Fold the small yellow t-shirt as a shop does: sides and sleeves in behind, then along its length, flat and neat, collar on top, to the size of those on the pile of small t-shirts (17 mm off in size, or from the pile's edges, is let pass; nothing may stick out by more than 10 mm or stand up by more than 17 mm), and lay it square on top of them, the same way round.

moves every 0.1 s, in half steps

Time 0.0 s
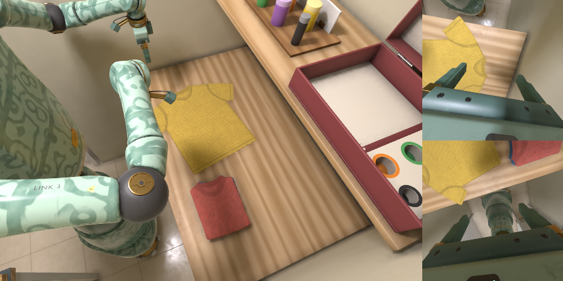C560 R458661349500600500529500404110e475601279 L441674450501600500471500596110e370634443

hold
B502499500
B506498500
B512495500
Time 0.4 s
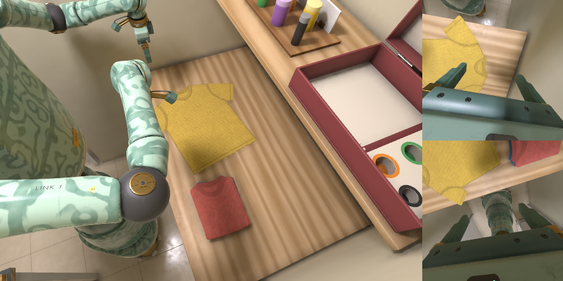C560 R460661349500600500529500404110e477601279 L443674450501600500471500596110e371634443

R503500500 L503500500 B518493500
B522492500
B524491500
B525490500
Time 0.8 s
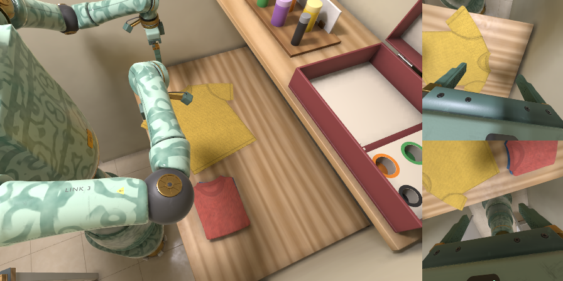C560 R471661349500600500529500404110e486601278 L453674450501600500471500596110e381634442

B523491500
B520493500
B515494500
B509496500
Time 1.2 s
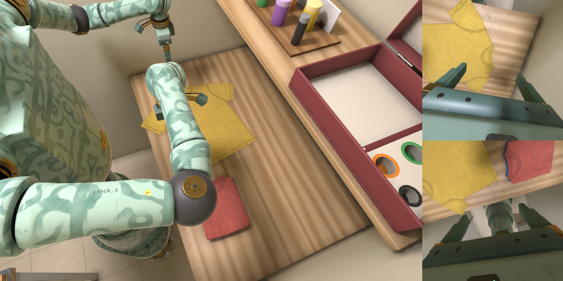C560 R479661348499600500529500404110e496601278 L462674449500600500471500596110e390634442

hold
hold
hold
hold
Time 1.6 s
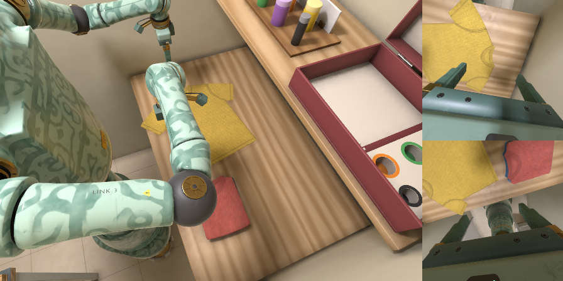C560 R479661348500600500529500404110e496601278 L462674449501600500471500596110e391634442

hold
hold
hold
hold
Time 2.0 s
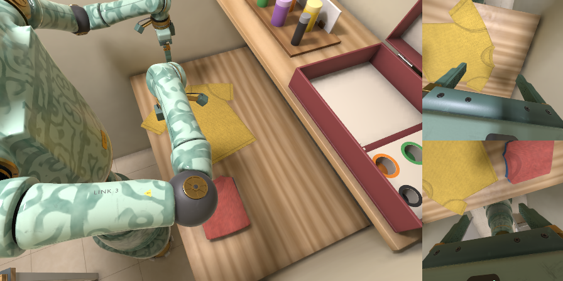C560 R479661348500600500529500404110e496601278 L462674449501600500471500596110e391634442

hold
hold
R500502500 L500500500e498496507
R499510498e505488503 L500510500e494480526
R499524498e509482508 L500524500e490472540
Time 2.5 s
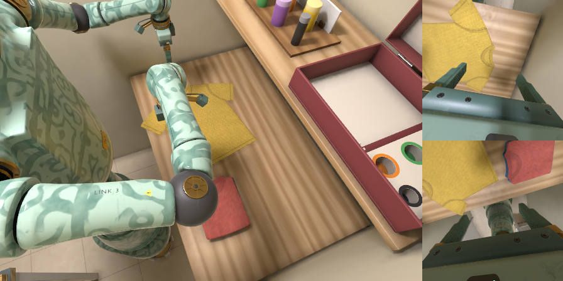C560 R479662348500600500529500404110e497600278 L462675449500600501471500596110e391632444

R500540500e508494509 L498540501e492480539
R500552500e506508510 L500550500e495494531
R500546500e507514508 L500546500e498506523
R500540500e507518508 L500540500e499514517
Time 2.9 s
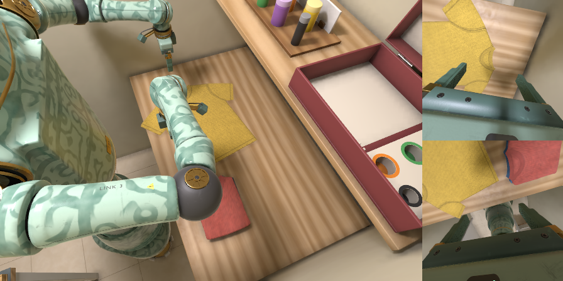C560 R479672348500600500529500404110e498601280 L462685449500600500471500596110e390630451

R499538498e505518506 L499536498e500518516
R499540498e507520508 L499540498e502520514
R499542498e507522508 L500542500e503522513
R500540500e505518509 L500540500e503520513
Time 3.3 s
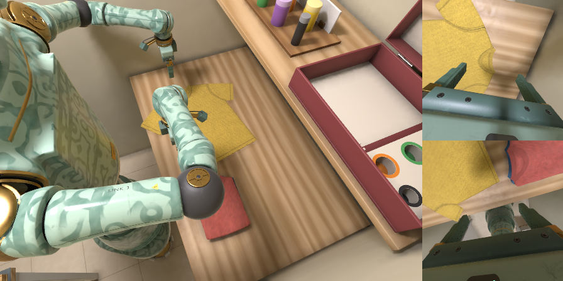C560 R479682348500600500529500404110e500605281 L462694449500600500471500596110e390635454

R500532500e506510510 L500532500e502516514
R497518500e504498510 L500518500e500508513
Re501490507 Le501498507
L499498498
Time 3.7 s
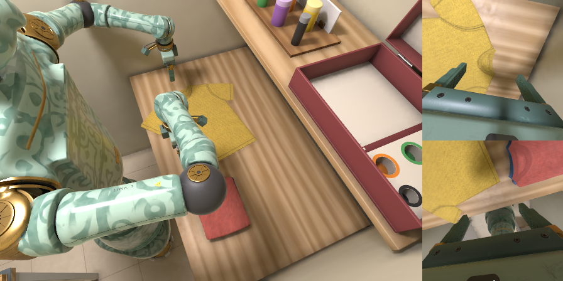C560 R479686348500600500529500404110e501605283 L462699449500600500471500596110e390637456

R499500498
hold
R500500500
R501502502500496500497 L500502500500502500497
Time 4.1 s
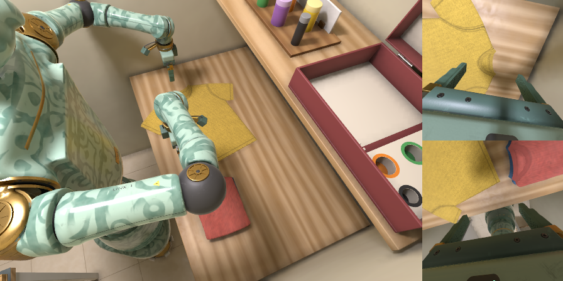C560 R479686348500600500529500404110e501605283 L462699449500600500471500596110e390636456

R504506502500490500500 L497504497500508500500
R507512499500484500495 L496506495500512500497
R511514501500480500500 L496508495500514500500
R513516502500478500496 L495510494500516500496
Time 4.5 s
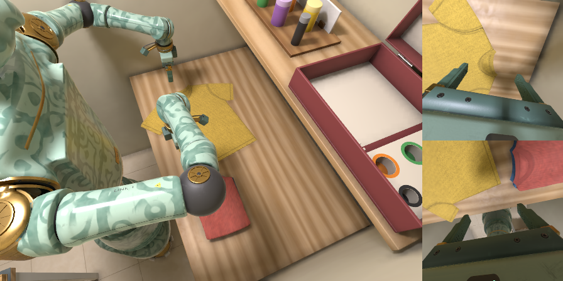C560 R481688348500600500540500408104e501608283 L462700448500600500478500598104e390637456

R510518502500474500500 L495512494500518500500
R513518502500472500495 L495512494500520500495
R513518502500472500500 L496512493500522500500
R515520503502470499495 L495514491500522500495
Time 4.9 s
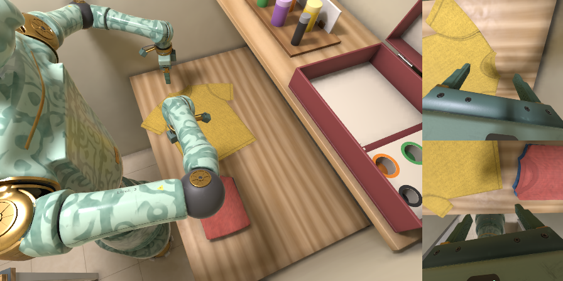C560 R484692349499600499558500418095e501612283 L461703447500600500493500600095e389638456

R515522503502468499500 L493514492500522500500
R515522503500468500495 L493514492500524500494
R515524503500468500500 L495516491500526500500
R517524504500466500494 L495516491500526500495
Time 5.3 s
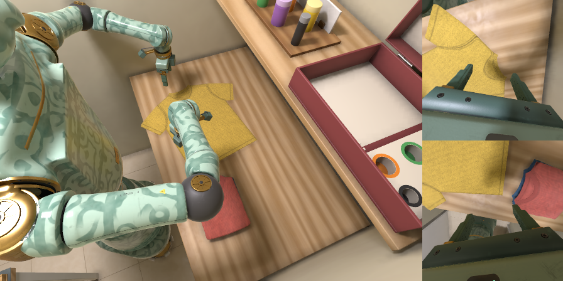C560 R487698350499600500576500435085e500618283 L460706445500600500512500599084e389639455

R517524504500464500500 L494516490500526500500
R517524504502464499494 L492516491500526500494
R517526504500464497500 L493516492500526500500
R518526503499464498495 L493516492500526500494
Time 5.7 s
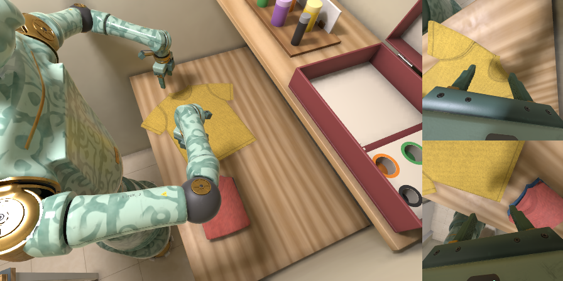C560 R491703350500600500591500458073e499623283 L458710444500600500531500595073e388641454

R518524503500462500500 L493516492500526500500
R515524503500462500494 L493516492500526500495
R515524503502464499500 L494516490500526500500
R517524504502464499494 L492516491500526500494
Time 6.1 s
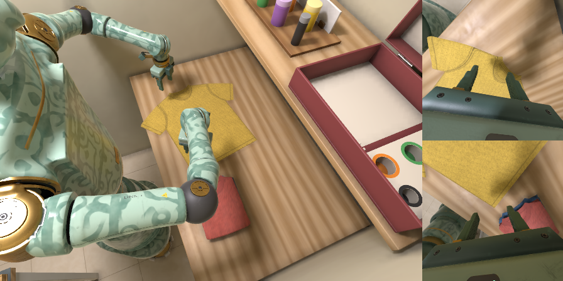C560 R495709351500600500599500485062e498628283 L457714442500600500550500587062e387642454

R518524503500466500500 L493516492500526500500
R515524503500466500495 L495514491500526500495
R517522504502466499500 L495514491500524500500
R515522503502468499496 L493514492500524500495
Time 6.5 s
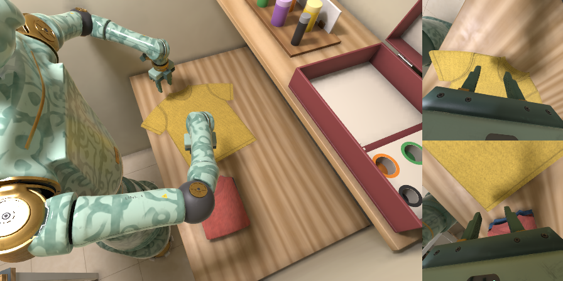C560 R499714352500600500599500512051e496633284 L456717440500600500566500575051e387644453

R514520504500470500500 L493514492500522500500
R513520502500470500496 L495514494500522500496
R513518502500472500500 L495512494500520500500
R513518502500474500496 L495510494500518500497
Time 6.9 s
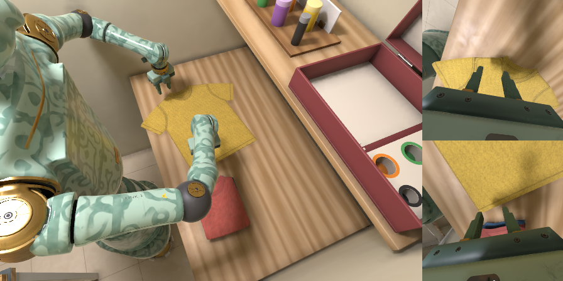C560 R502719353499600500594501534043e495636286 L455720439500600500577500564042e387645452

R511516504502476499500 L496510493500518500500
R510514502500478497497 L496510495500516500497
R508512501499480498500 L496508495500514500500
R506510500500486500500 L496506495500510500500
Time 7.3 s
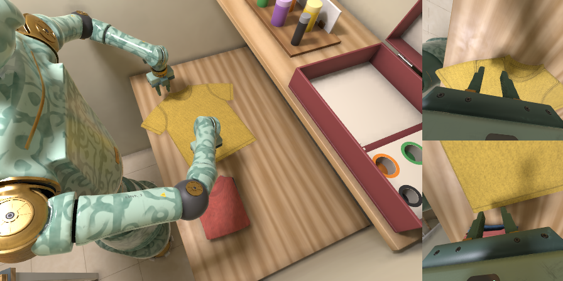C560 R504722353500600500587500549036e493639287 L454722438500600500584500554036e386646452

R503504500
hold
hold
hold
Le495512494
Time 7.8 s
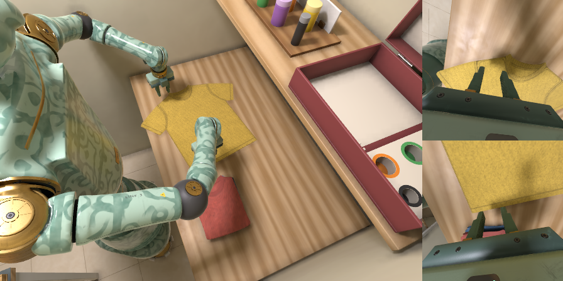C560 R504723353500600500586500551036e493639288 L454723437500600500585500552036e386646452

Le487530482
L499500498e482544470
Le481552463
Le485556458
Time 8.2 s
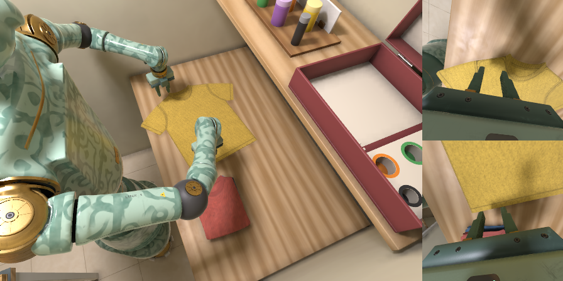C560 R504723353500600500586500551036e493639288 L454723437500600500585500552036e383655446

L499500498e487558451
Le491558444
Le497558439
Le502558432
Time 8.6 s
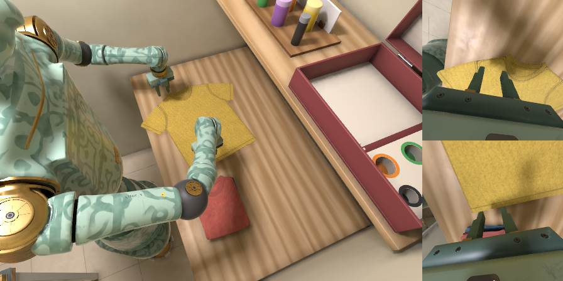C560 R504723353500600500586500551036e493639288 L454723437500600500585500552036e381667434

L499502498500502500500e510556426
Le513546433
hold
hold
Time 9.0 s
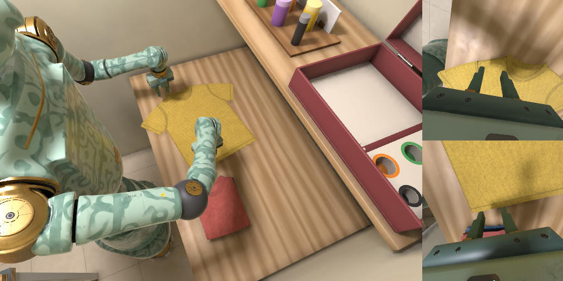C560 R504723353500600500586500551036e493639288 L454723437500600499586500551036e383676422

L500498500
hold
hold
R503506500 L502504499
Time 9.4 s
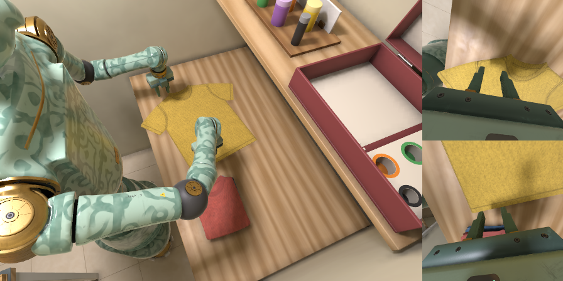C560 R504723353500600500586500551036e493639288 L454723437500600500586500551036e383676422

R504512502 L503512500
R503514503 L503516500
R503516503 L503516500
R503518503 L503518500e505506488
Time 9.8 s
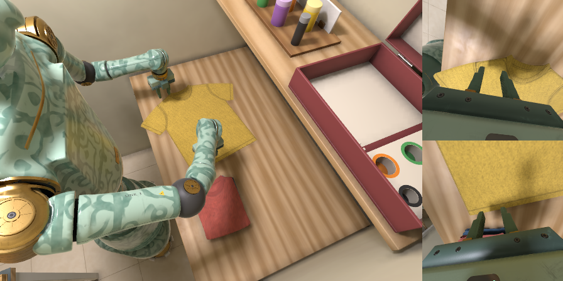C560 R505727354500600500586500551036e492641289 L454727437500600500586500551036e384676422

R504520502 L503520500e505508488
R504522502 L502520499
R501522502 L500520500
R500518500 L500520500
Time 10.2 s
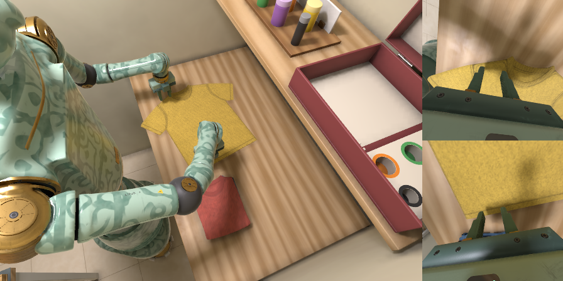C560 R506731354500600500586500551036e490644291 L455731438500600500586500551036e384678420

R500518500 L499520498
R500518500 L500518500
R500518500 L500518500
R500516500 L500514500
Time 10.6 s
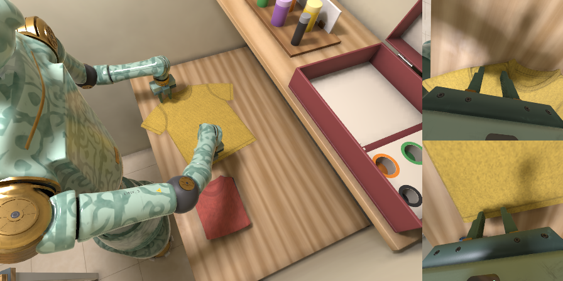C560 R506736354500600500586500551036e488646293 L455736438500600500586500551036e385678419

R500514500 L499514498
R498510501 L499510498
R500508500 L500508500
hold
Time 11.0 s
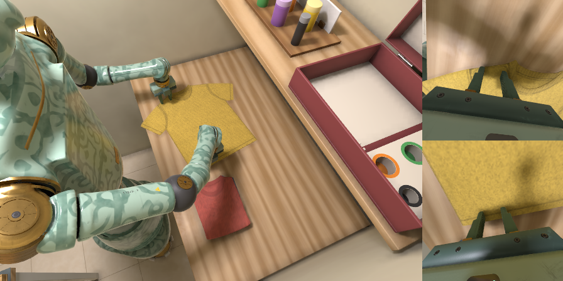C560 R506738354500600500586500551036e486648294 L455737438500600500586500551036e385678419

L499504498
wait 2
R499502498
R500504500
R500504500
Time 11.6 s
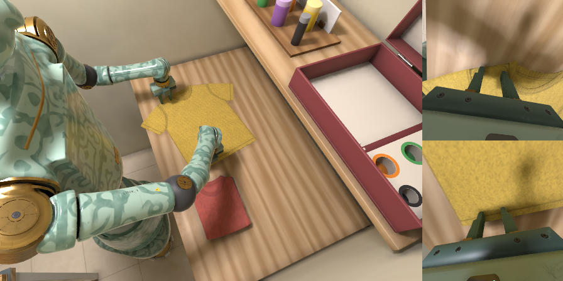C560 R506738354500600500586500551036e486648294 L455737438501600500586499551036e385678419

hold
hold
R500502500
R500504500
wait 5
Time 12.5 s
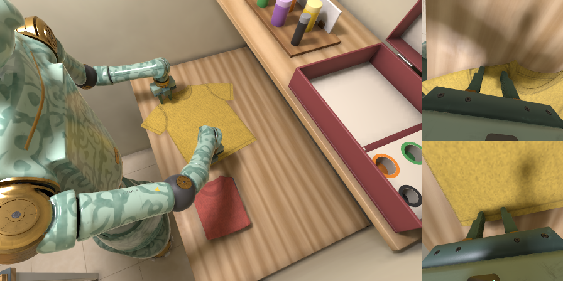C560 R506739354500600500586500551036e486649294 L455737438501600500586499551036e385678419

R500502500500500500494 L499504498498500501494
hold
hold
hold
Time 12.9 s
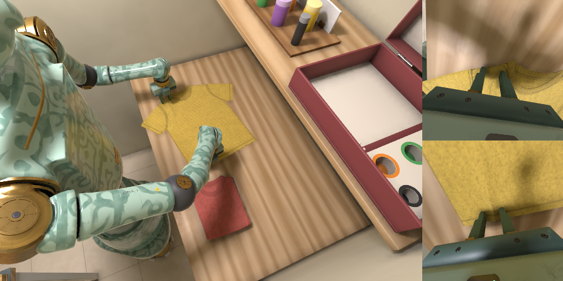C560 R506739354500600500586500551030e486649294 L455737438501600500586499551030e385678419

R500504500500500500497 L497504500501500502497
hold
R497502500
R497502500500500500496 L499504498498500501495
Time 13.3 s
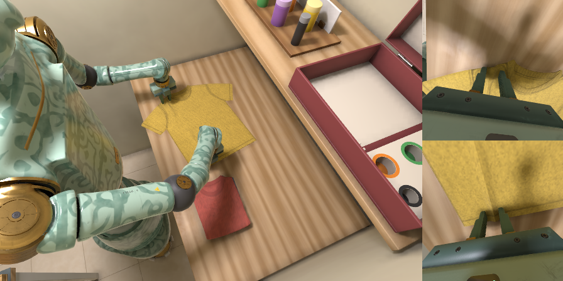C560 R506739354500600500586500551023e486649294 L455737438500600501586499551023e385678419

hold
hold
R500504500500500500495 L499504498500500500496
hold
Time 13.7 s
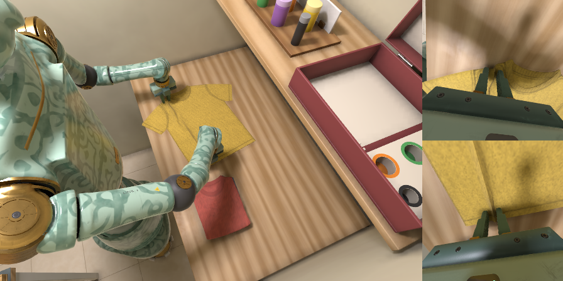C560 R506739354500600500586500551018e486649294 L455737438501600500586499551019e385678419

hold
R500502500500500500497 L497504500498500501496
hold
hold
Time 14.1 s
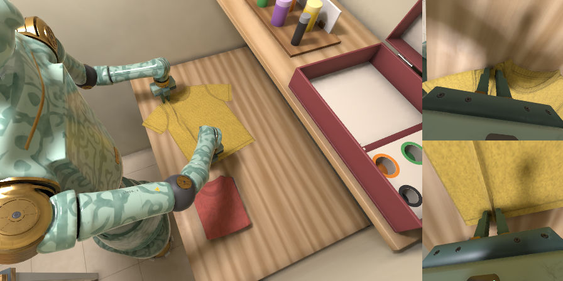C560 R506739354500600500586500551015e486649294 L455737438501600500586499551015e385678419

R499504498500500500495 L497504500501500502496
hold
hold
R499502498500500500497 L500504500498500501496
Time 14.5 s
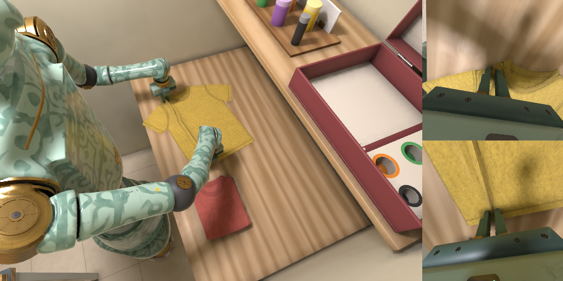C560 R506739354500600500586500551006e486649294 L455737438500600501586499551006e385678419

hold
L499504498500500500503
R500504500500500500495 L497504500500500500495
hold
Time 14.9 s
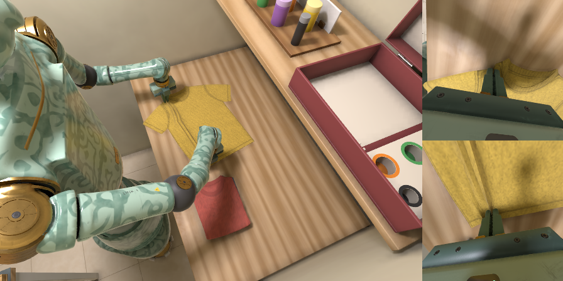C560 R506739354500600500586500551003e486649294 L455737438501600500586499551003e385678419

hold
L500504500
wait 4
R500500500 L500502500
R500492500e493498498 L500492500e498482513
R500478500e485492497 L500478500e494462524
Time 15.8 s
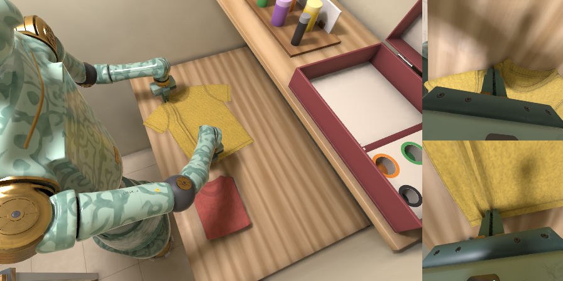C560 R506737354500600500586500551003e485649294 L455736438500600500586500551003e385677420

R500462500e482482497 L498462501e495446528
R499452498e485474495 L497452500e495440528
R500446497e488470492 L500446500500498500500e495438528
R502452499e486470496 L500452500e498442523
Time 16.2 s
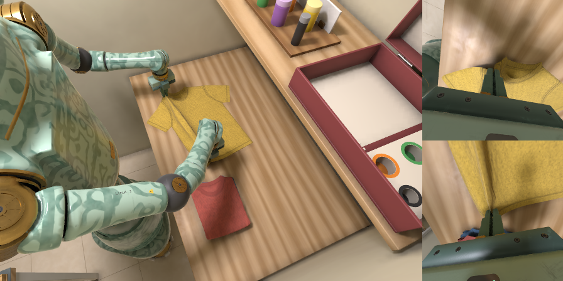C560 R506726354500600500586500551003e482643293 L455726438500600500585499552003e384664426

R500460500e486468502 L500458500500500500500e499446517
R499462498e487468503 L500460500e500448513
R499458498e487466500 L500456500e499446514
R498458501e487466503 L499458498e500446513
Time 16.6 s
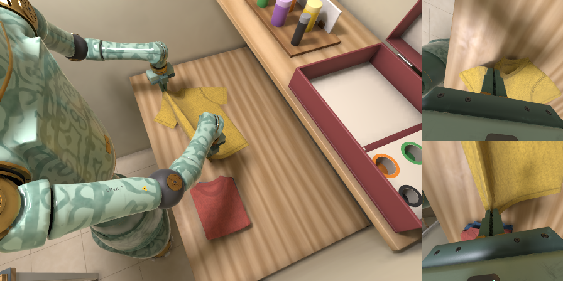C560 R506718354500600500586500551003e479636293 L455716437500600500586499552003e383653429

R500458500e487466503 L498458501e500446513
R499458498e487466503 L498458501e500446513
R500458500e487466503 L500458500e502444514
R499460498e487468503 L500458500e502444517
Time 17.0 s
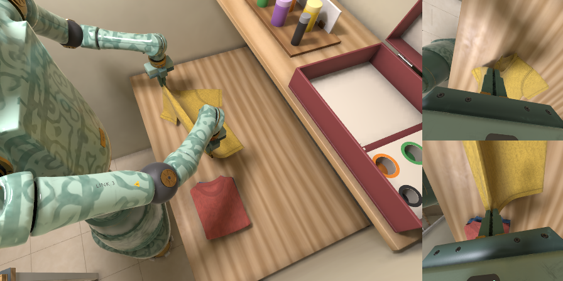C560 R506709354500600500586500551003e476628294 L455707438500600500586500552003e384641432

R499464498e485470505 L499462498e503446516
R500474500e481472511 L500472500e505450512
R500488500e482488510 Le505466512
hold
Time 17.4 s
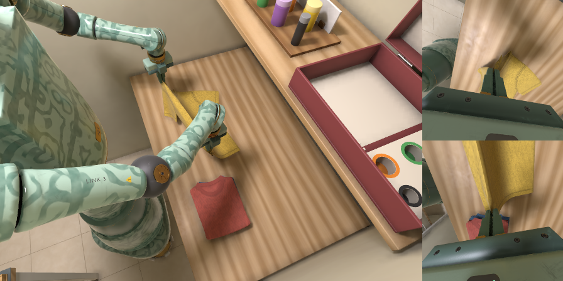C560 R506704354500600500586500551003e473623296 L455703438500600500586500552003e385630435

L499498498
hold
hold
hold
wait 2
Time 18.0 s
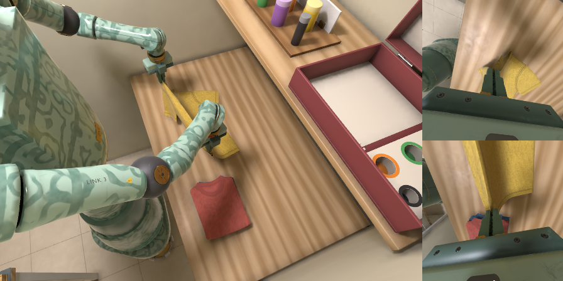C560 R506704354500600500586500551003e473624295 L455703438500600500586500552003e384630436

hold
hold
R493480498502502496500 L498480501503502497500
R486462496503502492500 L497462505505504493500
R481456493503504492500 L495456504503504492500
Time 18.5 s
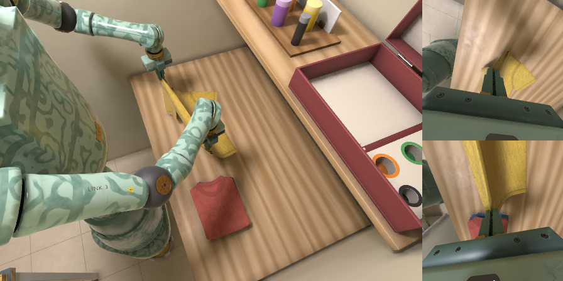C560 R504699354504600502586495550003e474625290 L455698438504600502586496550003e382628437

R481458493505504493500 L495458504503504492500
R482458494505504493500 L497456505505504493500
R483456496503504492500 L497456505505504493500
R483456496503504492500 L497456505503504492500
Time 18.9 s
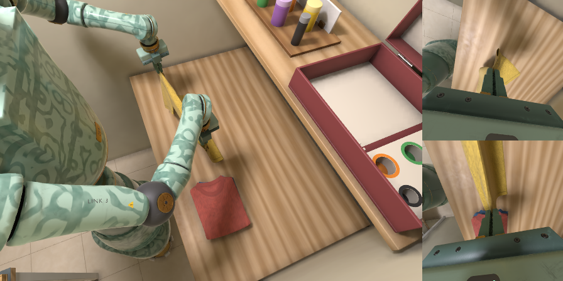C560 R501690353510599505587489547003e475627282 L454688439510599505587489547003e378624441

R483458496503504492500 L497458505503506492500
R483458496505504493500 L497458505505506493500
R483458496505504493500 L497456505505504493500
R483458496503504492500 L497456505503504492500
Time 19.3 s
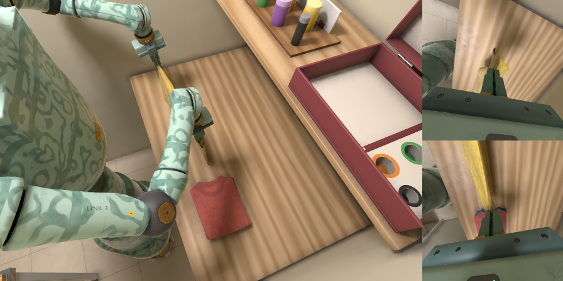C560 R497680352516598508588482544003e476627277 L453679440516598508588482544003e374618445

R483458496503504492500 L498456504503504492500
R483458496503504492500 L497456503503504492500
R485460495503504492500 L495460504505504493500
R489474496502504496500 L498476504
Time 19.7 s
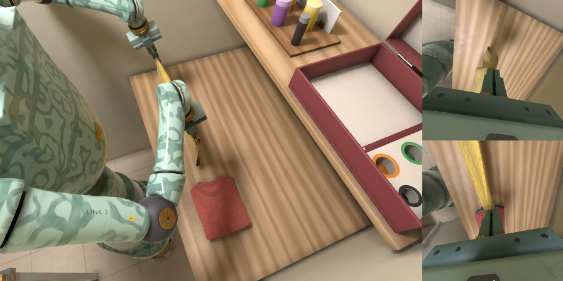C560 R493672351522597510588476541003e477626274 L453670441521597510588476540003e370611449

L498492501502502499500
L500498500e497506497
hold
hold
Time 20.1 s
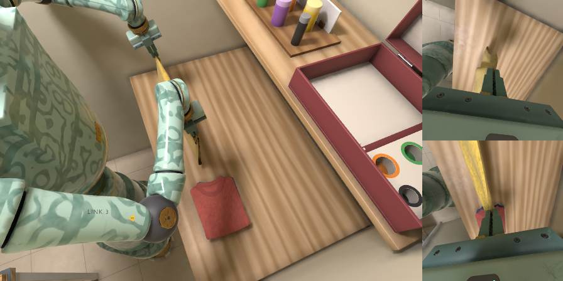C560 R493671352522597510588476540003e478626274 L453670441521597510589476540003e370611449

hold
L500500500
hold
hold
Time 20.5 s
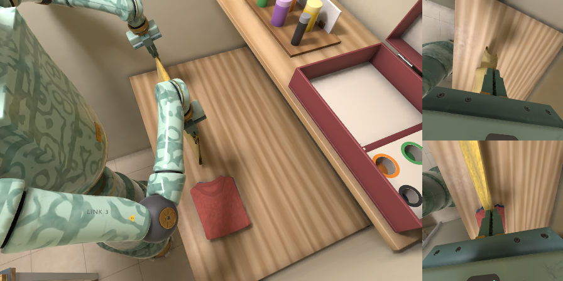C560 R493671352522597510588476540003e478626274 L453670441521597510589476540003e370611449

hold
hold
hold
hold
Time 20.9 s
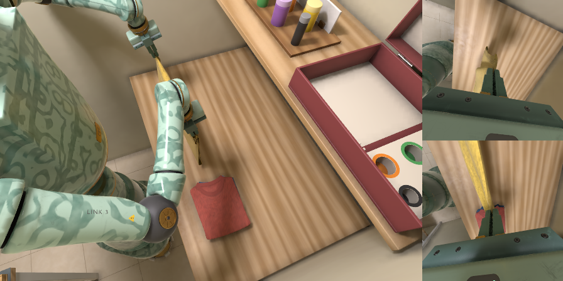C560 R493671352522597510588476540003e478626274 L453670441522597510589476540003e370611449

hold
hold
hold
Le498508494
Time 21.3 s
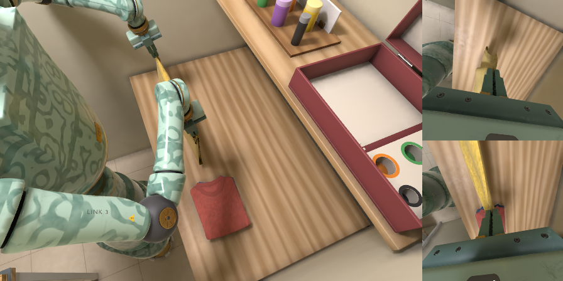C560 R493671352522597510588476540003e478626274 L453670441522597510589476540003e370611449

Le494532478
Le492558460
Le494570447
Le500572439
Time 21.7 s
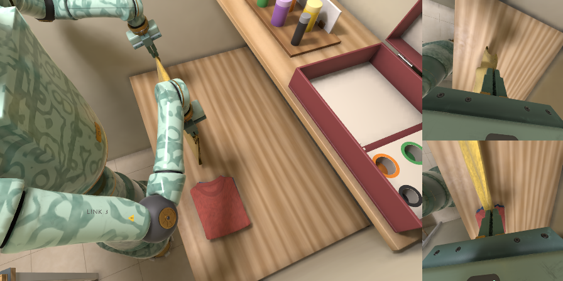C560 R493671352522597510588476540003e478626274 L453670441522597510588476540003e369622441

L499500498e507570435
Le514568430
Le522564425
L499500498500500500500e530558421
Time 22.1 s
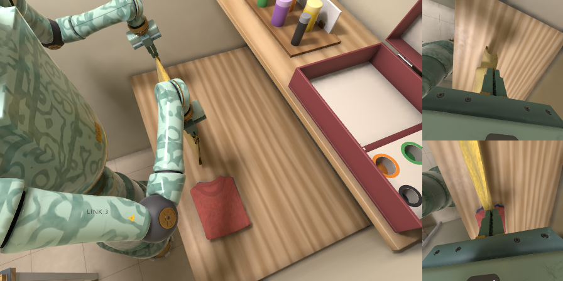C560 R493671352522597510588476540003e478626274 L453670441522597510588476540003e372637426

Le536552419
Le538542428
hold
L500500500
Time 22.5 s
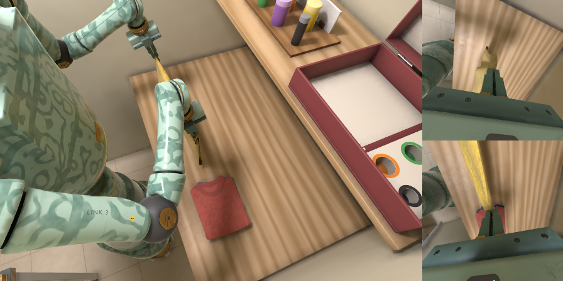C560 R493671351522597510588476540003e478626274 L453670441522597510588476540003e378645413

hold
hold
hold
hold
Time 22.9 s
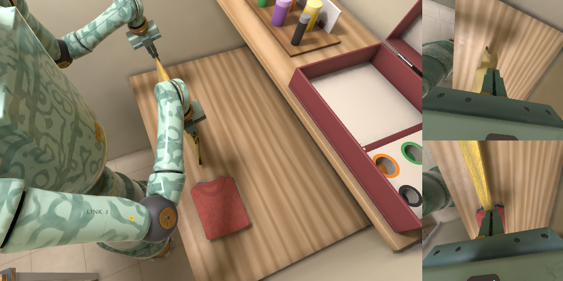C560 R493671351522597510588476540003e478626274 L453670441522597510588476540003e378645413

hold
R496488498500500497500 L499488498500502497500
R492476497502502493500 L497474500502502496500e499500498
R488466495503504492500 L497466500505502493500
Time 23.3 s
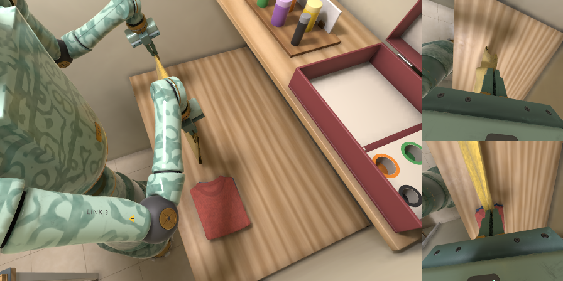C560 R492668351525596511588473539003e478625274 L452667441524596511588474539003e378645413

R486460493503504492500 L499460498503504492500
R486456493503504492500 L497456500503504492500
R485456495503504492500 L498454501505504490500
R485454495502504490500 L498454501504504489500e496496511
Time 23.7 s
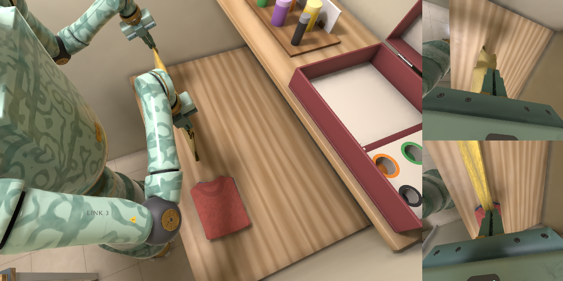C560 R489659350531594513587466536003e480624273 L452657441531594513587466536003e376644415

R485454495502504490500 L497454500502506490500e498494513
R485456495503504492500 L497456500503504492500e496490517
R488460495503504492500 L499458498503504492500e496488520
R488466495502504493500 L498464501503504492500e493488522
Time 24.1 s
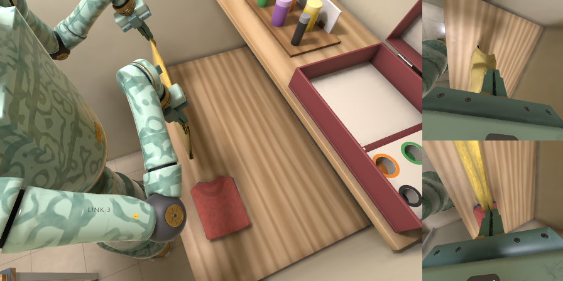C560 R486649349538592514586460532003e482620274 L452648441538592514586460532003e375642419

R489472496502504493500 L498472501503502495500e488486523
R495484497 L499484498
R499494498
hold
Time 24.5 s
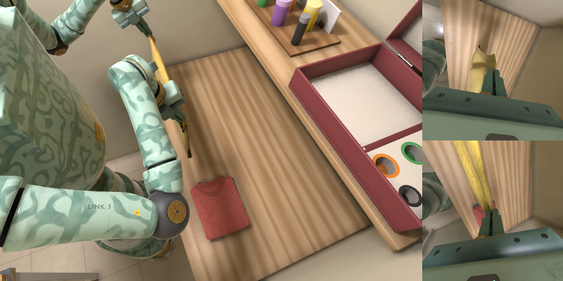C560 R485646348540591514585458531003e484618275 L452645441539591515585458531003e374640422

hold
hold
hold
hold
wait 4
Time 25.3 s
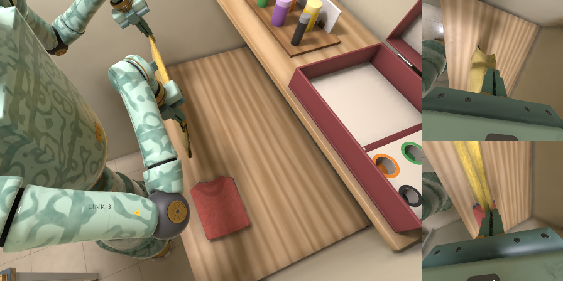C560 R485646349540591514585458531003e484618275 L452645441539591515585458531003e374640422

R507504502 L508504503500502497500
R517510504502500499500 L515510505
R524514506 L521514506
R525516507502500496500 L524516506502498499500
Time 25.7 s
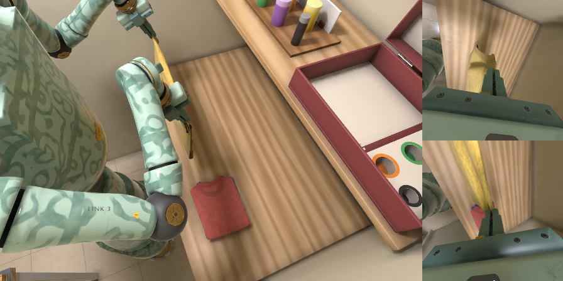C560 R489649350540590515585457531003e483620274 L455648442540591514585458531003e376641420

R525518507 L526518509502498496500
R528520508502500496500 L526520509502500496500
R531522508 L529522509502500496500e524512479
R532524509502500496500 L532526509502500496500e523510480
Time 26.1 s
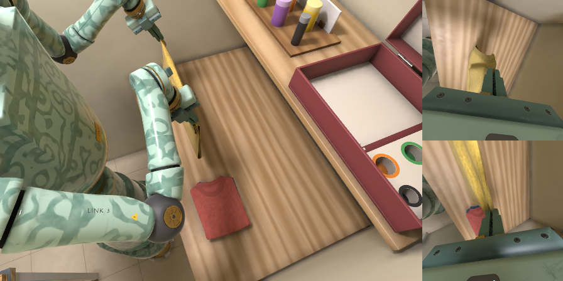C560 R495654352542589515584455531003e481621274 L462653444542589515584455531003e381644416

R532526509502500496500 L532526509e518506487
R532528509502500496500 L532526509503500497500e515504490
R532528509 L530528511502500496500e513504491
R532526509502500496500 L530528511502500496500
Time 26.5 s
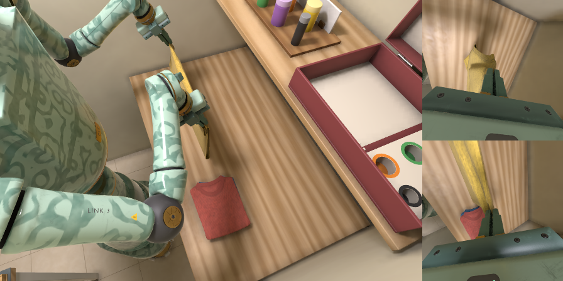C560 R502660354544588516583453530003e481622274 L469659447544589516583453530003e385645414

R529524509 L529526509502500496500
R526524509502500496500 L528526508502500496500
R525524507 L525524507502500496500
R524522506 L521522506
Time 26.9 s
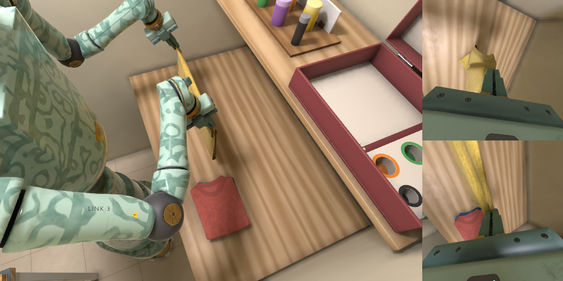C560 R508666356546587516582451530003e481622274 L475665449546587517582451530003e388645413

R521520506503500497500 L518518506
R515516505 L515516505503500497500
R508508503 L510508502
hold
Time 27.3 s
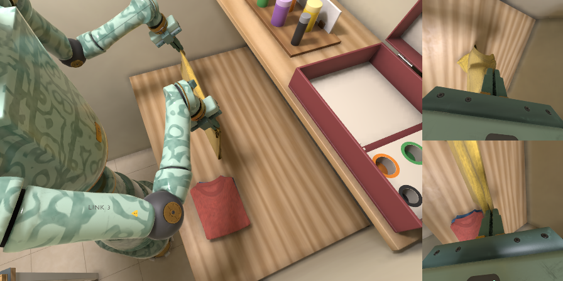C560 R511669357547587517581450530003e481622275 L478668449547587518582450529003e389645414

hold
hold
hold
hold
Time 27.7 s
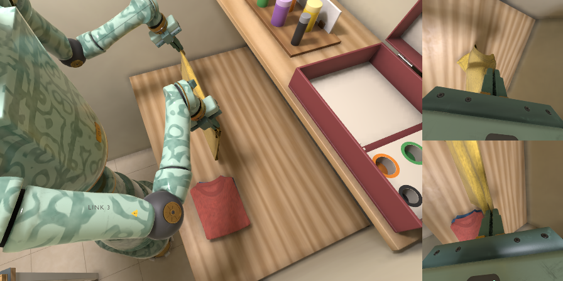C560 R511669357547587517582450530003e481622275 L478668449547587518582450529003e389645413

hold
hold
hold
hold
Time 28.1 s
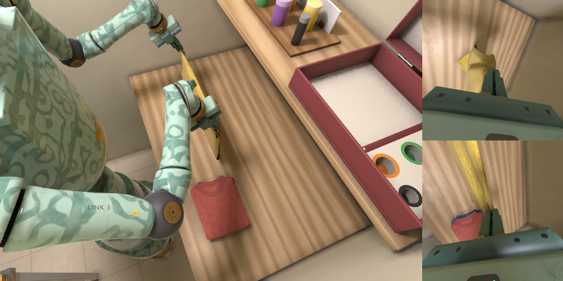C560 R511669357547587517582450529003e481622275 L478668449547587518582450529003e389645413

hold
hold
hold
hold
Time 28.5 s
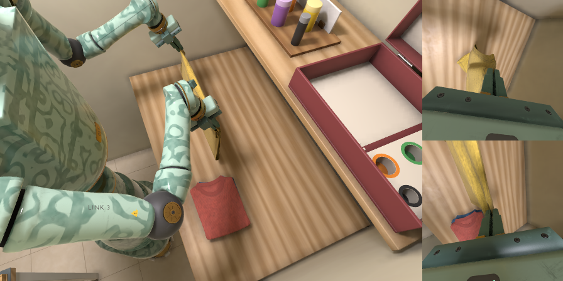C560 R511669357547587517582450529003e481622275 L478668449547587518582450529003e389645414

hold
R507506502500500497500 L507506502500500497500
R517514504500500494500 L515514505
R522518507502500493500 L522518507500500494500
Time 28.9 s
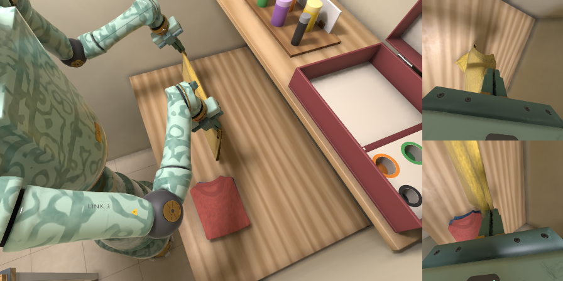C560 R514671358549586517580448529003e481622276 L480670450548586518581449529003e390645414

R526520509503500495500 L526520509502500493500
R529524509503500495500 L529524509503500492500
R531526508502500493500 L531526508503500492500
R533528508503500492500 L532528509503500492500
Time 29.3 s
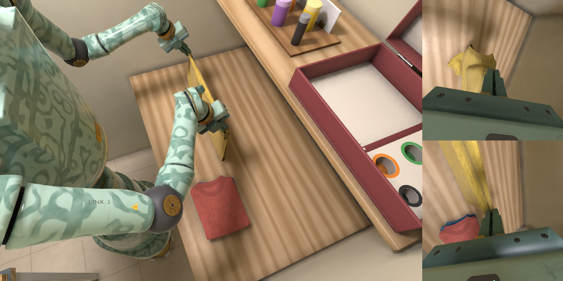C560 R520677360552583519578444528003e480622278 L487675452552583519578444528003e392644414

R535528510503500492500 L533530511503500492500e520500493
R535530510503500492500 L533530511503500492500
R535532510505500490500 L533532511503500492500
R533532511504500489500 L533532511505500490500
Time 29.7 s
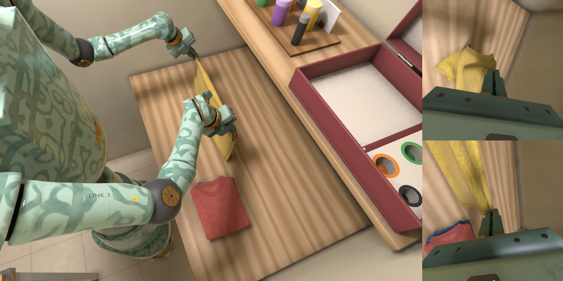C560 R528684362557579521574439527003e479622282 L495683455557579521575439527003e397644413

R533532511502500490500 L532532509505498490500
R533530511503500492500 L532528509502498490500
R532528509503500492500 L531528508503500492500
R528526508503500492500 L529526509503500492500
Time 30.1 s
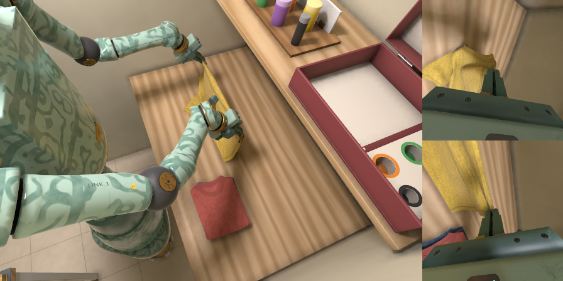C560 R535690364562575522571434526003e477622289 L502689457562575523571434525003e402643413

R525524507503500492500 L525526507502500493500
R521522506502500493500 L521522506502500493500
R518518506502500496500 L517516504503500495500
R510510502 L508510503
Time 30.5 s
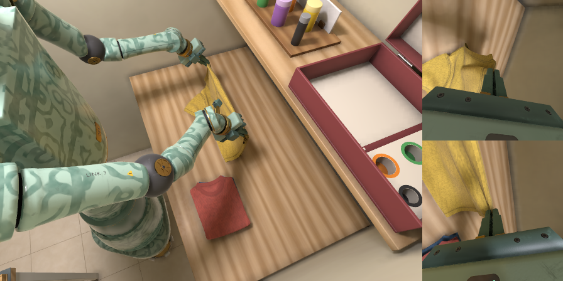C560 R540695366565572524568431525003e474622296 L506694458565572524568431524003e406641414

hold
hold
hold
hold
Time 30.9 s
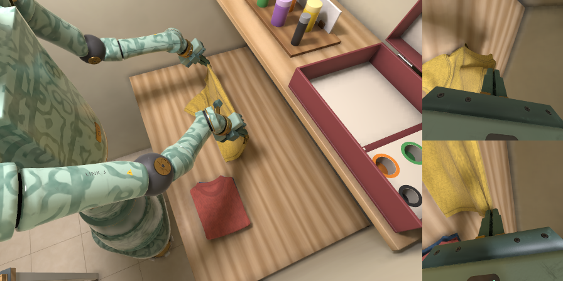C560 R540695366565572524568431525003e474622296 L506694459565572524568431524003e407641414

hold
L499498498
hold
R500498500
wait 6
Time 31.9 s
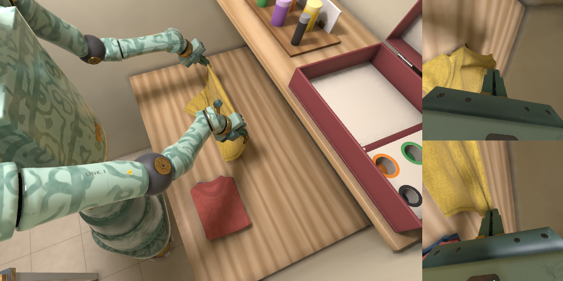C560 R540695366565572524568431525003e474621296 L506694458565572524568431524003e406641414

L498498501 B501500500
B505500500
B511500500
L503500500 B517500500
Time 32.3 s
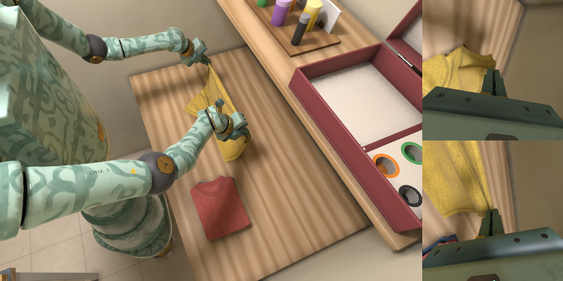C560 R542695367565572524568431525003e476621297 L509694459565572524568431524003e408641415

B520500500
B519500500
B516500500
R496496498500500497500 B511500500
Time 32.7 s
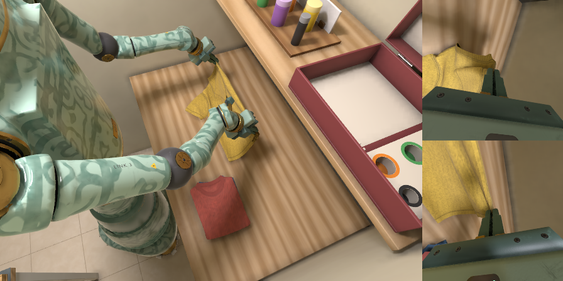C560 R551695369565572524568431525003e484621299 L517694462565572524568431524003e416641417

hold
hold
hold
hold
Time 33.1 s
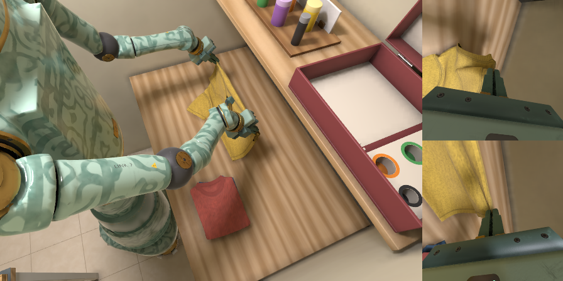C560 R550695369565572524567430525003e485622300 L517694462565572524568431524003e417641417

hold
hold
hold
hold
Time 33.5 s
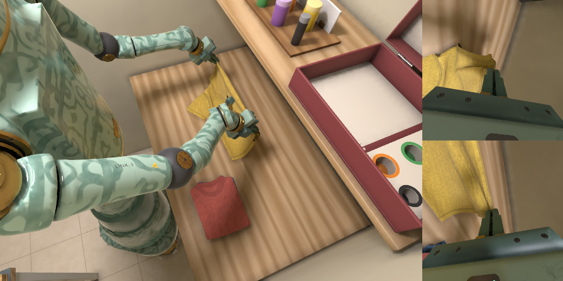C560 R551695369565572524568431525003e485622300 L517694462565572524568431524003e417641417

hold
hold
hold
hold
hold
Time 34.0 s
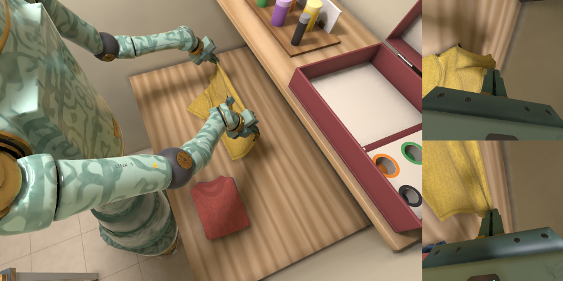C560 R551695369565572524568431525003e485622300 L517694462565572524568431524003e417641417

R493498498 L492498497
R488498495 L485500495
R484500490 L481500493
R481502490 L478500490
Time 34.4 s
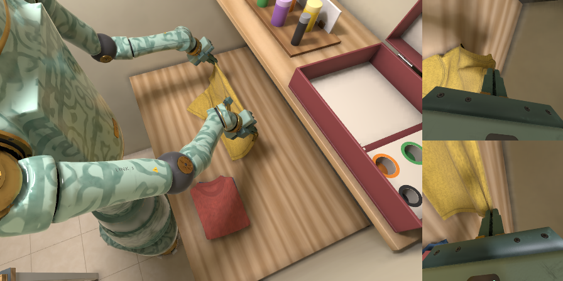C560 R549695368565572524567430525003e485623297 L515694461565572524568431524003e414642417

R478502490500498500500 L475500490500498500500
R478502490 L474502488
R477504488 L474504488499498498500
R475506487 L472506490
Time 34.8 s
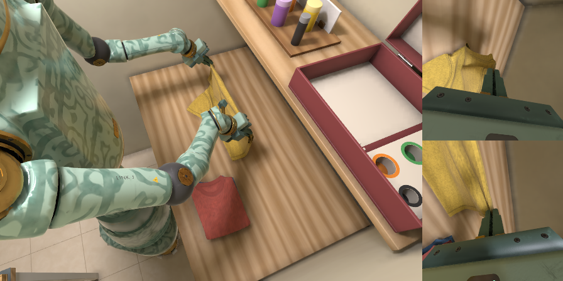C560 R544696366565572524567431525003e485625291 L509695458565572524568431525003e408644415

R475510490 L471510488
R477516488500498500500 L471514488
R478520490 L474518488502498499500
R478522490 L475522490
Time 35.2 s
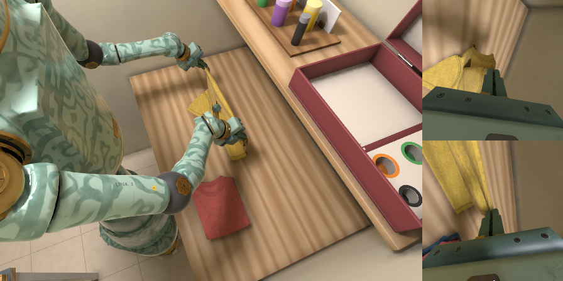C560 R539699364565572525567431526003e484628288 L503698456565572525567431526003e402646413

R478524490 L478524490
R482522492 L478524490
R485522492 L481520493
R486518493 L485518495
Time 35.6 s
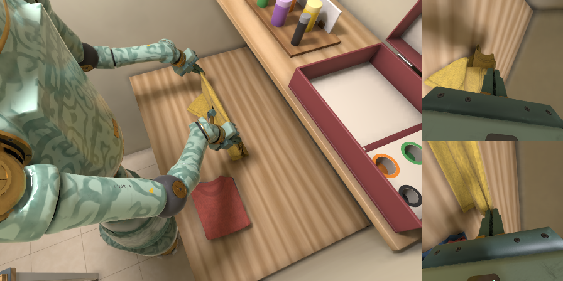C560 R534704362565572525567431526003e481631287 L499703454565572525567430526003e398647411

R492510497 L492510497
hold
hold
L500498500500498500500
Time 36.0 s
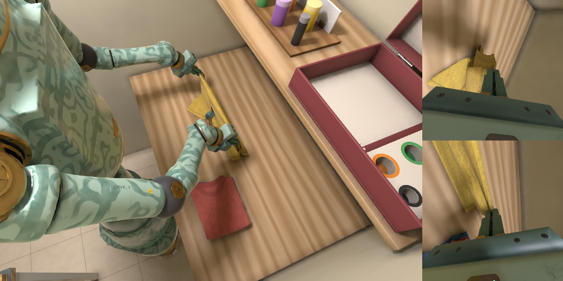C560 R533706362565572525567431526003e480631287 L498704454565572525567430526003e398647411

hold
hold
hold
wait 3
R497508497502498499500 L496508498
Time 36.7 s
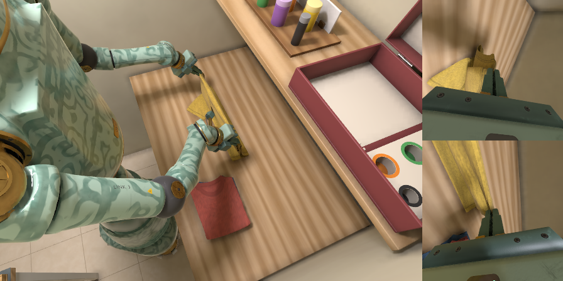C560 R533706362565572525567431526003e480631287 L498704454565572525567431527003e398647411

R493516495 L492516497e498502491
R490522495 L488522495e496504490
R489524494 L486524493
R486526493 L485526492
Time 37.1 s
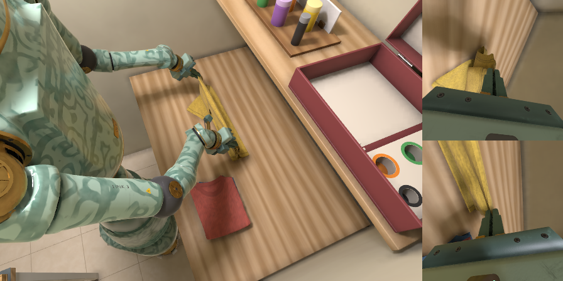C560 R532710361565572526567430526003e479633287 L496709453565572526567430526003e397648409

R485528495 L482530492
R483530493 L481530490
R481530490 L478530490500498500500
R480528489 L475530490
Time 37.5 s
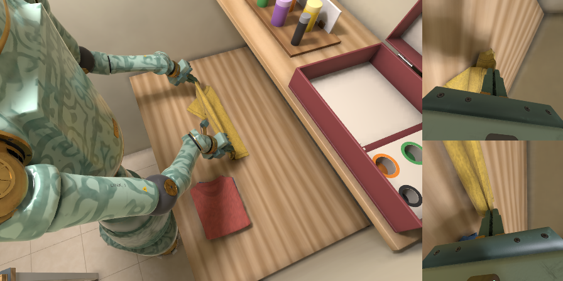C560 R528717359565572526567430526003e475635289 L492716451565572526567431527003e395648408

R478530490499498498500 L475530490
R477530491 L474528488502500499500
R474530488 L471528488
R473528487502500499500 L468528488502498499500
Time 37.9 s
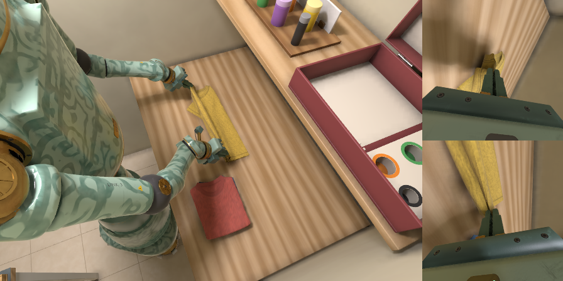C560 R523724357565572526566430527003e471637290 L486722448565572526566430527003e392648407

R474526488 L471526488
R474526488 L471524488
R475524490500500497500 L472524490500500497500
R472522490 L474522491
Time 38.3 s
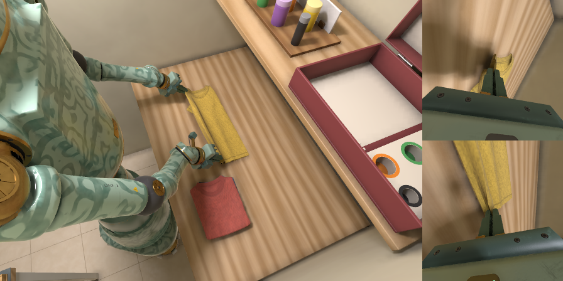C560 R517729355565571527566429527003e467640290 L480728446565571527566429527003e389649405

R475518490e492504499 L474518491
R477516488e494502500 L475516490
R479514491e489504499 L479514491
R481514493 L482512494
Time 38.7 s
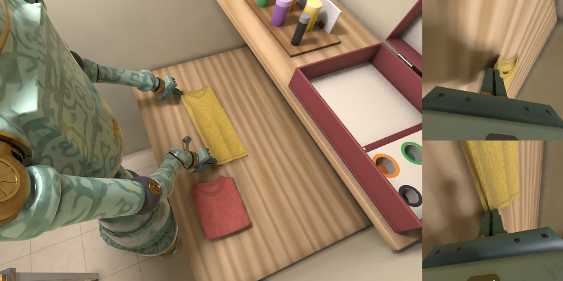C560 R512733353566571527565429527003e464641290 L475732444566571527565429527003e387649405

R485510495 L483510496
R490506498 L489506496
R496502498
hold
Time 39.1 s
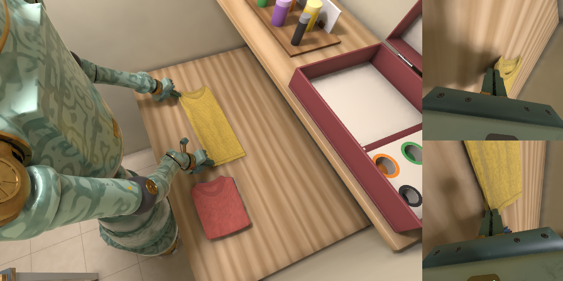C560 R510735352566570527565429527003e463642290 L472733443566571527565429527003e385649404

hold
hold
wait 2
R499500498 L497500500
R496500498 L494500500
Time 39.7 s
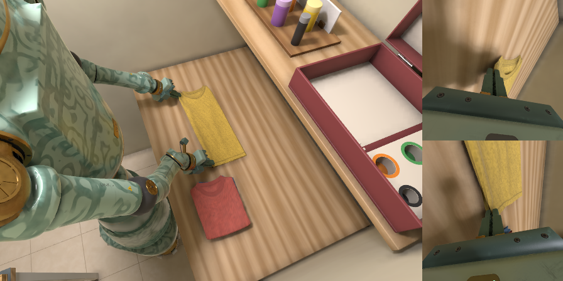C560 R510735352566571527565429527003e463642290 L472734443565571527565429527003e385648404

R495500497500498500500 L492500497
R493500495 L492500497
R495502497 L492500497
R495502497 L493500498
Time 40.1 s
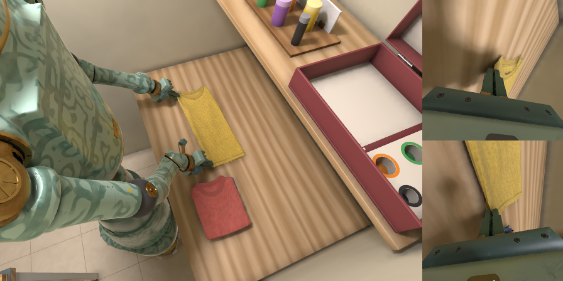C560 R508735351565571527565429527003e463642289 L470734442566571527565429527003e384648404

hold
L497500500
hold
hold
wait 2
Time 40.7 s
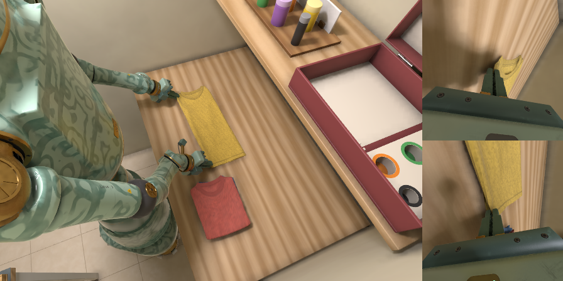C560 R508735351565571527565429527003e462642289 L470734442566571527565429527003e384648404

R500498500500500500510 L500500500500498500510
R500498500500500500506 L500498500500498500507
R500498500
L499498498500500500496
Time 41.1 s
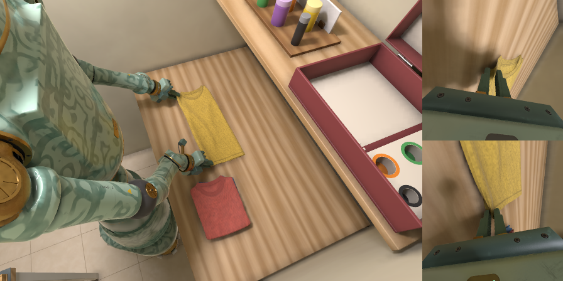C560 R508735351565571527565429527009e463642288 L470734442565571527565429528013e384649403

R500498500
L500500500500500500496
hold
hold
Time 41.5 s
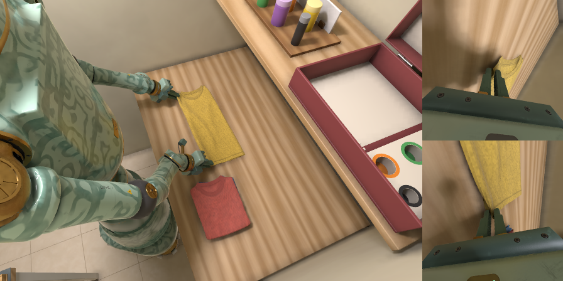C560 R508735351565571527565429527009e463642288 L470734442565571527565429528008e384649403

R500498500500500500507 L500498500500500500508
L500496500
R500496500
hold
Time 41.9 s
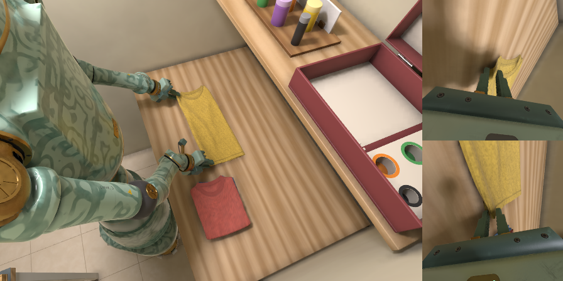C560 R508735351565571527565429527016e463642288 L470733442565571527565429528016e383649403

R497498500 L499496498
R492494497 L492492497
R483488493 L483488493
R477484488 L477484491
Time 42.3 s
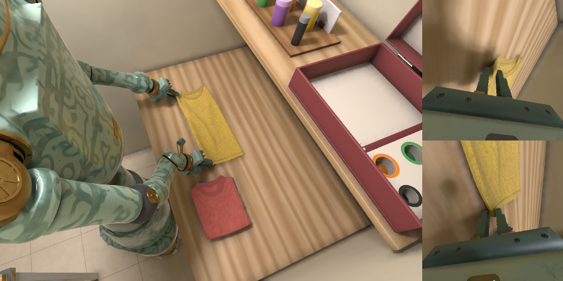C560 R507733350565571527565429527016e463643285 L468732442565571527565429528016e381648402

R472480490500500500503 L474480488500500500503
R468476488 L468476488
R467470486500500500503 L467468486500500500503e455492475
R470458486 L467458486e452488472
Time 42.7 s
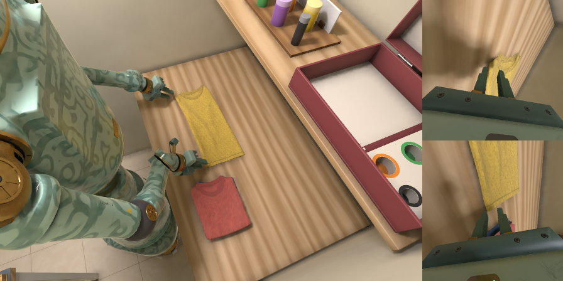C560 R500728348565571527565430528022e463644276 L462726439565571527565430528022e372647398

R471450488500500500504 L471450488502500499504
R477446491 L478446490
R483448493 L483450493500500500500
R492468497 L493468498
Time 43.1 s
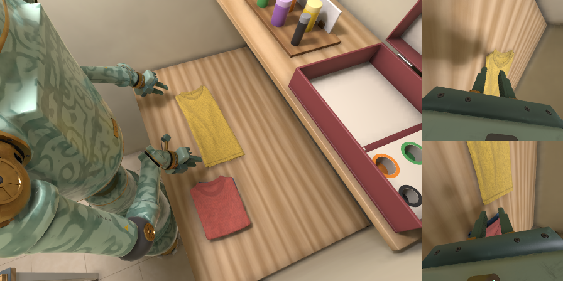C560 R495717346565571527566430528026e463644266 L456715437565571528565429527026e362644394

R499490498
hold
L500500500
R498498501502502499500 L502498499500502500500
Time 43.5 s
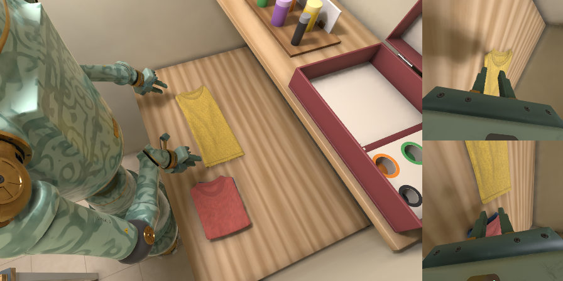C560 R494715345565571527566430528026e463644266 L456714437565571528565429528026e361643394

R497492505504506502500 L506492495503508503500
R495486510505512506500e498502507 L513486491505514506500
R492480512508516509500 L519482489506518510500
R492476515511520509503 L524478488506520510503
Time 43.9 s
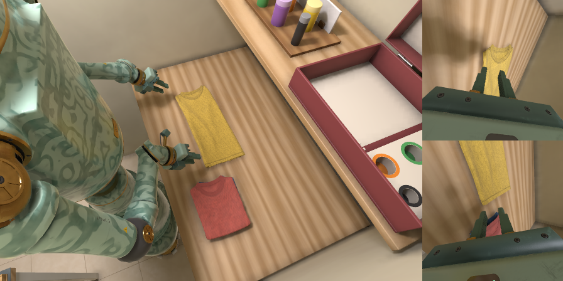C560 R493713347564572525570431519026e462645267 L459711435564573524571432519026e362643397

R490476516511522509500 L525474486506522510500
R489472518512522511500 L527472485508526512500
R489472518513524509500 L530472482509528513500e516500534
R487470519515526511500 L531472481509528513500
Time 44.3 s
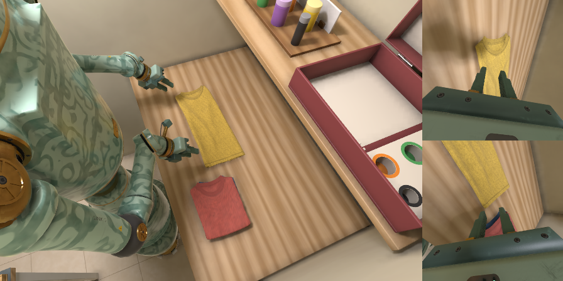C560 R491707351562575521577436500029e457647270 L465706432561577517578438501029e364643404

R487468519513528512500 L531470481510530515500
R487466522515528514500 L532466482510530515503
R486466523515530514503 L534466481510532515500
R486466523516530513500 L534466478512532516500
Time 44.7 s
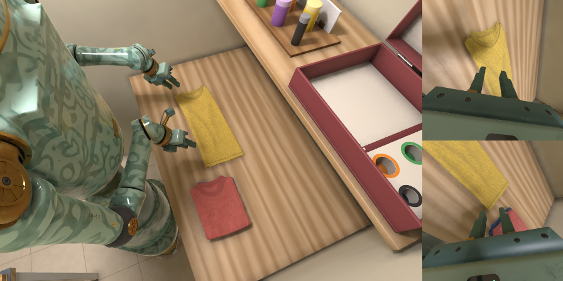C560 R488700356558580516581446476031e450649275 L472699427555583510582448478032e370642413

R487464522516530513500e472502532 L536464477510532518500
R487466519515528514500e477500531 L533466480509532516500
R492480512509518508500e496498520 L522478489506520510500
R497494505e520496504
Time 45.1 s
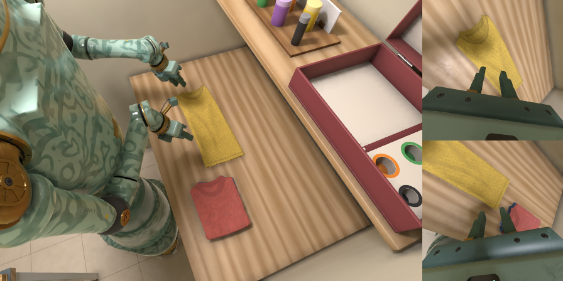C560 R486693360554583514578456456032e446649281 L478693423547588506581460457032e380642420

R497494503501504502500e521496503 L505494496501506502500
R492480509507516508500e490500516 L516482488504518507500
R490474516512522511500e475500527 L527474485508524512500
R493484514509514508500e497498515 L518482490
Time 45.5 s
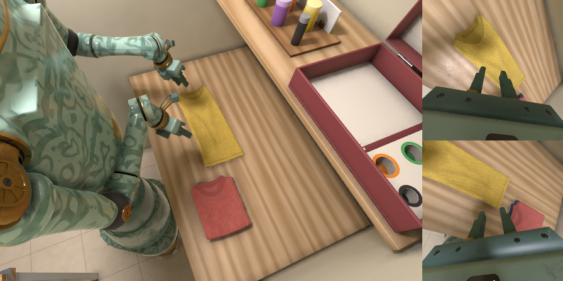C560 R484690362552585512575462446032e445649284 L481689421543590504577465447032e385641422

R498494504e524494500 L505494496501504502500
R497490503503506503503e521494503 L506492492503508503503
R491478511509518508500e497496518 L521478484506520510500
R490476516511522509500e496496522 L525476486508522512500
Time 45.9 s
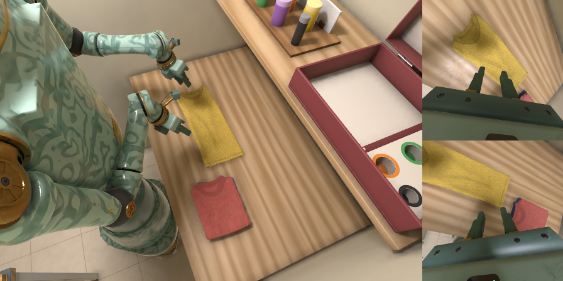C560 R483687364550586512572467439035e448648286 L484686419540592504574471439035e390641424

R495486512e516494513 L516486494504514507500
R500496503501502502500e533492501
R495490504504508505500e518494503 L508490493503508503500
R491478511511520509500e497496518 L521478484506520510500
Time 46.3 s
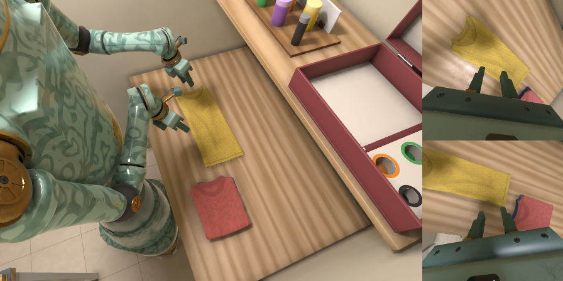C560 R482685365547587512568472432035e452646288 L487684418536593503570475433035e395641425

R492478515511518509500e502496517 L522478486506520510500
R497488508e519492507 L512488495
R498496501501502502500e531490499 L503496497501502502500
R494490505504510505500e514494507 L509488492504510505500
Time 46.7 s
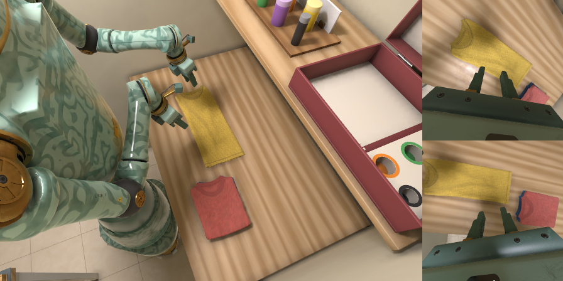C560 R481682367545589512563478425035e455645290 L490681417532595503564481426035e401640425

R491478513509520508500e489500520 L521478484506520510500
R492480512509516508500e493498517 L519480489505518509500
R497492505e517492504
R498496501501502502503e530488501 L502498499501502502503
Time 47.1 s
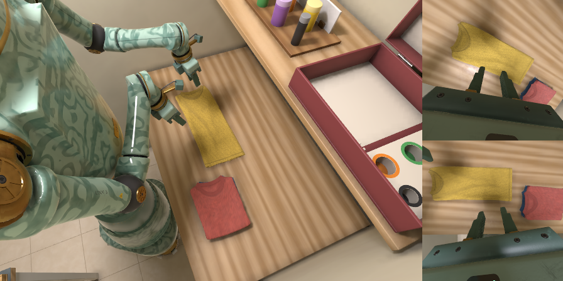C560 R480679370542590512556485418035e455644292 L493678414527596503557487419035e408639425

R497488505504510505500e512494508 L509490492504510505500
R492480512509516508500e490498516 L519478489507518508500
R494484511508512506500e499496511 L516482491504514507500
Re521490503 L506494495501506504500
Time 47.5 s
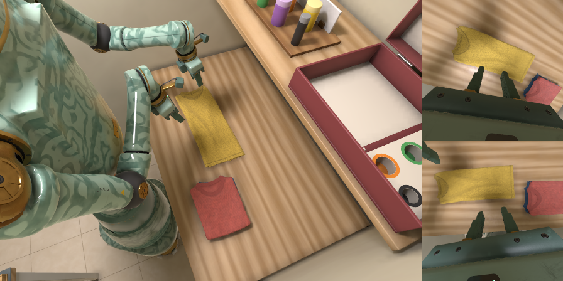C560 R479675371539591513549491413038e457643294 L496675413523597504550492414038e414638425

R498498501501502502500e530488501 L500498497501504502500
R494490505504508505500e512494508 L508490493504510505500
R492480509507516508500e492500515 L518482490507516508500
R492480512509518508500e487500516 L521480487505518509500
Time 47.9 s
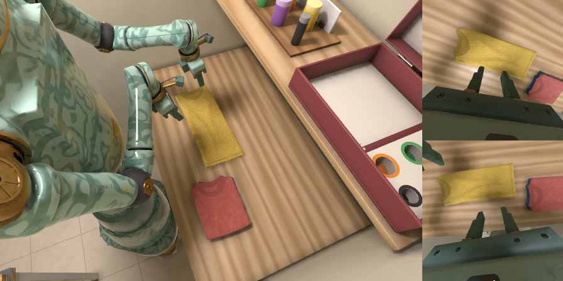C560 R478673373537592513544495410038e459642296 L498673412520598505543496410038e418637424

R494484511508516506500e495496512 L518482487504516507500
R495488507504508505500 L510488494504508505500
R498496501501502502500
R499500498
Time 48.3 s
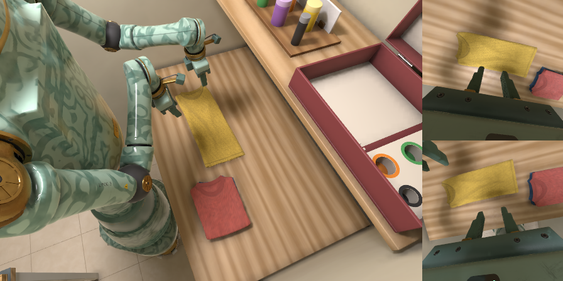C560 R477671374535593514537500407038e458641297 L500671410516598507537500407038e423635423

hold
hold
hold
R500502500 L499502498
R500510500e500510500 L499508498e500502513
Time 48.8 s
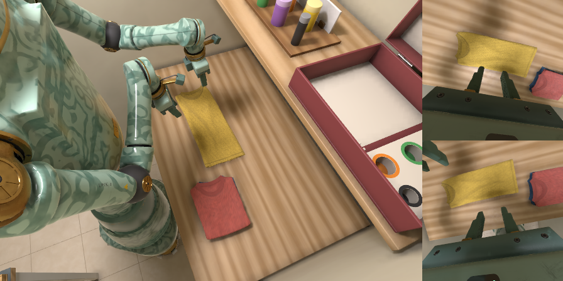C560 R477671374535593514537500407038e458641297 L500671410516598507537500407038e423635423

R500520500e500524500 L500520500e504506526
R500532500e500536500 L501532502e505514530
R500540500e501540502 L501540502e505520527
R500548500e509540498 L500548500e503526524
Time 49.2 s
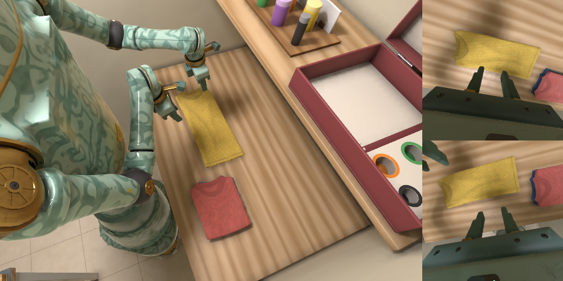C560 R477680374535593514537500407038e459648297 L500679410516598507537500407038e424638429

R499550498e513540497 L499548498e501528520
R499548498e510540496 L499546498e502530517
R498540501e504540502 L500538500e505530515
R498538501e501542502 L500538500e503532513
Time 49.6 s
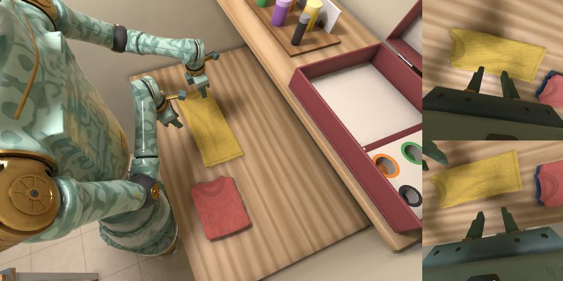C560 R477690374535593514537500407038e461657297 L500689410516598507537500407038e424645433

R500538500e500544500 L500540500e503532513
R500540500e500544500 L500542500e503532513
R500540500e500544500 L500540500e505532512
R500540500e500544500 L500540500e505534512
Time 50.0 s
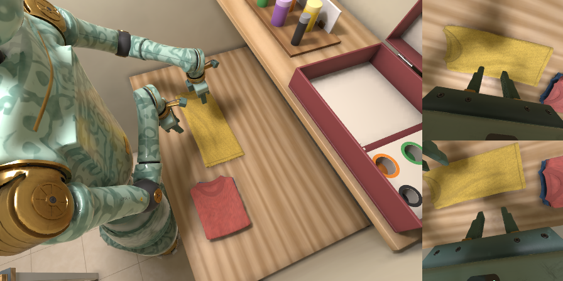C560 R477699374535593514537500407038e461666297 L500699410516598507537500407038e425652435

R499540498e501544502 L500540500e505532512
R499540498e501544502 L499540498e505532512
R500540500e501544502 L499540498e505534512
R500542500e501544502 L500540500e505534512
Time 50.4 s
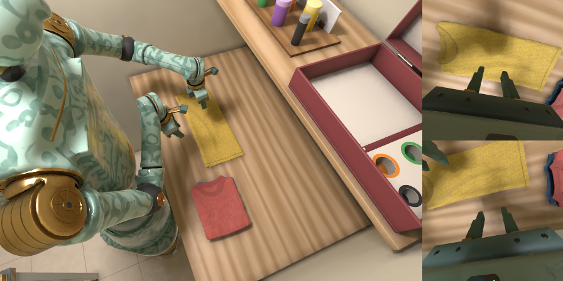C560 R477708374535593514537500407038e461676297 L500708410516598506537500407038e426659438

R500542500e501544502 L500540500e506532513
R500538500e498544501 L500538500e506530513
R499536498e498544501 L500538500e506530513
R499536498e501544502 L500536500e507528515
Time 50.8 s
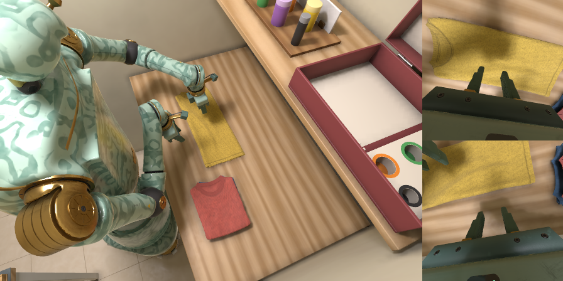C560 R477717374535593514537500407038e461686297 L500717410516598507537500407038e428666441

R500534500e500544503 L499532498e509526516
R500524500e497540505 L500522500e510520518
R500512500e497524503 L500512500e507506515
Le504496507
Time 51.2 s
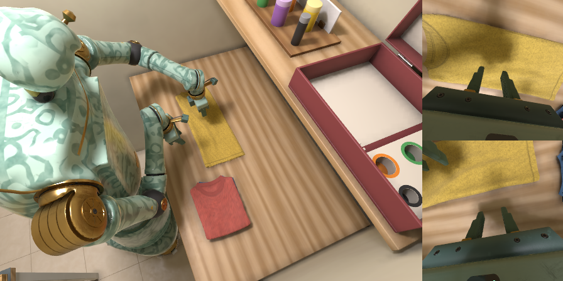C560 R477721374535593514537500407038e461694298 L500721410516598506537500407038e429670444

hold
hold
hold
hold
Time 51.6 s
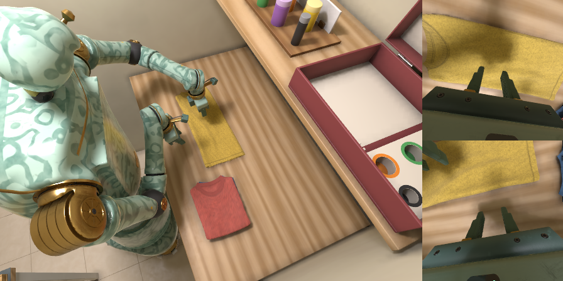C560 R477721374535593514537500407038e461693298 L500721410516598506537500407038e430669444

R505502509 L508500501
R509502519e523488514 L517502501
R514502525e537480521 L525504502
R516502531e532478522 L528504502
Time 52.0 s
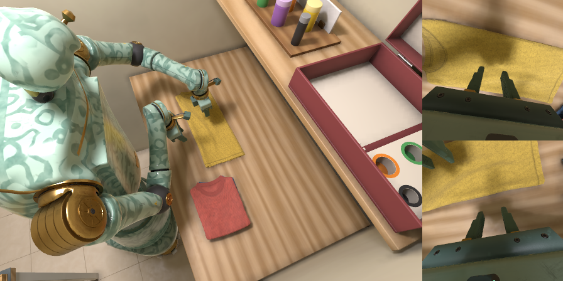C560 R480722379535593514537500407038e465691301 L504722410516599506537500407038e432670443

R519502534 L531502502
R519502537 L534502502
R520502538e526470530 L535504504
R520504538e536464530 L537504503
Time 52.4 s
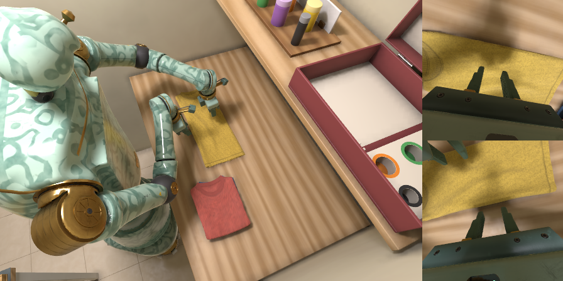C560 R484722387535593514537499407038e470685308 L512722411516599506537500407038e437670440

R520502538e526466530 L535502501
R519502537e515470529 L534504502
R517502535e515468529 L534502502
R518502532e521464527 L530502501
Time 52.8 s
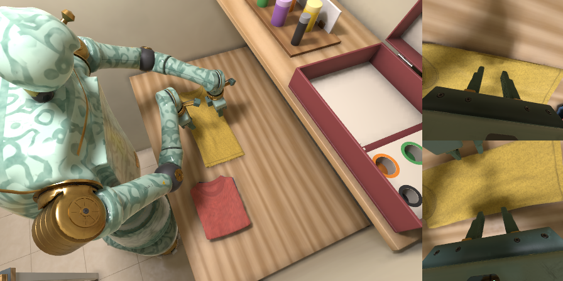C560 R488723395535593514537499407038e474678315 L520723412516599506537500407038e443670435

R515500527e518468524 L525502502
R511500522e511476519 L520502501
R505500512e506486510 L511500501
Re501496502
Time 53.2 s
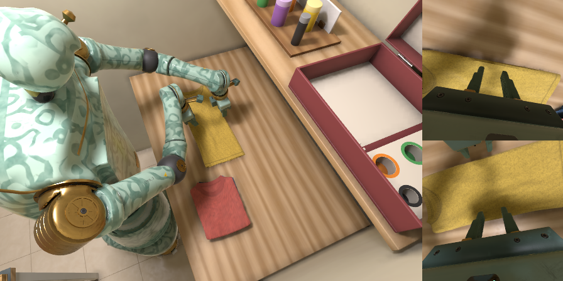C560 R491723399535593514537500407038e477672319 L523724412516599506537500407038e446669433

hold
hold
R500506500 L499506498
R500512497 L500512497
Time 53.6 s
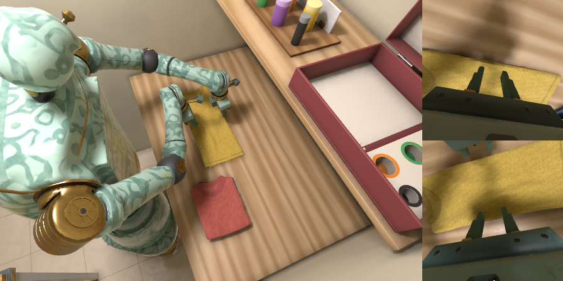C560 R491725399535593514537500407038e477672319 L523724412516598507537500407038e446669433

R499516496 L502518496
R499518496 L500518497
R500520497 L500520497
R500522497 L500522497
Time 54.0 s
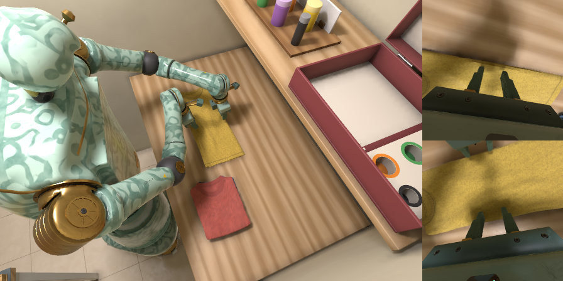C560 R491729398535593514537500407038e476674318 L524729411516599506537500407038e446671431

R500522497 L500520497
R500522497 L499520498
R499522498e501498502 L499520498
R498520501e505494503 L500518500
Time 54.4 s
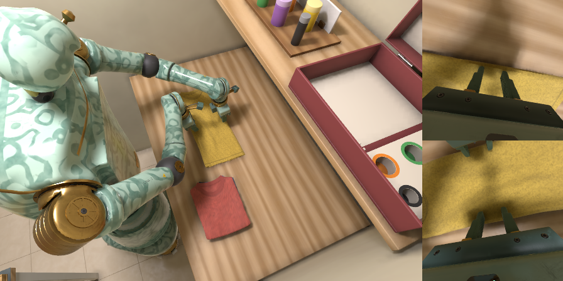C560 R491734398535592514537500407038e476674318 L524733411516598507537500407038e446672430

R500518500e505492503 L500516500
R500516500e503494503 L499514498
R500512500e500496503 L499510498
R499510498 L500508500
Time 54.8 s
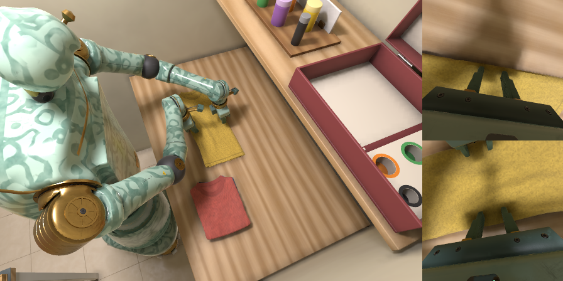C560 R491737398535592514537500407038e476673319 L524736411516598507537500407038e446673429

R499506498 L500504500
hold
hold
L500504500
L500506500
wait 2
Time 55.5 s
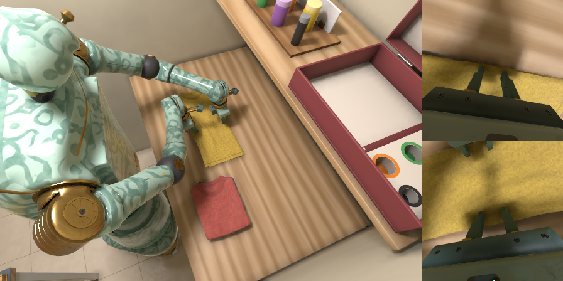C560 R491737398536592514537500407038e476673319 L524737411516598507537500407038e446673428

R500504500500500503494 L500506500500500500494
hold
hold
hold
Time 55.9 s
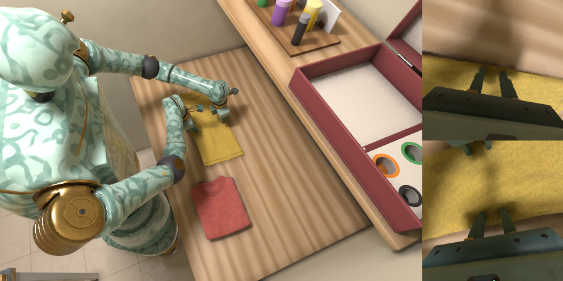C560 R491737398535593514537500407032e476673319 L524737411516598507537500407032e446673428

R500504500500500500497 L497506500500500500497
hold
hold
hold
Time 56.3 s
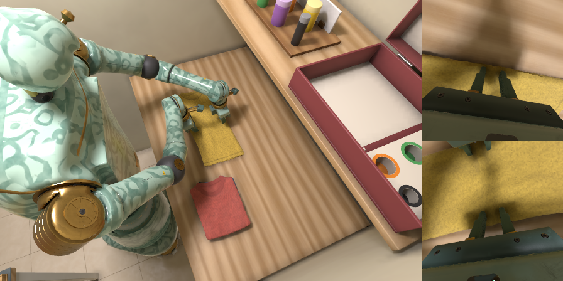C560 R491737398535593514538500407029e476673319 L524737411517598507537500407030e446673428

R500504497500502500495 L498506501498500501495
hold
R500504500498500501500
hold
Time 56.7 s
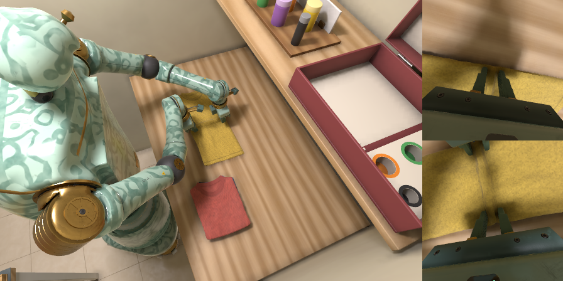C560 R491737398535593514537500407024e476673319 L524737411516598506537499407025e446673428

R500504500500500500496 L499506498500500500496
hold
hold
hold
R500504497498500501496 L498506501500500500495
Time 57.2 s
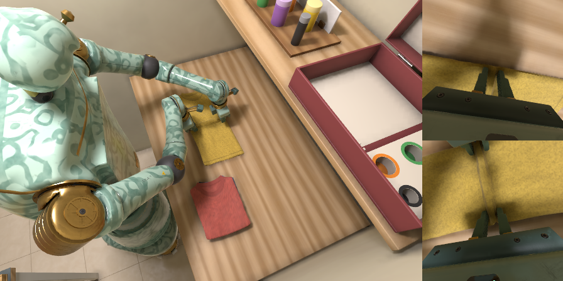C560 R491737398535592514537500407021e476673319 L524737411517598506537500407021e446673428

hold
hold
hold
R502504499500500500495 L499506498501500502496
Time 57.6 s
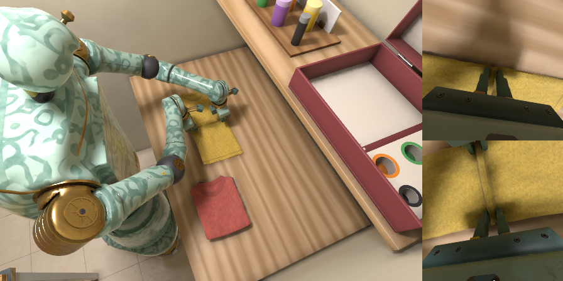C560 R491737398535593514537500407012e476673319 L524737411517598506537500407013e446673429

hold
hold
hold
R500504500500502500496 L498506501500502500495
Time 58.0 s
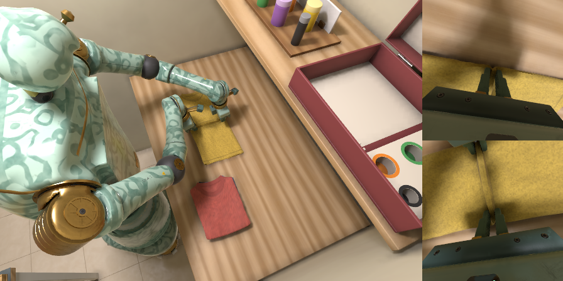C560 R491737398535593514537500407009e476673319 L524737411516598507537500407008e446673428

hold
hold
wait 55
R500498500 L500500500
R500484500e500478500 L500486500e499480498
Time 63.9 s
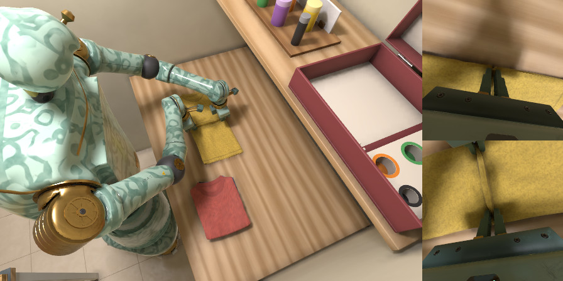C560 R491737398535593514537500407008e476673319 L524736411516598507537500407008e446673429

R502466499e501454502 L500466500e497460497
R499452498e500444500 L499450498e497450497
R497448500e501446502 L497448497e497452497
R500454500e501448502 L500454500e497454497
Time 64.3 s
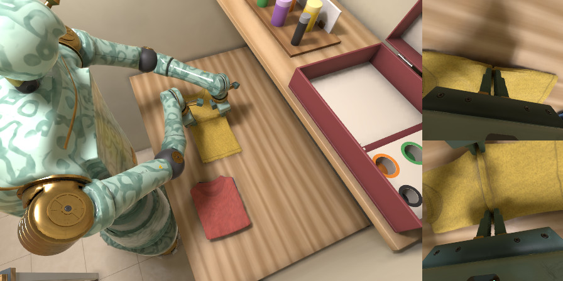C560 R491726398535592514537500407008e477662319 L524726411517598507537500407008e446664428

R500464500e496452501 L500466500e499458493
R499478498e490460504 L499480498e498464489
hold
hold
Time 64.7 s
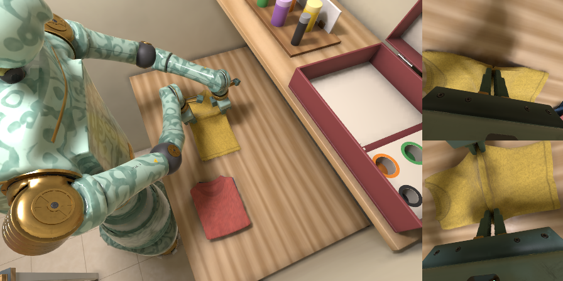C560 R490723398535593514537500407008e475654320 L524722411516598507537500407008e446656426

hold
L501498502
hold
hold
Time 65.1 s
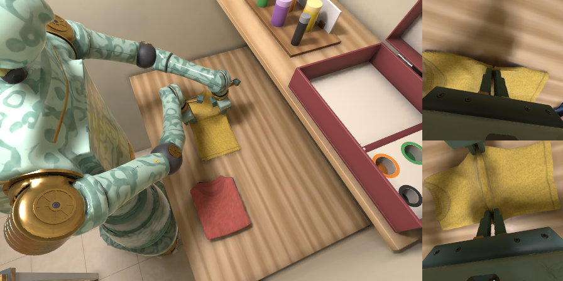C560 R491723398535593514537500407008e475654320 L524723411516598507537500407008e446657426

R500500500
hold
R499492498 L500490500
R499480498 L499480498
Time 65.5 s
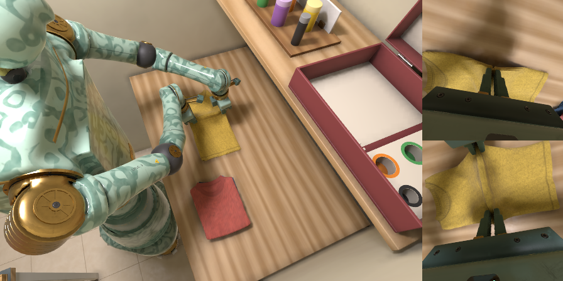C560 R491722398535593514537500407008e476654320 L524721411516598507537500407008e446656427

R500474500 L499474498
R498472501 L498472501
R497468500 L498468501
R499466498 L499466498
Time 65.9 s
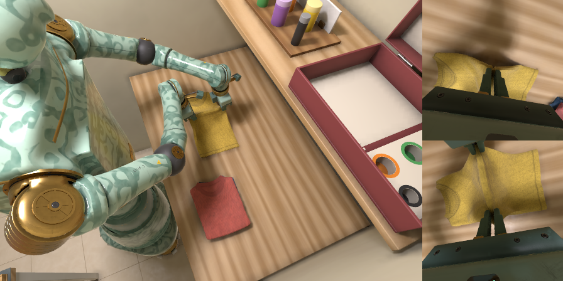C560 R491715398535593514537500407008e478653319 L524715411517598507537500407008e446655429

R499466498 L499466498498498501500
R497466497 L497464500
R496464498 L497462500
R496464498498498501500 L497462500
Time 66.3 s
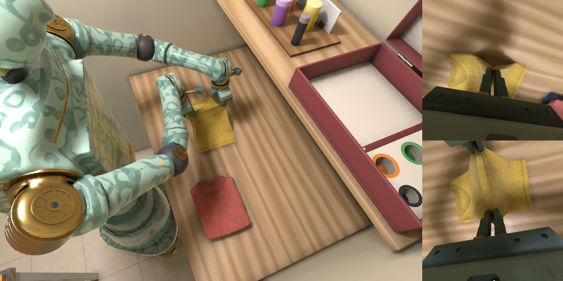C560 R490708398535593514537500407008e480652318 L523707411516599506537500407008e446652431

R497462500 L496462498
R496462498500500500500e510486502 L496462498
R493464498e510486502 L496464498500500500500
R493464498 L496464498
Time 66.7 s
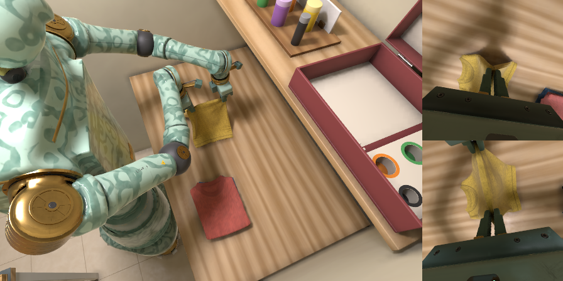C560 R489700397535593514537500407008e482650318 L522699411516598506537500407008e446649433

R493464498 L493464495
R490464495 L490462495
R485464492 L486464493
R481464490 L482464489500502500500
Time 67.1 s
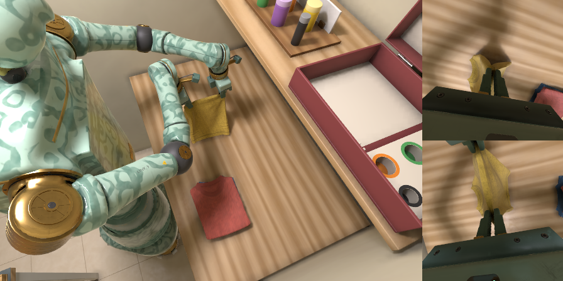C560 R487692396534593514537500407008e483649318 L520691410516598506537500407008e446646436

R478466487 L480466486
R477468486500502500500 L477468483
R477470483 L476468481
R479470481 L479470481
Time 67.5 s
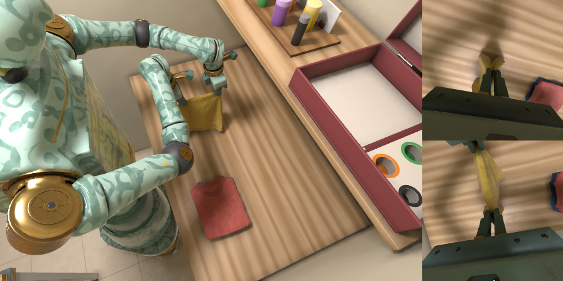C560 R482685393535593514537501407008e484648317 L515684406517598506537500407008e445643439

R481472482 L483472480500502500500
R484476479498502501500 L486474478
R491476474e523480493 L491476471
R492476467497502503500e538464486 L497476463500502500500
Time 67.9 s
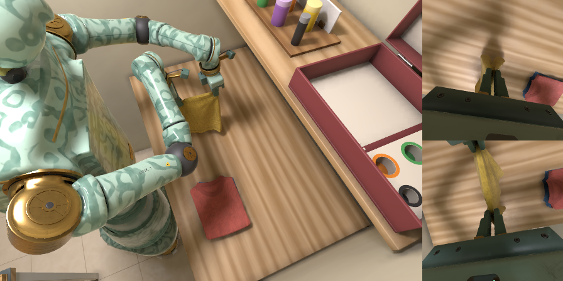C560 R479680388534593513536500407008e487646316 L512679401517598506536500407008e446641440

R497478457497504503500e547456478 L500478455
R501480449498504504500e549452471 L502478448498504501500
R504482446e545458464 L504482444
R505484445498502504500e541462462 L507484441500502500500
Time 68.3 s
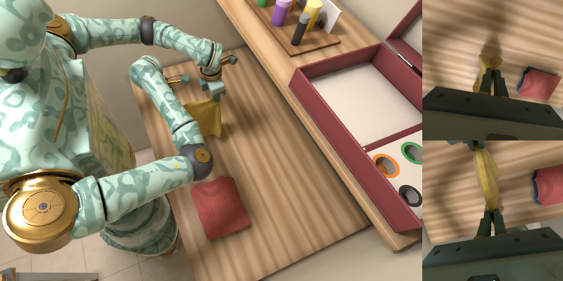C560 R479675377532594512534500406008e497637310 L513675389517598505534499406008e452638436

R507490447498502504500e538462462 L507488444
R508496448498502504500 L507494447500502500500
R508498451497502503500 L509496450
R508498451497502503500 L509498450
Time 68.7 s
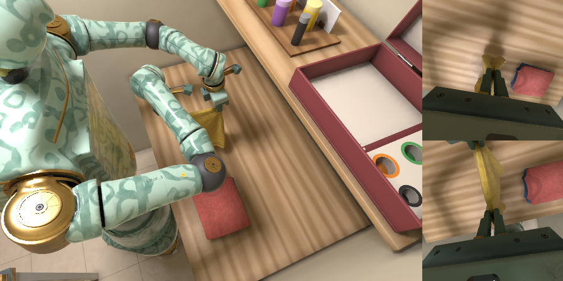C560 R481674366531595511533500406008e503631301 L515674378517598505533500406008e459636429

R509498452 L509498452
R509500452 L509498452e521502460
R510500454498500501500 L509498452
R509500455e512506455 L509498455
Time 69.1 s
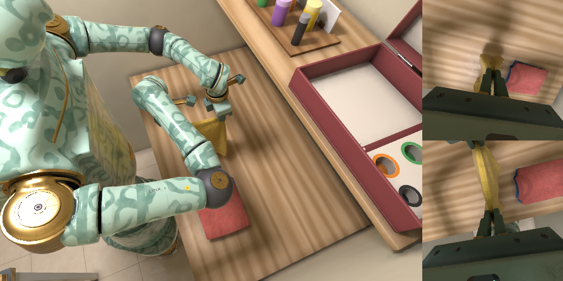C560 R484674356530595510533500405008e507630292 L517674367517598505533500406008e464636420

R510500457500500503500 L510498457
R510500460 L510500460
R510498460498500501500 L508500461
R510498462 L508498464
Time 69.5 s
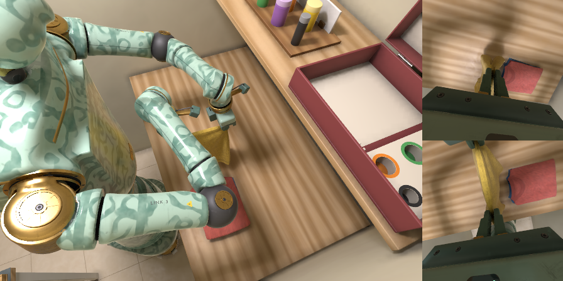C560 R486674347528595510533500406008e509631282 L520674359516598505533500406008e467635413

R508500467498500501500 L508498467
R508500469e501506467 L508498469
R506500479 L506498479
hold
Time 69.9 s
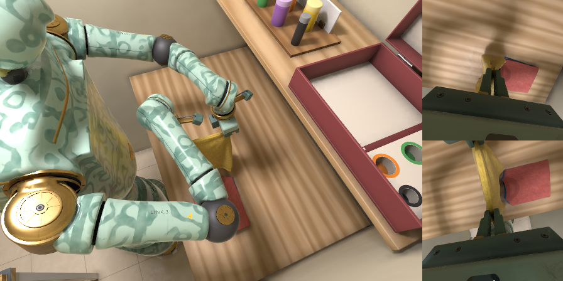C560 R487674341527596510533500406008e509632275 L521674353517598505533500406008e470635407

R500498500
L498500501
hold
R499500498
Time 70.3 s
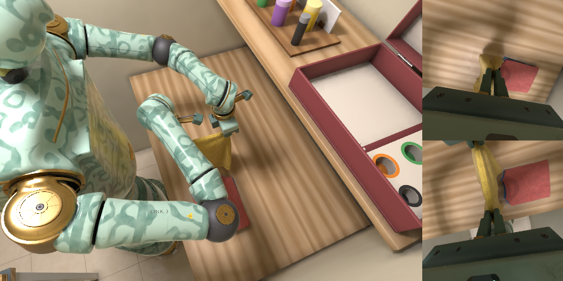C560 R487674341528596510533500406008e510631275 L521674353517598505533499406008e470635407

hold
L499498498
R499498498
hold
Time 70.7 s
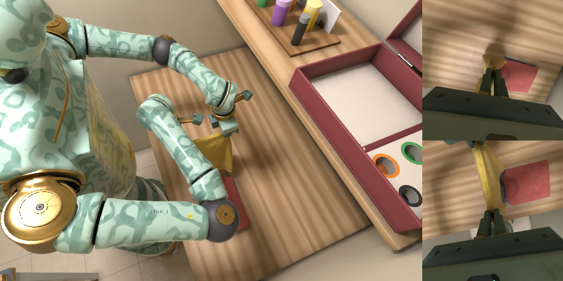C560 R487674341528596510533500406008e510631275 L521674353517598505533499406008e470635407

hold
L500500500
hold
hold
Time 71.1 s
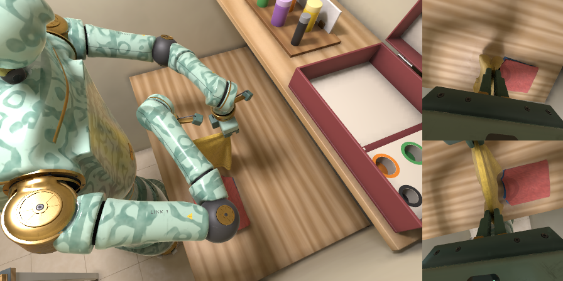C560 R487674341528596510533500406008e510631275 L521674353517598505533499406008e470635407

hold
hold
hold
hold
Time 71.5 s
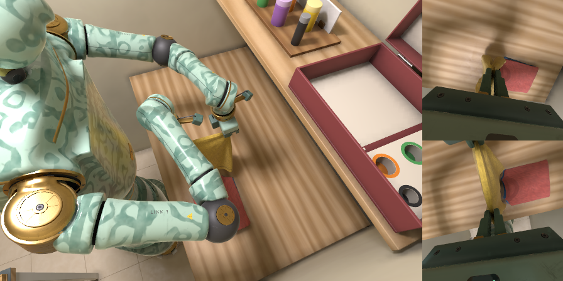C560 R487674341528596510533500406008e510631275 L521674353517598505533499406008e470635407

hold
hold
hold
hold
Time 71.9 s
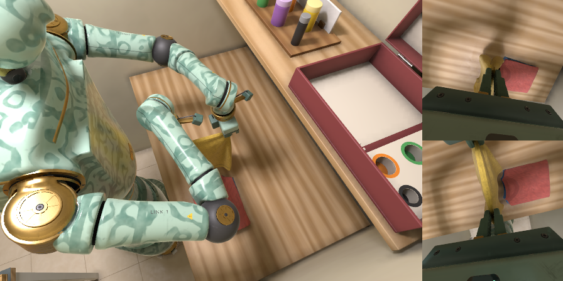C560 R487674341528596510533500406008e510631275 L521674353517598505533499406008e470635407

hold
hold
hold
hold
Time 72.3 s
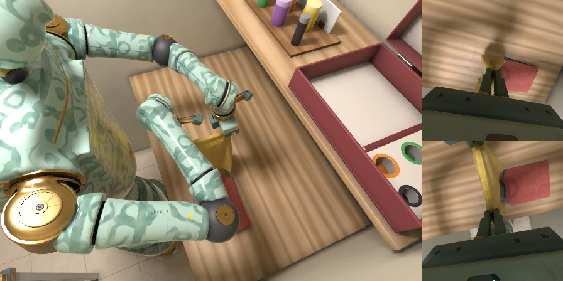C560 R487674341528596510533500406008e510631275 L521674353517598505533499406008e470635407

hold
R498500501 L498498501
R497500503 L498498504 B500500498
R497500505500498500500 L497498508500498500500 B500499496
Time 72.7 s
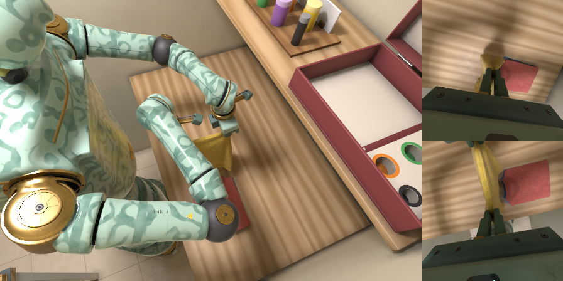C560 R487674341528596510533500406008e509631275 L521674353517598505533499406008e470635407

R497498508 L495498510 B500499494
R497498508500498500500 L495500512500498500500 B500499493
R496498511500496500500 L495500515500496500500 B500498492
R495500515500496500500 L495500518500496500500 B500498490
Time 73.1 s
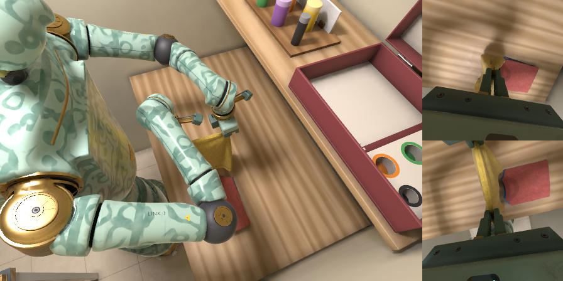C560 R487674341528596510533500406008e508631274 L521674353517598505533499406008e471635408

R494500517500496500500 L495498521501496501500 B501498489
R494500517500496500500 L492498524501494501500 B501498487
R494498520500494500500 L492498527500494500500 B500497486
R492498521500494500500 L489500529500494500500 B500497485
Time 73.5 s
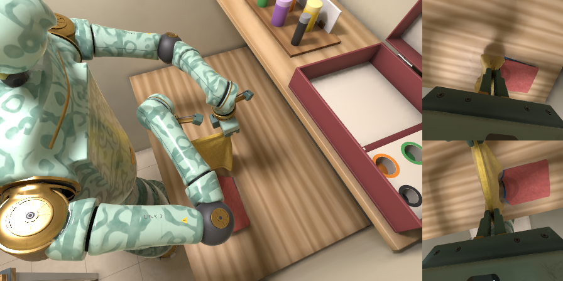C560 R487674341527596509533500405008e507632273 L522674353516599505533500406008e473634409

R491498523500494500500e496510521 L487500530500494500500 B500497484
R492500525500492500500 L489500534500494500500e487506527 B501497482
R493500527500492500500 L491500535500492500500 B501496481
R492500529500492500500 L490498537500492500500 B500496480
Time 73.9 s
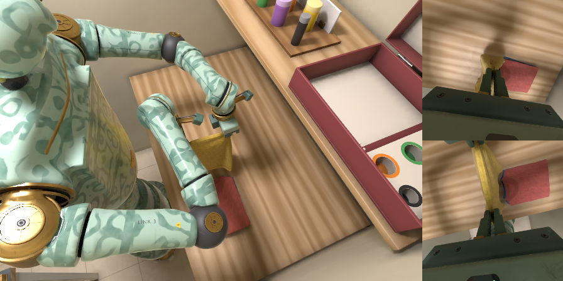C560 R488674341527596509533500405008e504633272 L522674353517598505533499406008e476635411

R490498529500492500500 L489498539500492500500 B500496480
R488498529501492499500 L485498541500492500500 B501496479
R489498531501492498500 L486500544502492501500 B501496478
R492500532502490501500 L488500542502490501500 B500496477
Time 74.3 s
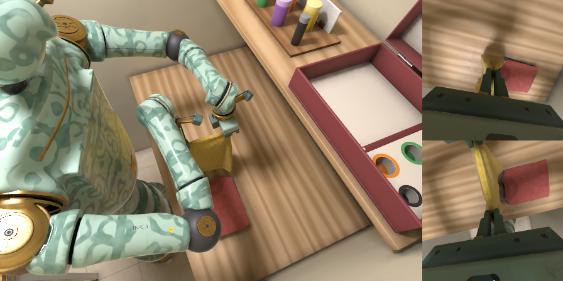C560 R487674341528596509532500405008e500634270 L522674353516599505532500405008e479634413

R489500532502490501500e491514527 L487498541500490500500 B500495477
R487498533500492500500e491512531 L484498543500492500500 B501495476
R489498534500492500500 L484498545500492500500 B501496476
R491500536500490500500 L486500547500490500500 B500496476
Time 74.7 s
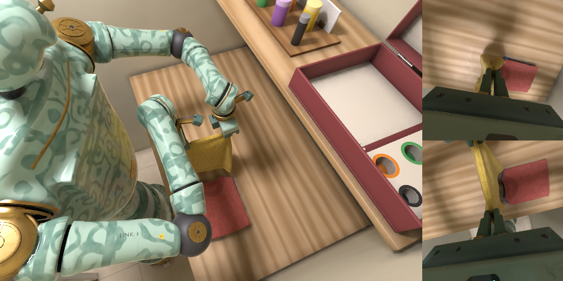C560 R487674341527596509532500405008e495636269 L521674353517598505532499405008e482633414

R491500535500490500500 L487500547500490500500 B500495475
R488498533500490500500 L484498545502490501500e478502536 B501495475
R490498531501490498500 L485498542502490501500e479502536 B501495476
R491500534501490498500 L487500544500490500500 B501495476
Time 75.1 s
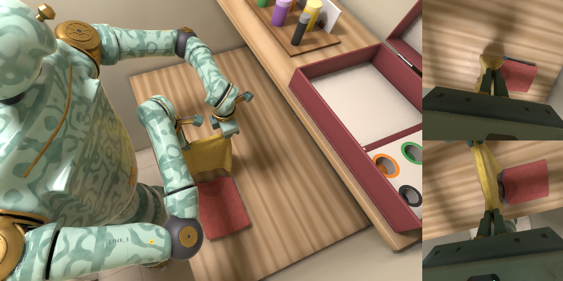C560 R488675340528596509532500405008e490637267 L522674352516598505532500405008e485633415

R489498535500490500500 L487500546500492500500 B501496476
R489498533500492500500e490508531 L486498545500492500500 B500496477
R489500533500492500500 L486498543500490500500 B500496477
R489500530502492501500 L486500540502490501500 B500496478
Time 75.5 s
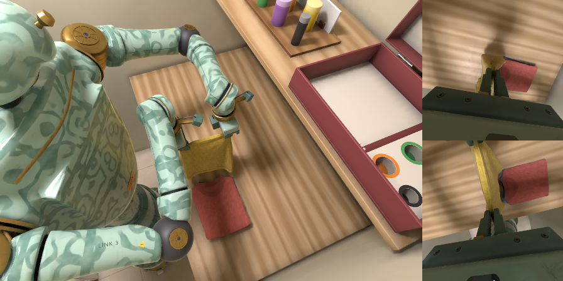C560 R487674341528596509532500405008e485638266 L521673352517598505532499405008e488632416

R492498530500492500500 L488500539502492501500 B501496478
R493498530500492500500 L490500540500492500500 B501496479
R491500529500492500500 L489498539500492500500 B501496480
R491500526500492500500 L489498536500494500500 B500496481
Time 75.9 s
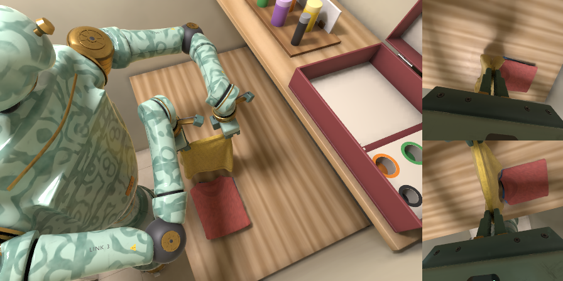C560 R488675340527596509531500405008e481638266 L522674352517598505532499405008e490630417

R492498525501492498500e493510523 L488498534500494500500 B500496482
R493498523501494498500 L490500530500494500500 B500497483
R494498521500494500500 L491500529502494501500 B501497485
R494500521500494500500 L492500527502494501500 B501497486
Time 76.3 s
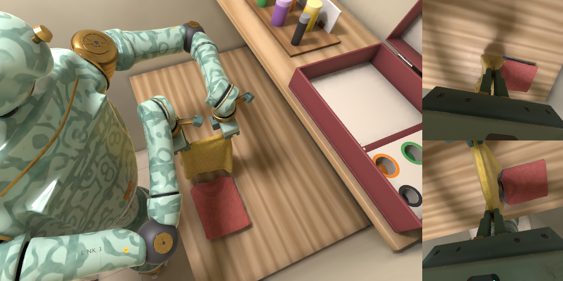C560 R488674340528596509532499405008e477640265 L522674351517598505531500405008e491629417

R493500519502496501500 L494498523500494500500 B500498487
R493500514502496501500 L493498521500496500500 B500498488
R493498515500496500500 L493498521500496500500 B500498490
R496498511500496500500 L496500518500496500500 B500498491
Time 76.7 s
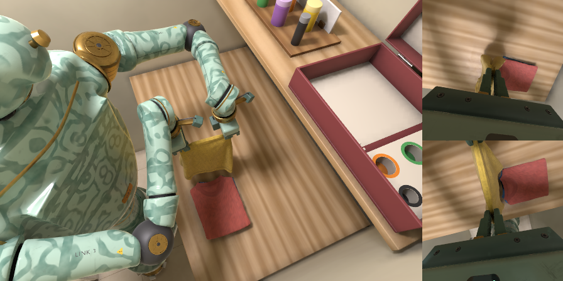C560 R487674340528596509531500405008e475640265 L522674351516599505531500405008e492628417

R499498510 L496500513 B500499493
R498500508500498500500 L497500510500498500500 B500499494
R496500505 L498498508 B500499496
B500499498
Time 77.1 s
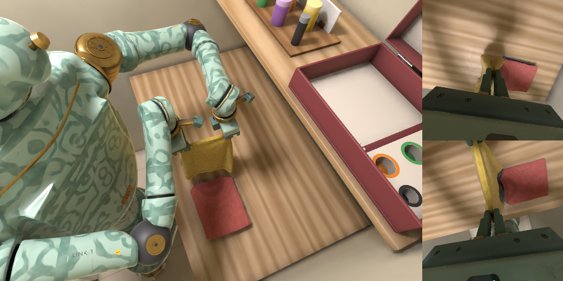C560 R488674340528596509531500405008e474640265 L522674351516599505531500405008e492627417

R498498501 L498498501
hold
hold
hold
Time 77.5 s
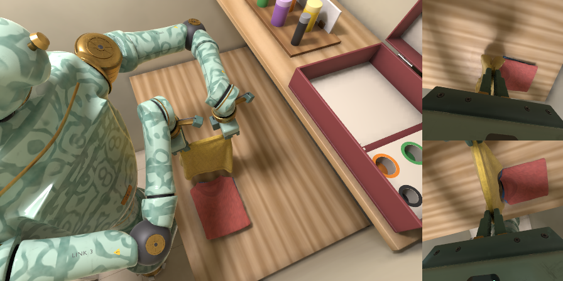C560 R487674340528596509531500405008e473640265 L522674351516599505531500405008e492627417

hold
hold
hold
hold
hold
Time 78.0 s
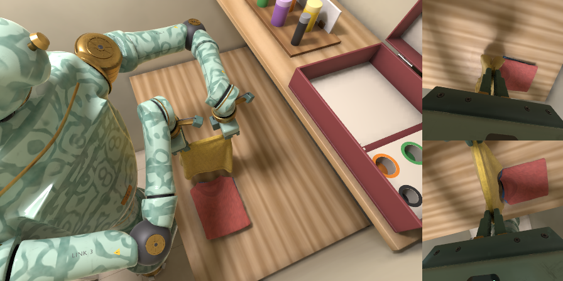C560 R487674340528596509531500405008e473640265 L522674351516599505531500405008e492627417

hold
hold
R498508499e521464492 L500508500e502500501
R498524499e540428485 L500524500e505508504
R500538500e541422489 L500538500e507520504
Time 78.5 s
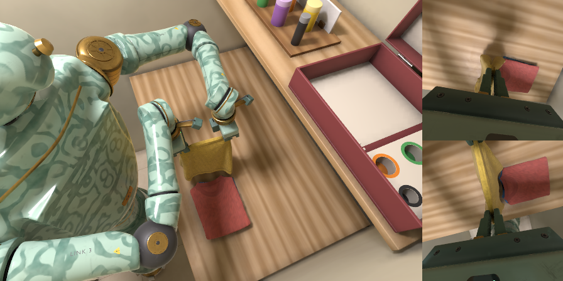C560 R487678340528596509531500405008e478632263 L522677351516599505531500405008e492628417

R502540501e530434498 L500542500e508528502
R500534500e519440506 L500534500e508526502
R498518499e508436509 L498518499
Re500446506
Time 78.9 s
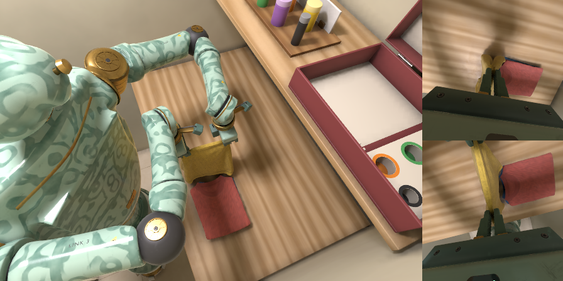C560 R488684340528596509531500405008e482619264 L522684351516599505531500405008e494633418

hold
hold
L500500500
hold
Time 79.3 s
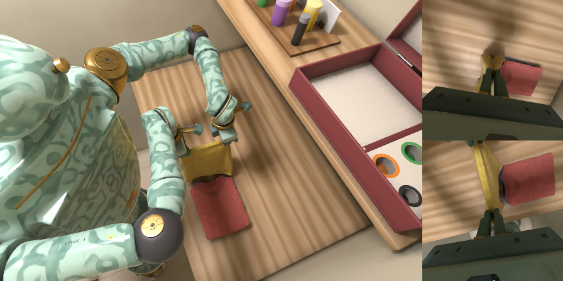C560 R488684340528596509531500405008e482615265 L522684351516599505531500405008e493633418

hold
hold
hold
hold
hold
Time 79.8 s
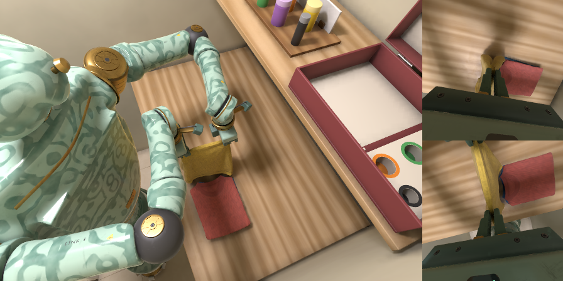C560 R488684340528596509531500405008e482615265 L522684351516599505531500405008e493633418

hold
R500498494 L502498494
R504498487502500501500 L503498488502500501500
R508500481 L507500483
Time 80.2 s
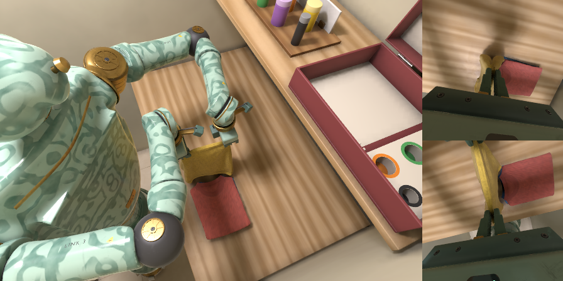C560 R488684338527596510531501405008e482615263 L522683350516599506531500405008e495633417

R506500479502498501500 L508500481502498501500
R506500479502498499500 L506502479504498501500
R509500476504500499500 L507502477
R510502472 L510500474502500499500
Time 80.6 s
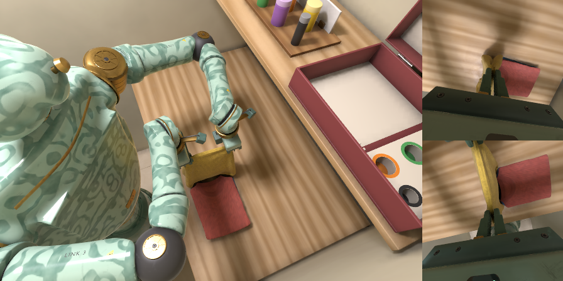C560 R490685333528595512532503405008e483616257 L524684345516598508532502405008e499634412

R510502472502498501500 L510502472504500501500
R509502469502498499500 L511502470504498501500
R510502467504500499500 L509502469504498501500
R512504468504500501500 L510504467
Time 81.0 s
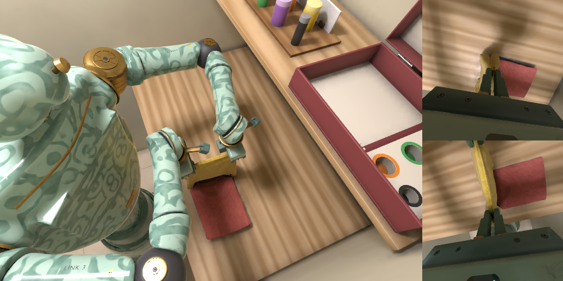C560 R493685326528595515532505406008e483617249 L527685338514598511533506406008e503634404

R512506468504500501500 L510506467504500501500
R510506467504500499500 L512506468504500501500
R510508467504500499500 L512508468504500501500
R510510467504500501500 L509510469
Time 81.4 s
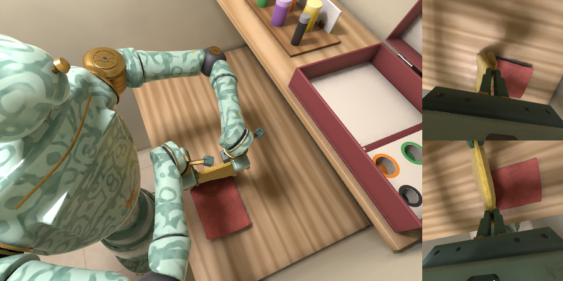C560 R495687319528594518533508406008e483620240 L529687331513598514533509406008e507635396

R509510469504500501500 L509510469504500499500
R508510473504500501500 L508510471
R507510475 L506510473502502501500
R507510477502500499500 L504510478502502501500
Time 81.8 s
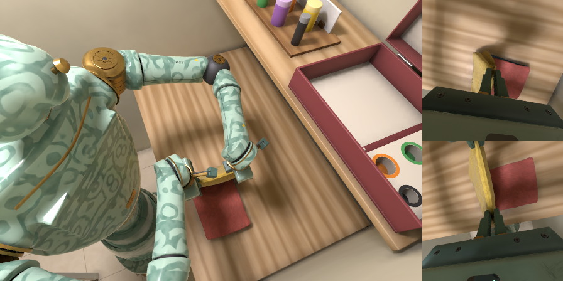C560 R497690313527594520532511406008e481622232 L531689325513598516532511406008e510636388

R506508481502500499500 L505508483502500501500
R501504488 L503504488
hold
hold
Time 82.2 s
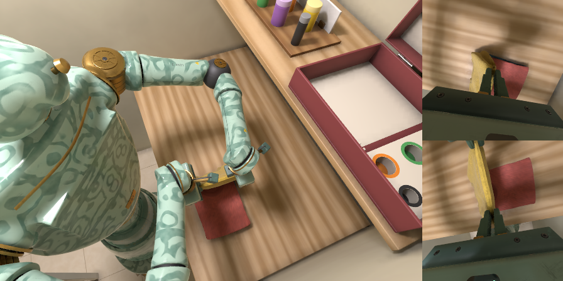C560 R498691311527594521533512406008e480624229 L532690323513598517532512406008e511637385

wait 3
R500498500
hold
R500498500
R500498500
hold
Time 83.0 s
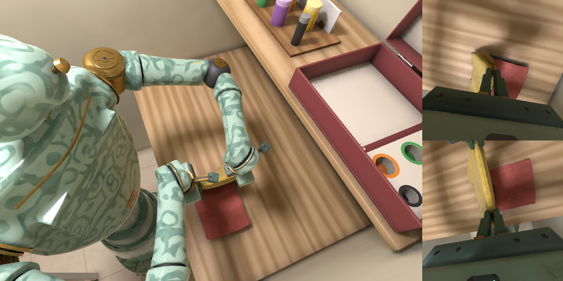C560 R498690311527594521533512406008e480624229 L532690323513598516532512406008e511637385

hold
Re497528495
Re490566491
Re483588493
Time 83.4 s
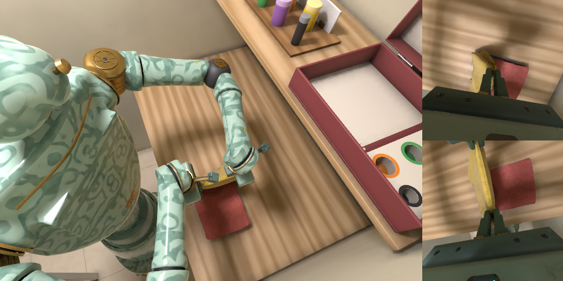C560 R498690311527594521533512406008e480630228 L532690323513598516532512406008e511637385

Re478592498
Re473592507
Re469590514
Re465588521
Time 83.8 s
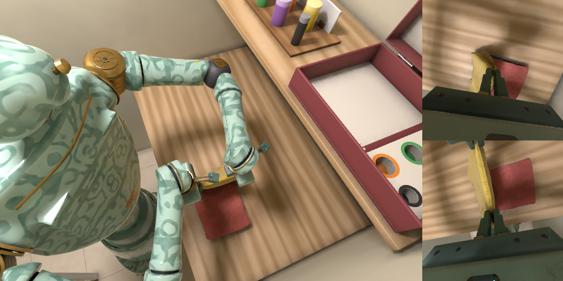C560 R498690311527594521533512406008e474650229 L532690323513598516532512406008e511637385

Re460586528
R500500500e456582535
Re452576542
Re450572550
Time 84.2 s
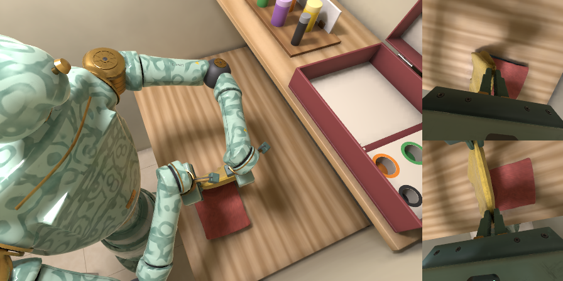C560 R498690311527594522533512406008e464668236 L532690323513598516532512406008e511637385

Re457554546
hold
hold
hold
hold
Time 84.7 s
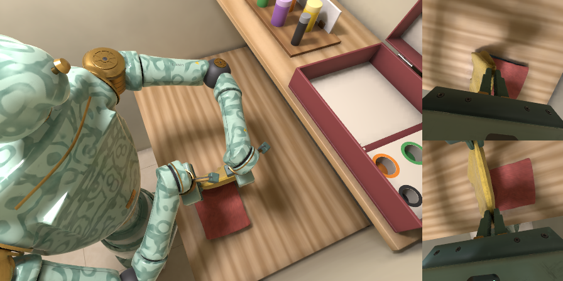C560 R498690311527594521533512406008e459675242 L532690323513598516532512406008e511637385

hold
hold
hold
R500500500501502496500 L498498499499500504500
R500500500505502491500 L498498499497498510500
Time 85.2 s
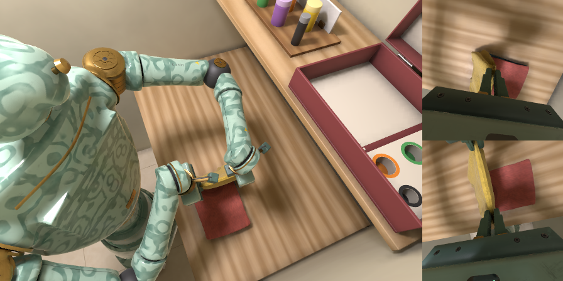C560 R498690312529593522532512406008e459675242 L532690323511598516532512406008e511637385

R498500499506502487500 L498498499497498512500
R498498499505502485500 L498498499496498513500
R500498500505502485500e476520495 L498500499495498515500
R500500500505502483500 L498500499494498515500
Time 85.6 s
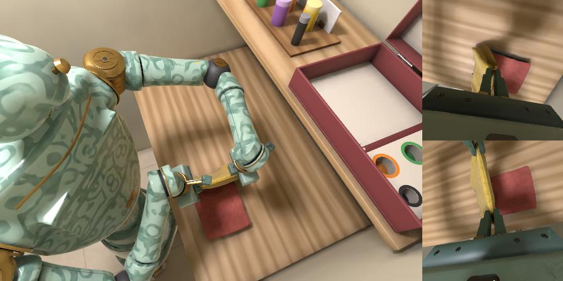C560 R498690311540588525532512406008e454679241 L532690323500599513532512406008e511637385

R500500500505502483500 L498498499494498515500
R500498500505502485500 L498498499495498515500
R500500500506500487500 L498500499496498513500
R500498500505500489500 L500500500497498510500
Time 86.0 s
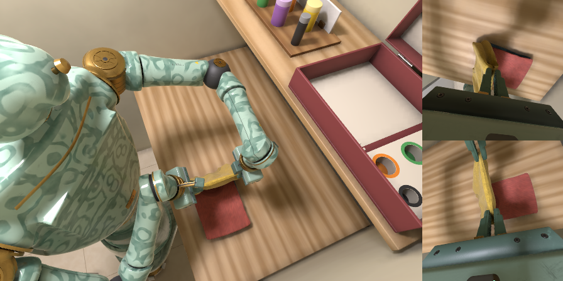C560 R498690311549582528533512406008e450681238 L531690323489599509533512406007e511637385

R498498499502500492495 L500498500498500506500
hold
hold
hold
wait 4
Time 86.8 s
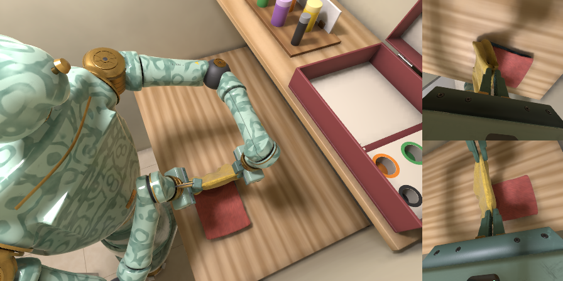C560 R498690311551581528533512406005e450682237 L531690323487599509532512406007e511637385

R498488506498502501500 L498488506500500494500
R497476510494500505500 L497476510499500489500
R498468514493500504500 L495468515498502485500
R497466516492500506500 L497466518499502483500
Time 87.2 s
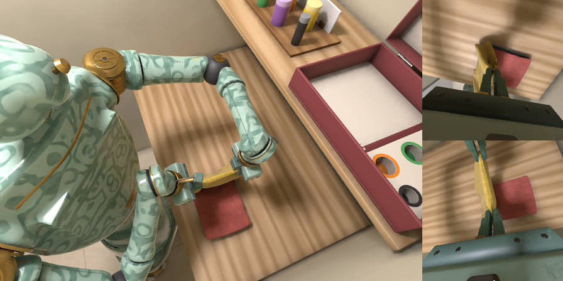C560 R498686313549583526533510406005e452681242 L531686325495600508532509406007e510635389

R497466518490500505500 L497464518499502483500
R497466518490500505500e534472539 L497466518499500483500
R496466520491500503500e548458520 L497468518500500485500
R496470520493500504500e552448507 L497472518500500487500
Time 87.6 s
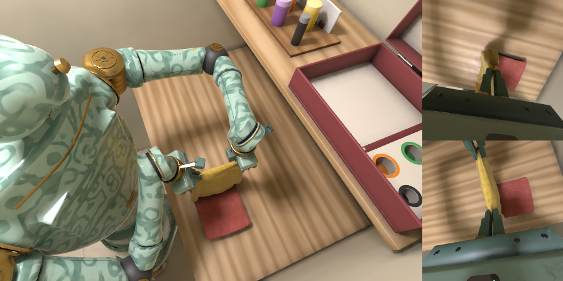C560 R497679317546587520532504405005e460675250 L530678329508599507533504406007e509631395

R497476518494500505500e547448503 L497476516499500489500
R495480515494500505500e540454506 L497478516498500491500
R496484513495500503500e532458505 L498484514498500493500
R499488510495500503500e526464504 L499488512500500494500
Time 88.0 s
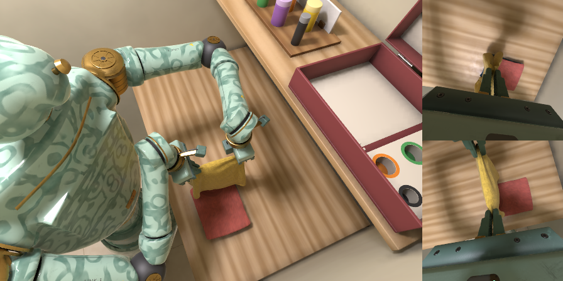C560 R497675321544589515532501405005e469664251 L530674332515599506533500406007e507629399

R498492506e514478502
hold
hold
hold
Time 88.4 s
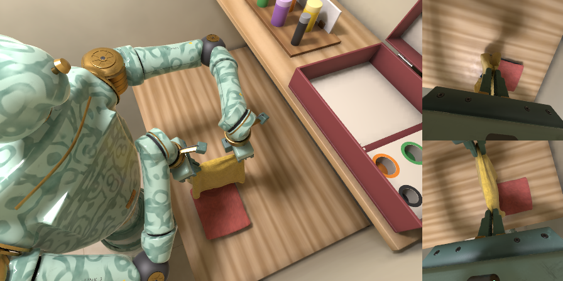C560 R497674321543589515532500405005e471661251 L530673333516598506533500406007e507628400

hold
L499498502
hold
B500500501
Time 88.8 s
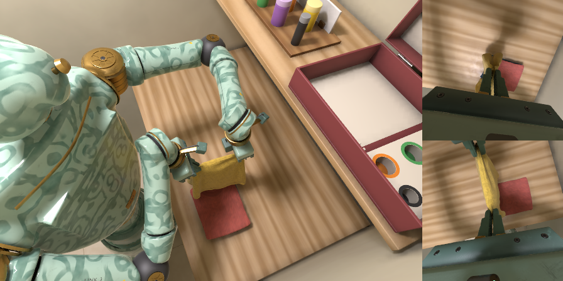C560 R497674322543589515532500405005e471661251 L530673333516598506533500406007e507628400

B500501507
B499504519
B498507533
B498509546
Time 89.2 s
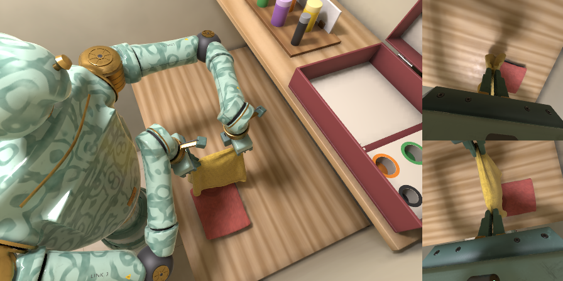C560 R496674327542589517538500407005e474662256 L529673341516598507538501408007e502628407

B497511557
B496513565
B496514570
B496514573
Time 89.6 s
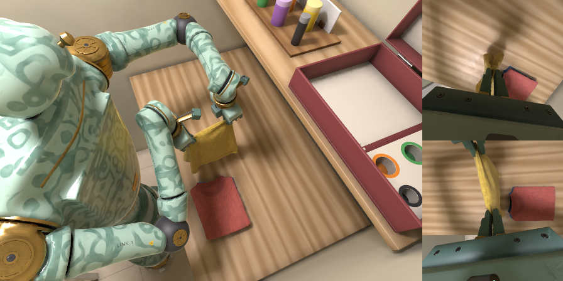C560 R491674350538589525554500416005e483661275 L520673369514598510555500416007e482628428

B496514573
B496513571
R498498499 B496512565
B497511557
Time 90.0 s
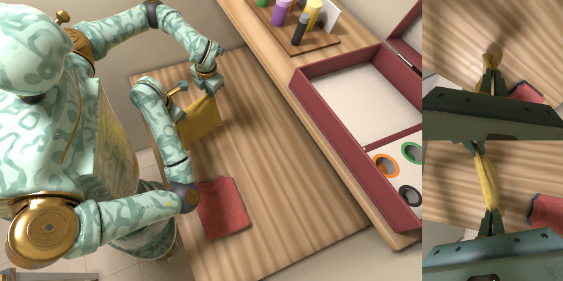C560 R481674372532589532571500429005e488661298 L505673398512599512571500430007e454628447

B498510547
L500500497 B499507535
B499504521
B499502509
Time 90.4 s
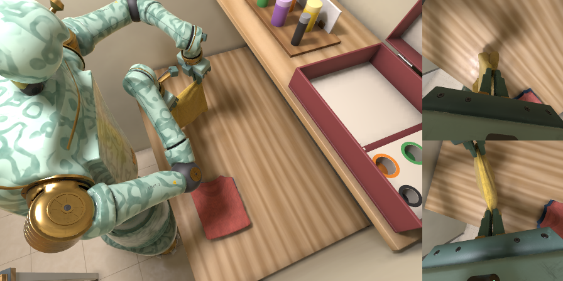C560 R473674383528589535578500438005e489661310 L495673411511599514579500438007e439628454

hold
hold
hold
hold
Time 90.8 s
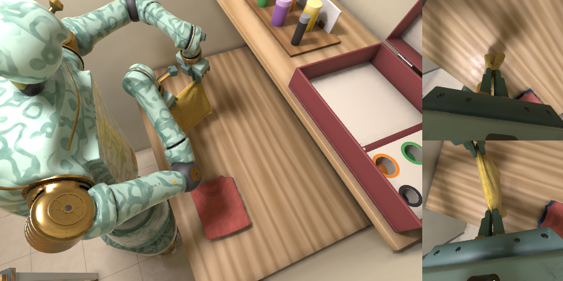C560 R473674383528589535579500438005e489661310 L494673411510598514579500439007e438628455

hold
hold
hold
hold
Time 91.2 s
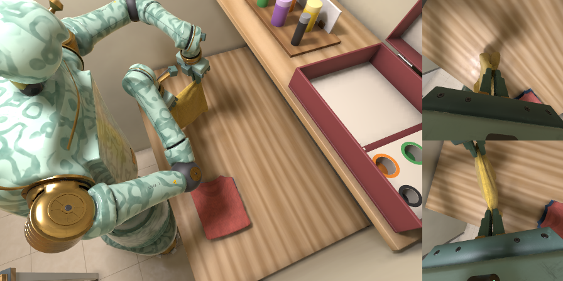C560 R473674383528589535578500438005e489661310 L494673411510598514579500439007e439628455

hold
hold
hold
hold
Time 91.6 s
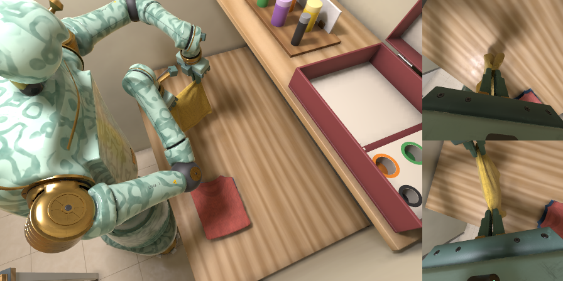C560 R473674383528589535578500438005e489661310 L494673411510598514579500439007e439628455

hold
hold
hold
hold
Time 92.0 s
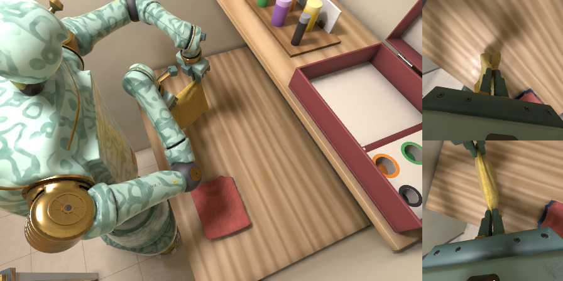C560 R473674383528589535578500438005e489661310 L494673411510598514579500439007e439628455

hold
hold
hold
hold
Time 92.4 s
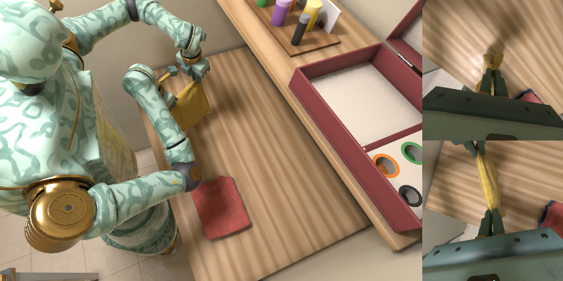C560 R473674383528589535578500438005e489661310 L494673411510598514579500439007e439628455

hold
hold
hold
hold
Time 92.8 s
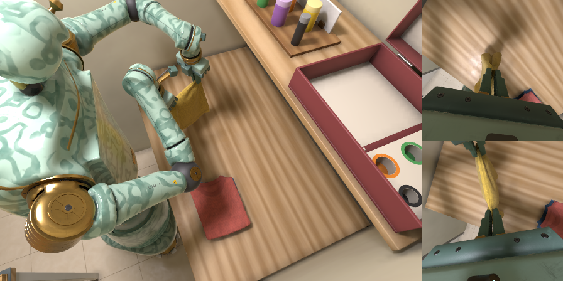C560 R473674383528589535578500438005e489661310 L494673411510598514579500439007e439628455

R497502508500504500500 L503502500500504500500
R494506518500508500500e497488515 L506506500500508500500
R494506524500508500500e500482518 L507508502500510500500
R494506524502510499500e498484520 L508506503500510500500
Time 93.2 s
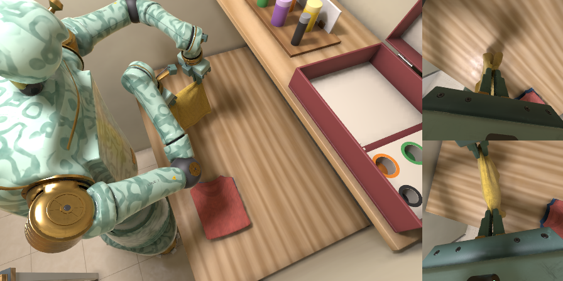C560 R472675387530589534576500434005e489659313 L496674411511599513576500435007e439630454

R494508521502512499500e497486518 L508508503500512500500
R494508521500512500500e497484518 L508510501500514500500
R496508520501512502500e497484518 L510508502499514498500
R497510518500514500500e497484515 L510508502500514497500
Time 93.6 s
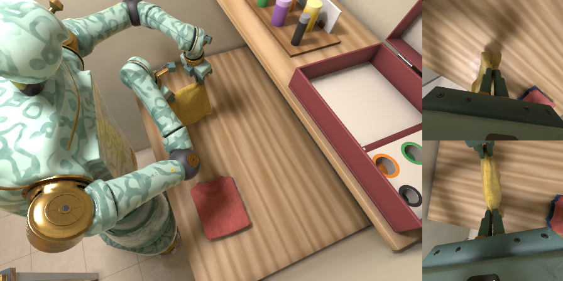C560 R471677391533589531569500427005e488656317 L498676412512599512569500428007e438632454

R497510515500514500500e496482517 L510510502502514499500
R498510513502516499500e497482515 L510510502500516500500
R499510511503516500500e499482514 L510512502500518500500
R501512510501516502500e499484514 L511512501500518500500
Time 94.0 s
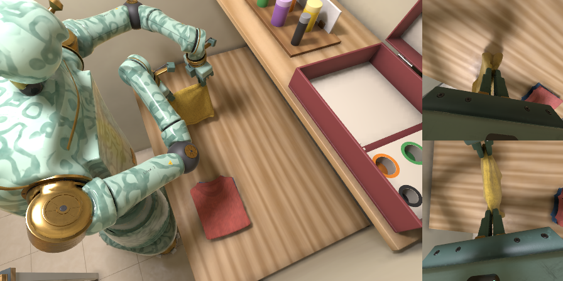C560 R471680395537589527560500420005e487652321 L500679413514598511560500420007e438635453

R502512506500516500500 L511512501500518500500
R504512502500518500500 L511512501500516500500
R506510498500514500500 L510512497499512498500
R509510489 L511510488
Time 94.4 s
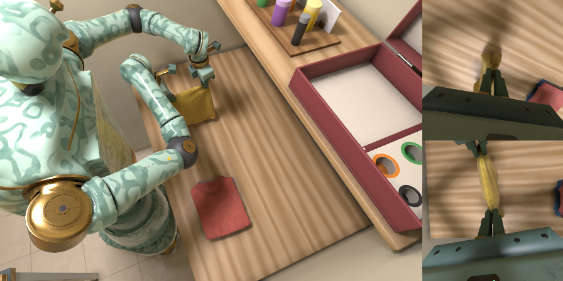C560 R472682395539589523550500413005e487650323 L503682413515599508550500413007e438639452

R516510476500502500500 L516510476502502499500
R520510465 L521510463
R525510455 L525508455
R525510452 L525510452
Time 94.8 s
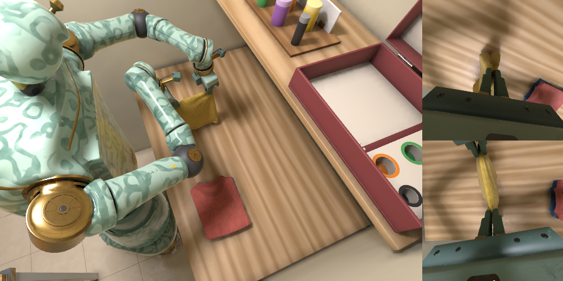C560 R476685389540589523549500413005e491652316 L507684406515598509549500413007e445640448

R522512455 L522512455
R517514462e514516461 L517512462
R510514475e505518475 L509514477
R504516489 L502516490
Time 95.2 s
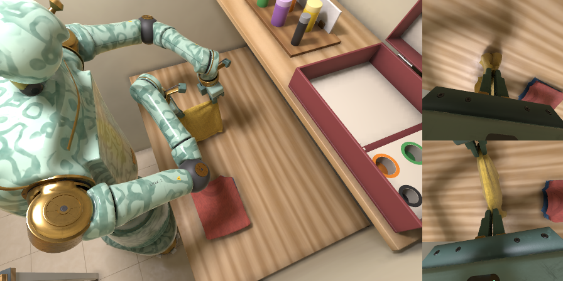C560 R480688380539589523549500413005e495655308 L511687398515598509549500413007e450642442

R498522504500502500500 L495520504
R493526514 L492524512
R490528519 L489528518
R487530519 L489530520
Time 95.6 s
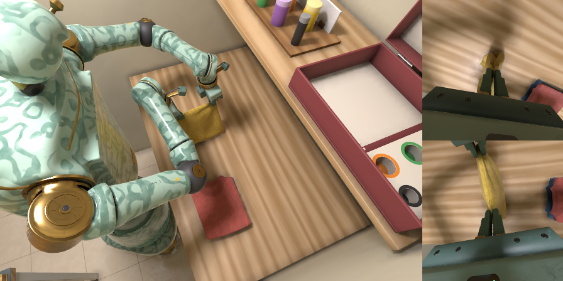C560 R479693383539589522549500413005e492659309 L510693400515598509549500413007e448646443

R489528518 L489530518
R490530513 L490532513
R493530511 L493530511
R494528508 L495530510
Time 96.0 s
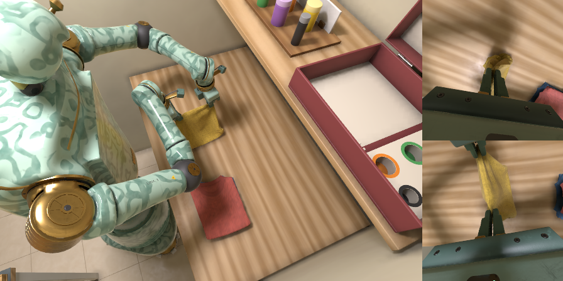C560 R478700386540589522549500413005e489662310 L508700403515598509549500413007e444649444

R495528507e482522497 L495528507
R497530505e482522497 L494528505
R495528504 L495528504
R497526503 L497528505
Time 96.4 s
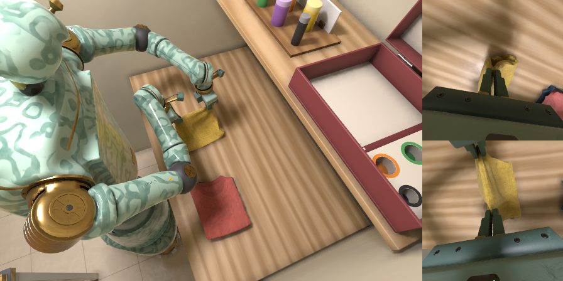C560 R477707387540589522549500413005e486665310 L507706405516598509549500413007e441653444

R498526504 L497526503
R497524503 L497524503
R498522501 L498520501
R498518501 L498518501
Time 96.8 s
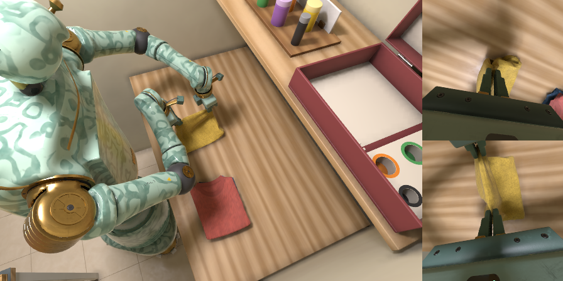C560 R476712388540589522549500413005e484667310 L507712405516598509549500413007e440655443

R500510500 L499510498
R499504498
R499500498 L500500500
hold
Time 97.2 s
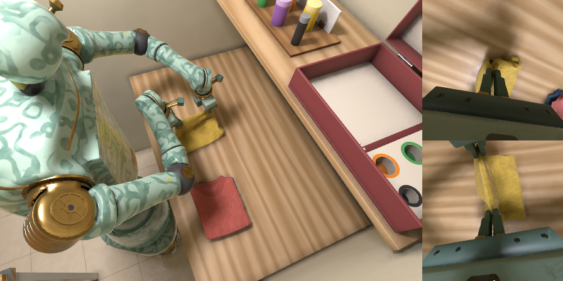C560 R476714388540589522549500413005e484667310 L507713405516598509549500413007e440656443

hold
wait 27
R500498497 L500498497
R502494490 L504494489500502500500
R507492481500502500500 L507490481
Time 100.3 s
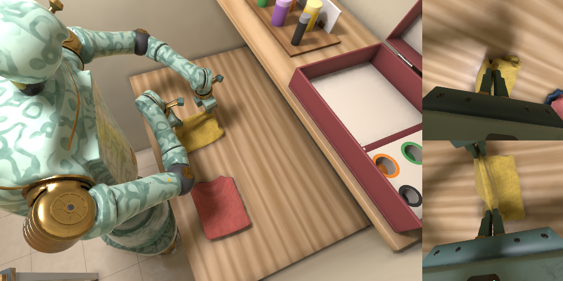C560 R476713387540589522549500413005e485668309 L507713404516598508549500413007e440656443

R510490475500504500500 L511488472500502500500
R512488471 L514488467500502500500
R512490468500504500500 L514490464500504500500
R513492466 L514492461500504500500
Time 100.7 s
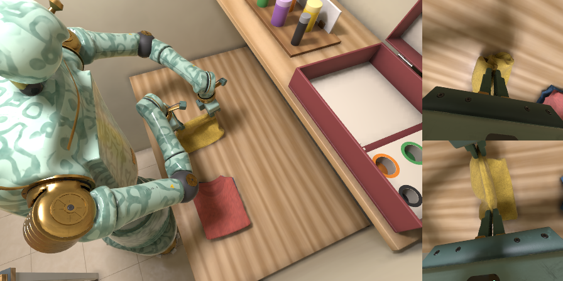C560 R479711381540589522547501412005e487668304 L510711398516598508547500412007e445656439

R513492463499504498500 L515492459500504500500e525506471
R513494460500506500500 L515494456500504500500
R513498457 L515498453501504502500
R515502456501504502500e517500459 L516500452503504500500
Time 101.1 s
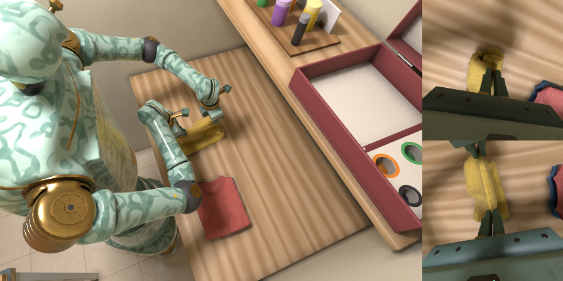C560 R482710373540589521544501410005e490669296 L513710388515598508544501410007e451656432

R515506453504506502500e518500453 L517506449504504502500
R513510454504506502500 L517510446504504502500
R513516454504504502500 L515512447504504502500
R513518454504504502500 L514516451504504502500
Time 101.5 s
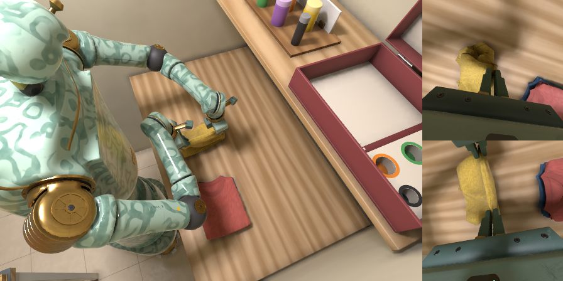C560 R485712363540589522541504409005e493670285 L517712377514598511542504409007e458657422

R512518458505504503500 L513518454504504502500
R510518462505504503500 L512516458506504500500
R510518465504504502500 L510516462506504500500
R508518469504502502500 L508518467504502502500
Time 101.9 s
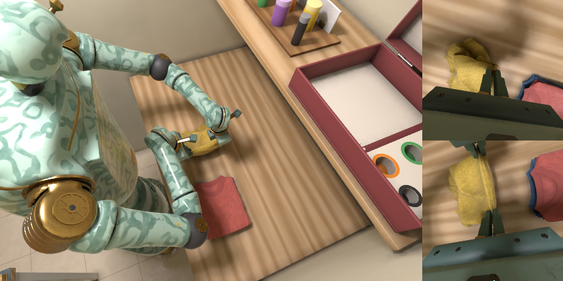C560 R488716354539589524539508408005e494671274 L520716368513598514539508408007e462658411

R509518474504502502500 L508520472504500502500
R508520475506502500500 L508520475504500502500
R506520479 L505518478504502502500
R504518480504500502500 L504516480
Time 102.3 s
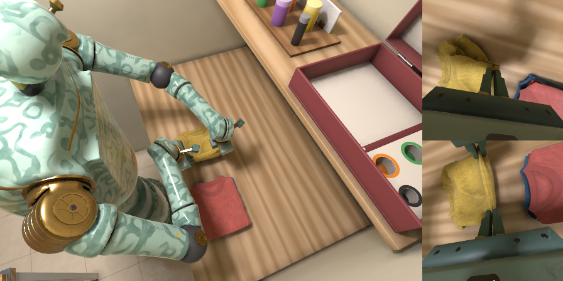C560 R489721349538588527538512408005e493671266 L522720362511598518538512408007e464659403

R505516485e503492476 L504516483503500500500
R504512489503502500500 L502514487503500500500
R500506494501502502500
L499502498
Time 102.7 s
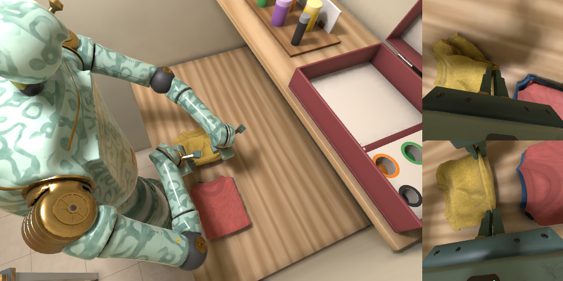C560 R490724346537588529537514408005e493670262 L523723360511597519538514408007e465659399

R500500500
hold
hold
hold
hold
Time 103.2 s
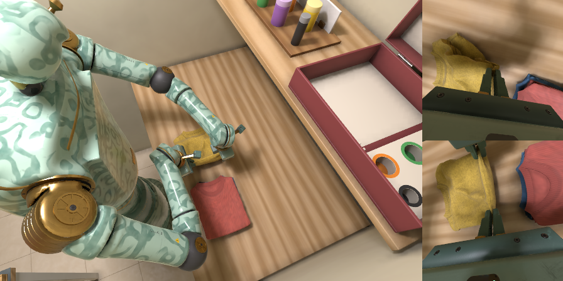C560 R490724346537588528537514408005e493670262 L523723360511598519538514408007e465659399

R500512500 L499512498
R500524497502500499511 L500524497500500500509
R499520498 L500520497
R499508498500500500512 L500508500500500500513
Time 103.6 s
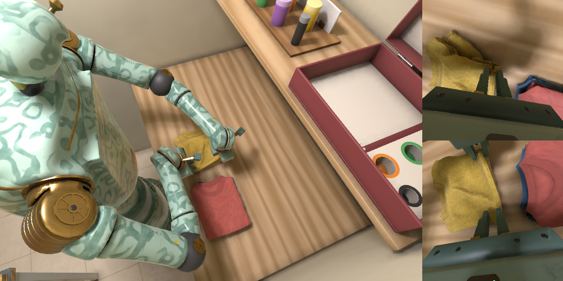C560 R490728346538588529537514408025e492671262 L523727359511598519538514408026e464661397

hold
R500494500 L500494500
R496484498 L500484500
R490476495 L500474500
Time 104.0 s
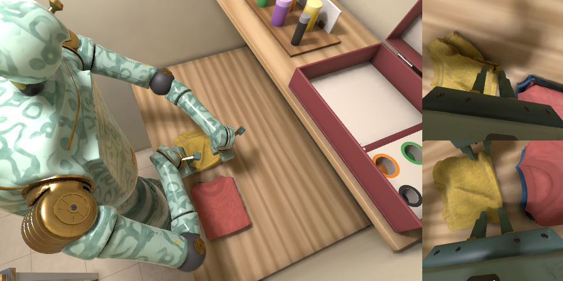C560 R490725346537588529537514408025e492671262 L523725359511598519538514408026e464660397

R489470493 L498466501
R489464493500500500503e509492498 L500462503500500500503
R488462492 L498462501
R488462492 L498462501
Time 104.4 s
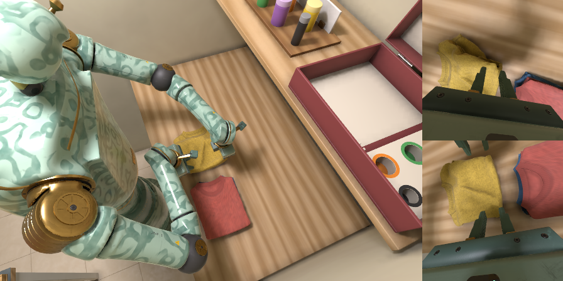C560 R487718344537588529537514408028e494670261 L523717360511598519538514408029e465658400

R489462493 L498464504
R492466494 L498468504
R496470493497492500500 L498474504500494500500
R499474493494484500500 L500482506497486500500
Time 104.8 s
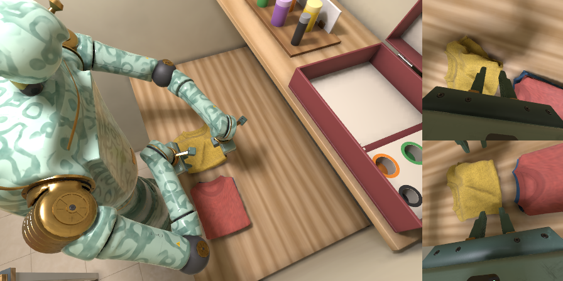C560 R486711343536589529541513410028e495668260 L522711361511598519541513410029e467655402

R499478493490476501500 L498488507497476500500
R502478493489472502503 L496490511496470498503
R502478493489468502500e525462492 L496488514496466498500
R502480493489466502500 L496488517494466500500
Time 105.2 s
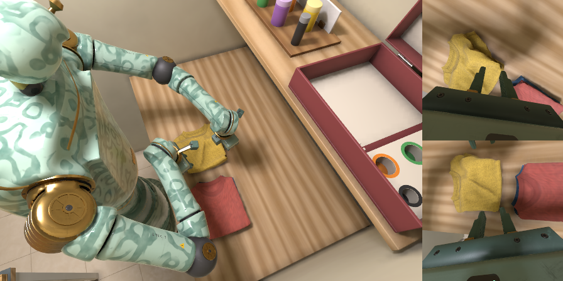C560 R487706341529591529560507420031e499662259 L522708363507598518561510421032e467654404

R503480492487466500500 L493490519494466500500
R503480492487466500500 L493492522496466498500
R503480492489464502500 L491490526496464498500
R505480490489464502500 L489490528494464500500
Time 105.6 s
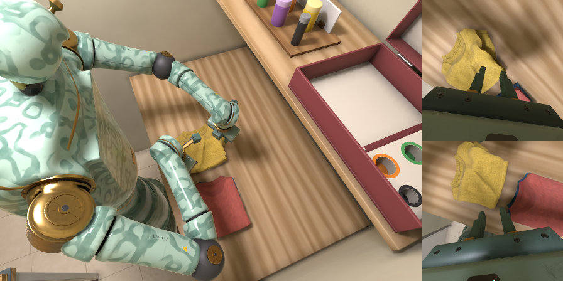C560 R488702339520594528579501439031e503655257 L520706368504599515580506440032e466653409

R508482491487466500500 L490492532494464500500
R509482492486466502503 L490494535496464498500
R509484492487464503500 L490494538496466498500
R511486491489464502500 L489492539494466500500
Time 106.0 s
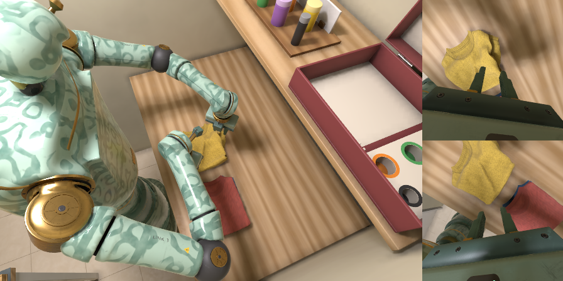C560 R490698337512597523593497462034e506649256 L518705376502599512593503463032e463652417

R511486491487466500500 L487494540494466500500
R512486492487466500500 L487494543496466498503
R515488493487468500500 L487496546496466498500
R516490491489468502500 L487496546494466500500
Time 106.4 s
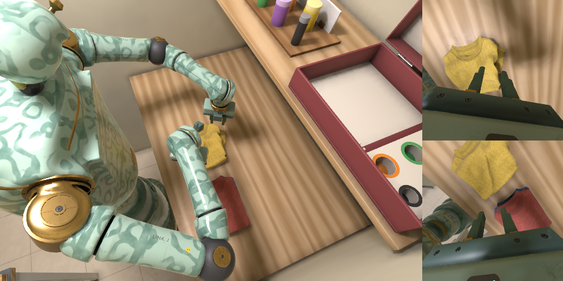C560 R493695335506598516599496487034e508644256 L515704386500600508599501488035e459651425

R515492493489468502500 L487496546494468500500
R518492493490470501500 L487496546496470498500
R518492493490472501500 L487498546496472498500
R519494494490472501500 L485498544497472500500
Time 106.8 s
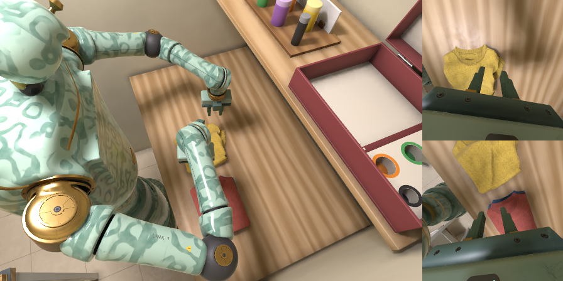C560 R497694334502600510599497511034e509641257 L512704396500600505599500511035e454650434

R519496494490474501500 L487498543497474500500e474502528
R519496494492476499500 L487498543496476498500
R517498496492478499500 L487500540496478498500
R517498496493480501500 L489498539497478500500
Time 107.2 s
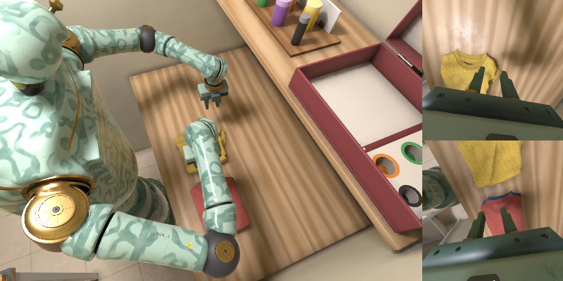C560 R501694333501600503596499529034e510639259 L510703405500600502596499529035e448650440

R516498497493482501500 L489498533497480500500
R516498497494484500500 L492498528497484500500
R509498498497490500500 L494500518
L497500505500498500500
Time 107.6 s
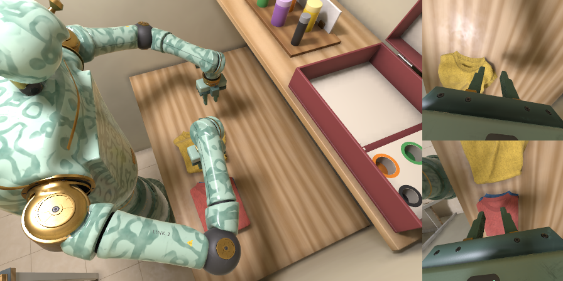C560 R504693333500600500593500538034e510638260 L508703410500600500593500537035e444649444

R499500498
hold
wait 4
R498500501
hold
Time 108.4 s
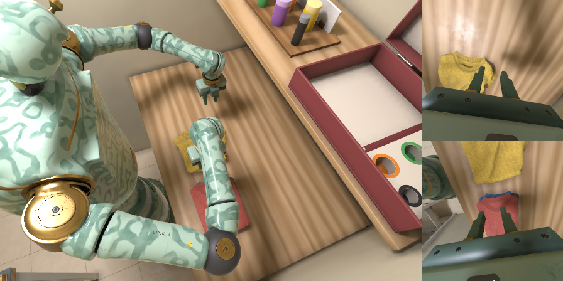C560 R504693332500600500593500538034e510638260 L508703410500600500593500538035e444649444

hold
hold
L501512492
L503524485500502500500
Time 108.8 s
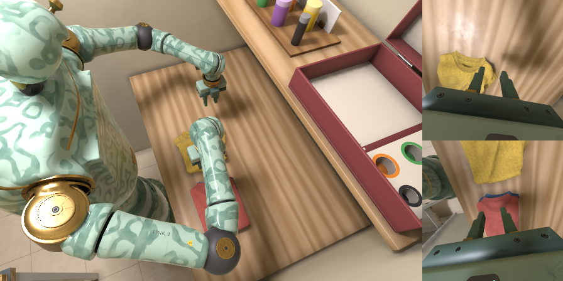C560 R503694333500600500593500538034e510638260 L509705409500600500593500537035e444650443

L503532479
L503534476500504500500
L505538475500504500500
L506540474500504500500
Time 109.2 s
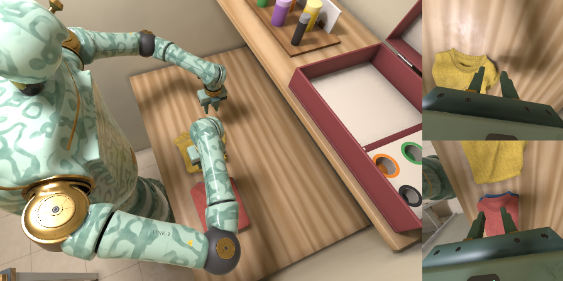C560 R503694333500600500593500538034e510638260 L510713404500600500594500535035e446654439

L503542476500504500500
L503542479500506500500
L503540482
L501538486502504499500
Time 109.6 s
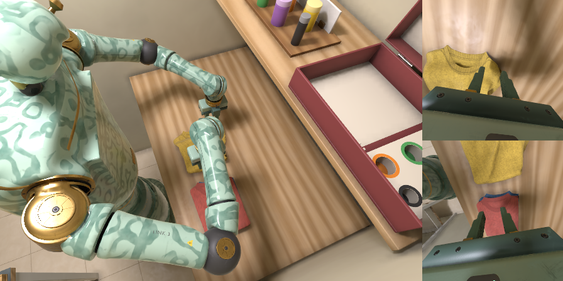C560 R504694333500600500593500538034e510638260 L511723399499600500595500532035e448659434

L501536492500504497500
L500534497
L500532500500502500500
L499530498
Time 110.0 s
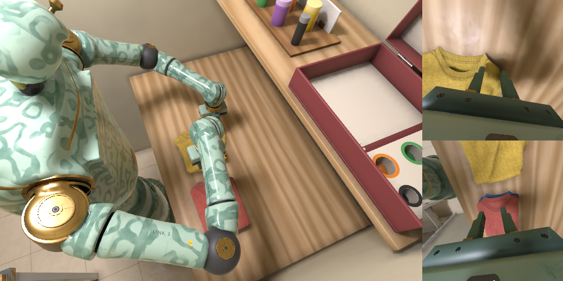C560 R503694333500600500593500538034e510638260 L511730398500600500596500529035e447662431

L497528500
L498524501
L500520500
L500518500
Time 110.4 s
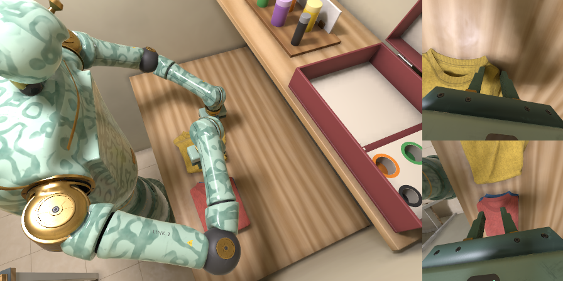C560 R503694333500600500593500538034e510638260 L511736399500600500596500529035e447665429

L499514498
L500510500500500500497
L498504501500500500496
L498500501500500500509
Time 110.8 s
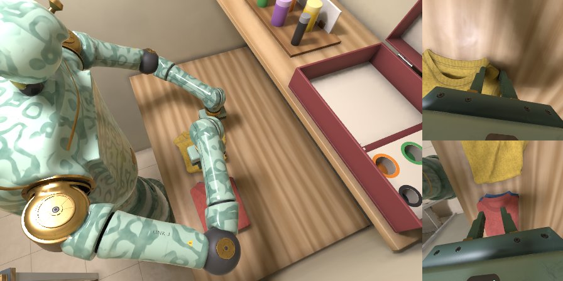C560 R503694333500600500593500538034e510638260 L511737399500600500596500529031e447666428

L500500500
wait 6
L500502500
L500504500
L497504500
hold
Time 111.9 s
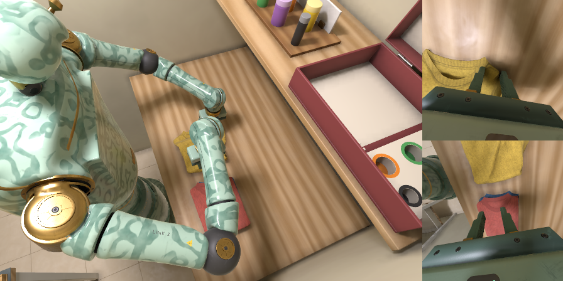C560 R503693333500600500593500538034e510638260 L511738398500600500596500529034e447666428

hold
L500504500500500500494
hold
hold
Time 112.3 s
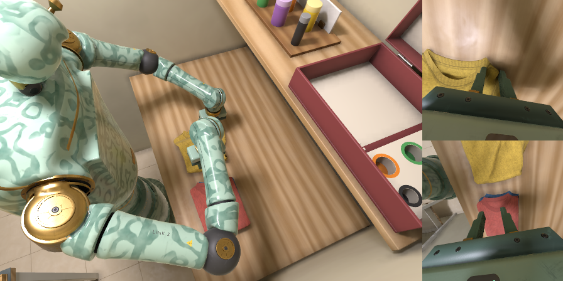C560 R503694333500600500593500538034e510638260 L511738398500600500596500529028e447666428

hold
L497504500500498500495
hold
hold
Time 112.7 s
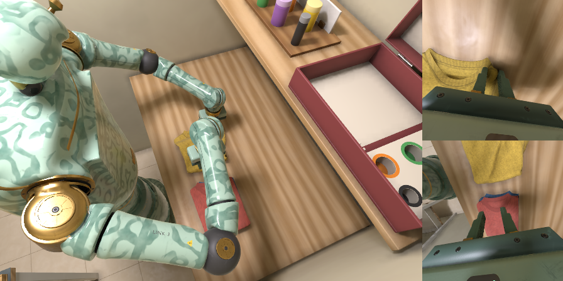C560 R503694333500600500593500538034e510638260 L511738398500600500595500530023e447666428

L498504501500500500495
hold
hold
L500504500502500499494
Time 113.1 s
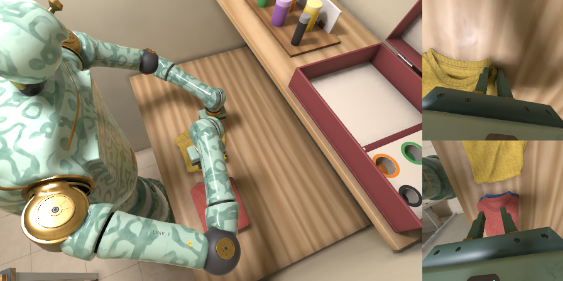C560 R503694333500600500593500538034e510638260 L511738398500600500595500530013e447666428

hold
hold
L498504501500500500497
L498504501500500500497
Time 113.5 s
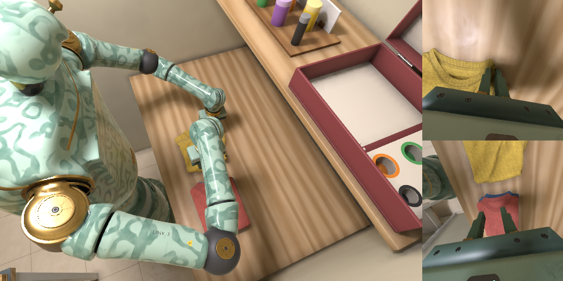C560 R503694333500600500593500538034e510638260 L511738398500600500595500530010e447666428

hold
L498504501500500500495
L498504501500500500495
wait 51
L498494504502500499500
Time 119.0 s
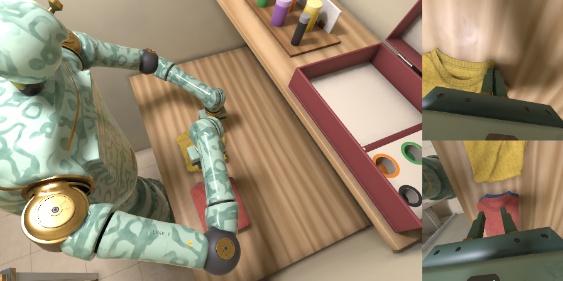C560 R503693333500600500593500538034e510638260 L511738398500600500595500530004e447666428

L497482505500500497500
L497472508502500496500
L496464511502500496500
L495460515502500496500
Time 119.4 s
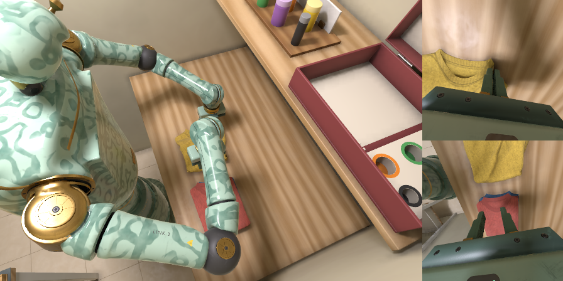C560 R503694333500600500593500538034e510638260 L510732400503600501595497530004e445664432

L494458518502500496500
L493454522500500494500
L491450526502500493500
L489448528502500493500
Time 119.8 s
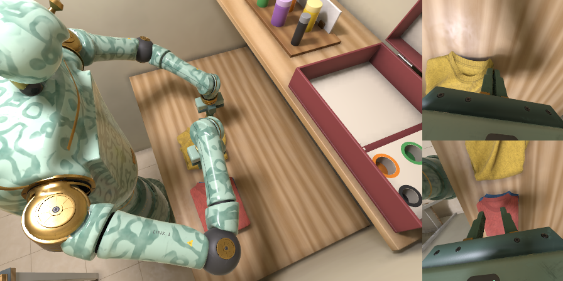C560 R504694333500600500593500538034e510638260 L509722405507600502595492530004e442660439

L489446530502500493500
L487446534503500492500
L486446539504500489500
L483448541504500489500
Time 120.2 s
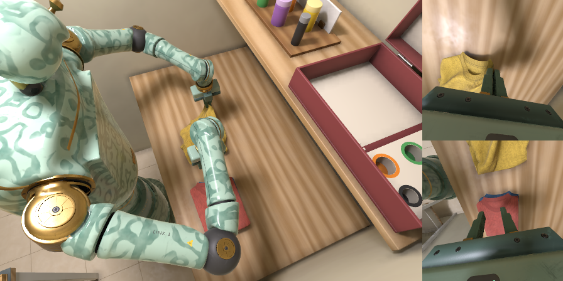C560 R504694333500600500593500538034e510638260 L506710412515599504594485529004e436654447

L483450541504500489500
L484452543502500490500
L485456541503500492500
L486462536503500492500
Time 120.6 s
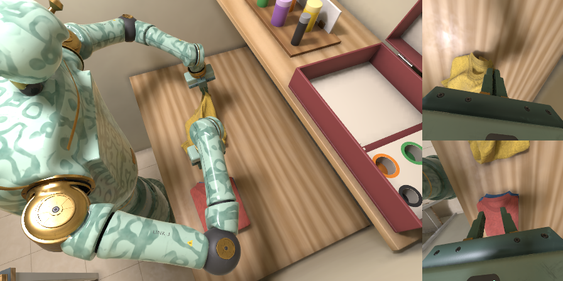C560 R503694333500600500593500538034e510638260 L502700422522597507593477529004e428648454

L486468530
L492482518500500497500
hold
hold
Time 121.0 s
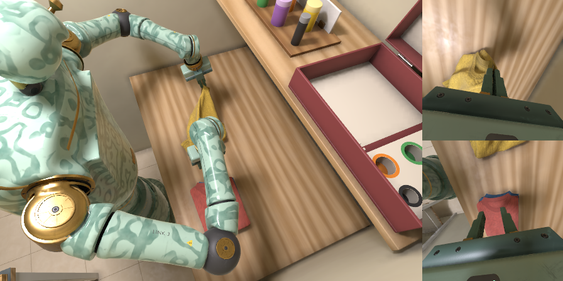C560 R503694333500600500593500538034e510638260 L501696426525597507592474529004e424646457

hold
hold
hold
hold
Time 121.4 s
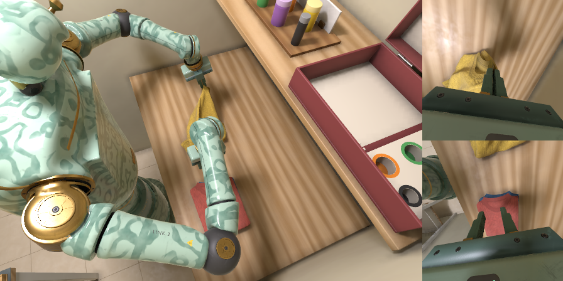C560 R503694333500600500593500538034e510638260 L501696426525597507592474529004e424646457

Le499514496
Le495536485
Le495554475
Le495560470
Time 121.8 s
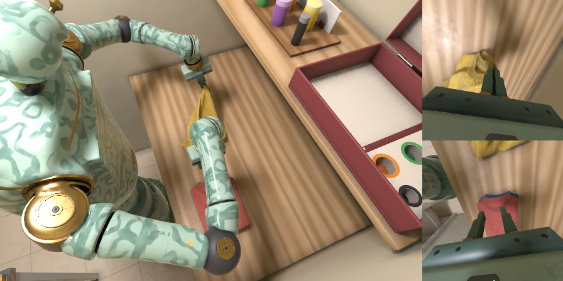C560 R504693333500600500593500538034e510638260 L501696426525597507592474529004e423653454

R499500498 Le498562464
Le499564459
Le501564452
L499500498e504562444
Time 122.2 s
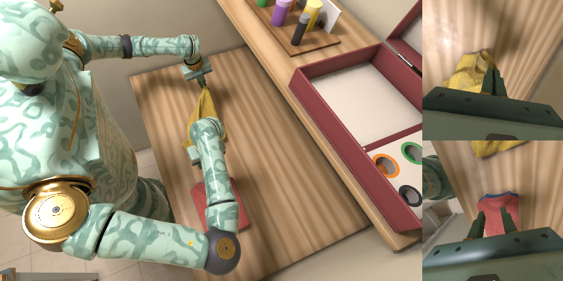C560 R503694332500600500593500538034e510638260 L501696426525597507592474529004e423666445

Le508560438
L499500498e511558433
Le510542444
L500500500
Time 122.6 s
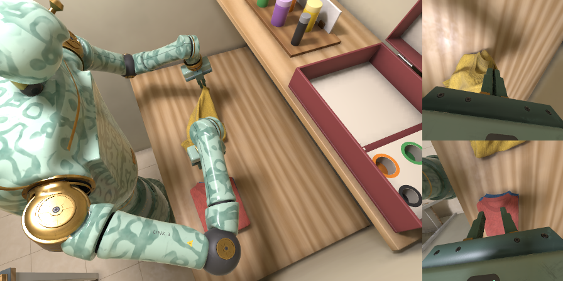C560 R504694332500600500593500538034e510638260 L501696426525597507592474529004e424678432

hold
hold
hold
hold
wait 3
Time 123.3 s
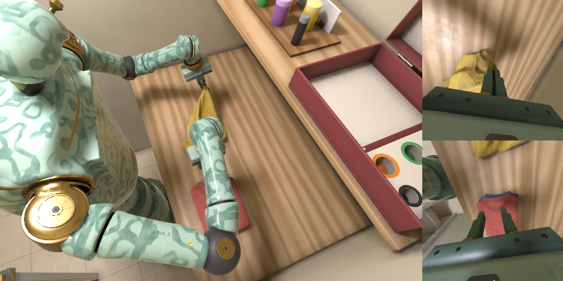C560 R503694332500600500593500538034e510638260 L501696426525596508592474529004e424678432

L497492508502500499500
L495484515502500496500e489490520
L493478522502500493500e482484531
L492476525502500490500e481486527
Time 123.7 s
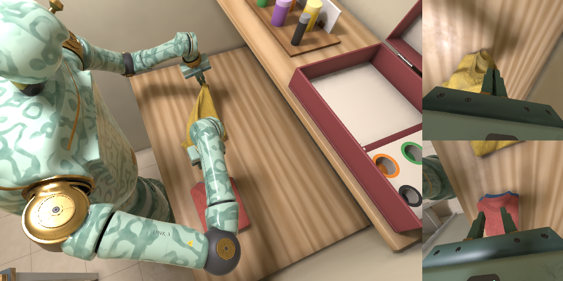C560 R503694332500600500593500538034e510638260 L500693429528596509591471528004e423676435

L492472528504500489500e482492518
L492470531504500489500e480494514
L492468533504500489500e480494514
L490468535504500489500e480494514
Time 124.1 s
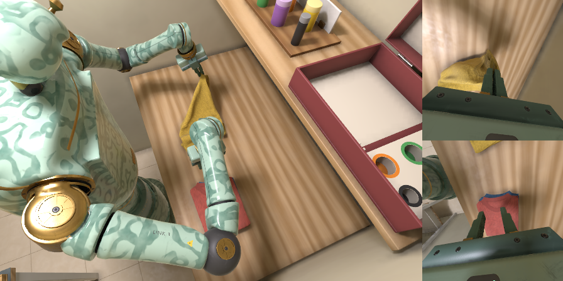C560 R503694332500600500593500538034e510638260 L498687435536593511589463527004e418674439

L489468533504500489500e481496511
L490468535504500489500
L492468533504500489500
L492470531504500489500
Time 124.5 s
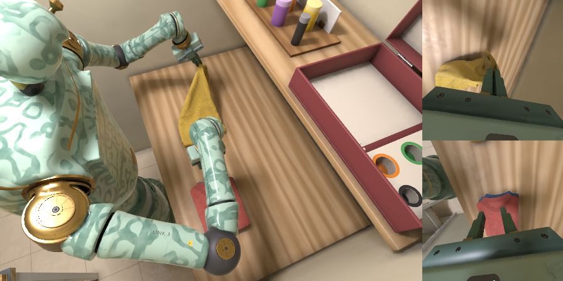C560 R503694332500600500593500538034e510638260 L496680443543589514585455526004e414673442

L492472528502500490500
L492474525502500490500
L493478522503500492500
L493482519503498495500
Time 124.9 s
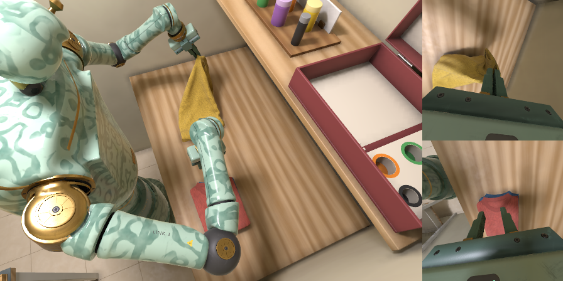C560 R503694332500600500593500538034e510638260 L495675449549586515582448525004e411672444

L496490511
L500496503499500498500
hold
hold
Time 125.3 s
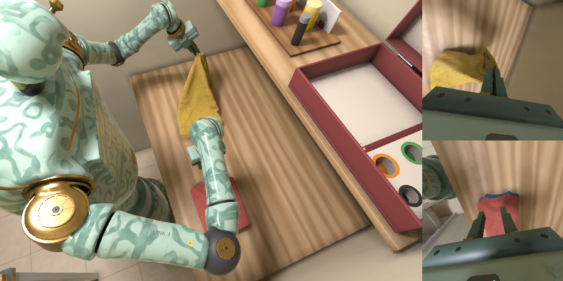C560 R503694332500600500593500538034e510638260 L495673450551585516581447525004e410672444

hold
hold
hold
hold
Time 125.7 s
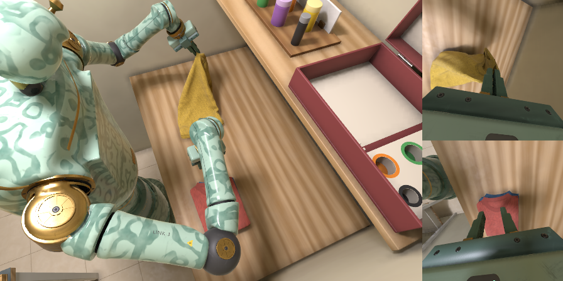C560 R503694332500600500593500538034e510638260 L495673450550585516581447525004e410672444

hold
hold
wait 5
L498486501500500497500e504500499
L500472503502500496500
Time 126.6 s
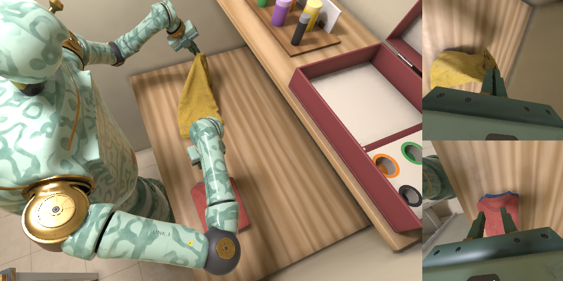C560 R503694333500600500593500538034e510638260 L494672450551585516581447525004e410672444

L500464503503500495500
L498464504502500493500
L498462507502500493500
L500464506502500493500
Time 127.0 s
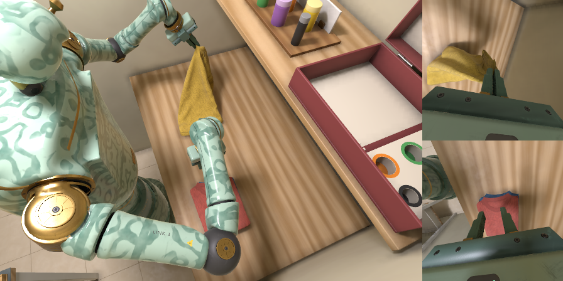C560 R503694332500600500593500538034e510638260 L494665451555582517578443524004e411668447

L501470507502500493500e505496503
L499474508503500492500
L499480508502500490500
L499488511502500490500
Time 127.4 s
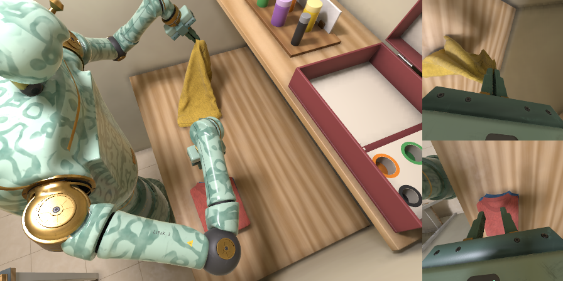C560 R503694332500600500593500538034e510638260 L495659453560578519575438523004e411668447

L499496511502500496500
L501504510
L502512511500500503500
L500518513498500504500
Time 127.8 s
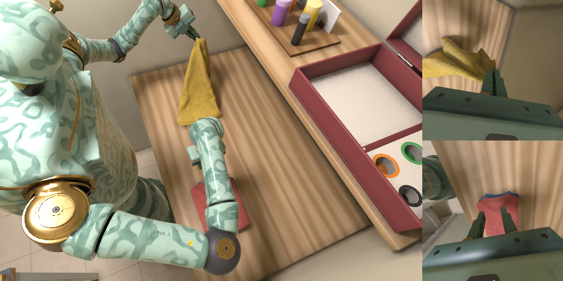C560 R503694332500600500593500538034e510638260 L495660456560577519574437523004e411669446

L500526513498500504500
L502530514500500503500e500518484
L502536514500500503500e500522479
L500540513500500503500e497520479
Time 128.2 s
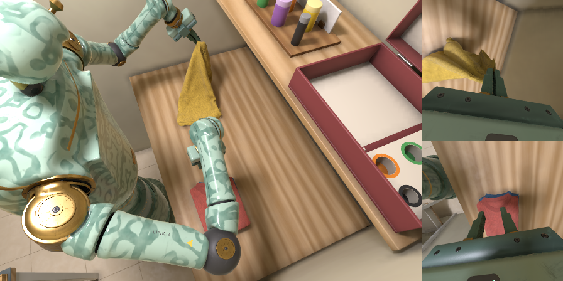C560 R503694332500600500593500538034e510638260 L495667459558579518576439523004e411673443

L500540513500500503500e494520481
L502540511e494518481
L501540510498500501500e493516482
L501534507e495514485
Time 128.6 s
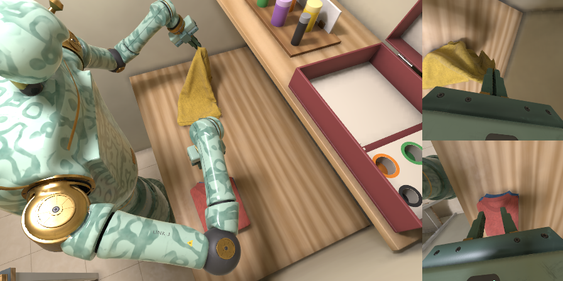C560 R503694332500600500593500538034e510638260 L496676462557580517577441524004e409677439

L498520504e498508491
L498506501501498502500
hold
L500498500500500500500
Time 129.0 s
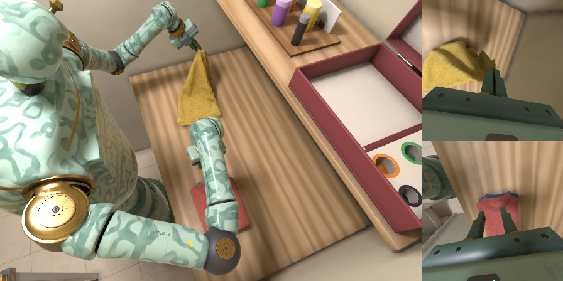C560 R503694332500600500593500538034e510638260 L496679462556581518577441524004e409678438

hold
hold
L499498498
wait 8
L503498497500502500500 B500500501
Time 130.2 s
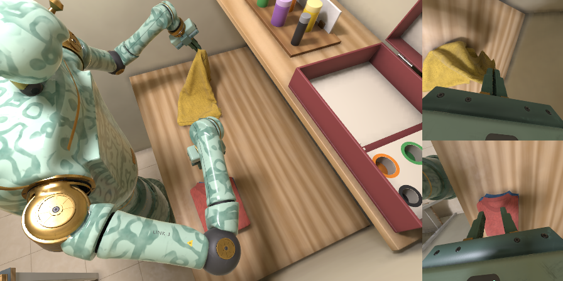C560 R503694332500600500593500538034e510638260 L496678462556581518577441524004e409678438

L508498493 B500500504
L511500491500502500500 B501500506
L514500488500504500500 B501501508
L518500485500504500500 B501501510
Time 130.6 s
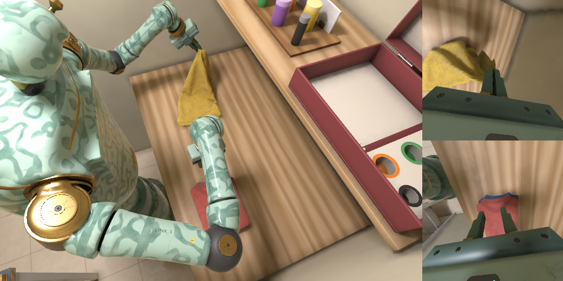C560 R504694334500600500592500539034e511638262 L496678462556581517577441524004e409678438

L519500482500504500500 B501500512
L524498478500506500500 B501500515
L527498476500508500500 B502501516
L530498474499508498500e527502489 B502501518
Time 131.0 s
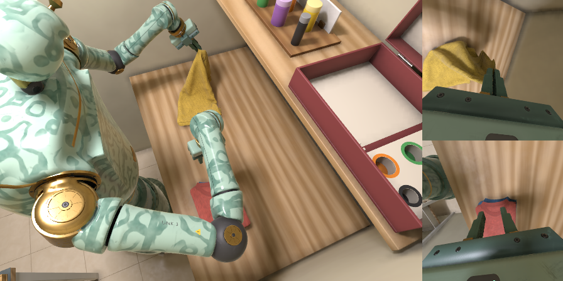C560 R504694339500600500590500543034e515638267 L496678462556581517578441523004e409677438

L532500473499508498500 B502501519
L535500469500508500500 B502501521
L536498467500508500500 B502501521
L536498468500508500500 B502501522
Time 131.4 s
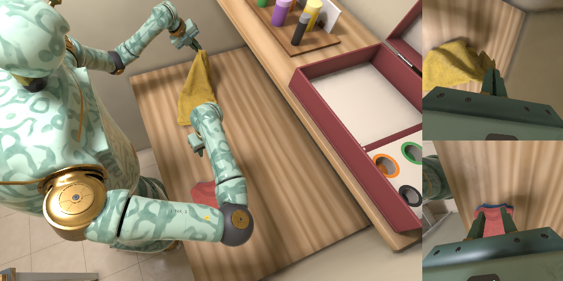C560 R503694346500600500587500549034e519638275 L496678462556581517577441524004e409677437

L537500466500510500500 B502501523
L539498465501510497500e534502486 B502501524
L540498466501510497500e534502483 B502501524
L540498465500510500500 B502502523
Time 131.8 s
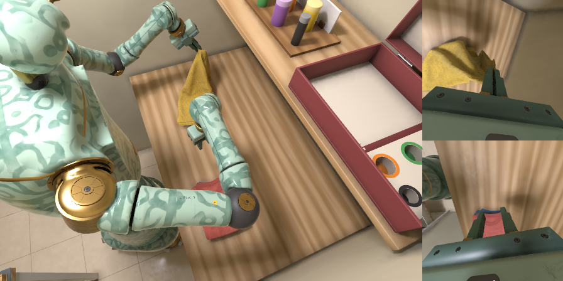C560 R502694353500600500584500555034e523638284 L496678462556581517577441524004e409677436

L538498465500508500500 B503502523
L536498469500508500500 B503501523
L538498469499510498500 B502501522
L536498469499508498500 B502501520
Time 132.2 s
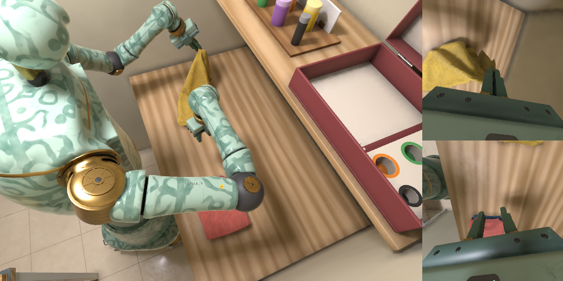C560 R501694361500600500580500560034e526638293 L496678462556581517577441524004e409676435

L530498470500508500500 B502501519
L529500473500508500500 B502501518
L527500477500506500500e523500488 B501501517
L525498476500506500500 B501500515
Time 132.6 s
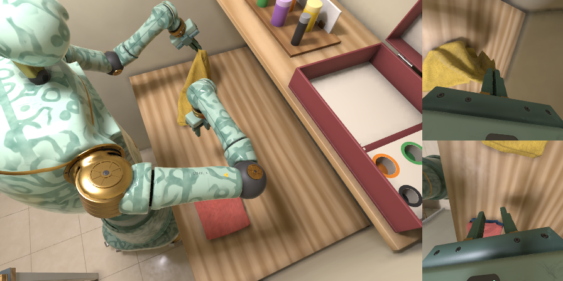C560 R500694367500600500576500565034e529638300 L496679462556581517577441524004e409675434

L519498479500506500500 B501500513
L517498484 B501501511
L515498488499502498500 B501501509
L510498492499502498500 B501500506
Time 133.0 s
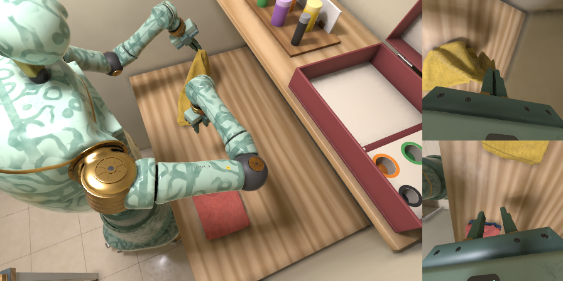C560 R499694370500600500574500567034e530638305 L496678462556581517577441525004e408675433

L506498493500502500500 B501500504
hold
L499500498
hold
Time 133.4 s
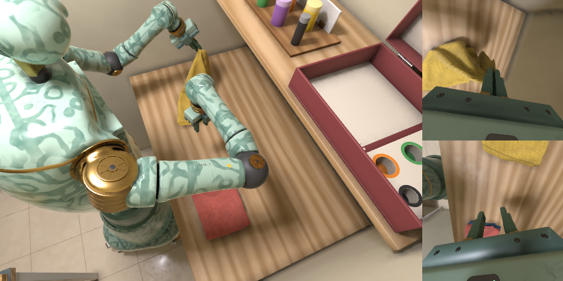C560 R499694371500600500573500568034e530638306 L496678462556581517577441524004e409675433

hold
hold
hold
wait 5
R503504509503502501500
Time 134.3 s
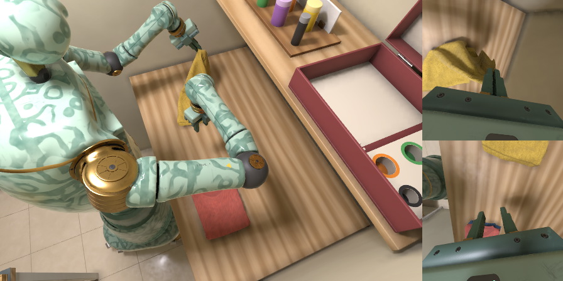C560 R499694371500600500573500568034e530638306 L496678462556581517577441524004e408675433

R508510521505506502503
R510514528506508504500
R510516533508508504500
R511518536508510504500
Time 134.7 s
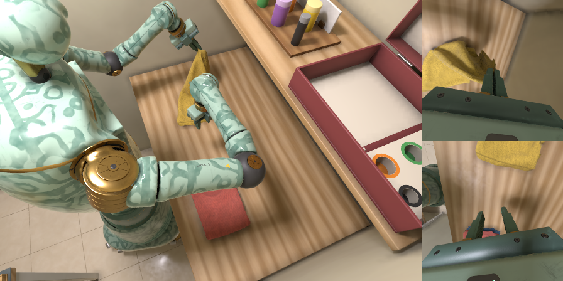C560 R501697377497600505577499564037e529642307 L496678462556581517577441524004e408675433

R514520538510510505500
R514522539510512505500
R516522543510512505500
R515522546511512507500
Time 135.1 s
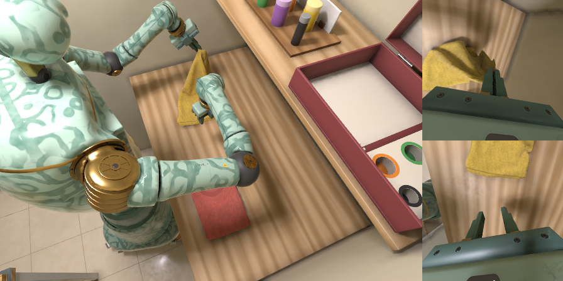C560 R504702386494599511582498557037e527647310 L496678462556581517577441524004e408675433

R515522548513512506500
R517524547513514506500
R517524547513514506500
R515524548512514504500
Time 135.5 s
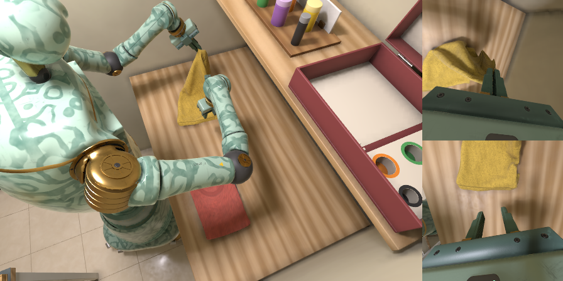C560 R508707396491597520588498548037e523652313 L496678462556581517577441524004e408675433

R515524548512512504500
R517522547511512507500
R516522545511512507500
R514520544512512504500
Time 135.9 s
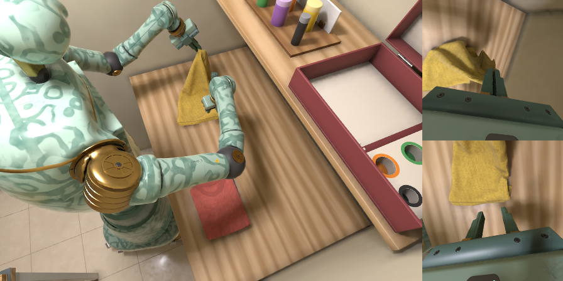C560 R511712407488595529592499540037e519656319 L496678462556581517577441524004e408675433

R514520539510512503500
R513518536510510503500
R510516535510510505500
R511514530508508504500
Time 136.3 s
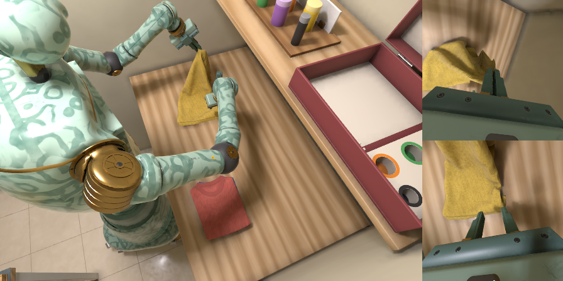C560 R514717415488592536595500532037e515658323 L496678462556581517577441524004e408675433

R508510523505506502500
R503506514504504501500
hold
hold
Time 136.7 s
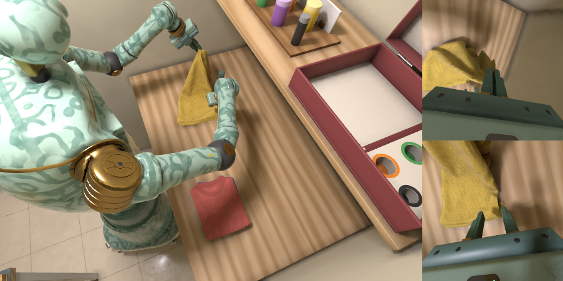C560 R515719418488591539596500530037e514659325 L496678462556581517577441524004e408675433

hold
R499508498
R499516498
R497522499
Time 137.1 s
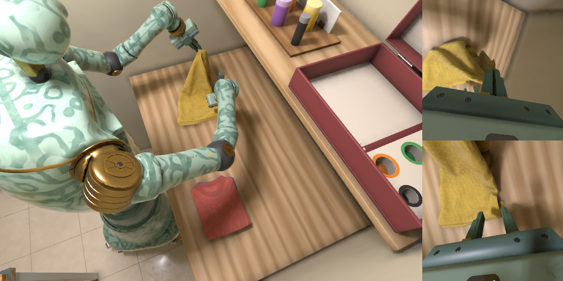C560 R515720418488591539596500529037e513660325 L496678462556581517577441524004e408675433

R496526499
R495528498
R497528497
R499528498
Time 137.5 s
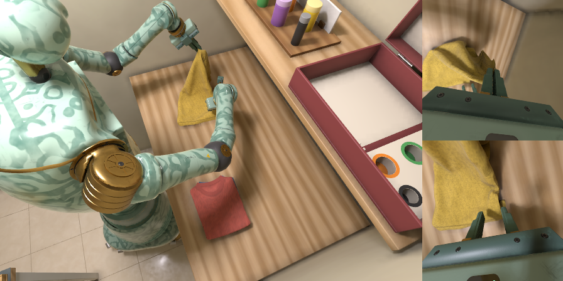C560 R514727418488591539595500530037e511662326 L496678462556581517577441524004e408675433

R499528498
R497526499
R498524501
R500520500
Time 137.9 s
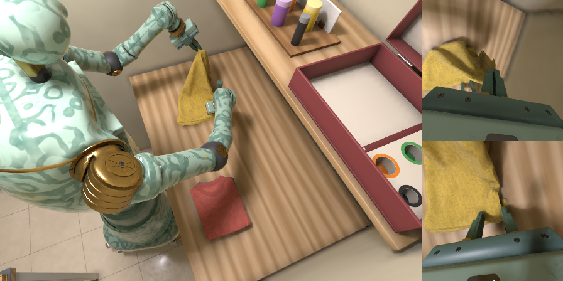C560 R514733418488591539596500530037e508664327 L496678462556581517577441524004e408675433

R499518498
R500516500
R500514500
R498512501
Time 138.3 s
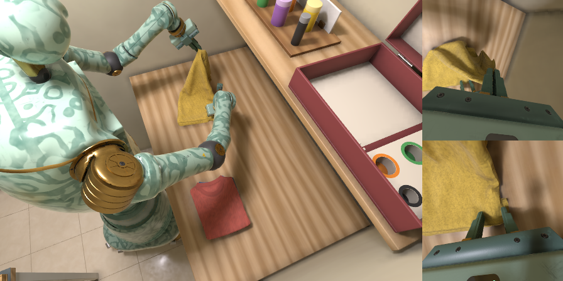C560 R514736418488591539595500530037e507665328 L496678462556581517577441524004e408675433

R499510498
hold
hold
hold
R499502498500500500493
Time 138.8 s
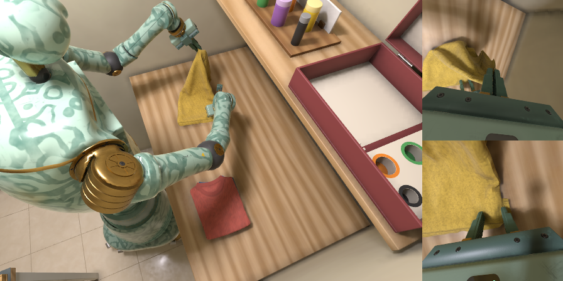C560 R514737418488591539596500530037e506666329 L496678462556581517577441524004e408675433

hold
hold
hold
R500502500498500501495
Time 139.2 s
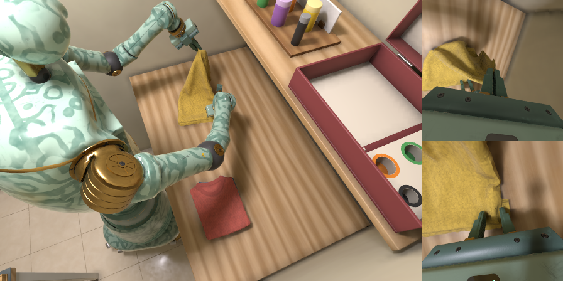C560 R514737418488591539596500530026e506666329 L496678462556581517577441524004e408675433

hold
hold
hold
R501502497500502500493
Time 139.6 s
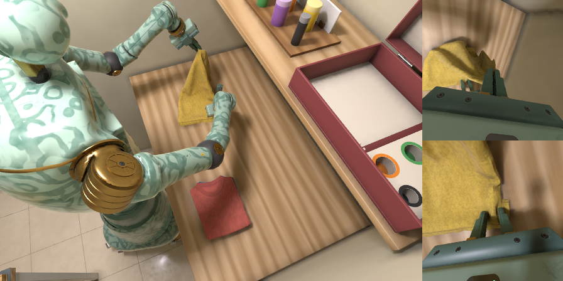C560 R514737418487591539596501530019e506665329 L496678462556581517577441524004e408675433

hold
R499502498499500498500
hold
R502502499500500500494
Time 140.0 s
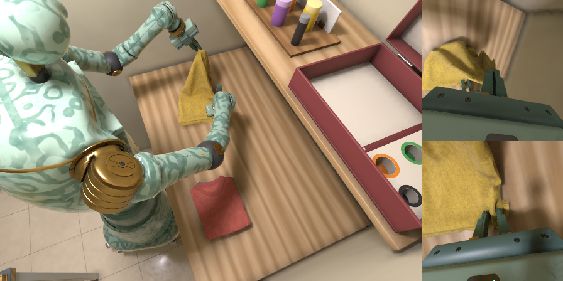C560 R514737418488591539596500529013e506666329 L496678462556581517577441524004e408675433

hold
hold
R499502498
R499502498499500498496
hold
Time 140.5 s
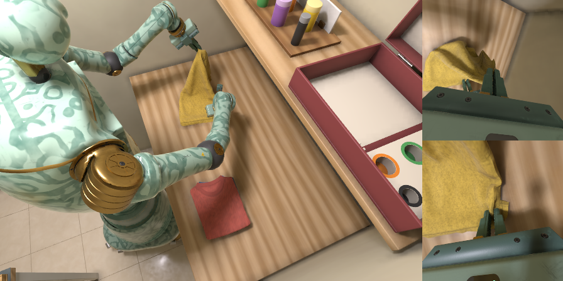C560 R514737418488591539596500529009e506666329 L496678462556581517577441524004e408675433

R501502497500500500500
hold
R502502499500500500495
R500502500500500500495
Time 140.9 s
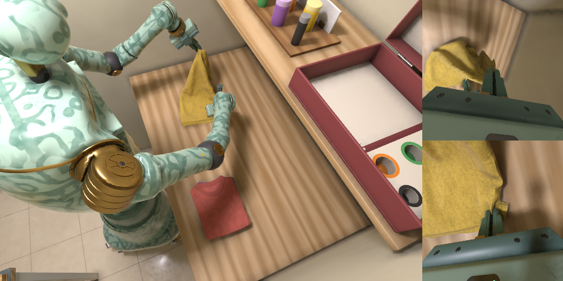C560 R514737418488591539596500529004e506666329 L496678462556581517577441524004e408675433

R499502498
hold
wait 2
R502490493499500498500 L499502496501500502500
R502478487 L500506494499500503500
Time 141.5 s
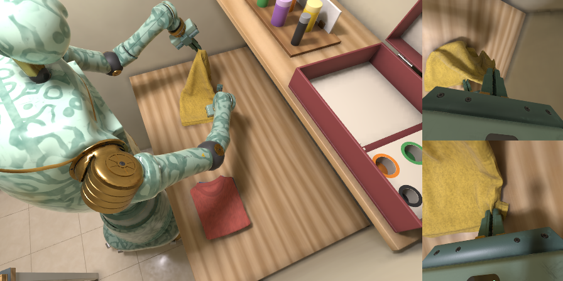C560 R514737417488591539596500529004e507666328 L496679462556581517578442524004e409675433

R502468482501500496500 L501506491498500505500
R501466478 L499508492498500505500
R501462478501500497500 L499508492499500504500
R502460476501500496500 L498510490498500507500
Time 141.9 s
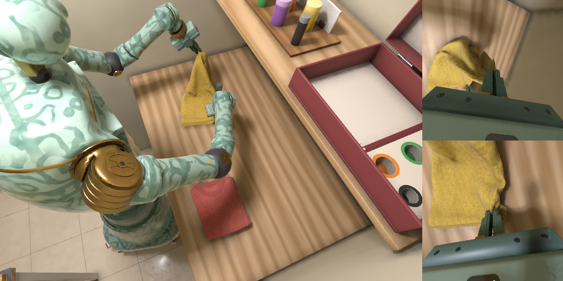C560 R515730413491591540596497529004e512665321 L496681461553583516579445525004e409675433

R502458471501498496500 L498510490498500507500
R504458469502498495500 L498512490498502507500
R505458466502500495500 L496512489498500507500
R506460464501500496500 L496512489498500507500
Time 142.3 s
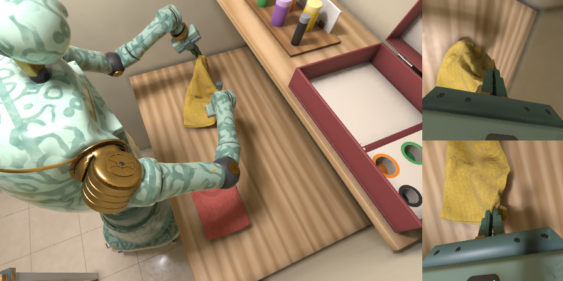C560 R516721406495591541595493529004e517663312 L496683458548586515582450526004e411675432

R507462461501500496500 L498512488496500508500
R508464459502500495500 L500512487496500508500
R508466457502498495500 L498512488499500509500
R507468455501498496500 L498512490499500509500
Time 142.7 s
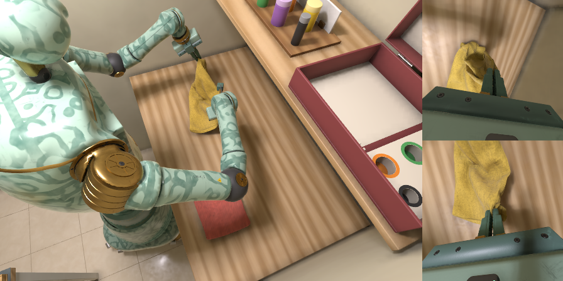C560 R517713398498591542595489529004e522660302 L496686456543589513585455526004e412674431

R509468454501498496500 L497512491496498508500
R510470452502498495500 L496512489496498508500
R511472447502498493500 L496512489496498508500
R512474447502498493500 L498512488498498507500
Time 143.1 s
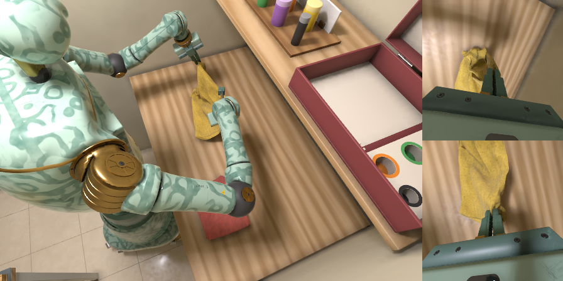C560 R520706387501590544594484530004e525656291 L495689454537592512587461529004e414674431

R512474447502496495500 L498512490499498509500
R512476447501496496500 L497512491496498508500
R512478447501498496500 L497510491496498508500
R511480447501498496500 L497510491498498507500
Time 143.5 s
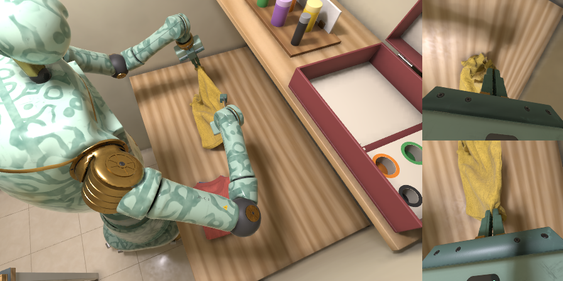C560 R523701375504589545593480532004e526651278 L495692452532594510589467531004e415674430

R511484449502498495500 L497510491498498507500
R514486450502498495500 L497510491498498505500
R513488453501498496500 L497508492498498505500
R510490456501498496500 L496508495498500505500
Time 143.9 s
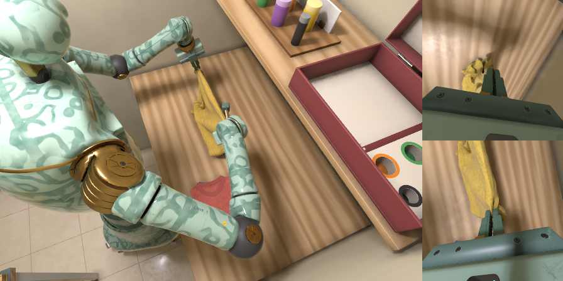C560 R525698364507589546591476533004e525647267 L494694450527596509590471533004e416674429

R510492462 L498506494499500504500
R509494467501500497500 L498504494499498504500
R505496479 L497502499
hold
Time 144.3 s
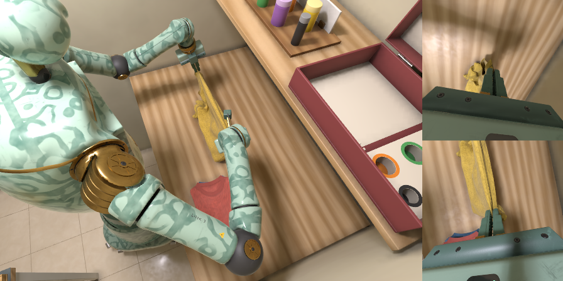C560 R527696358508588547591474533004e523644260 L494696449524597509591474533004e417674428

hold
hold
hold
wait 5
R500494500499500498500 L498494501502500499500
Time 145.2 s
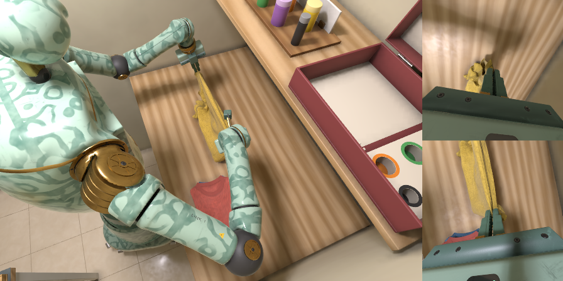C560 R527696358508588547591474533004e523644260 L494696449524597509591474533004e417674428

R500490500501500496500 L500488500503500497500
R498488501501500496500 L499486498502500495500
R498488501501500496500 L497488499e498506494
R499492503 L498494501501500497500
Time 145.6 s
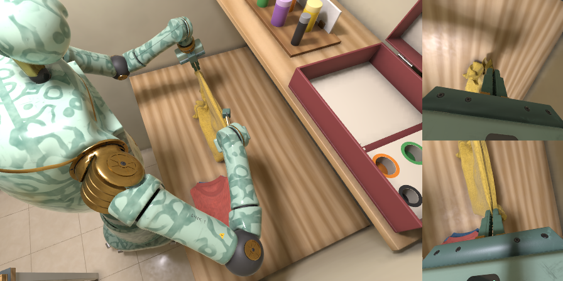C560 R527694358510587547590472533004e523643260 L494693448527596510590471533004e417675428

hold
hold
hold
hold
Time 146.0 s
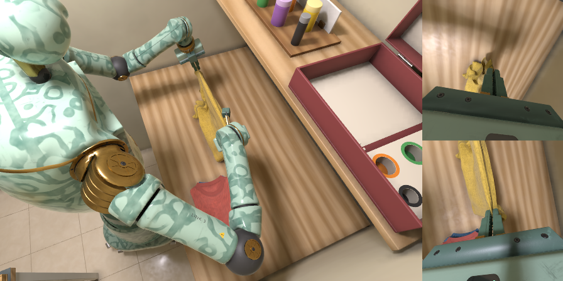C560 R527694358511587547590471533004e523643260 L494693448528596510590471533004e417675427

hold
hold
R500498500 L499498503
R500498506 L496498506500498500500 B499500497
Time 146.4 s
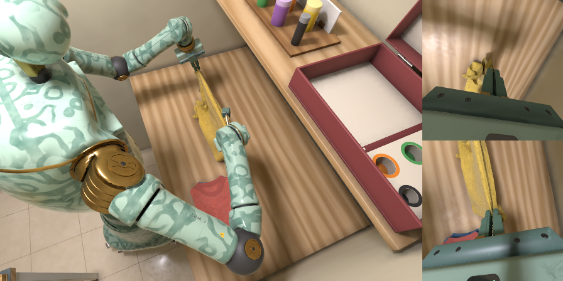C560 R527694359511587547590471533004e523643260 L494693449528596510590471533004e417675427

R500498513499498498500 L491498512 B498500494
R502500516499496498500 L488500515500496500500 B496499492
R502498523502496499500 L488500519500496500500 B495499490
R502498527502494499500 L485498523500494500500 B495499488
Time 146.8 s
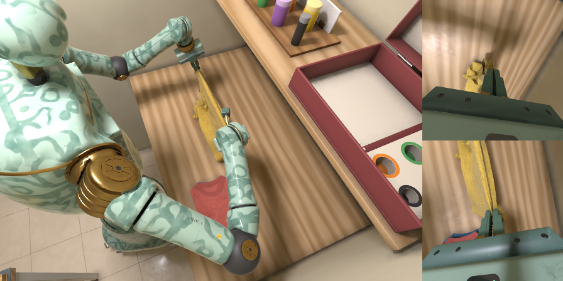C560 R527694358511587548590471533004e522645260 L494693449528596510590471533004e417675428

R502498533500494500500 L482498526500494500500 B494500485
R503498540500494500500 L479500532500492500500 B493499483
R501498543499492498500 L476498536500492500500 B492499481
R502498545499490498500 L476498536502492499500 B492499480
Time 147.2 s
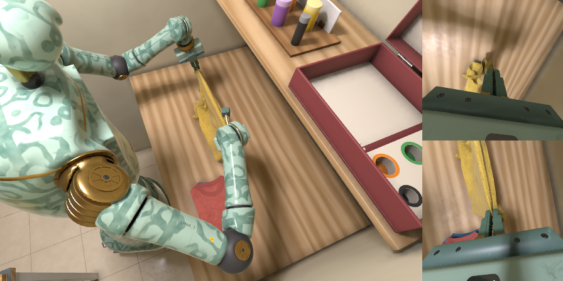C560 R527694359511588547590471533004e518647261 L494693449528596510590471533004e416674428

R504498549500490500500 L476498539503490501500 B491499479
R505496553502492499500 L473500541501490502500 B490499478
R503496552502492499500 L472500543500490500500 B490499477
R502498553499490498500 L472498541500490500500e483502511 B491499477
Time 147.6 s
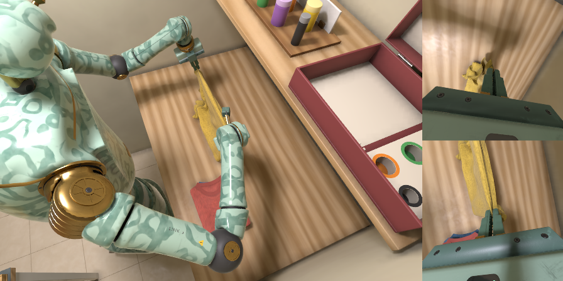C560 R527694359510587548590471533004e513649261 L493693449528596510589471534004e416674428

R504498554499490498500 L472498542500490500500e482500509 B491499477
R504498553500490500500 L473500542500492500500e482498512 B490499477
R502496552502490499500 L473498541500492500500 B490499478
R501496548502492499500 L473498537500490500500 B491499479
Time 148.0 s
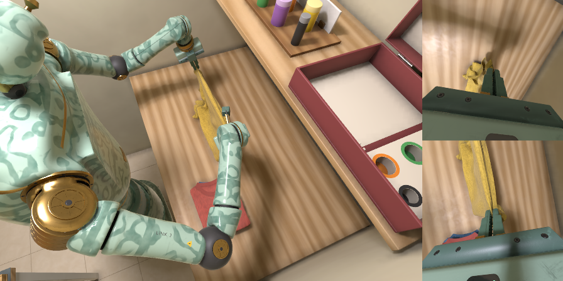C560 R527694360510587548590471534004e507650263 L493693450528596510589471534004e416674427

R504498547499492498500 L476500536500490500500 B492499480
R505500544499492498500 L478502536501492502500 B492499481
R504498538502494499500 L480500531501494502500 B493499483
R501496533502494499500 L480496528502494499500 B493499485
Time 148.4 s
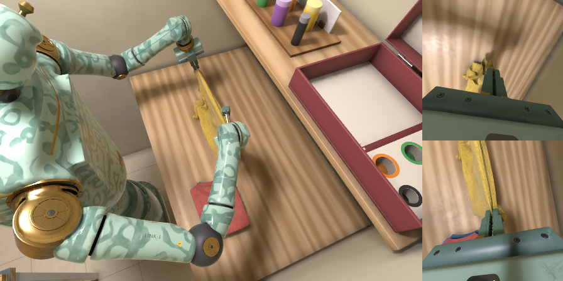C560 R527694360510587548590471534004e502651264 L493693450527596510590471534004e416673427

R501496529500494500500 L485498523502494499500 B494499487
R502498523 L487500519500494500500 B495499489
R503498518499496498500 L490500517 B497500491
R502498513 L493498510 B498500494
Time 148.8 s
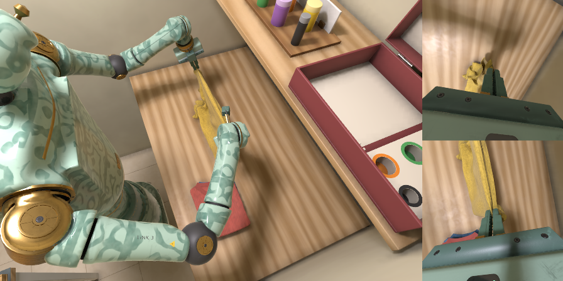C560 R527694360510588547589471534004e499650265 L493693450528596510589471534004e415673428

L496498505
R501500502502500499500 B499500499
hold
hold
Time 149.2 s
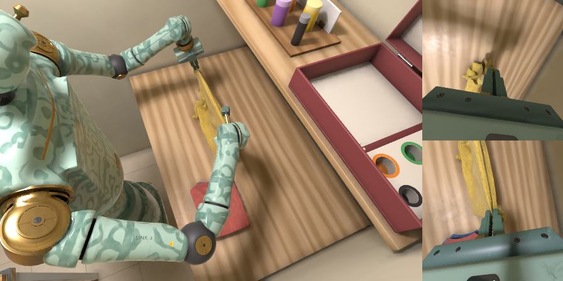C560 R527694360511587548589471534004e498651265 L493693450528596510590471533004e415673428

L498500501
L498500501
hold
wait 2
R500496500 L500496500
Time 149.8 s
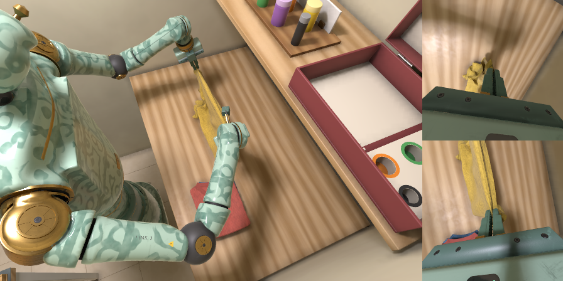C560 R527694360511587548589471534004e498651265 L493693450528596510590471533004e415673428

R499488498e498490501 L500488500e493480513
R499476498e496476501 L499476498e486460524
R497464500e493464501 L497462500e483446523
R497454500e494456502 L498454501e486438521
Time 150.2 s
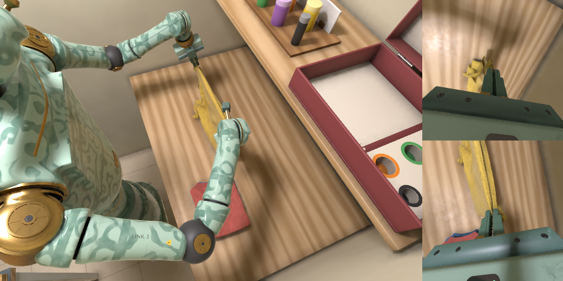C560 R527688360511587548589471534004e497646266 L493687450528596510590471533004e413666431

R499446498e496452501 L498446501e487434523
R500448497e496454501 L498448501e489438519
R500456497e496458501 L498454501e491444512
R499460498e496458501 L500458500e492448509
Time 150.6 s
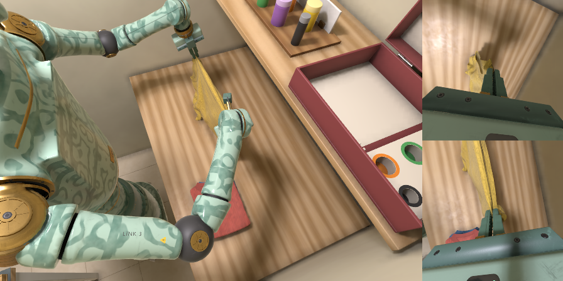C560 R527677360511587548589471534004e496636266 L493676450528596510590471533004e411652435

R499462498e496460501 L500462500e492452506
R502460499e496460501 L500462500e492452506
R502460499e494462502 L498462501e492452506
R499460498e494462502 L498458501e494450505
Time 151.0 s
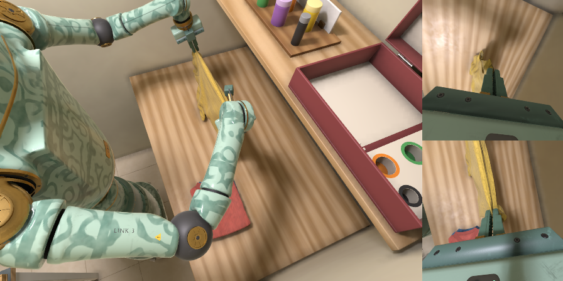C560 R527669360511587548589471534004e495627267 L493668450527596510590471533004e410641436

R499460498e494460499 L500456500e495448506
R499462498e496460501 L499462498e494452505
R499460498e496460501 L497462500e494452505
R499460498e496460501 L498460501e494450505
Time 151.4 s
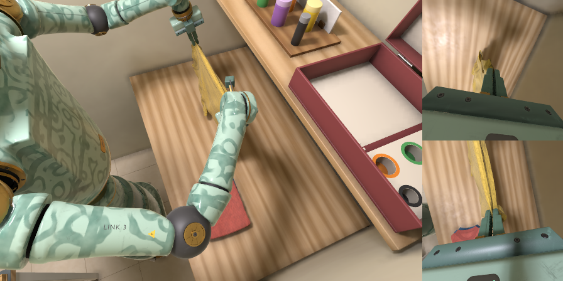C560 R527660360511587548589471534004e494618267 L493659450528596510590471533004e409630437

R499458498e496458501 L498458501e495448506
R499458498e496460501 L500458500e495448506
R502460499e496460501 L500458500e496448508
R502464499e496462501 L500464500e493450508
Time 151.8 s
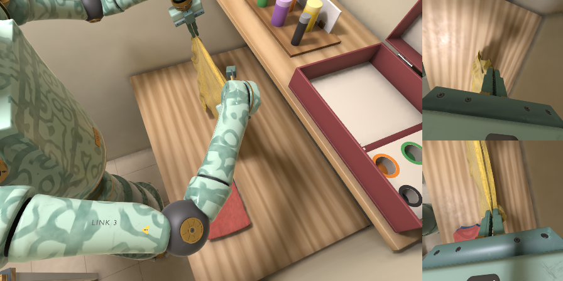C560 R527652360511587548589471534004e493610267 L493651450528596510590471533004e408619439

R499472498e494468502 L498474501e492454506
R499486498e496482501 L498486501e495468506
Le496486505
hold
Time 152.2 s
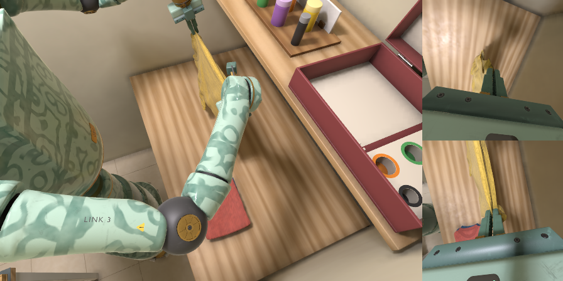C560 R527649360511587548589471534004e492605268 L493649450527596510590471533004e407612440

hold
hold
hold
hold
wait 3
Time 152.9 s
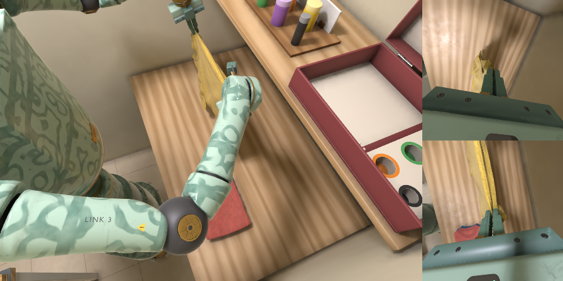C560 R527649360511587548589471534004e492605268 L493648450528596510590471533004e407612440

hold
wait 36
Le507524480
Le515544461
Le521548451
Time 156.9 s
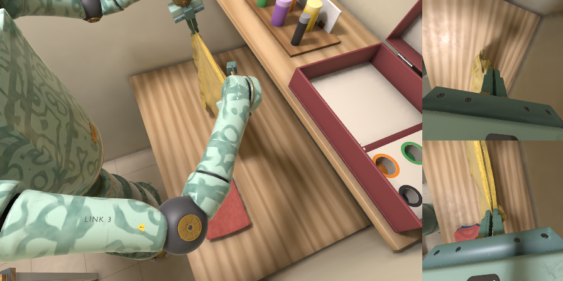C560 R527649360511587548589471534004e492605268 L493648450528596509590471533004e409617436

L499500498e525544448
Le527540444
L499500498e530534441
Le534528439
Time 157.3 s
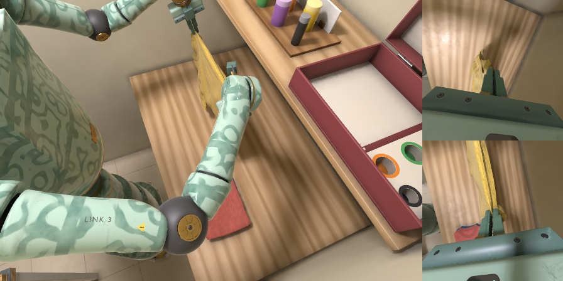C560 R527649360511587548589471534004e492605268 L493648450528596510590471533004e415625424

L499500498e533522442
Le522512463
hold
hold
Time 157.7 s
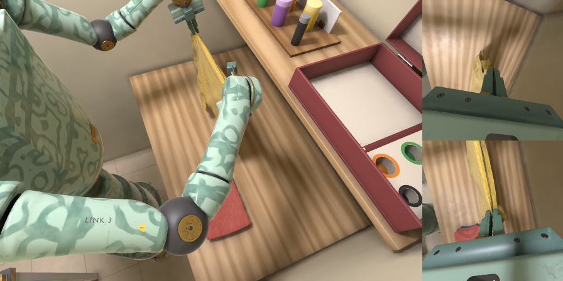C560 R527649360511587548589471534004e492605268 L493648450528596510590471534004e420628416

hold
hold
hold
R498498497 L496500498
R481496492502500499500 L481498495502500499500
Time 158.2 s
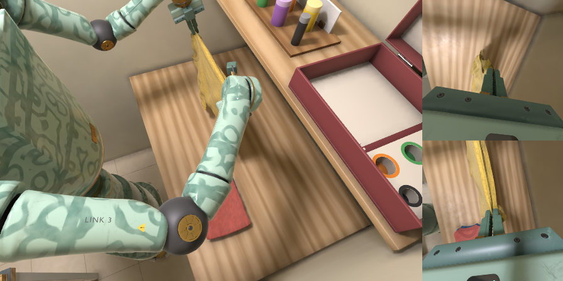C560 R527649360511587548589471534004e492605267 L493648450528596510590471533004e419629416

R466496486502500496500 L466496488502500496500
R455494481501500494500 L457494483504500495500
R449494476501500494500 L450494481504500495500
R446496476502500493500 L447494480502500493500
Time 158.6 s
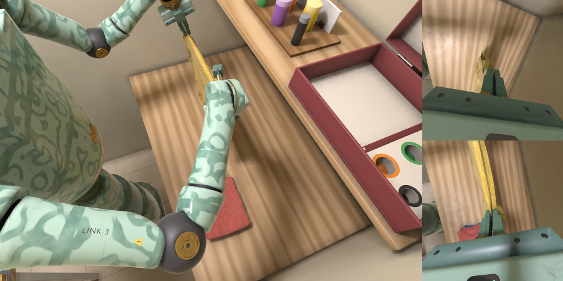C560 R518648356514586549588467533004e491607260 L484647446531594512588467533004e412635413

R444496477502500493500 L444496480502500493500
R442498477502500493500 L441496480502500493500e456532473
R440498475501500492500 L440496478502500493500e455530471
R443498476501500492500 L443498478502500493500e450528475
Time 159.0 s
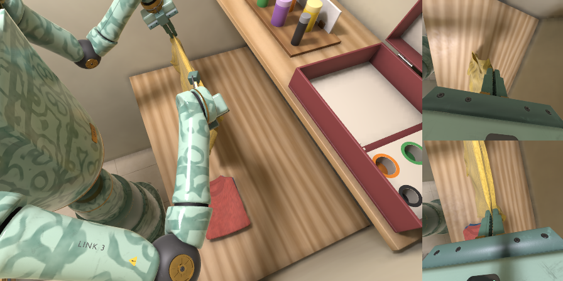C560 R506647352519584551586461532004e489609252 L472647442537592514586461532004e402642408

R446498476502500493500 L446500479502500493500
R450500478502500493500 L448500482504500495500e441516495
R451500479 L451500482502498496500e433508511
R454500483500500497500 L454500483500500497500e432502520
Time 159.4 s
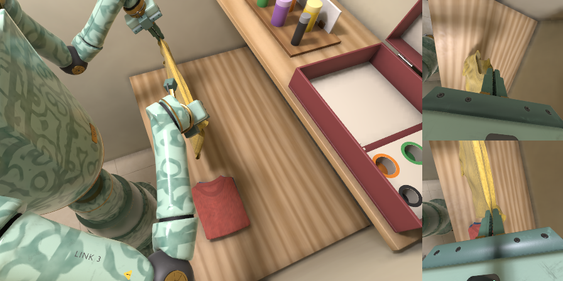C560 R494647347523582552585457531004e487611247 L461647437541590516584456532004e389646406

R458502485500500497500 L458502485500500497500e433500519
R463502485500500497500 L462502487
R468504484500500497500 L465502487502500499500
R472504486500500497500 L469502489
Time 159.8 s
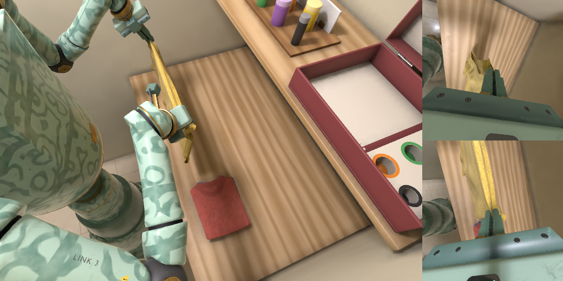C560 R486648344524581553584455531004e485614244 L453647434542589517583454531004e378646407

R474502490500500497500 L474502490500500497500
R480502493500500497490 L480502493
R485502494 L484504495
R492502496 L490502497502500499500
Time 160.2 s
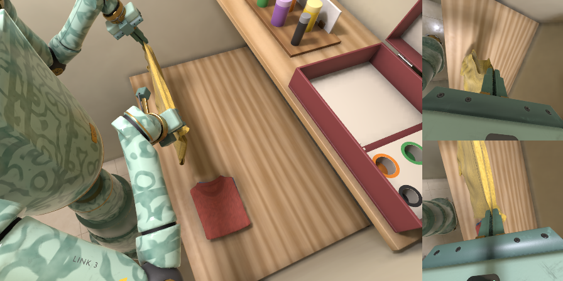C560 R481648342526581553583453531004e483615243 L448648432544588517583453531004e372647405

R498500497
hold
hold
hold
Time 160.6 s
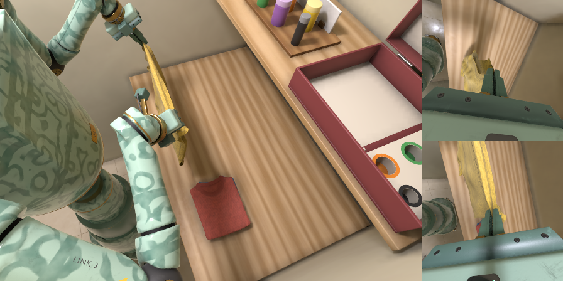C560 R481649342526581553583453531004e483615243 L448648432544588517583453531004e372647404

hold
hold
hold
hold
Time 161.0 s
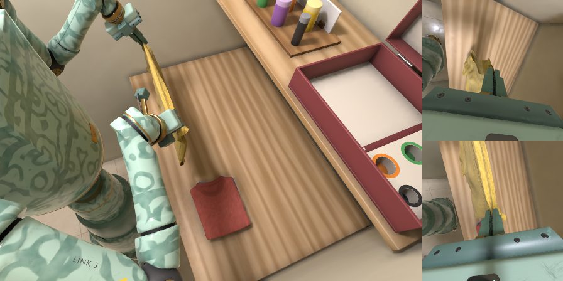C560 R481649342526581553583453531004e483615243 L448648432544588517583453531004e372647404

hold
hold
R507506502 L507506502
R515512503 L514512505e513504490
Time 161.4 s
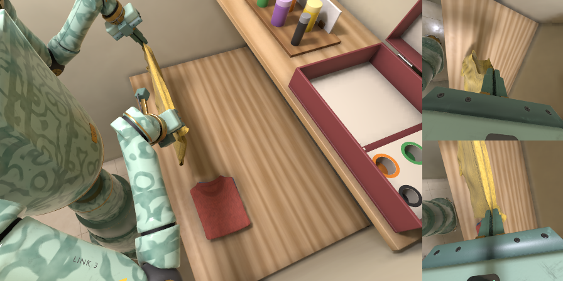C560 R481649342526581553583453531004e483615243 L448648432544588517583453531004e372647404

R521516504 L519516505e517504489
R524518504 L522518506500500500500e515502493
R526520508 L523520507e514502495
R527520509 L525522509e515502496
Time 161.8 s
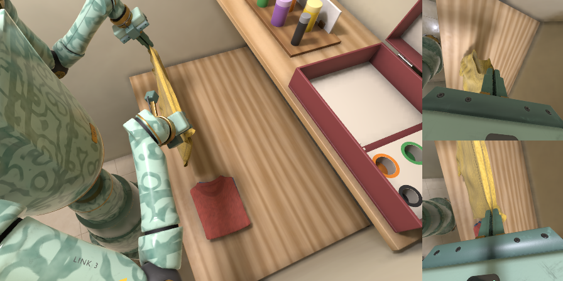C560 R486653344526581553583454531004e483616243 L453653434544588517583453531004e375648402

R529522508 L529524511e514500499
R532526508 L531526511e514500502
R536528510 L533528510e513500500
R537530509500500497500 L534530512500500497500e513500500
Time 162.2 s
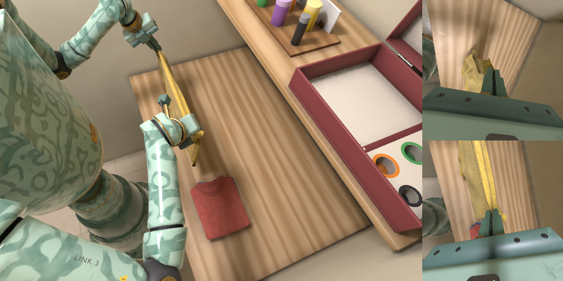C560 R493659346525581553583454531004e482617244 L460658436544588517583453531004e379648402

R539532511502500496500 L535530513
R539534511 L537534512
R541534511 L538534513503500498500
R541536511500502497500 L539536515
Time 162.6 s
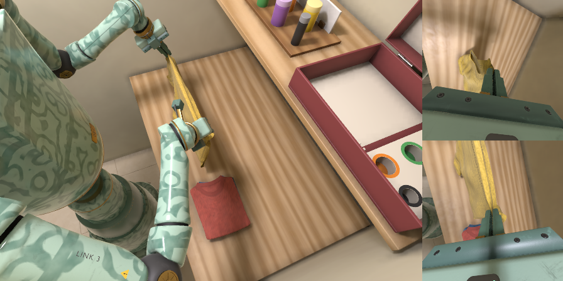C560 R501666348526580554582452531004e482619247 L468666438545588517582452530004e382647403

R543536513 L539536515502498496500
R543536513502500496500 L540536512
R543536510 L540536512500500497500
R543536510 L540536512
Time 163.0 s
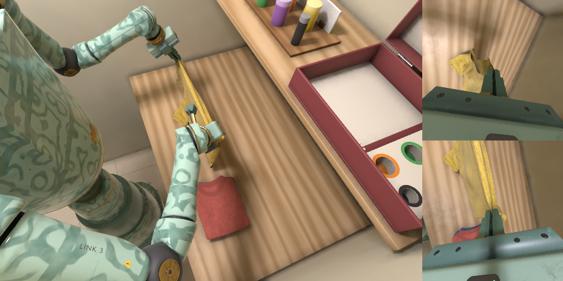C560 R510675351528579554582451530004e482620251 L477674441546587518581450530004e387646405

R541534511500500497500 L538536513502500496500e527496502
R541534511 L538534513
R540534509500502497500 L538532513
R539532511 L535532513
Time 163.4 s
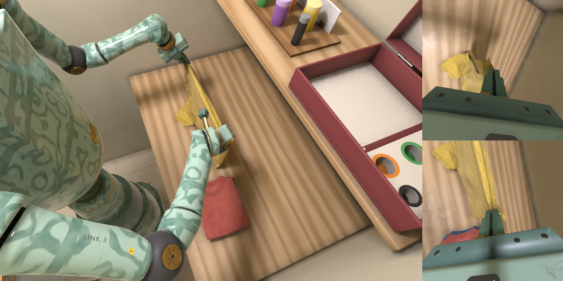C560 R518683354529579554581450530004e482621257 L486682444548586518581449530004e393645406

R539532511500500497500 L534532512
R537530509502500496500 L534530512502500496500
R535526509 L531528511
R532524508 L529526511
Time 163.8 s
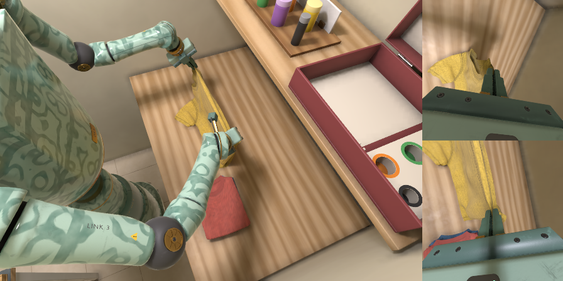C560 R526690356530578555580448529004e482622263 L493689446549585518580448530004e399643408

R530524507 L527524509
R528524506500500497500 L525522509
R525520506 L523520507
R522514506 L520516507500498497500
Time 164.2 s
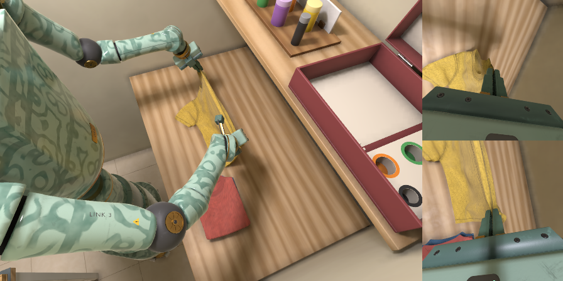C560 R532695358531578555580447530004e482622270 L499694448549585518580448530004e406640409

R514508502 L511508504
L501502502502500499500
R502498499
hold
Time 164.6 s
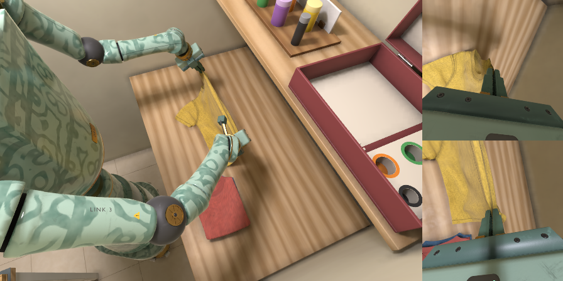C560 R533696358531578555580447530004e482622273 L500695449550585519579447529004e407639409

hold
hold
hold
hold
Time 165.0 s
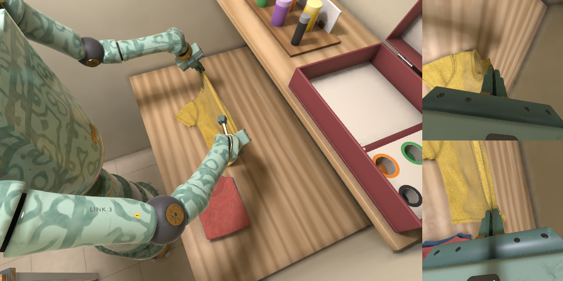C560 R534696358531578555580447529004e482622273 L500695449550585519579447529004e407639409

hold
hold
hold
hold
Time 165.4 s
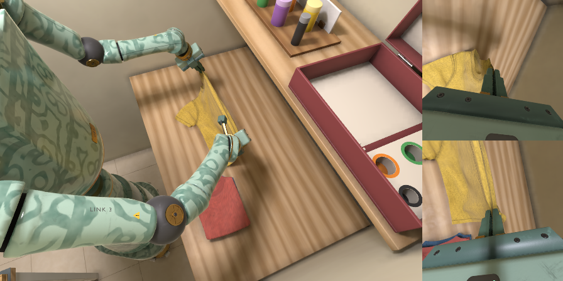C560 R534696358531577555580447529004e482622273 L500695449550585519579447529004e407639409

hold
hold
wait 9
L500498500
hold
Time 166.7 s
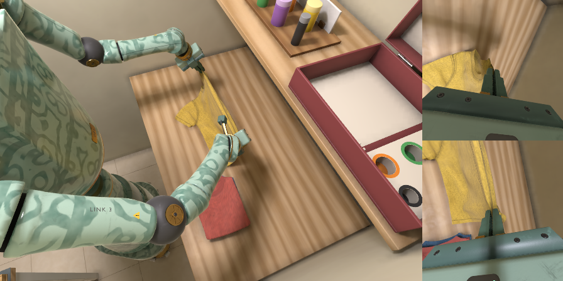C560 R534696358531577555580447529004e482622273 L500695449550585519579447529004e407639409

Re504506492 Le500510497
R499498498e506510488 L498498501e499518498
Re507514487 Le497520500
R502496499e507514487 Le498522501
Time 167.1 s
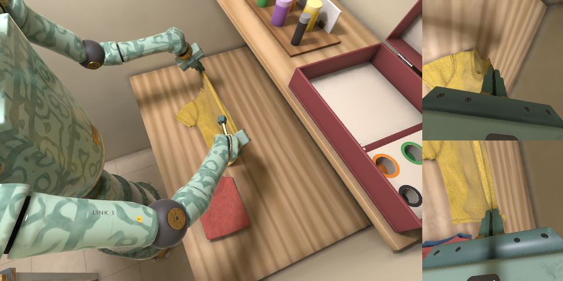C560 R533696358531577555580447530004e483624271 L500695449550585519579447530004e407642409

Re509518485 Le498526501
Re509520483 L500496500e498530501
Re511522481 Le500534503
Re511524481 Le500538503
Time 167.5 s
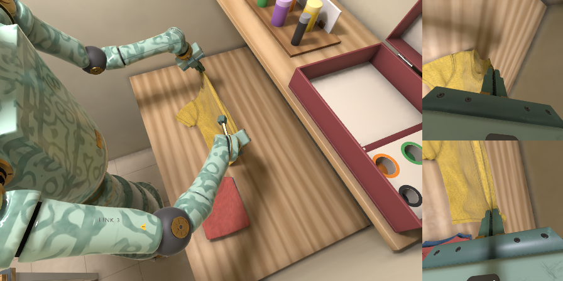C560 R534696358531577555580447529004e485628268 L500695449550585519579447529004e406649409

R499496498e512526483 L498498501e501540502
Re512526483 Le504540502
Re513526485 Le504540502
Re513528485 Le505540504
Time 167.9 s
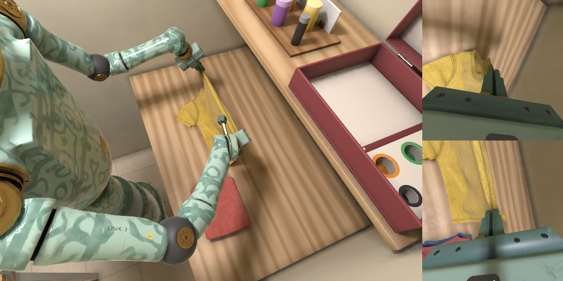C560 R533696358531577555580447529004e488634264 L500695449550585519579447530004e407658409

Re513528487 Le508540504
Re513526487 Le510538503
Re513526487 L501496502e510538503
Re514526489 Le512538503
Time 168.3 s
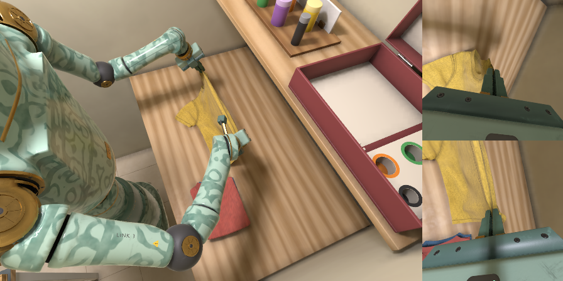C560 R533696358531577555580447529004e491640262 L500695449550585519579447530004e408667410

Re514526489 Le512538503
Re513526490 L500498500e512538503
Re514526492 L500498500e515538503
R499500498e514526492 Le517538502
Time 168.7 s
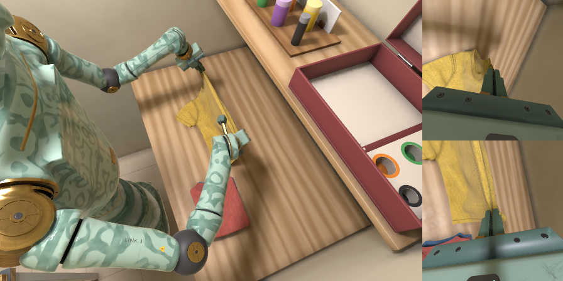C560 R534696358531578555580447529004e494646260 L500695449550585519579447530004e411675411

Re514526492 Le517536502
Re514524495 Le520534503
Re512518496 L500498500e517528502
Re509514495 Le514522502
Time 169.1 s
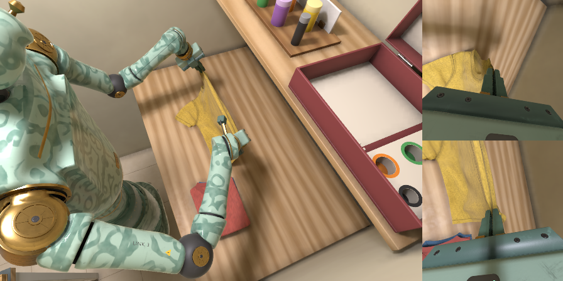C560 R534696358531578555580447529004e496651259 L500695449550585519579447530004e415683411

Re508512497 Le511516501
R499502498
Re503508498 L500500500e506508501
Le506508501
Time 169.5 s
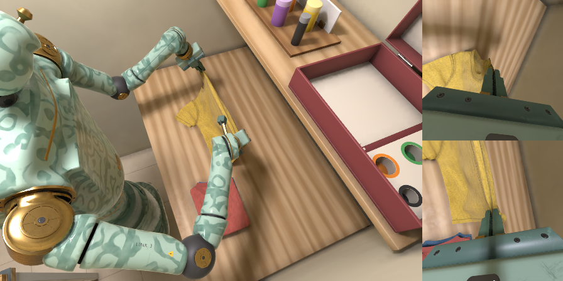C560 R534696358531577555580447529004e498653258 L500695449550585519579447530004e416685411

hold
hold
hold
hold
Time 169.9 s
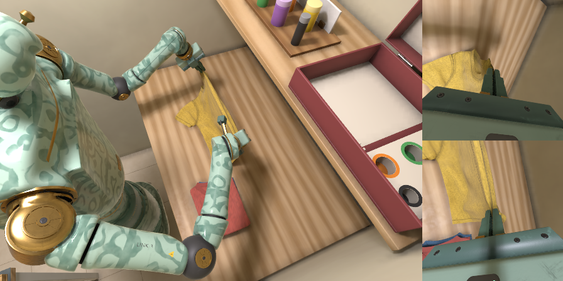C560 R533696358531577555580447529004e498653258 L500695449550585519579447530004e417686411

L498500501
hold
hold
R496498498 L494500499 B501500500
R492500496 L492500499 B503500500
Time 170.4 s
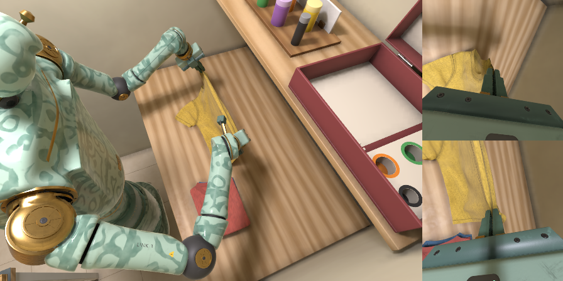C560 R533696358531577555580447529004e498653258 L500695449550585519579447530004e417686411

R488500494 L488500497 B506500500
R484500495 L482500496 B509500500
R480500493 L478500494 B511499499
R477500493 L475498494 B513499499
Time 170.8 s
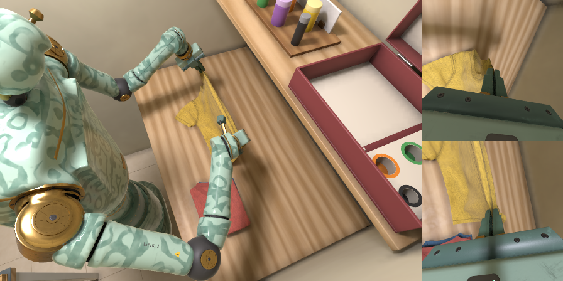C560 R533696358531577555580447529004e501654257 L500695449550585519579447530004e418688411

R474500490 L471498492 B514499500
R473500491 L471500492 B514500500
R471500492 L469500493 B514500499
R471500492 L469498493 B515499499
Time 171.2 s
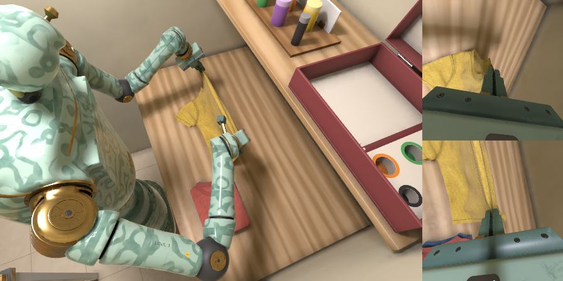C560 R533696359531577555580447529004e506655257 L500695449550585519579447530004e419690412

R474500492 L472500494 B514499500
R478500492 L477500493 B512499500
R479500493 L478500494 B510500499
R484498495 L482498496 B508500500
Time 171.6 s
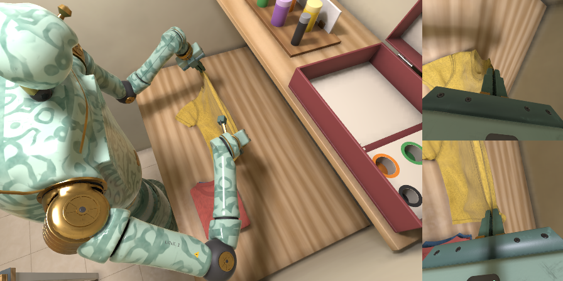C560 R534696359531577555580447529004e510656256 L500695449550585519579447529004e421692412

R490498497 L489498499 B505500500
R496498498 L494498499
hold
R498498497
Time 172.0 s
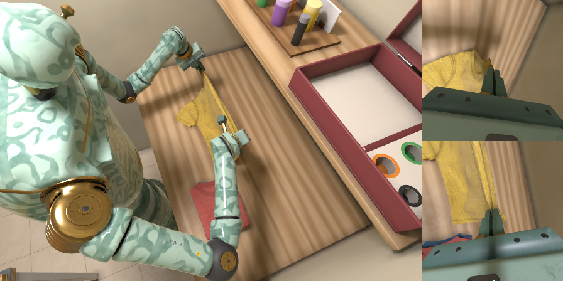C560 R533696359531578555580447529004e511656256 L500695449550585519579447529004e421692412

hold
L500500500
hold
hold
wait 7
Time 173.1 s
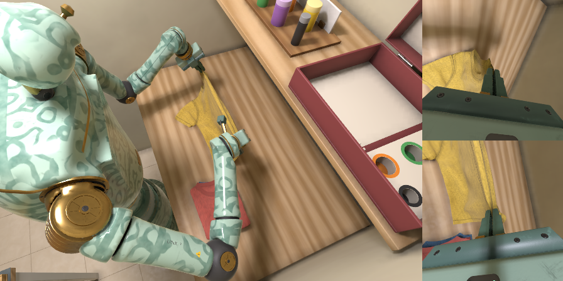C560 R533696359531578555580447529004e511656256 L500695449550585519579447529004e421692412

R510508503500500500500 L510508503
R519518505 L519518505501500502500
R526524508 L525524509
R530528509500500500500 L529528511
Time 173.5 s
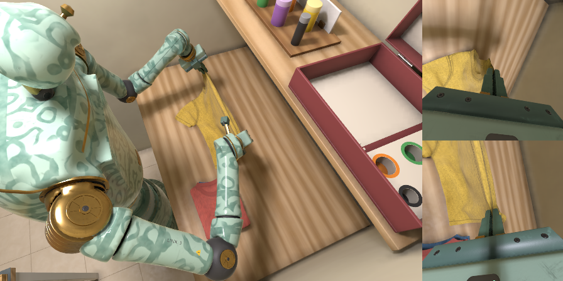C560 R537700360531578555580448529004e511657258 L504699450549585519580448529004e422692413

R533530510498500501500 L531530511498500501500
R537532509 L533532510
R539534510 L537534509
R539536510500500500500 L537536512501500502500
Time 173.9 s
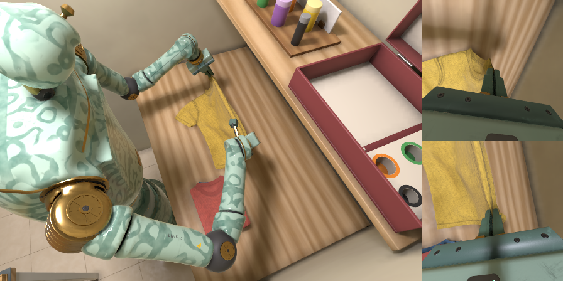C560 R545707362530578554581449530004e511658262 L511706452548586518581449530004e425690415

R539534510 L538536513
R540534509500500503500 L538536513498500501500
R540536512 L537534512
R540534512 L537534512
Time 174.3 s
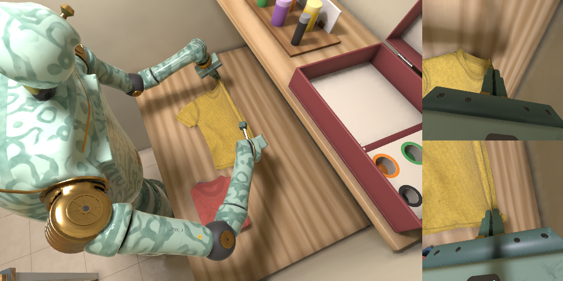C560 R553715365528579554581450530004e511660269 L520714455547587517581450530004e430687418

R539532510 L537534512501500502500
R537532509498500501500 L536532510
R536530510 L533530510498500501500
R533528510 L533528510
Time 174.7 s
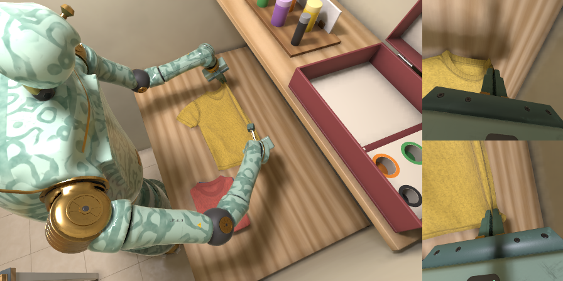C560 R561722367527580554582452531004e510661277 L528722457545587517582452530004e436682419

R532526508500502500500 L530526509
R529524508 L526524508501500502500
R526520508500500500500 L523520507
R525518506498500501500 L523518507
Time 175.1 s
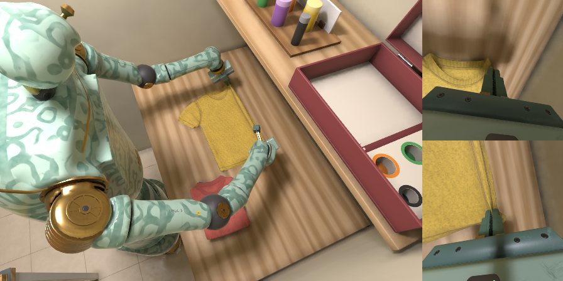C560 R567728369527580553582452531004e508661286 L534727459544588517583452530004e443677420

R522514506 L519516505500500500500
R516512505 L515512506
R508506501 L507506502
R503502498500500500500 L502500499
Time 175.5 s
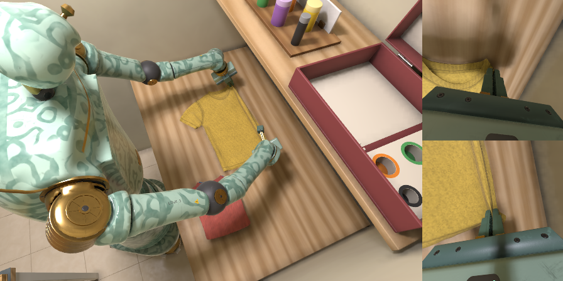C560 R570731370526581553583453531004e507660294 L537730460544588517583453530004e447673421

R500500497 L500498500500498500500
L500498500
R500498500
hold
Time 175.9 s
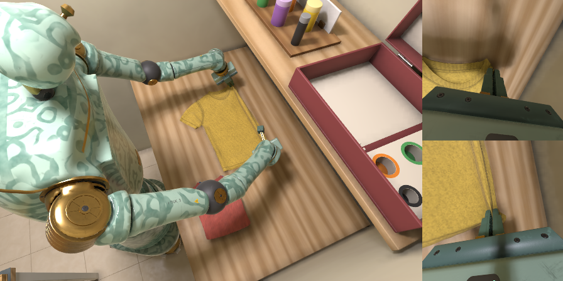C560 R571731370526581553583453531004e507660295 L537730460544588517583453531004e448673421

R500498500500500500510 L498498501500502500508
R499500498500500500508
hold
hold
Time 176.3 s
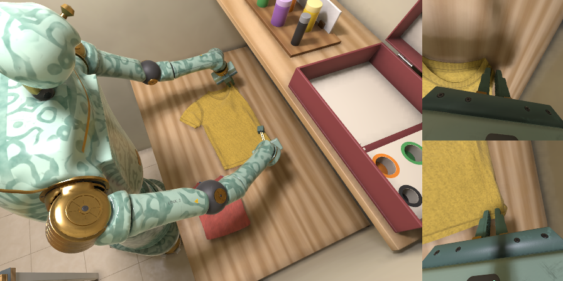C560 R571731370526581553583453531012e507660295 L537730460544588516583453530012e448673421

R500498500500500500512 L500500497500500500512
hold
hold
hold
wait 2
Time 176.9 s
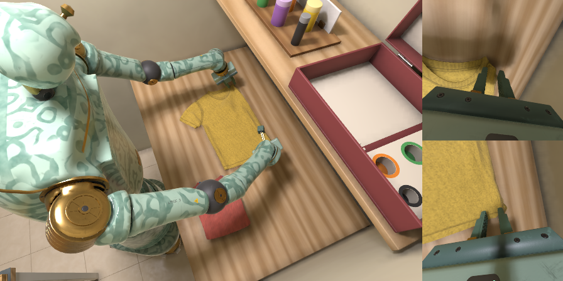C560 R571731370526581553583453531024e507660295 L537730460544588516583453530024e448673421

R499496498500500500503 L497496500500500500503
R499488496 L497488500
R497480490 L496480501
R496474485 L493474501
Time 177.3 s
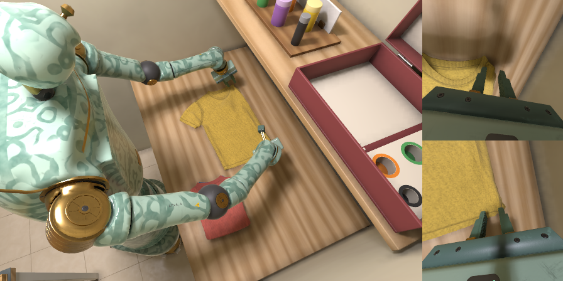C560 R570728369526581553583453531027e508660292 L537727460544588516583453530027e447674421

R495470484 L490470500
R492468483 L487468500
R489468483500500500503 L486468498500500500503
R488468484 L484468499
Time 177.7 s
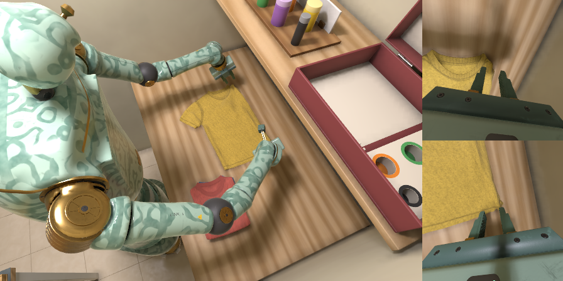C560 R569721365526581553583453530030e510659282 L534721460544588517583453530030e444676421

R485470487 L482470499498500501500
R481472489492502503500e512478480 L479472499498500507500
R478476492485502509500e514470499 L476476498495500514500e511496494
R475476494480504513500 L474478495492500516500
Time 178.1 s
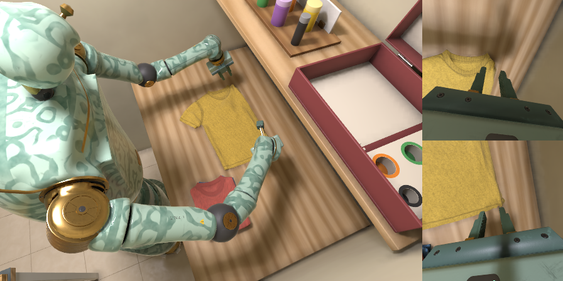C560 R565716363523585546585459532030e513655277 L529715460538591514586459531030e443677421

R471476492477504513503 L471478495494500518503
R468474492477504513500 L468476495494500518500
R464476490479504512500 L465478494494500518500
R461480490479502512500 L464480493492500519500
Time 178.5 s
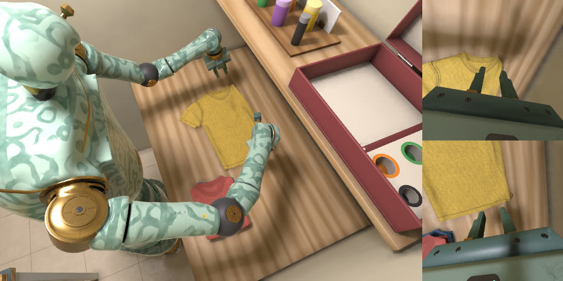C560 R558711361517594531589472535033e515649280 L522710459526596510590472533033e445675420

R461482490480502513500 L461482492492500519500
R460484491480504513500 L461484492494500518500
R458484492479504512500 L458486492495500516503
R458488492480504510503 L458488492495500516500
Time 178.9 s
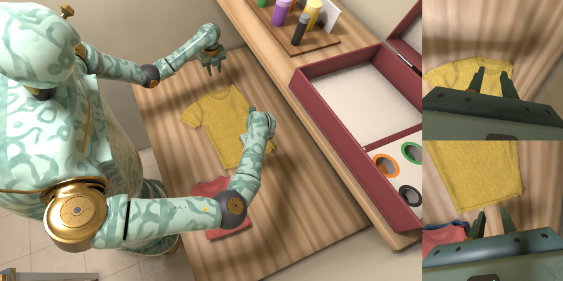C560 R549707359509598516592486536033e516645283 L513707457514599505593485534036e447675418

R460490491483504511500 L460492491494500515500
R460492491483502511500 L463494491495500514500
R463494491485502509500 L464496493495500514500
R467496493488502507500 L467496493494500512500
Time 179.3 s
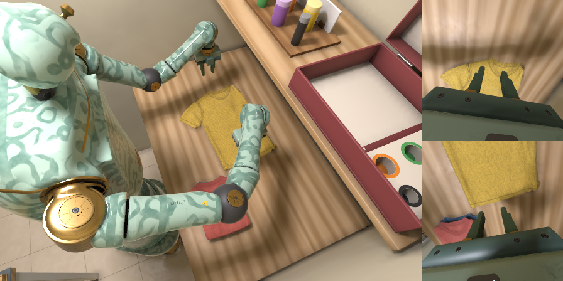C560 R541706357503600504594496535036e517642286 L505706456504600501594496535036e449676414

R472498494489502506500 L472496494497500510500
R485498497 L484498495499500506500
R494498499497500502500
hold
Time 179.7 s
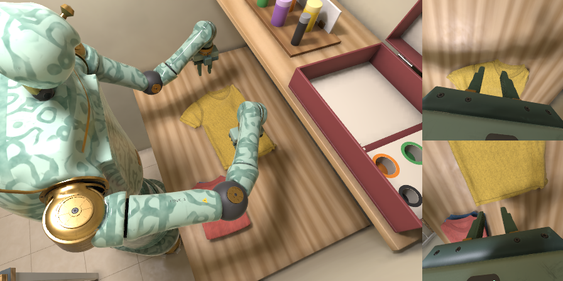C560 R538706356500600500594500535036e517641288 L502706455501600500594499535036e450677411

hold
R500512500 L499510493
R500524500 L499520483
R501530502500498500500 L498528478
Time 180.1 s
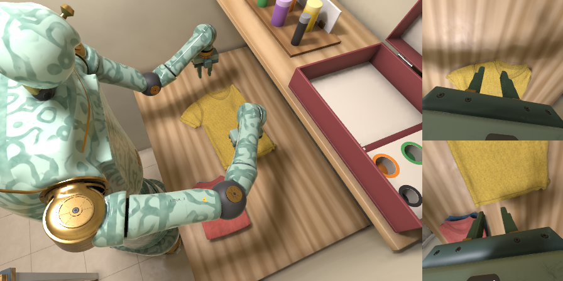C560 R538709356500600500594500535036e516643288 L502709453500600500594500535036e449678411

R504532502 L500532477500498500500
R503536500502498499500 L499534476
R501536502502498499500 L499536476500498500500
R501538502500498500500 L499536476500496500500
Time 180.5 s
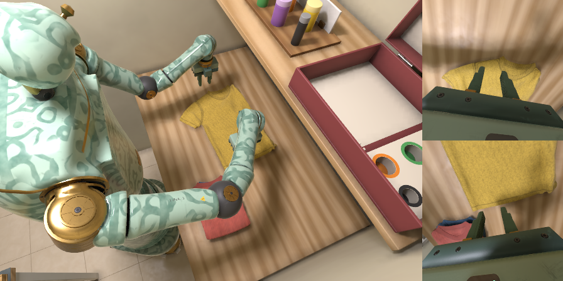C560 R539717357500600500593500536036e514647290 L502717448500600501593500536036e445682409

R503538500500498500500 L500538477
R503540500500496500500 L500538480
R501538502 L498536484500498500500
R500536500 L499536488
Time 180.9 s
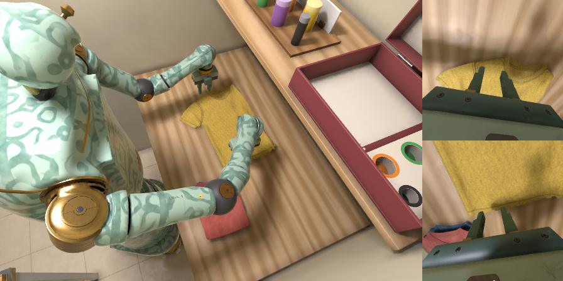C560 R540726357500600500592500538036e512652293 L502725444500600500593500538036e441685408

R500532500502498499500 L499534493500498500500
R500530500 L499530498500498500500
R500530500 L499528498
R500526500 L500526500
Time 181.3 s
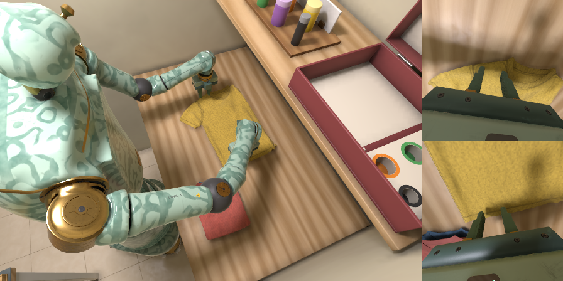C560 R540733357500600500592500539036e510655295 L502732443500600500592500539036e439685410

R499524498 L498524501
R500520500 L498520501
R498518501 L499516498
R500514500 L499514498
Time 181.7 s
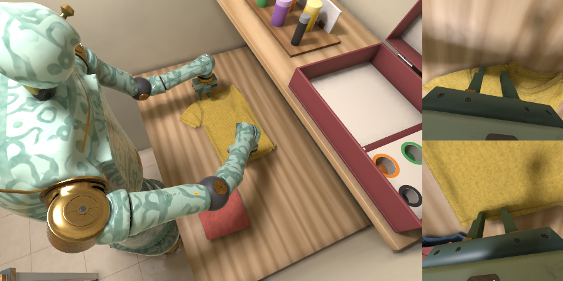C560 R540738357500600500592500539036e508658297 L502737443500600500592500539036e437686411

R500512500 L499512498
L500506500
hold
R500500500
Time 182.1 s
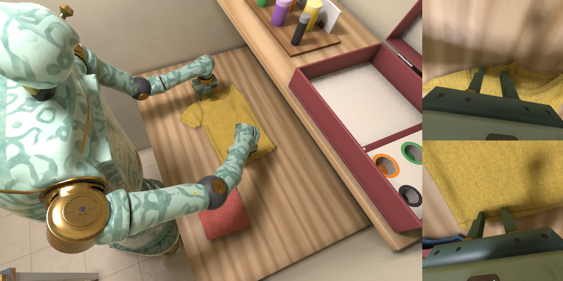C560 R540739357500600501592500539036e507658297 L503737443500600501592499539035e437685411

hold
hold
R500502500
R500504500
R500504500
R500504500
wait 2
R500504500500500500493 L499506498498500501493
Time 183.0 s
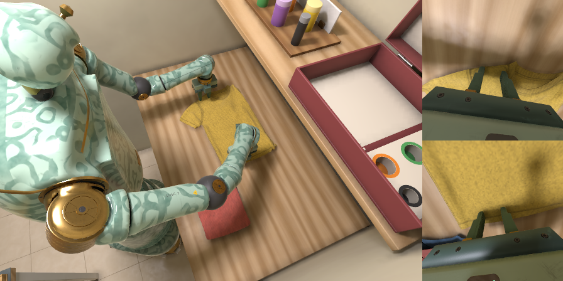C560 R540739357500600501592500539036e507658298 L503737443500600501592499539035e437686411

hold
hold
hold
R500504500500500500496 L497506500500500500496
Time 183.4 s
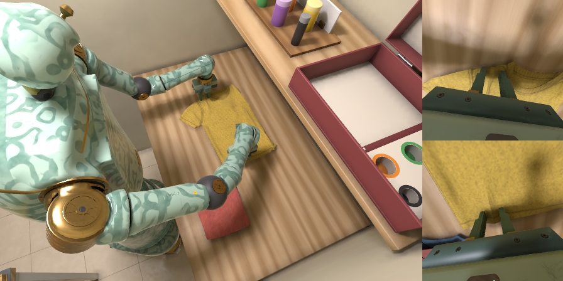C560 R540739357500600500592500539025e507658298 L503737443501600500592499539025e437685411

hold
hold
hold
R500504500500500500493 L497506500500500503494
hold
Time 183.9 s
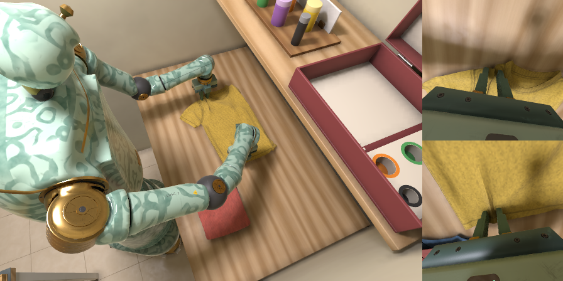C560 R540739357500600500592500539018e507658298 L503737443501600501592499539019e437686411

hold
hold
R500504500500502500496 L497506500498500501495
hold
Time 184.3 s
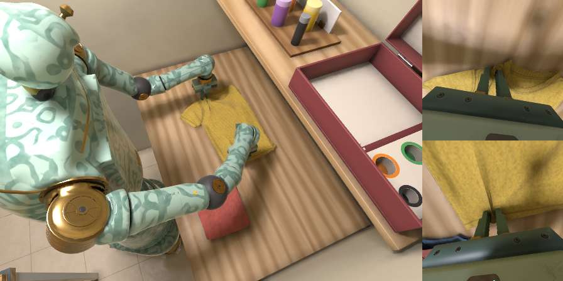C560 R540739357500600500592500539015e507658298 L503737443501600500592499538015e437686411

hold
hold
R500504500500500500495 L497506500501498502495
hold
L497506500498500501500
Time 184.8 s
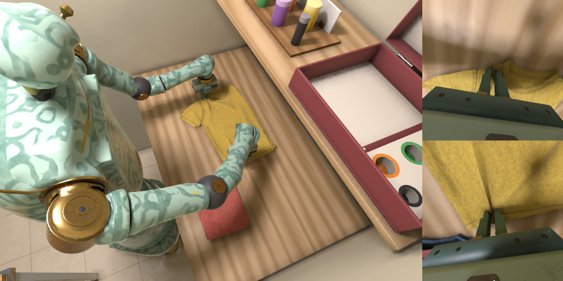C560 R540739357500600500592500539010e507658298 L503737443500600501592499539010e437686411

hold
R499504498500500500495 L497506500500500500495
R499504498500500500495 L497506500501500502495
hold
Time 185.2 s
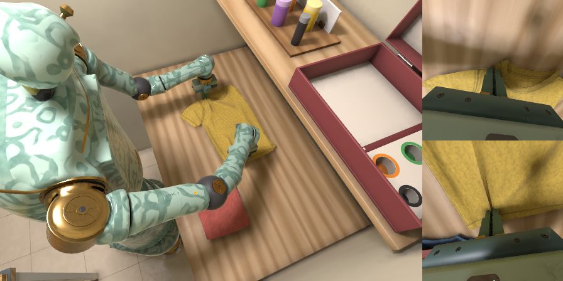C560 R540739357500600501592500539003e507658297 L503737443501600501592499539003e437686411

hold
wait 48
R500500500 L499502498
R500490500e492494503 L499492498e498486504
R502476499e485484507 L500478500e495470506
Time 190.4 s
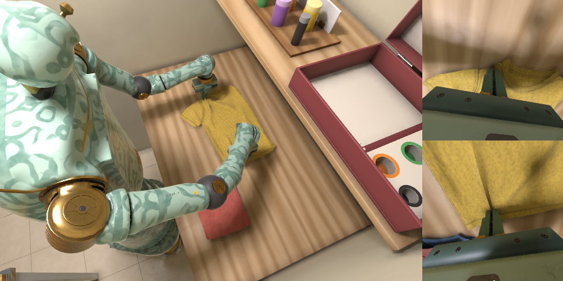C560 R540737357500600500592500539003e506658298 L503736443500600500592500539003e437685411

R499462498e481474508 L498462501e496456505
R496452498e482468504 L497452500499500498500e497452502
R499446498e485464504 L499446498e498452501
R500450500499500498500e486462505 L500448500e498452501
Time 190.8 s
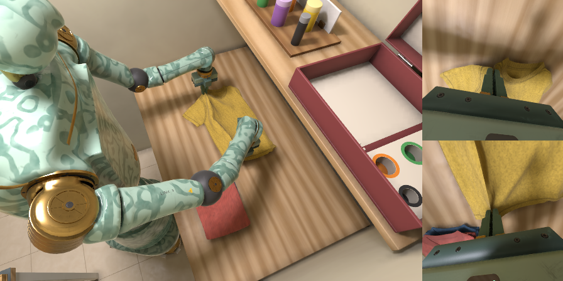C560 R540726357500600500592500539003e503651298 L503725443501600500592499539003e437675412

R500456500e486462508 L500454500e500452503
R499460498e486462508 L499460498e498452504
R499460498e486462508 L499460498e500452503
R498458501e487460510 L500458500e500452503
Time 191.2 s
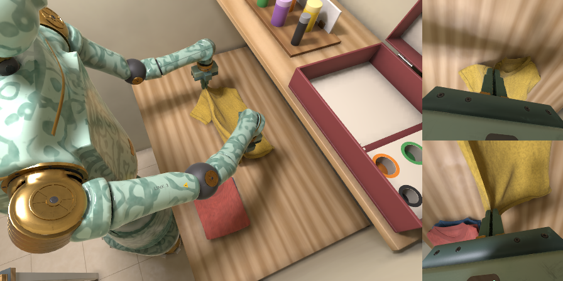C560 R540717357500600500592500539003e500643300 L503716443501600500592499539003e436664413

R500460500e489460509 L500458500e500454503
R500460500e488462507 L497460500e498456501
R499462498e487462510 L497462500e498456501
R497458500e489460509 L499458498e500454503
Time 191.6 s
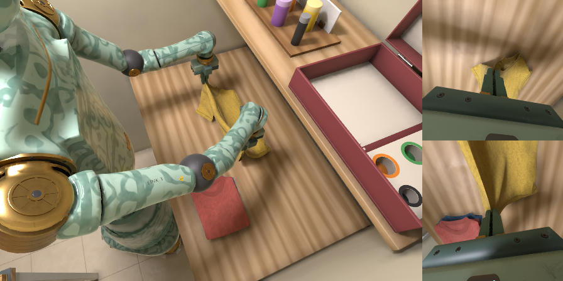C560 R540709357500600500592500539003e497634302 L502707443501600500592499539003e436654413

R499460498e489460509 L500458500e500452503
R500460500e487460510 L498460501e500452503
R500464500e487460513 L497464500e500454503
R499472498e486458518 L499472498e500456503
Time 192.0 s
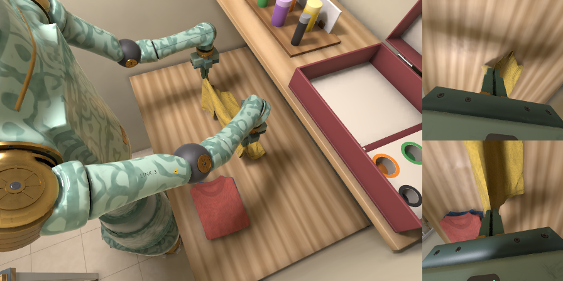C560 R540700357500600500592500539003e495625304 L503699443501600500592499539003e436644414

R497486500e488476514 L499486498e501472504
R497496500500500500500e495496506
R500500500e498506501
hold
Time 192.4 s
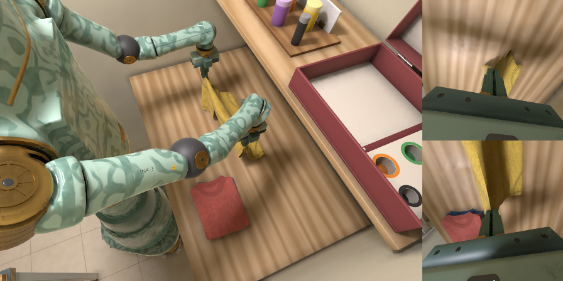C560 R540700357500600500592500539003e493622306 L502698443501600500592499539003e436641414

L500496500
hold
hold
hold
hold
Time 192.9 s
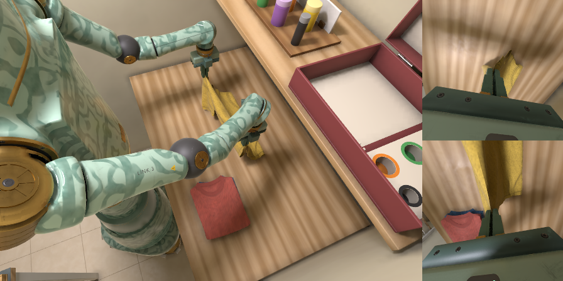C560 R540700357500600500592500539003e493622306 L503698443501600500592499539003e436641414

B495500499
B482501497
B466503495
B455504494
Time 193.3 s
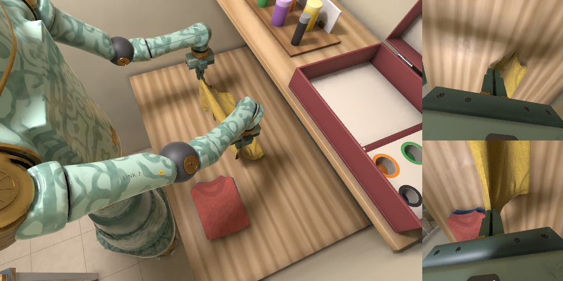C560 R531700353500600500593500538003e486622303 L495698440500600500593500538003e429640412

B453504493
B459503494
B472502496
R508504501
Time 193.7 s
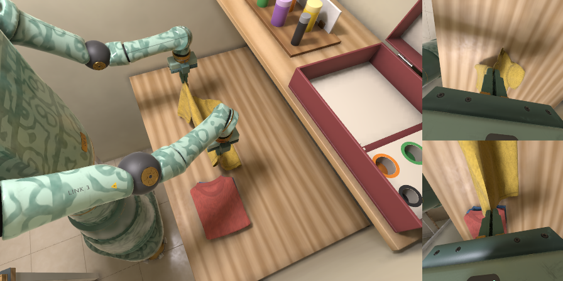C560 R515699347501600500593499537003e469622297 L480698434501600500593499536003e414641407

L507504502500500503500
hold
hold
hold
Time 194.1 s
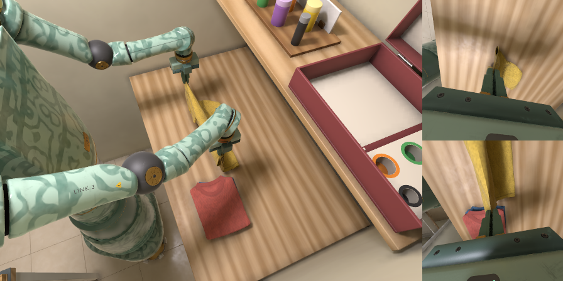C560 R517700347500600500593500537003e469622297 L482698434500600500593500537003e414640407

hold
hold
hold
hold
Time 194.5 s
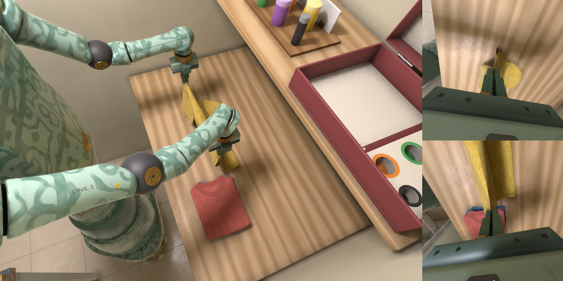C560 R516700347500600500593500537003e468622297 L482698434500600500593500537003e414640407

hold
hold
hold
hold
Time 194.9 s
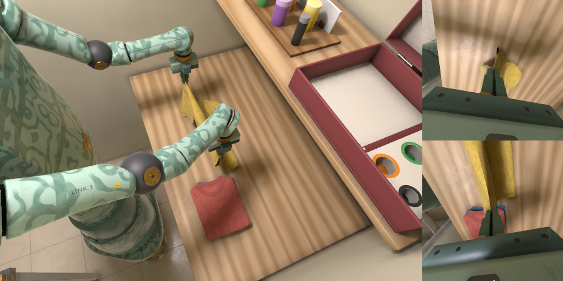C560 R516699347500600500593500537003e468622297 L481698434500600500593500537003e414640407

hold
hold
hold
hold
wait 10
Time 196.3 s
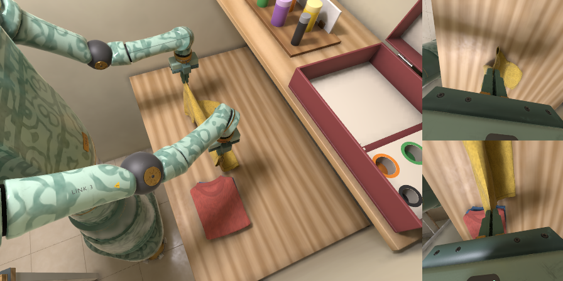C560 R516699347500600500593500537003e468622297 L481698434500600500593500537003e414640407

R493490501500500497500 L493490501500500497500
R487480500502500496500 L487480503502500496500
R482474497503500495500 L483472504503500495500
R480470498504500492500 L481470502504500492500
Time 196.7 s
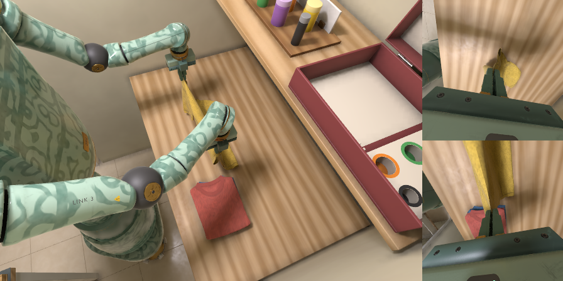C560 R513695347504600502593496537003e468627290 L479694435504600502593496536003e411643406

R477468501504500492500 L478468502504500492500
R474466500502500493500 L477466503504500492500
R474464500504502492500 L477464503504502492500
R473462499502502490500 L475462505504500492500
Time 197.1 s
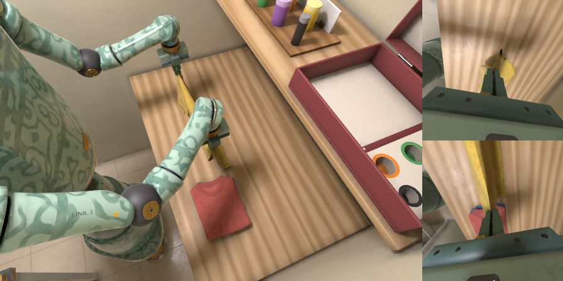C560 R508687347511599504593488536003e467632282 L474686435510599505593489536003e404647405

R472460497502500490500 L474460503502500490500
R470458498504500492500 L473458502502500490500
R469458500505500491500 L471458503505502491500
R469458500504500489500 L471458503504502489500
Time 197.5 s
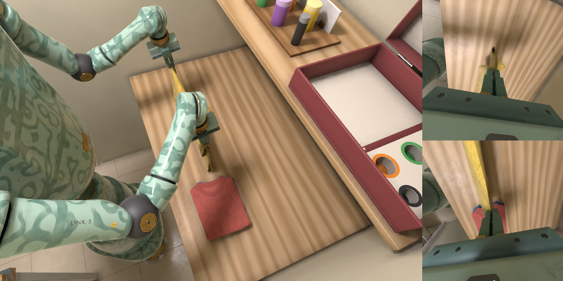C560 R502678347519598508591480535003e466635277 L468677436519598507592480535003e398650403

R467458498504500489500 L470456501504500489500
R466456497504500489500 L470456501504500489500
R466456497504502489500 L469458500504500489500
R467458498502502490500 L469458500504500489500
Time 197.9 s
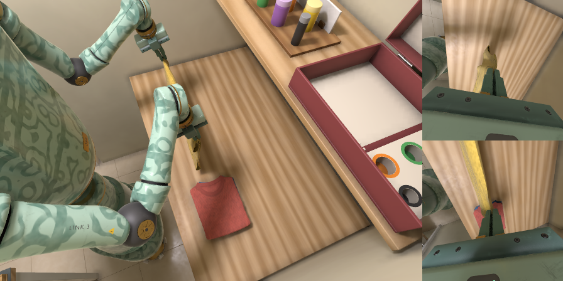C560 R495669347527596511590471533003e465637273 L461667436527596510589471534003e393653400

R467460498502500490500 L469458500505500491500e492508481
R466458497504500489500 L470458501505502491500e494506484
R468460495504502489500 L470460501504502489500e483504501
R469462497502502490500 L470460498502500490500e470502520
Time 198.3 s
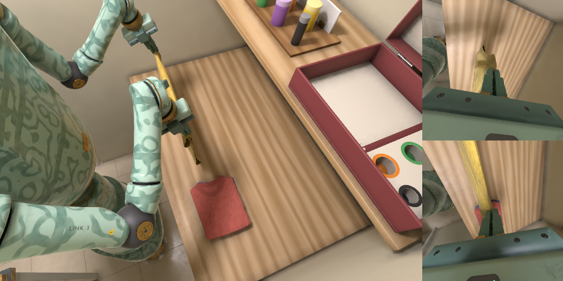C560 R488660346535593513587463532003e464638273 L454658436535593513587462532003e390654398

R467462498502500490500 L472462500504500492500e460498533
R470464498504500489500e513488500 L472464500504500492500e453494541
R473466496502500490500e527474496 L473466499502500490500e449492545
R475468495501502492500e536464496 L476468499502502490500e449488545
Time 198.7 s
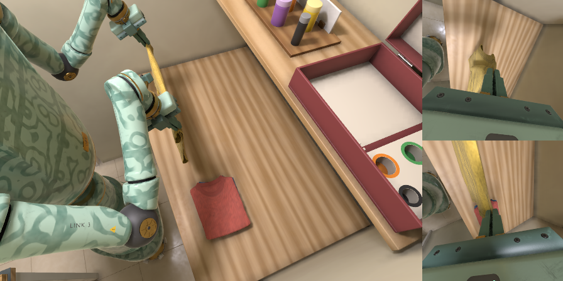C560 R481652345542589515584455531003e467636273 L448651436542590515584456531003e380653406

R476472496502502493500e539458497 L477472498504502492500e450484543
R476476496502500493500e539454497 L479474497502500493500e455484540
R477476498503500495500e534456501 L480476498502500493500e461484532
R482480497502500496500e527462504 L484480500e471488521
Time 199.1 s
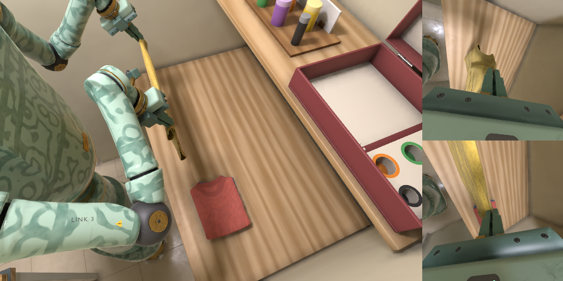C560 R476647345547587517582450529003e474626273 L444645435546587517582451529003e370650414

R490490498 L492488499500502497500e483492511
R499496498 Le493498504
hold
hold
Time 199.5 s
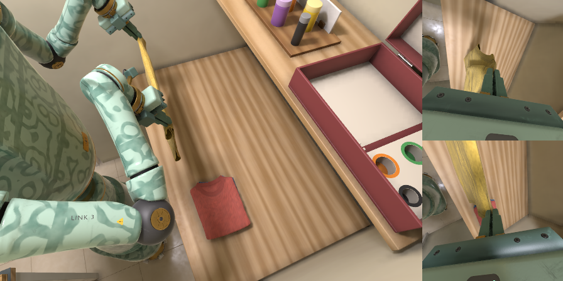C560 R476646345547587517581450529003e476623273 L443644435547587517582450529003e368649416

hold
hold
hold
hold
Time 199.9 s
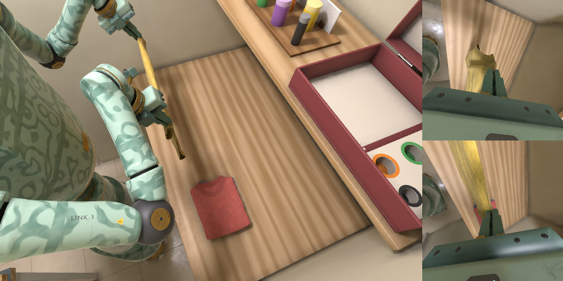C560 R476646345547587517581450530003e476623273 L443644435547587517582450529003e368649416

hold
hold
hold
hold
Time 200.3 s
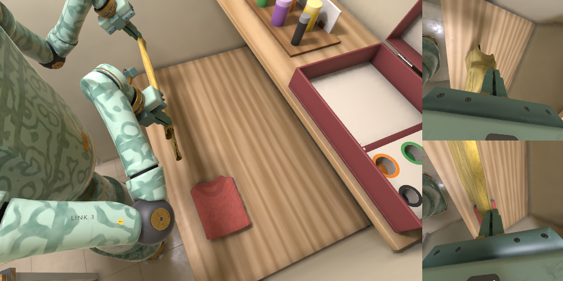C560 R476646345547587517581450530003e476624273 L443644435547587517582450529003e368649416

hold
hold
hold
hold
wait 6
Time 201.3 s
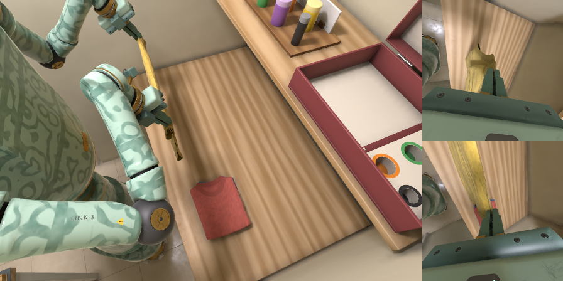C560 R476646345547587517581450530003e476624273 L443644435547587517582450529003e368649416

R506504501 L506504501
R513510503e499504496 L514510504e504502499
R518514503e501502494 L518512506e504500502
R522514505e498504494 L519514508e507502499
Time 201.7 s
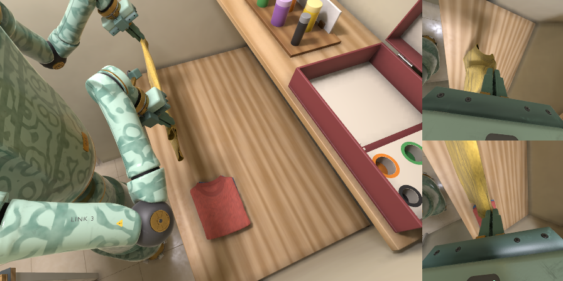C560 R478648345547587517582450530003e476624272 L446646436547587517582450529003e369649416

R524516507 L522516508
R525518505 L523516509
R526520507 L525520508
R529520507 L528522508
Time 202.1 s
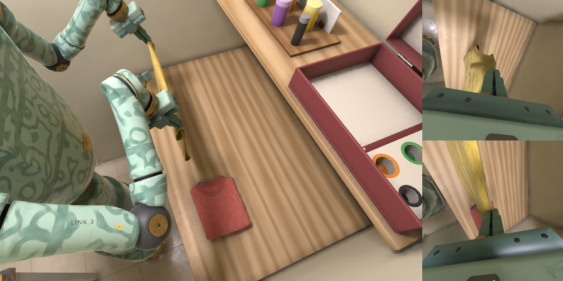C560 R484652347547587517582450530003e474627271 L451651438547587516582450529003e373651413

R529524507 L530524509
R530526509500500497500 L530526509502498499500
R533528509502500496500 L532528510502498496500e516508482
R534530511e490512498 L532530510502500496500e514506483
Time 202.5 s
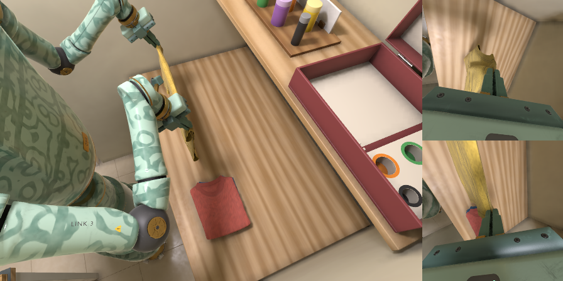C560 R491658349548586517581449529003e473628270 L458656440548586517581449529003e377652410

R536532509500500497500e490512500 L534532511
R534534511 L534534511500500497500
R537534511502500496500 L536534512502500496500
R539532512 L537534511
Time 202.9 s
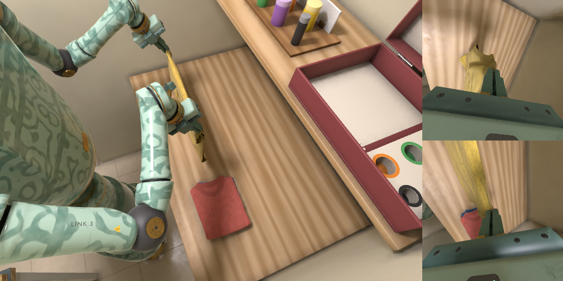C560 R499666351549585517580448529003e472630270 L466664443549585517580448529003e380652409

R539532512503500495500 L539534510503500495500
R540534511505500493500 L539534512504500492500
R540534511504500492500 L540534514502498490500
R540534514504500492500 L540534514502498490500
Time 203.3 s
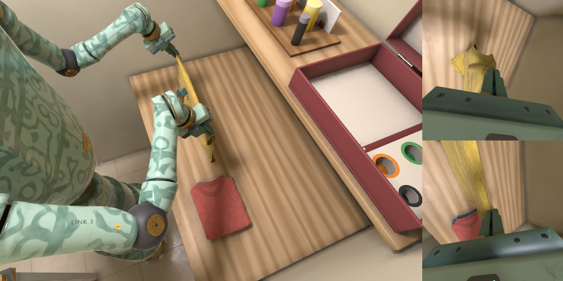C560 R508673354553583519578444528003e472629271 L475672446553583519578444528003e383652409

R540532514504500492500 L539534512504500492500
R540532511502500493500 L539532512504500492500
R539532512502500493500 L539530512502500493500e522498495
R539530512504500492500 L537530511502500493500
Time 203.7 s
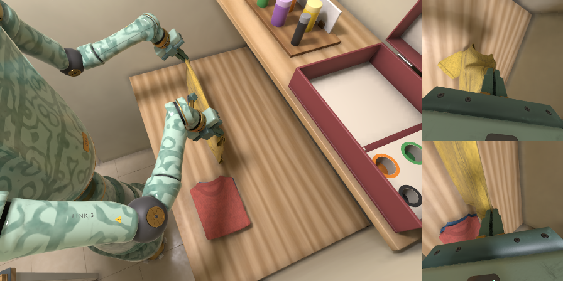C560 R517681357557579520575439527003e472629275 L484679448557580521575439526003e387651409

R537528511504500492500 L537528511502500493500
R534526511503500495500 L534528511502500493500
R533526512503500495500 L532526510502498493500
R532524510503500495500 L530524509502498493500
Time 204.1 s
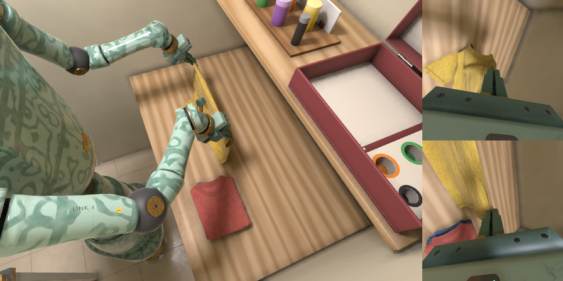C560 R525687359561576522572435526003e471629280 L492686451561577522572436526003e392650409

R530522509503502495500 L530522509502500493500
R528520508501500494500 L529520510502500493500
R526520510501500494500 L525520508
R523518509502500496500 L524518507502500496500
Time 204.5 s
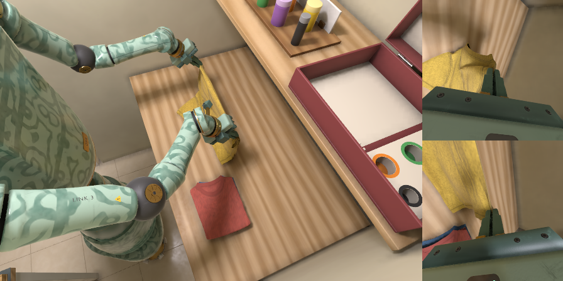C560 R531692362564574523569432525003e470628286 L498691453564574523570433525003e397647410

R521516506503500497500 L521516506502500496500
R518512503502500496500 L518512506502500496500
R510506502 L510506502
hold
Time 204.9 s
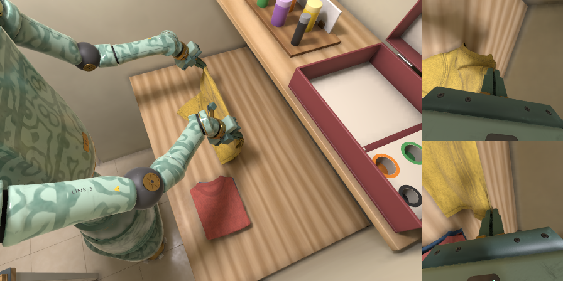C560 R535695363565572524567430525003e468627291 L502694454565572523568431524003e401646411

R500498500
hold
hold
hold
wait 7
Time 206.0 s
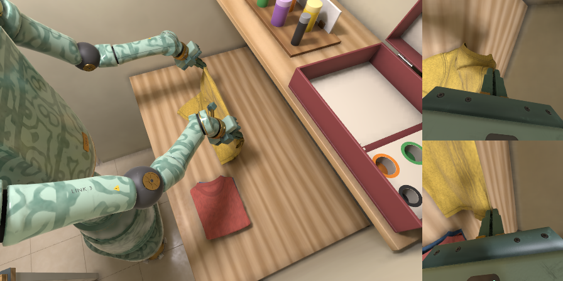C560 R535695363565572524567430525003e468627291 L502694454565572523568431524003e401646411

R495496497 L493496498
R489492496 L486492496
R486492493 L482492494500498500500
R485492491 L481492492
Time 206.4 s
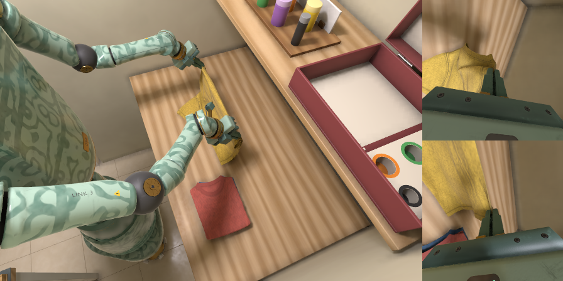C560 R533694362565572524567430525003e469628288 L499693453565572524568431525003e398647410

R482494491500498500500 L478494489500498500500
R481496490 L477496491502498499500
R480500491 L474498490
R480502491500498500500e503504479 L473500489500498500500
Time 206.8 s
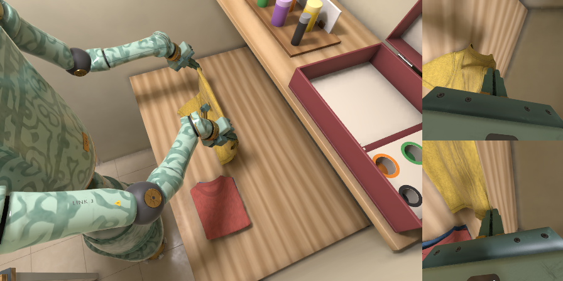C560 R529694360565572524567431526003e469630283 L494692451565572525567430525003e392650409

R480506491e502504480 L473506489
R480512491e497508484 L474514488500498500500
R478522489500498500500e493512488 L474522488e478512482
R480528488 L474528488500498500500
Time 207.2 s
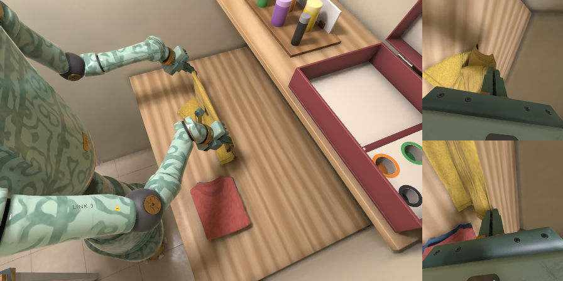C560 R524697358565572525567431527003e469632279 L489696448565572525567431526003e387653406

R482530491 L477528491
R484530493500498500500 L478530492
R484528493 L481530492500498500500
R488524492 L485524491
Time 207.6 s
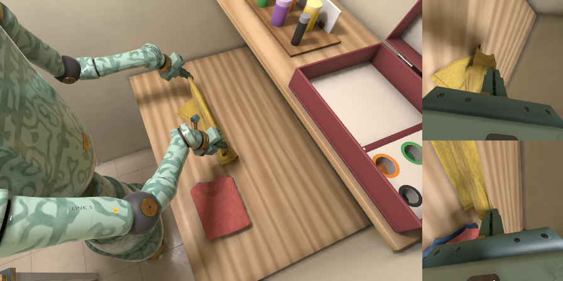C560 R521704356564572526567431527003e467634278 L484703446564572526567431527003e383654403

R493516495 L489514493
L496504498
hold
hold
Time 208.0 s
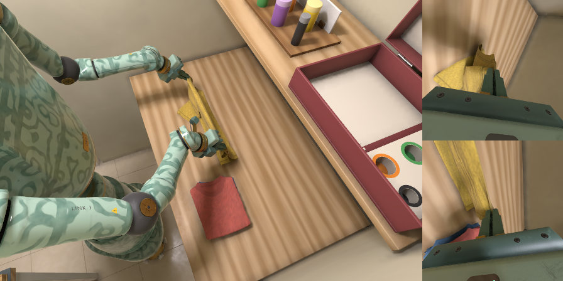C560 R520705356564572526567431527003e466635279 L484704446564572526567431527003e382654403

hold
hold
hold
R502496499
hold
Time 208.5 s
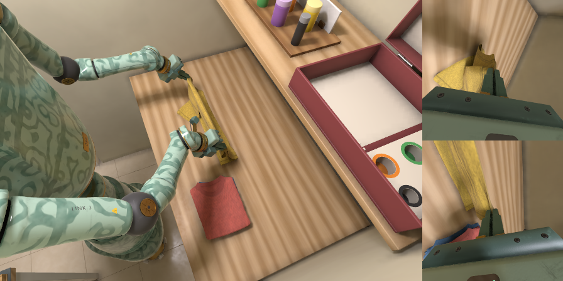C560 R520705356564572526567431527003e466635279 L484704446564572526567431527003e382654403

hold
R499500498
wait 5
R499508498 L496508498
R497518497 L495518497
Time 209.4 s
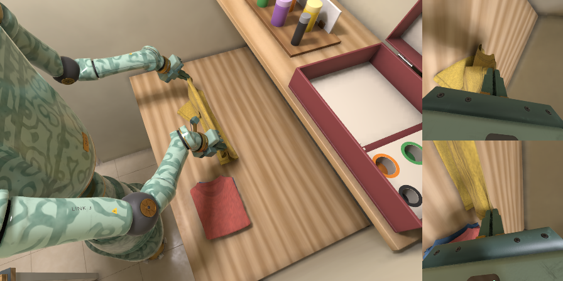C560 R520706356564572526567431527003e466635279 L483704446564572526567431527003e382654403

R495524497 L493524495
R493524498 L492524496
R492526496500498500500 L489526496
R489530493 L488528495500498500500
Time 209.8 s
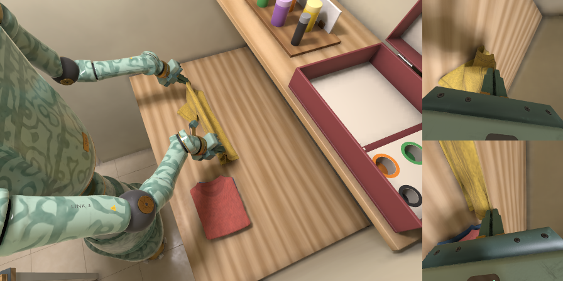C560 R519711355564572527567431528003e463637280 L482710445564572526567431527003e381655402

R489530493 L486530493
R489528493 L484528493
R485526494 L481528492502498499500
R481528492502500499500 L480526491
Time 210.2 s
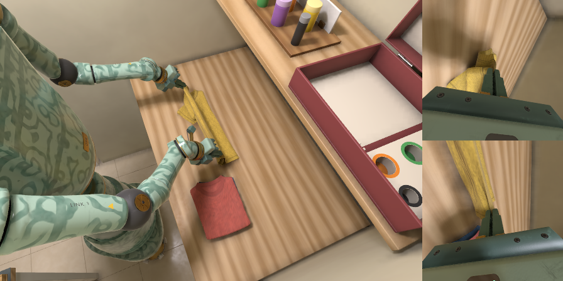C560 R516718354564572527566431528003e461639282 L479717443564572527566430528003e380655401

R480526491500498497500 L477524491
R477524491 L473524489
R476524489 L473524489502500499500
R476522489502500499500 L471522490
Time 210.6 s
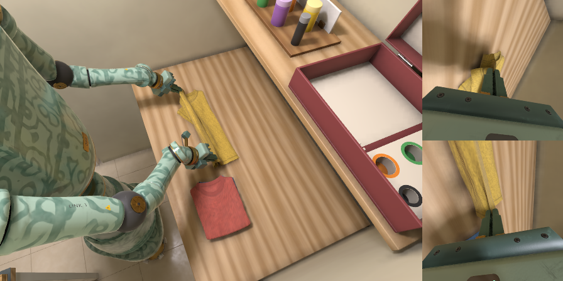C560 R512723352564571528565430528003e457642281 L473722441564571528566430528003e376656399

R473522489 L471522490
R473522489 L471522490e483504483
R473522489 L473520489502498499500e483504483
R477520491 L473518489e483502488
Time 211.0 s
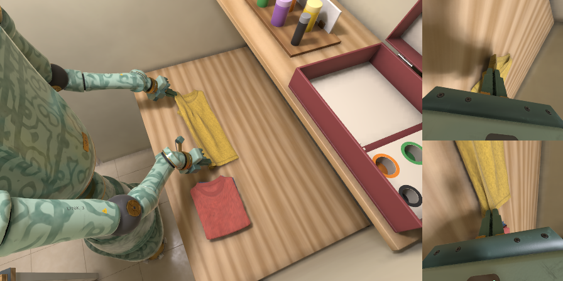C560 R506728350565571528565429528003e454645280 L467727439565571528565429528003e372657396

R477518491 L474518490e484502493
R475516492 L475518492e485502494
R478516492 L476516493e486502496
R480514491 L479514494e488500495
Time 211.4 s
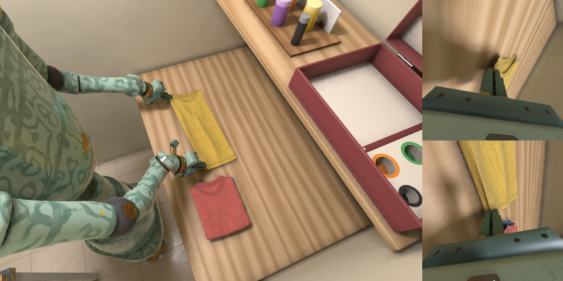C560 R501732348565571528565429528003e451647279 L462731437565570529565429528003e368657395

R481512492 L479512494e489500496
R482510494 L482510494e489500496
R490506498 Le496500498
hold
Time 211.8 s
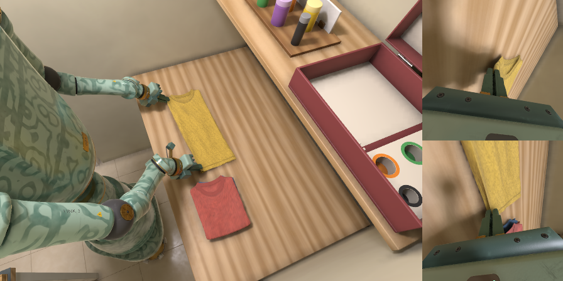C560 R497734347565571528565429528003e449648278 L458733436565570529565429528003e366657394

L500500500
hold
hold
R507490502 L510490502
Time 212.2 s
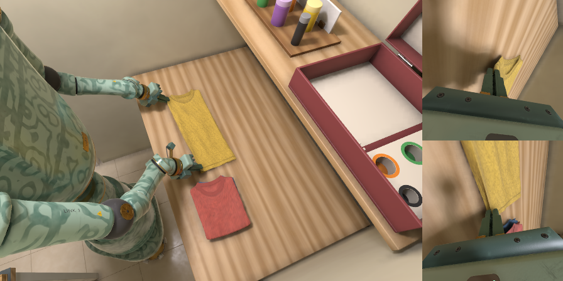C560 R498734347565571528565429528003e449648278 L459733436565571529565429528003e366657394

R518482506 L521482506
R528478508 L529476510
R530474509 L533472512500502500500
R534468511e525484503 L537468514
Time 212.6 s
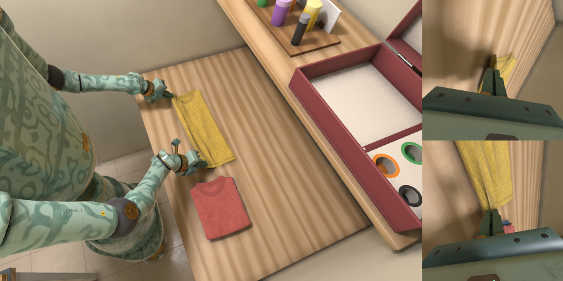C560 R504729349565571528565429528003e452646278 L465728438565571528565429527003e369657396

R537464511500502500500e528482506 L541466515
R541460513e526480507 L545464517
R544458516e525480508 L549458519498502501500
R545456517500502500500e526478512 L552456519
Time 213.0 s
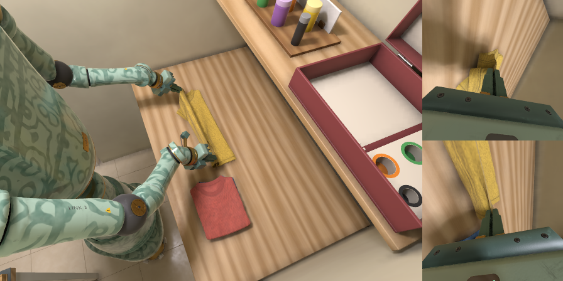C560 R513721352565571528565429527003e458641279 L475719442565571527566430527003e376656399

R548454518 L554454518
R550452516498502501500 L554452518500502500500
R548450518 L555452520498502501500e548488515
R545452517 L552454519498502501500
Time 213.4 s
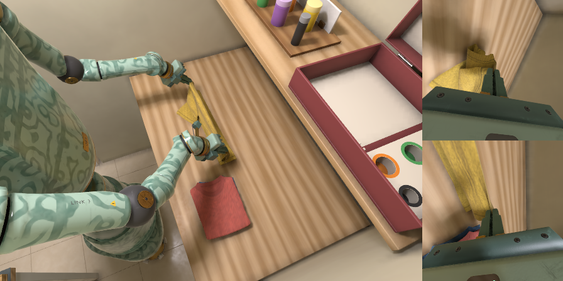C560 R523710356565572526566430527003e464636283 L487709446565572526566430527003e386654403

R543456514500502500500 L547454516
R536458512 L543458514500502500500
R533460512500502500500 L539460512
R529464510 L533462512
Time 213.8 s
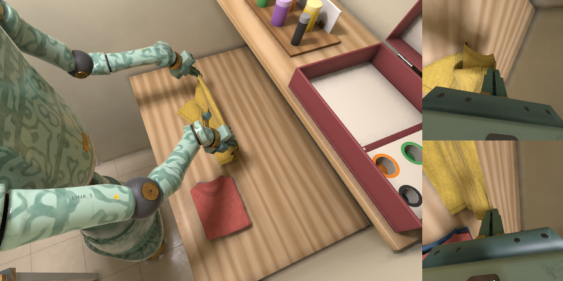C560 R532702359565572525567430526003e467631286 L497700449565572525567431526003e394650406

R526466510500502500500 L529468510
R522470505 L525472508502502499500
R517476504 L519476508
R510486502 L509486505500500500500
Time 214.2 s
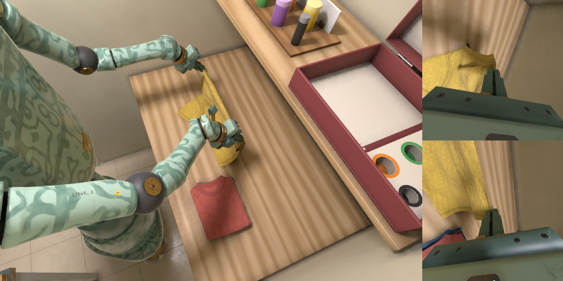C560 R536696360565572525567430526003e469627288 L502695451565572525567430525003e399648408

hold
hold
hold
hold
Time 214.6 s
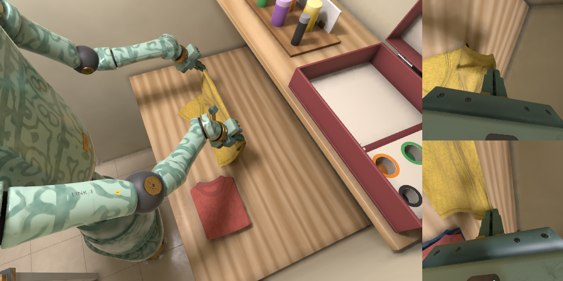C560 R536696360565572525567430526003e469627288 L502695451565572525567430526003e400647408

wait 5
L500498500
hold
hold
R497496500 L496496498
R493494498 L492494496
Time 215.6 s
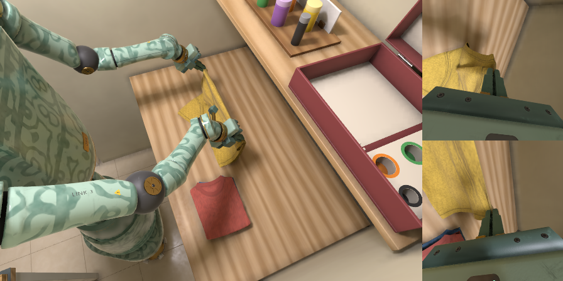C560 R536696360565572525567430526003e470627288 L502694451565572525567430526003e400647408

R489492496 L487494497
R488494495 L487492497
R488496495 L486494496
R486496496 L485496494
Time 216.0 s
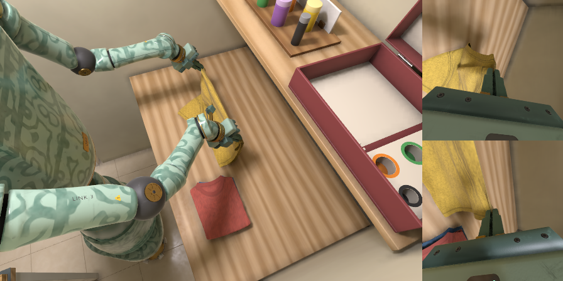C560 R534695360565572525567430526003e470628285 L499693450565572525567430526003e397649408

R484498493 L483498496
R481500492 L481500495
R479506494 L478506492
R478516492 L475516492
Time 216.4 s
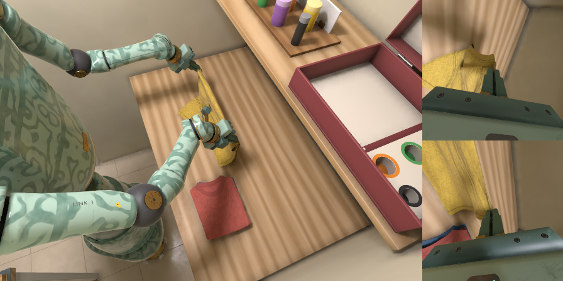C560 R530695358565572525567430526003e469630281 L495694449565572525567430526003e392651407

R477526491500498500500e495510491 L474526490500498500500
R477534491 L473534489e479512484
R477540491 L476538489e482510484
R477542491 L475542492
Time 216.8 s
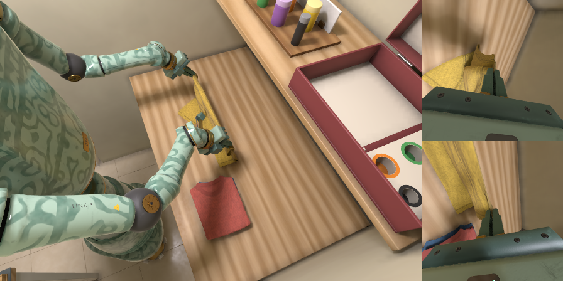C560 R525702356565572526567430526003e467633280 L489701447565572525567430526003e387653405

R481540492 L478540492
R485540494 L481540492
R486542493 L484540493
R486540493 L484542493
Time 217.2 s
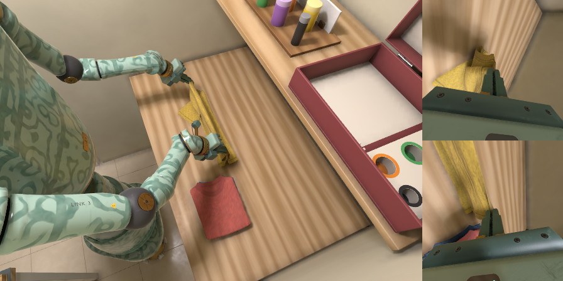C560 R521711355565572526567430526003e463636282 L485710445565572525567430526003e385654403

R484538493 L482538494
R481536492 L481534492500498500500
R479532494 L478530492502498499500
R477530491502498499500 L474530490
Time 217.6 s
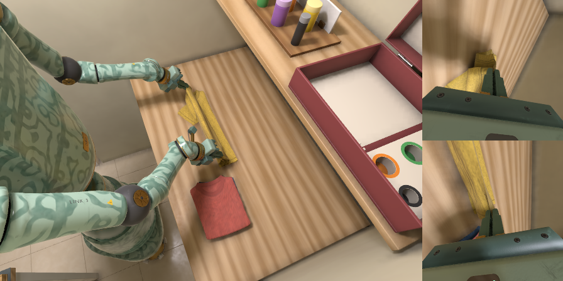C560 R517720354565572526567430526003e459639284 L481718444565572526566430527003e383654402

R474526490 L471528490
R471526490500500497500 L471524490
R471524490 L470524491502500499500
R473524489 L472522492
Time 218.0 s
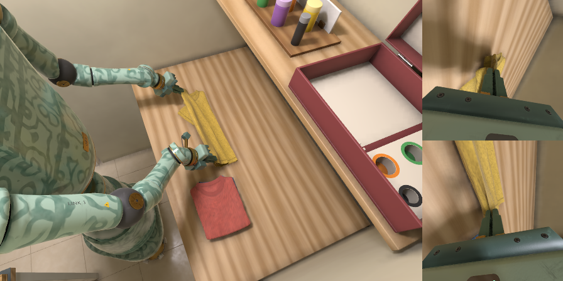C560 R511725352566571526566429526003e456642283 L475724442565571526566430526003e378655401

R474522490 L471522490
R475520492 L474520490
R475518492 L475520492
R475518492 L476518493
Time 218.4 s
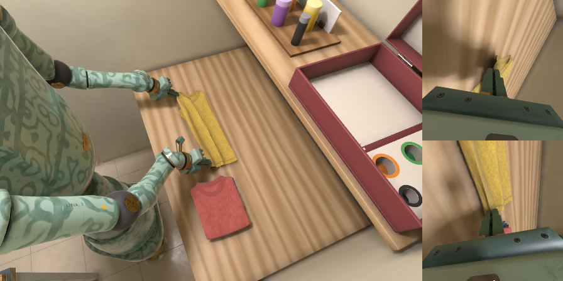C560 R506730350566571526566429526003e452645282 L470729440565571526566429526003e375656400

R478516492 L476516493
R481514492 L478514492
R482514494 L482512494
R482512494 L483510496
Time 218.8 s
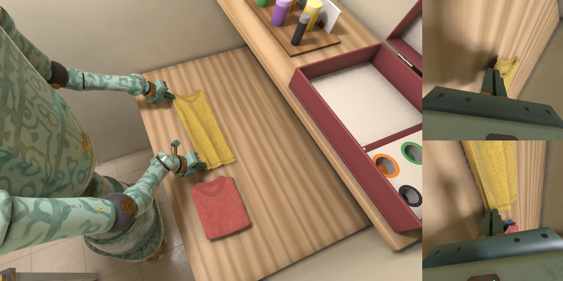C560 R501733348566571526566429526003e450646282 L465732438566571526566429526003e372656399

R489506496 L487506497
R496502498
L500500500
L500500500
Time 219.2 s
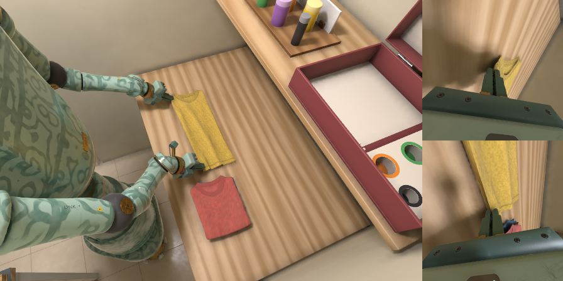C560 R500734348566571527566429526003e449647281 L463733438565571526566429526003e371656399

hold
hold
R496500498
R495500497
R492500496e506500495 L500500500
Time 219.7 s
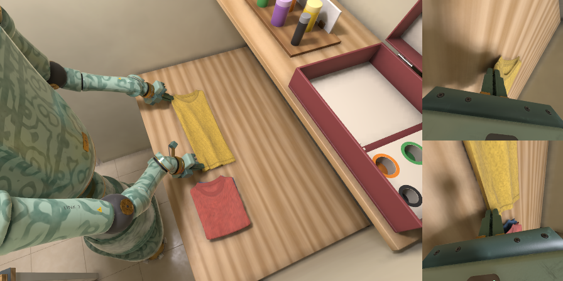C560 R499735347566571526566429526003e449647281 L463733438565571526566429526003e371656399

R492500496e503500495
R492500496e499502493 L500500500
R491502495e498502494
R492502496 L499502498
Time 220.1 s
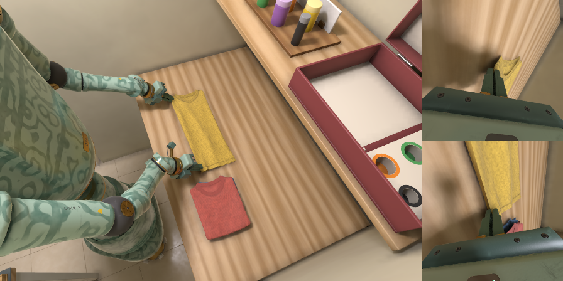C560 R497735347566571526566429526003e449647280 L464733438565571526566429526003e371656399

R493500498
R496500498
hold
hold
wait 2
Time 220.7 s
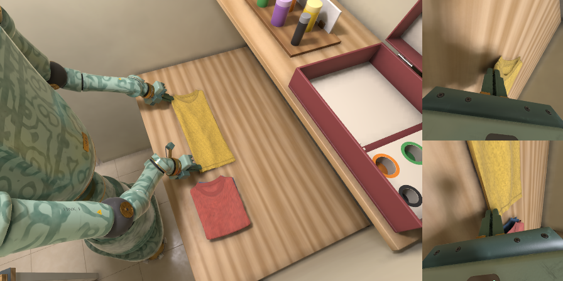C560 R497735346566571526566429526003e449648279 L463734438565571526566429526003e371656399

R500498500500500500507 L498498501500500500506
hold
R500498500 L500498500
R498498501500500500497
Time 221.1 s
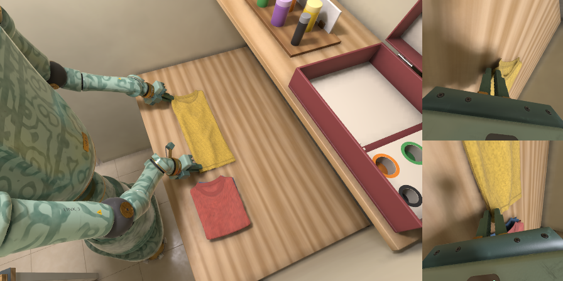C560 R497735346566571526566429526010e449648279 L463734438565571526566429526008e371656399

hold
R499498498500500500506
hold
R500500500
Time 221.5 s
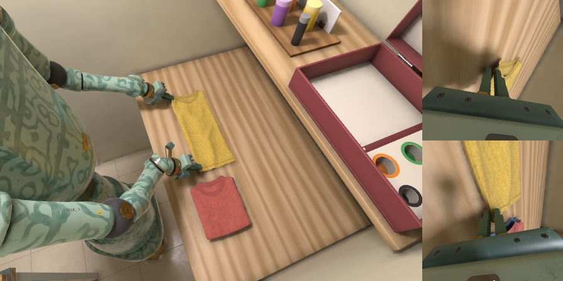C560 R496735346566571526566429526010e449648279 L463734438565571526566429526008e371656399

R500500500500500500497
hold
hold
R500500500500500500506
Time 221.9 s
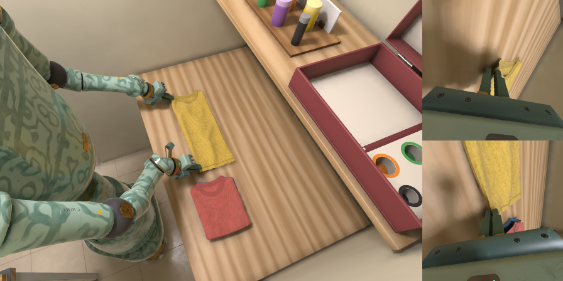C560 R496735346566571526566429526003e449648279 L463734438565571526566429526008e371656399

hold
hold
R500498500500500500507 L500498500500500500507
R500496500
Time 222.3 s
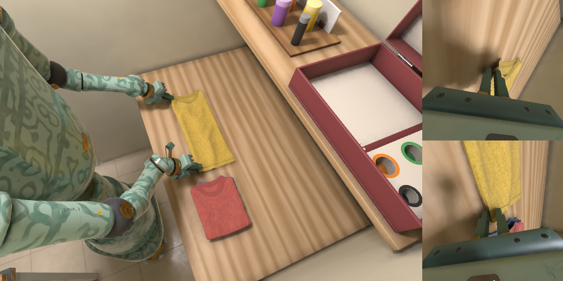C560 R497735347566571526566429526016e449648279 L463733438565571526566429526015e371656399

L499496498
R499498498
R499498498
R492494496 L493494498
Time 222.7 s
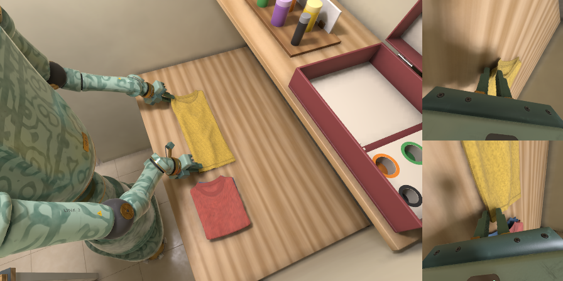C560 R496734346566571526566429526016e449648278 L463733438565571526566429526015e370656399

R484488493 L483488496e477504485
R477484491 L475484492e468502483
R471480490502500499503 L471480487500500500503
R469476487 L469474487
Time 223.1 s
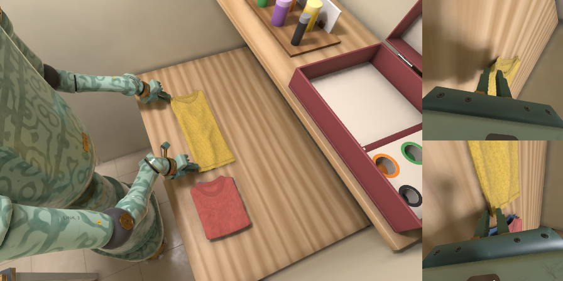C560 R492731345566571527566429526019e449649272 L459730436565571526566430526018e364657396

R467468488500500500503 L467468488500500500504
R469458487 L467458488
R470450488500500500504 L471450487499500498504
R477446491 L477446491
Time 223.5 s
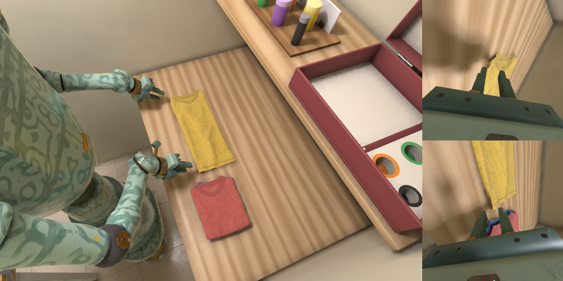C560 R485722342565571527566429526026e448650263 L452721433566571526566430526026e353655393

R484450493e506496472 L485450494
R492468496 L493468498
hold
hold
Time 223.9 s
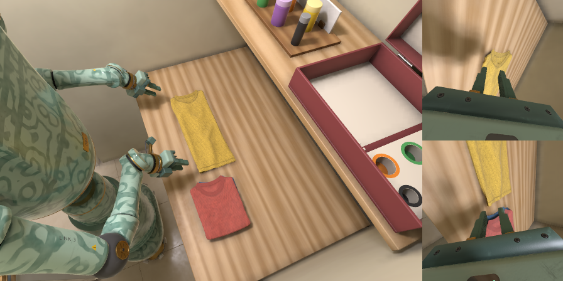C560 R483715341565571527566429526026e449649259 L449714432566571526566429527026e349654393

L500500500
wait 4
R500500500
hold
hold
R495494504503504503500 L505494496503506503500
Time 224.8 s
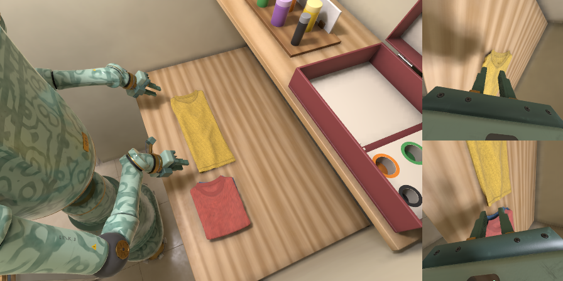C560 R483715341566571527566429526026e449650259 L449714432566571526566429527026e349654393

R494490508507510505500 L511490491504512507500e505500509
R492486512508514506500 L513486487505516509500
R490484513508516506500 L513484487505518509500
R489482515509518508500 L514482486503520510500
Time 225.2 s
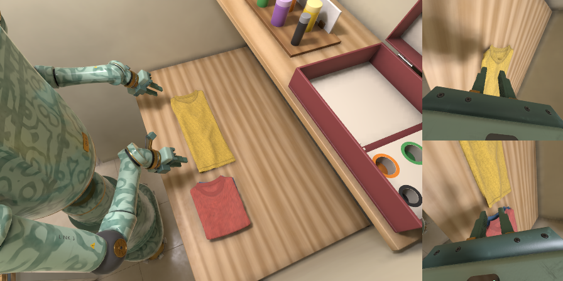C560 R481712343565572524571431516026e446651261 L452711430564574521572433516026e350654396

R489482515512520508503 L516480485505522512503
R487480516512520508500 L517480483505524512500
R487478516510520510500 L520480484505524512500
R486478517512522511500 L522478482506526513500
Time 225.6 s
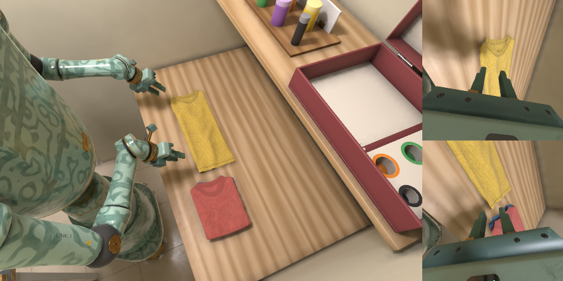C560 R478708347563575521577436499029e442653265 L456707426560579514579439501029e353652404

R484478518513524510500 L522476479506528516500
R485474520513526510500 L522476479506528516500
R485474520515526511503 L522476479506528513500
R485476520515526511500 L522476479504530515500e537492526
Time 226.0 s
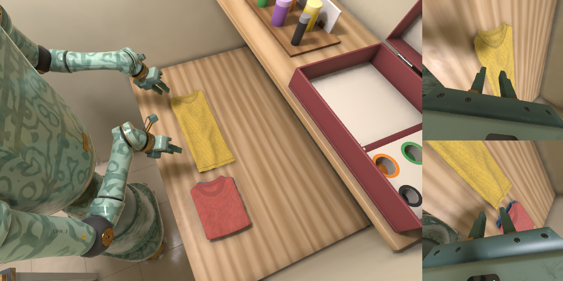C560 R475703351560578517580444478032e435655270 L460702422553585506584449481029e359650412

R484476518515526511500 L522474479506530516503
R484474518515526511500 L523474478507530518500
R484472521515526511500 L522474477506530516500
R484474521515526511500e475500533 L522474477506532516500
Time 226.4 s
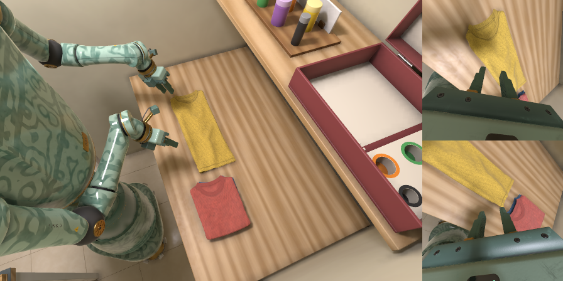C560 R472697355556582514578455456032e428656277 L465697417542591499583461459032e370648417

R485476520515524511500e490498529 L522476479507530515500
R490484513508516506500e510496515 L515484487505518509500
R497494505504506502500e527494501
R497496503503504500503e527492498 L502496496500504503500
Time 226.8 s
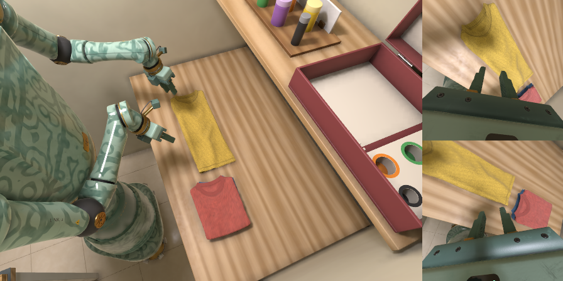C560 R470694359553584513574462444032e429655280 L468693414535594497579469447032e377647419

R492486509508512506500e506494511 L511486488502514509500
R489480515510518510500e498496520 L517480483505522512500
R492488509505512506500e512494511
R497496503501504502500e528492500 L503496497501504502500
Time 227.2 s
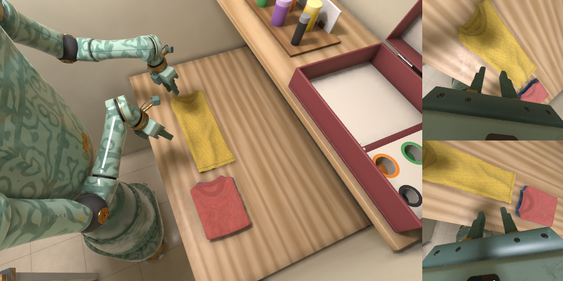C560 R468691361551585512570468436035e431654283 L471691412529596496574475438032e383646420

R497494503504506502500e523494502 L503494495501506504503
R490484510509514508500 L513484487505518509500
R489482515510516510500e490498519 L515480487505520509500
R495490509505510503500e510494510 L509488492502512506500
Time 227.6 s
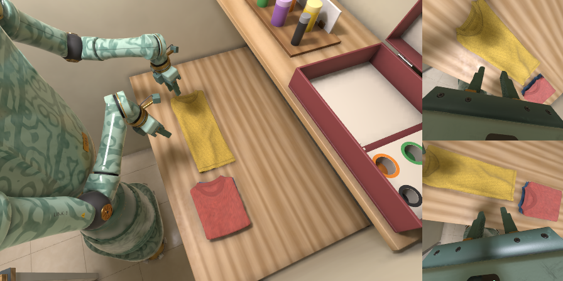C560 R466689362548587513565475428035e433653285 L473688410524597496569480430035e388645420

Re530490502
R495494504503506503500 L504494492501508504500
R489484512509516508500e494496515 L513484484503518510500
R489484512509516508500e497496515 L514484486505518509500
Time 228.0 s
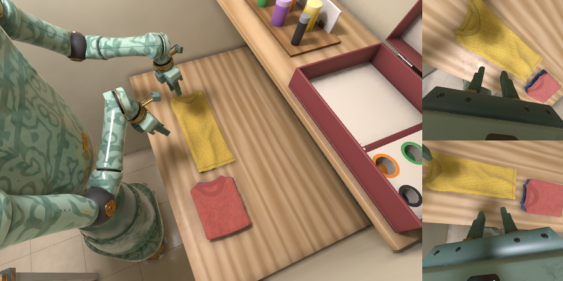C560 R465687364547588512560479423035e435652286 L474686408519598495563484424035e393643420

R495492507504508505500e517492504
R498498501501502502500e530490499 L502496499
R495492504505508503500e515494503 L505492493501508504500
R489484512509516508503e491498515 L514484486503518510500
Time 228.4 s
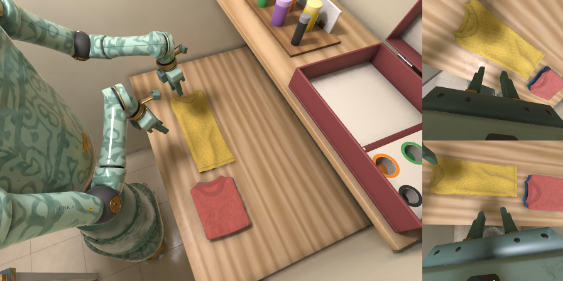C560 R464685365545588513556483419035e439650287 L476685407516599496559487420035e396642420

R487480516510520510500e488496520 L517480483505522512500
R489480515510518510500e498494517 L517480483505522512500
R493486511508512506500e515492509 L511486488504516507500
Re528488503
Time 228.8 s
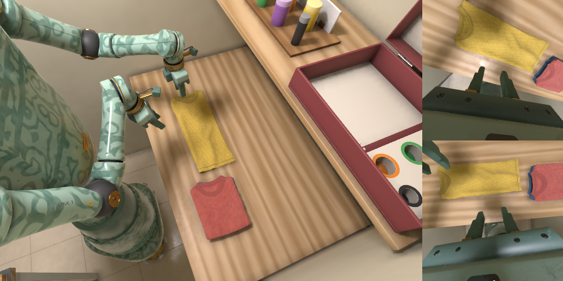C560 R462682368541590514546493412038e439649291 L479681404507600498547494412035e405639418

R498498501500502500500e530486499 L499498498501502502503
R494492505504506502500e514492504 L503494495501506504500
R492488509507512505500e496498508 L511488488504514507500
R490486510508514506500 L513486487504516507500
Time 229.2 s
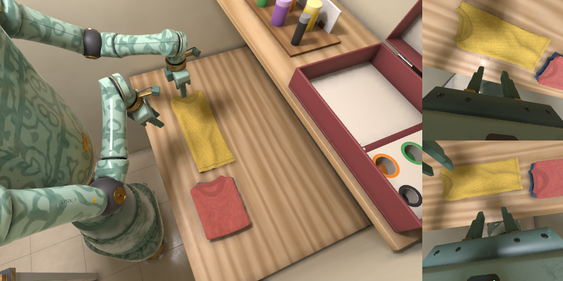C560 R461680370540591514541496409038e442647292 L480680403504600499542497409038e408638417

R492486509508512506500 L512486490504514507500
R495492504504508505500 L506492492502510506500
hold
hold
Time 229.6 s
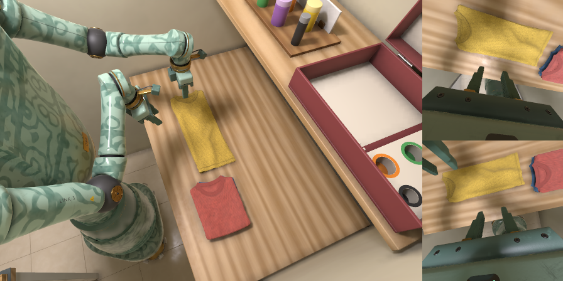C560 R460679371538591514536500407038e440647293 L482678401500600500536501407038e412636416

L498498501
hold
R498498501e517494499
Re534486498
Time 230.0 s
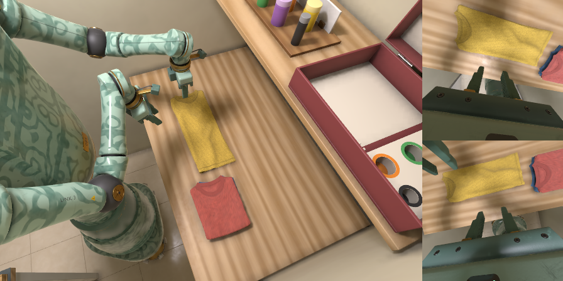C560 R460678371538591514536500407038e441647293 L482678402500600500536500407038e412636416

Re533484496
hold
hold
hold
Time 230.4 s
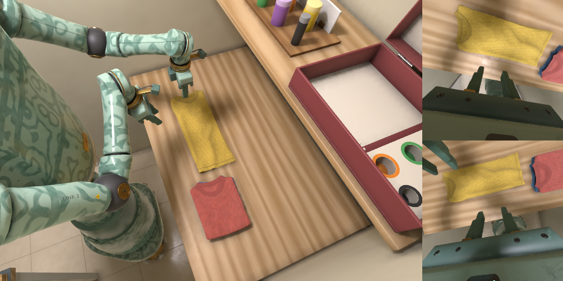C560 R460678371538591514536500407038e445645293 L482678402500600500536500407038e412636416

B501500500
B506500500
B512500500
B517500500
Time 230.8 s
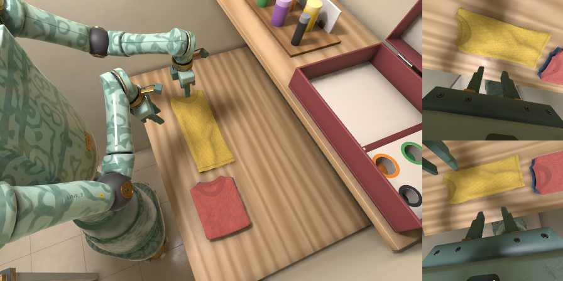C560 R463678372538591514536500407038e447645294 L485678403500600501536500407038e415636417

B522501499
B525501499
B525501500
B523500500
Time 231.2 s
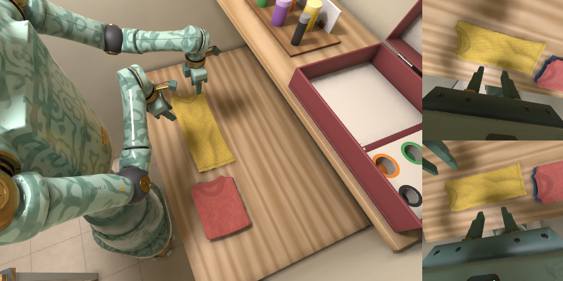C560 R473679376538591514536500407038e457645297 L495678406500600500536500407038e424636420

B521500499
B518500499
B512500500
B506500500
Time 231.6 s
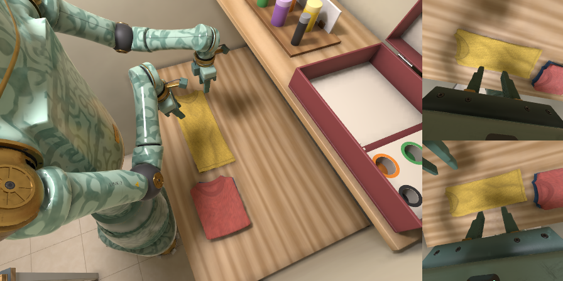C560 R480679378538592514536500407038e464645300 L502679408500600500535500406038e432636423

hold
R496498498
hold
hold
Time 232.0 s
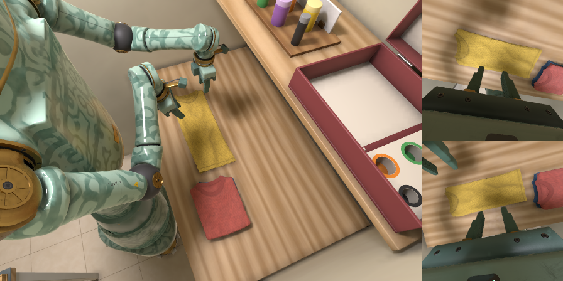C560 R480678378538591514536500407038e465645300 L502678408500600500535500406038e432636423

hold
R500504500 L500504500
R499512498e500514500 L499512498e503502516
R499526498e500530500 L499524498e503508526
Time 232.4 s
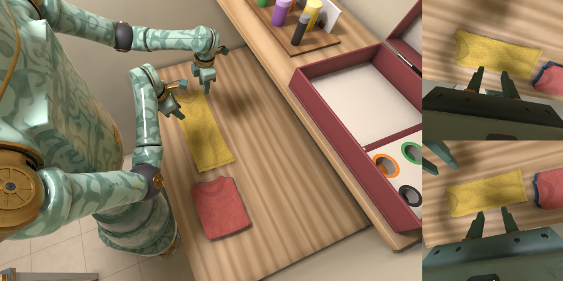C560 R480681378538591514536500407038e465646300 L502681408500600501535501406038e432636424

R500538500e500540500 L501536502e503520526
R500546500e500542500 L501546502e502528519
R500550500e502544499 L499552498e503532516
R499546498e503544500 L499546498e501532514
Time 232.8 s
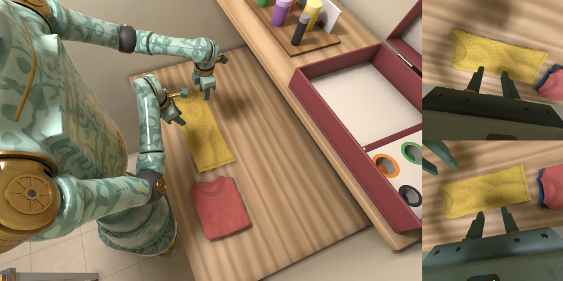C560 R480691378538591514535500407038e465655300 L502691408500600501535501406038e433642428

R499540498e501544502 L500538500e503532513
R498538501e501542502 L500538500e505532512
R498540501e501542502 L500542500e503534510
R500542500e501544502 L500540500e503534510
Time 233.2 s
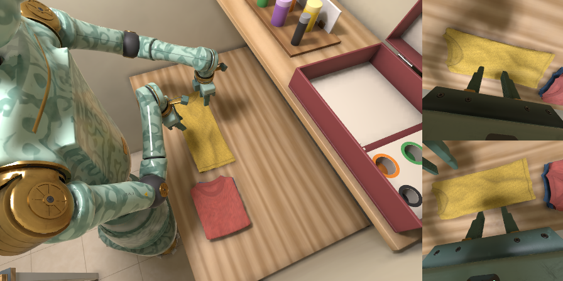C560 R480700378538591514535500407038e465664300 L502700408500600500535500406038e434649431

R499542498e500544500 L500540500e505534512
R499536498e501544502 L499538498e505532512
R500536500e501544502 L499536498e505532512
R500540500e501544502 L500538500e505534512
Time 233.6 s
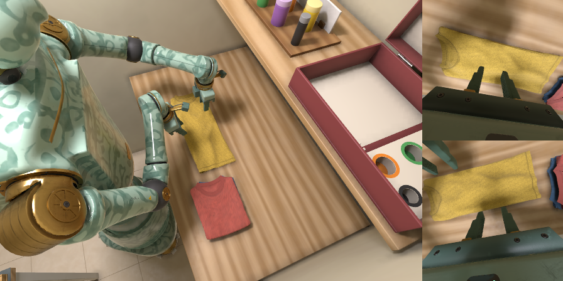C560 R480709378538591514536500407038e466674300 L502709408500600500535500406038e434656434

R500540500e501544502 L500540500e505534512
R500538500e501544502 L500538500e506532513
R500538500e500544503 L500536500e506530513
R500536500e500544503 L500536500e507530515
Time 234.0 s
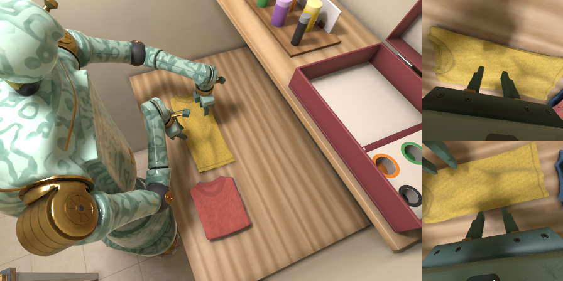C560 R480718378538591514536500407038e466684300 L502718408500600500535500406038e435664436

R499528498e498544504 L500530500e507526518
R499518498e498536504 L500516500e507514518
R500506500 Le505500512
hold
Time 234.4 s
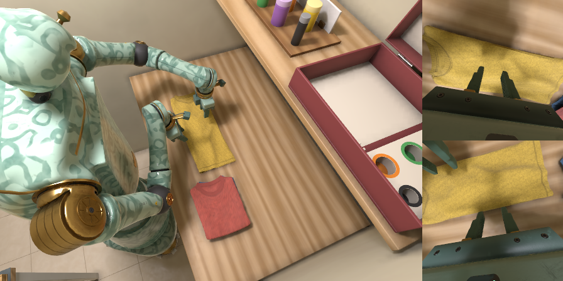C560 R480721378538591514535500406038e465691301 L502721408500600500535500406038e437667440

hold
hold
hold
R504502507 L502502496
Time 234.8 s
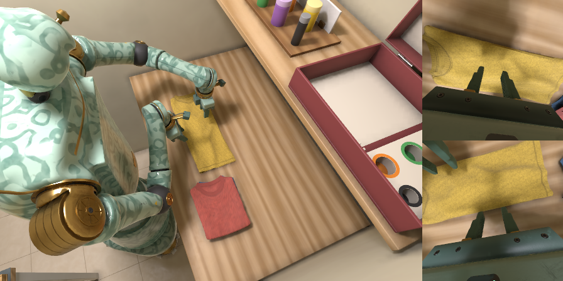C560 R480721378538591514535500407038e466691301 L502721408500600500535500406038e437666440

R507502515 L504502492
R511504520 L508504491
R513504523 L510506490
R514504527 L510506487
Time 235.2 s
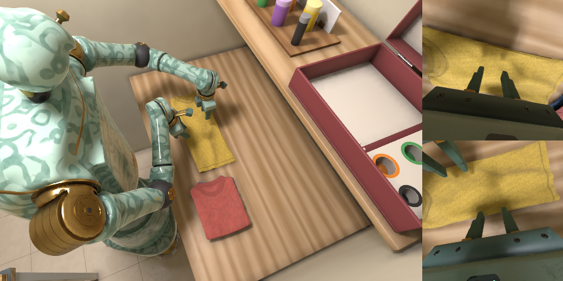C560 R483722383538591514535500406038e467688304 L504722406500600500535500406038e439667438

R516504528 L510504487
R514504530 L510504487
R516504528 L510504487
R514502527 L510504487500498500500
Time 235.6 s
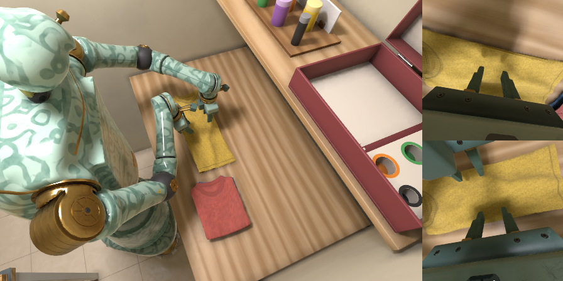C560 R486723389538591514535499406038e469684310 L506723403500600500535500406038e441668435

R513502525 L510504487
R512502521 L507504489
R508502516 L505504491
R505500509
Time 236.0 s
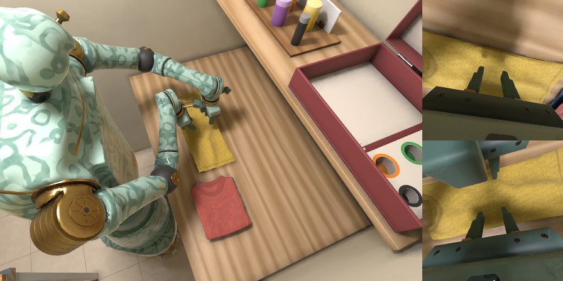C560 R489724394538591514535499406038e470681314 L508724401500600500536500407038e443668433

hold
hold
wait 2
R500504500 L499502498
R501506502 L497504500
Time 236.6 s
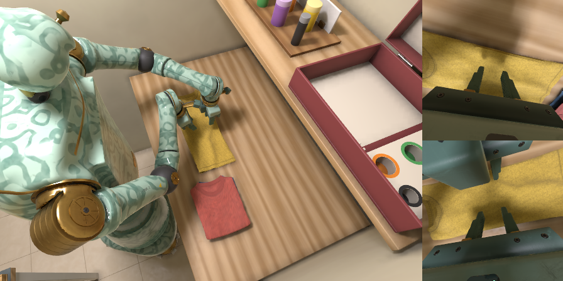C560 R489724394538591514535500407038e471681314 L508724401500600500536500407038e443668433

R503508500 L496508498
R503512500 L496512498
R504516502 L496514498
R504516502500500500503 L496516498
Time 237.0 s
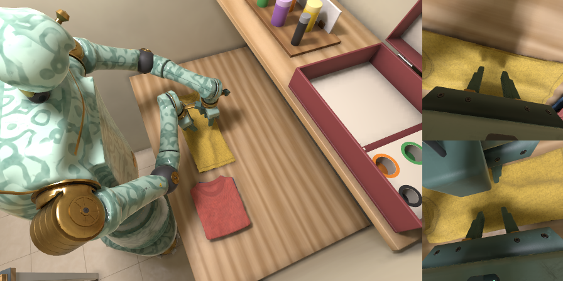C560 R490727394538591514535500406038e471680314 L507727401500600500536500407038e442669432

R501518502e507498499 L496518498
R500520500e507498496 L499520498
R502522499 L500522500
R500524500 L500522500
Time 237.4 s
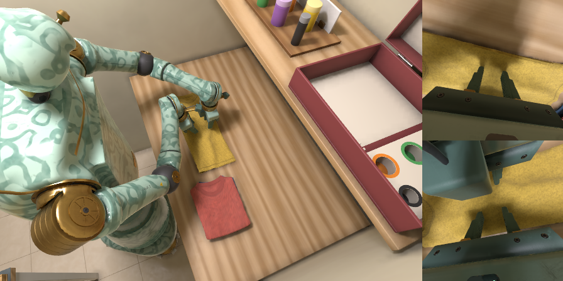C560 R490732394538591514535500406041e472680314 L507732401499600500536500407038e442671431

R497524500 L499524498
R499522498 L499524498
R500522500 L499522498
R500518500e508494501 L499518498
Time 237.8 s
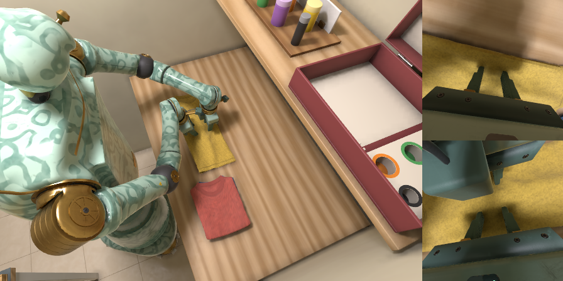C560 R490737394538591514536500407041e471680314 L507737400500600500536500407038e441673430

R500510500500500500497e510492500 L498510501
R499506498500500500496
hold
R500506497500500500503
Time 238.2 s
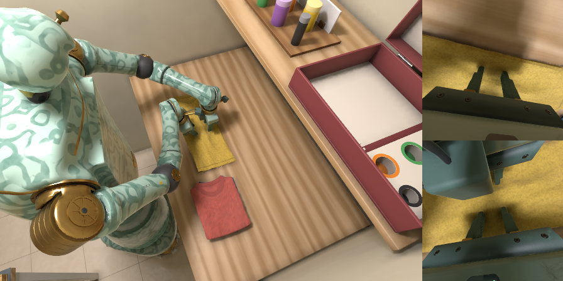C560 R490737394539591515535500407037e472679315 L507737401500600500536500407038e441674429

hold
hold
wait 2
R500506500498500501492 L498506501500500500495
hold
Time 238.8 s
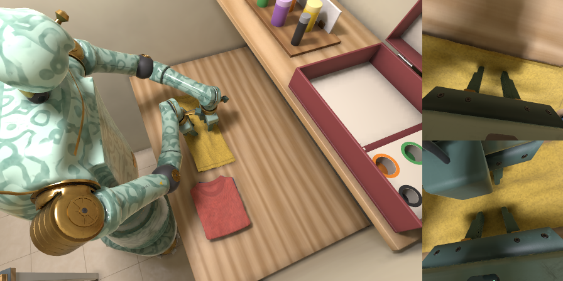C560 R490737394539591515536500407035e472680314 L507737401500600500536500407035e441674429

hold
R500506497498500501503
R500506497500500500497 L498504501500500500494
hold
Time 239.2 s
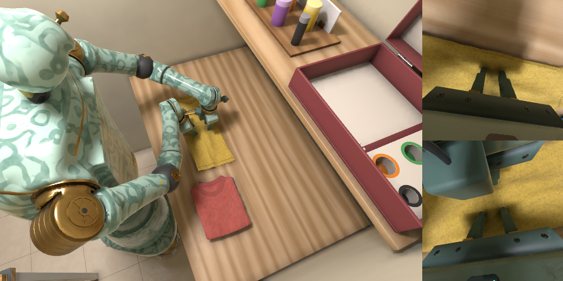C560 R490737394539591515536500407033e472680314 L507737401500600500536500407028e441674429

R500506497498500501496
hold
R502506499498500501493 L500506500500500500495
hold
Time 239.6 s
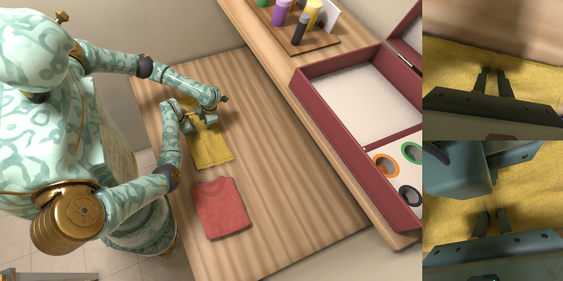C560 R490737394538591515536500407022e472679314 L507737401501600500536500407023e441674429

hold
hold
R502506499500500500496 L498504501501500502495
hold
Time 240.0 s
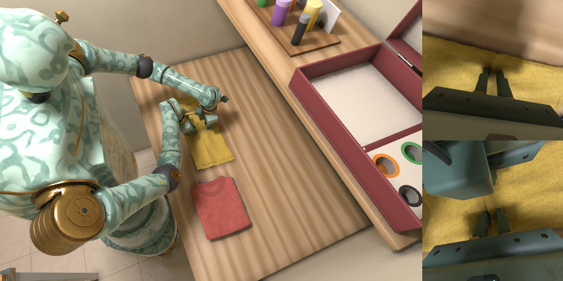C560 R490737394538591515536500407019e472679314 L507737401500600501536500407019e441674429

hold
R500506497
R500506497498500501494 L498506501498500501494
hold
hold
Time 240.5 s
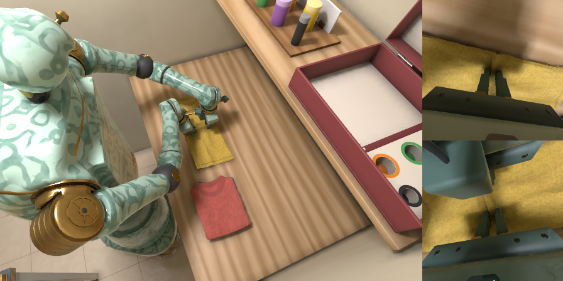C560 R490737394538591515536500407014e472680314 L507737401500600500536500407014e441674429

R502506499500500500500
R502506499500500500493 L497506500500500500493
R502506499500500500493 L497506500500500500493
hold
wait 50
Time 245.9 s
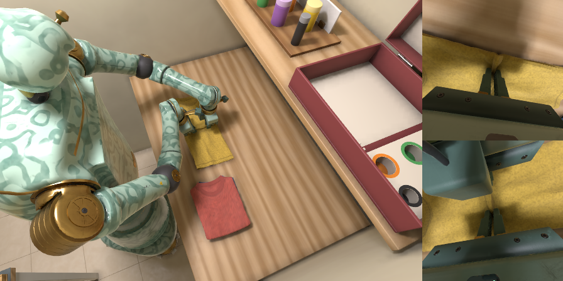C560 R490737394538591515536500407007e472680314 L507737401500600500536500407008e441674430

R502498499 L500498500
R502490499 L500488500
R500480500 L500480500
R499474498 L499474498
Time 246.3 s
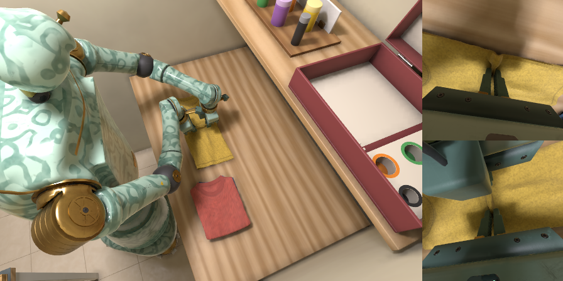C560 R490734394538591515536500407006e473680314 L507734401500600500536500407008e441673430

R499470498 L499470498
R499468498 L500468500
R500466500 L500464500
R499466498 L500462500
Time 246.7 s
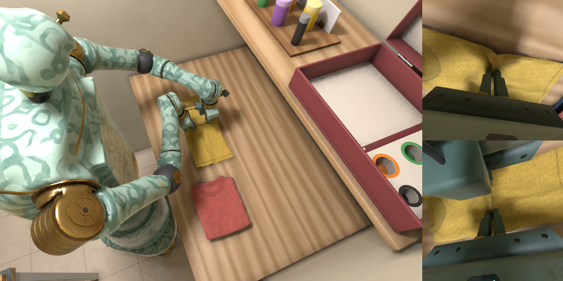C560 R490727394538591515536500407006e473680314 L507727401500600500536500407008e442670433

R499464498 L499462498
R500462497e505492503 L500462497
R500460500e507492505 L502462499
R502462499 L500462500
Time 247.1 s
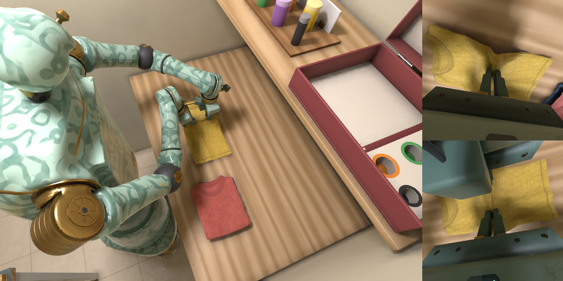C560 R490719394538591515536500407006e474679314 L507718400500600500536500407008e443666435

R500462497 L499462498
R499462498 L500462497
R499464498 L500462497
R500466497 L500466497
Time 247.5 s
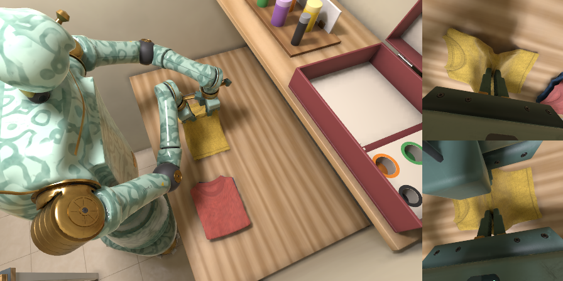C560 R490711394538591515536500407006e473678315 L507710400500600500536500407008e445662437

R500468497e505492506 L500468497
R500470497e511488504 L500470497
R500474497e511488504 L500474497
R499480498e508490504 L500480497
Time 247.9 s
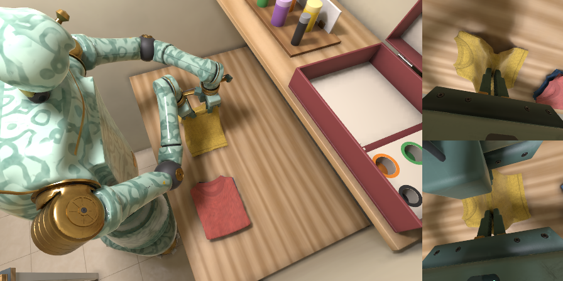C560 R490705393538591515536500407006e475676316 L507704400500600500536500407008e446658438

R499488498e507494502 L499488498
hold
hold
hold
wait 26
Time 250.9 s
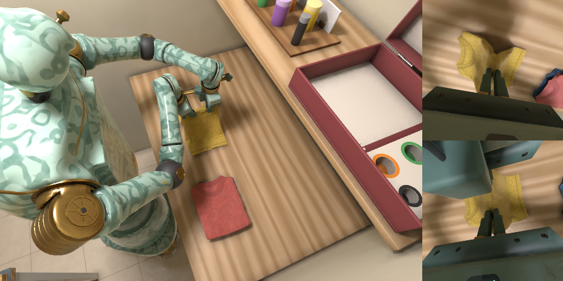C560 R490704393538591515536500407006e475676316 L507704399500600500536500407008e447658438

R501492492 L501492492
R503486482 L504486483
R504482476 L505480475
R504480473e510504487 L506480472
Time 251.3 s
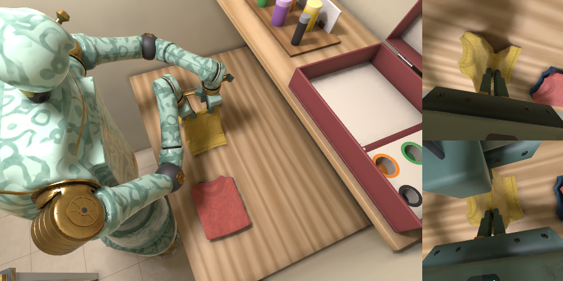C560 R491701389538591515536500407006e475677314 L508701396500600500536500407008e449656437

R504480471e522498482 L504478471
R507480468e527494480 L504478468
R506480466500502500500e531494477 L506482464
R505482462e531492475 L508484462
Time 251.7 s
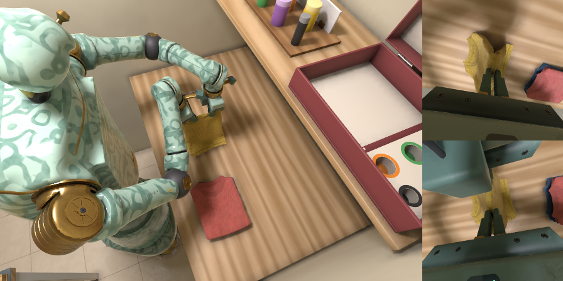C560 R492697382538591515535501406006e481677310 L509697388500600500536500407008e453653434

R507486461e535488471 L507486461500502500500
R505492462e541482468 L507488461
R505494462e544478466 L505492459
R507494461498502501500e544474466 L505494459
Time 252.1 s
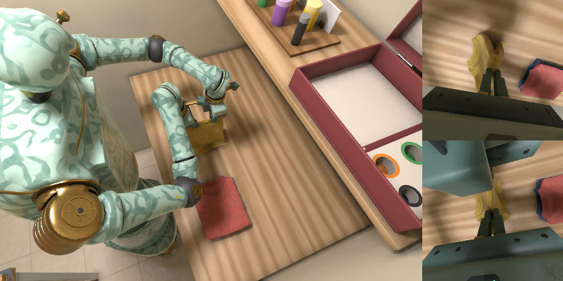C560 R494695374538591515535500406006e490673302 L511695380500600500535500406008e458652429

R505494462e542470466 L505496462
R503496463e540468467 L503496463
R503496466e536468468 L503496466499502498500
R503498469e533470470 L504498468
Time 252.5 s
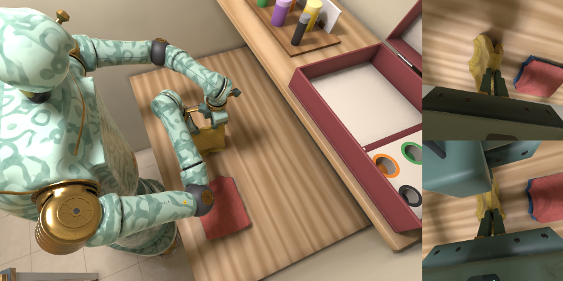C560 R495694366538591514534500406006e498667295 L512694372500600500534500406008e461651424

R504498473e526474476 L503498472
R502498477e519480479 L502498477
R500498487 L501498486
R499500496
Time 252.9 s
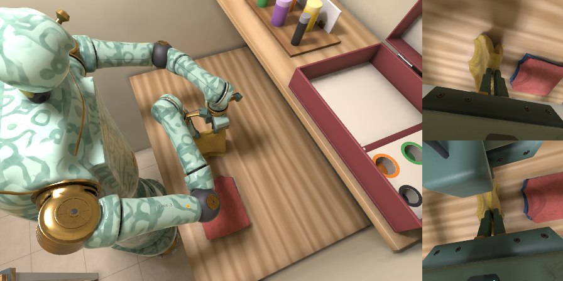C560 R495694362538591514534500406006e502663290 L512694368500600500534500406008e463651420

hold
R500498500500502500500
hold
hold
hold
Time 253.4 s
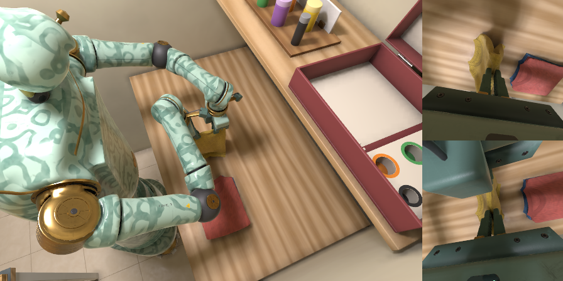C560 R496694362538591514534500406006e502663290 L512694368500600500534500406008e463651420

hold
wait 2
R500500487 L501498489
R501498476e515486477 L501498476
R503498466e523474471 L503498466
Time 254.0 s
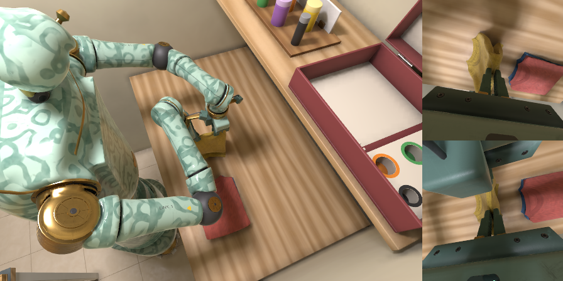C560 R496694359538591514534500406006e504662288 L513694365500600500534500406008e464651419

R505498462 L505498462501502502500
R505498462 L505498459
R504500461500502500500 L504496458
R505500459 L505498459e511504463
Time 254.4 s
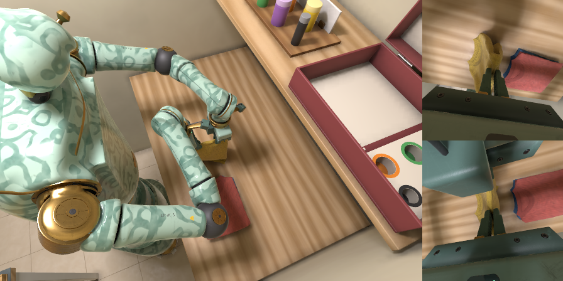C560 R497694350539591514533500406006e507659280 L514693356499600500533500406008e468650412

R507500458 L507500458
R508500460 L508502460499502498500
R508502462 L508500462
R508504465 L506502464
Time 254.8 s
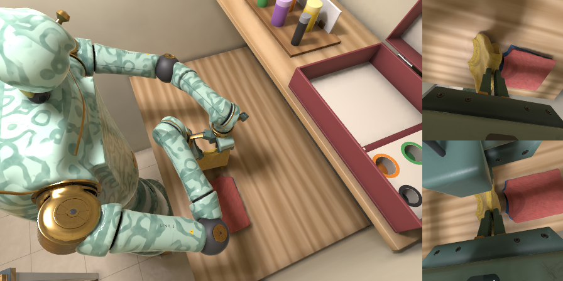C560 R499694342538591514533500406006e507659271 L516694348500600500532500405008e470650404

R506504466498502501500e494508464 L506504466
R506506469 L506506469
R505506475499502498500 L505506475
R505506481 L506506479
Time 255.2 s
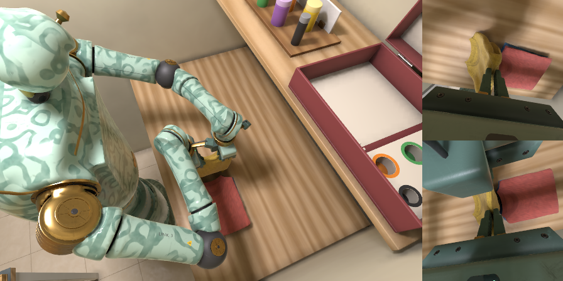C560 R500696335539591513532500405006e505661263 L517695341500600500532500405008e471650397

R504506483 L504506483
hold
R500500497
hold
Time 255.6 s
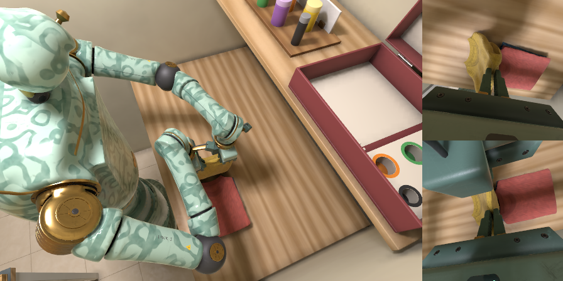C560 R501697334539591513532500405006e505661261 L518696340500600500532500405008e471651394

hold
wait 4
R498498501 B500500499
R498498504500498500500 L498498504 B500500498
R498500504 L498498507 B500499497
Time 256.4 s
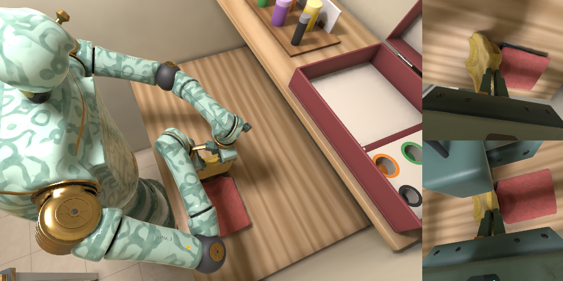C560 R501696334539591513532500405006e505661261 L518696340500600500532500405008e471651395

R498500507500498500500 L498500510500498500500 B500499495
R496498508 L498500510 B501499494
R496498511500498500500 L495500512500496500500 B501499493
R496500514500496500500 L496498517 B501499492
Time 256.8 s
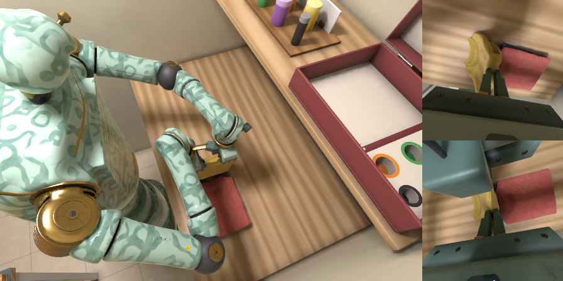C560 R501697334539591513532500405006e504661261 L518696340500600499532499405008e473651396

R496500517500496500500 L494498518502496499500 B500499491
R495498518500496500500 L495498518503496500500 B500498489
R493498519500494500500 L493500519501496501500 B501498488
R495498518500494500500 L494500524500494500500 B501498487
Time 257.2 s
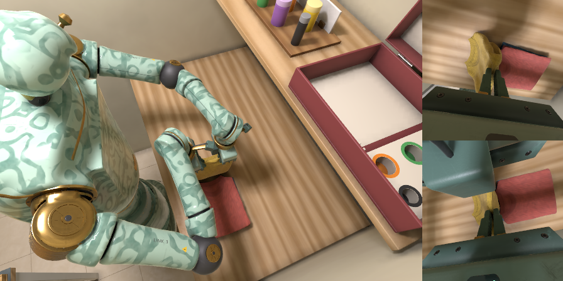C560 R501696334539591513532500405006e503662260 L518696340500600500532500405008e475651397

R495500521500494500500 L493500528500494500500 B501498486
R492498524501494499500 L492498529500494500500 B501498485
R491498525503494500500 L491498528500494500500 B501498484
R493500527501494501500e497510525 L493500530500494500500 B501497483
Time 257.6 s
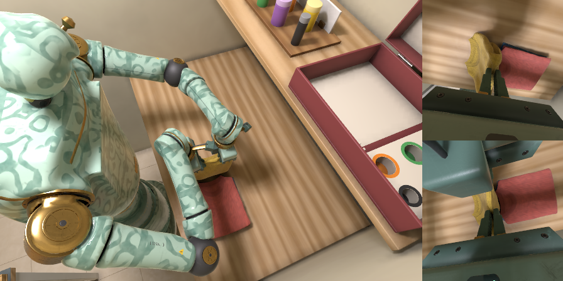C560 R501696334538591513532500405006e501662260 L518696340500600500532500405008e478651399

R492500528500492500500e497510528 L490500533500492500500 B502497482
R491498530500492500500e498506528 L489498534500492500500 B502497482
R492498531500492500500 L491498536500492500500 B501497481
R492498533500492500500 L490500537501492501500 B501497480
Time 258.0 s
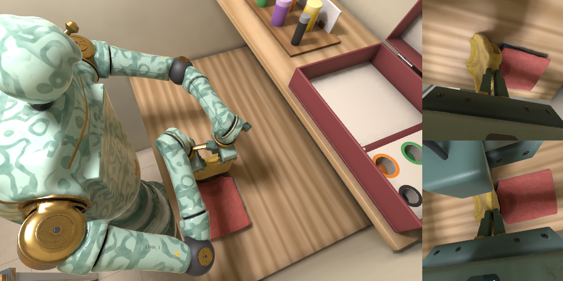C560 R501696334538591513532500405006e498664259 L518696340500600500533500405008e481651402

R491500532500492500500 L488500538501492501500 B501497479
R490500533500492500500 L490498539500492500500e487506536 B502496478
R489500535500490500500 L489498541500490500500 B502496478
R490498535501490498500 L487500541500490500500 B502497477
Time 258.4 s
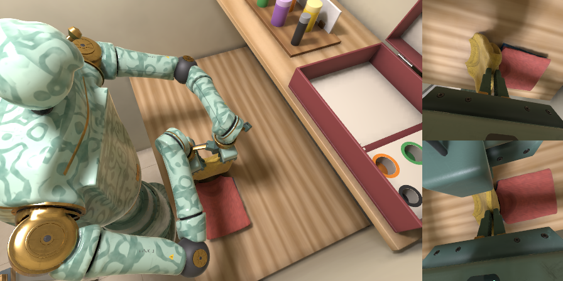C560 R501697334538591513532500405006e495665259 L518696340500600500533500406008e485652404

R490498535501490498500 L488500541500492500500 B501497477
R488498539500490500500 L488498543500492500500 B501496476
R489500539500490500500 L488498543502490501500 B502496476
R489498536500490500500 L488500542502490501500 B502496476
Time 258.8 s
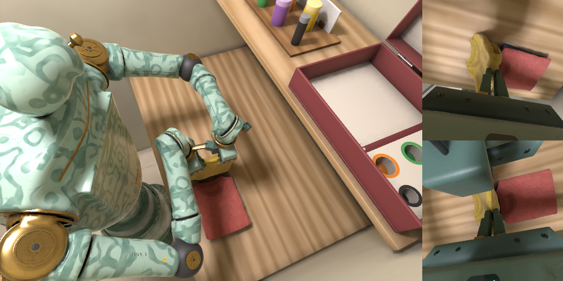C560 R501697334539591513533500405006e491665258 L518696340500600500532500405008e489651406

R492498538500490500500e495508533 L487500544500490500500 B502496476
R489498540500490500500 L487498546500490500500 B502496475
R488500539500490500500 L486498545500490500500 B502496475
R489500538500490500500 L488500544500490500500 B501496475
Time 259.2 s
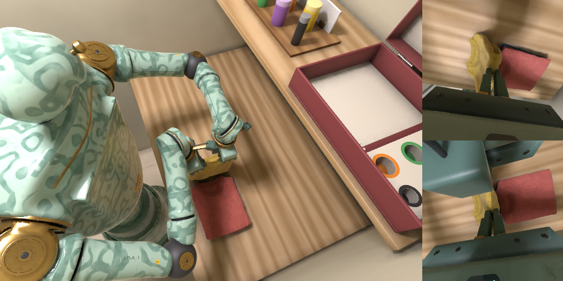C560 R501697334538591513533499405006e487666258 L518696340501600500533500405008e493651408

R490498538502490501500 L489500544502490501500 B501496475
R488498539502490501500 L487498545502490501500 B502497476
R487500538501490498500 L486498545500490500500 B502497476
R490500539500490500500 L487500545499490502500e475504541 B502496476
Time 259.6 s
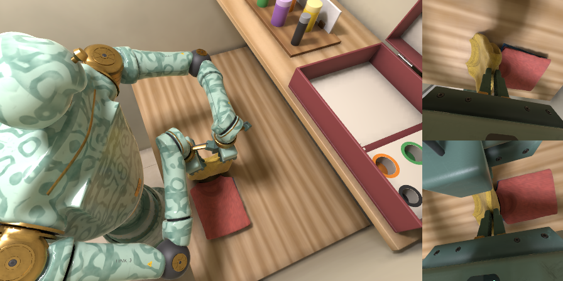C560 R501697335538591513533500405006e482666258 L518696341500600500533500406008e496649409

R488498539500490500500 L489500543500490500500 B502496476
R489498535500490500500 L488498541500490500500 B502496476
R490500535500492500500 L488500543500492500500 B501496476
R490498537500492500500 L489500543502492501500 B501496477
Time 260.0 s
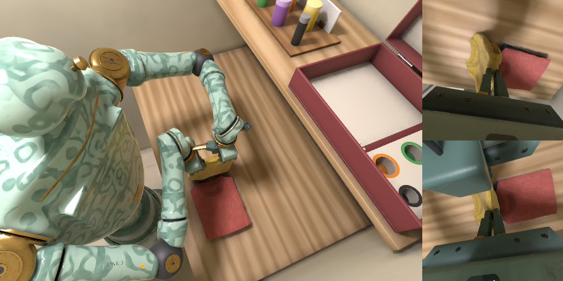C560 R501697334538592513532500405006e478666258 L518696340500600500532500405008e499649410

R488498536501490498500 L487498540502492501500 B502497478
R490498533501490498500 L488498538500492500500 B502497479
R493500533500492500500 L491500539500490500500 B501497479
R491498533500492500500 L490500537500492500500 B501497480
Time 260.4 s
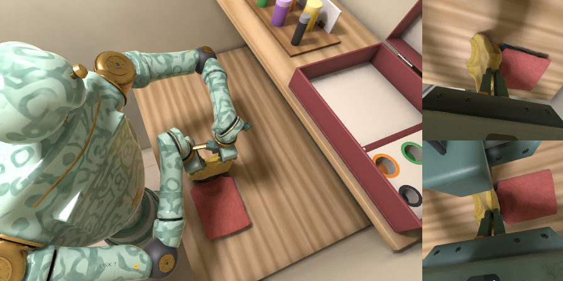C560 R501697335539591513532500405006e475665258 L518696341500600500533500406008e501647411

R489498530500492500500e495506524 L489498534500492500500 B501497481
R492500529502492501500 L491498533500492500500 B502497481
R493500527502494501500 L491500533502492501500 B502497482
R493498527500494500500 L492500531502494501500 B501497483
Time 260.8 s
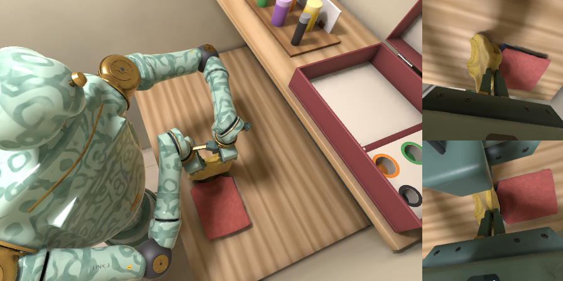C560 R501697335538591513532500405006e471666258 L518696341500600500533500406008e502646411

R492500525500494500500 L491500529500494500500 B501497484
R491498522500494500500 L490498526500494500500 B501498485
R493500521500494500500 L492498525500494500500 B501498486
R496500520500494500500 L495500523500496500500 B501498487
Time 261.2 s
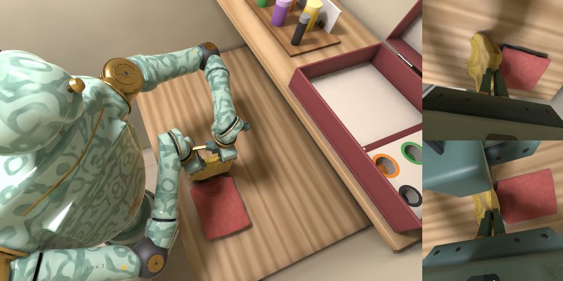C560 R501697335538591513532500405006e469665258 L518696340500600500533500406008e503644411

R494498519500494500500 L496500522500496500500 B501498488
R495498515500496500500 L494498519500496500500 B501499490
R495498515500496500500 L495498517500496500500 B500499491
R496498513 L495500515500496500500 B500499492
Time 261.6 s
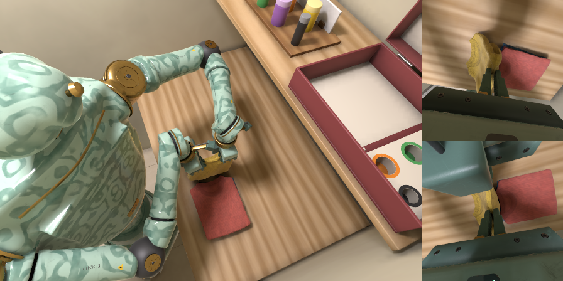C560 R501696335538591513533500406006e467665259 L518696341500600500533500406008e504642412

R496500510500498500500 L496500513 B501499493
R497500508500498500500 L496498510502498500500 B501499494
R497500506 L499498508 B500499495
R497498506 L497500506500498500500 B500499497
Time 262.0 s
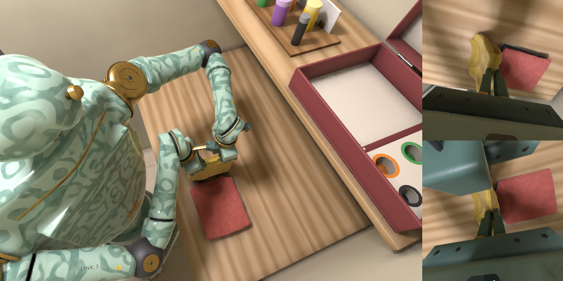C560 R501697334538592513532500405006e466664259 L518696341500600500533501405008e504641411

R497498504500498500500 L497500504 B500499498
hold
L500498500
hold
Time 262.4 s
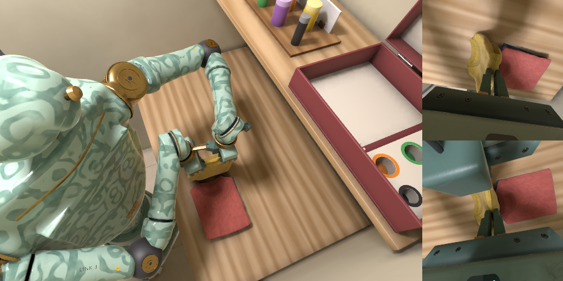C560 R501697334538592513533500406006e466664259 L518696340500600500533500406008e504641411

R498498502
hold
hold
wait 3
R501498494 L501498494
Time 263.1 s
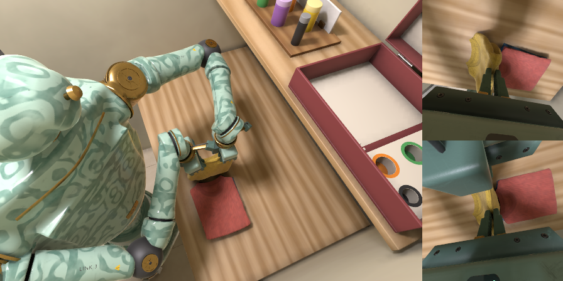C560 R501696335538592513533500406006e466664259 L518696340500600500533500406008e504641411

R502498486502500500500 L502498486502500500500
R505500480 L505500480
R505500478502500500500 L505500478504500501500
R505500477504500501500 L505500477
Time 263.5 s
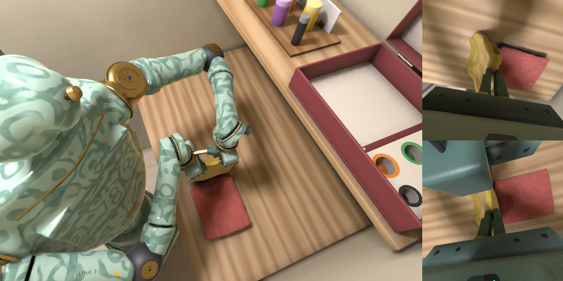C560 R502696331538591514533501406006e466665255 L519696337499600502533502406008e507642407

R506500473 L506500473502502500500
R506500471504502503500 L508500471504502501500
R508500469 L508500469504500501500
R508500469504500501500 L509500467504500501500
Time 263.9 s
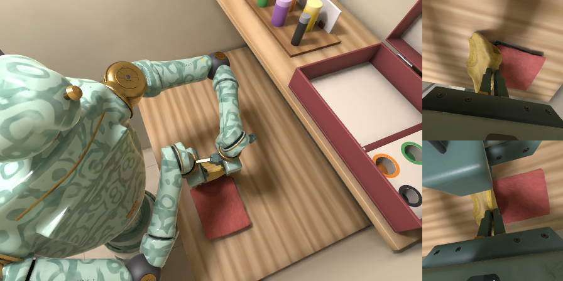C560 R503697325537591517532504405006e465666248 L520696331499600504532505405008e512644400

R509502467504500501500 L509502467504500501500
R509508465506500503500 L509506467504500501500
R509514465506500503500 L509512467506500503500
R509518467506500501500 L509518467506500503500
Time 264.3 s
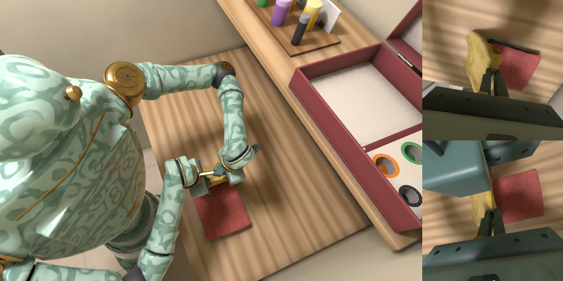C560 R506699317536591520532508406006e463668240 L522698323497600508532509406008e516646391

R508520469506500501500 L509522467506500501500
R508522471 L508522471
R508522471504500501500 L508520473504500501500
R506520475504500503500 L505520477504500501500
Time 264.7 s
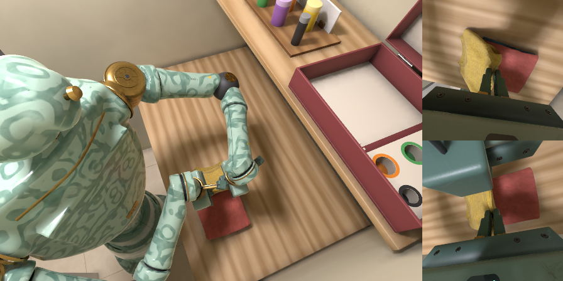C560 R508703311535591524532512406006e460672234 L524703317496599512532513406008e519649382

R505516478504500503500 L505516478
R502508488 L502510488502500500500
hold
hold
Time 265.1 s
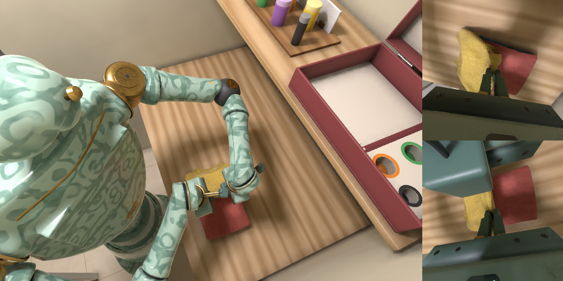C560 R508706308534591525532514406006e458673231 L525705314495599514532514406008e519651378

R500500500
hold
hold
hold
Re488516510
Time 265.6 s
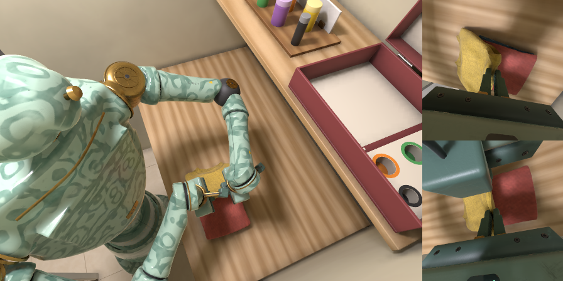C560 R508706308534591525532514406006e458673231 L525705314496599514532514406008e519651378

Re472540528
Re460552543
Re456552552
Re454548556
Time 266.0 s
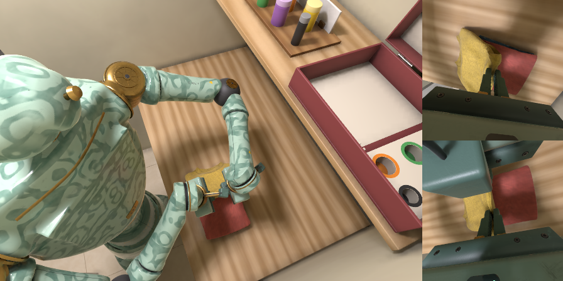C560 R508706308534591525532514406006e451682239 L525705314496599513532514406008e519651378

Re453542562
Re457534563
hold
Re490506515
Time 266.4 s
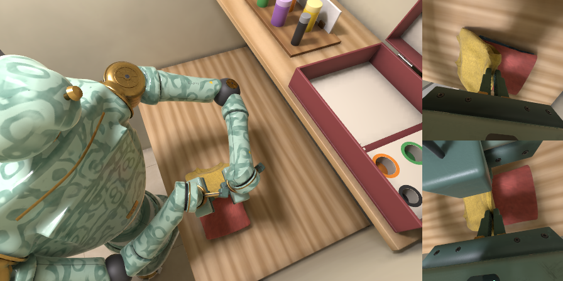C560 R508706308534591525532514406006e443689251 L525705314496599513532514406008e519651378

hold
hold
hold
hold
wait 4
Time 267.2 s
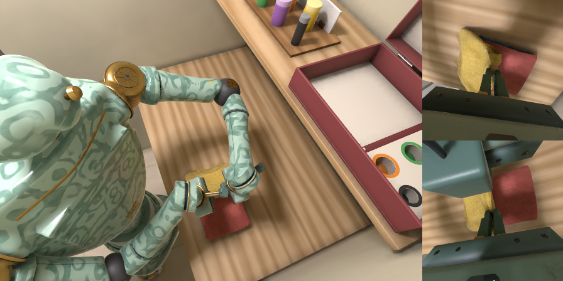C560 R508706308534591525532514406006e442689251 L525705314496599514532514406008e519651378

R501506490502500500500 L503506490502500500500
R505514480504500501500 L507514481504500503500
R508520473506500501500 L508520473506500503500
R508522469506500503500 L508522469506500501500
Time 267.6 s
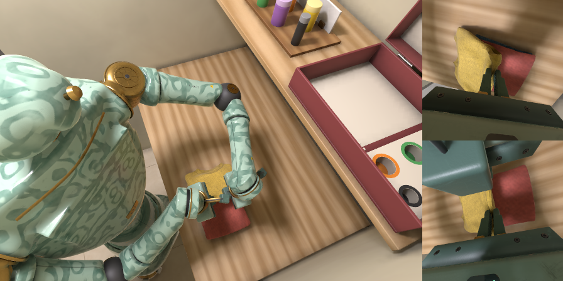C560 R510708305534590527532516407006e441690248 L526708310494599516532517407008e520652373

R509524467506500503500 L508524469506500501500
R511524467508500501500 L508524469506500501500
R511526467508500501500 L509526467508500501500
R509526465508502503500 L509526467508500503500
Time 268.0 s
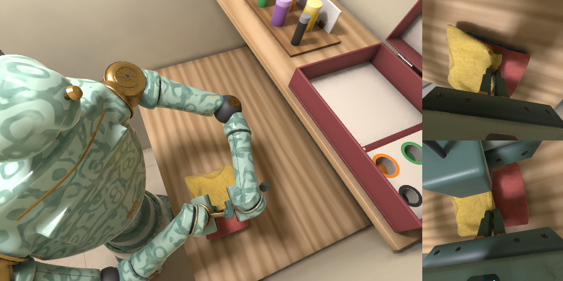C560 R512714297532589532532522408006e439691242 L529714303493597521532523408008e520655363

R509526467508500503500 L508526469508500503500
R508524471508500503500 L510524471508502501500
R508524473508500503500 L508522471506500501500
R508520475508500501500 L506522473506500501500
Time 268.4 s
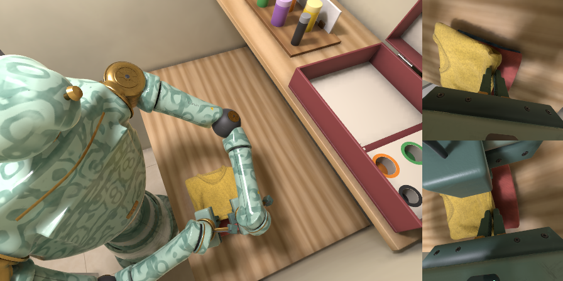C560 R514720291530588537531528409006e437692237 L531719296491596527531529409008e519657351

R505518477508500501500 L505520477506500501500
R505516480506500501500 L507516481506500503500
R504514484506500501500 L504514484506500503500
R504512486504500503500 L502512488
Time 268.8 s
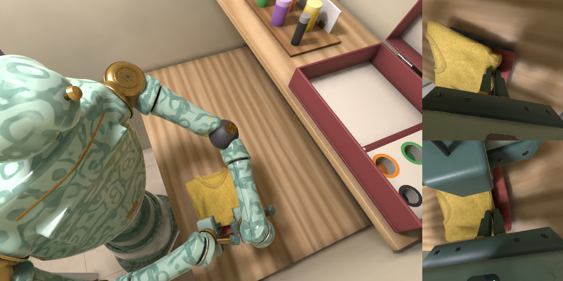C560 R515724286529586542531533411006e435692234 L532723292488594532530534411008e517658342

R501506492 L501506494502500498500
hold
hold
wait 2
R500500500
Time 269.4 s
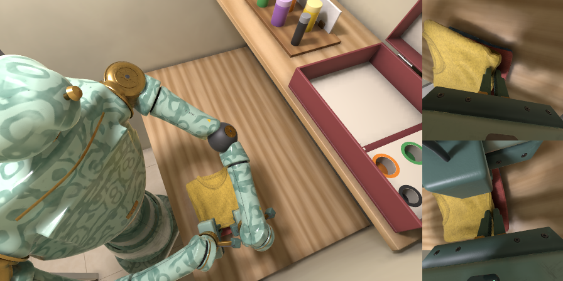C560 R515725285528586542530534411006e435692234 L532724291489594533531534411008e516659341

R500502498 L500500498
R501502496502500500500 L501502496
R501502494 L501502494
R501504492502500500500 L501504492502502500500
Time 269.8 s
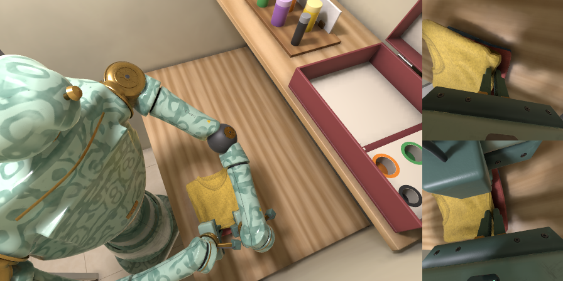C560 R516725285528586543530535411007e435692233 L533725290489594533530535411008e516659340

R503504490 L503504490
R503506490502500500500 L503504490502500500500
R501506490 L503504490502500500500
R501508490 L503506492502500500500
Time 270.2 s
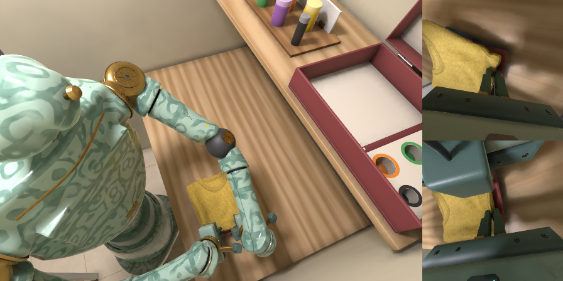C560 R516726283528585545530537412007e435692232 L533726288489593535530537412008e514659336

R504508488500500502500 L501506492502500500500
R504508488 L501506492
R501506490500502500500
hold
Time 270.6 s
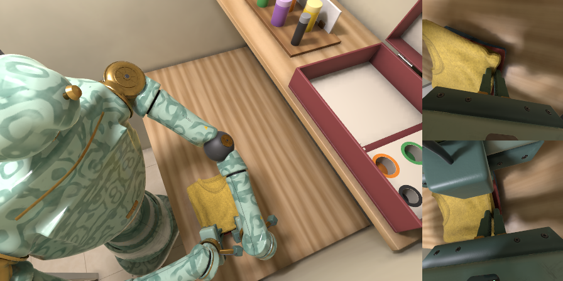C560 R517726282528584546530538412007e435692232 L534726288488593536530538412008e513659333

hold
R501506496
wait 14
R501506496498500502497 L500502498500500500497
R500504498498500502506 L500500498500500502505
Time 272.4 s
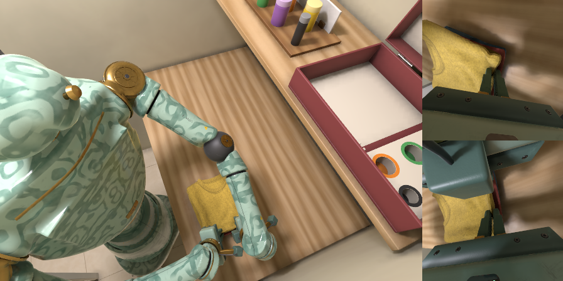C560 R517726282528584546530538413006e435692232 L534726287488592536529538412007e513659332

R501502496498500500504 L500500498
R500500498498500500504 L500498500498498500509
R498496502
R498496502498500500510 L500496502500500500507
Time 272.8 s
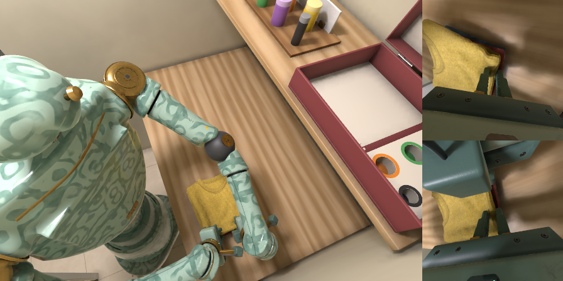C560 R517726281528585545529538412023e435692231 L534726287488593536530538412023e514658333

R500496500 L500496500
R500496498500500500507 L500494498500500500507
R500496498
R500494498500500500503 L498496498498500500503
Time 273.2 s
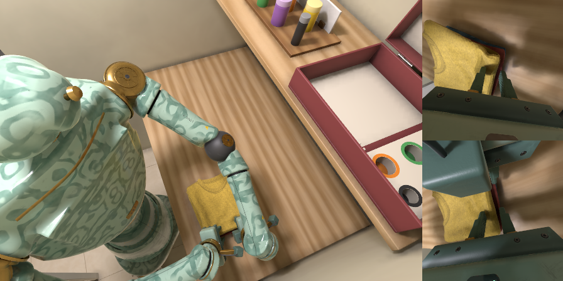C560 R517725281527585545529537412033e435691231 L534725287488593536530538412033e514658333

R503492494496500497500 L501492494496500497500
R503488490492500497503 L503488490492500497503
R501486490492500497500 L502486488492500497500
R501484492492500497503 L501484490492500497503
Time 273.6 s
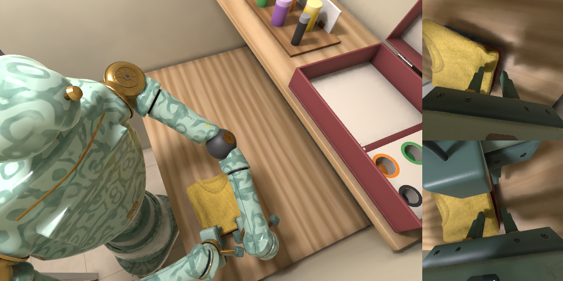C560 R517723279529586541530532410039e436691230 L534722285490594531530533411039e515657334

R501480494488500496500 L503480492488500496500
R501476494486500496504 L503478496486500496504
R500474498486500496500 L500474498486500496500
R500472498488500496500 L500472498488500496500
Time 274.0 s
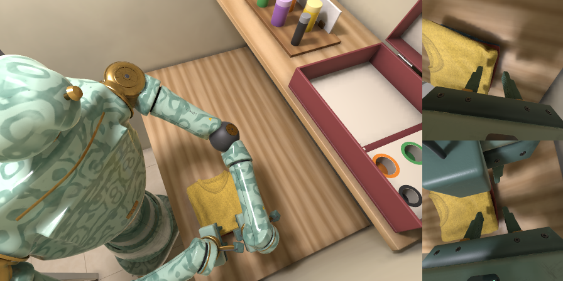C560 R518717278532589533531523408043e438689230 L535717284493597522531523408043e517656340

R500474500490500497500 L500474498488500496500
R500478500490500497500 L500478500490500497500
R500486500 L498486500
R500494500498500500503 L498494500500500500503
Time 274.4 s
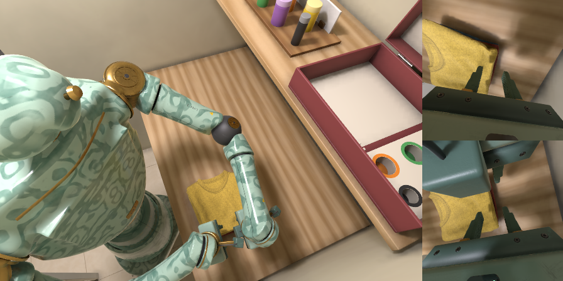C560 R518714278534590528531517407043e440688230 L535713284495598516532517407043e519655344

hold
R498500500
hold
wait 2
R491496509498500502500 L502496512498500500500
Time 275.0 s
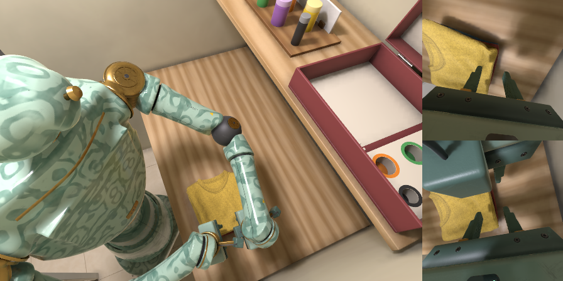C560 R518714278534590528531517407046e440688230 L535713284494598517532518407046e519655344

R481494520495500503500 L505494525496500499500
R474492525493500505500 L503492533494500499500
R472492526491500505500 L503492537492500497500
R470490528491500505500 L505492539492502497500
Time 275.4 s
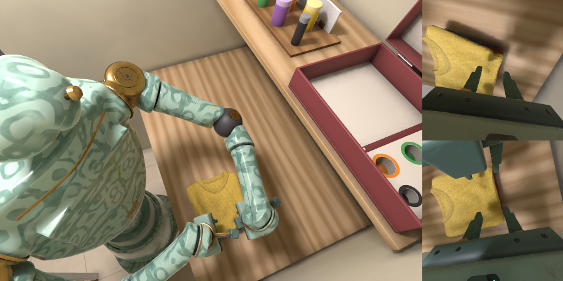C560 R513712283531592524531514406046e440689232 L536712290496599513532513406046e520655353

R467492532489500507503 L506494541494502497500e499508552
R467492532489500507500 L508494544494500499500e497508552
R465492533489500509500 L508494546492500499503
R463494533489500509500e503502537 L508494546492502497500
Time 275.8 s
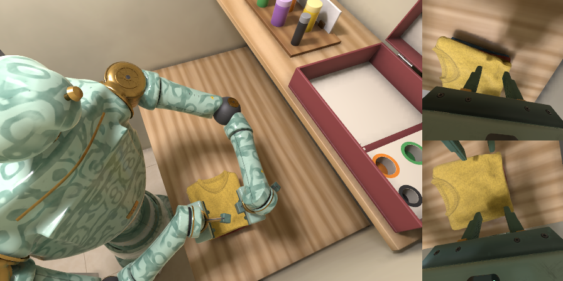C560 R506710289526595516530508405049e442689238 L537711299497600507531508405049e519656365

R465496533489500509500 L508494546492502497500
R465498533489500509500 L508496546492500497500
R467498532487500508500e515492522 L510498546492500497500
R468498530491500509500e523484505 L508500544
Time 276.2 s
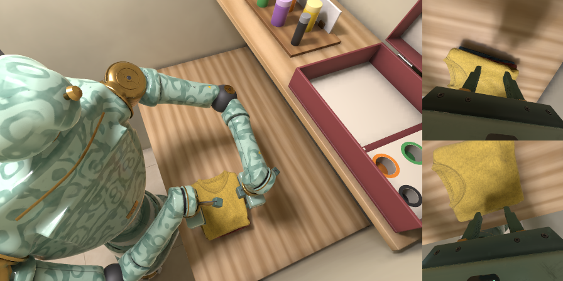C560 R498710297521598507530501405049e443688245 L539710309500600501530501405049e517656378

R468500528494500511500e527480496 L509500540498500500500
R470502526496500512500e529478492 L509502538
R472504524498500512500e532474490 L509504540
R472504524498500512500e532472490 L509504536
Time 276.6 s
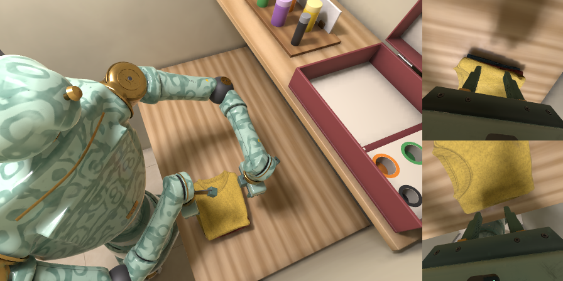C560 R492710302513599504530500405049e450684244 L541710318500600500530500405049e515655386

R473506522497500510500e529472494 L507506533
R475506521499500510500e524478499 L508506531
R477506519499498510500e518484502 L506506527
R482506516499498508500e515486506 L507508525
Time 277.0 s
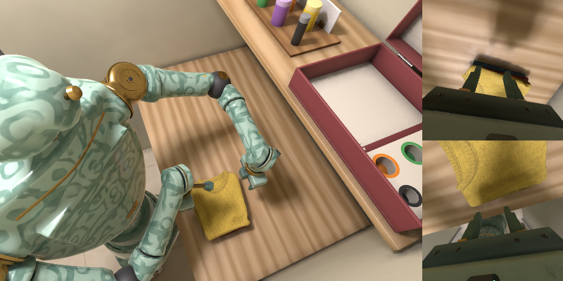C560 R486712307506600502530500405049e455679243 L543712325500600500530500405049e513655391

R484506514499500508500e513486506 L507506523
R484506512499500508500e514486504 L505506519
R486506510497500506500e512488504 L504506515
Re506494503
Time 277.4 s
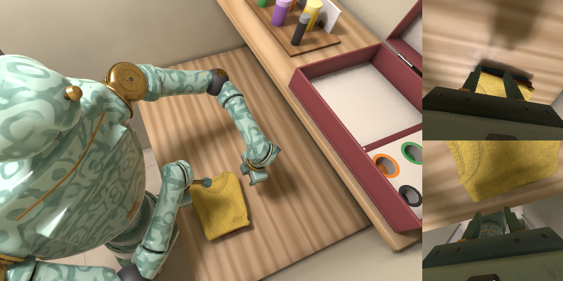C560 R483713310501600500530500405049e458676244 L544713329500600500530500405049e511655393

hold
hold
R500510500 L498506500
R500520498 L500514500
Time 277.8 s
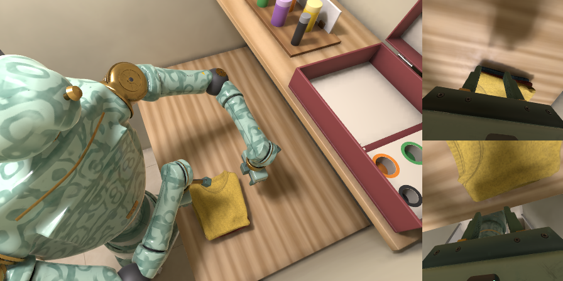C560 R483714310500600500530500405049e458676244 L545714329500600500530500405049e511655393

R498524498 L500518500
R501524496 L498518498
R501526496 L498518498
R503528496 L498518498
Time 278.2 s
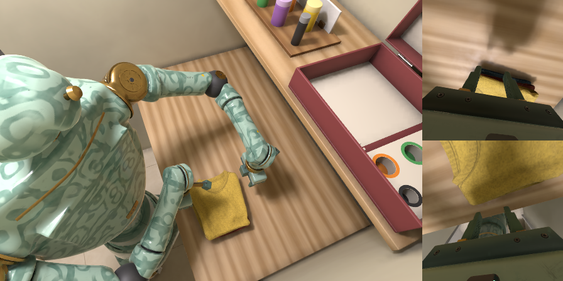C560 R483720309500600500530500405049e454679245 L545718329500600500530500405049e511657393

R502528498 L498520498
R502528498 L498520498
R501528496 L498520500
R501526496 L498518500
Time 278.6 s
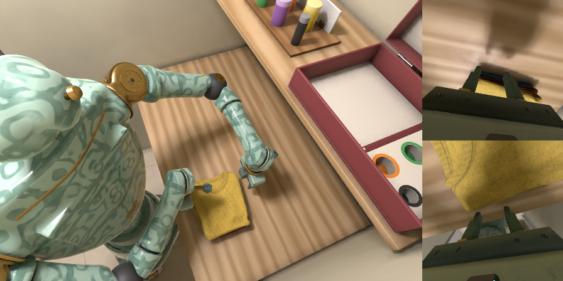C560 R484726309500600500530500405049e451682245 L544723329500600500530500405049e510659392

R502524498 L498516498
R502524500 L498516498
R502522500 L496516499
R504520501 L494514499
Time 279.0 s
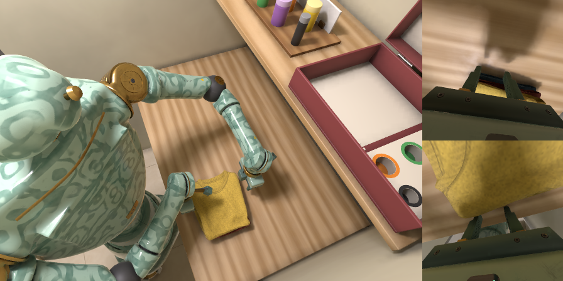C560 R484732308500600500530500405049e450684246 L544727328500600500530500405049e509661391

R504518503 L494512499
R504516503 L494510499
R506512503 L494508497
R508506503 L492504497
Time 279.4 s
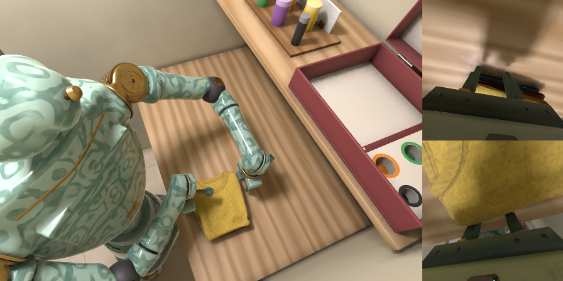C560 R486735309500600500530500405049e449684247 L543729328500600500530500405049e509662391

R508502503 L492502499
R510498503 L490500499
R510498503 L490500497
R508498503 L490500497
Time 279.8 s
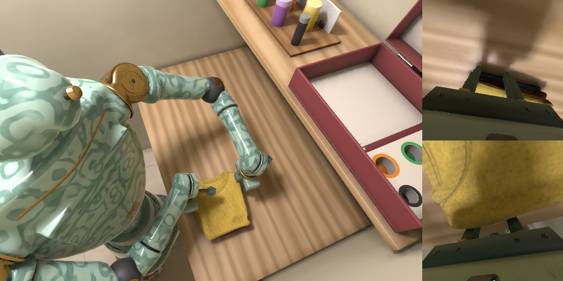C560 R488736310500600500530500405049e450684248 L541729328500600500530500405049e508663391

R508496501 L490500497
R506496501 L492500499
R504494501 L494498499
R504492503 L494498497
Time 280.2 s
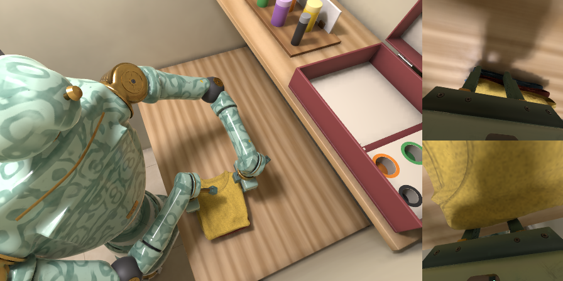C560 R489735310500600500530500405049e451683249 L539730327500600500530500405049e508663391

R504490503 L494498497
R504490501 L494500497
R504490501 L494500499
R504490501
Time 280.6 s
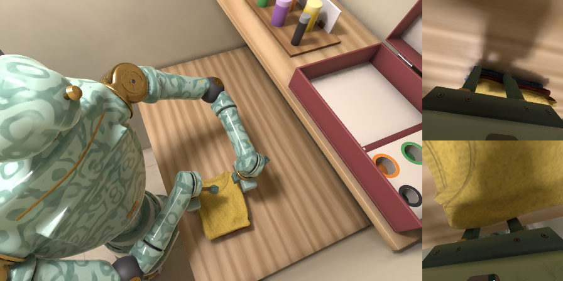C560 R490733310500600500531500405049e452682249 L539729327501600500530500405049e508663391

R504492503 L492502499
R504492503 L492502497
R506492503 L490502497
L490502497
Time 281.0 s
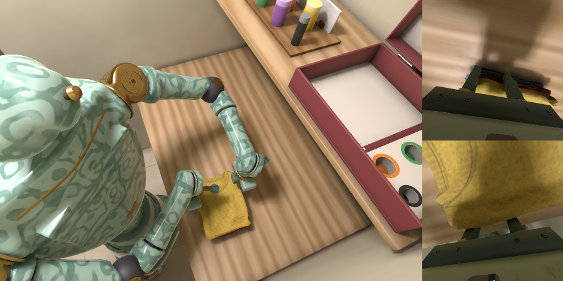C560 R490732310500600499531499405049e452682249 L538729327501600500530500405049e508663391

R504494503 L490502497
R504494503
L492502497
hold
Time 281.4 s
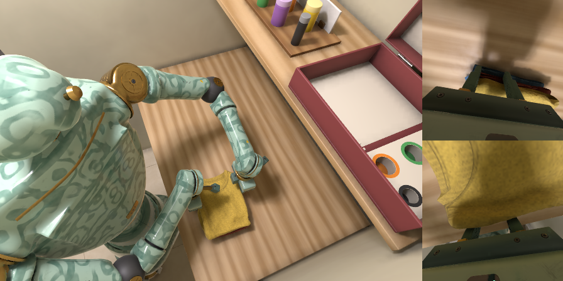C560 R491731311500600499531499405049e453681250 L538729326501600500530500405049e508663391

hold
R502498500
hold
hold
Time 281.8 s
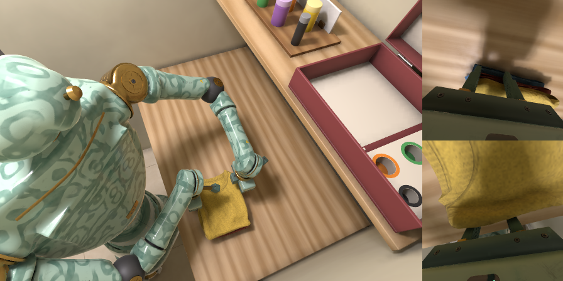C560 R491731311500600499531500405049e453681250 L537729326501600500530500405049e508663391

hold
hold
hold
hold
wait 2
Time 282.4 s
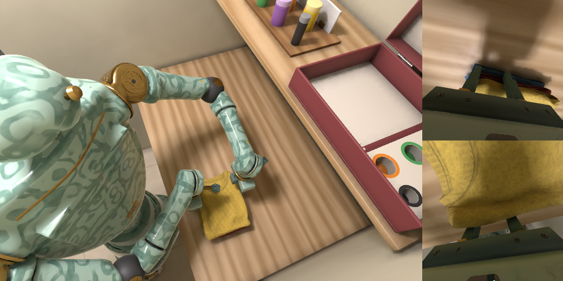C560 R491731311500600500530500405049e453681249 L537730326500600500530500405049e508663391

hold
hold
hold
hold
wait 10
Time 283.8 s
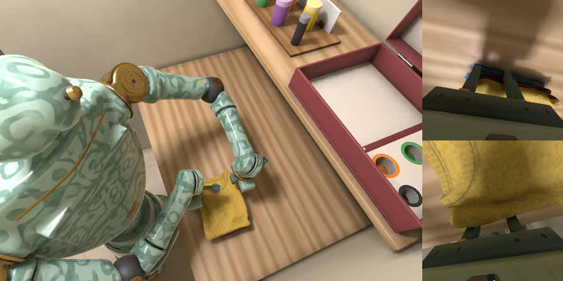C560 R491731311500600500530500405049e453681249 L537730326500600500530500405049e508663391

R500500500
R498502500 L500502500
R498504500 L500504500
R498506500 L502506500
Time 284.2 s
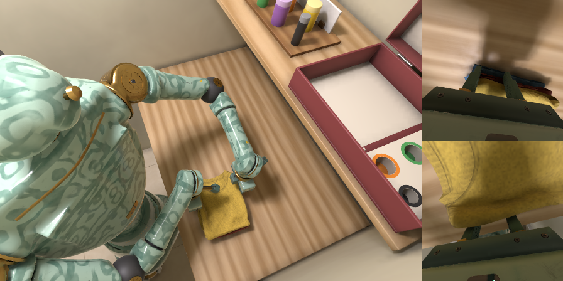C560 R491732311500600500531500405049e452681249 L537730326500600500530500405049e508663391

R500510500 L500506500
R500512500 L500506500
R502512500500502500500 L498508500
R504514501 L498510500
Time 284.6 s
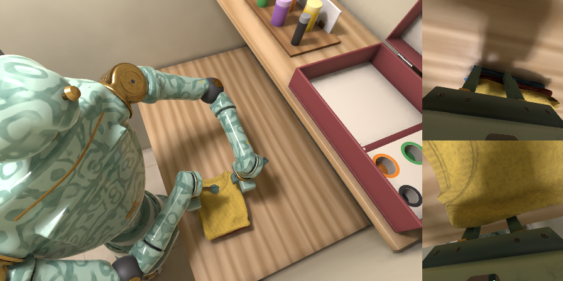C560 R490733310499600501531501405049e452682249 L538730326501600501530500405049e508663391

R506514501 L496512499
R506514501
hold
R506510499
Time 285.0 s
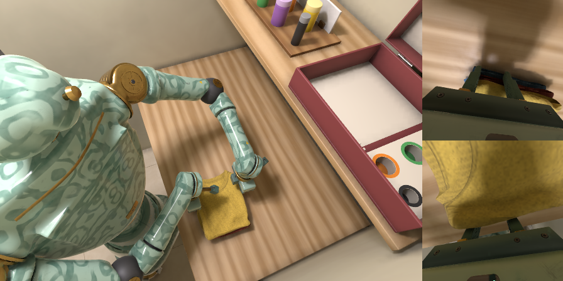C560 R490734311499600501531501405049e451682249 L538732327501600501530500405049e508664391

hold
hold
hold
hold
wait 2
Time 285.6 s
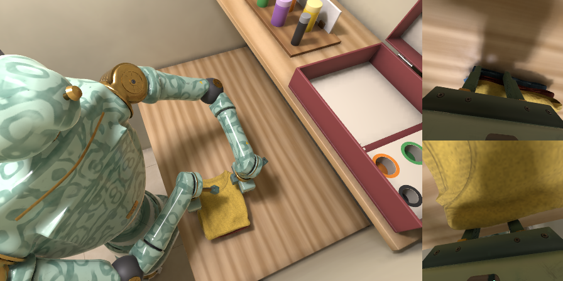C560 R490734310500600501531501405049e451682249 L538732326501600500530500405049e507664391

hold
hold
hold
hold
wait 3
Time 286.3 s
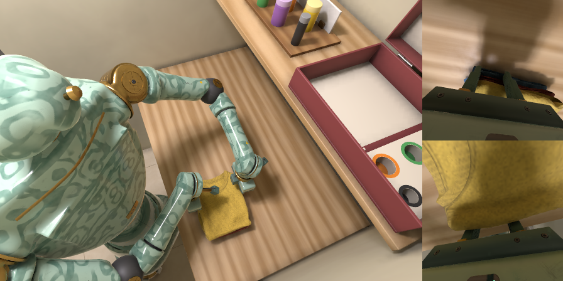C560 R490735310500600500530500405049e451682249 L538732327501600500530500405049e507664391

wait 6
L498500498
R498500500 L500500500
R496498499 L502500500
R494498499 L506500501
R492498499e492508499 L508498501
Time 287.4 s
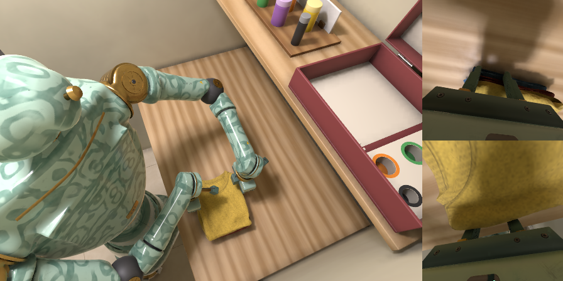C560 R490734310500600500530500405049e451683249 L539732327500600500530500405049e507664391

R490498497 L510496503
R488496496 L512496504
R484494496 L514496504
R482492496 L516492504
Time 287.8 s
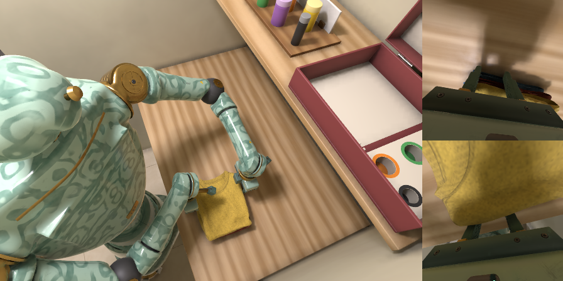C560 R487734309500600500530500405049e449684248 L541732327500600500530500405049e508664391

R483488494 L515488506
R486482496 L511484506
R492480497 L506484503
R496476499 L502480500
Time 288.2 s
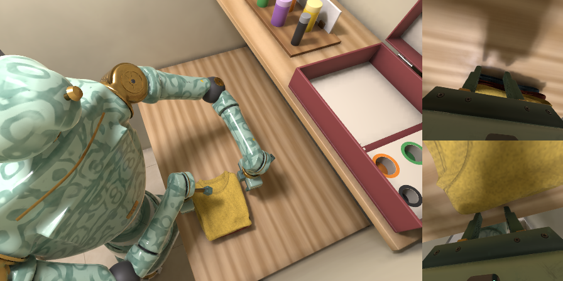C560 R484730308500600500530500405049e449684246 L544729328500600500530500405049e509662391

R496472499 L502478500
R496470499 L502476500
R498472500 L500476500
R498474500 L498476500
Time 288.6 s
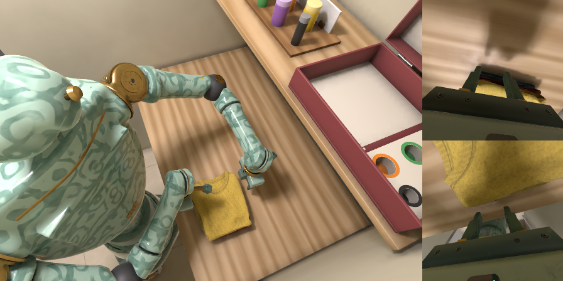C560 R484724308500600500530500405049e452682245 L544724328500600500530500405049e510660392

R500476500 L500480500
R500486500 L500488500
hold
R498498500
hold
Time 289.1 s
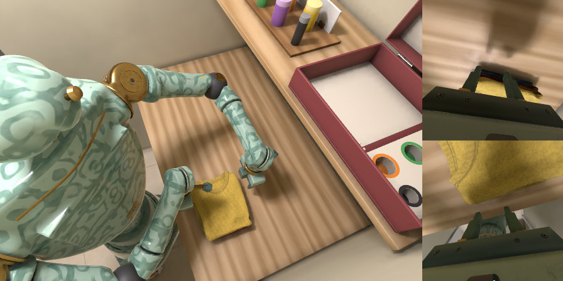C560 R484721308500600500530500405049e453681244 L544721328500600500530500405049e510659392

R500500500 L498500500
R500508500 L498504500
R500514500 L498506500
R500520500e485512508 L498508502
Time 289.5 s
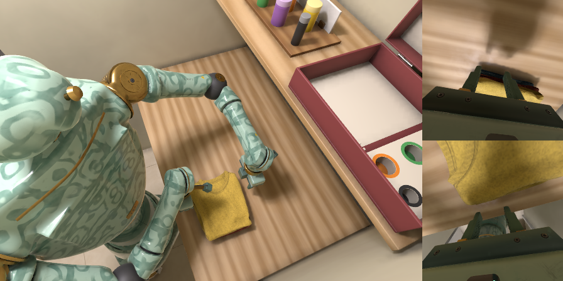C560 R484723308500600500530500405049e453681244 L544722328500600500530500405049e510659392

R502522500e483514508 L498510502
R502522502 L498510500
R502522502 L498508500
R502522500 L498508500
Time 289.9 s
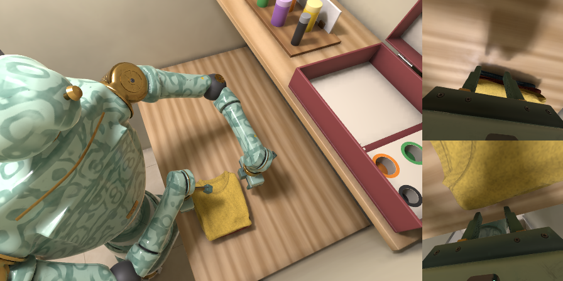C560 R484728309500600500530500405049e450684246 L544724329500600500530500405049e510660392

R504520501 L496508499
R504518503 L496508499
R504516503 L496508499
R506516503 L494506499
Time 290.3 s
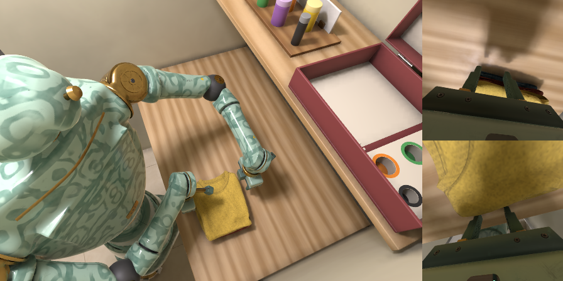C560 R485732309500600500530500405049e449685247 L543726329500600500530500405049e509661392

R508514503 L494506499
R508512503 L494504501
R507510505 L494504501
R509504505 L492502499
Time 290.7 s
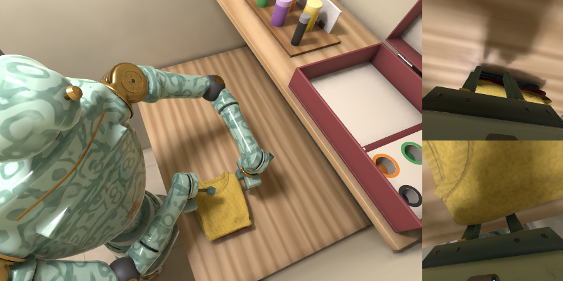C560 R487735310500600500530500405049e449685249 L542727329500600500530500405049e509661392

R508500503 L490500497
R508496501 L490498497
R506494501 L490500497
R504494503 L490500497
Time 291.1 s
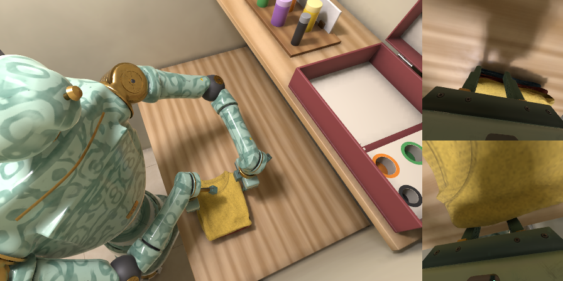C560 R489735310500600500530500405049e450684250 L540727328500600500530500405049e508661392

R504492503 L490500497
R504490503 L490500497
R502490500 L488500496
R502490500 L488500498
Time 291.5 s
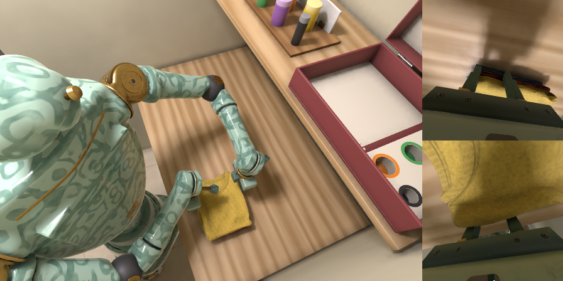C560 R490733311500600500530500405049e451683250 L538728327500600500530500405049e508662392

R502490500 L490498499
R502492502 L492498497
R502494500 L492500497
R502494500 L492500497
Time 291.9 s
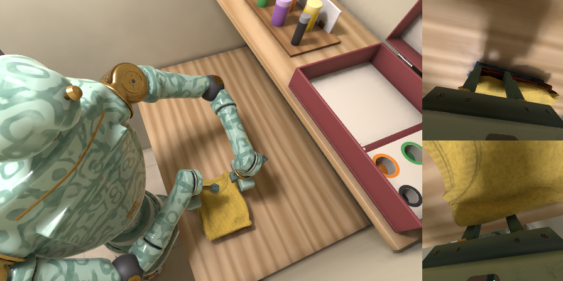C560 R490731311500600500530500405049e451682250 L536727327500600500530500405049e508662393

R504494501 L492500499
R504494501 L492500499
R504496501 L494500499
R504496503 L494500497
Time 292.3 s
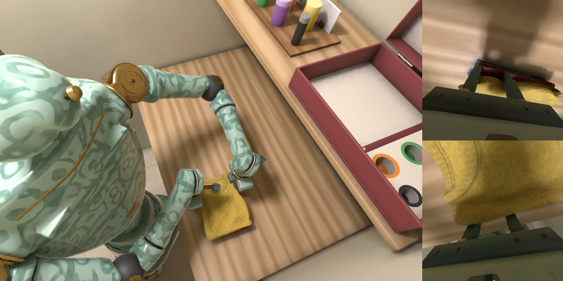C560 R491730311500600500530500405049e452682251 L535728326500600500530500405049e508662393

L494500497
hold
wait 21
R498500500
hold
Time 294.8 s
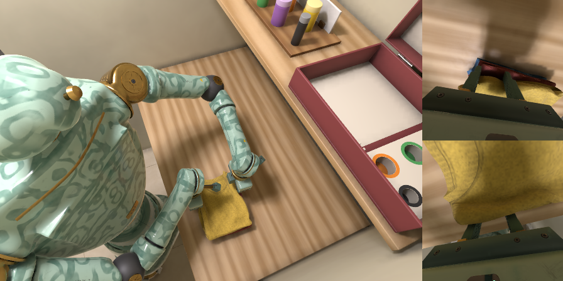C560 R491730311500600500530500405049e452682251 L534728326500600500530500405049e508662393

R496502497
R494504497
R494506499
R496506499
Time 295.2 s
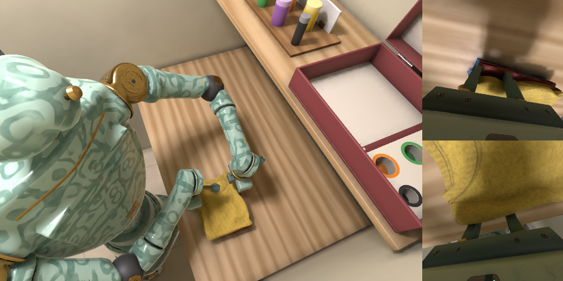C560 R490731311500600500530500405049e451682250 L534728326500600500530500405049e508662393

R498506500
R498508500
R498510500
R498510498 L500502500
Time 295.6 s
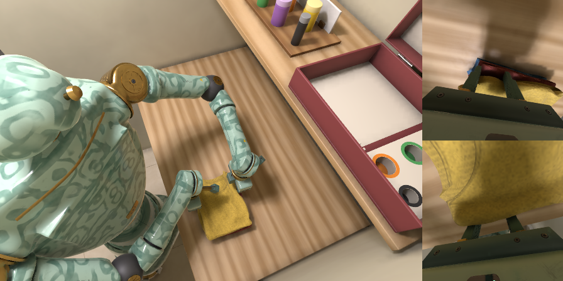C560 R490733311500600500530500405049e451683250 L534728326500600500530500405049e508662393

R496506497
R492502497
R486500496
R484498496
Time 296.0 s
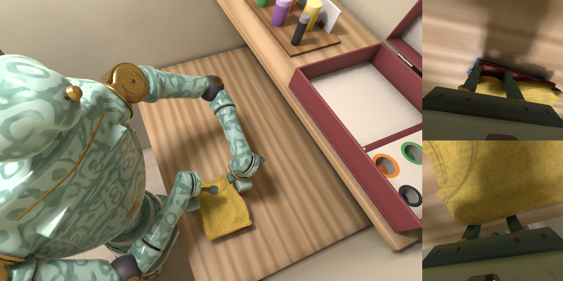C560 R489734310500600500530500405049e450684249 L534728326500600500530500405049e508662393

R485498494 L502500502
R487498494 L506500503
R489494494 L512498504
R490490497 L520498505
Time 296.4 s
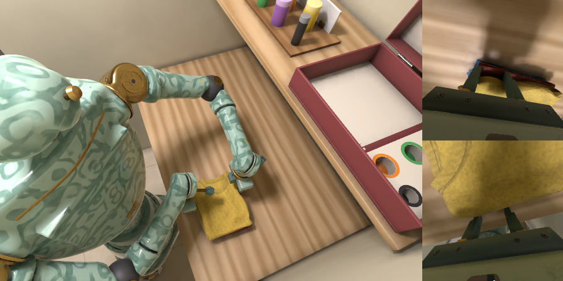C560 R486733309500600500530500405049e449685247 L535728326500600500530500405049e508662393

R492488497 L522500505
R494486497 L521500507
R496484497 L521498507
R498482500 L520494505
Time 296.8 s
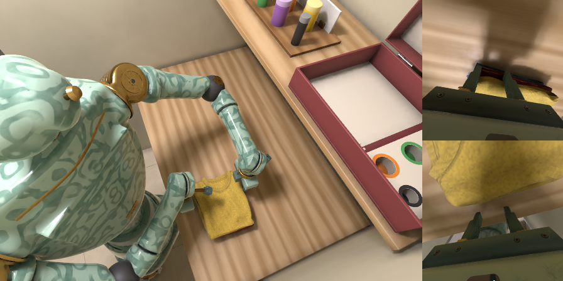C560 R484730308500600500530500405049e449684246 L540728328500600500530500405049e508662392

R498480500 L516492502
R496478499 L512488502
R496478499 L508486501
R498480500 L506486503
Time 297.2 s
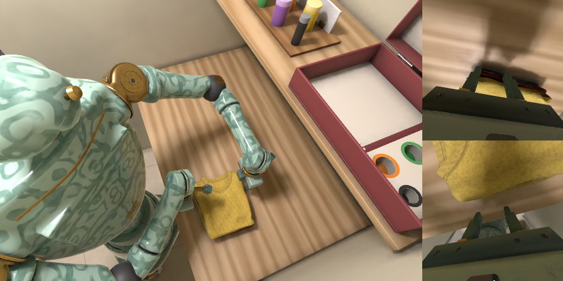C560 R484726308500600500530500405049e451683245 L543726328500600500530500405049e509661392

R500482500 L504484501
R498482502e504498503 L502482500
R498484500 L500482500
R498486500 L500484500
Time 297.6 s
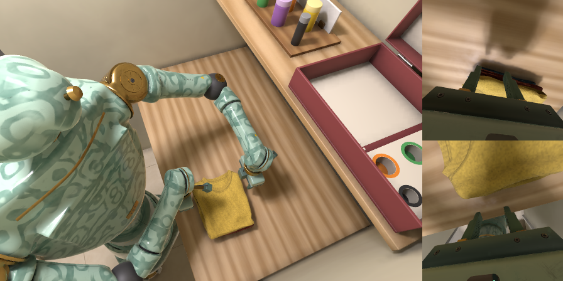C560 R484722308500600500530500405049e452682245 L544722329500600500530500405049e510659392

L500490500
hold
hold
R502490500 L498490502
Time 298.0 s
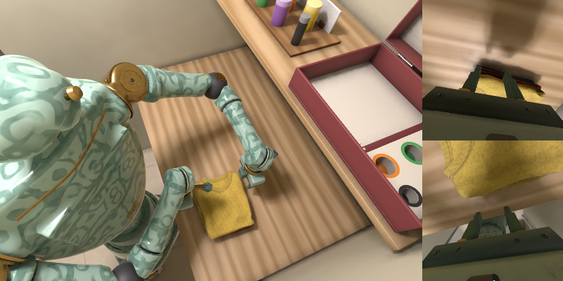C560 R484721308500600500530500405049e452682245 L544721328500600500530500405049e510658392

R504482499502500500500 L495480503498500500500
R506478497 L493474505496500499500
R509476495502500500500 L489472507
R513474496 L486470510496500499500
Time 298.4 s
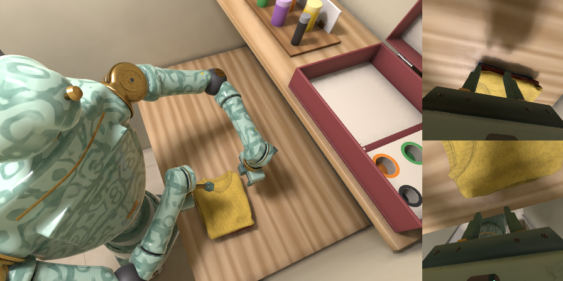C560 R485717308500600501530501405049e455679244 L543716330501600498530498405049e510656395

R515476494502500500500 L484472510496500499500
R519480493504500501500 L482478514496500497500
R522484489506500503500e503496496 L480482515494500497500
R528488488506500503500 L473488516492500499500
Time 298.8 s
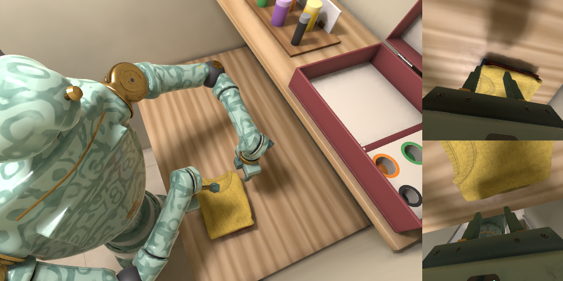C560 R490712306499600504530504405049e457677243 L539711332502600495530494405049e508653401

R530492486506500503500 L471492518490500499500
R536492485508500501500 L467494520490500497500
R541492482510500501500 L463492521490500497500
R543494478508500501500 L460494523490500497500
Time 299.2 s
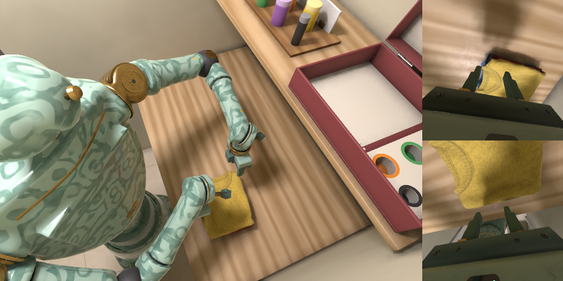C560 R498711303497599510530511405049e458676242 L532709337504599487530487406049e502649410

R547496478508500501500e503496505 L458496524490500499500
R549496479508500503500e505494509 L456496524492500499500
R550496477506500503500 L458496524492500497500
R548496476506500501500 L458498522492500497500
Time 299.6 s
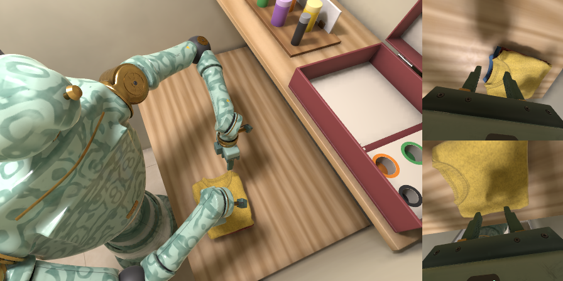C560 R509710298494599515530516406049e459674243 L522709342507598481530480407049e495642420

R545498480506500499500 L459498520492500499500
R541498482506500499500 L463498519494500499500
R535498483504500501500 L469498518494500499500
R519498491 L482500512
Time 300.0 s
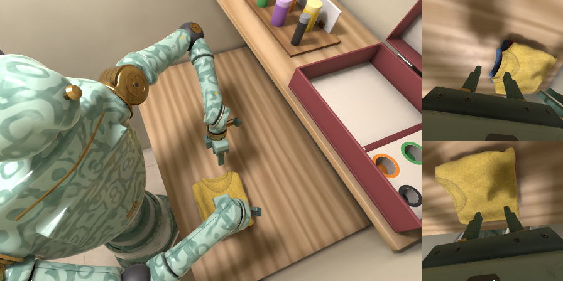C560 R518710293493598520530521407049e462670244 L515708346508597476530474408049e489634425

R506498497
hold
hold
R487500506 L511498495502500500500
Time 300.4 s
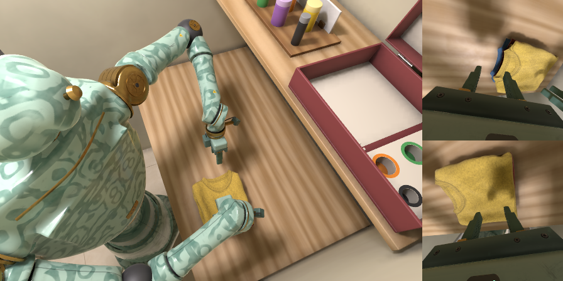C560 R518710293494598520530521407049e463670244 L514709347507597475529474408049e488633426

R476500511498500500500 L521500491504500501497
R472500512496500499500 L526500487506500501500
R472500514494500497497 L528500486506500501500
R469502516494500497500 L530500486506500503500
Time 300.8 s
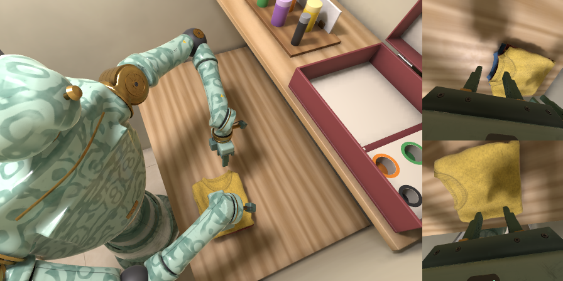C560 R512710296495599516530517406046e461672243 L520709344506598479530478407046e492639422

R468502516494500499500e489514505 L532500486506500503497
R468502516496500499500 L532500484508500501500
R467502518496500499497 L531502484508500501497
R467502518494500499500 L532502484508500501500
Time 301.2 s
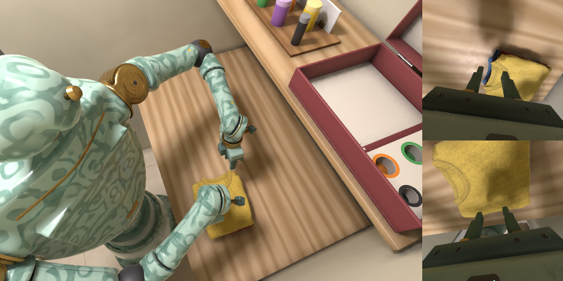C560 R505710300496599513530513406043e458675243 L527709341505599485530484406040e497645416

R467502518492500499500 L532504484508500501500
R467504518494500499500 L532504484508500503500
R469504516494500499496 L531504484508500503495
R472504514492500499500 L529506484508500501500
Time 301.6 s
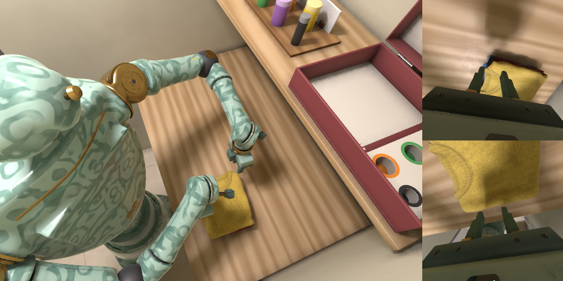C560 R499711303498600507530508405039e458676244 L535710337502600491530490405035e503650409

R471504516492500497497 L526506486510500501497
R473506516492500497500 L524506487510500503500
R476508513494500499500 L522508487510500503497
R480510511494500499500 L520510487508500501500
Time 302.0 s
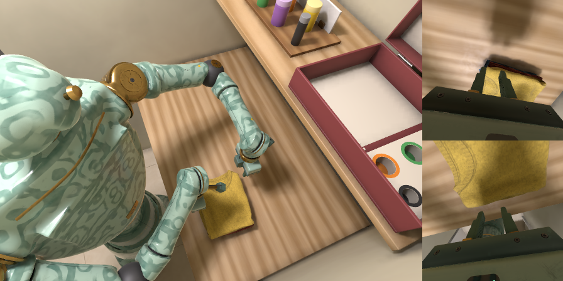C560 R493713307499600502530502405036e458676245 L540712334500600498530498405029e507653401

R482512512494500499497 L518510488506500501500
R484518512 L516514490
R484526512 L514520488502500500495
R484534510 L512526488
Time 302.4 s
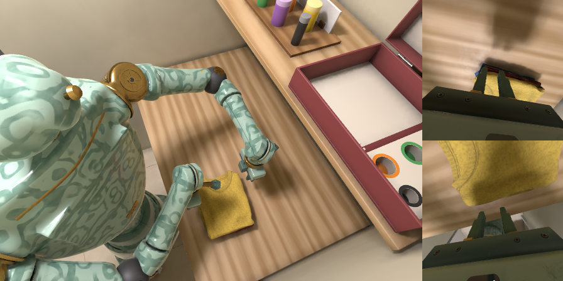C560 R490718309500600500530500405033e456677247 L544716332499600500530501405024e510655396

R487538508500500500497 L510530489
R491540507 L507528493
R495536505 L505526497
R498534502 L500524498
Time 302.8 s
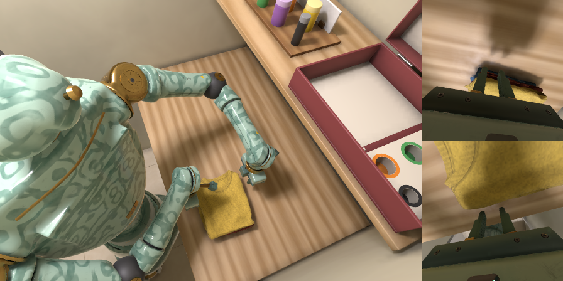C560 R488726311500600500530500405030e452681249 L545723330499600500530501405024e510659393

R502530500 L498522500500500498497
R504526501 L498518500
R506522503 L496516499
R506514503 L496512499
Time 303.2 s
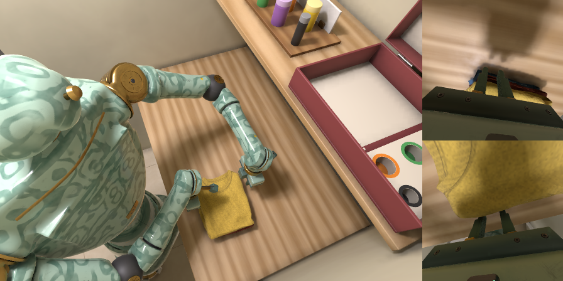C560 R489732311500600500530500405030e451683250 L545727330500600501530501405021e509661392

R506506503 L494506497
R510502503 L494502497
R512500504 L492500497
R510500503 L492500499
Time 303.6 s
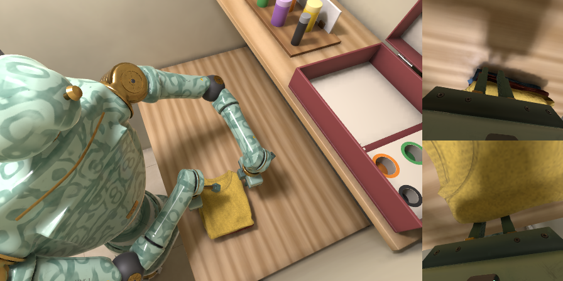C560 R491733312500600500530500405030e452682251 L543727330500600500530500405021e508661392

R510498503 L492500499
R508496503 L492500497
R506492501 L492500497
R504490501 L494500499
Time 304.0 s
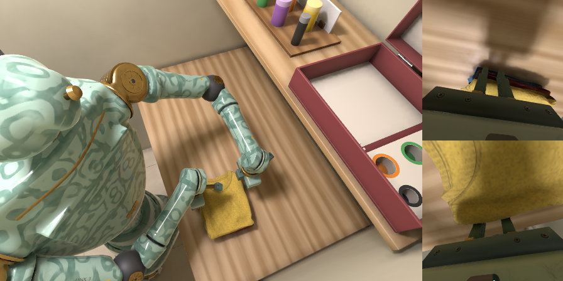C560 R493732312500600500530500405030e453681252 L542728329500600501530500405021e508662392

R504490503 L494500499
R504490503 L494498499
R504492501 L494498499
R506494501 L494500499
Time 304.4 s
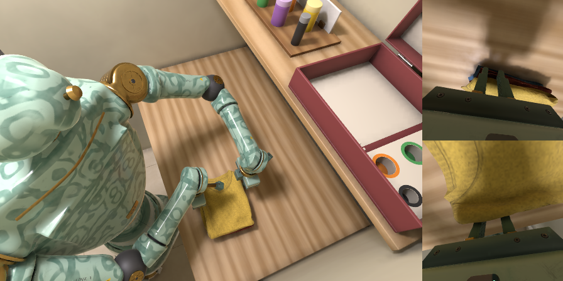C560 R494730312500600500530500405030e453680253 L541727329500600500530500405021e508662392

R506496501 L494500497
R506498503 L494500497
R506500503 L494500499
R506500501 L494500499
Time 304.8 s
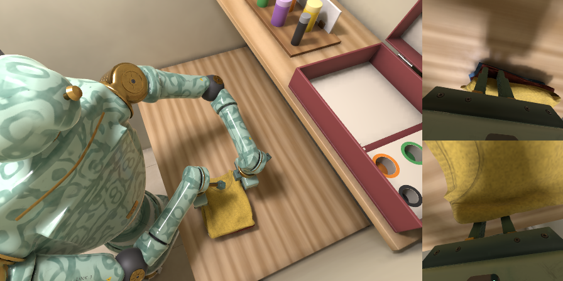C560 R495730313500600500530500405030e454680254 L540728329500600501530500405021e508662393

R506498501
R506498503 L496498497
R506500503 L496500497
L496500499
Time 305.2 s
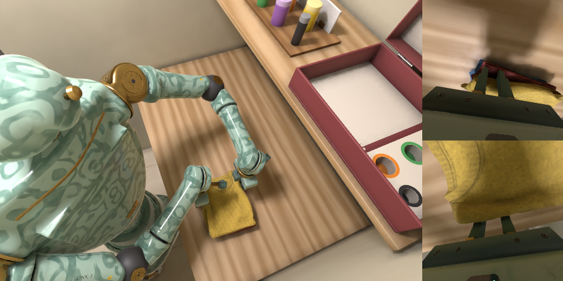C560 R497729313500600500530500405030e455679255 L539728328500600501530500405021e508662393

hold
hold
hold
L504498501
L508498503
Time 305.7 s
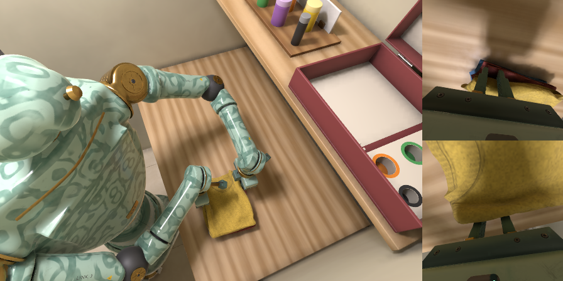C560 R497730313500600500530500405030e455679255 L540728329500600501530500405021e508662393

L510498503
L510498503
L512498504
L514498504500500500503
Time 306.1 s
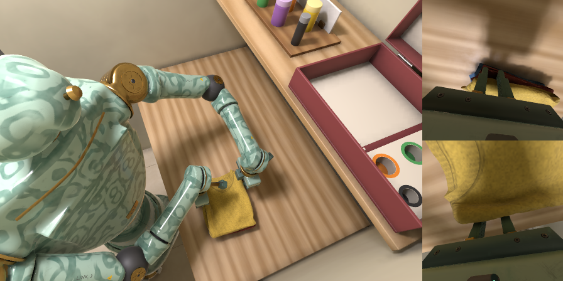C560 R497730313500600500530500405030e455679255 L542727330500600501530500405022e508662392

L516498504
L518498504500500500503
L519496507
L519494507498500500507
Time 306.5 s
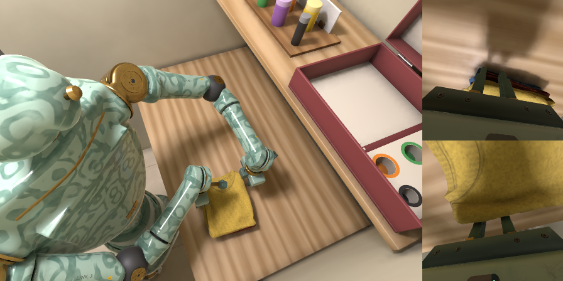C560 R497730313500600500530500405030e455679255 L546727331500600500530500405034e509661392

L515490506
L512488504500500500509
L508484503
L506482501500500500507
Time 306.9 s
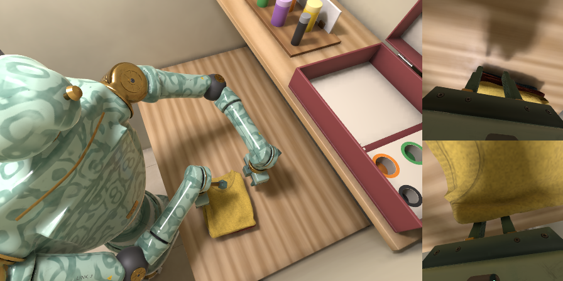C560 R497730313500600500530500405030e455679255 L549724332500600500530500405050e510660392

L504480501
L502480500
L500486500
hold
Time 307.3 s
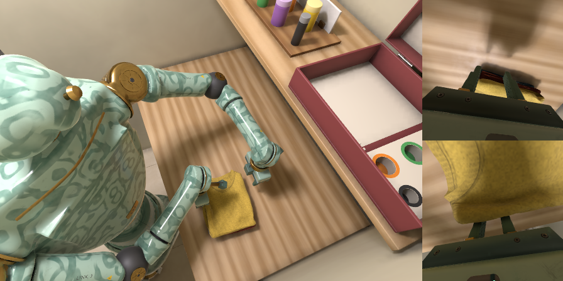C560 R497730313500600500530500405030e455679255 L549721331500600500530500405050e510658392

hold
hold
R496498497
R494498497
R492500497
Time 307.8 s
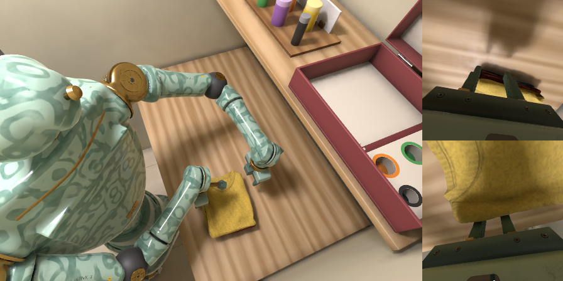C560 R496729313500600500530500405030e455679254 L549721331500600500530500405050e510658392

R490500497 L498498500
R488500496 L498496500
R488500496
R488500496 L500494500
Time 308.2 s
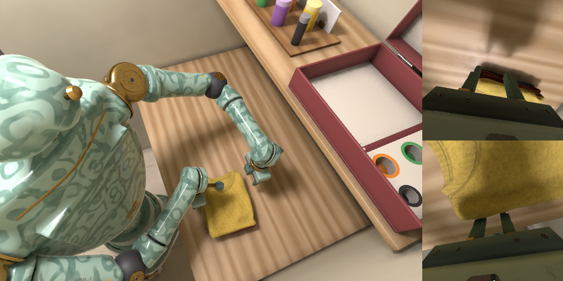C560 R494730312500600500530500405030e454680253 L549721331500600500530500405050e510658392

R486498498 L498494500
R484498496 L498492502
R484496496500500500503 L495492503
R484490496 L494488503
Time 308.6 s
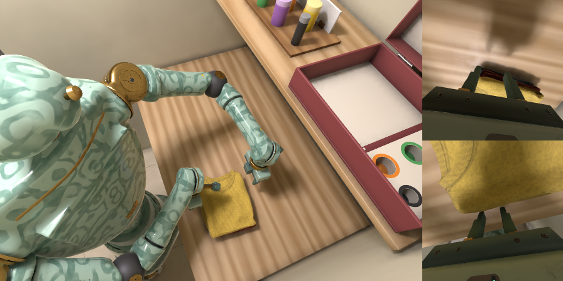C560 R491729311500600500530500405033e452681251 L548719332500600500530500405050e510657393

R486484496500500500504 L492486503
R493478495502500500500 L491484505
R499472496502500500505 L491484505498500500500
R503462494502500500500 L489482505496500497500
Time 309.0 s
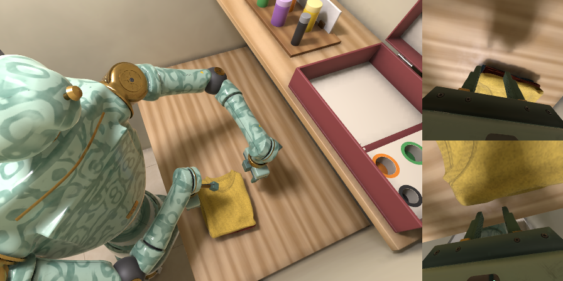C560 R489724310500600501530501405042e453681249 L547716333500600499530499405050e510656395

R505454493502500502505 L485480506496500497500
R505454491502500502500e517484492 L485480506496500499500
R510458489502500500503 L483482506496500499500
R512468490504500501500 L481486507496500499500
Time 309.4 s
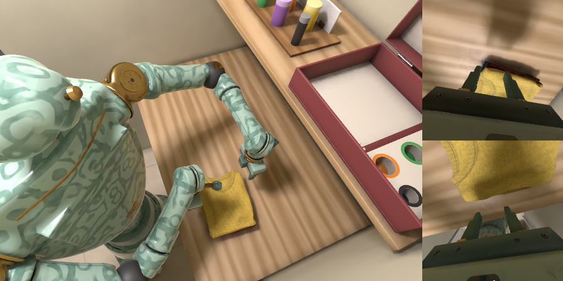C560 R491714308500600503530503405050e456678246 L543712334502600496530496405050e508653400

R512478488504500503500 L479488507494500499500
R516488486506500503500 L476492511492500499500
R522492485508500503500 L474494513492500497500
R529492484508500501500 L472494514492500497500
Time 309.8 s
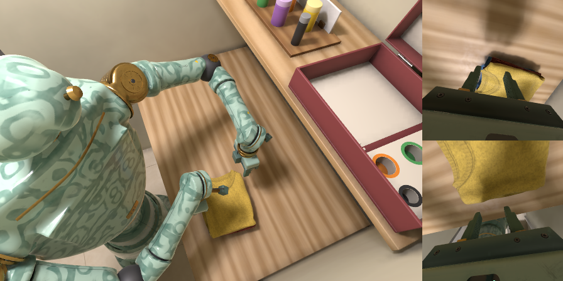C560 R496712305497600508530508405050e458676243 L538710337503599490530490405050e505651406

R533492482506500501500 L469494516490500497500
R537494483506500503500e502496502 L467494518490500499500
R541494483508500503500 L465494517492500499500
R541496482506500501500 L465496517492500497500
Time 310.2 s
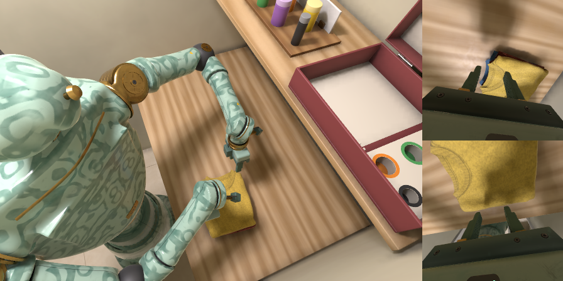C560 R504710301495599513530514406050e459675243 L531709340505599484530483406050e499647414

R543496480506500501500 L463498517492500497500
R543496482506500501500 L463498519494500499500
R543496482506500501500 L465498519494500499500
R543498482 L467498518494500499500
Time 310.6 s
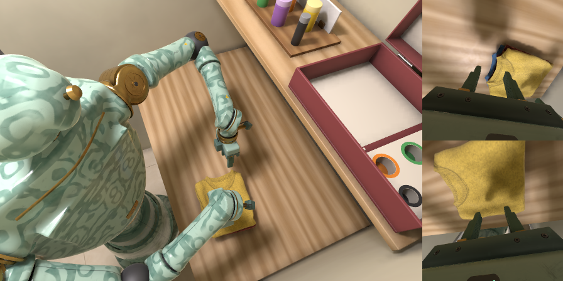C560 R514710297494598517530518406050e461672244 L523709344507597479530478407050e493641421

R541498483504500501500 L469498518494500499500
R536498487504500499500 L471498516496500499500
R530498488504500499500 L474498514496500499500
R517498492 L485500508
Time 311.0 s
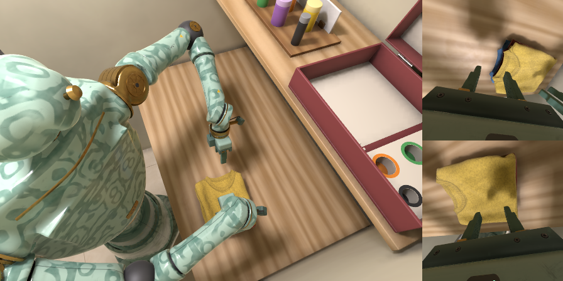C560 R521710294494598520530521407050e464668246 L517708348508597476529474408050e489634425

L494500503
R500500498
hold
R498500500 L502500498
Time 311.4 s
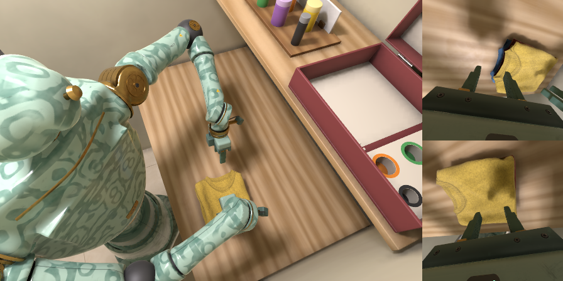C560 R522710294494598520530521407050e464668245 L517708348507597475529474408050e488633426

R487500506498500500500 L511500495502500500500
R478500511496500499497 L519498491504500501497
R472500514496500499500e490518503 L526500487506500501500
R470500514496500499500 L530500486506500501496
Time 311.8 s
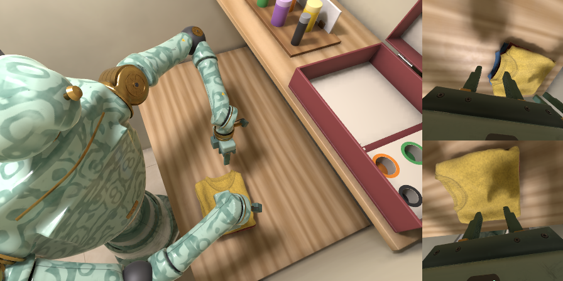C560 R517710297495598518530518406047e463670245 L522709346507597479529478407045e491637423

R468500516496500499500 L532500486506500501500
R467500518494500499497 L532500486506500501500
R465502517494500499500 L530502486506500503500
R465502517494500499500 L532502484508500503495
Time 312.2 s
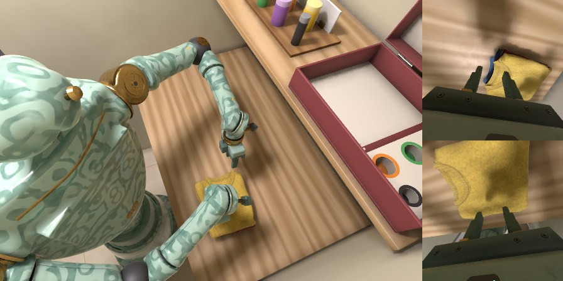C560 R510710300496599513530514406044e461673245 L529709343505598483530482406040e496644418

R465502517494500499500 L532502484508500501500
R467502518494500497495 L532502484508500501500
R467504518494500497500 L532504484508500503500
R467504518494500499500e491508509 L531504484508500503495
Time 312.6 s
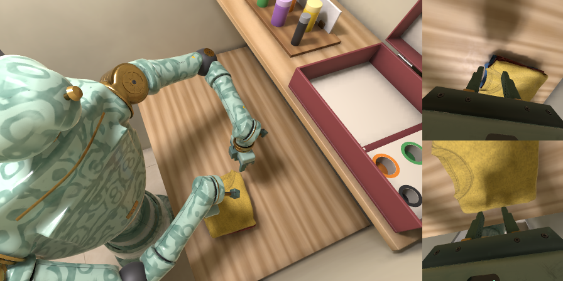C560 R502711304498600509530509405039e459674245 L536710339503599489530489405035e501649411

R469506518494500499500e495506509 L528506486508500501500
R469506518492500499496e502498502 L526506486510500501497
R471506516492500499500e506494503 L526506486510500501500
R476506515494500499497 L524508487510500501500
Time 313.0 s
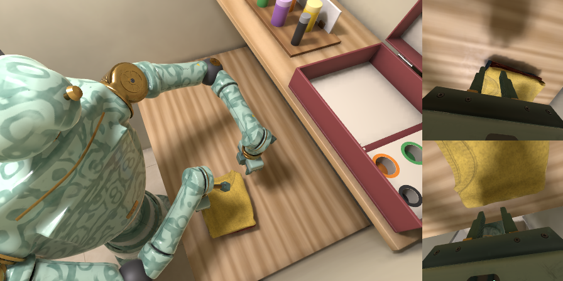C560 R496712308499600503530503405032e459675246 L542712336501600496530496405032e507653403

R480508515494500497500 L518510488508500503500
R482510516494500497500 L514510488506500503495
R484516514 L514516488504500501500
R484524514500500500496 L514522488
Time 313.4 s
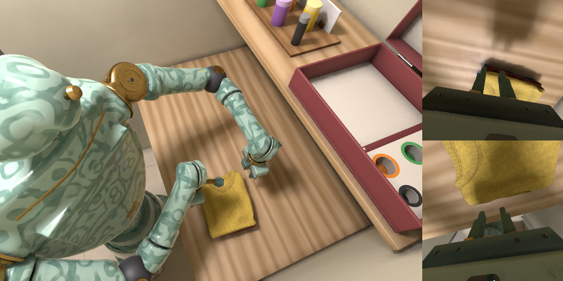C560 R493716311500600500530500405028e458675249 L546715334500600500530500405027e510655396

R486530514 L512528488
R488534512 L510532489500500498495
R491534509 L507534493
R493532505 L505532497
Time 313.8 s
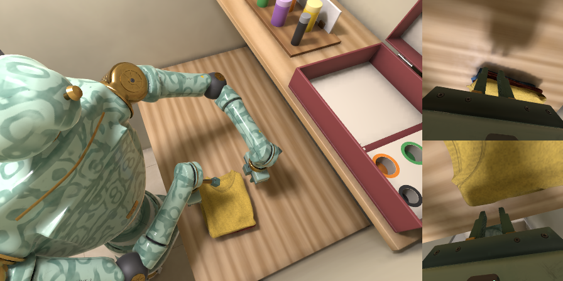C560 R490723313500600500530500405028e455679251 L548722331500600500530500405022e510659392

R497530504500500500500 L500532498
R500530502500500500497 L498532498
R504526501 L498530500
R506524499 L498526500
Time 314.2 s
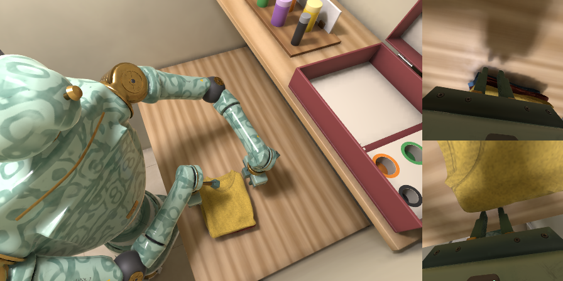C560 R491729314500600500530500405025e453681252 L548729331500600500530500405022e509662391

R506516501 L496518499
R504506503 L494512499
R506500503 L494506499
R510500503 L494502497
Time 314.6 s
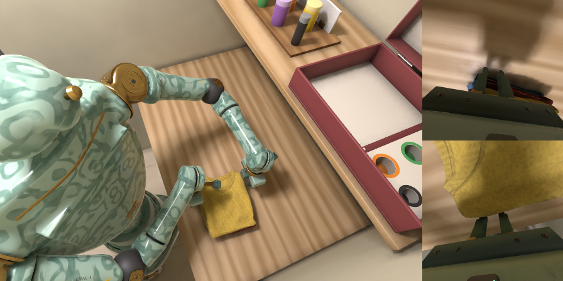C560 R492731314500600500530500405025e453681253 L547732331500600500530500405022e508663390

R510500503 L494500497
R508498503 L494500499
R506496503 L494500499
R504494503
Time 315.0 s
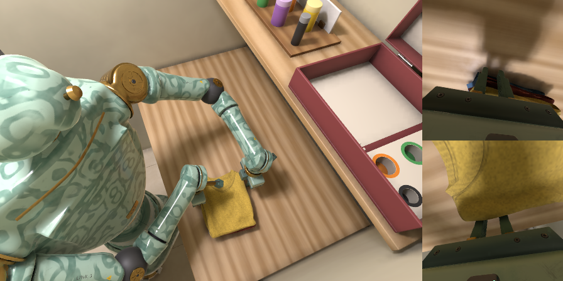C560 R494731315500600500530500405025e454680254 L546732331500600500530500405022e508664391

R504490501 L496500499
R504490501 L496500499
R504490501 L496498499
R504492501
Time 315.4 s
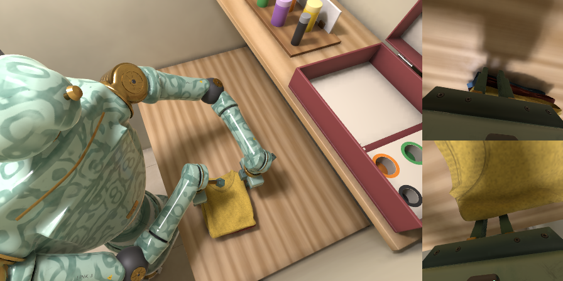C560 R495729315500600500530500405025e455679255 L546732331500600500530500405022e508664391

R504494503 L496500497
R504496503 L496500497
R504496503
R504498501 L496498499
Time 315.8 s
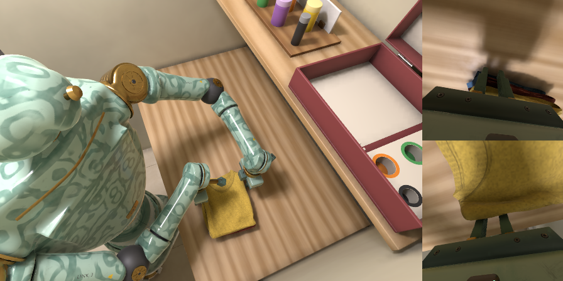C560 R496728315500600500530500405025e455678255 L545732330500600500530500405022e508664391

R504498501
R506498503
R506498503 L498500500
R504498501
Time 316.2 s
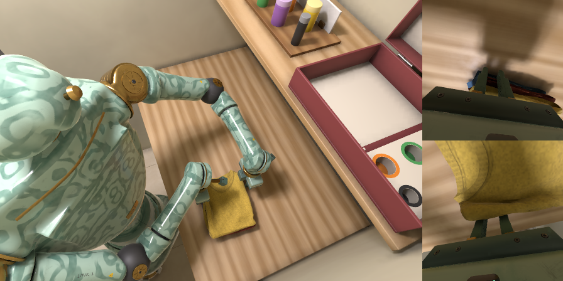C560 R497728316500600500530500405025e456678256 L545732330500600500530500405022e508664391

hold
R500500500
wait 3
L496500499
L494500497
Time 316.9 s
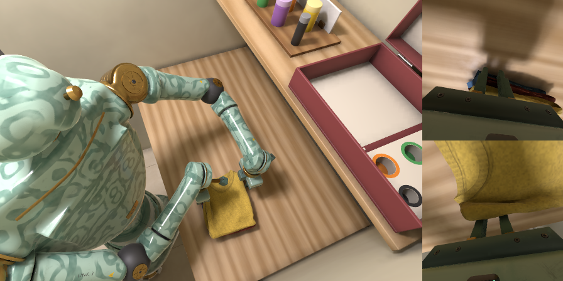C560 R497728316500600500530500405025e456677256 L545732330500600500530500405022e508664391

L494500497
L494498497
R500500500 L492498499
L492500499
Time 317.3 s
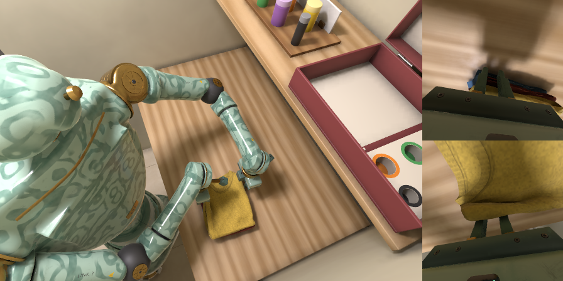C560 R497728316500600500530500405025e456677256 L543732330500600500530500405022e507664391

L494500499
L494500497
L494498497
L494498497
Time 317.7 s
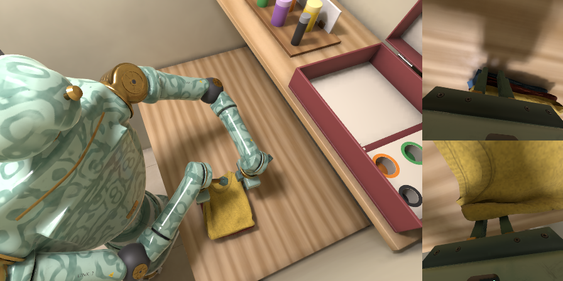C560 R498728316500600500530500405025e456677256 L542732329500600500530500405022e507664391

R500500500 L496500499
hold
hold
L498500500
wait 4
L502500500
L506500503
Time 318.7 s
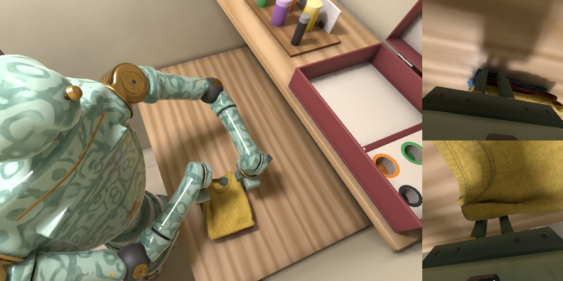C560 R498728316500600500530500405025e456677256 L542732329500600500530500405022e507664391

L510498503
L512498504
L510498503
L510498503
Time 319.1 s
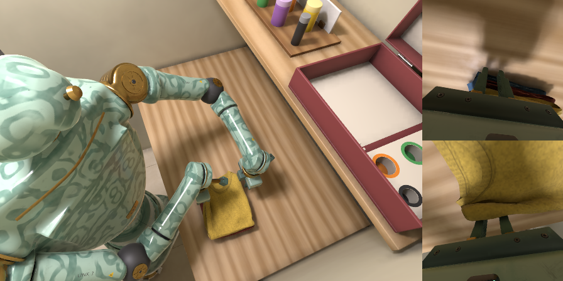C560 R498728316500600500530500405025e456677256 L544732330500600500530500405022e507664391

L510498503
L510496501
L508496501
L506494503500500500504
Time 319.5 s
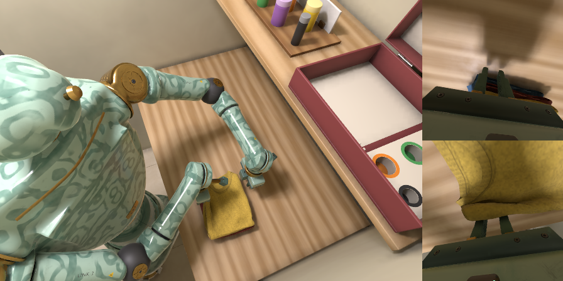C560 R498728316500600500530500405025e456677256 L547731331500600500530500405022e508663391

R498500500 L506488503
L506482503500500500504
R498500500 L506480501
R498500500 L504478501500500500503
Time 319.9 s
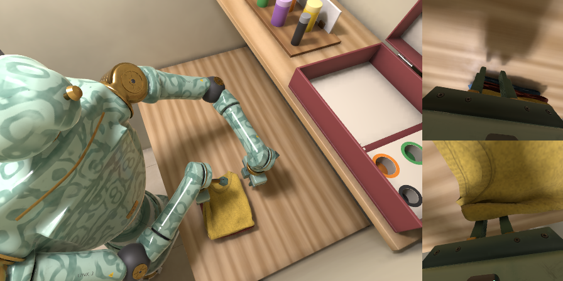C560 R497728316500600500530500405025e456677256 L548728331500600500530500405030e509662391

R494502497 L500478500
R490502497e501500492 L500478502500500500503
R486500496 L498480500
R483500494 L498480500500500500503
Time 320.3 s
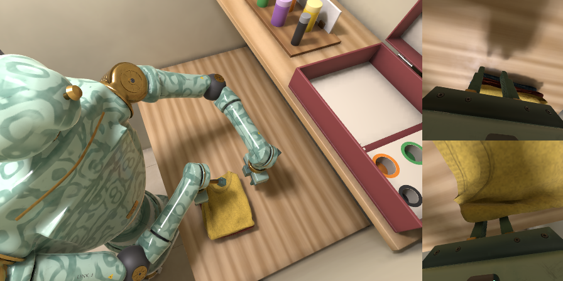C560 R496728315501600500530500405025e456678255 L548724331500600500530500405036e509660392

R479500493 L498482502
R477500493500500502504 L498480502500500500506
R479498493 L498480502
R481496491500500500504 L495480503500500500505
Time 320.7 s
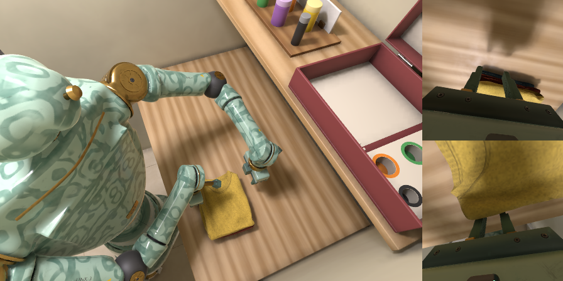C560 R491728314500600500530500405029e454680252 L548719332500600500530500405045e510658393

R483490492 L492482503
R485484492500500500505 L489482505
R493476491 L489482505498500500500
R501470492502500502505 L489482505
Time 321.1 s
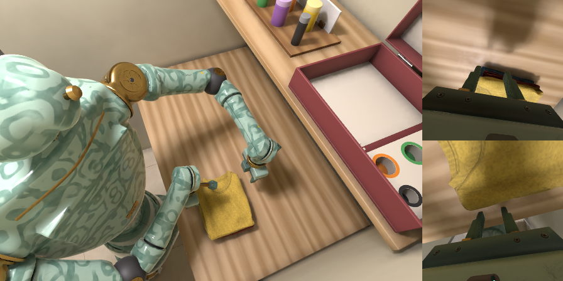C560 R488725312500600500530500405038e454680248 L546716333501600500530499405050e510656396

R505462493 L487482504496500499500
R505456491502500500505 L487484506496500499500
R506456489502500500500 L485486506496500499500
R510462489 L483488506496500499500
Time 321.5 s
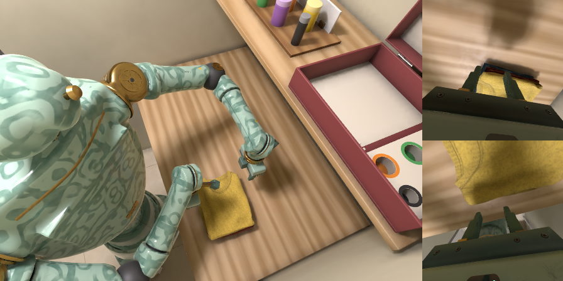C560 R490716310500600502530502405048e458676245 L543712334501600497530497405050e508654399

R512472488504500503500 L481490507494500499500
R512482486506500503500 L479492509494500497500
R516490484506500501500 L476492511492500497500
R523492483506500501503e497504494 L474494513492500499500
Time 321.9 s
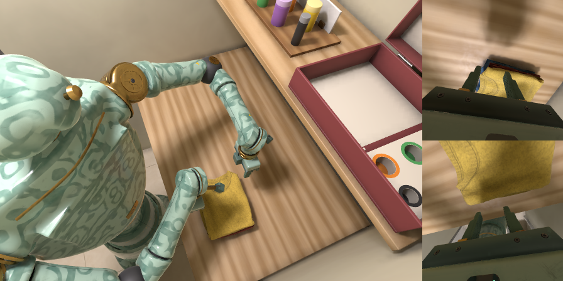C560 R493712307498600506530506405048e459674242 L538710336503600492530492405050e505652405

R527494482508500503500 L470494514492500499500
R531494482508500503500 L468496516492500497500
R535494481506500501500 L468494516492500497500
R539494481506500501500 L466494515492500499500
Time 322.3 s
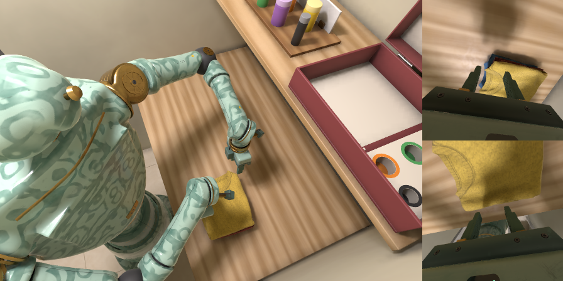C560 R500711303496599511530512405051e459674241 L532709339505599486530485406050e500648413

R539494481506500501500 L465496517492500499500
R539496481506500501500 L463498517492500499500
R541498480506500501500 L465498517494500497500
R541496482506500501500e507492509 L465498517494500497500
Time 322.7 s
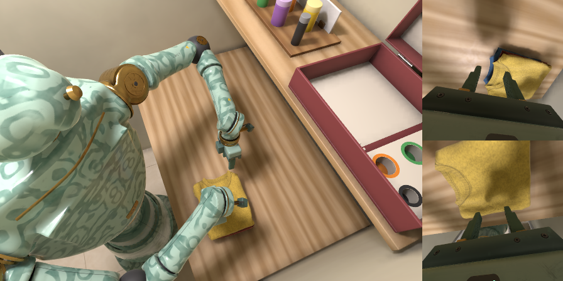C560 R509710298495599516530517406051e461672241 L524709343506598481530480407050e494642420

R539496481504500501500e509492511 L466498515494500499500
R537498483504500501500 L468498516494500499500
R534500485504500501500 L469498516494500499500
R530500486 L474498513
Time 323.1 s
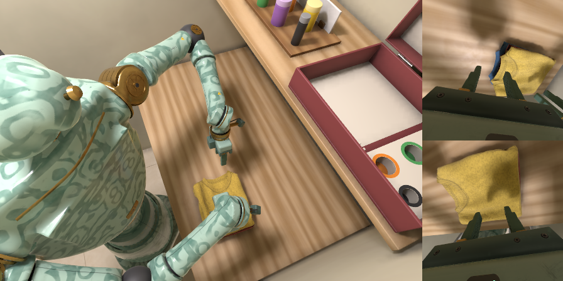C560 R517710295494598519530520407051e463669243 L517708346508597476529475408050e489635425

R517498492 L483500508498500500500
hold
hold
hold
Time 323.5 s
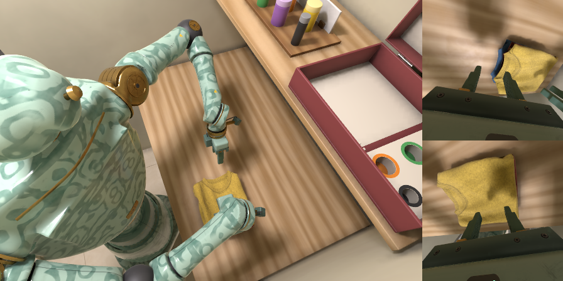C560 R520710294494598519530520407051e464668243 L515709347508597475529474408050e488633426

R491500507500500500497 L508498489502500500500
R482500516498500500500 L517498480504500501497
R475500521496500499500 L522500475506500501500
R472498524494500497500 L522500473506500501500
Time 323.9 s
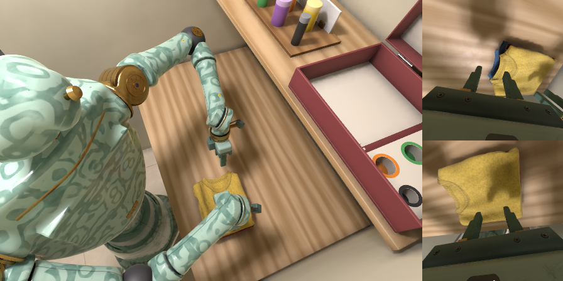C560 R516710296494598518530519406048e463669244 L518709344507597478529477407047e491639423

R472500524494500497500 L522502471506500503500
R472502526494500499496 L522502471508500503496
R470502526494500499500 L525502469508500503500
R470502526494500499500 L527504469508500501500
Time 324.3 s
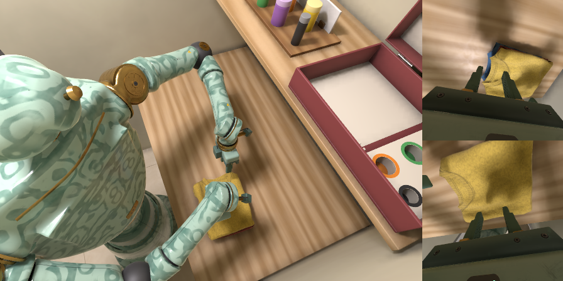C560 R510710302496599513530514406044e462671245 L523709337505598483530482406043e498648415

R470502526494500499500 L525504469510500501500
R470502526494500497496 L522506471510500503496
R472504524492500497500 L522506473510500503500
R475504523492500499497e497504520 L520508474510500501497
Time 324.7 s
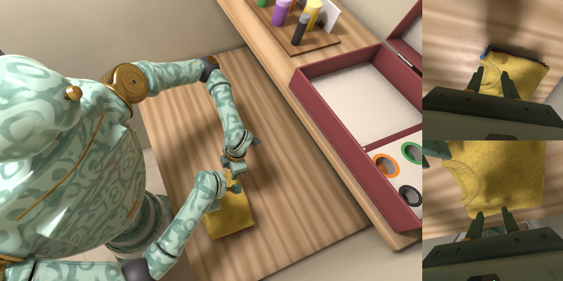C560 R504711308498600508530508405040e462672248 L529711331503599490530490405039e504654405

R477504523492500499500 L519508476510500501500
R479506521492500497500 L517508480510500503497
R483506518492500497500 L514508484510500503500
R486506514492500499497 L510510485508500501500e511516467
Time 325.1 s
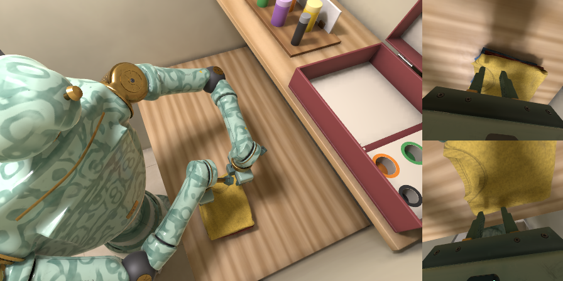C560 R500712312500600502530502405037e461672252 L533713326500600498530498405033e509657396

R490510511 L508514489506500501500
R492514511 L507518493
R493518509 L507520493
R493520507 L505520495
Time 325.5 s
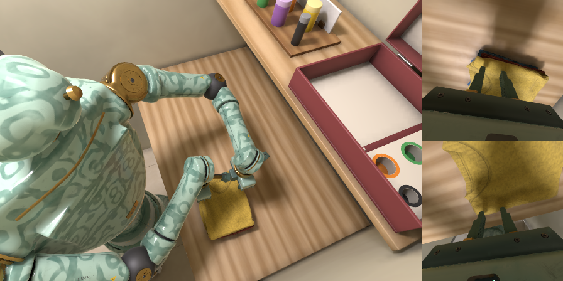C560 R498715315500600500530500405034e460673254 L535717324500600501530501405033e510660392

R495522503 L503520496
R497520504 L500518498
R500518502 L498516500
R500518500 L500514500
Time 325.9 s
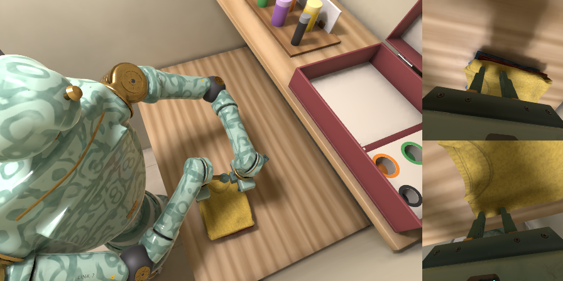C560 R497720315500600500530500405034e459675255 L535721324500600501530501405033e509662391

R500516500 L500514500
R502514500 L498512500
R502514500 L498510500
R502514500 L498510500
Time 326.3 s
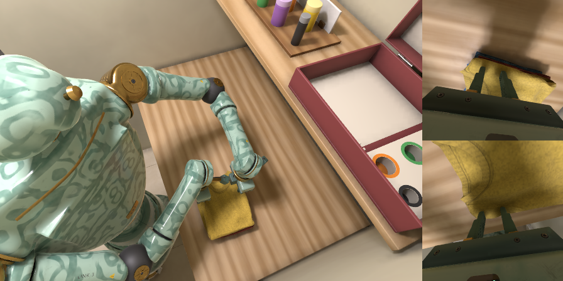C560 R498723315500600500530500405034e458676256 L535724324500600500530500405033e508663391

R502512500 L498508500
R502510500 L498508500
R502510500 L500506500
R502508502 L500506500
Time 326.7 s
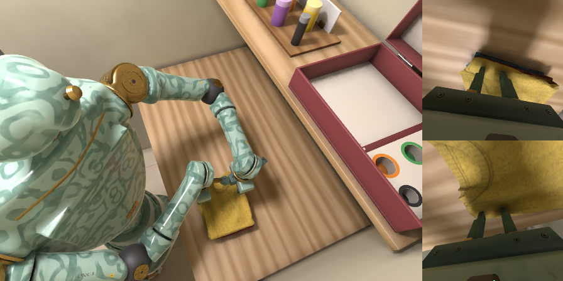C560 R498726315500600500530500405034e457676256 L535725324500600500530500405033e508664390

R502506502
R500504500 L498502500
hold
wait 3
R500500500 L498498500
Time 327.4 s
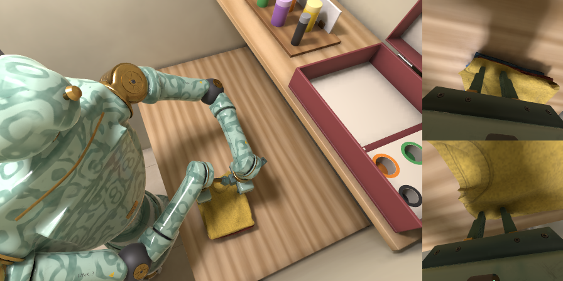C560 R498726316500600500530500405034e457676256 L535725324500600500530500405033e508664390

R500494500 L498496500
R500490500 L500492500
R500488500 L500488500
R500484500 L500486500
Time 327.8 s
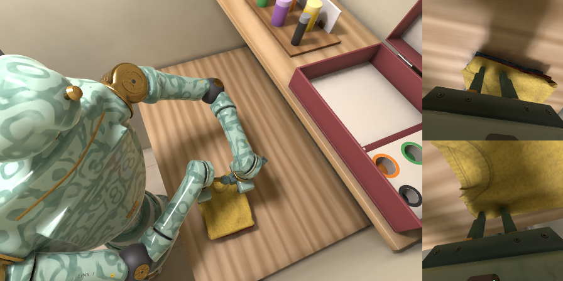C560 R498724316500600500530500405034e458676256 L535724324500600500530500405033e508663391

R500482500 L500484500
R500478500 L500482500
R500476500500500500503 L498478500498500500504
R503470496502500500500 L495472503
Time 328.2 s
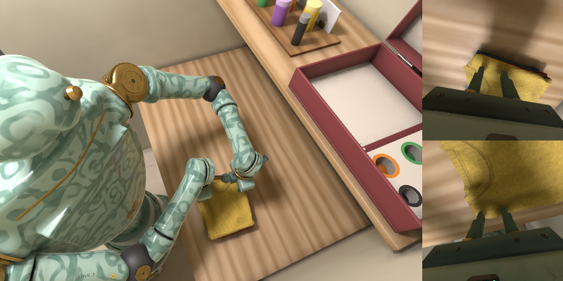C560 R499719315500600500530500405037e459674256 L535719324500600499530499405037e509661391

R505466491504500501503 L493466509496500499503
R510466485504500501500e506494487 L490466513
R513472482504500503500 L487470518496500497500
R517480480506500503500 L485478522492500497500
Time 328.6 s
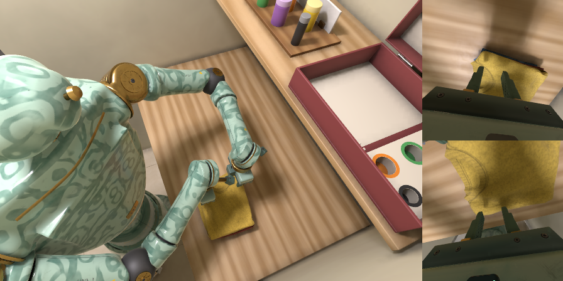C560 R501713312499600504530504405040e461672253 L532713327502600496530496405040e508657397

R519486476508500503504 L481484524490500497504
R522490475510500503500 L478488525488500496500
R526492471510500501500 L474490529488500496500
R528494470508500501500 L471490532488500498500
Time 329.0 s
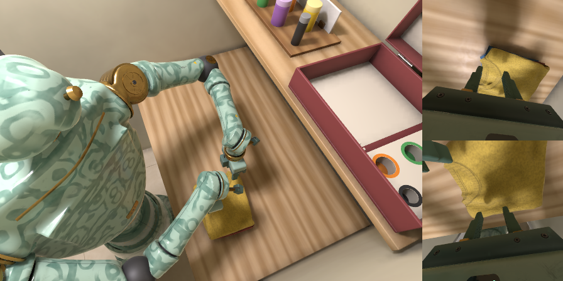C560 R507711306497599511530511405044e461672248 L527710333504599488530487405044e503653407

R529494468508500503504 L471492534490500499504
R531494468508500503500 L469494536490500497500
R533496468508500501500 L469494536490500497500
R531496468506500501500 L469496534492500499500
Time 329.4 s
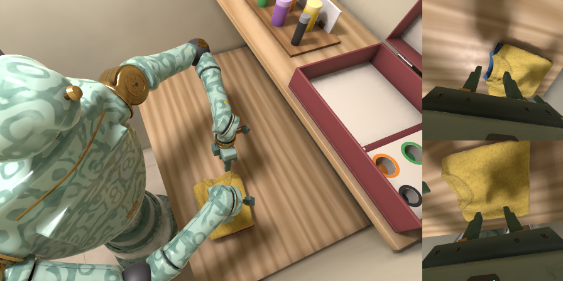C560 R514710299495599516530517406048e463670245 L521709341507598480529479407048e495645418

R528498470506500501500 L471496532492500499500
R528498472506500501500 L473498531492500497500
R526498475504500501503 L476498527494500497503
R514498486 L484498516
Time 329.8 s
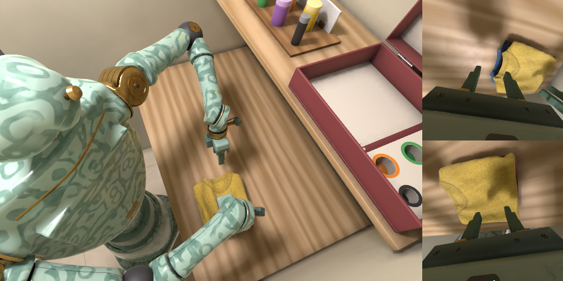C560 R520710294494598520530521407051e464668243 L515708347508597476529474408051e489635425

hold
hold
hold
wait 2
L511500495502500500497
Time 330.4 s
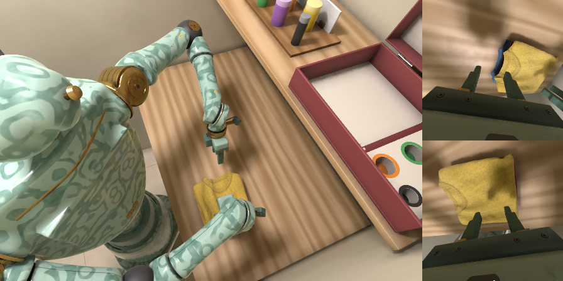C560 R520710293494598520530521407051e464668243 L515708347508597476529474408051e488634426

L523500491504500503500
L528500490504500503500
L528500490504500501497
L530502488506500501500
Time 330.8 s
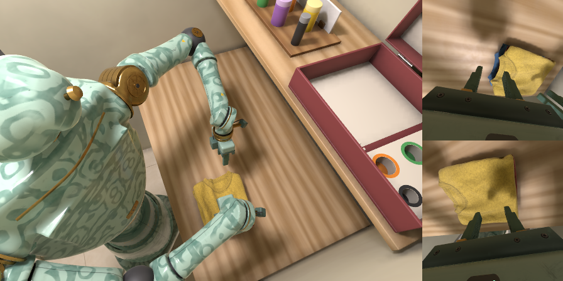C560 R520710293494598520530520407051e464668243 L521709345507597478529477407045e491639423

L532502488506500501500
L534502487506500503500
L534504487508500503495
L532506486508500501500
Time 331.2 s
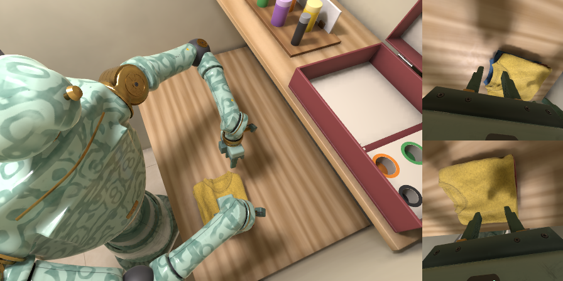C560 R520710294494598520530520407051e464668243 L528710342505598483530483406040e496646417

L532508484508500501497
L532508484508500501500
L531508484508500501497
L528510486508500503500
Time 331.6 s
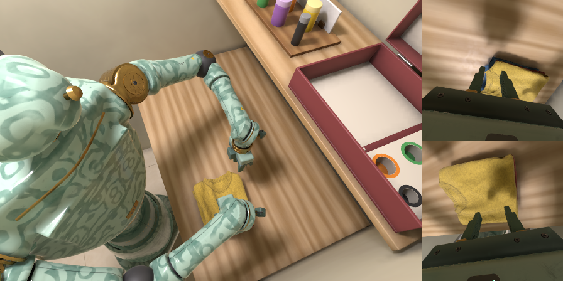C560 R520710293494598520530520407051e464668243 L535711339503599489530489405034e501652410

L526512486508500503497
L524512485508500501500
L521514483508500501500
L521520483506500501500
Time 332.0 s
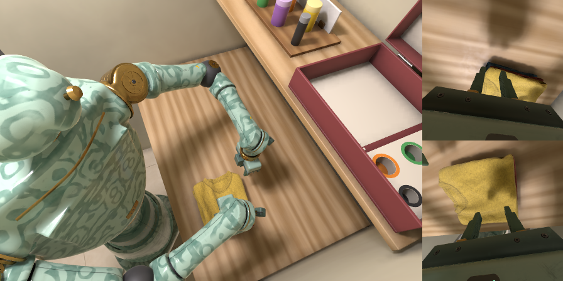C560 R520710293494598520530520407051e464668243 L541714336501600495530495405031e506656402

L519526482506500501495
L516530484506500501500
L512530486504500501500
L505528491502500500500
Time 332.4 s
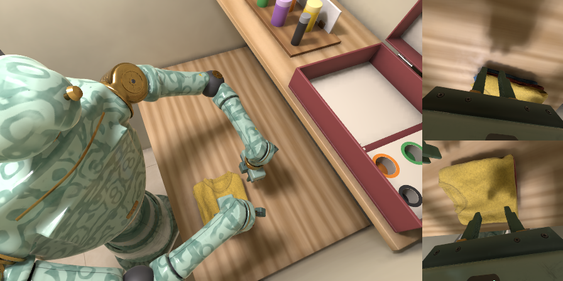C560 R520710293494598520530520407051e464668243 L545721332500600499530499405026e508660395

L500524498502500500500
L496520499
L494518499
L492512497
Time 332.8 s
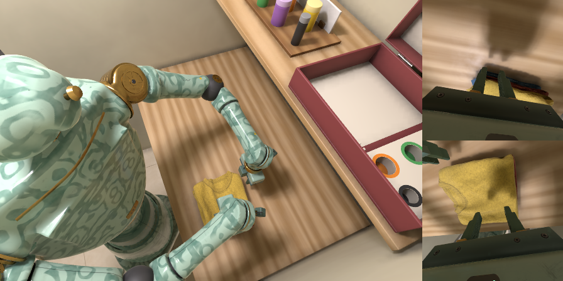C560 R520710293494598520530520407051e464668243 L545726332499600500530500405026e507662393

L488506496
L486502496
L486500496
L486500496
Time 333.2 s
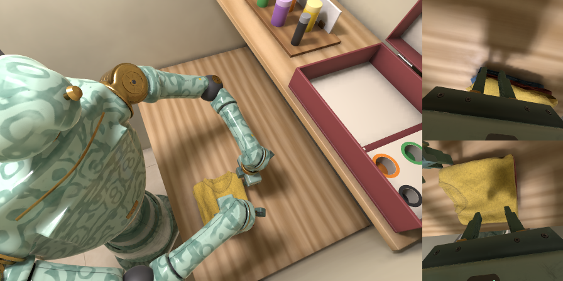C560 R520710293494598520530521407051e464668243 L542727331500600500530500405026e507663393

L486502496
L488502496500500500497
L488500496500500500496
L488500496
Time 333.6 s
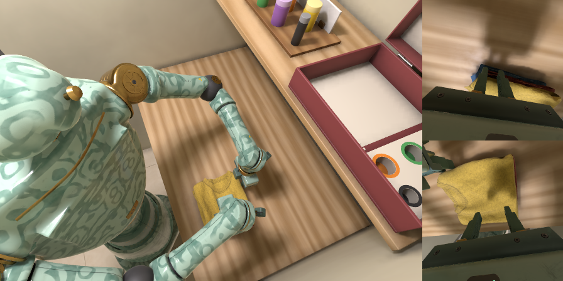C560 R520710293494598520530521407051e464668243 L539727330500600500530500405022e506663394

L488502496500500500503
L490502499
L490502499
L492502497
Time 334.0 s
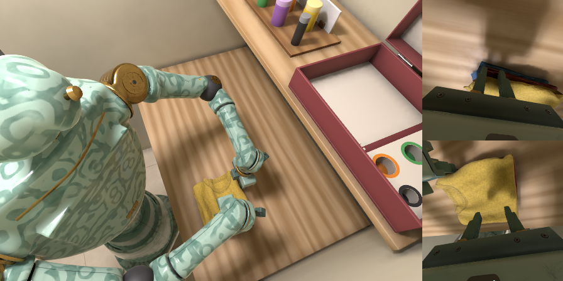C560 R520710293494598520530521407051e464668243 L538728329500600500530500405025e506663394

L492502497
hold
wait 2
L498500500
L500500500
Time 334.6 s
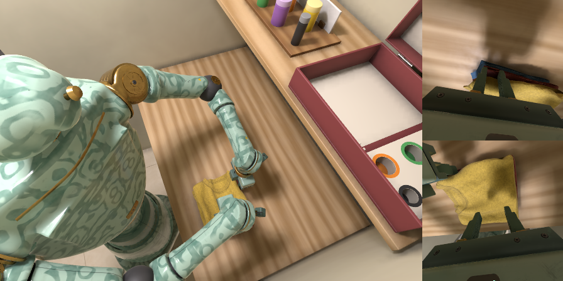C560 R520710293494598520530521407051e464668243 L537728329500600500530500405025e506664394

L504500503
L508500503
L510498503
L510498503
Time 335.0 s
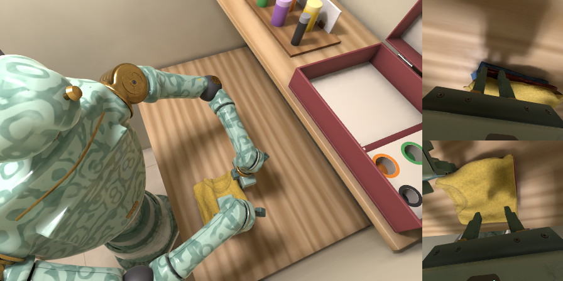C560 R520710293494598520530521407051e464668243 L538728330500600500530500405025e506664394

L510500503
L510500503
L512498504
L514496504
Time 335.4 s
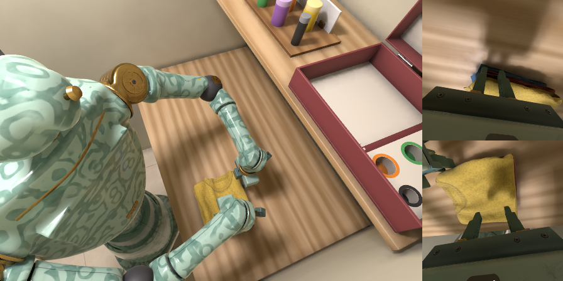C560 R520710293494598520530521407051e464668243 L541728330500600500530500405025e506663393

L514494504
L514490504500500500503
L511486506
L509480507500500498503
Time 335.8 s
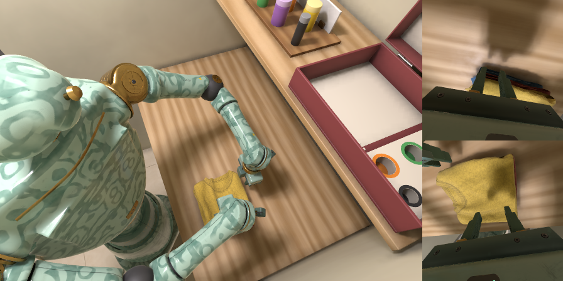C560 R520710293494598520530521407051e464668243 L544726331500600500530500405031e507662393

L503474506498500498500
L495466507496500499505
L488460510496500499500
L486460514496500499504
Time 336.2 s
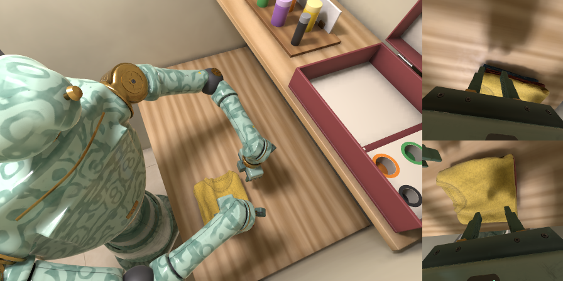C560 R520710293494598520530521407051e464668243 L542718333501600497530497405040e507659397

L484464516496500499500
L479470517494500497500
L477478519490500497500
L473482518488500498504
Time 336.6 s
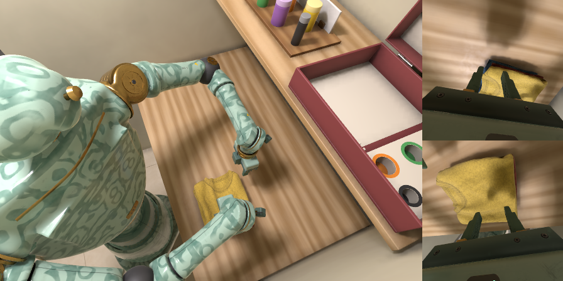C560 R520710293494598520530521407051e464668243 L538712337503600492530491405044e504654405

L465486517490500499500
L461488519490500497500
L459490518490500497500
L457490518490500497504
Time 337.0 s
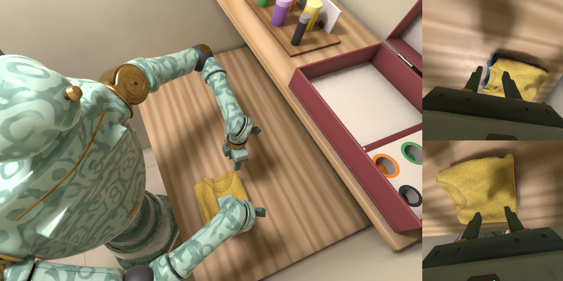C560 R520710293494598520530521407051e464668243 L529710341505599484529483406048e498648415

L455492518490500499500
L453494518492500499500
L455496518492500497500
L459496517492500497500
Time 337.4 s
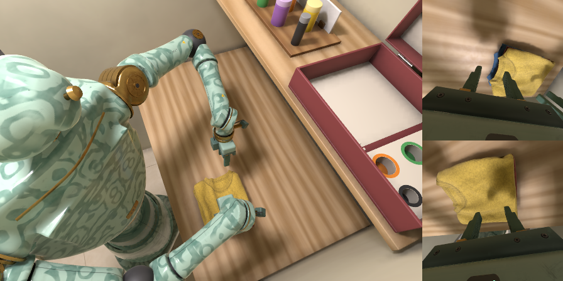C560 R520710293494598520530521407051e464668243 L520709345508597478529477407048e491640423

L464498515494500499500
L472498510496500499503
hold
L496500501
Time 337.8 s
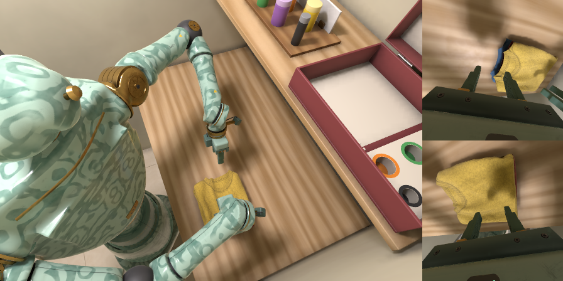C560 R520710293494598520530521407051e464668243 L515708347508597475529474408051e488634426

L498500500
hold
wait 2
R495504507498500500497
R492508513496500499500
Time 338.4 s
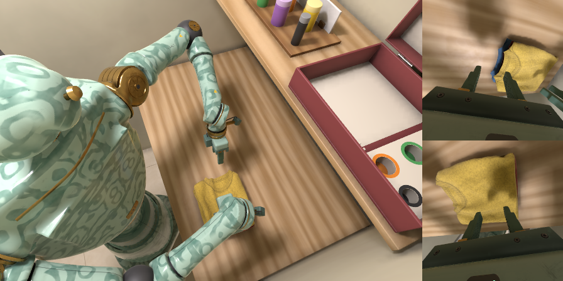C560 R519710295494598519530520407048e464668243 L515708347508597476529474408051e488634426

R491510519494500497500
R489510519492500497495
R489512519492500497500
R489514519490502497496
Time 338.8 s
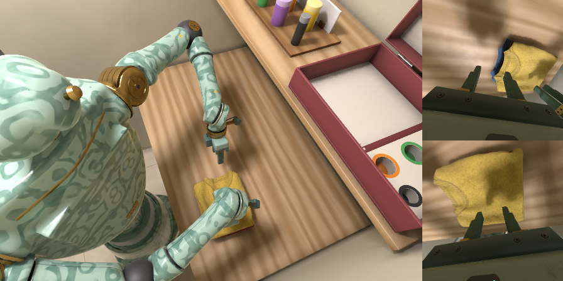C560 R517713299496599513530514406039e464669246 L515708347508597476529474408051e488634426

R489516519490500497500
R490516517490500497496
R490516515490500497500
R492516511490500497500
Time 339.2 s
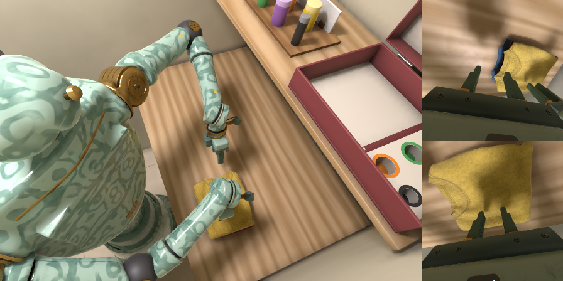C560 R515717302499600506530506405035e463670250 L515708347508597476529474408051e488634426

R493520507492500499500
R493522505494500499500
R495520503496500497500
R495516503496500497500
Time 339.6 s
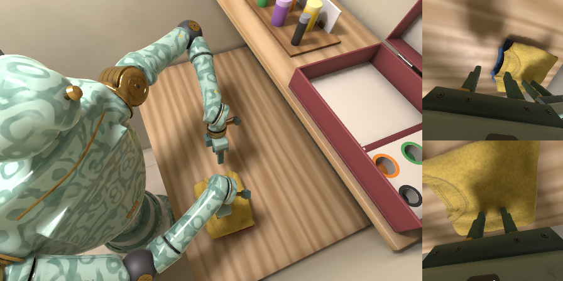C560 R514721303500600501530501405035e462671252 L515708347508597476529474408051e488634426

R496514501
R496510499498500500500
R494508497
R494506497
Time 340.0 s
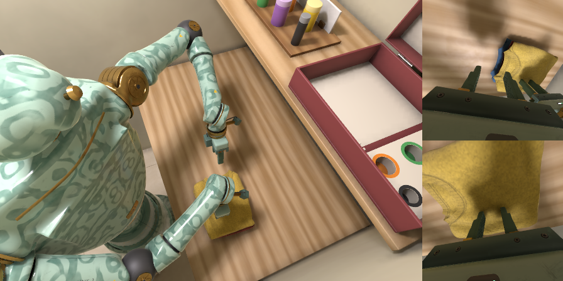C560 R513724303500600500530500405035e461672253 L515708347508597476529474408051e488634426

R496504499
R496504499
R496502499
R496500499
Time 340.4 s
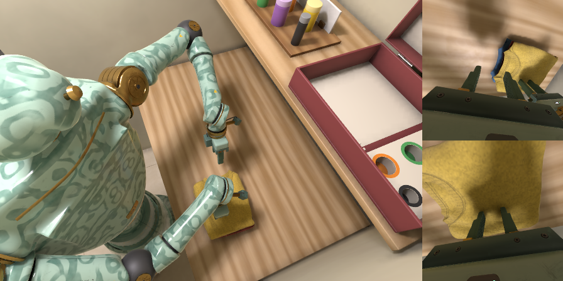C560 R512724303500600500530500405035e461672252 L515708347508597476529474408051e488634426

hold
hold
R498496500
R498492500
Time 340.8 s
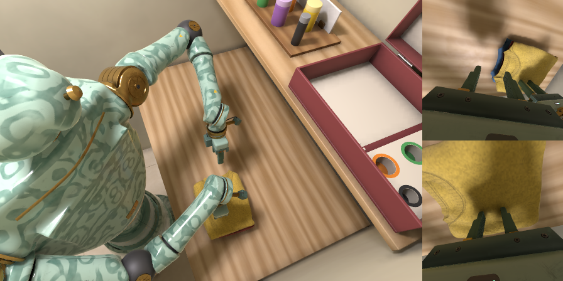C560 R512724303500600500530500405035e461672252 L515708347508597476529474408051e488634426

R498488498
R500484498
R500482500e500500502
R498480502
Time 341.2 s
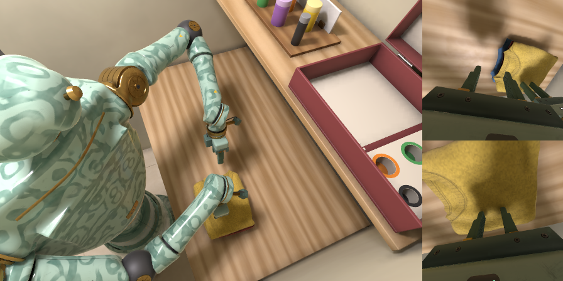C560 R512721303500600500530500405035e461672252 L515708347508597476529474408051e488634426

R498478500
R498474500
R498474502
R498476502
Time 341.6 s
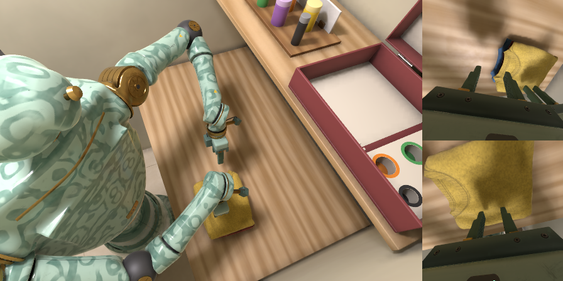C560 R512715303500600500530500405035e462671251 L515708347508597476529474408051e488634426

R498478502
R498482502
R500490500
R500496500
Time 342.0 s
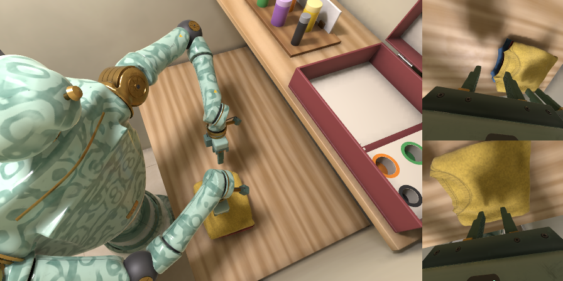C560 R512712303500600500530500405035e463670251 L515708347508597476529474408051e488634426

hold
hold
R490500501500500500503
R480500501500500498504
R476500501
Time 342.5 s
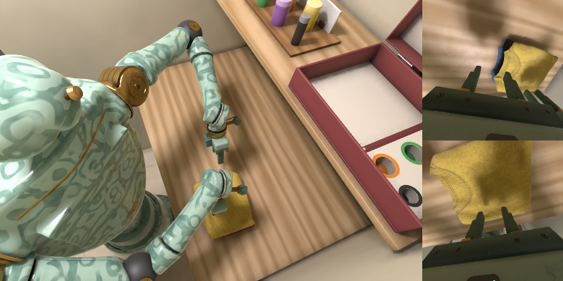C560 R510712304501600500530500405039e462671250 L515708347508597476529474408051e488634426

R476500499500500498503
R474502500502500498500
R474502500502500498503
R473502502501500496500
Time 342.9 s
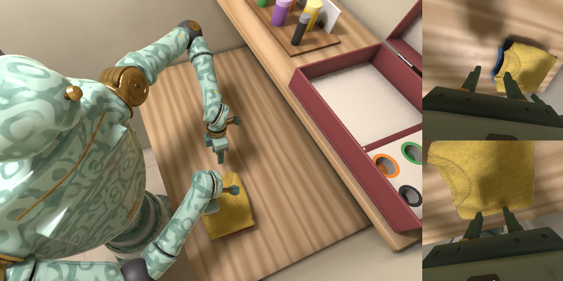C560 R504713304503600501530500405045e460674247 L515708347508597476529474408051e488634426

R473504502501500496504
R474504500e485518492
R474504500500500498503e483518494
R475506503501500496500e485514492
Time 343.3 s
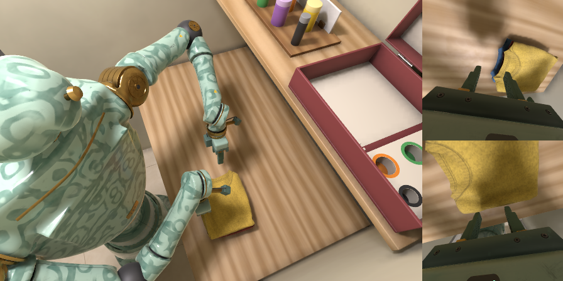C560 R499713304505600502530500405052e457677245 L515708347508597476529474408051e488634426

R477508503503500496504
R479508503503500496500
R484510502501500494505
R486518502501500494500
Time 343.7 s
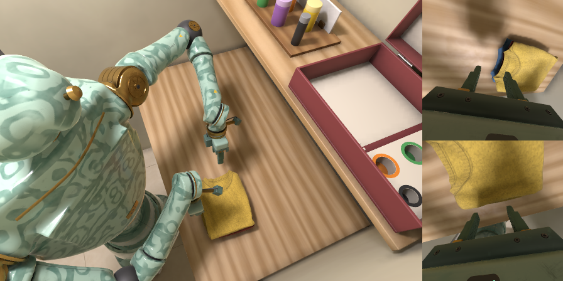C560 R494716304509600503530500405061e454680243 L515708347508597476529474408051e488634426

R485524504501500494505
R485530504503500494500
R488532502503500492504
R492532501501500492500
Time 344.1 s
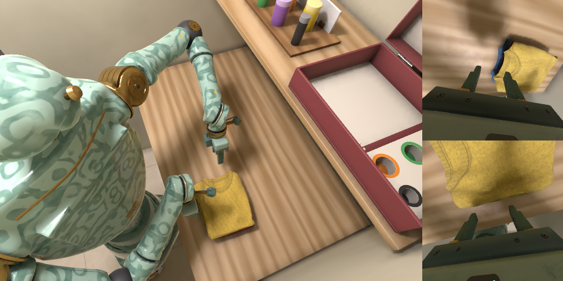C560 R491722305514599504530500405070e449684242 L515708347508597476529474408051e488634426

R496532501501500494500
R498532500
R502530500
R504526503
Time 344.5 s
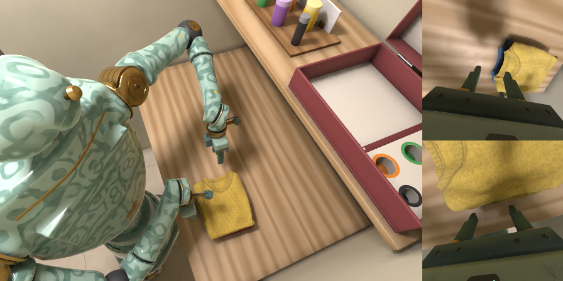C560 R491729305516599505530499405070e446686241 L515708347508597476529474408051e488634426

R506520503
R508510503
R508502503
R508500503
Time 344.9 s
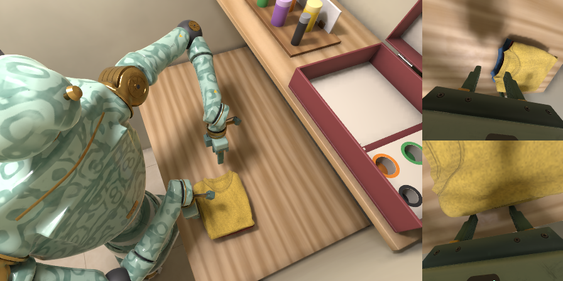C560 R493732306516599505530500405070e446686242 L515708347508597476529474408051e488634426

R510500501
R508496501
R506494503
R506492503
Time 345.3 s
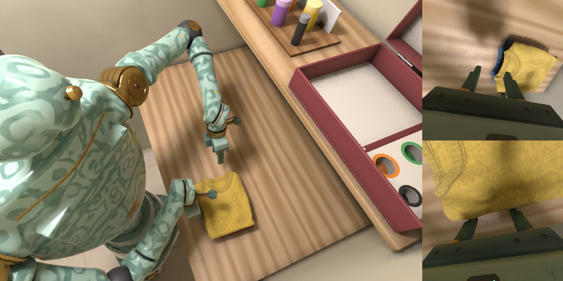C560 R494731307516599505530500405070e447686243 L515708347508597476529474408051e488634426

R504488501
R504488501
R504490503
R506494503
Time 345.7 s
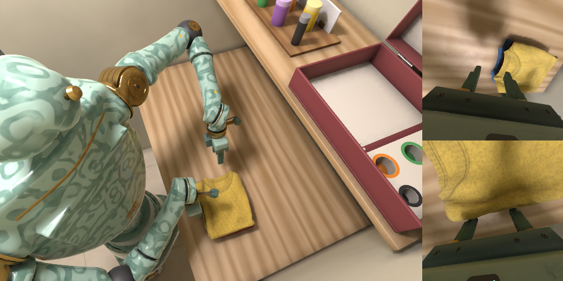C560 R495729307516599505530500405070e448685244 L515708347508597476529474408051e488634426

R508496501
R508496501
R506496501
R508498503
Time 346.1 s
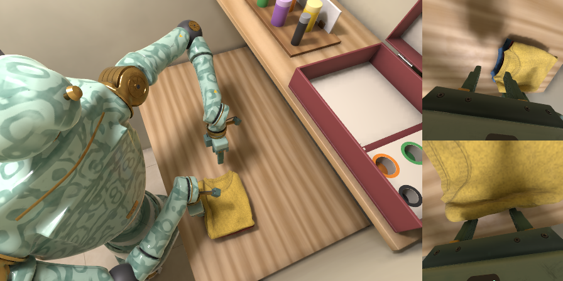C560 R497728307516599505530500405070e449684244 L515708347508597476529474408051e488634426

R508498503
R508498503
R506498503
R504498501
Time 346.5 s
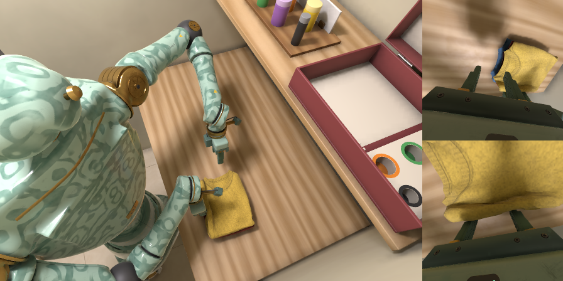C560 R499728308516599505530500405070e450683245 L515708347508597476529474408051e488634426

hold
hold
hold
R498500500
R496502499
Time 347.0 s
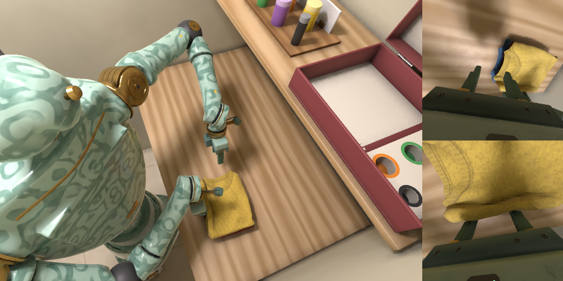C560 R499728308516599505530500405070e450683245 L515708347508597476529474408051e488634426

R494502499
R494502499
R492502497
R490502497
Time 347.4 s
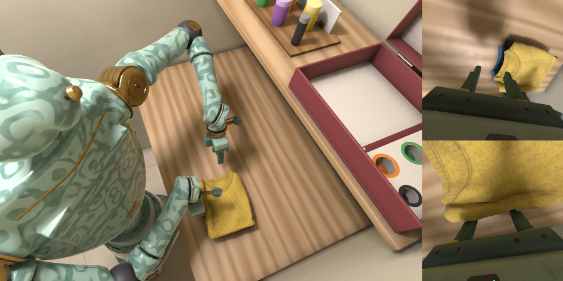C560 R498729307517598505530500405070e450684245 L515708347508597476529474408051e488634426

R490502497
R488502496
R486504496
R484504496
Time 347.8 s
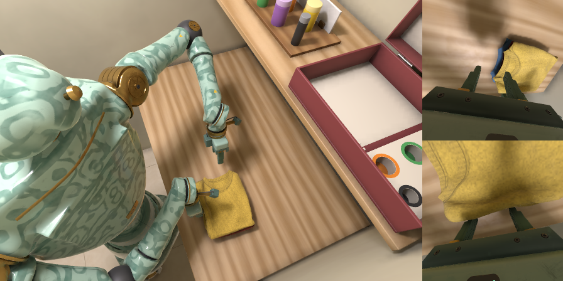C560 R495729307517599505530500405070e448685243 L515708347508597476529474408051e488634426

R484500496
R486496496
R485490494
R485482494
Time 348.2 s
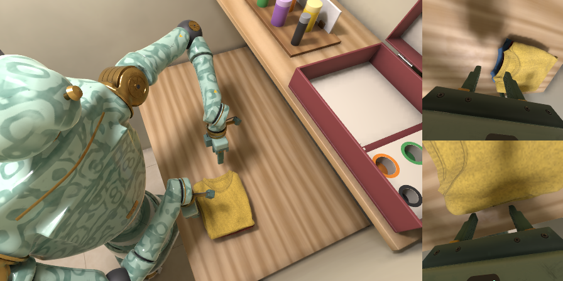C560 R492728306517598505530500405070e447686242 L515708347508597476529474408051e488634426

R489476494
R497472495502500502497
R503464496501500506500
R505456497501500508500
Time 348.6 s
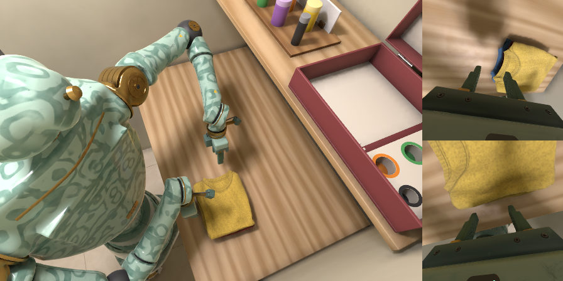C560 R492721305514599506530501405067e448685241 L515708347508597476529474408051e488634426

R508456497501498506500
R511460495501500506496
R513470494503500508500
R515480492503500508500
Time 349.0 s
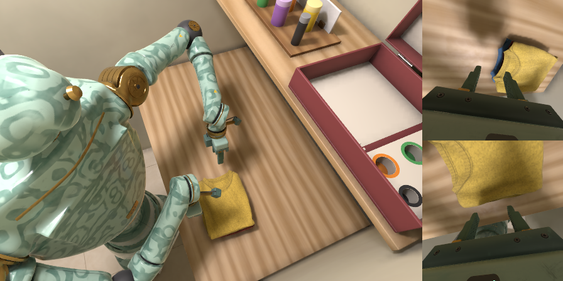C560 R494713303508599508530505405063e453681241 L515708347508597476529474408051e488634426

R519486491505500507500
R526488489507500507495
R532490486507498507500
R536492485505498507500e509490505
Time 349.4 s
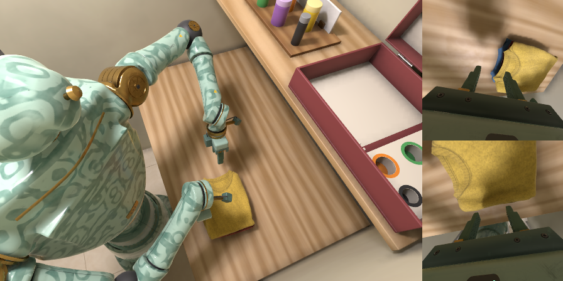C560 R500711301503599512530511405058e456678240 L515708347508597476529474408051e488634426

R538492485505500507500
R541494483505500507495
R543496484505500505500
R543496484505500505500
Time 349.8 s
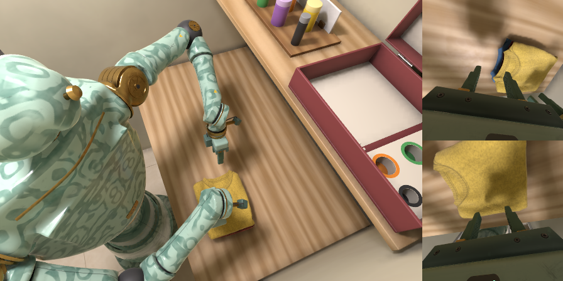C560 R510710297497599516530516406053e459675242 L515708347508597476529474408051e488634426

R541496483505500505500
R539496483506500503497
R536498485504500503500
R532498488502500502500
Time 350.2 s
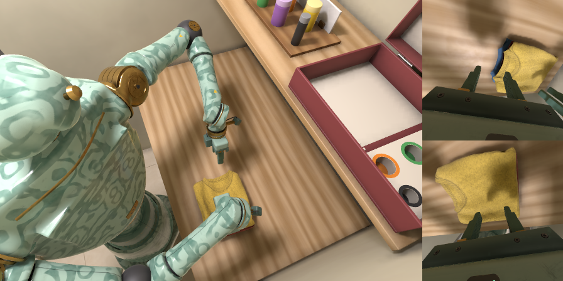C560 R518710294494598519529520407050e462670243 L515708347508597476529474408051e488634426

R519498495
hold
hold
hold
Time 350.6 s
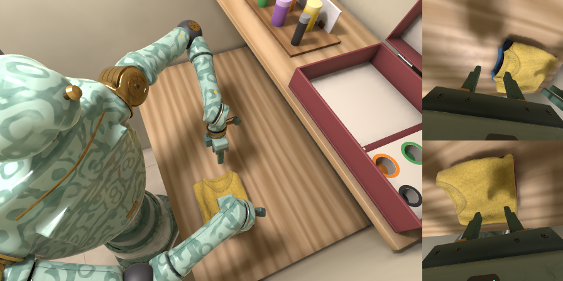C560 R520710294494598519529520407050e463669244 L515708347508597476529474408051e488634426

R492494501500500500504 L497496506502500500503
R486490502498500500509 L494492511502500500508
R480488501496500499500 L492488515504500503500
R477486503496500499506e495508495 L490488517504500503506
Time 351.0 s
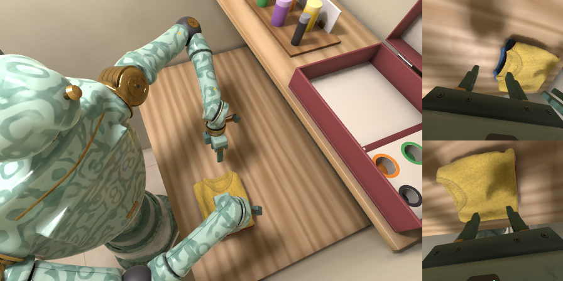C560 R516708294494598518529519406065e463669243 L514707350507597478529477407065e487631427

R473486504494500497500 L489486519504500501500
R469486506494500497507 L489484523506500501507
R465486505494500499500 L486484524506500503500
R463486505494500499507 L486486524506500503507
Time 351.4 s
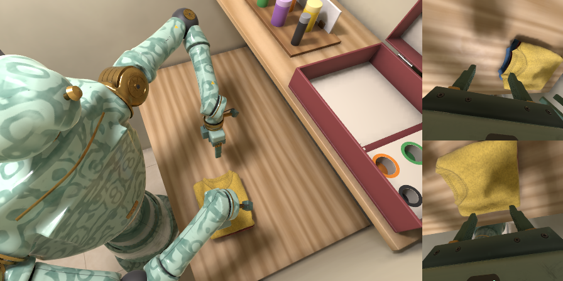C560 R510705295496599514530514406079e462671240 L511704355506598481530480407079e485625428

R461488507494500499500 L486486526506500501500
R459490506494500499506 L488484529506500501506
R459490506492500499500 L486484530506500503500
R457492506492500499506e502494488 L486486528506500503507
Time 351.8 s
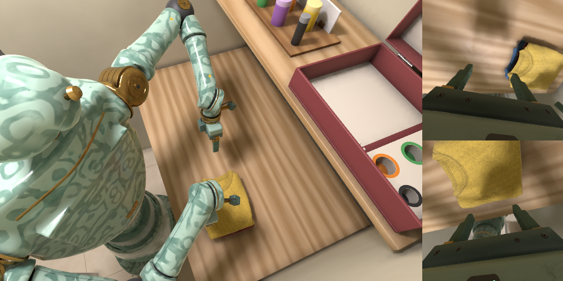C560 R501703296498600508530508405091e462670236 L508700361505599485530485406092e482617430

R454492508492498499500 L488488529506500503500
R454494508492498499505 L488488529506500503505
R459496506494500499500 L488490529506500501500
R461496505494500499504 L490492525506500501503
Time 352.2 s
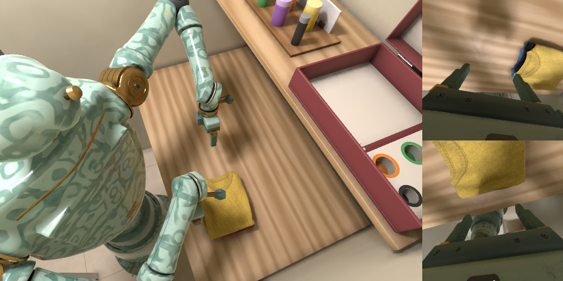C560 R491701298500600503530503405100e463667234 L506698367503599490530489405100e478610430

R465496505494500499500 L493492521504500503500
R471498504496500499500 L495494520504500503500
R483498504 L496496512
hold
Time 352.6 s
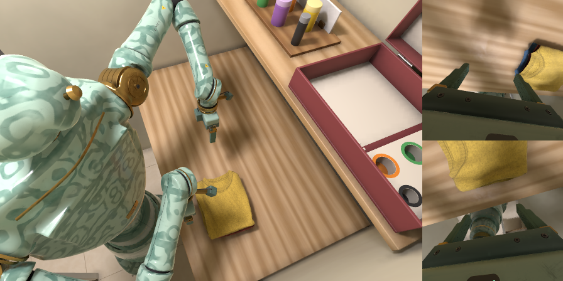C560 R486701299500600500530500405100e464665232 L505697370502600492530491405100e476606430

L500500500
hold
hold
hold
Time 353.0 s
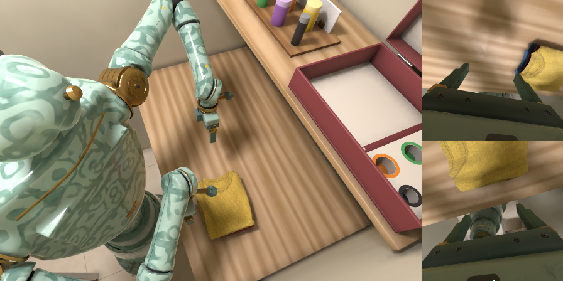C560 R487701299500600500530500405100e464665232 L505697370502600492530492405100e476606430

hold
hold
hold
hold
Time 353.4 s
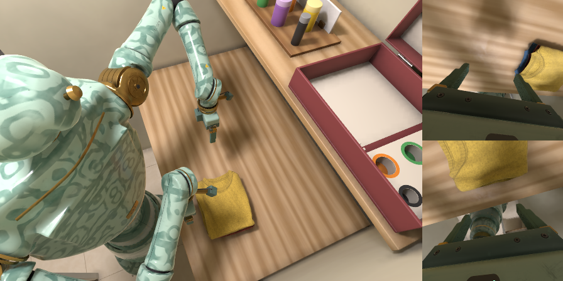C560 R487701299500600500530500405100e464665232 L505697370502600492530492405100e476606430

done
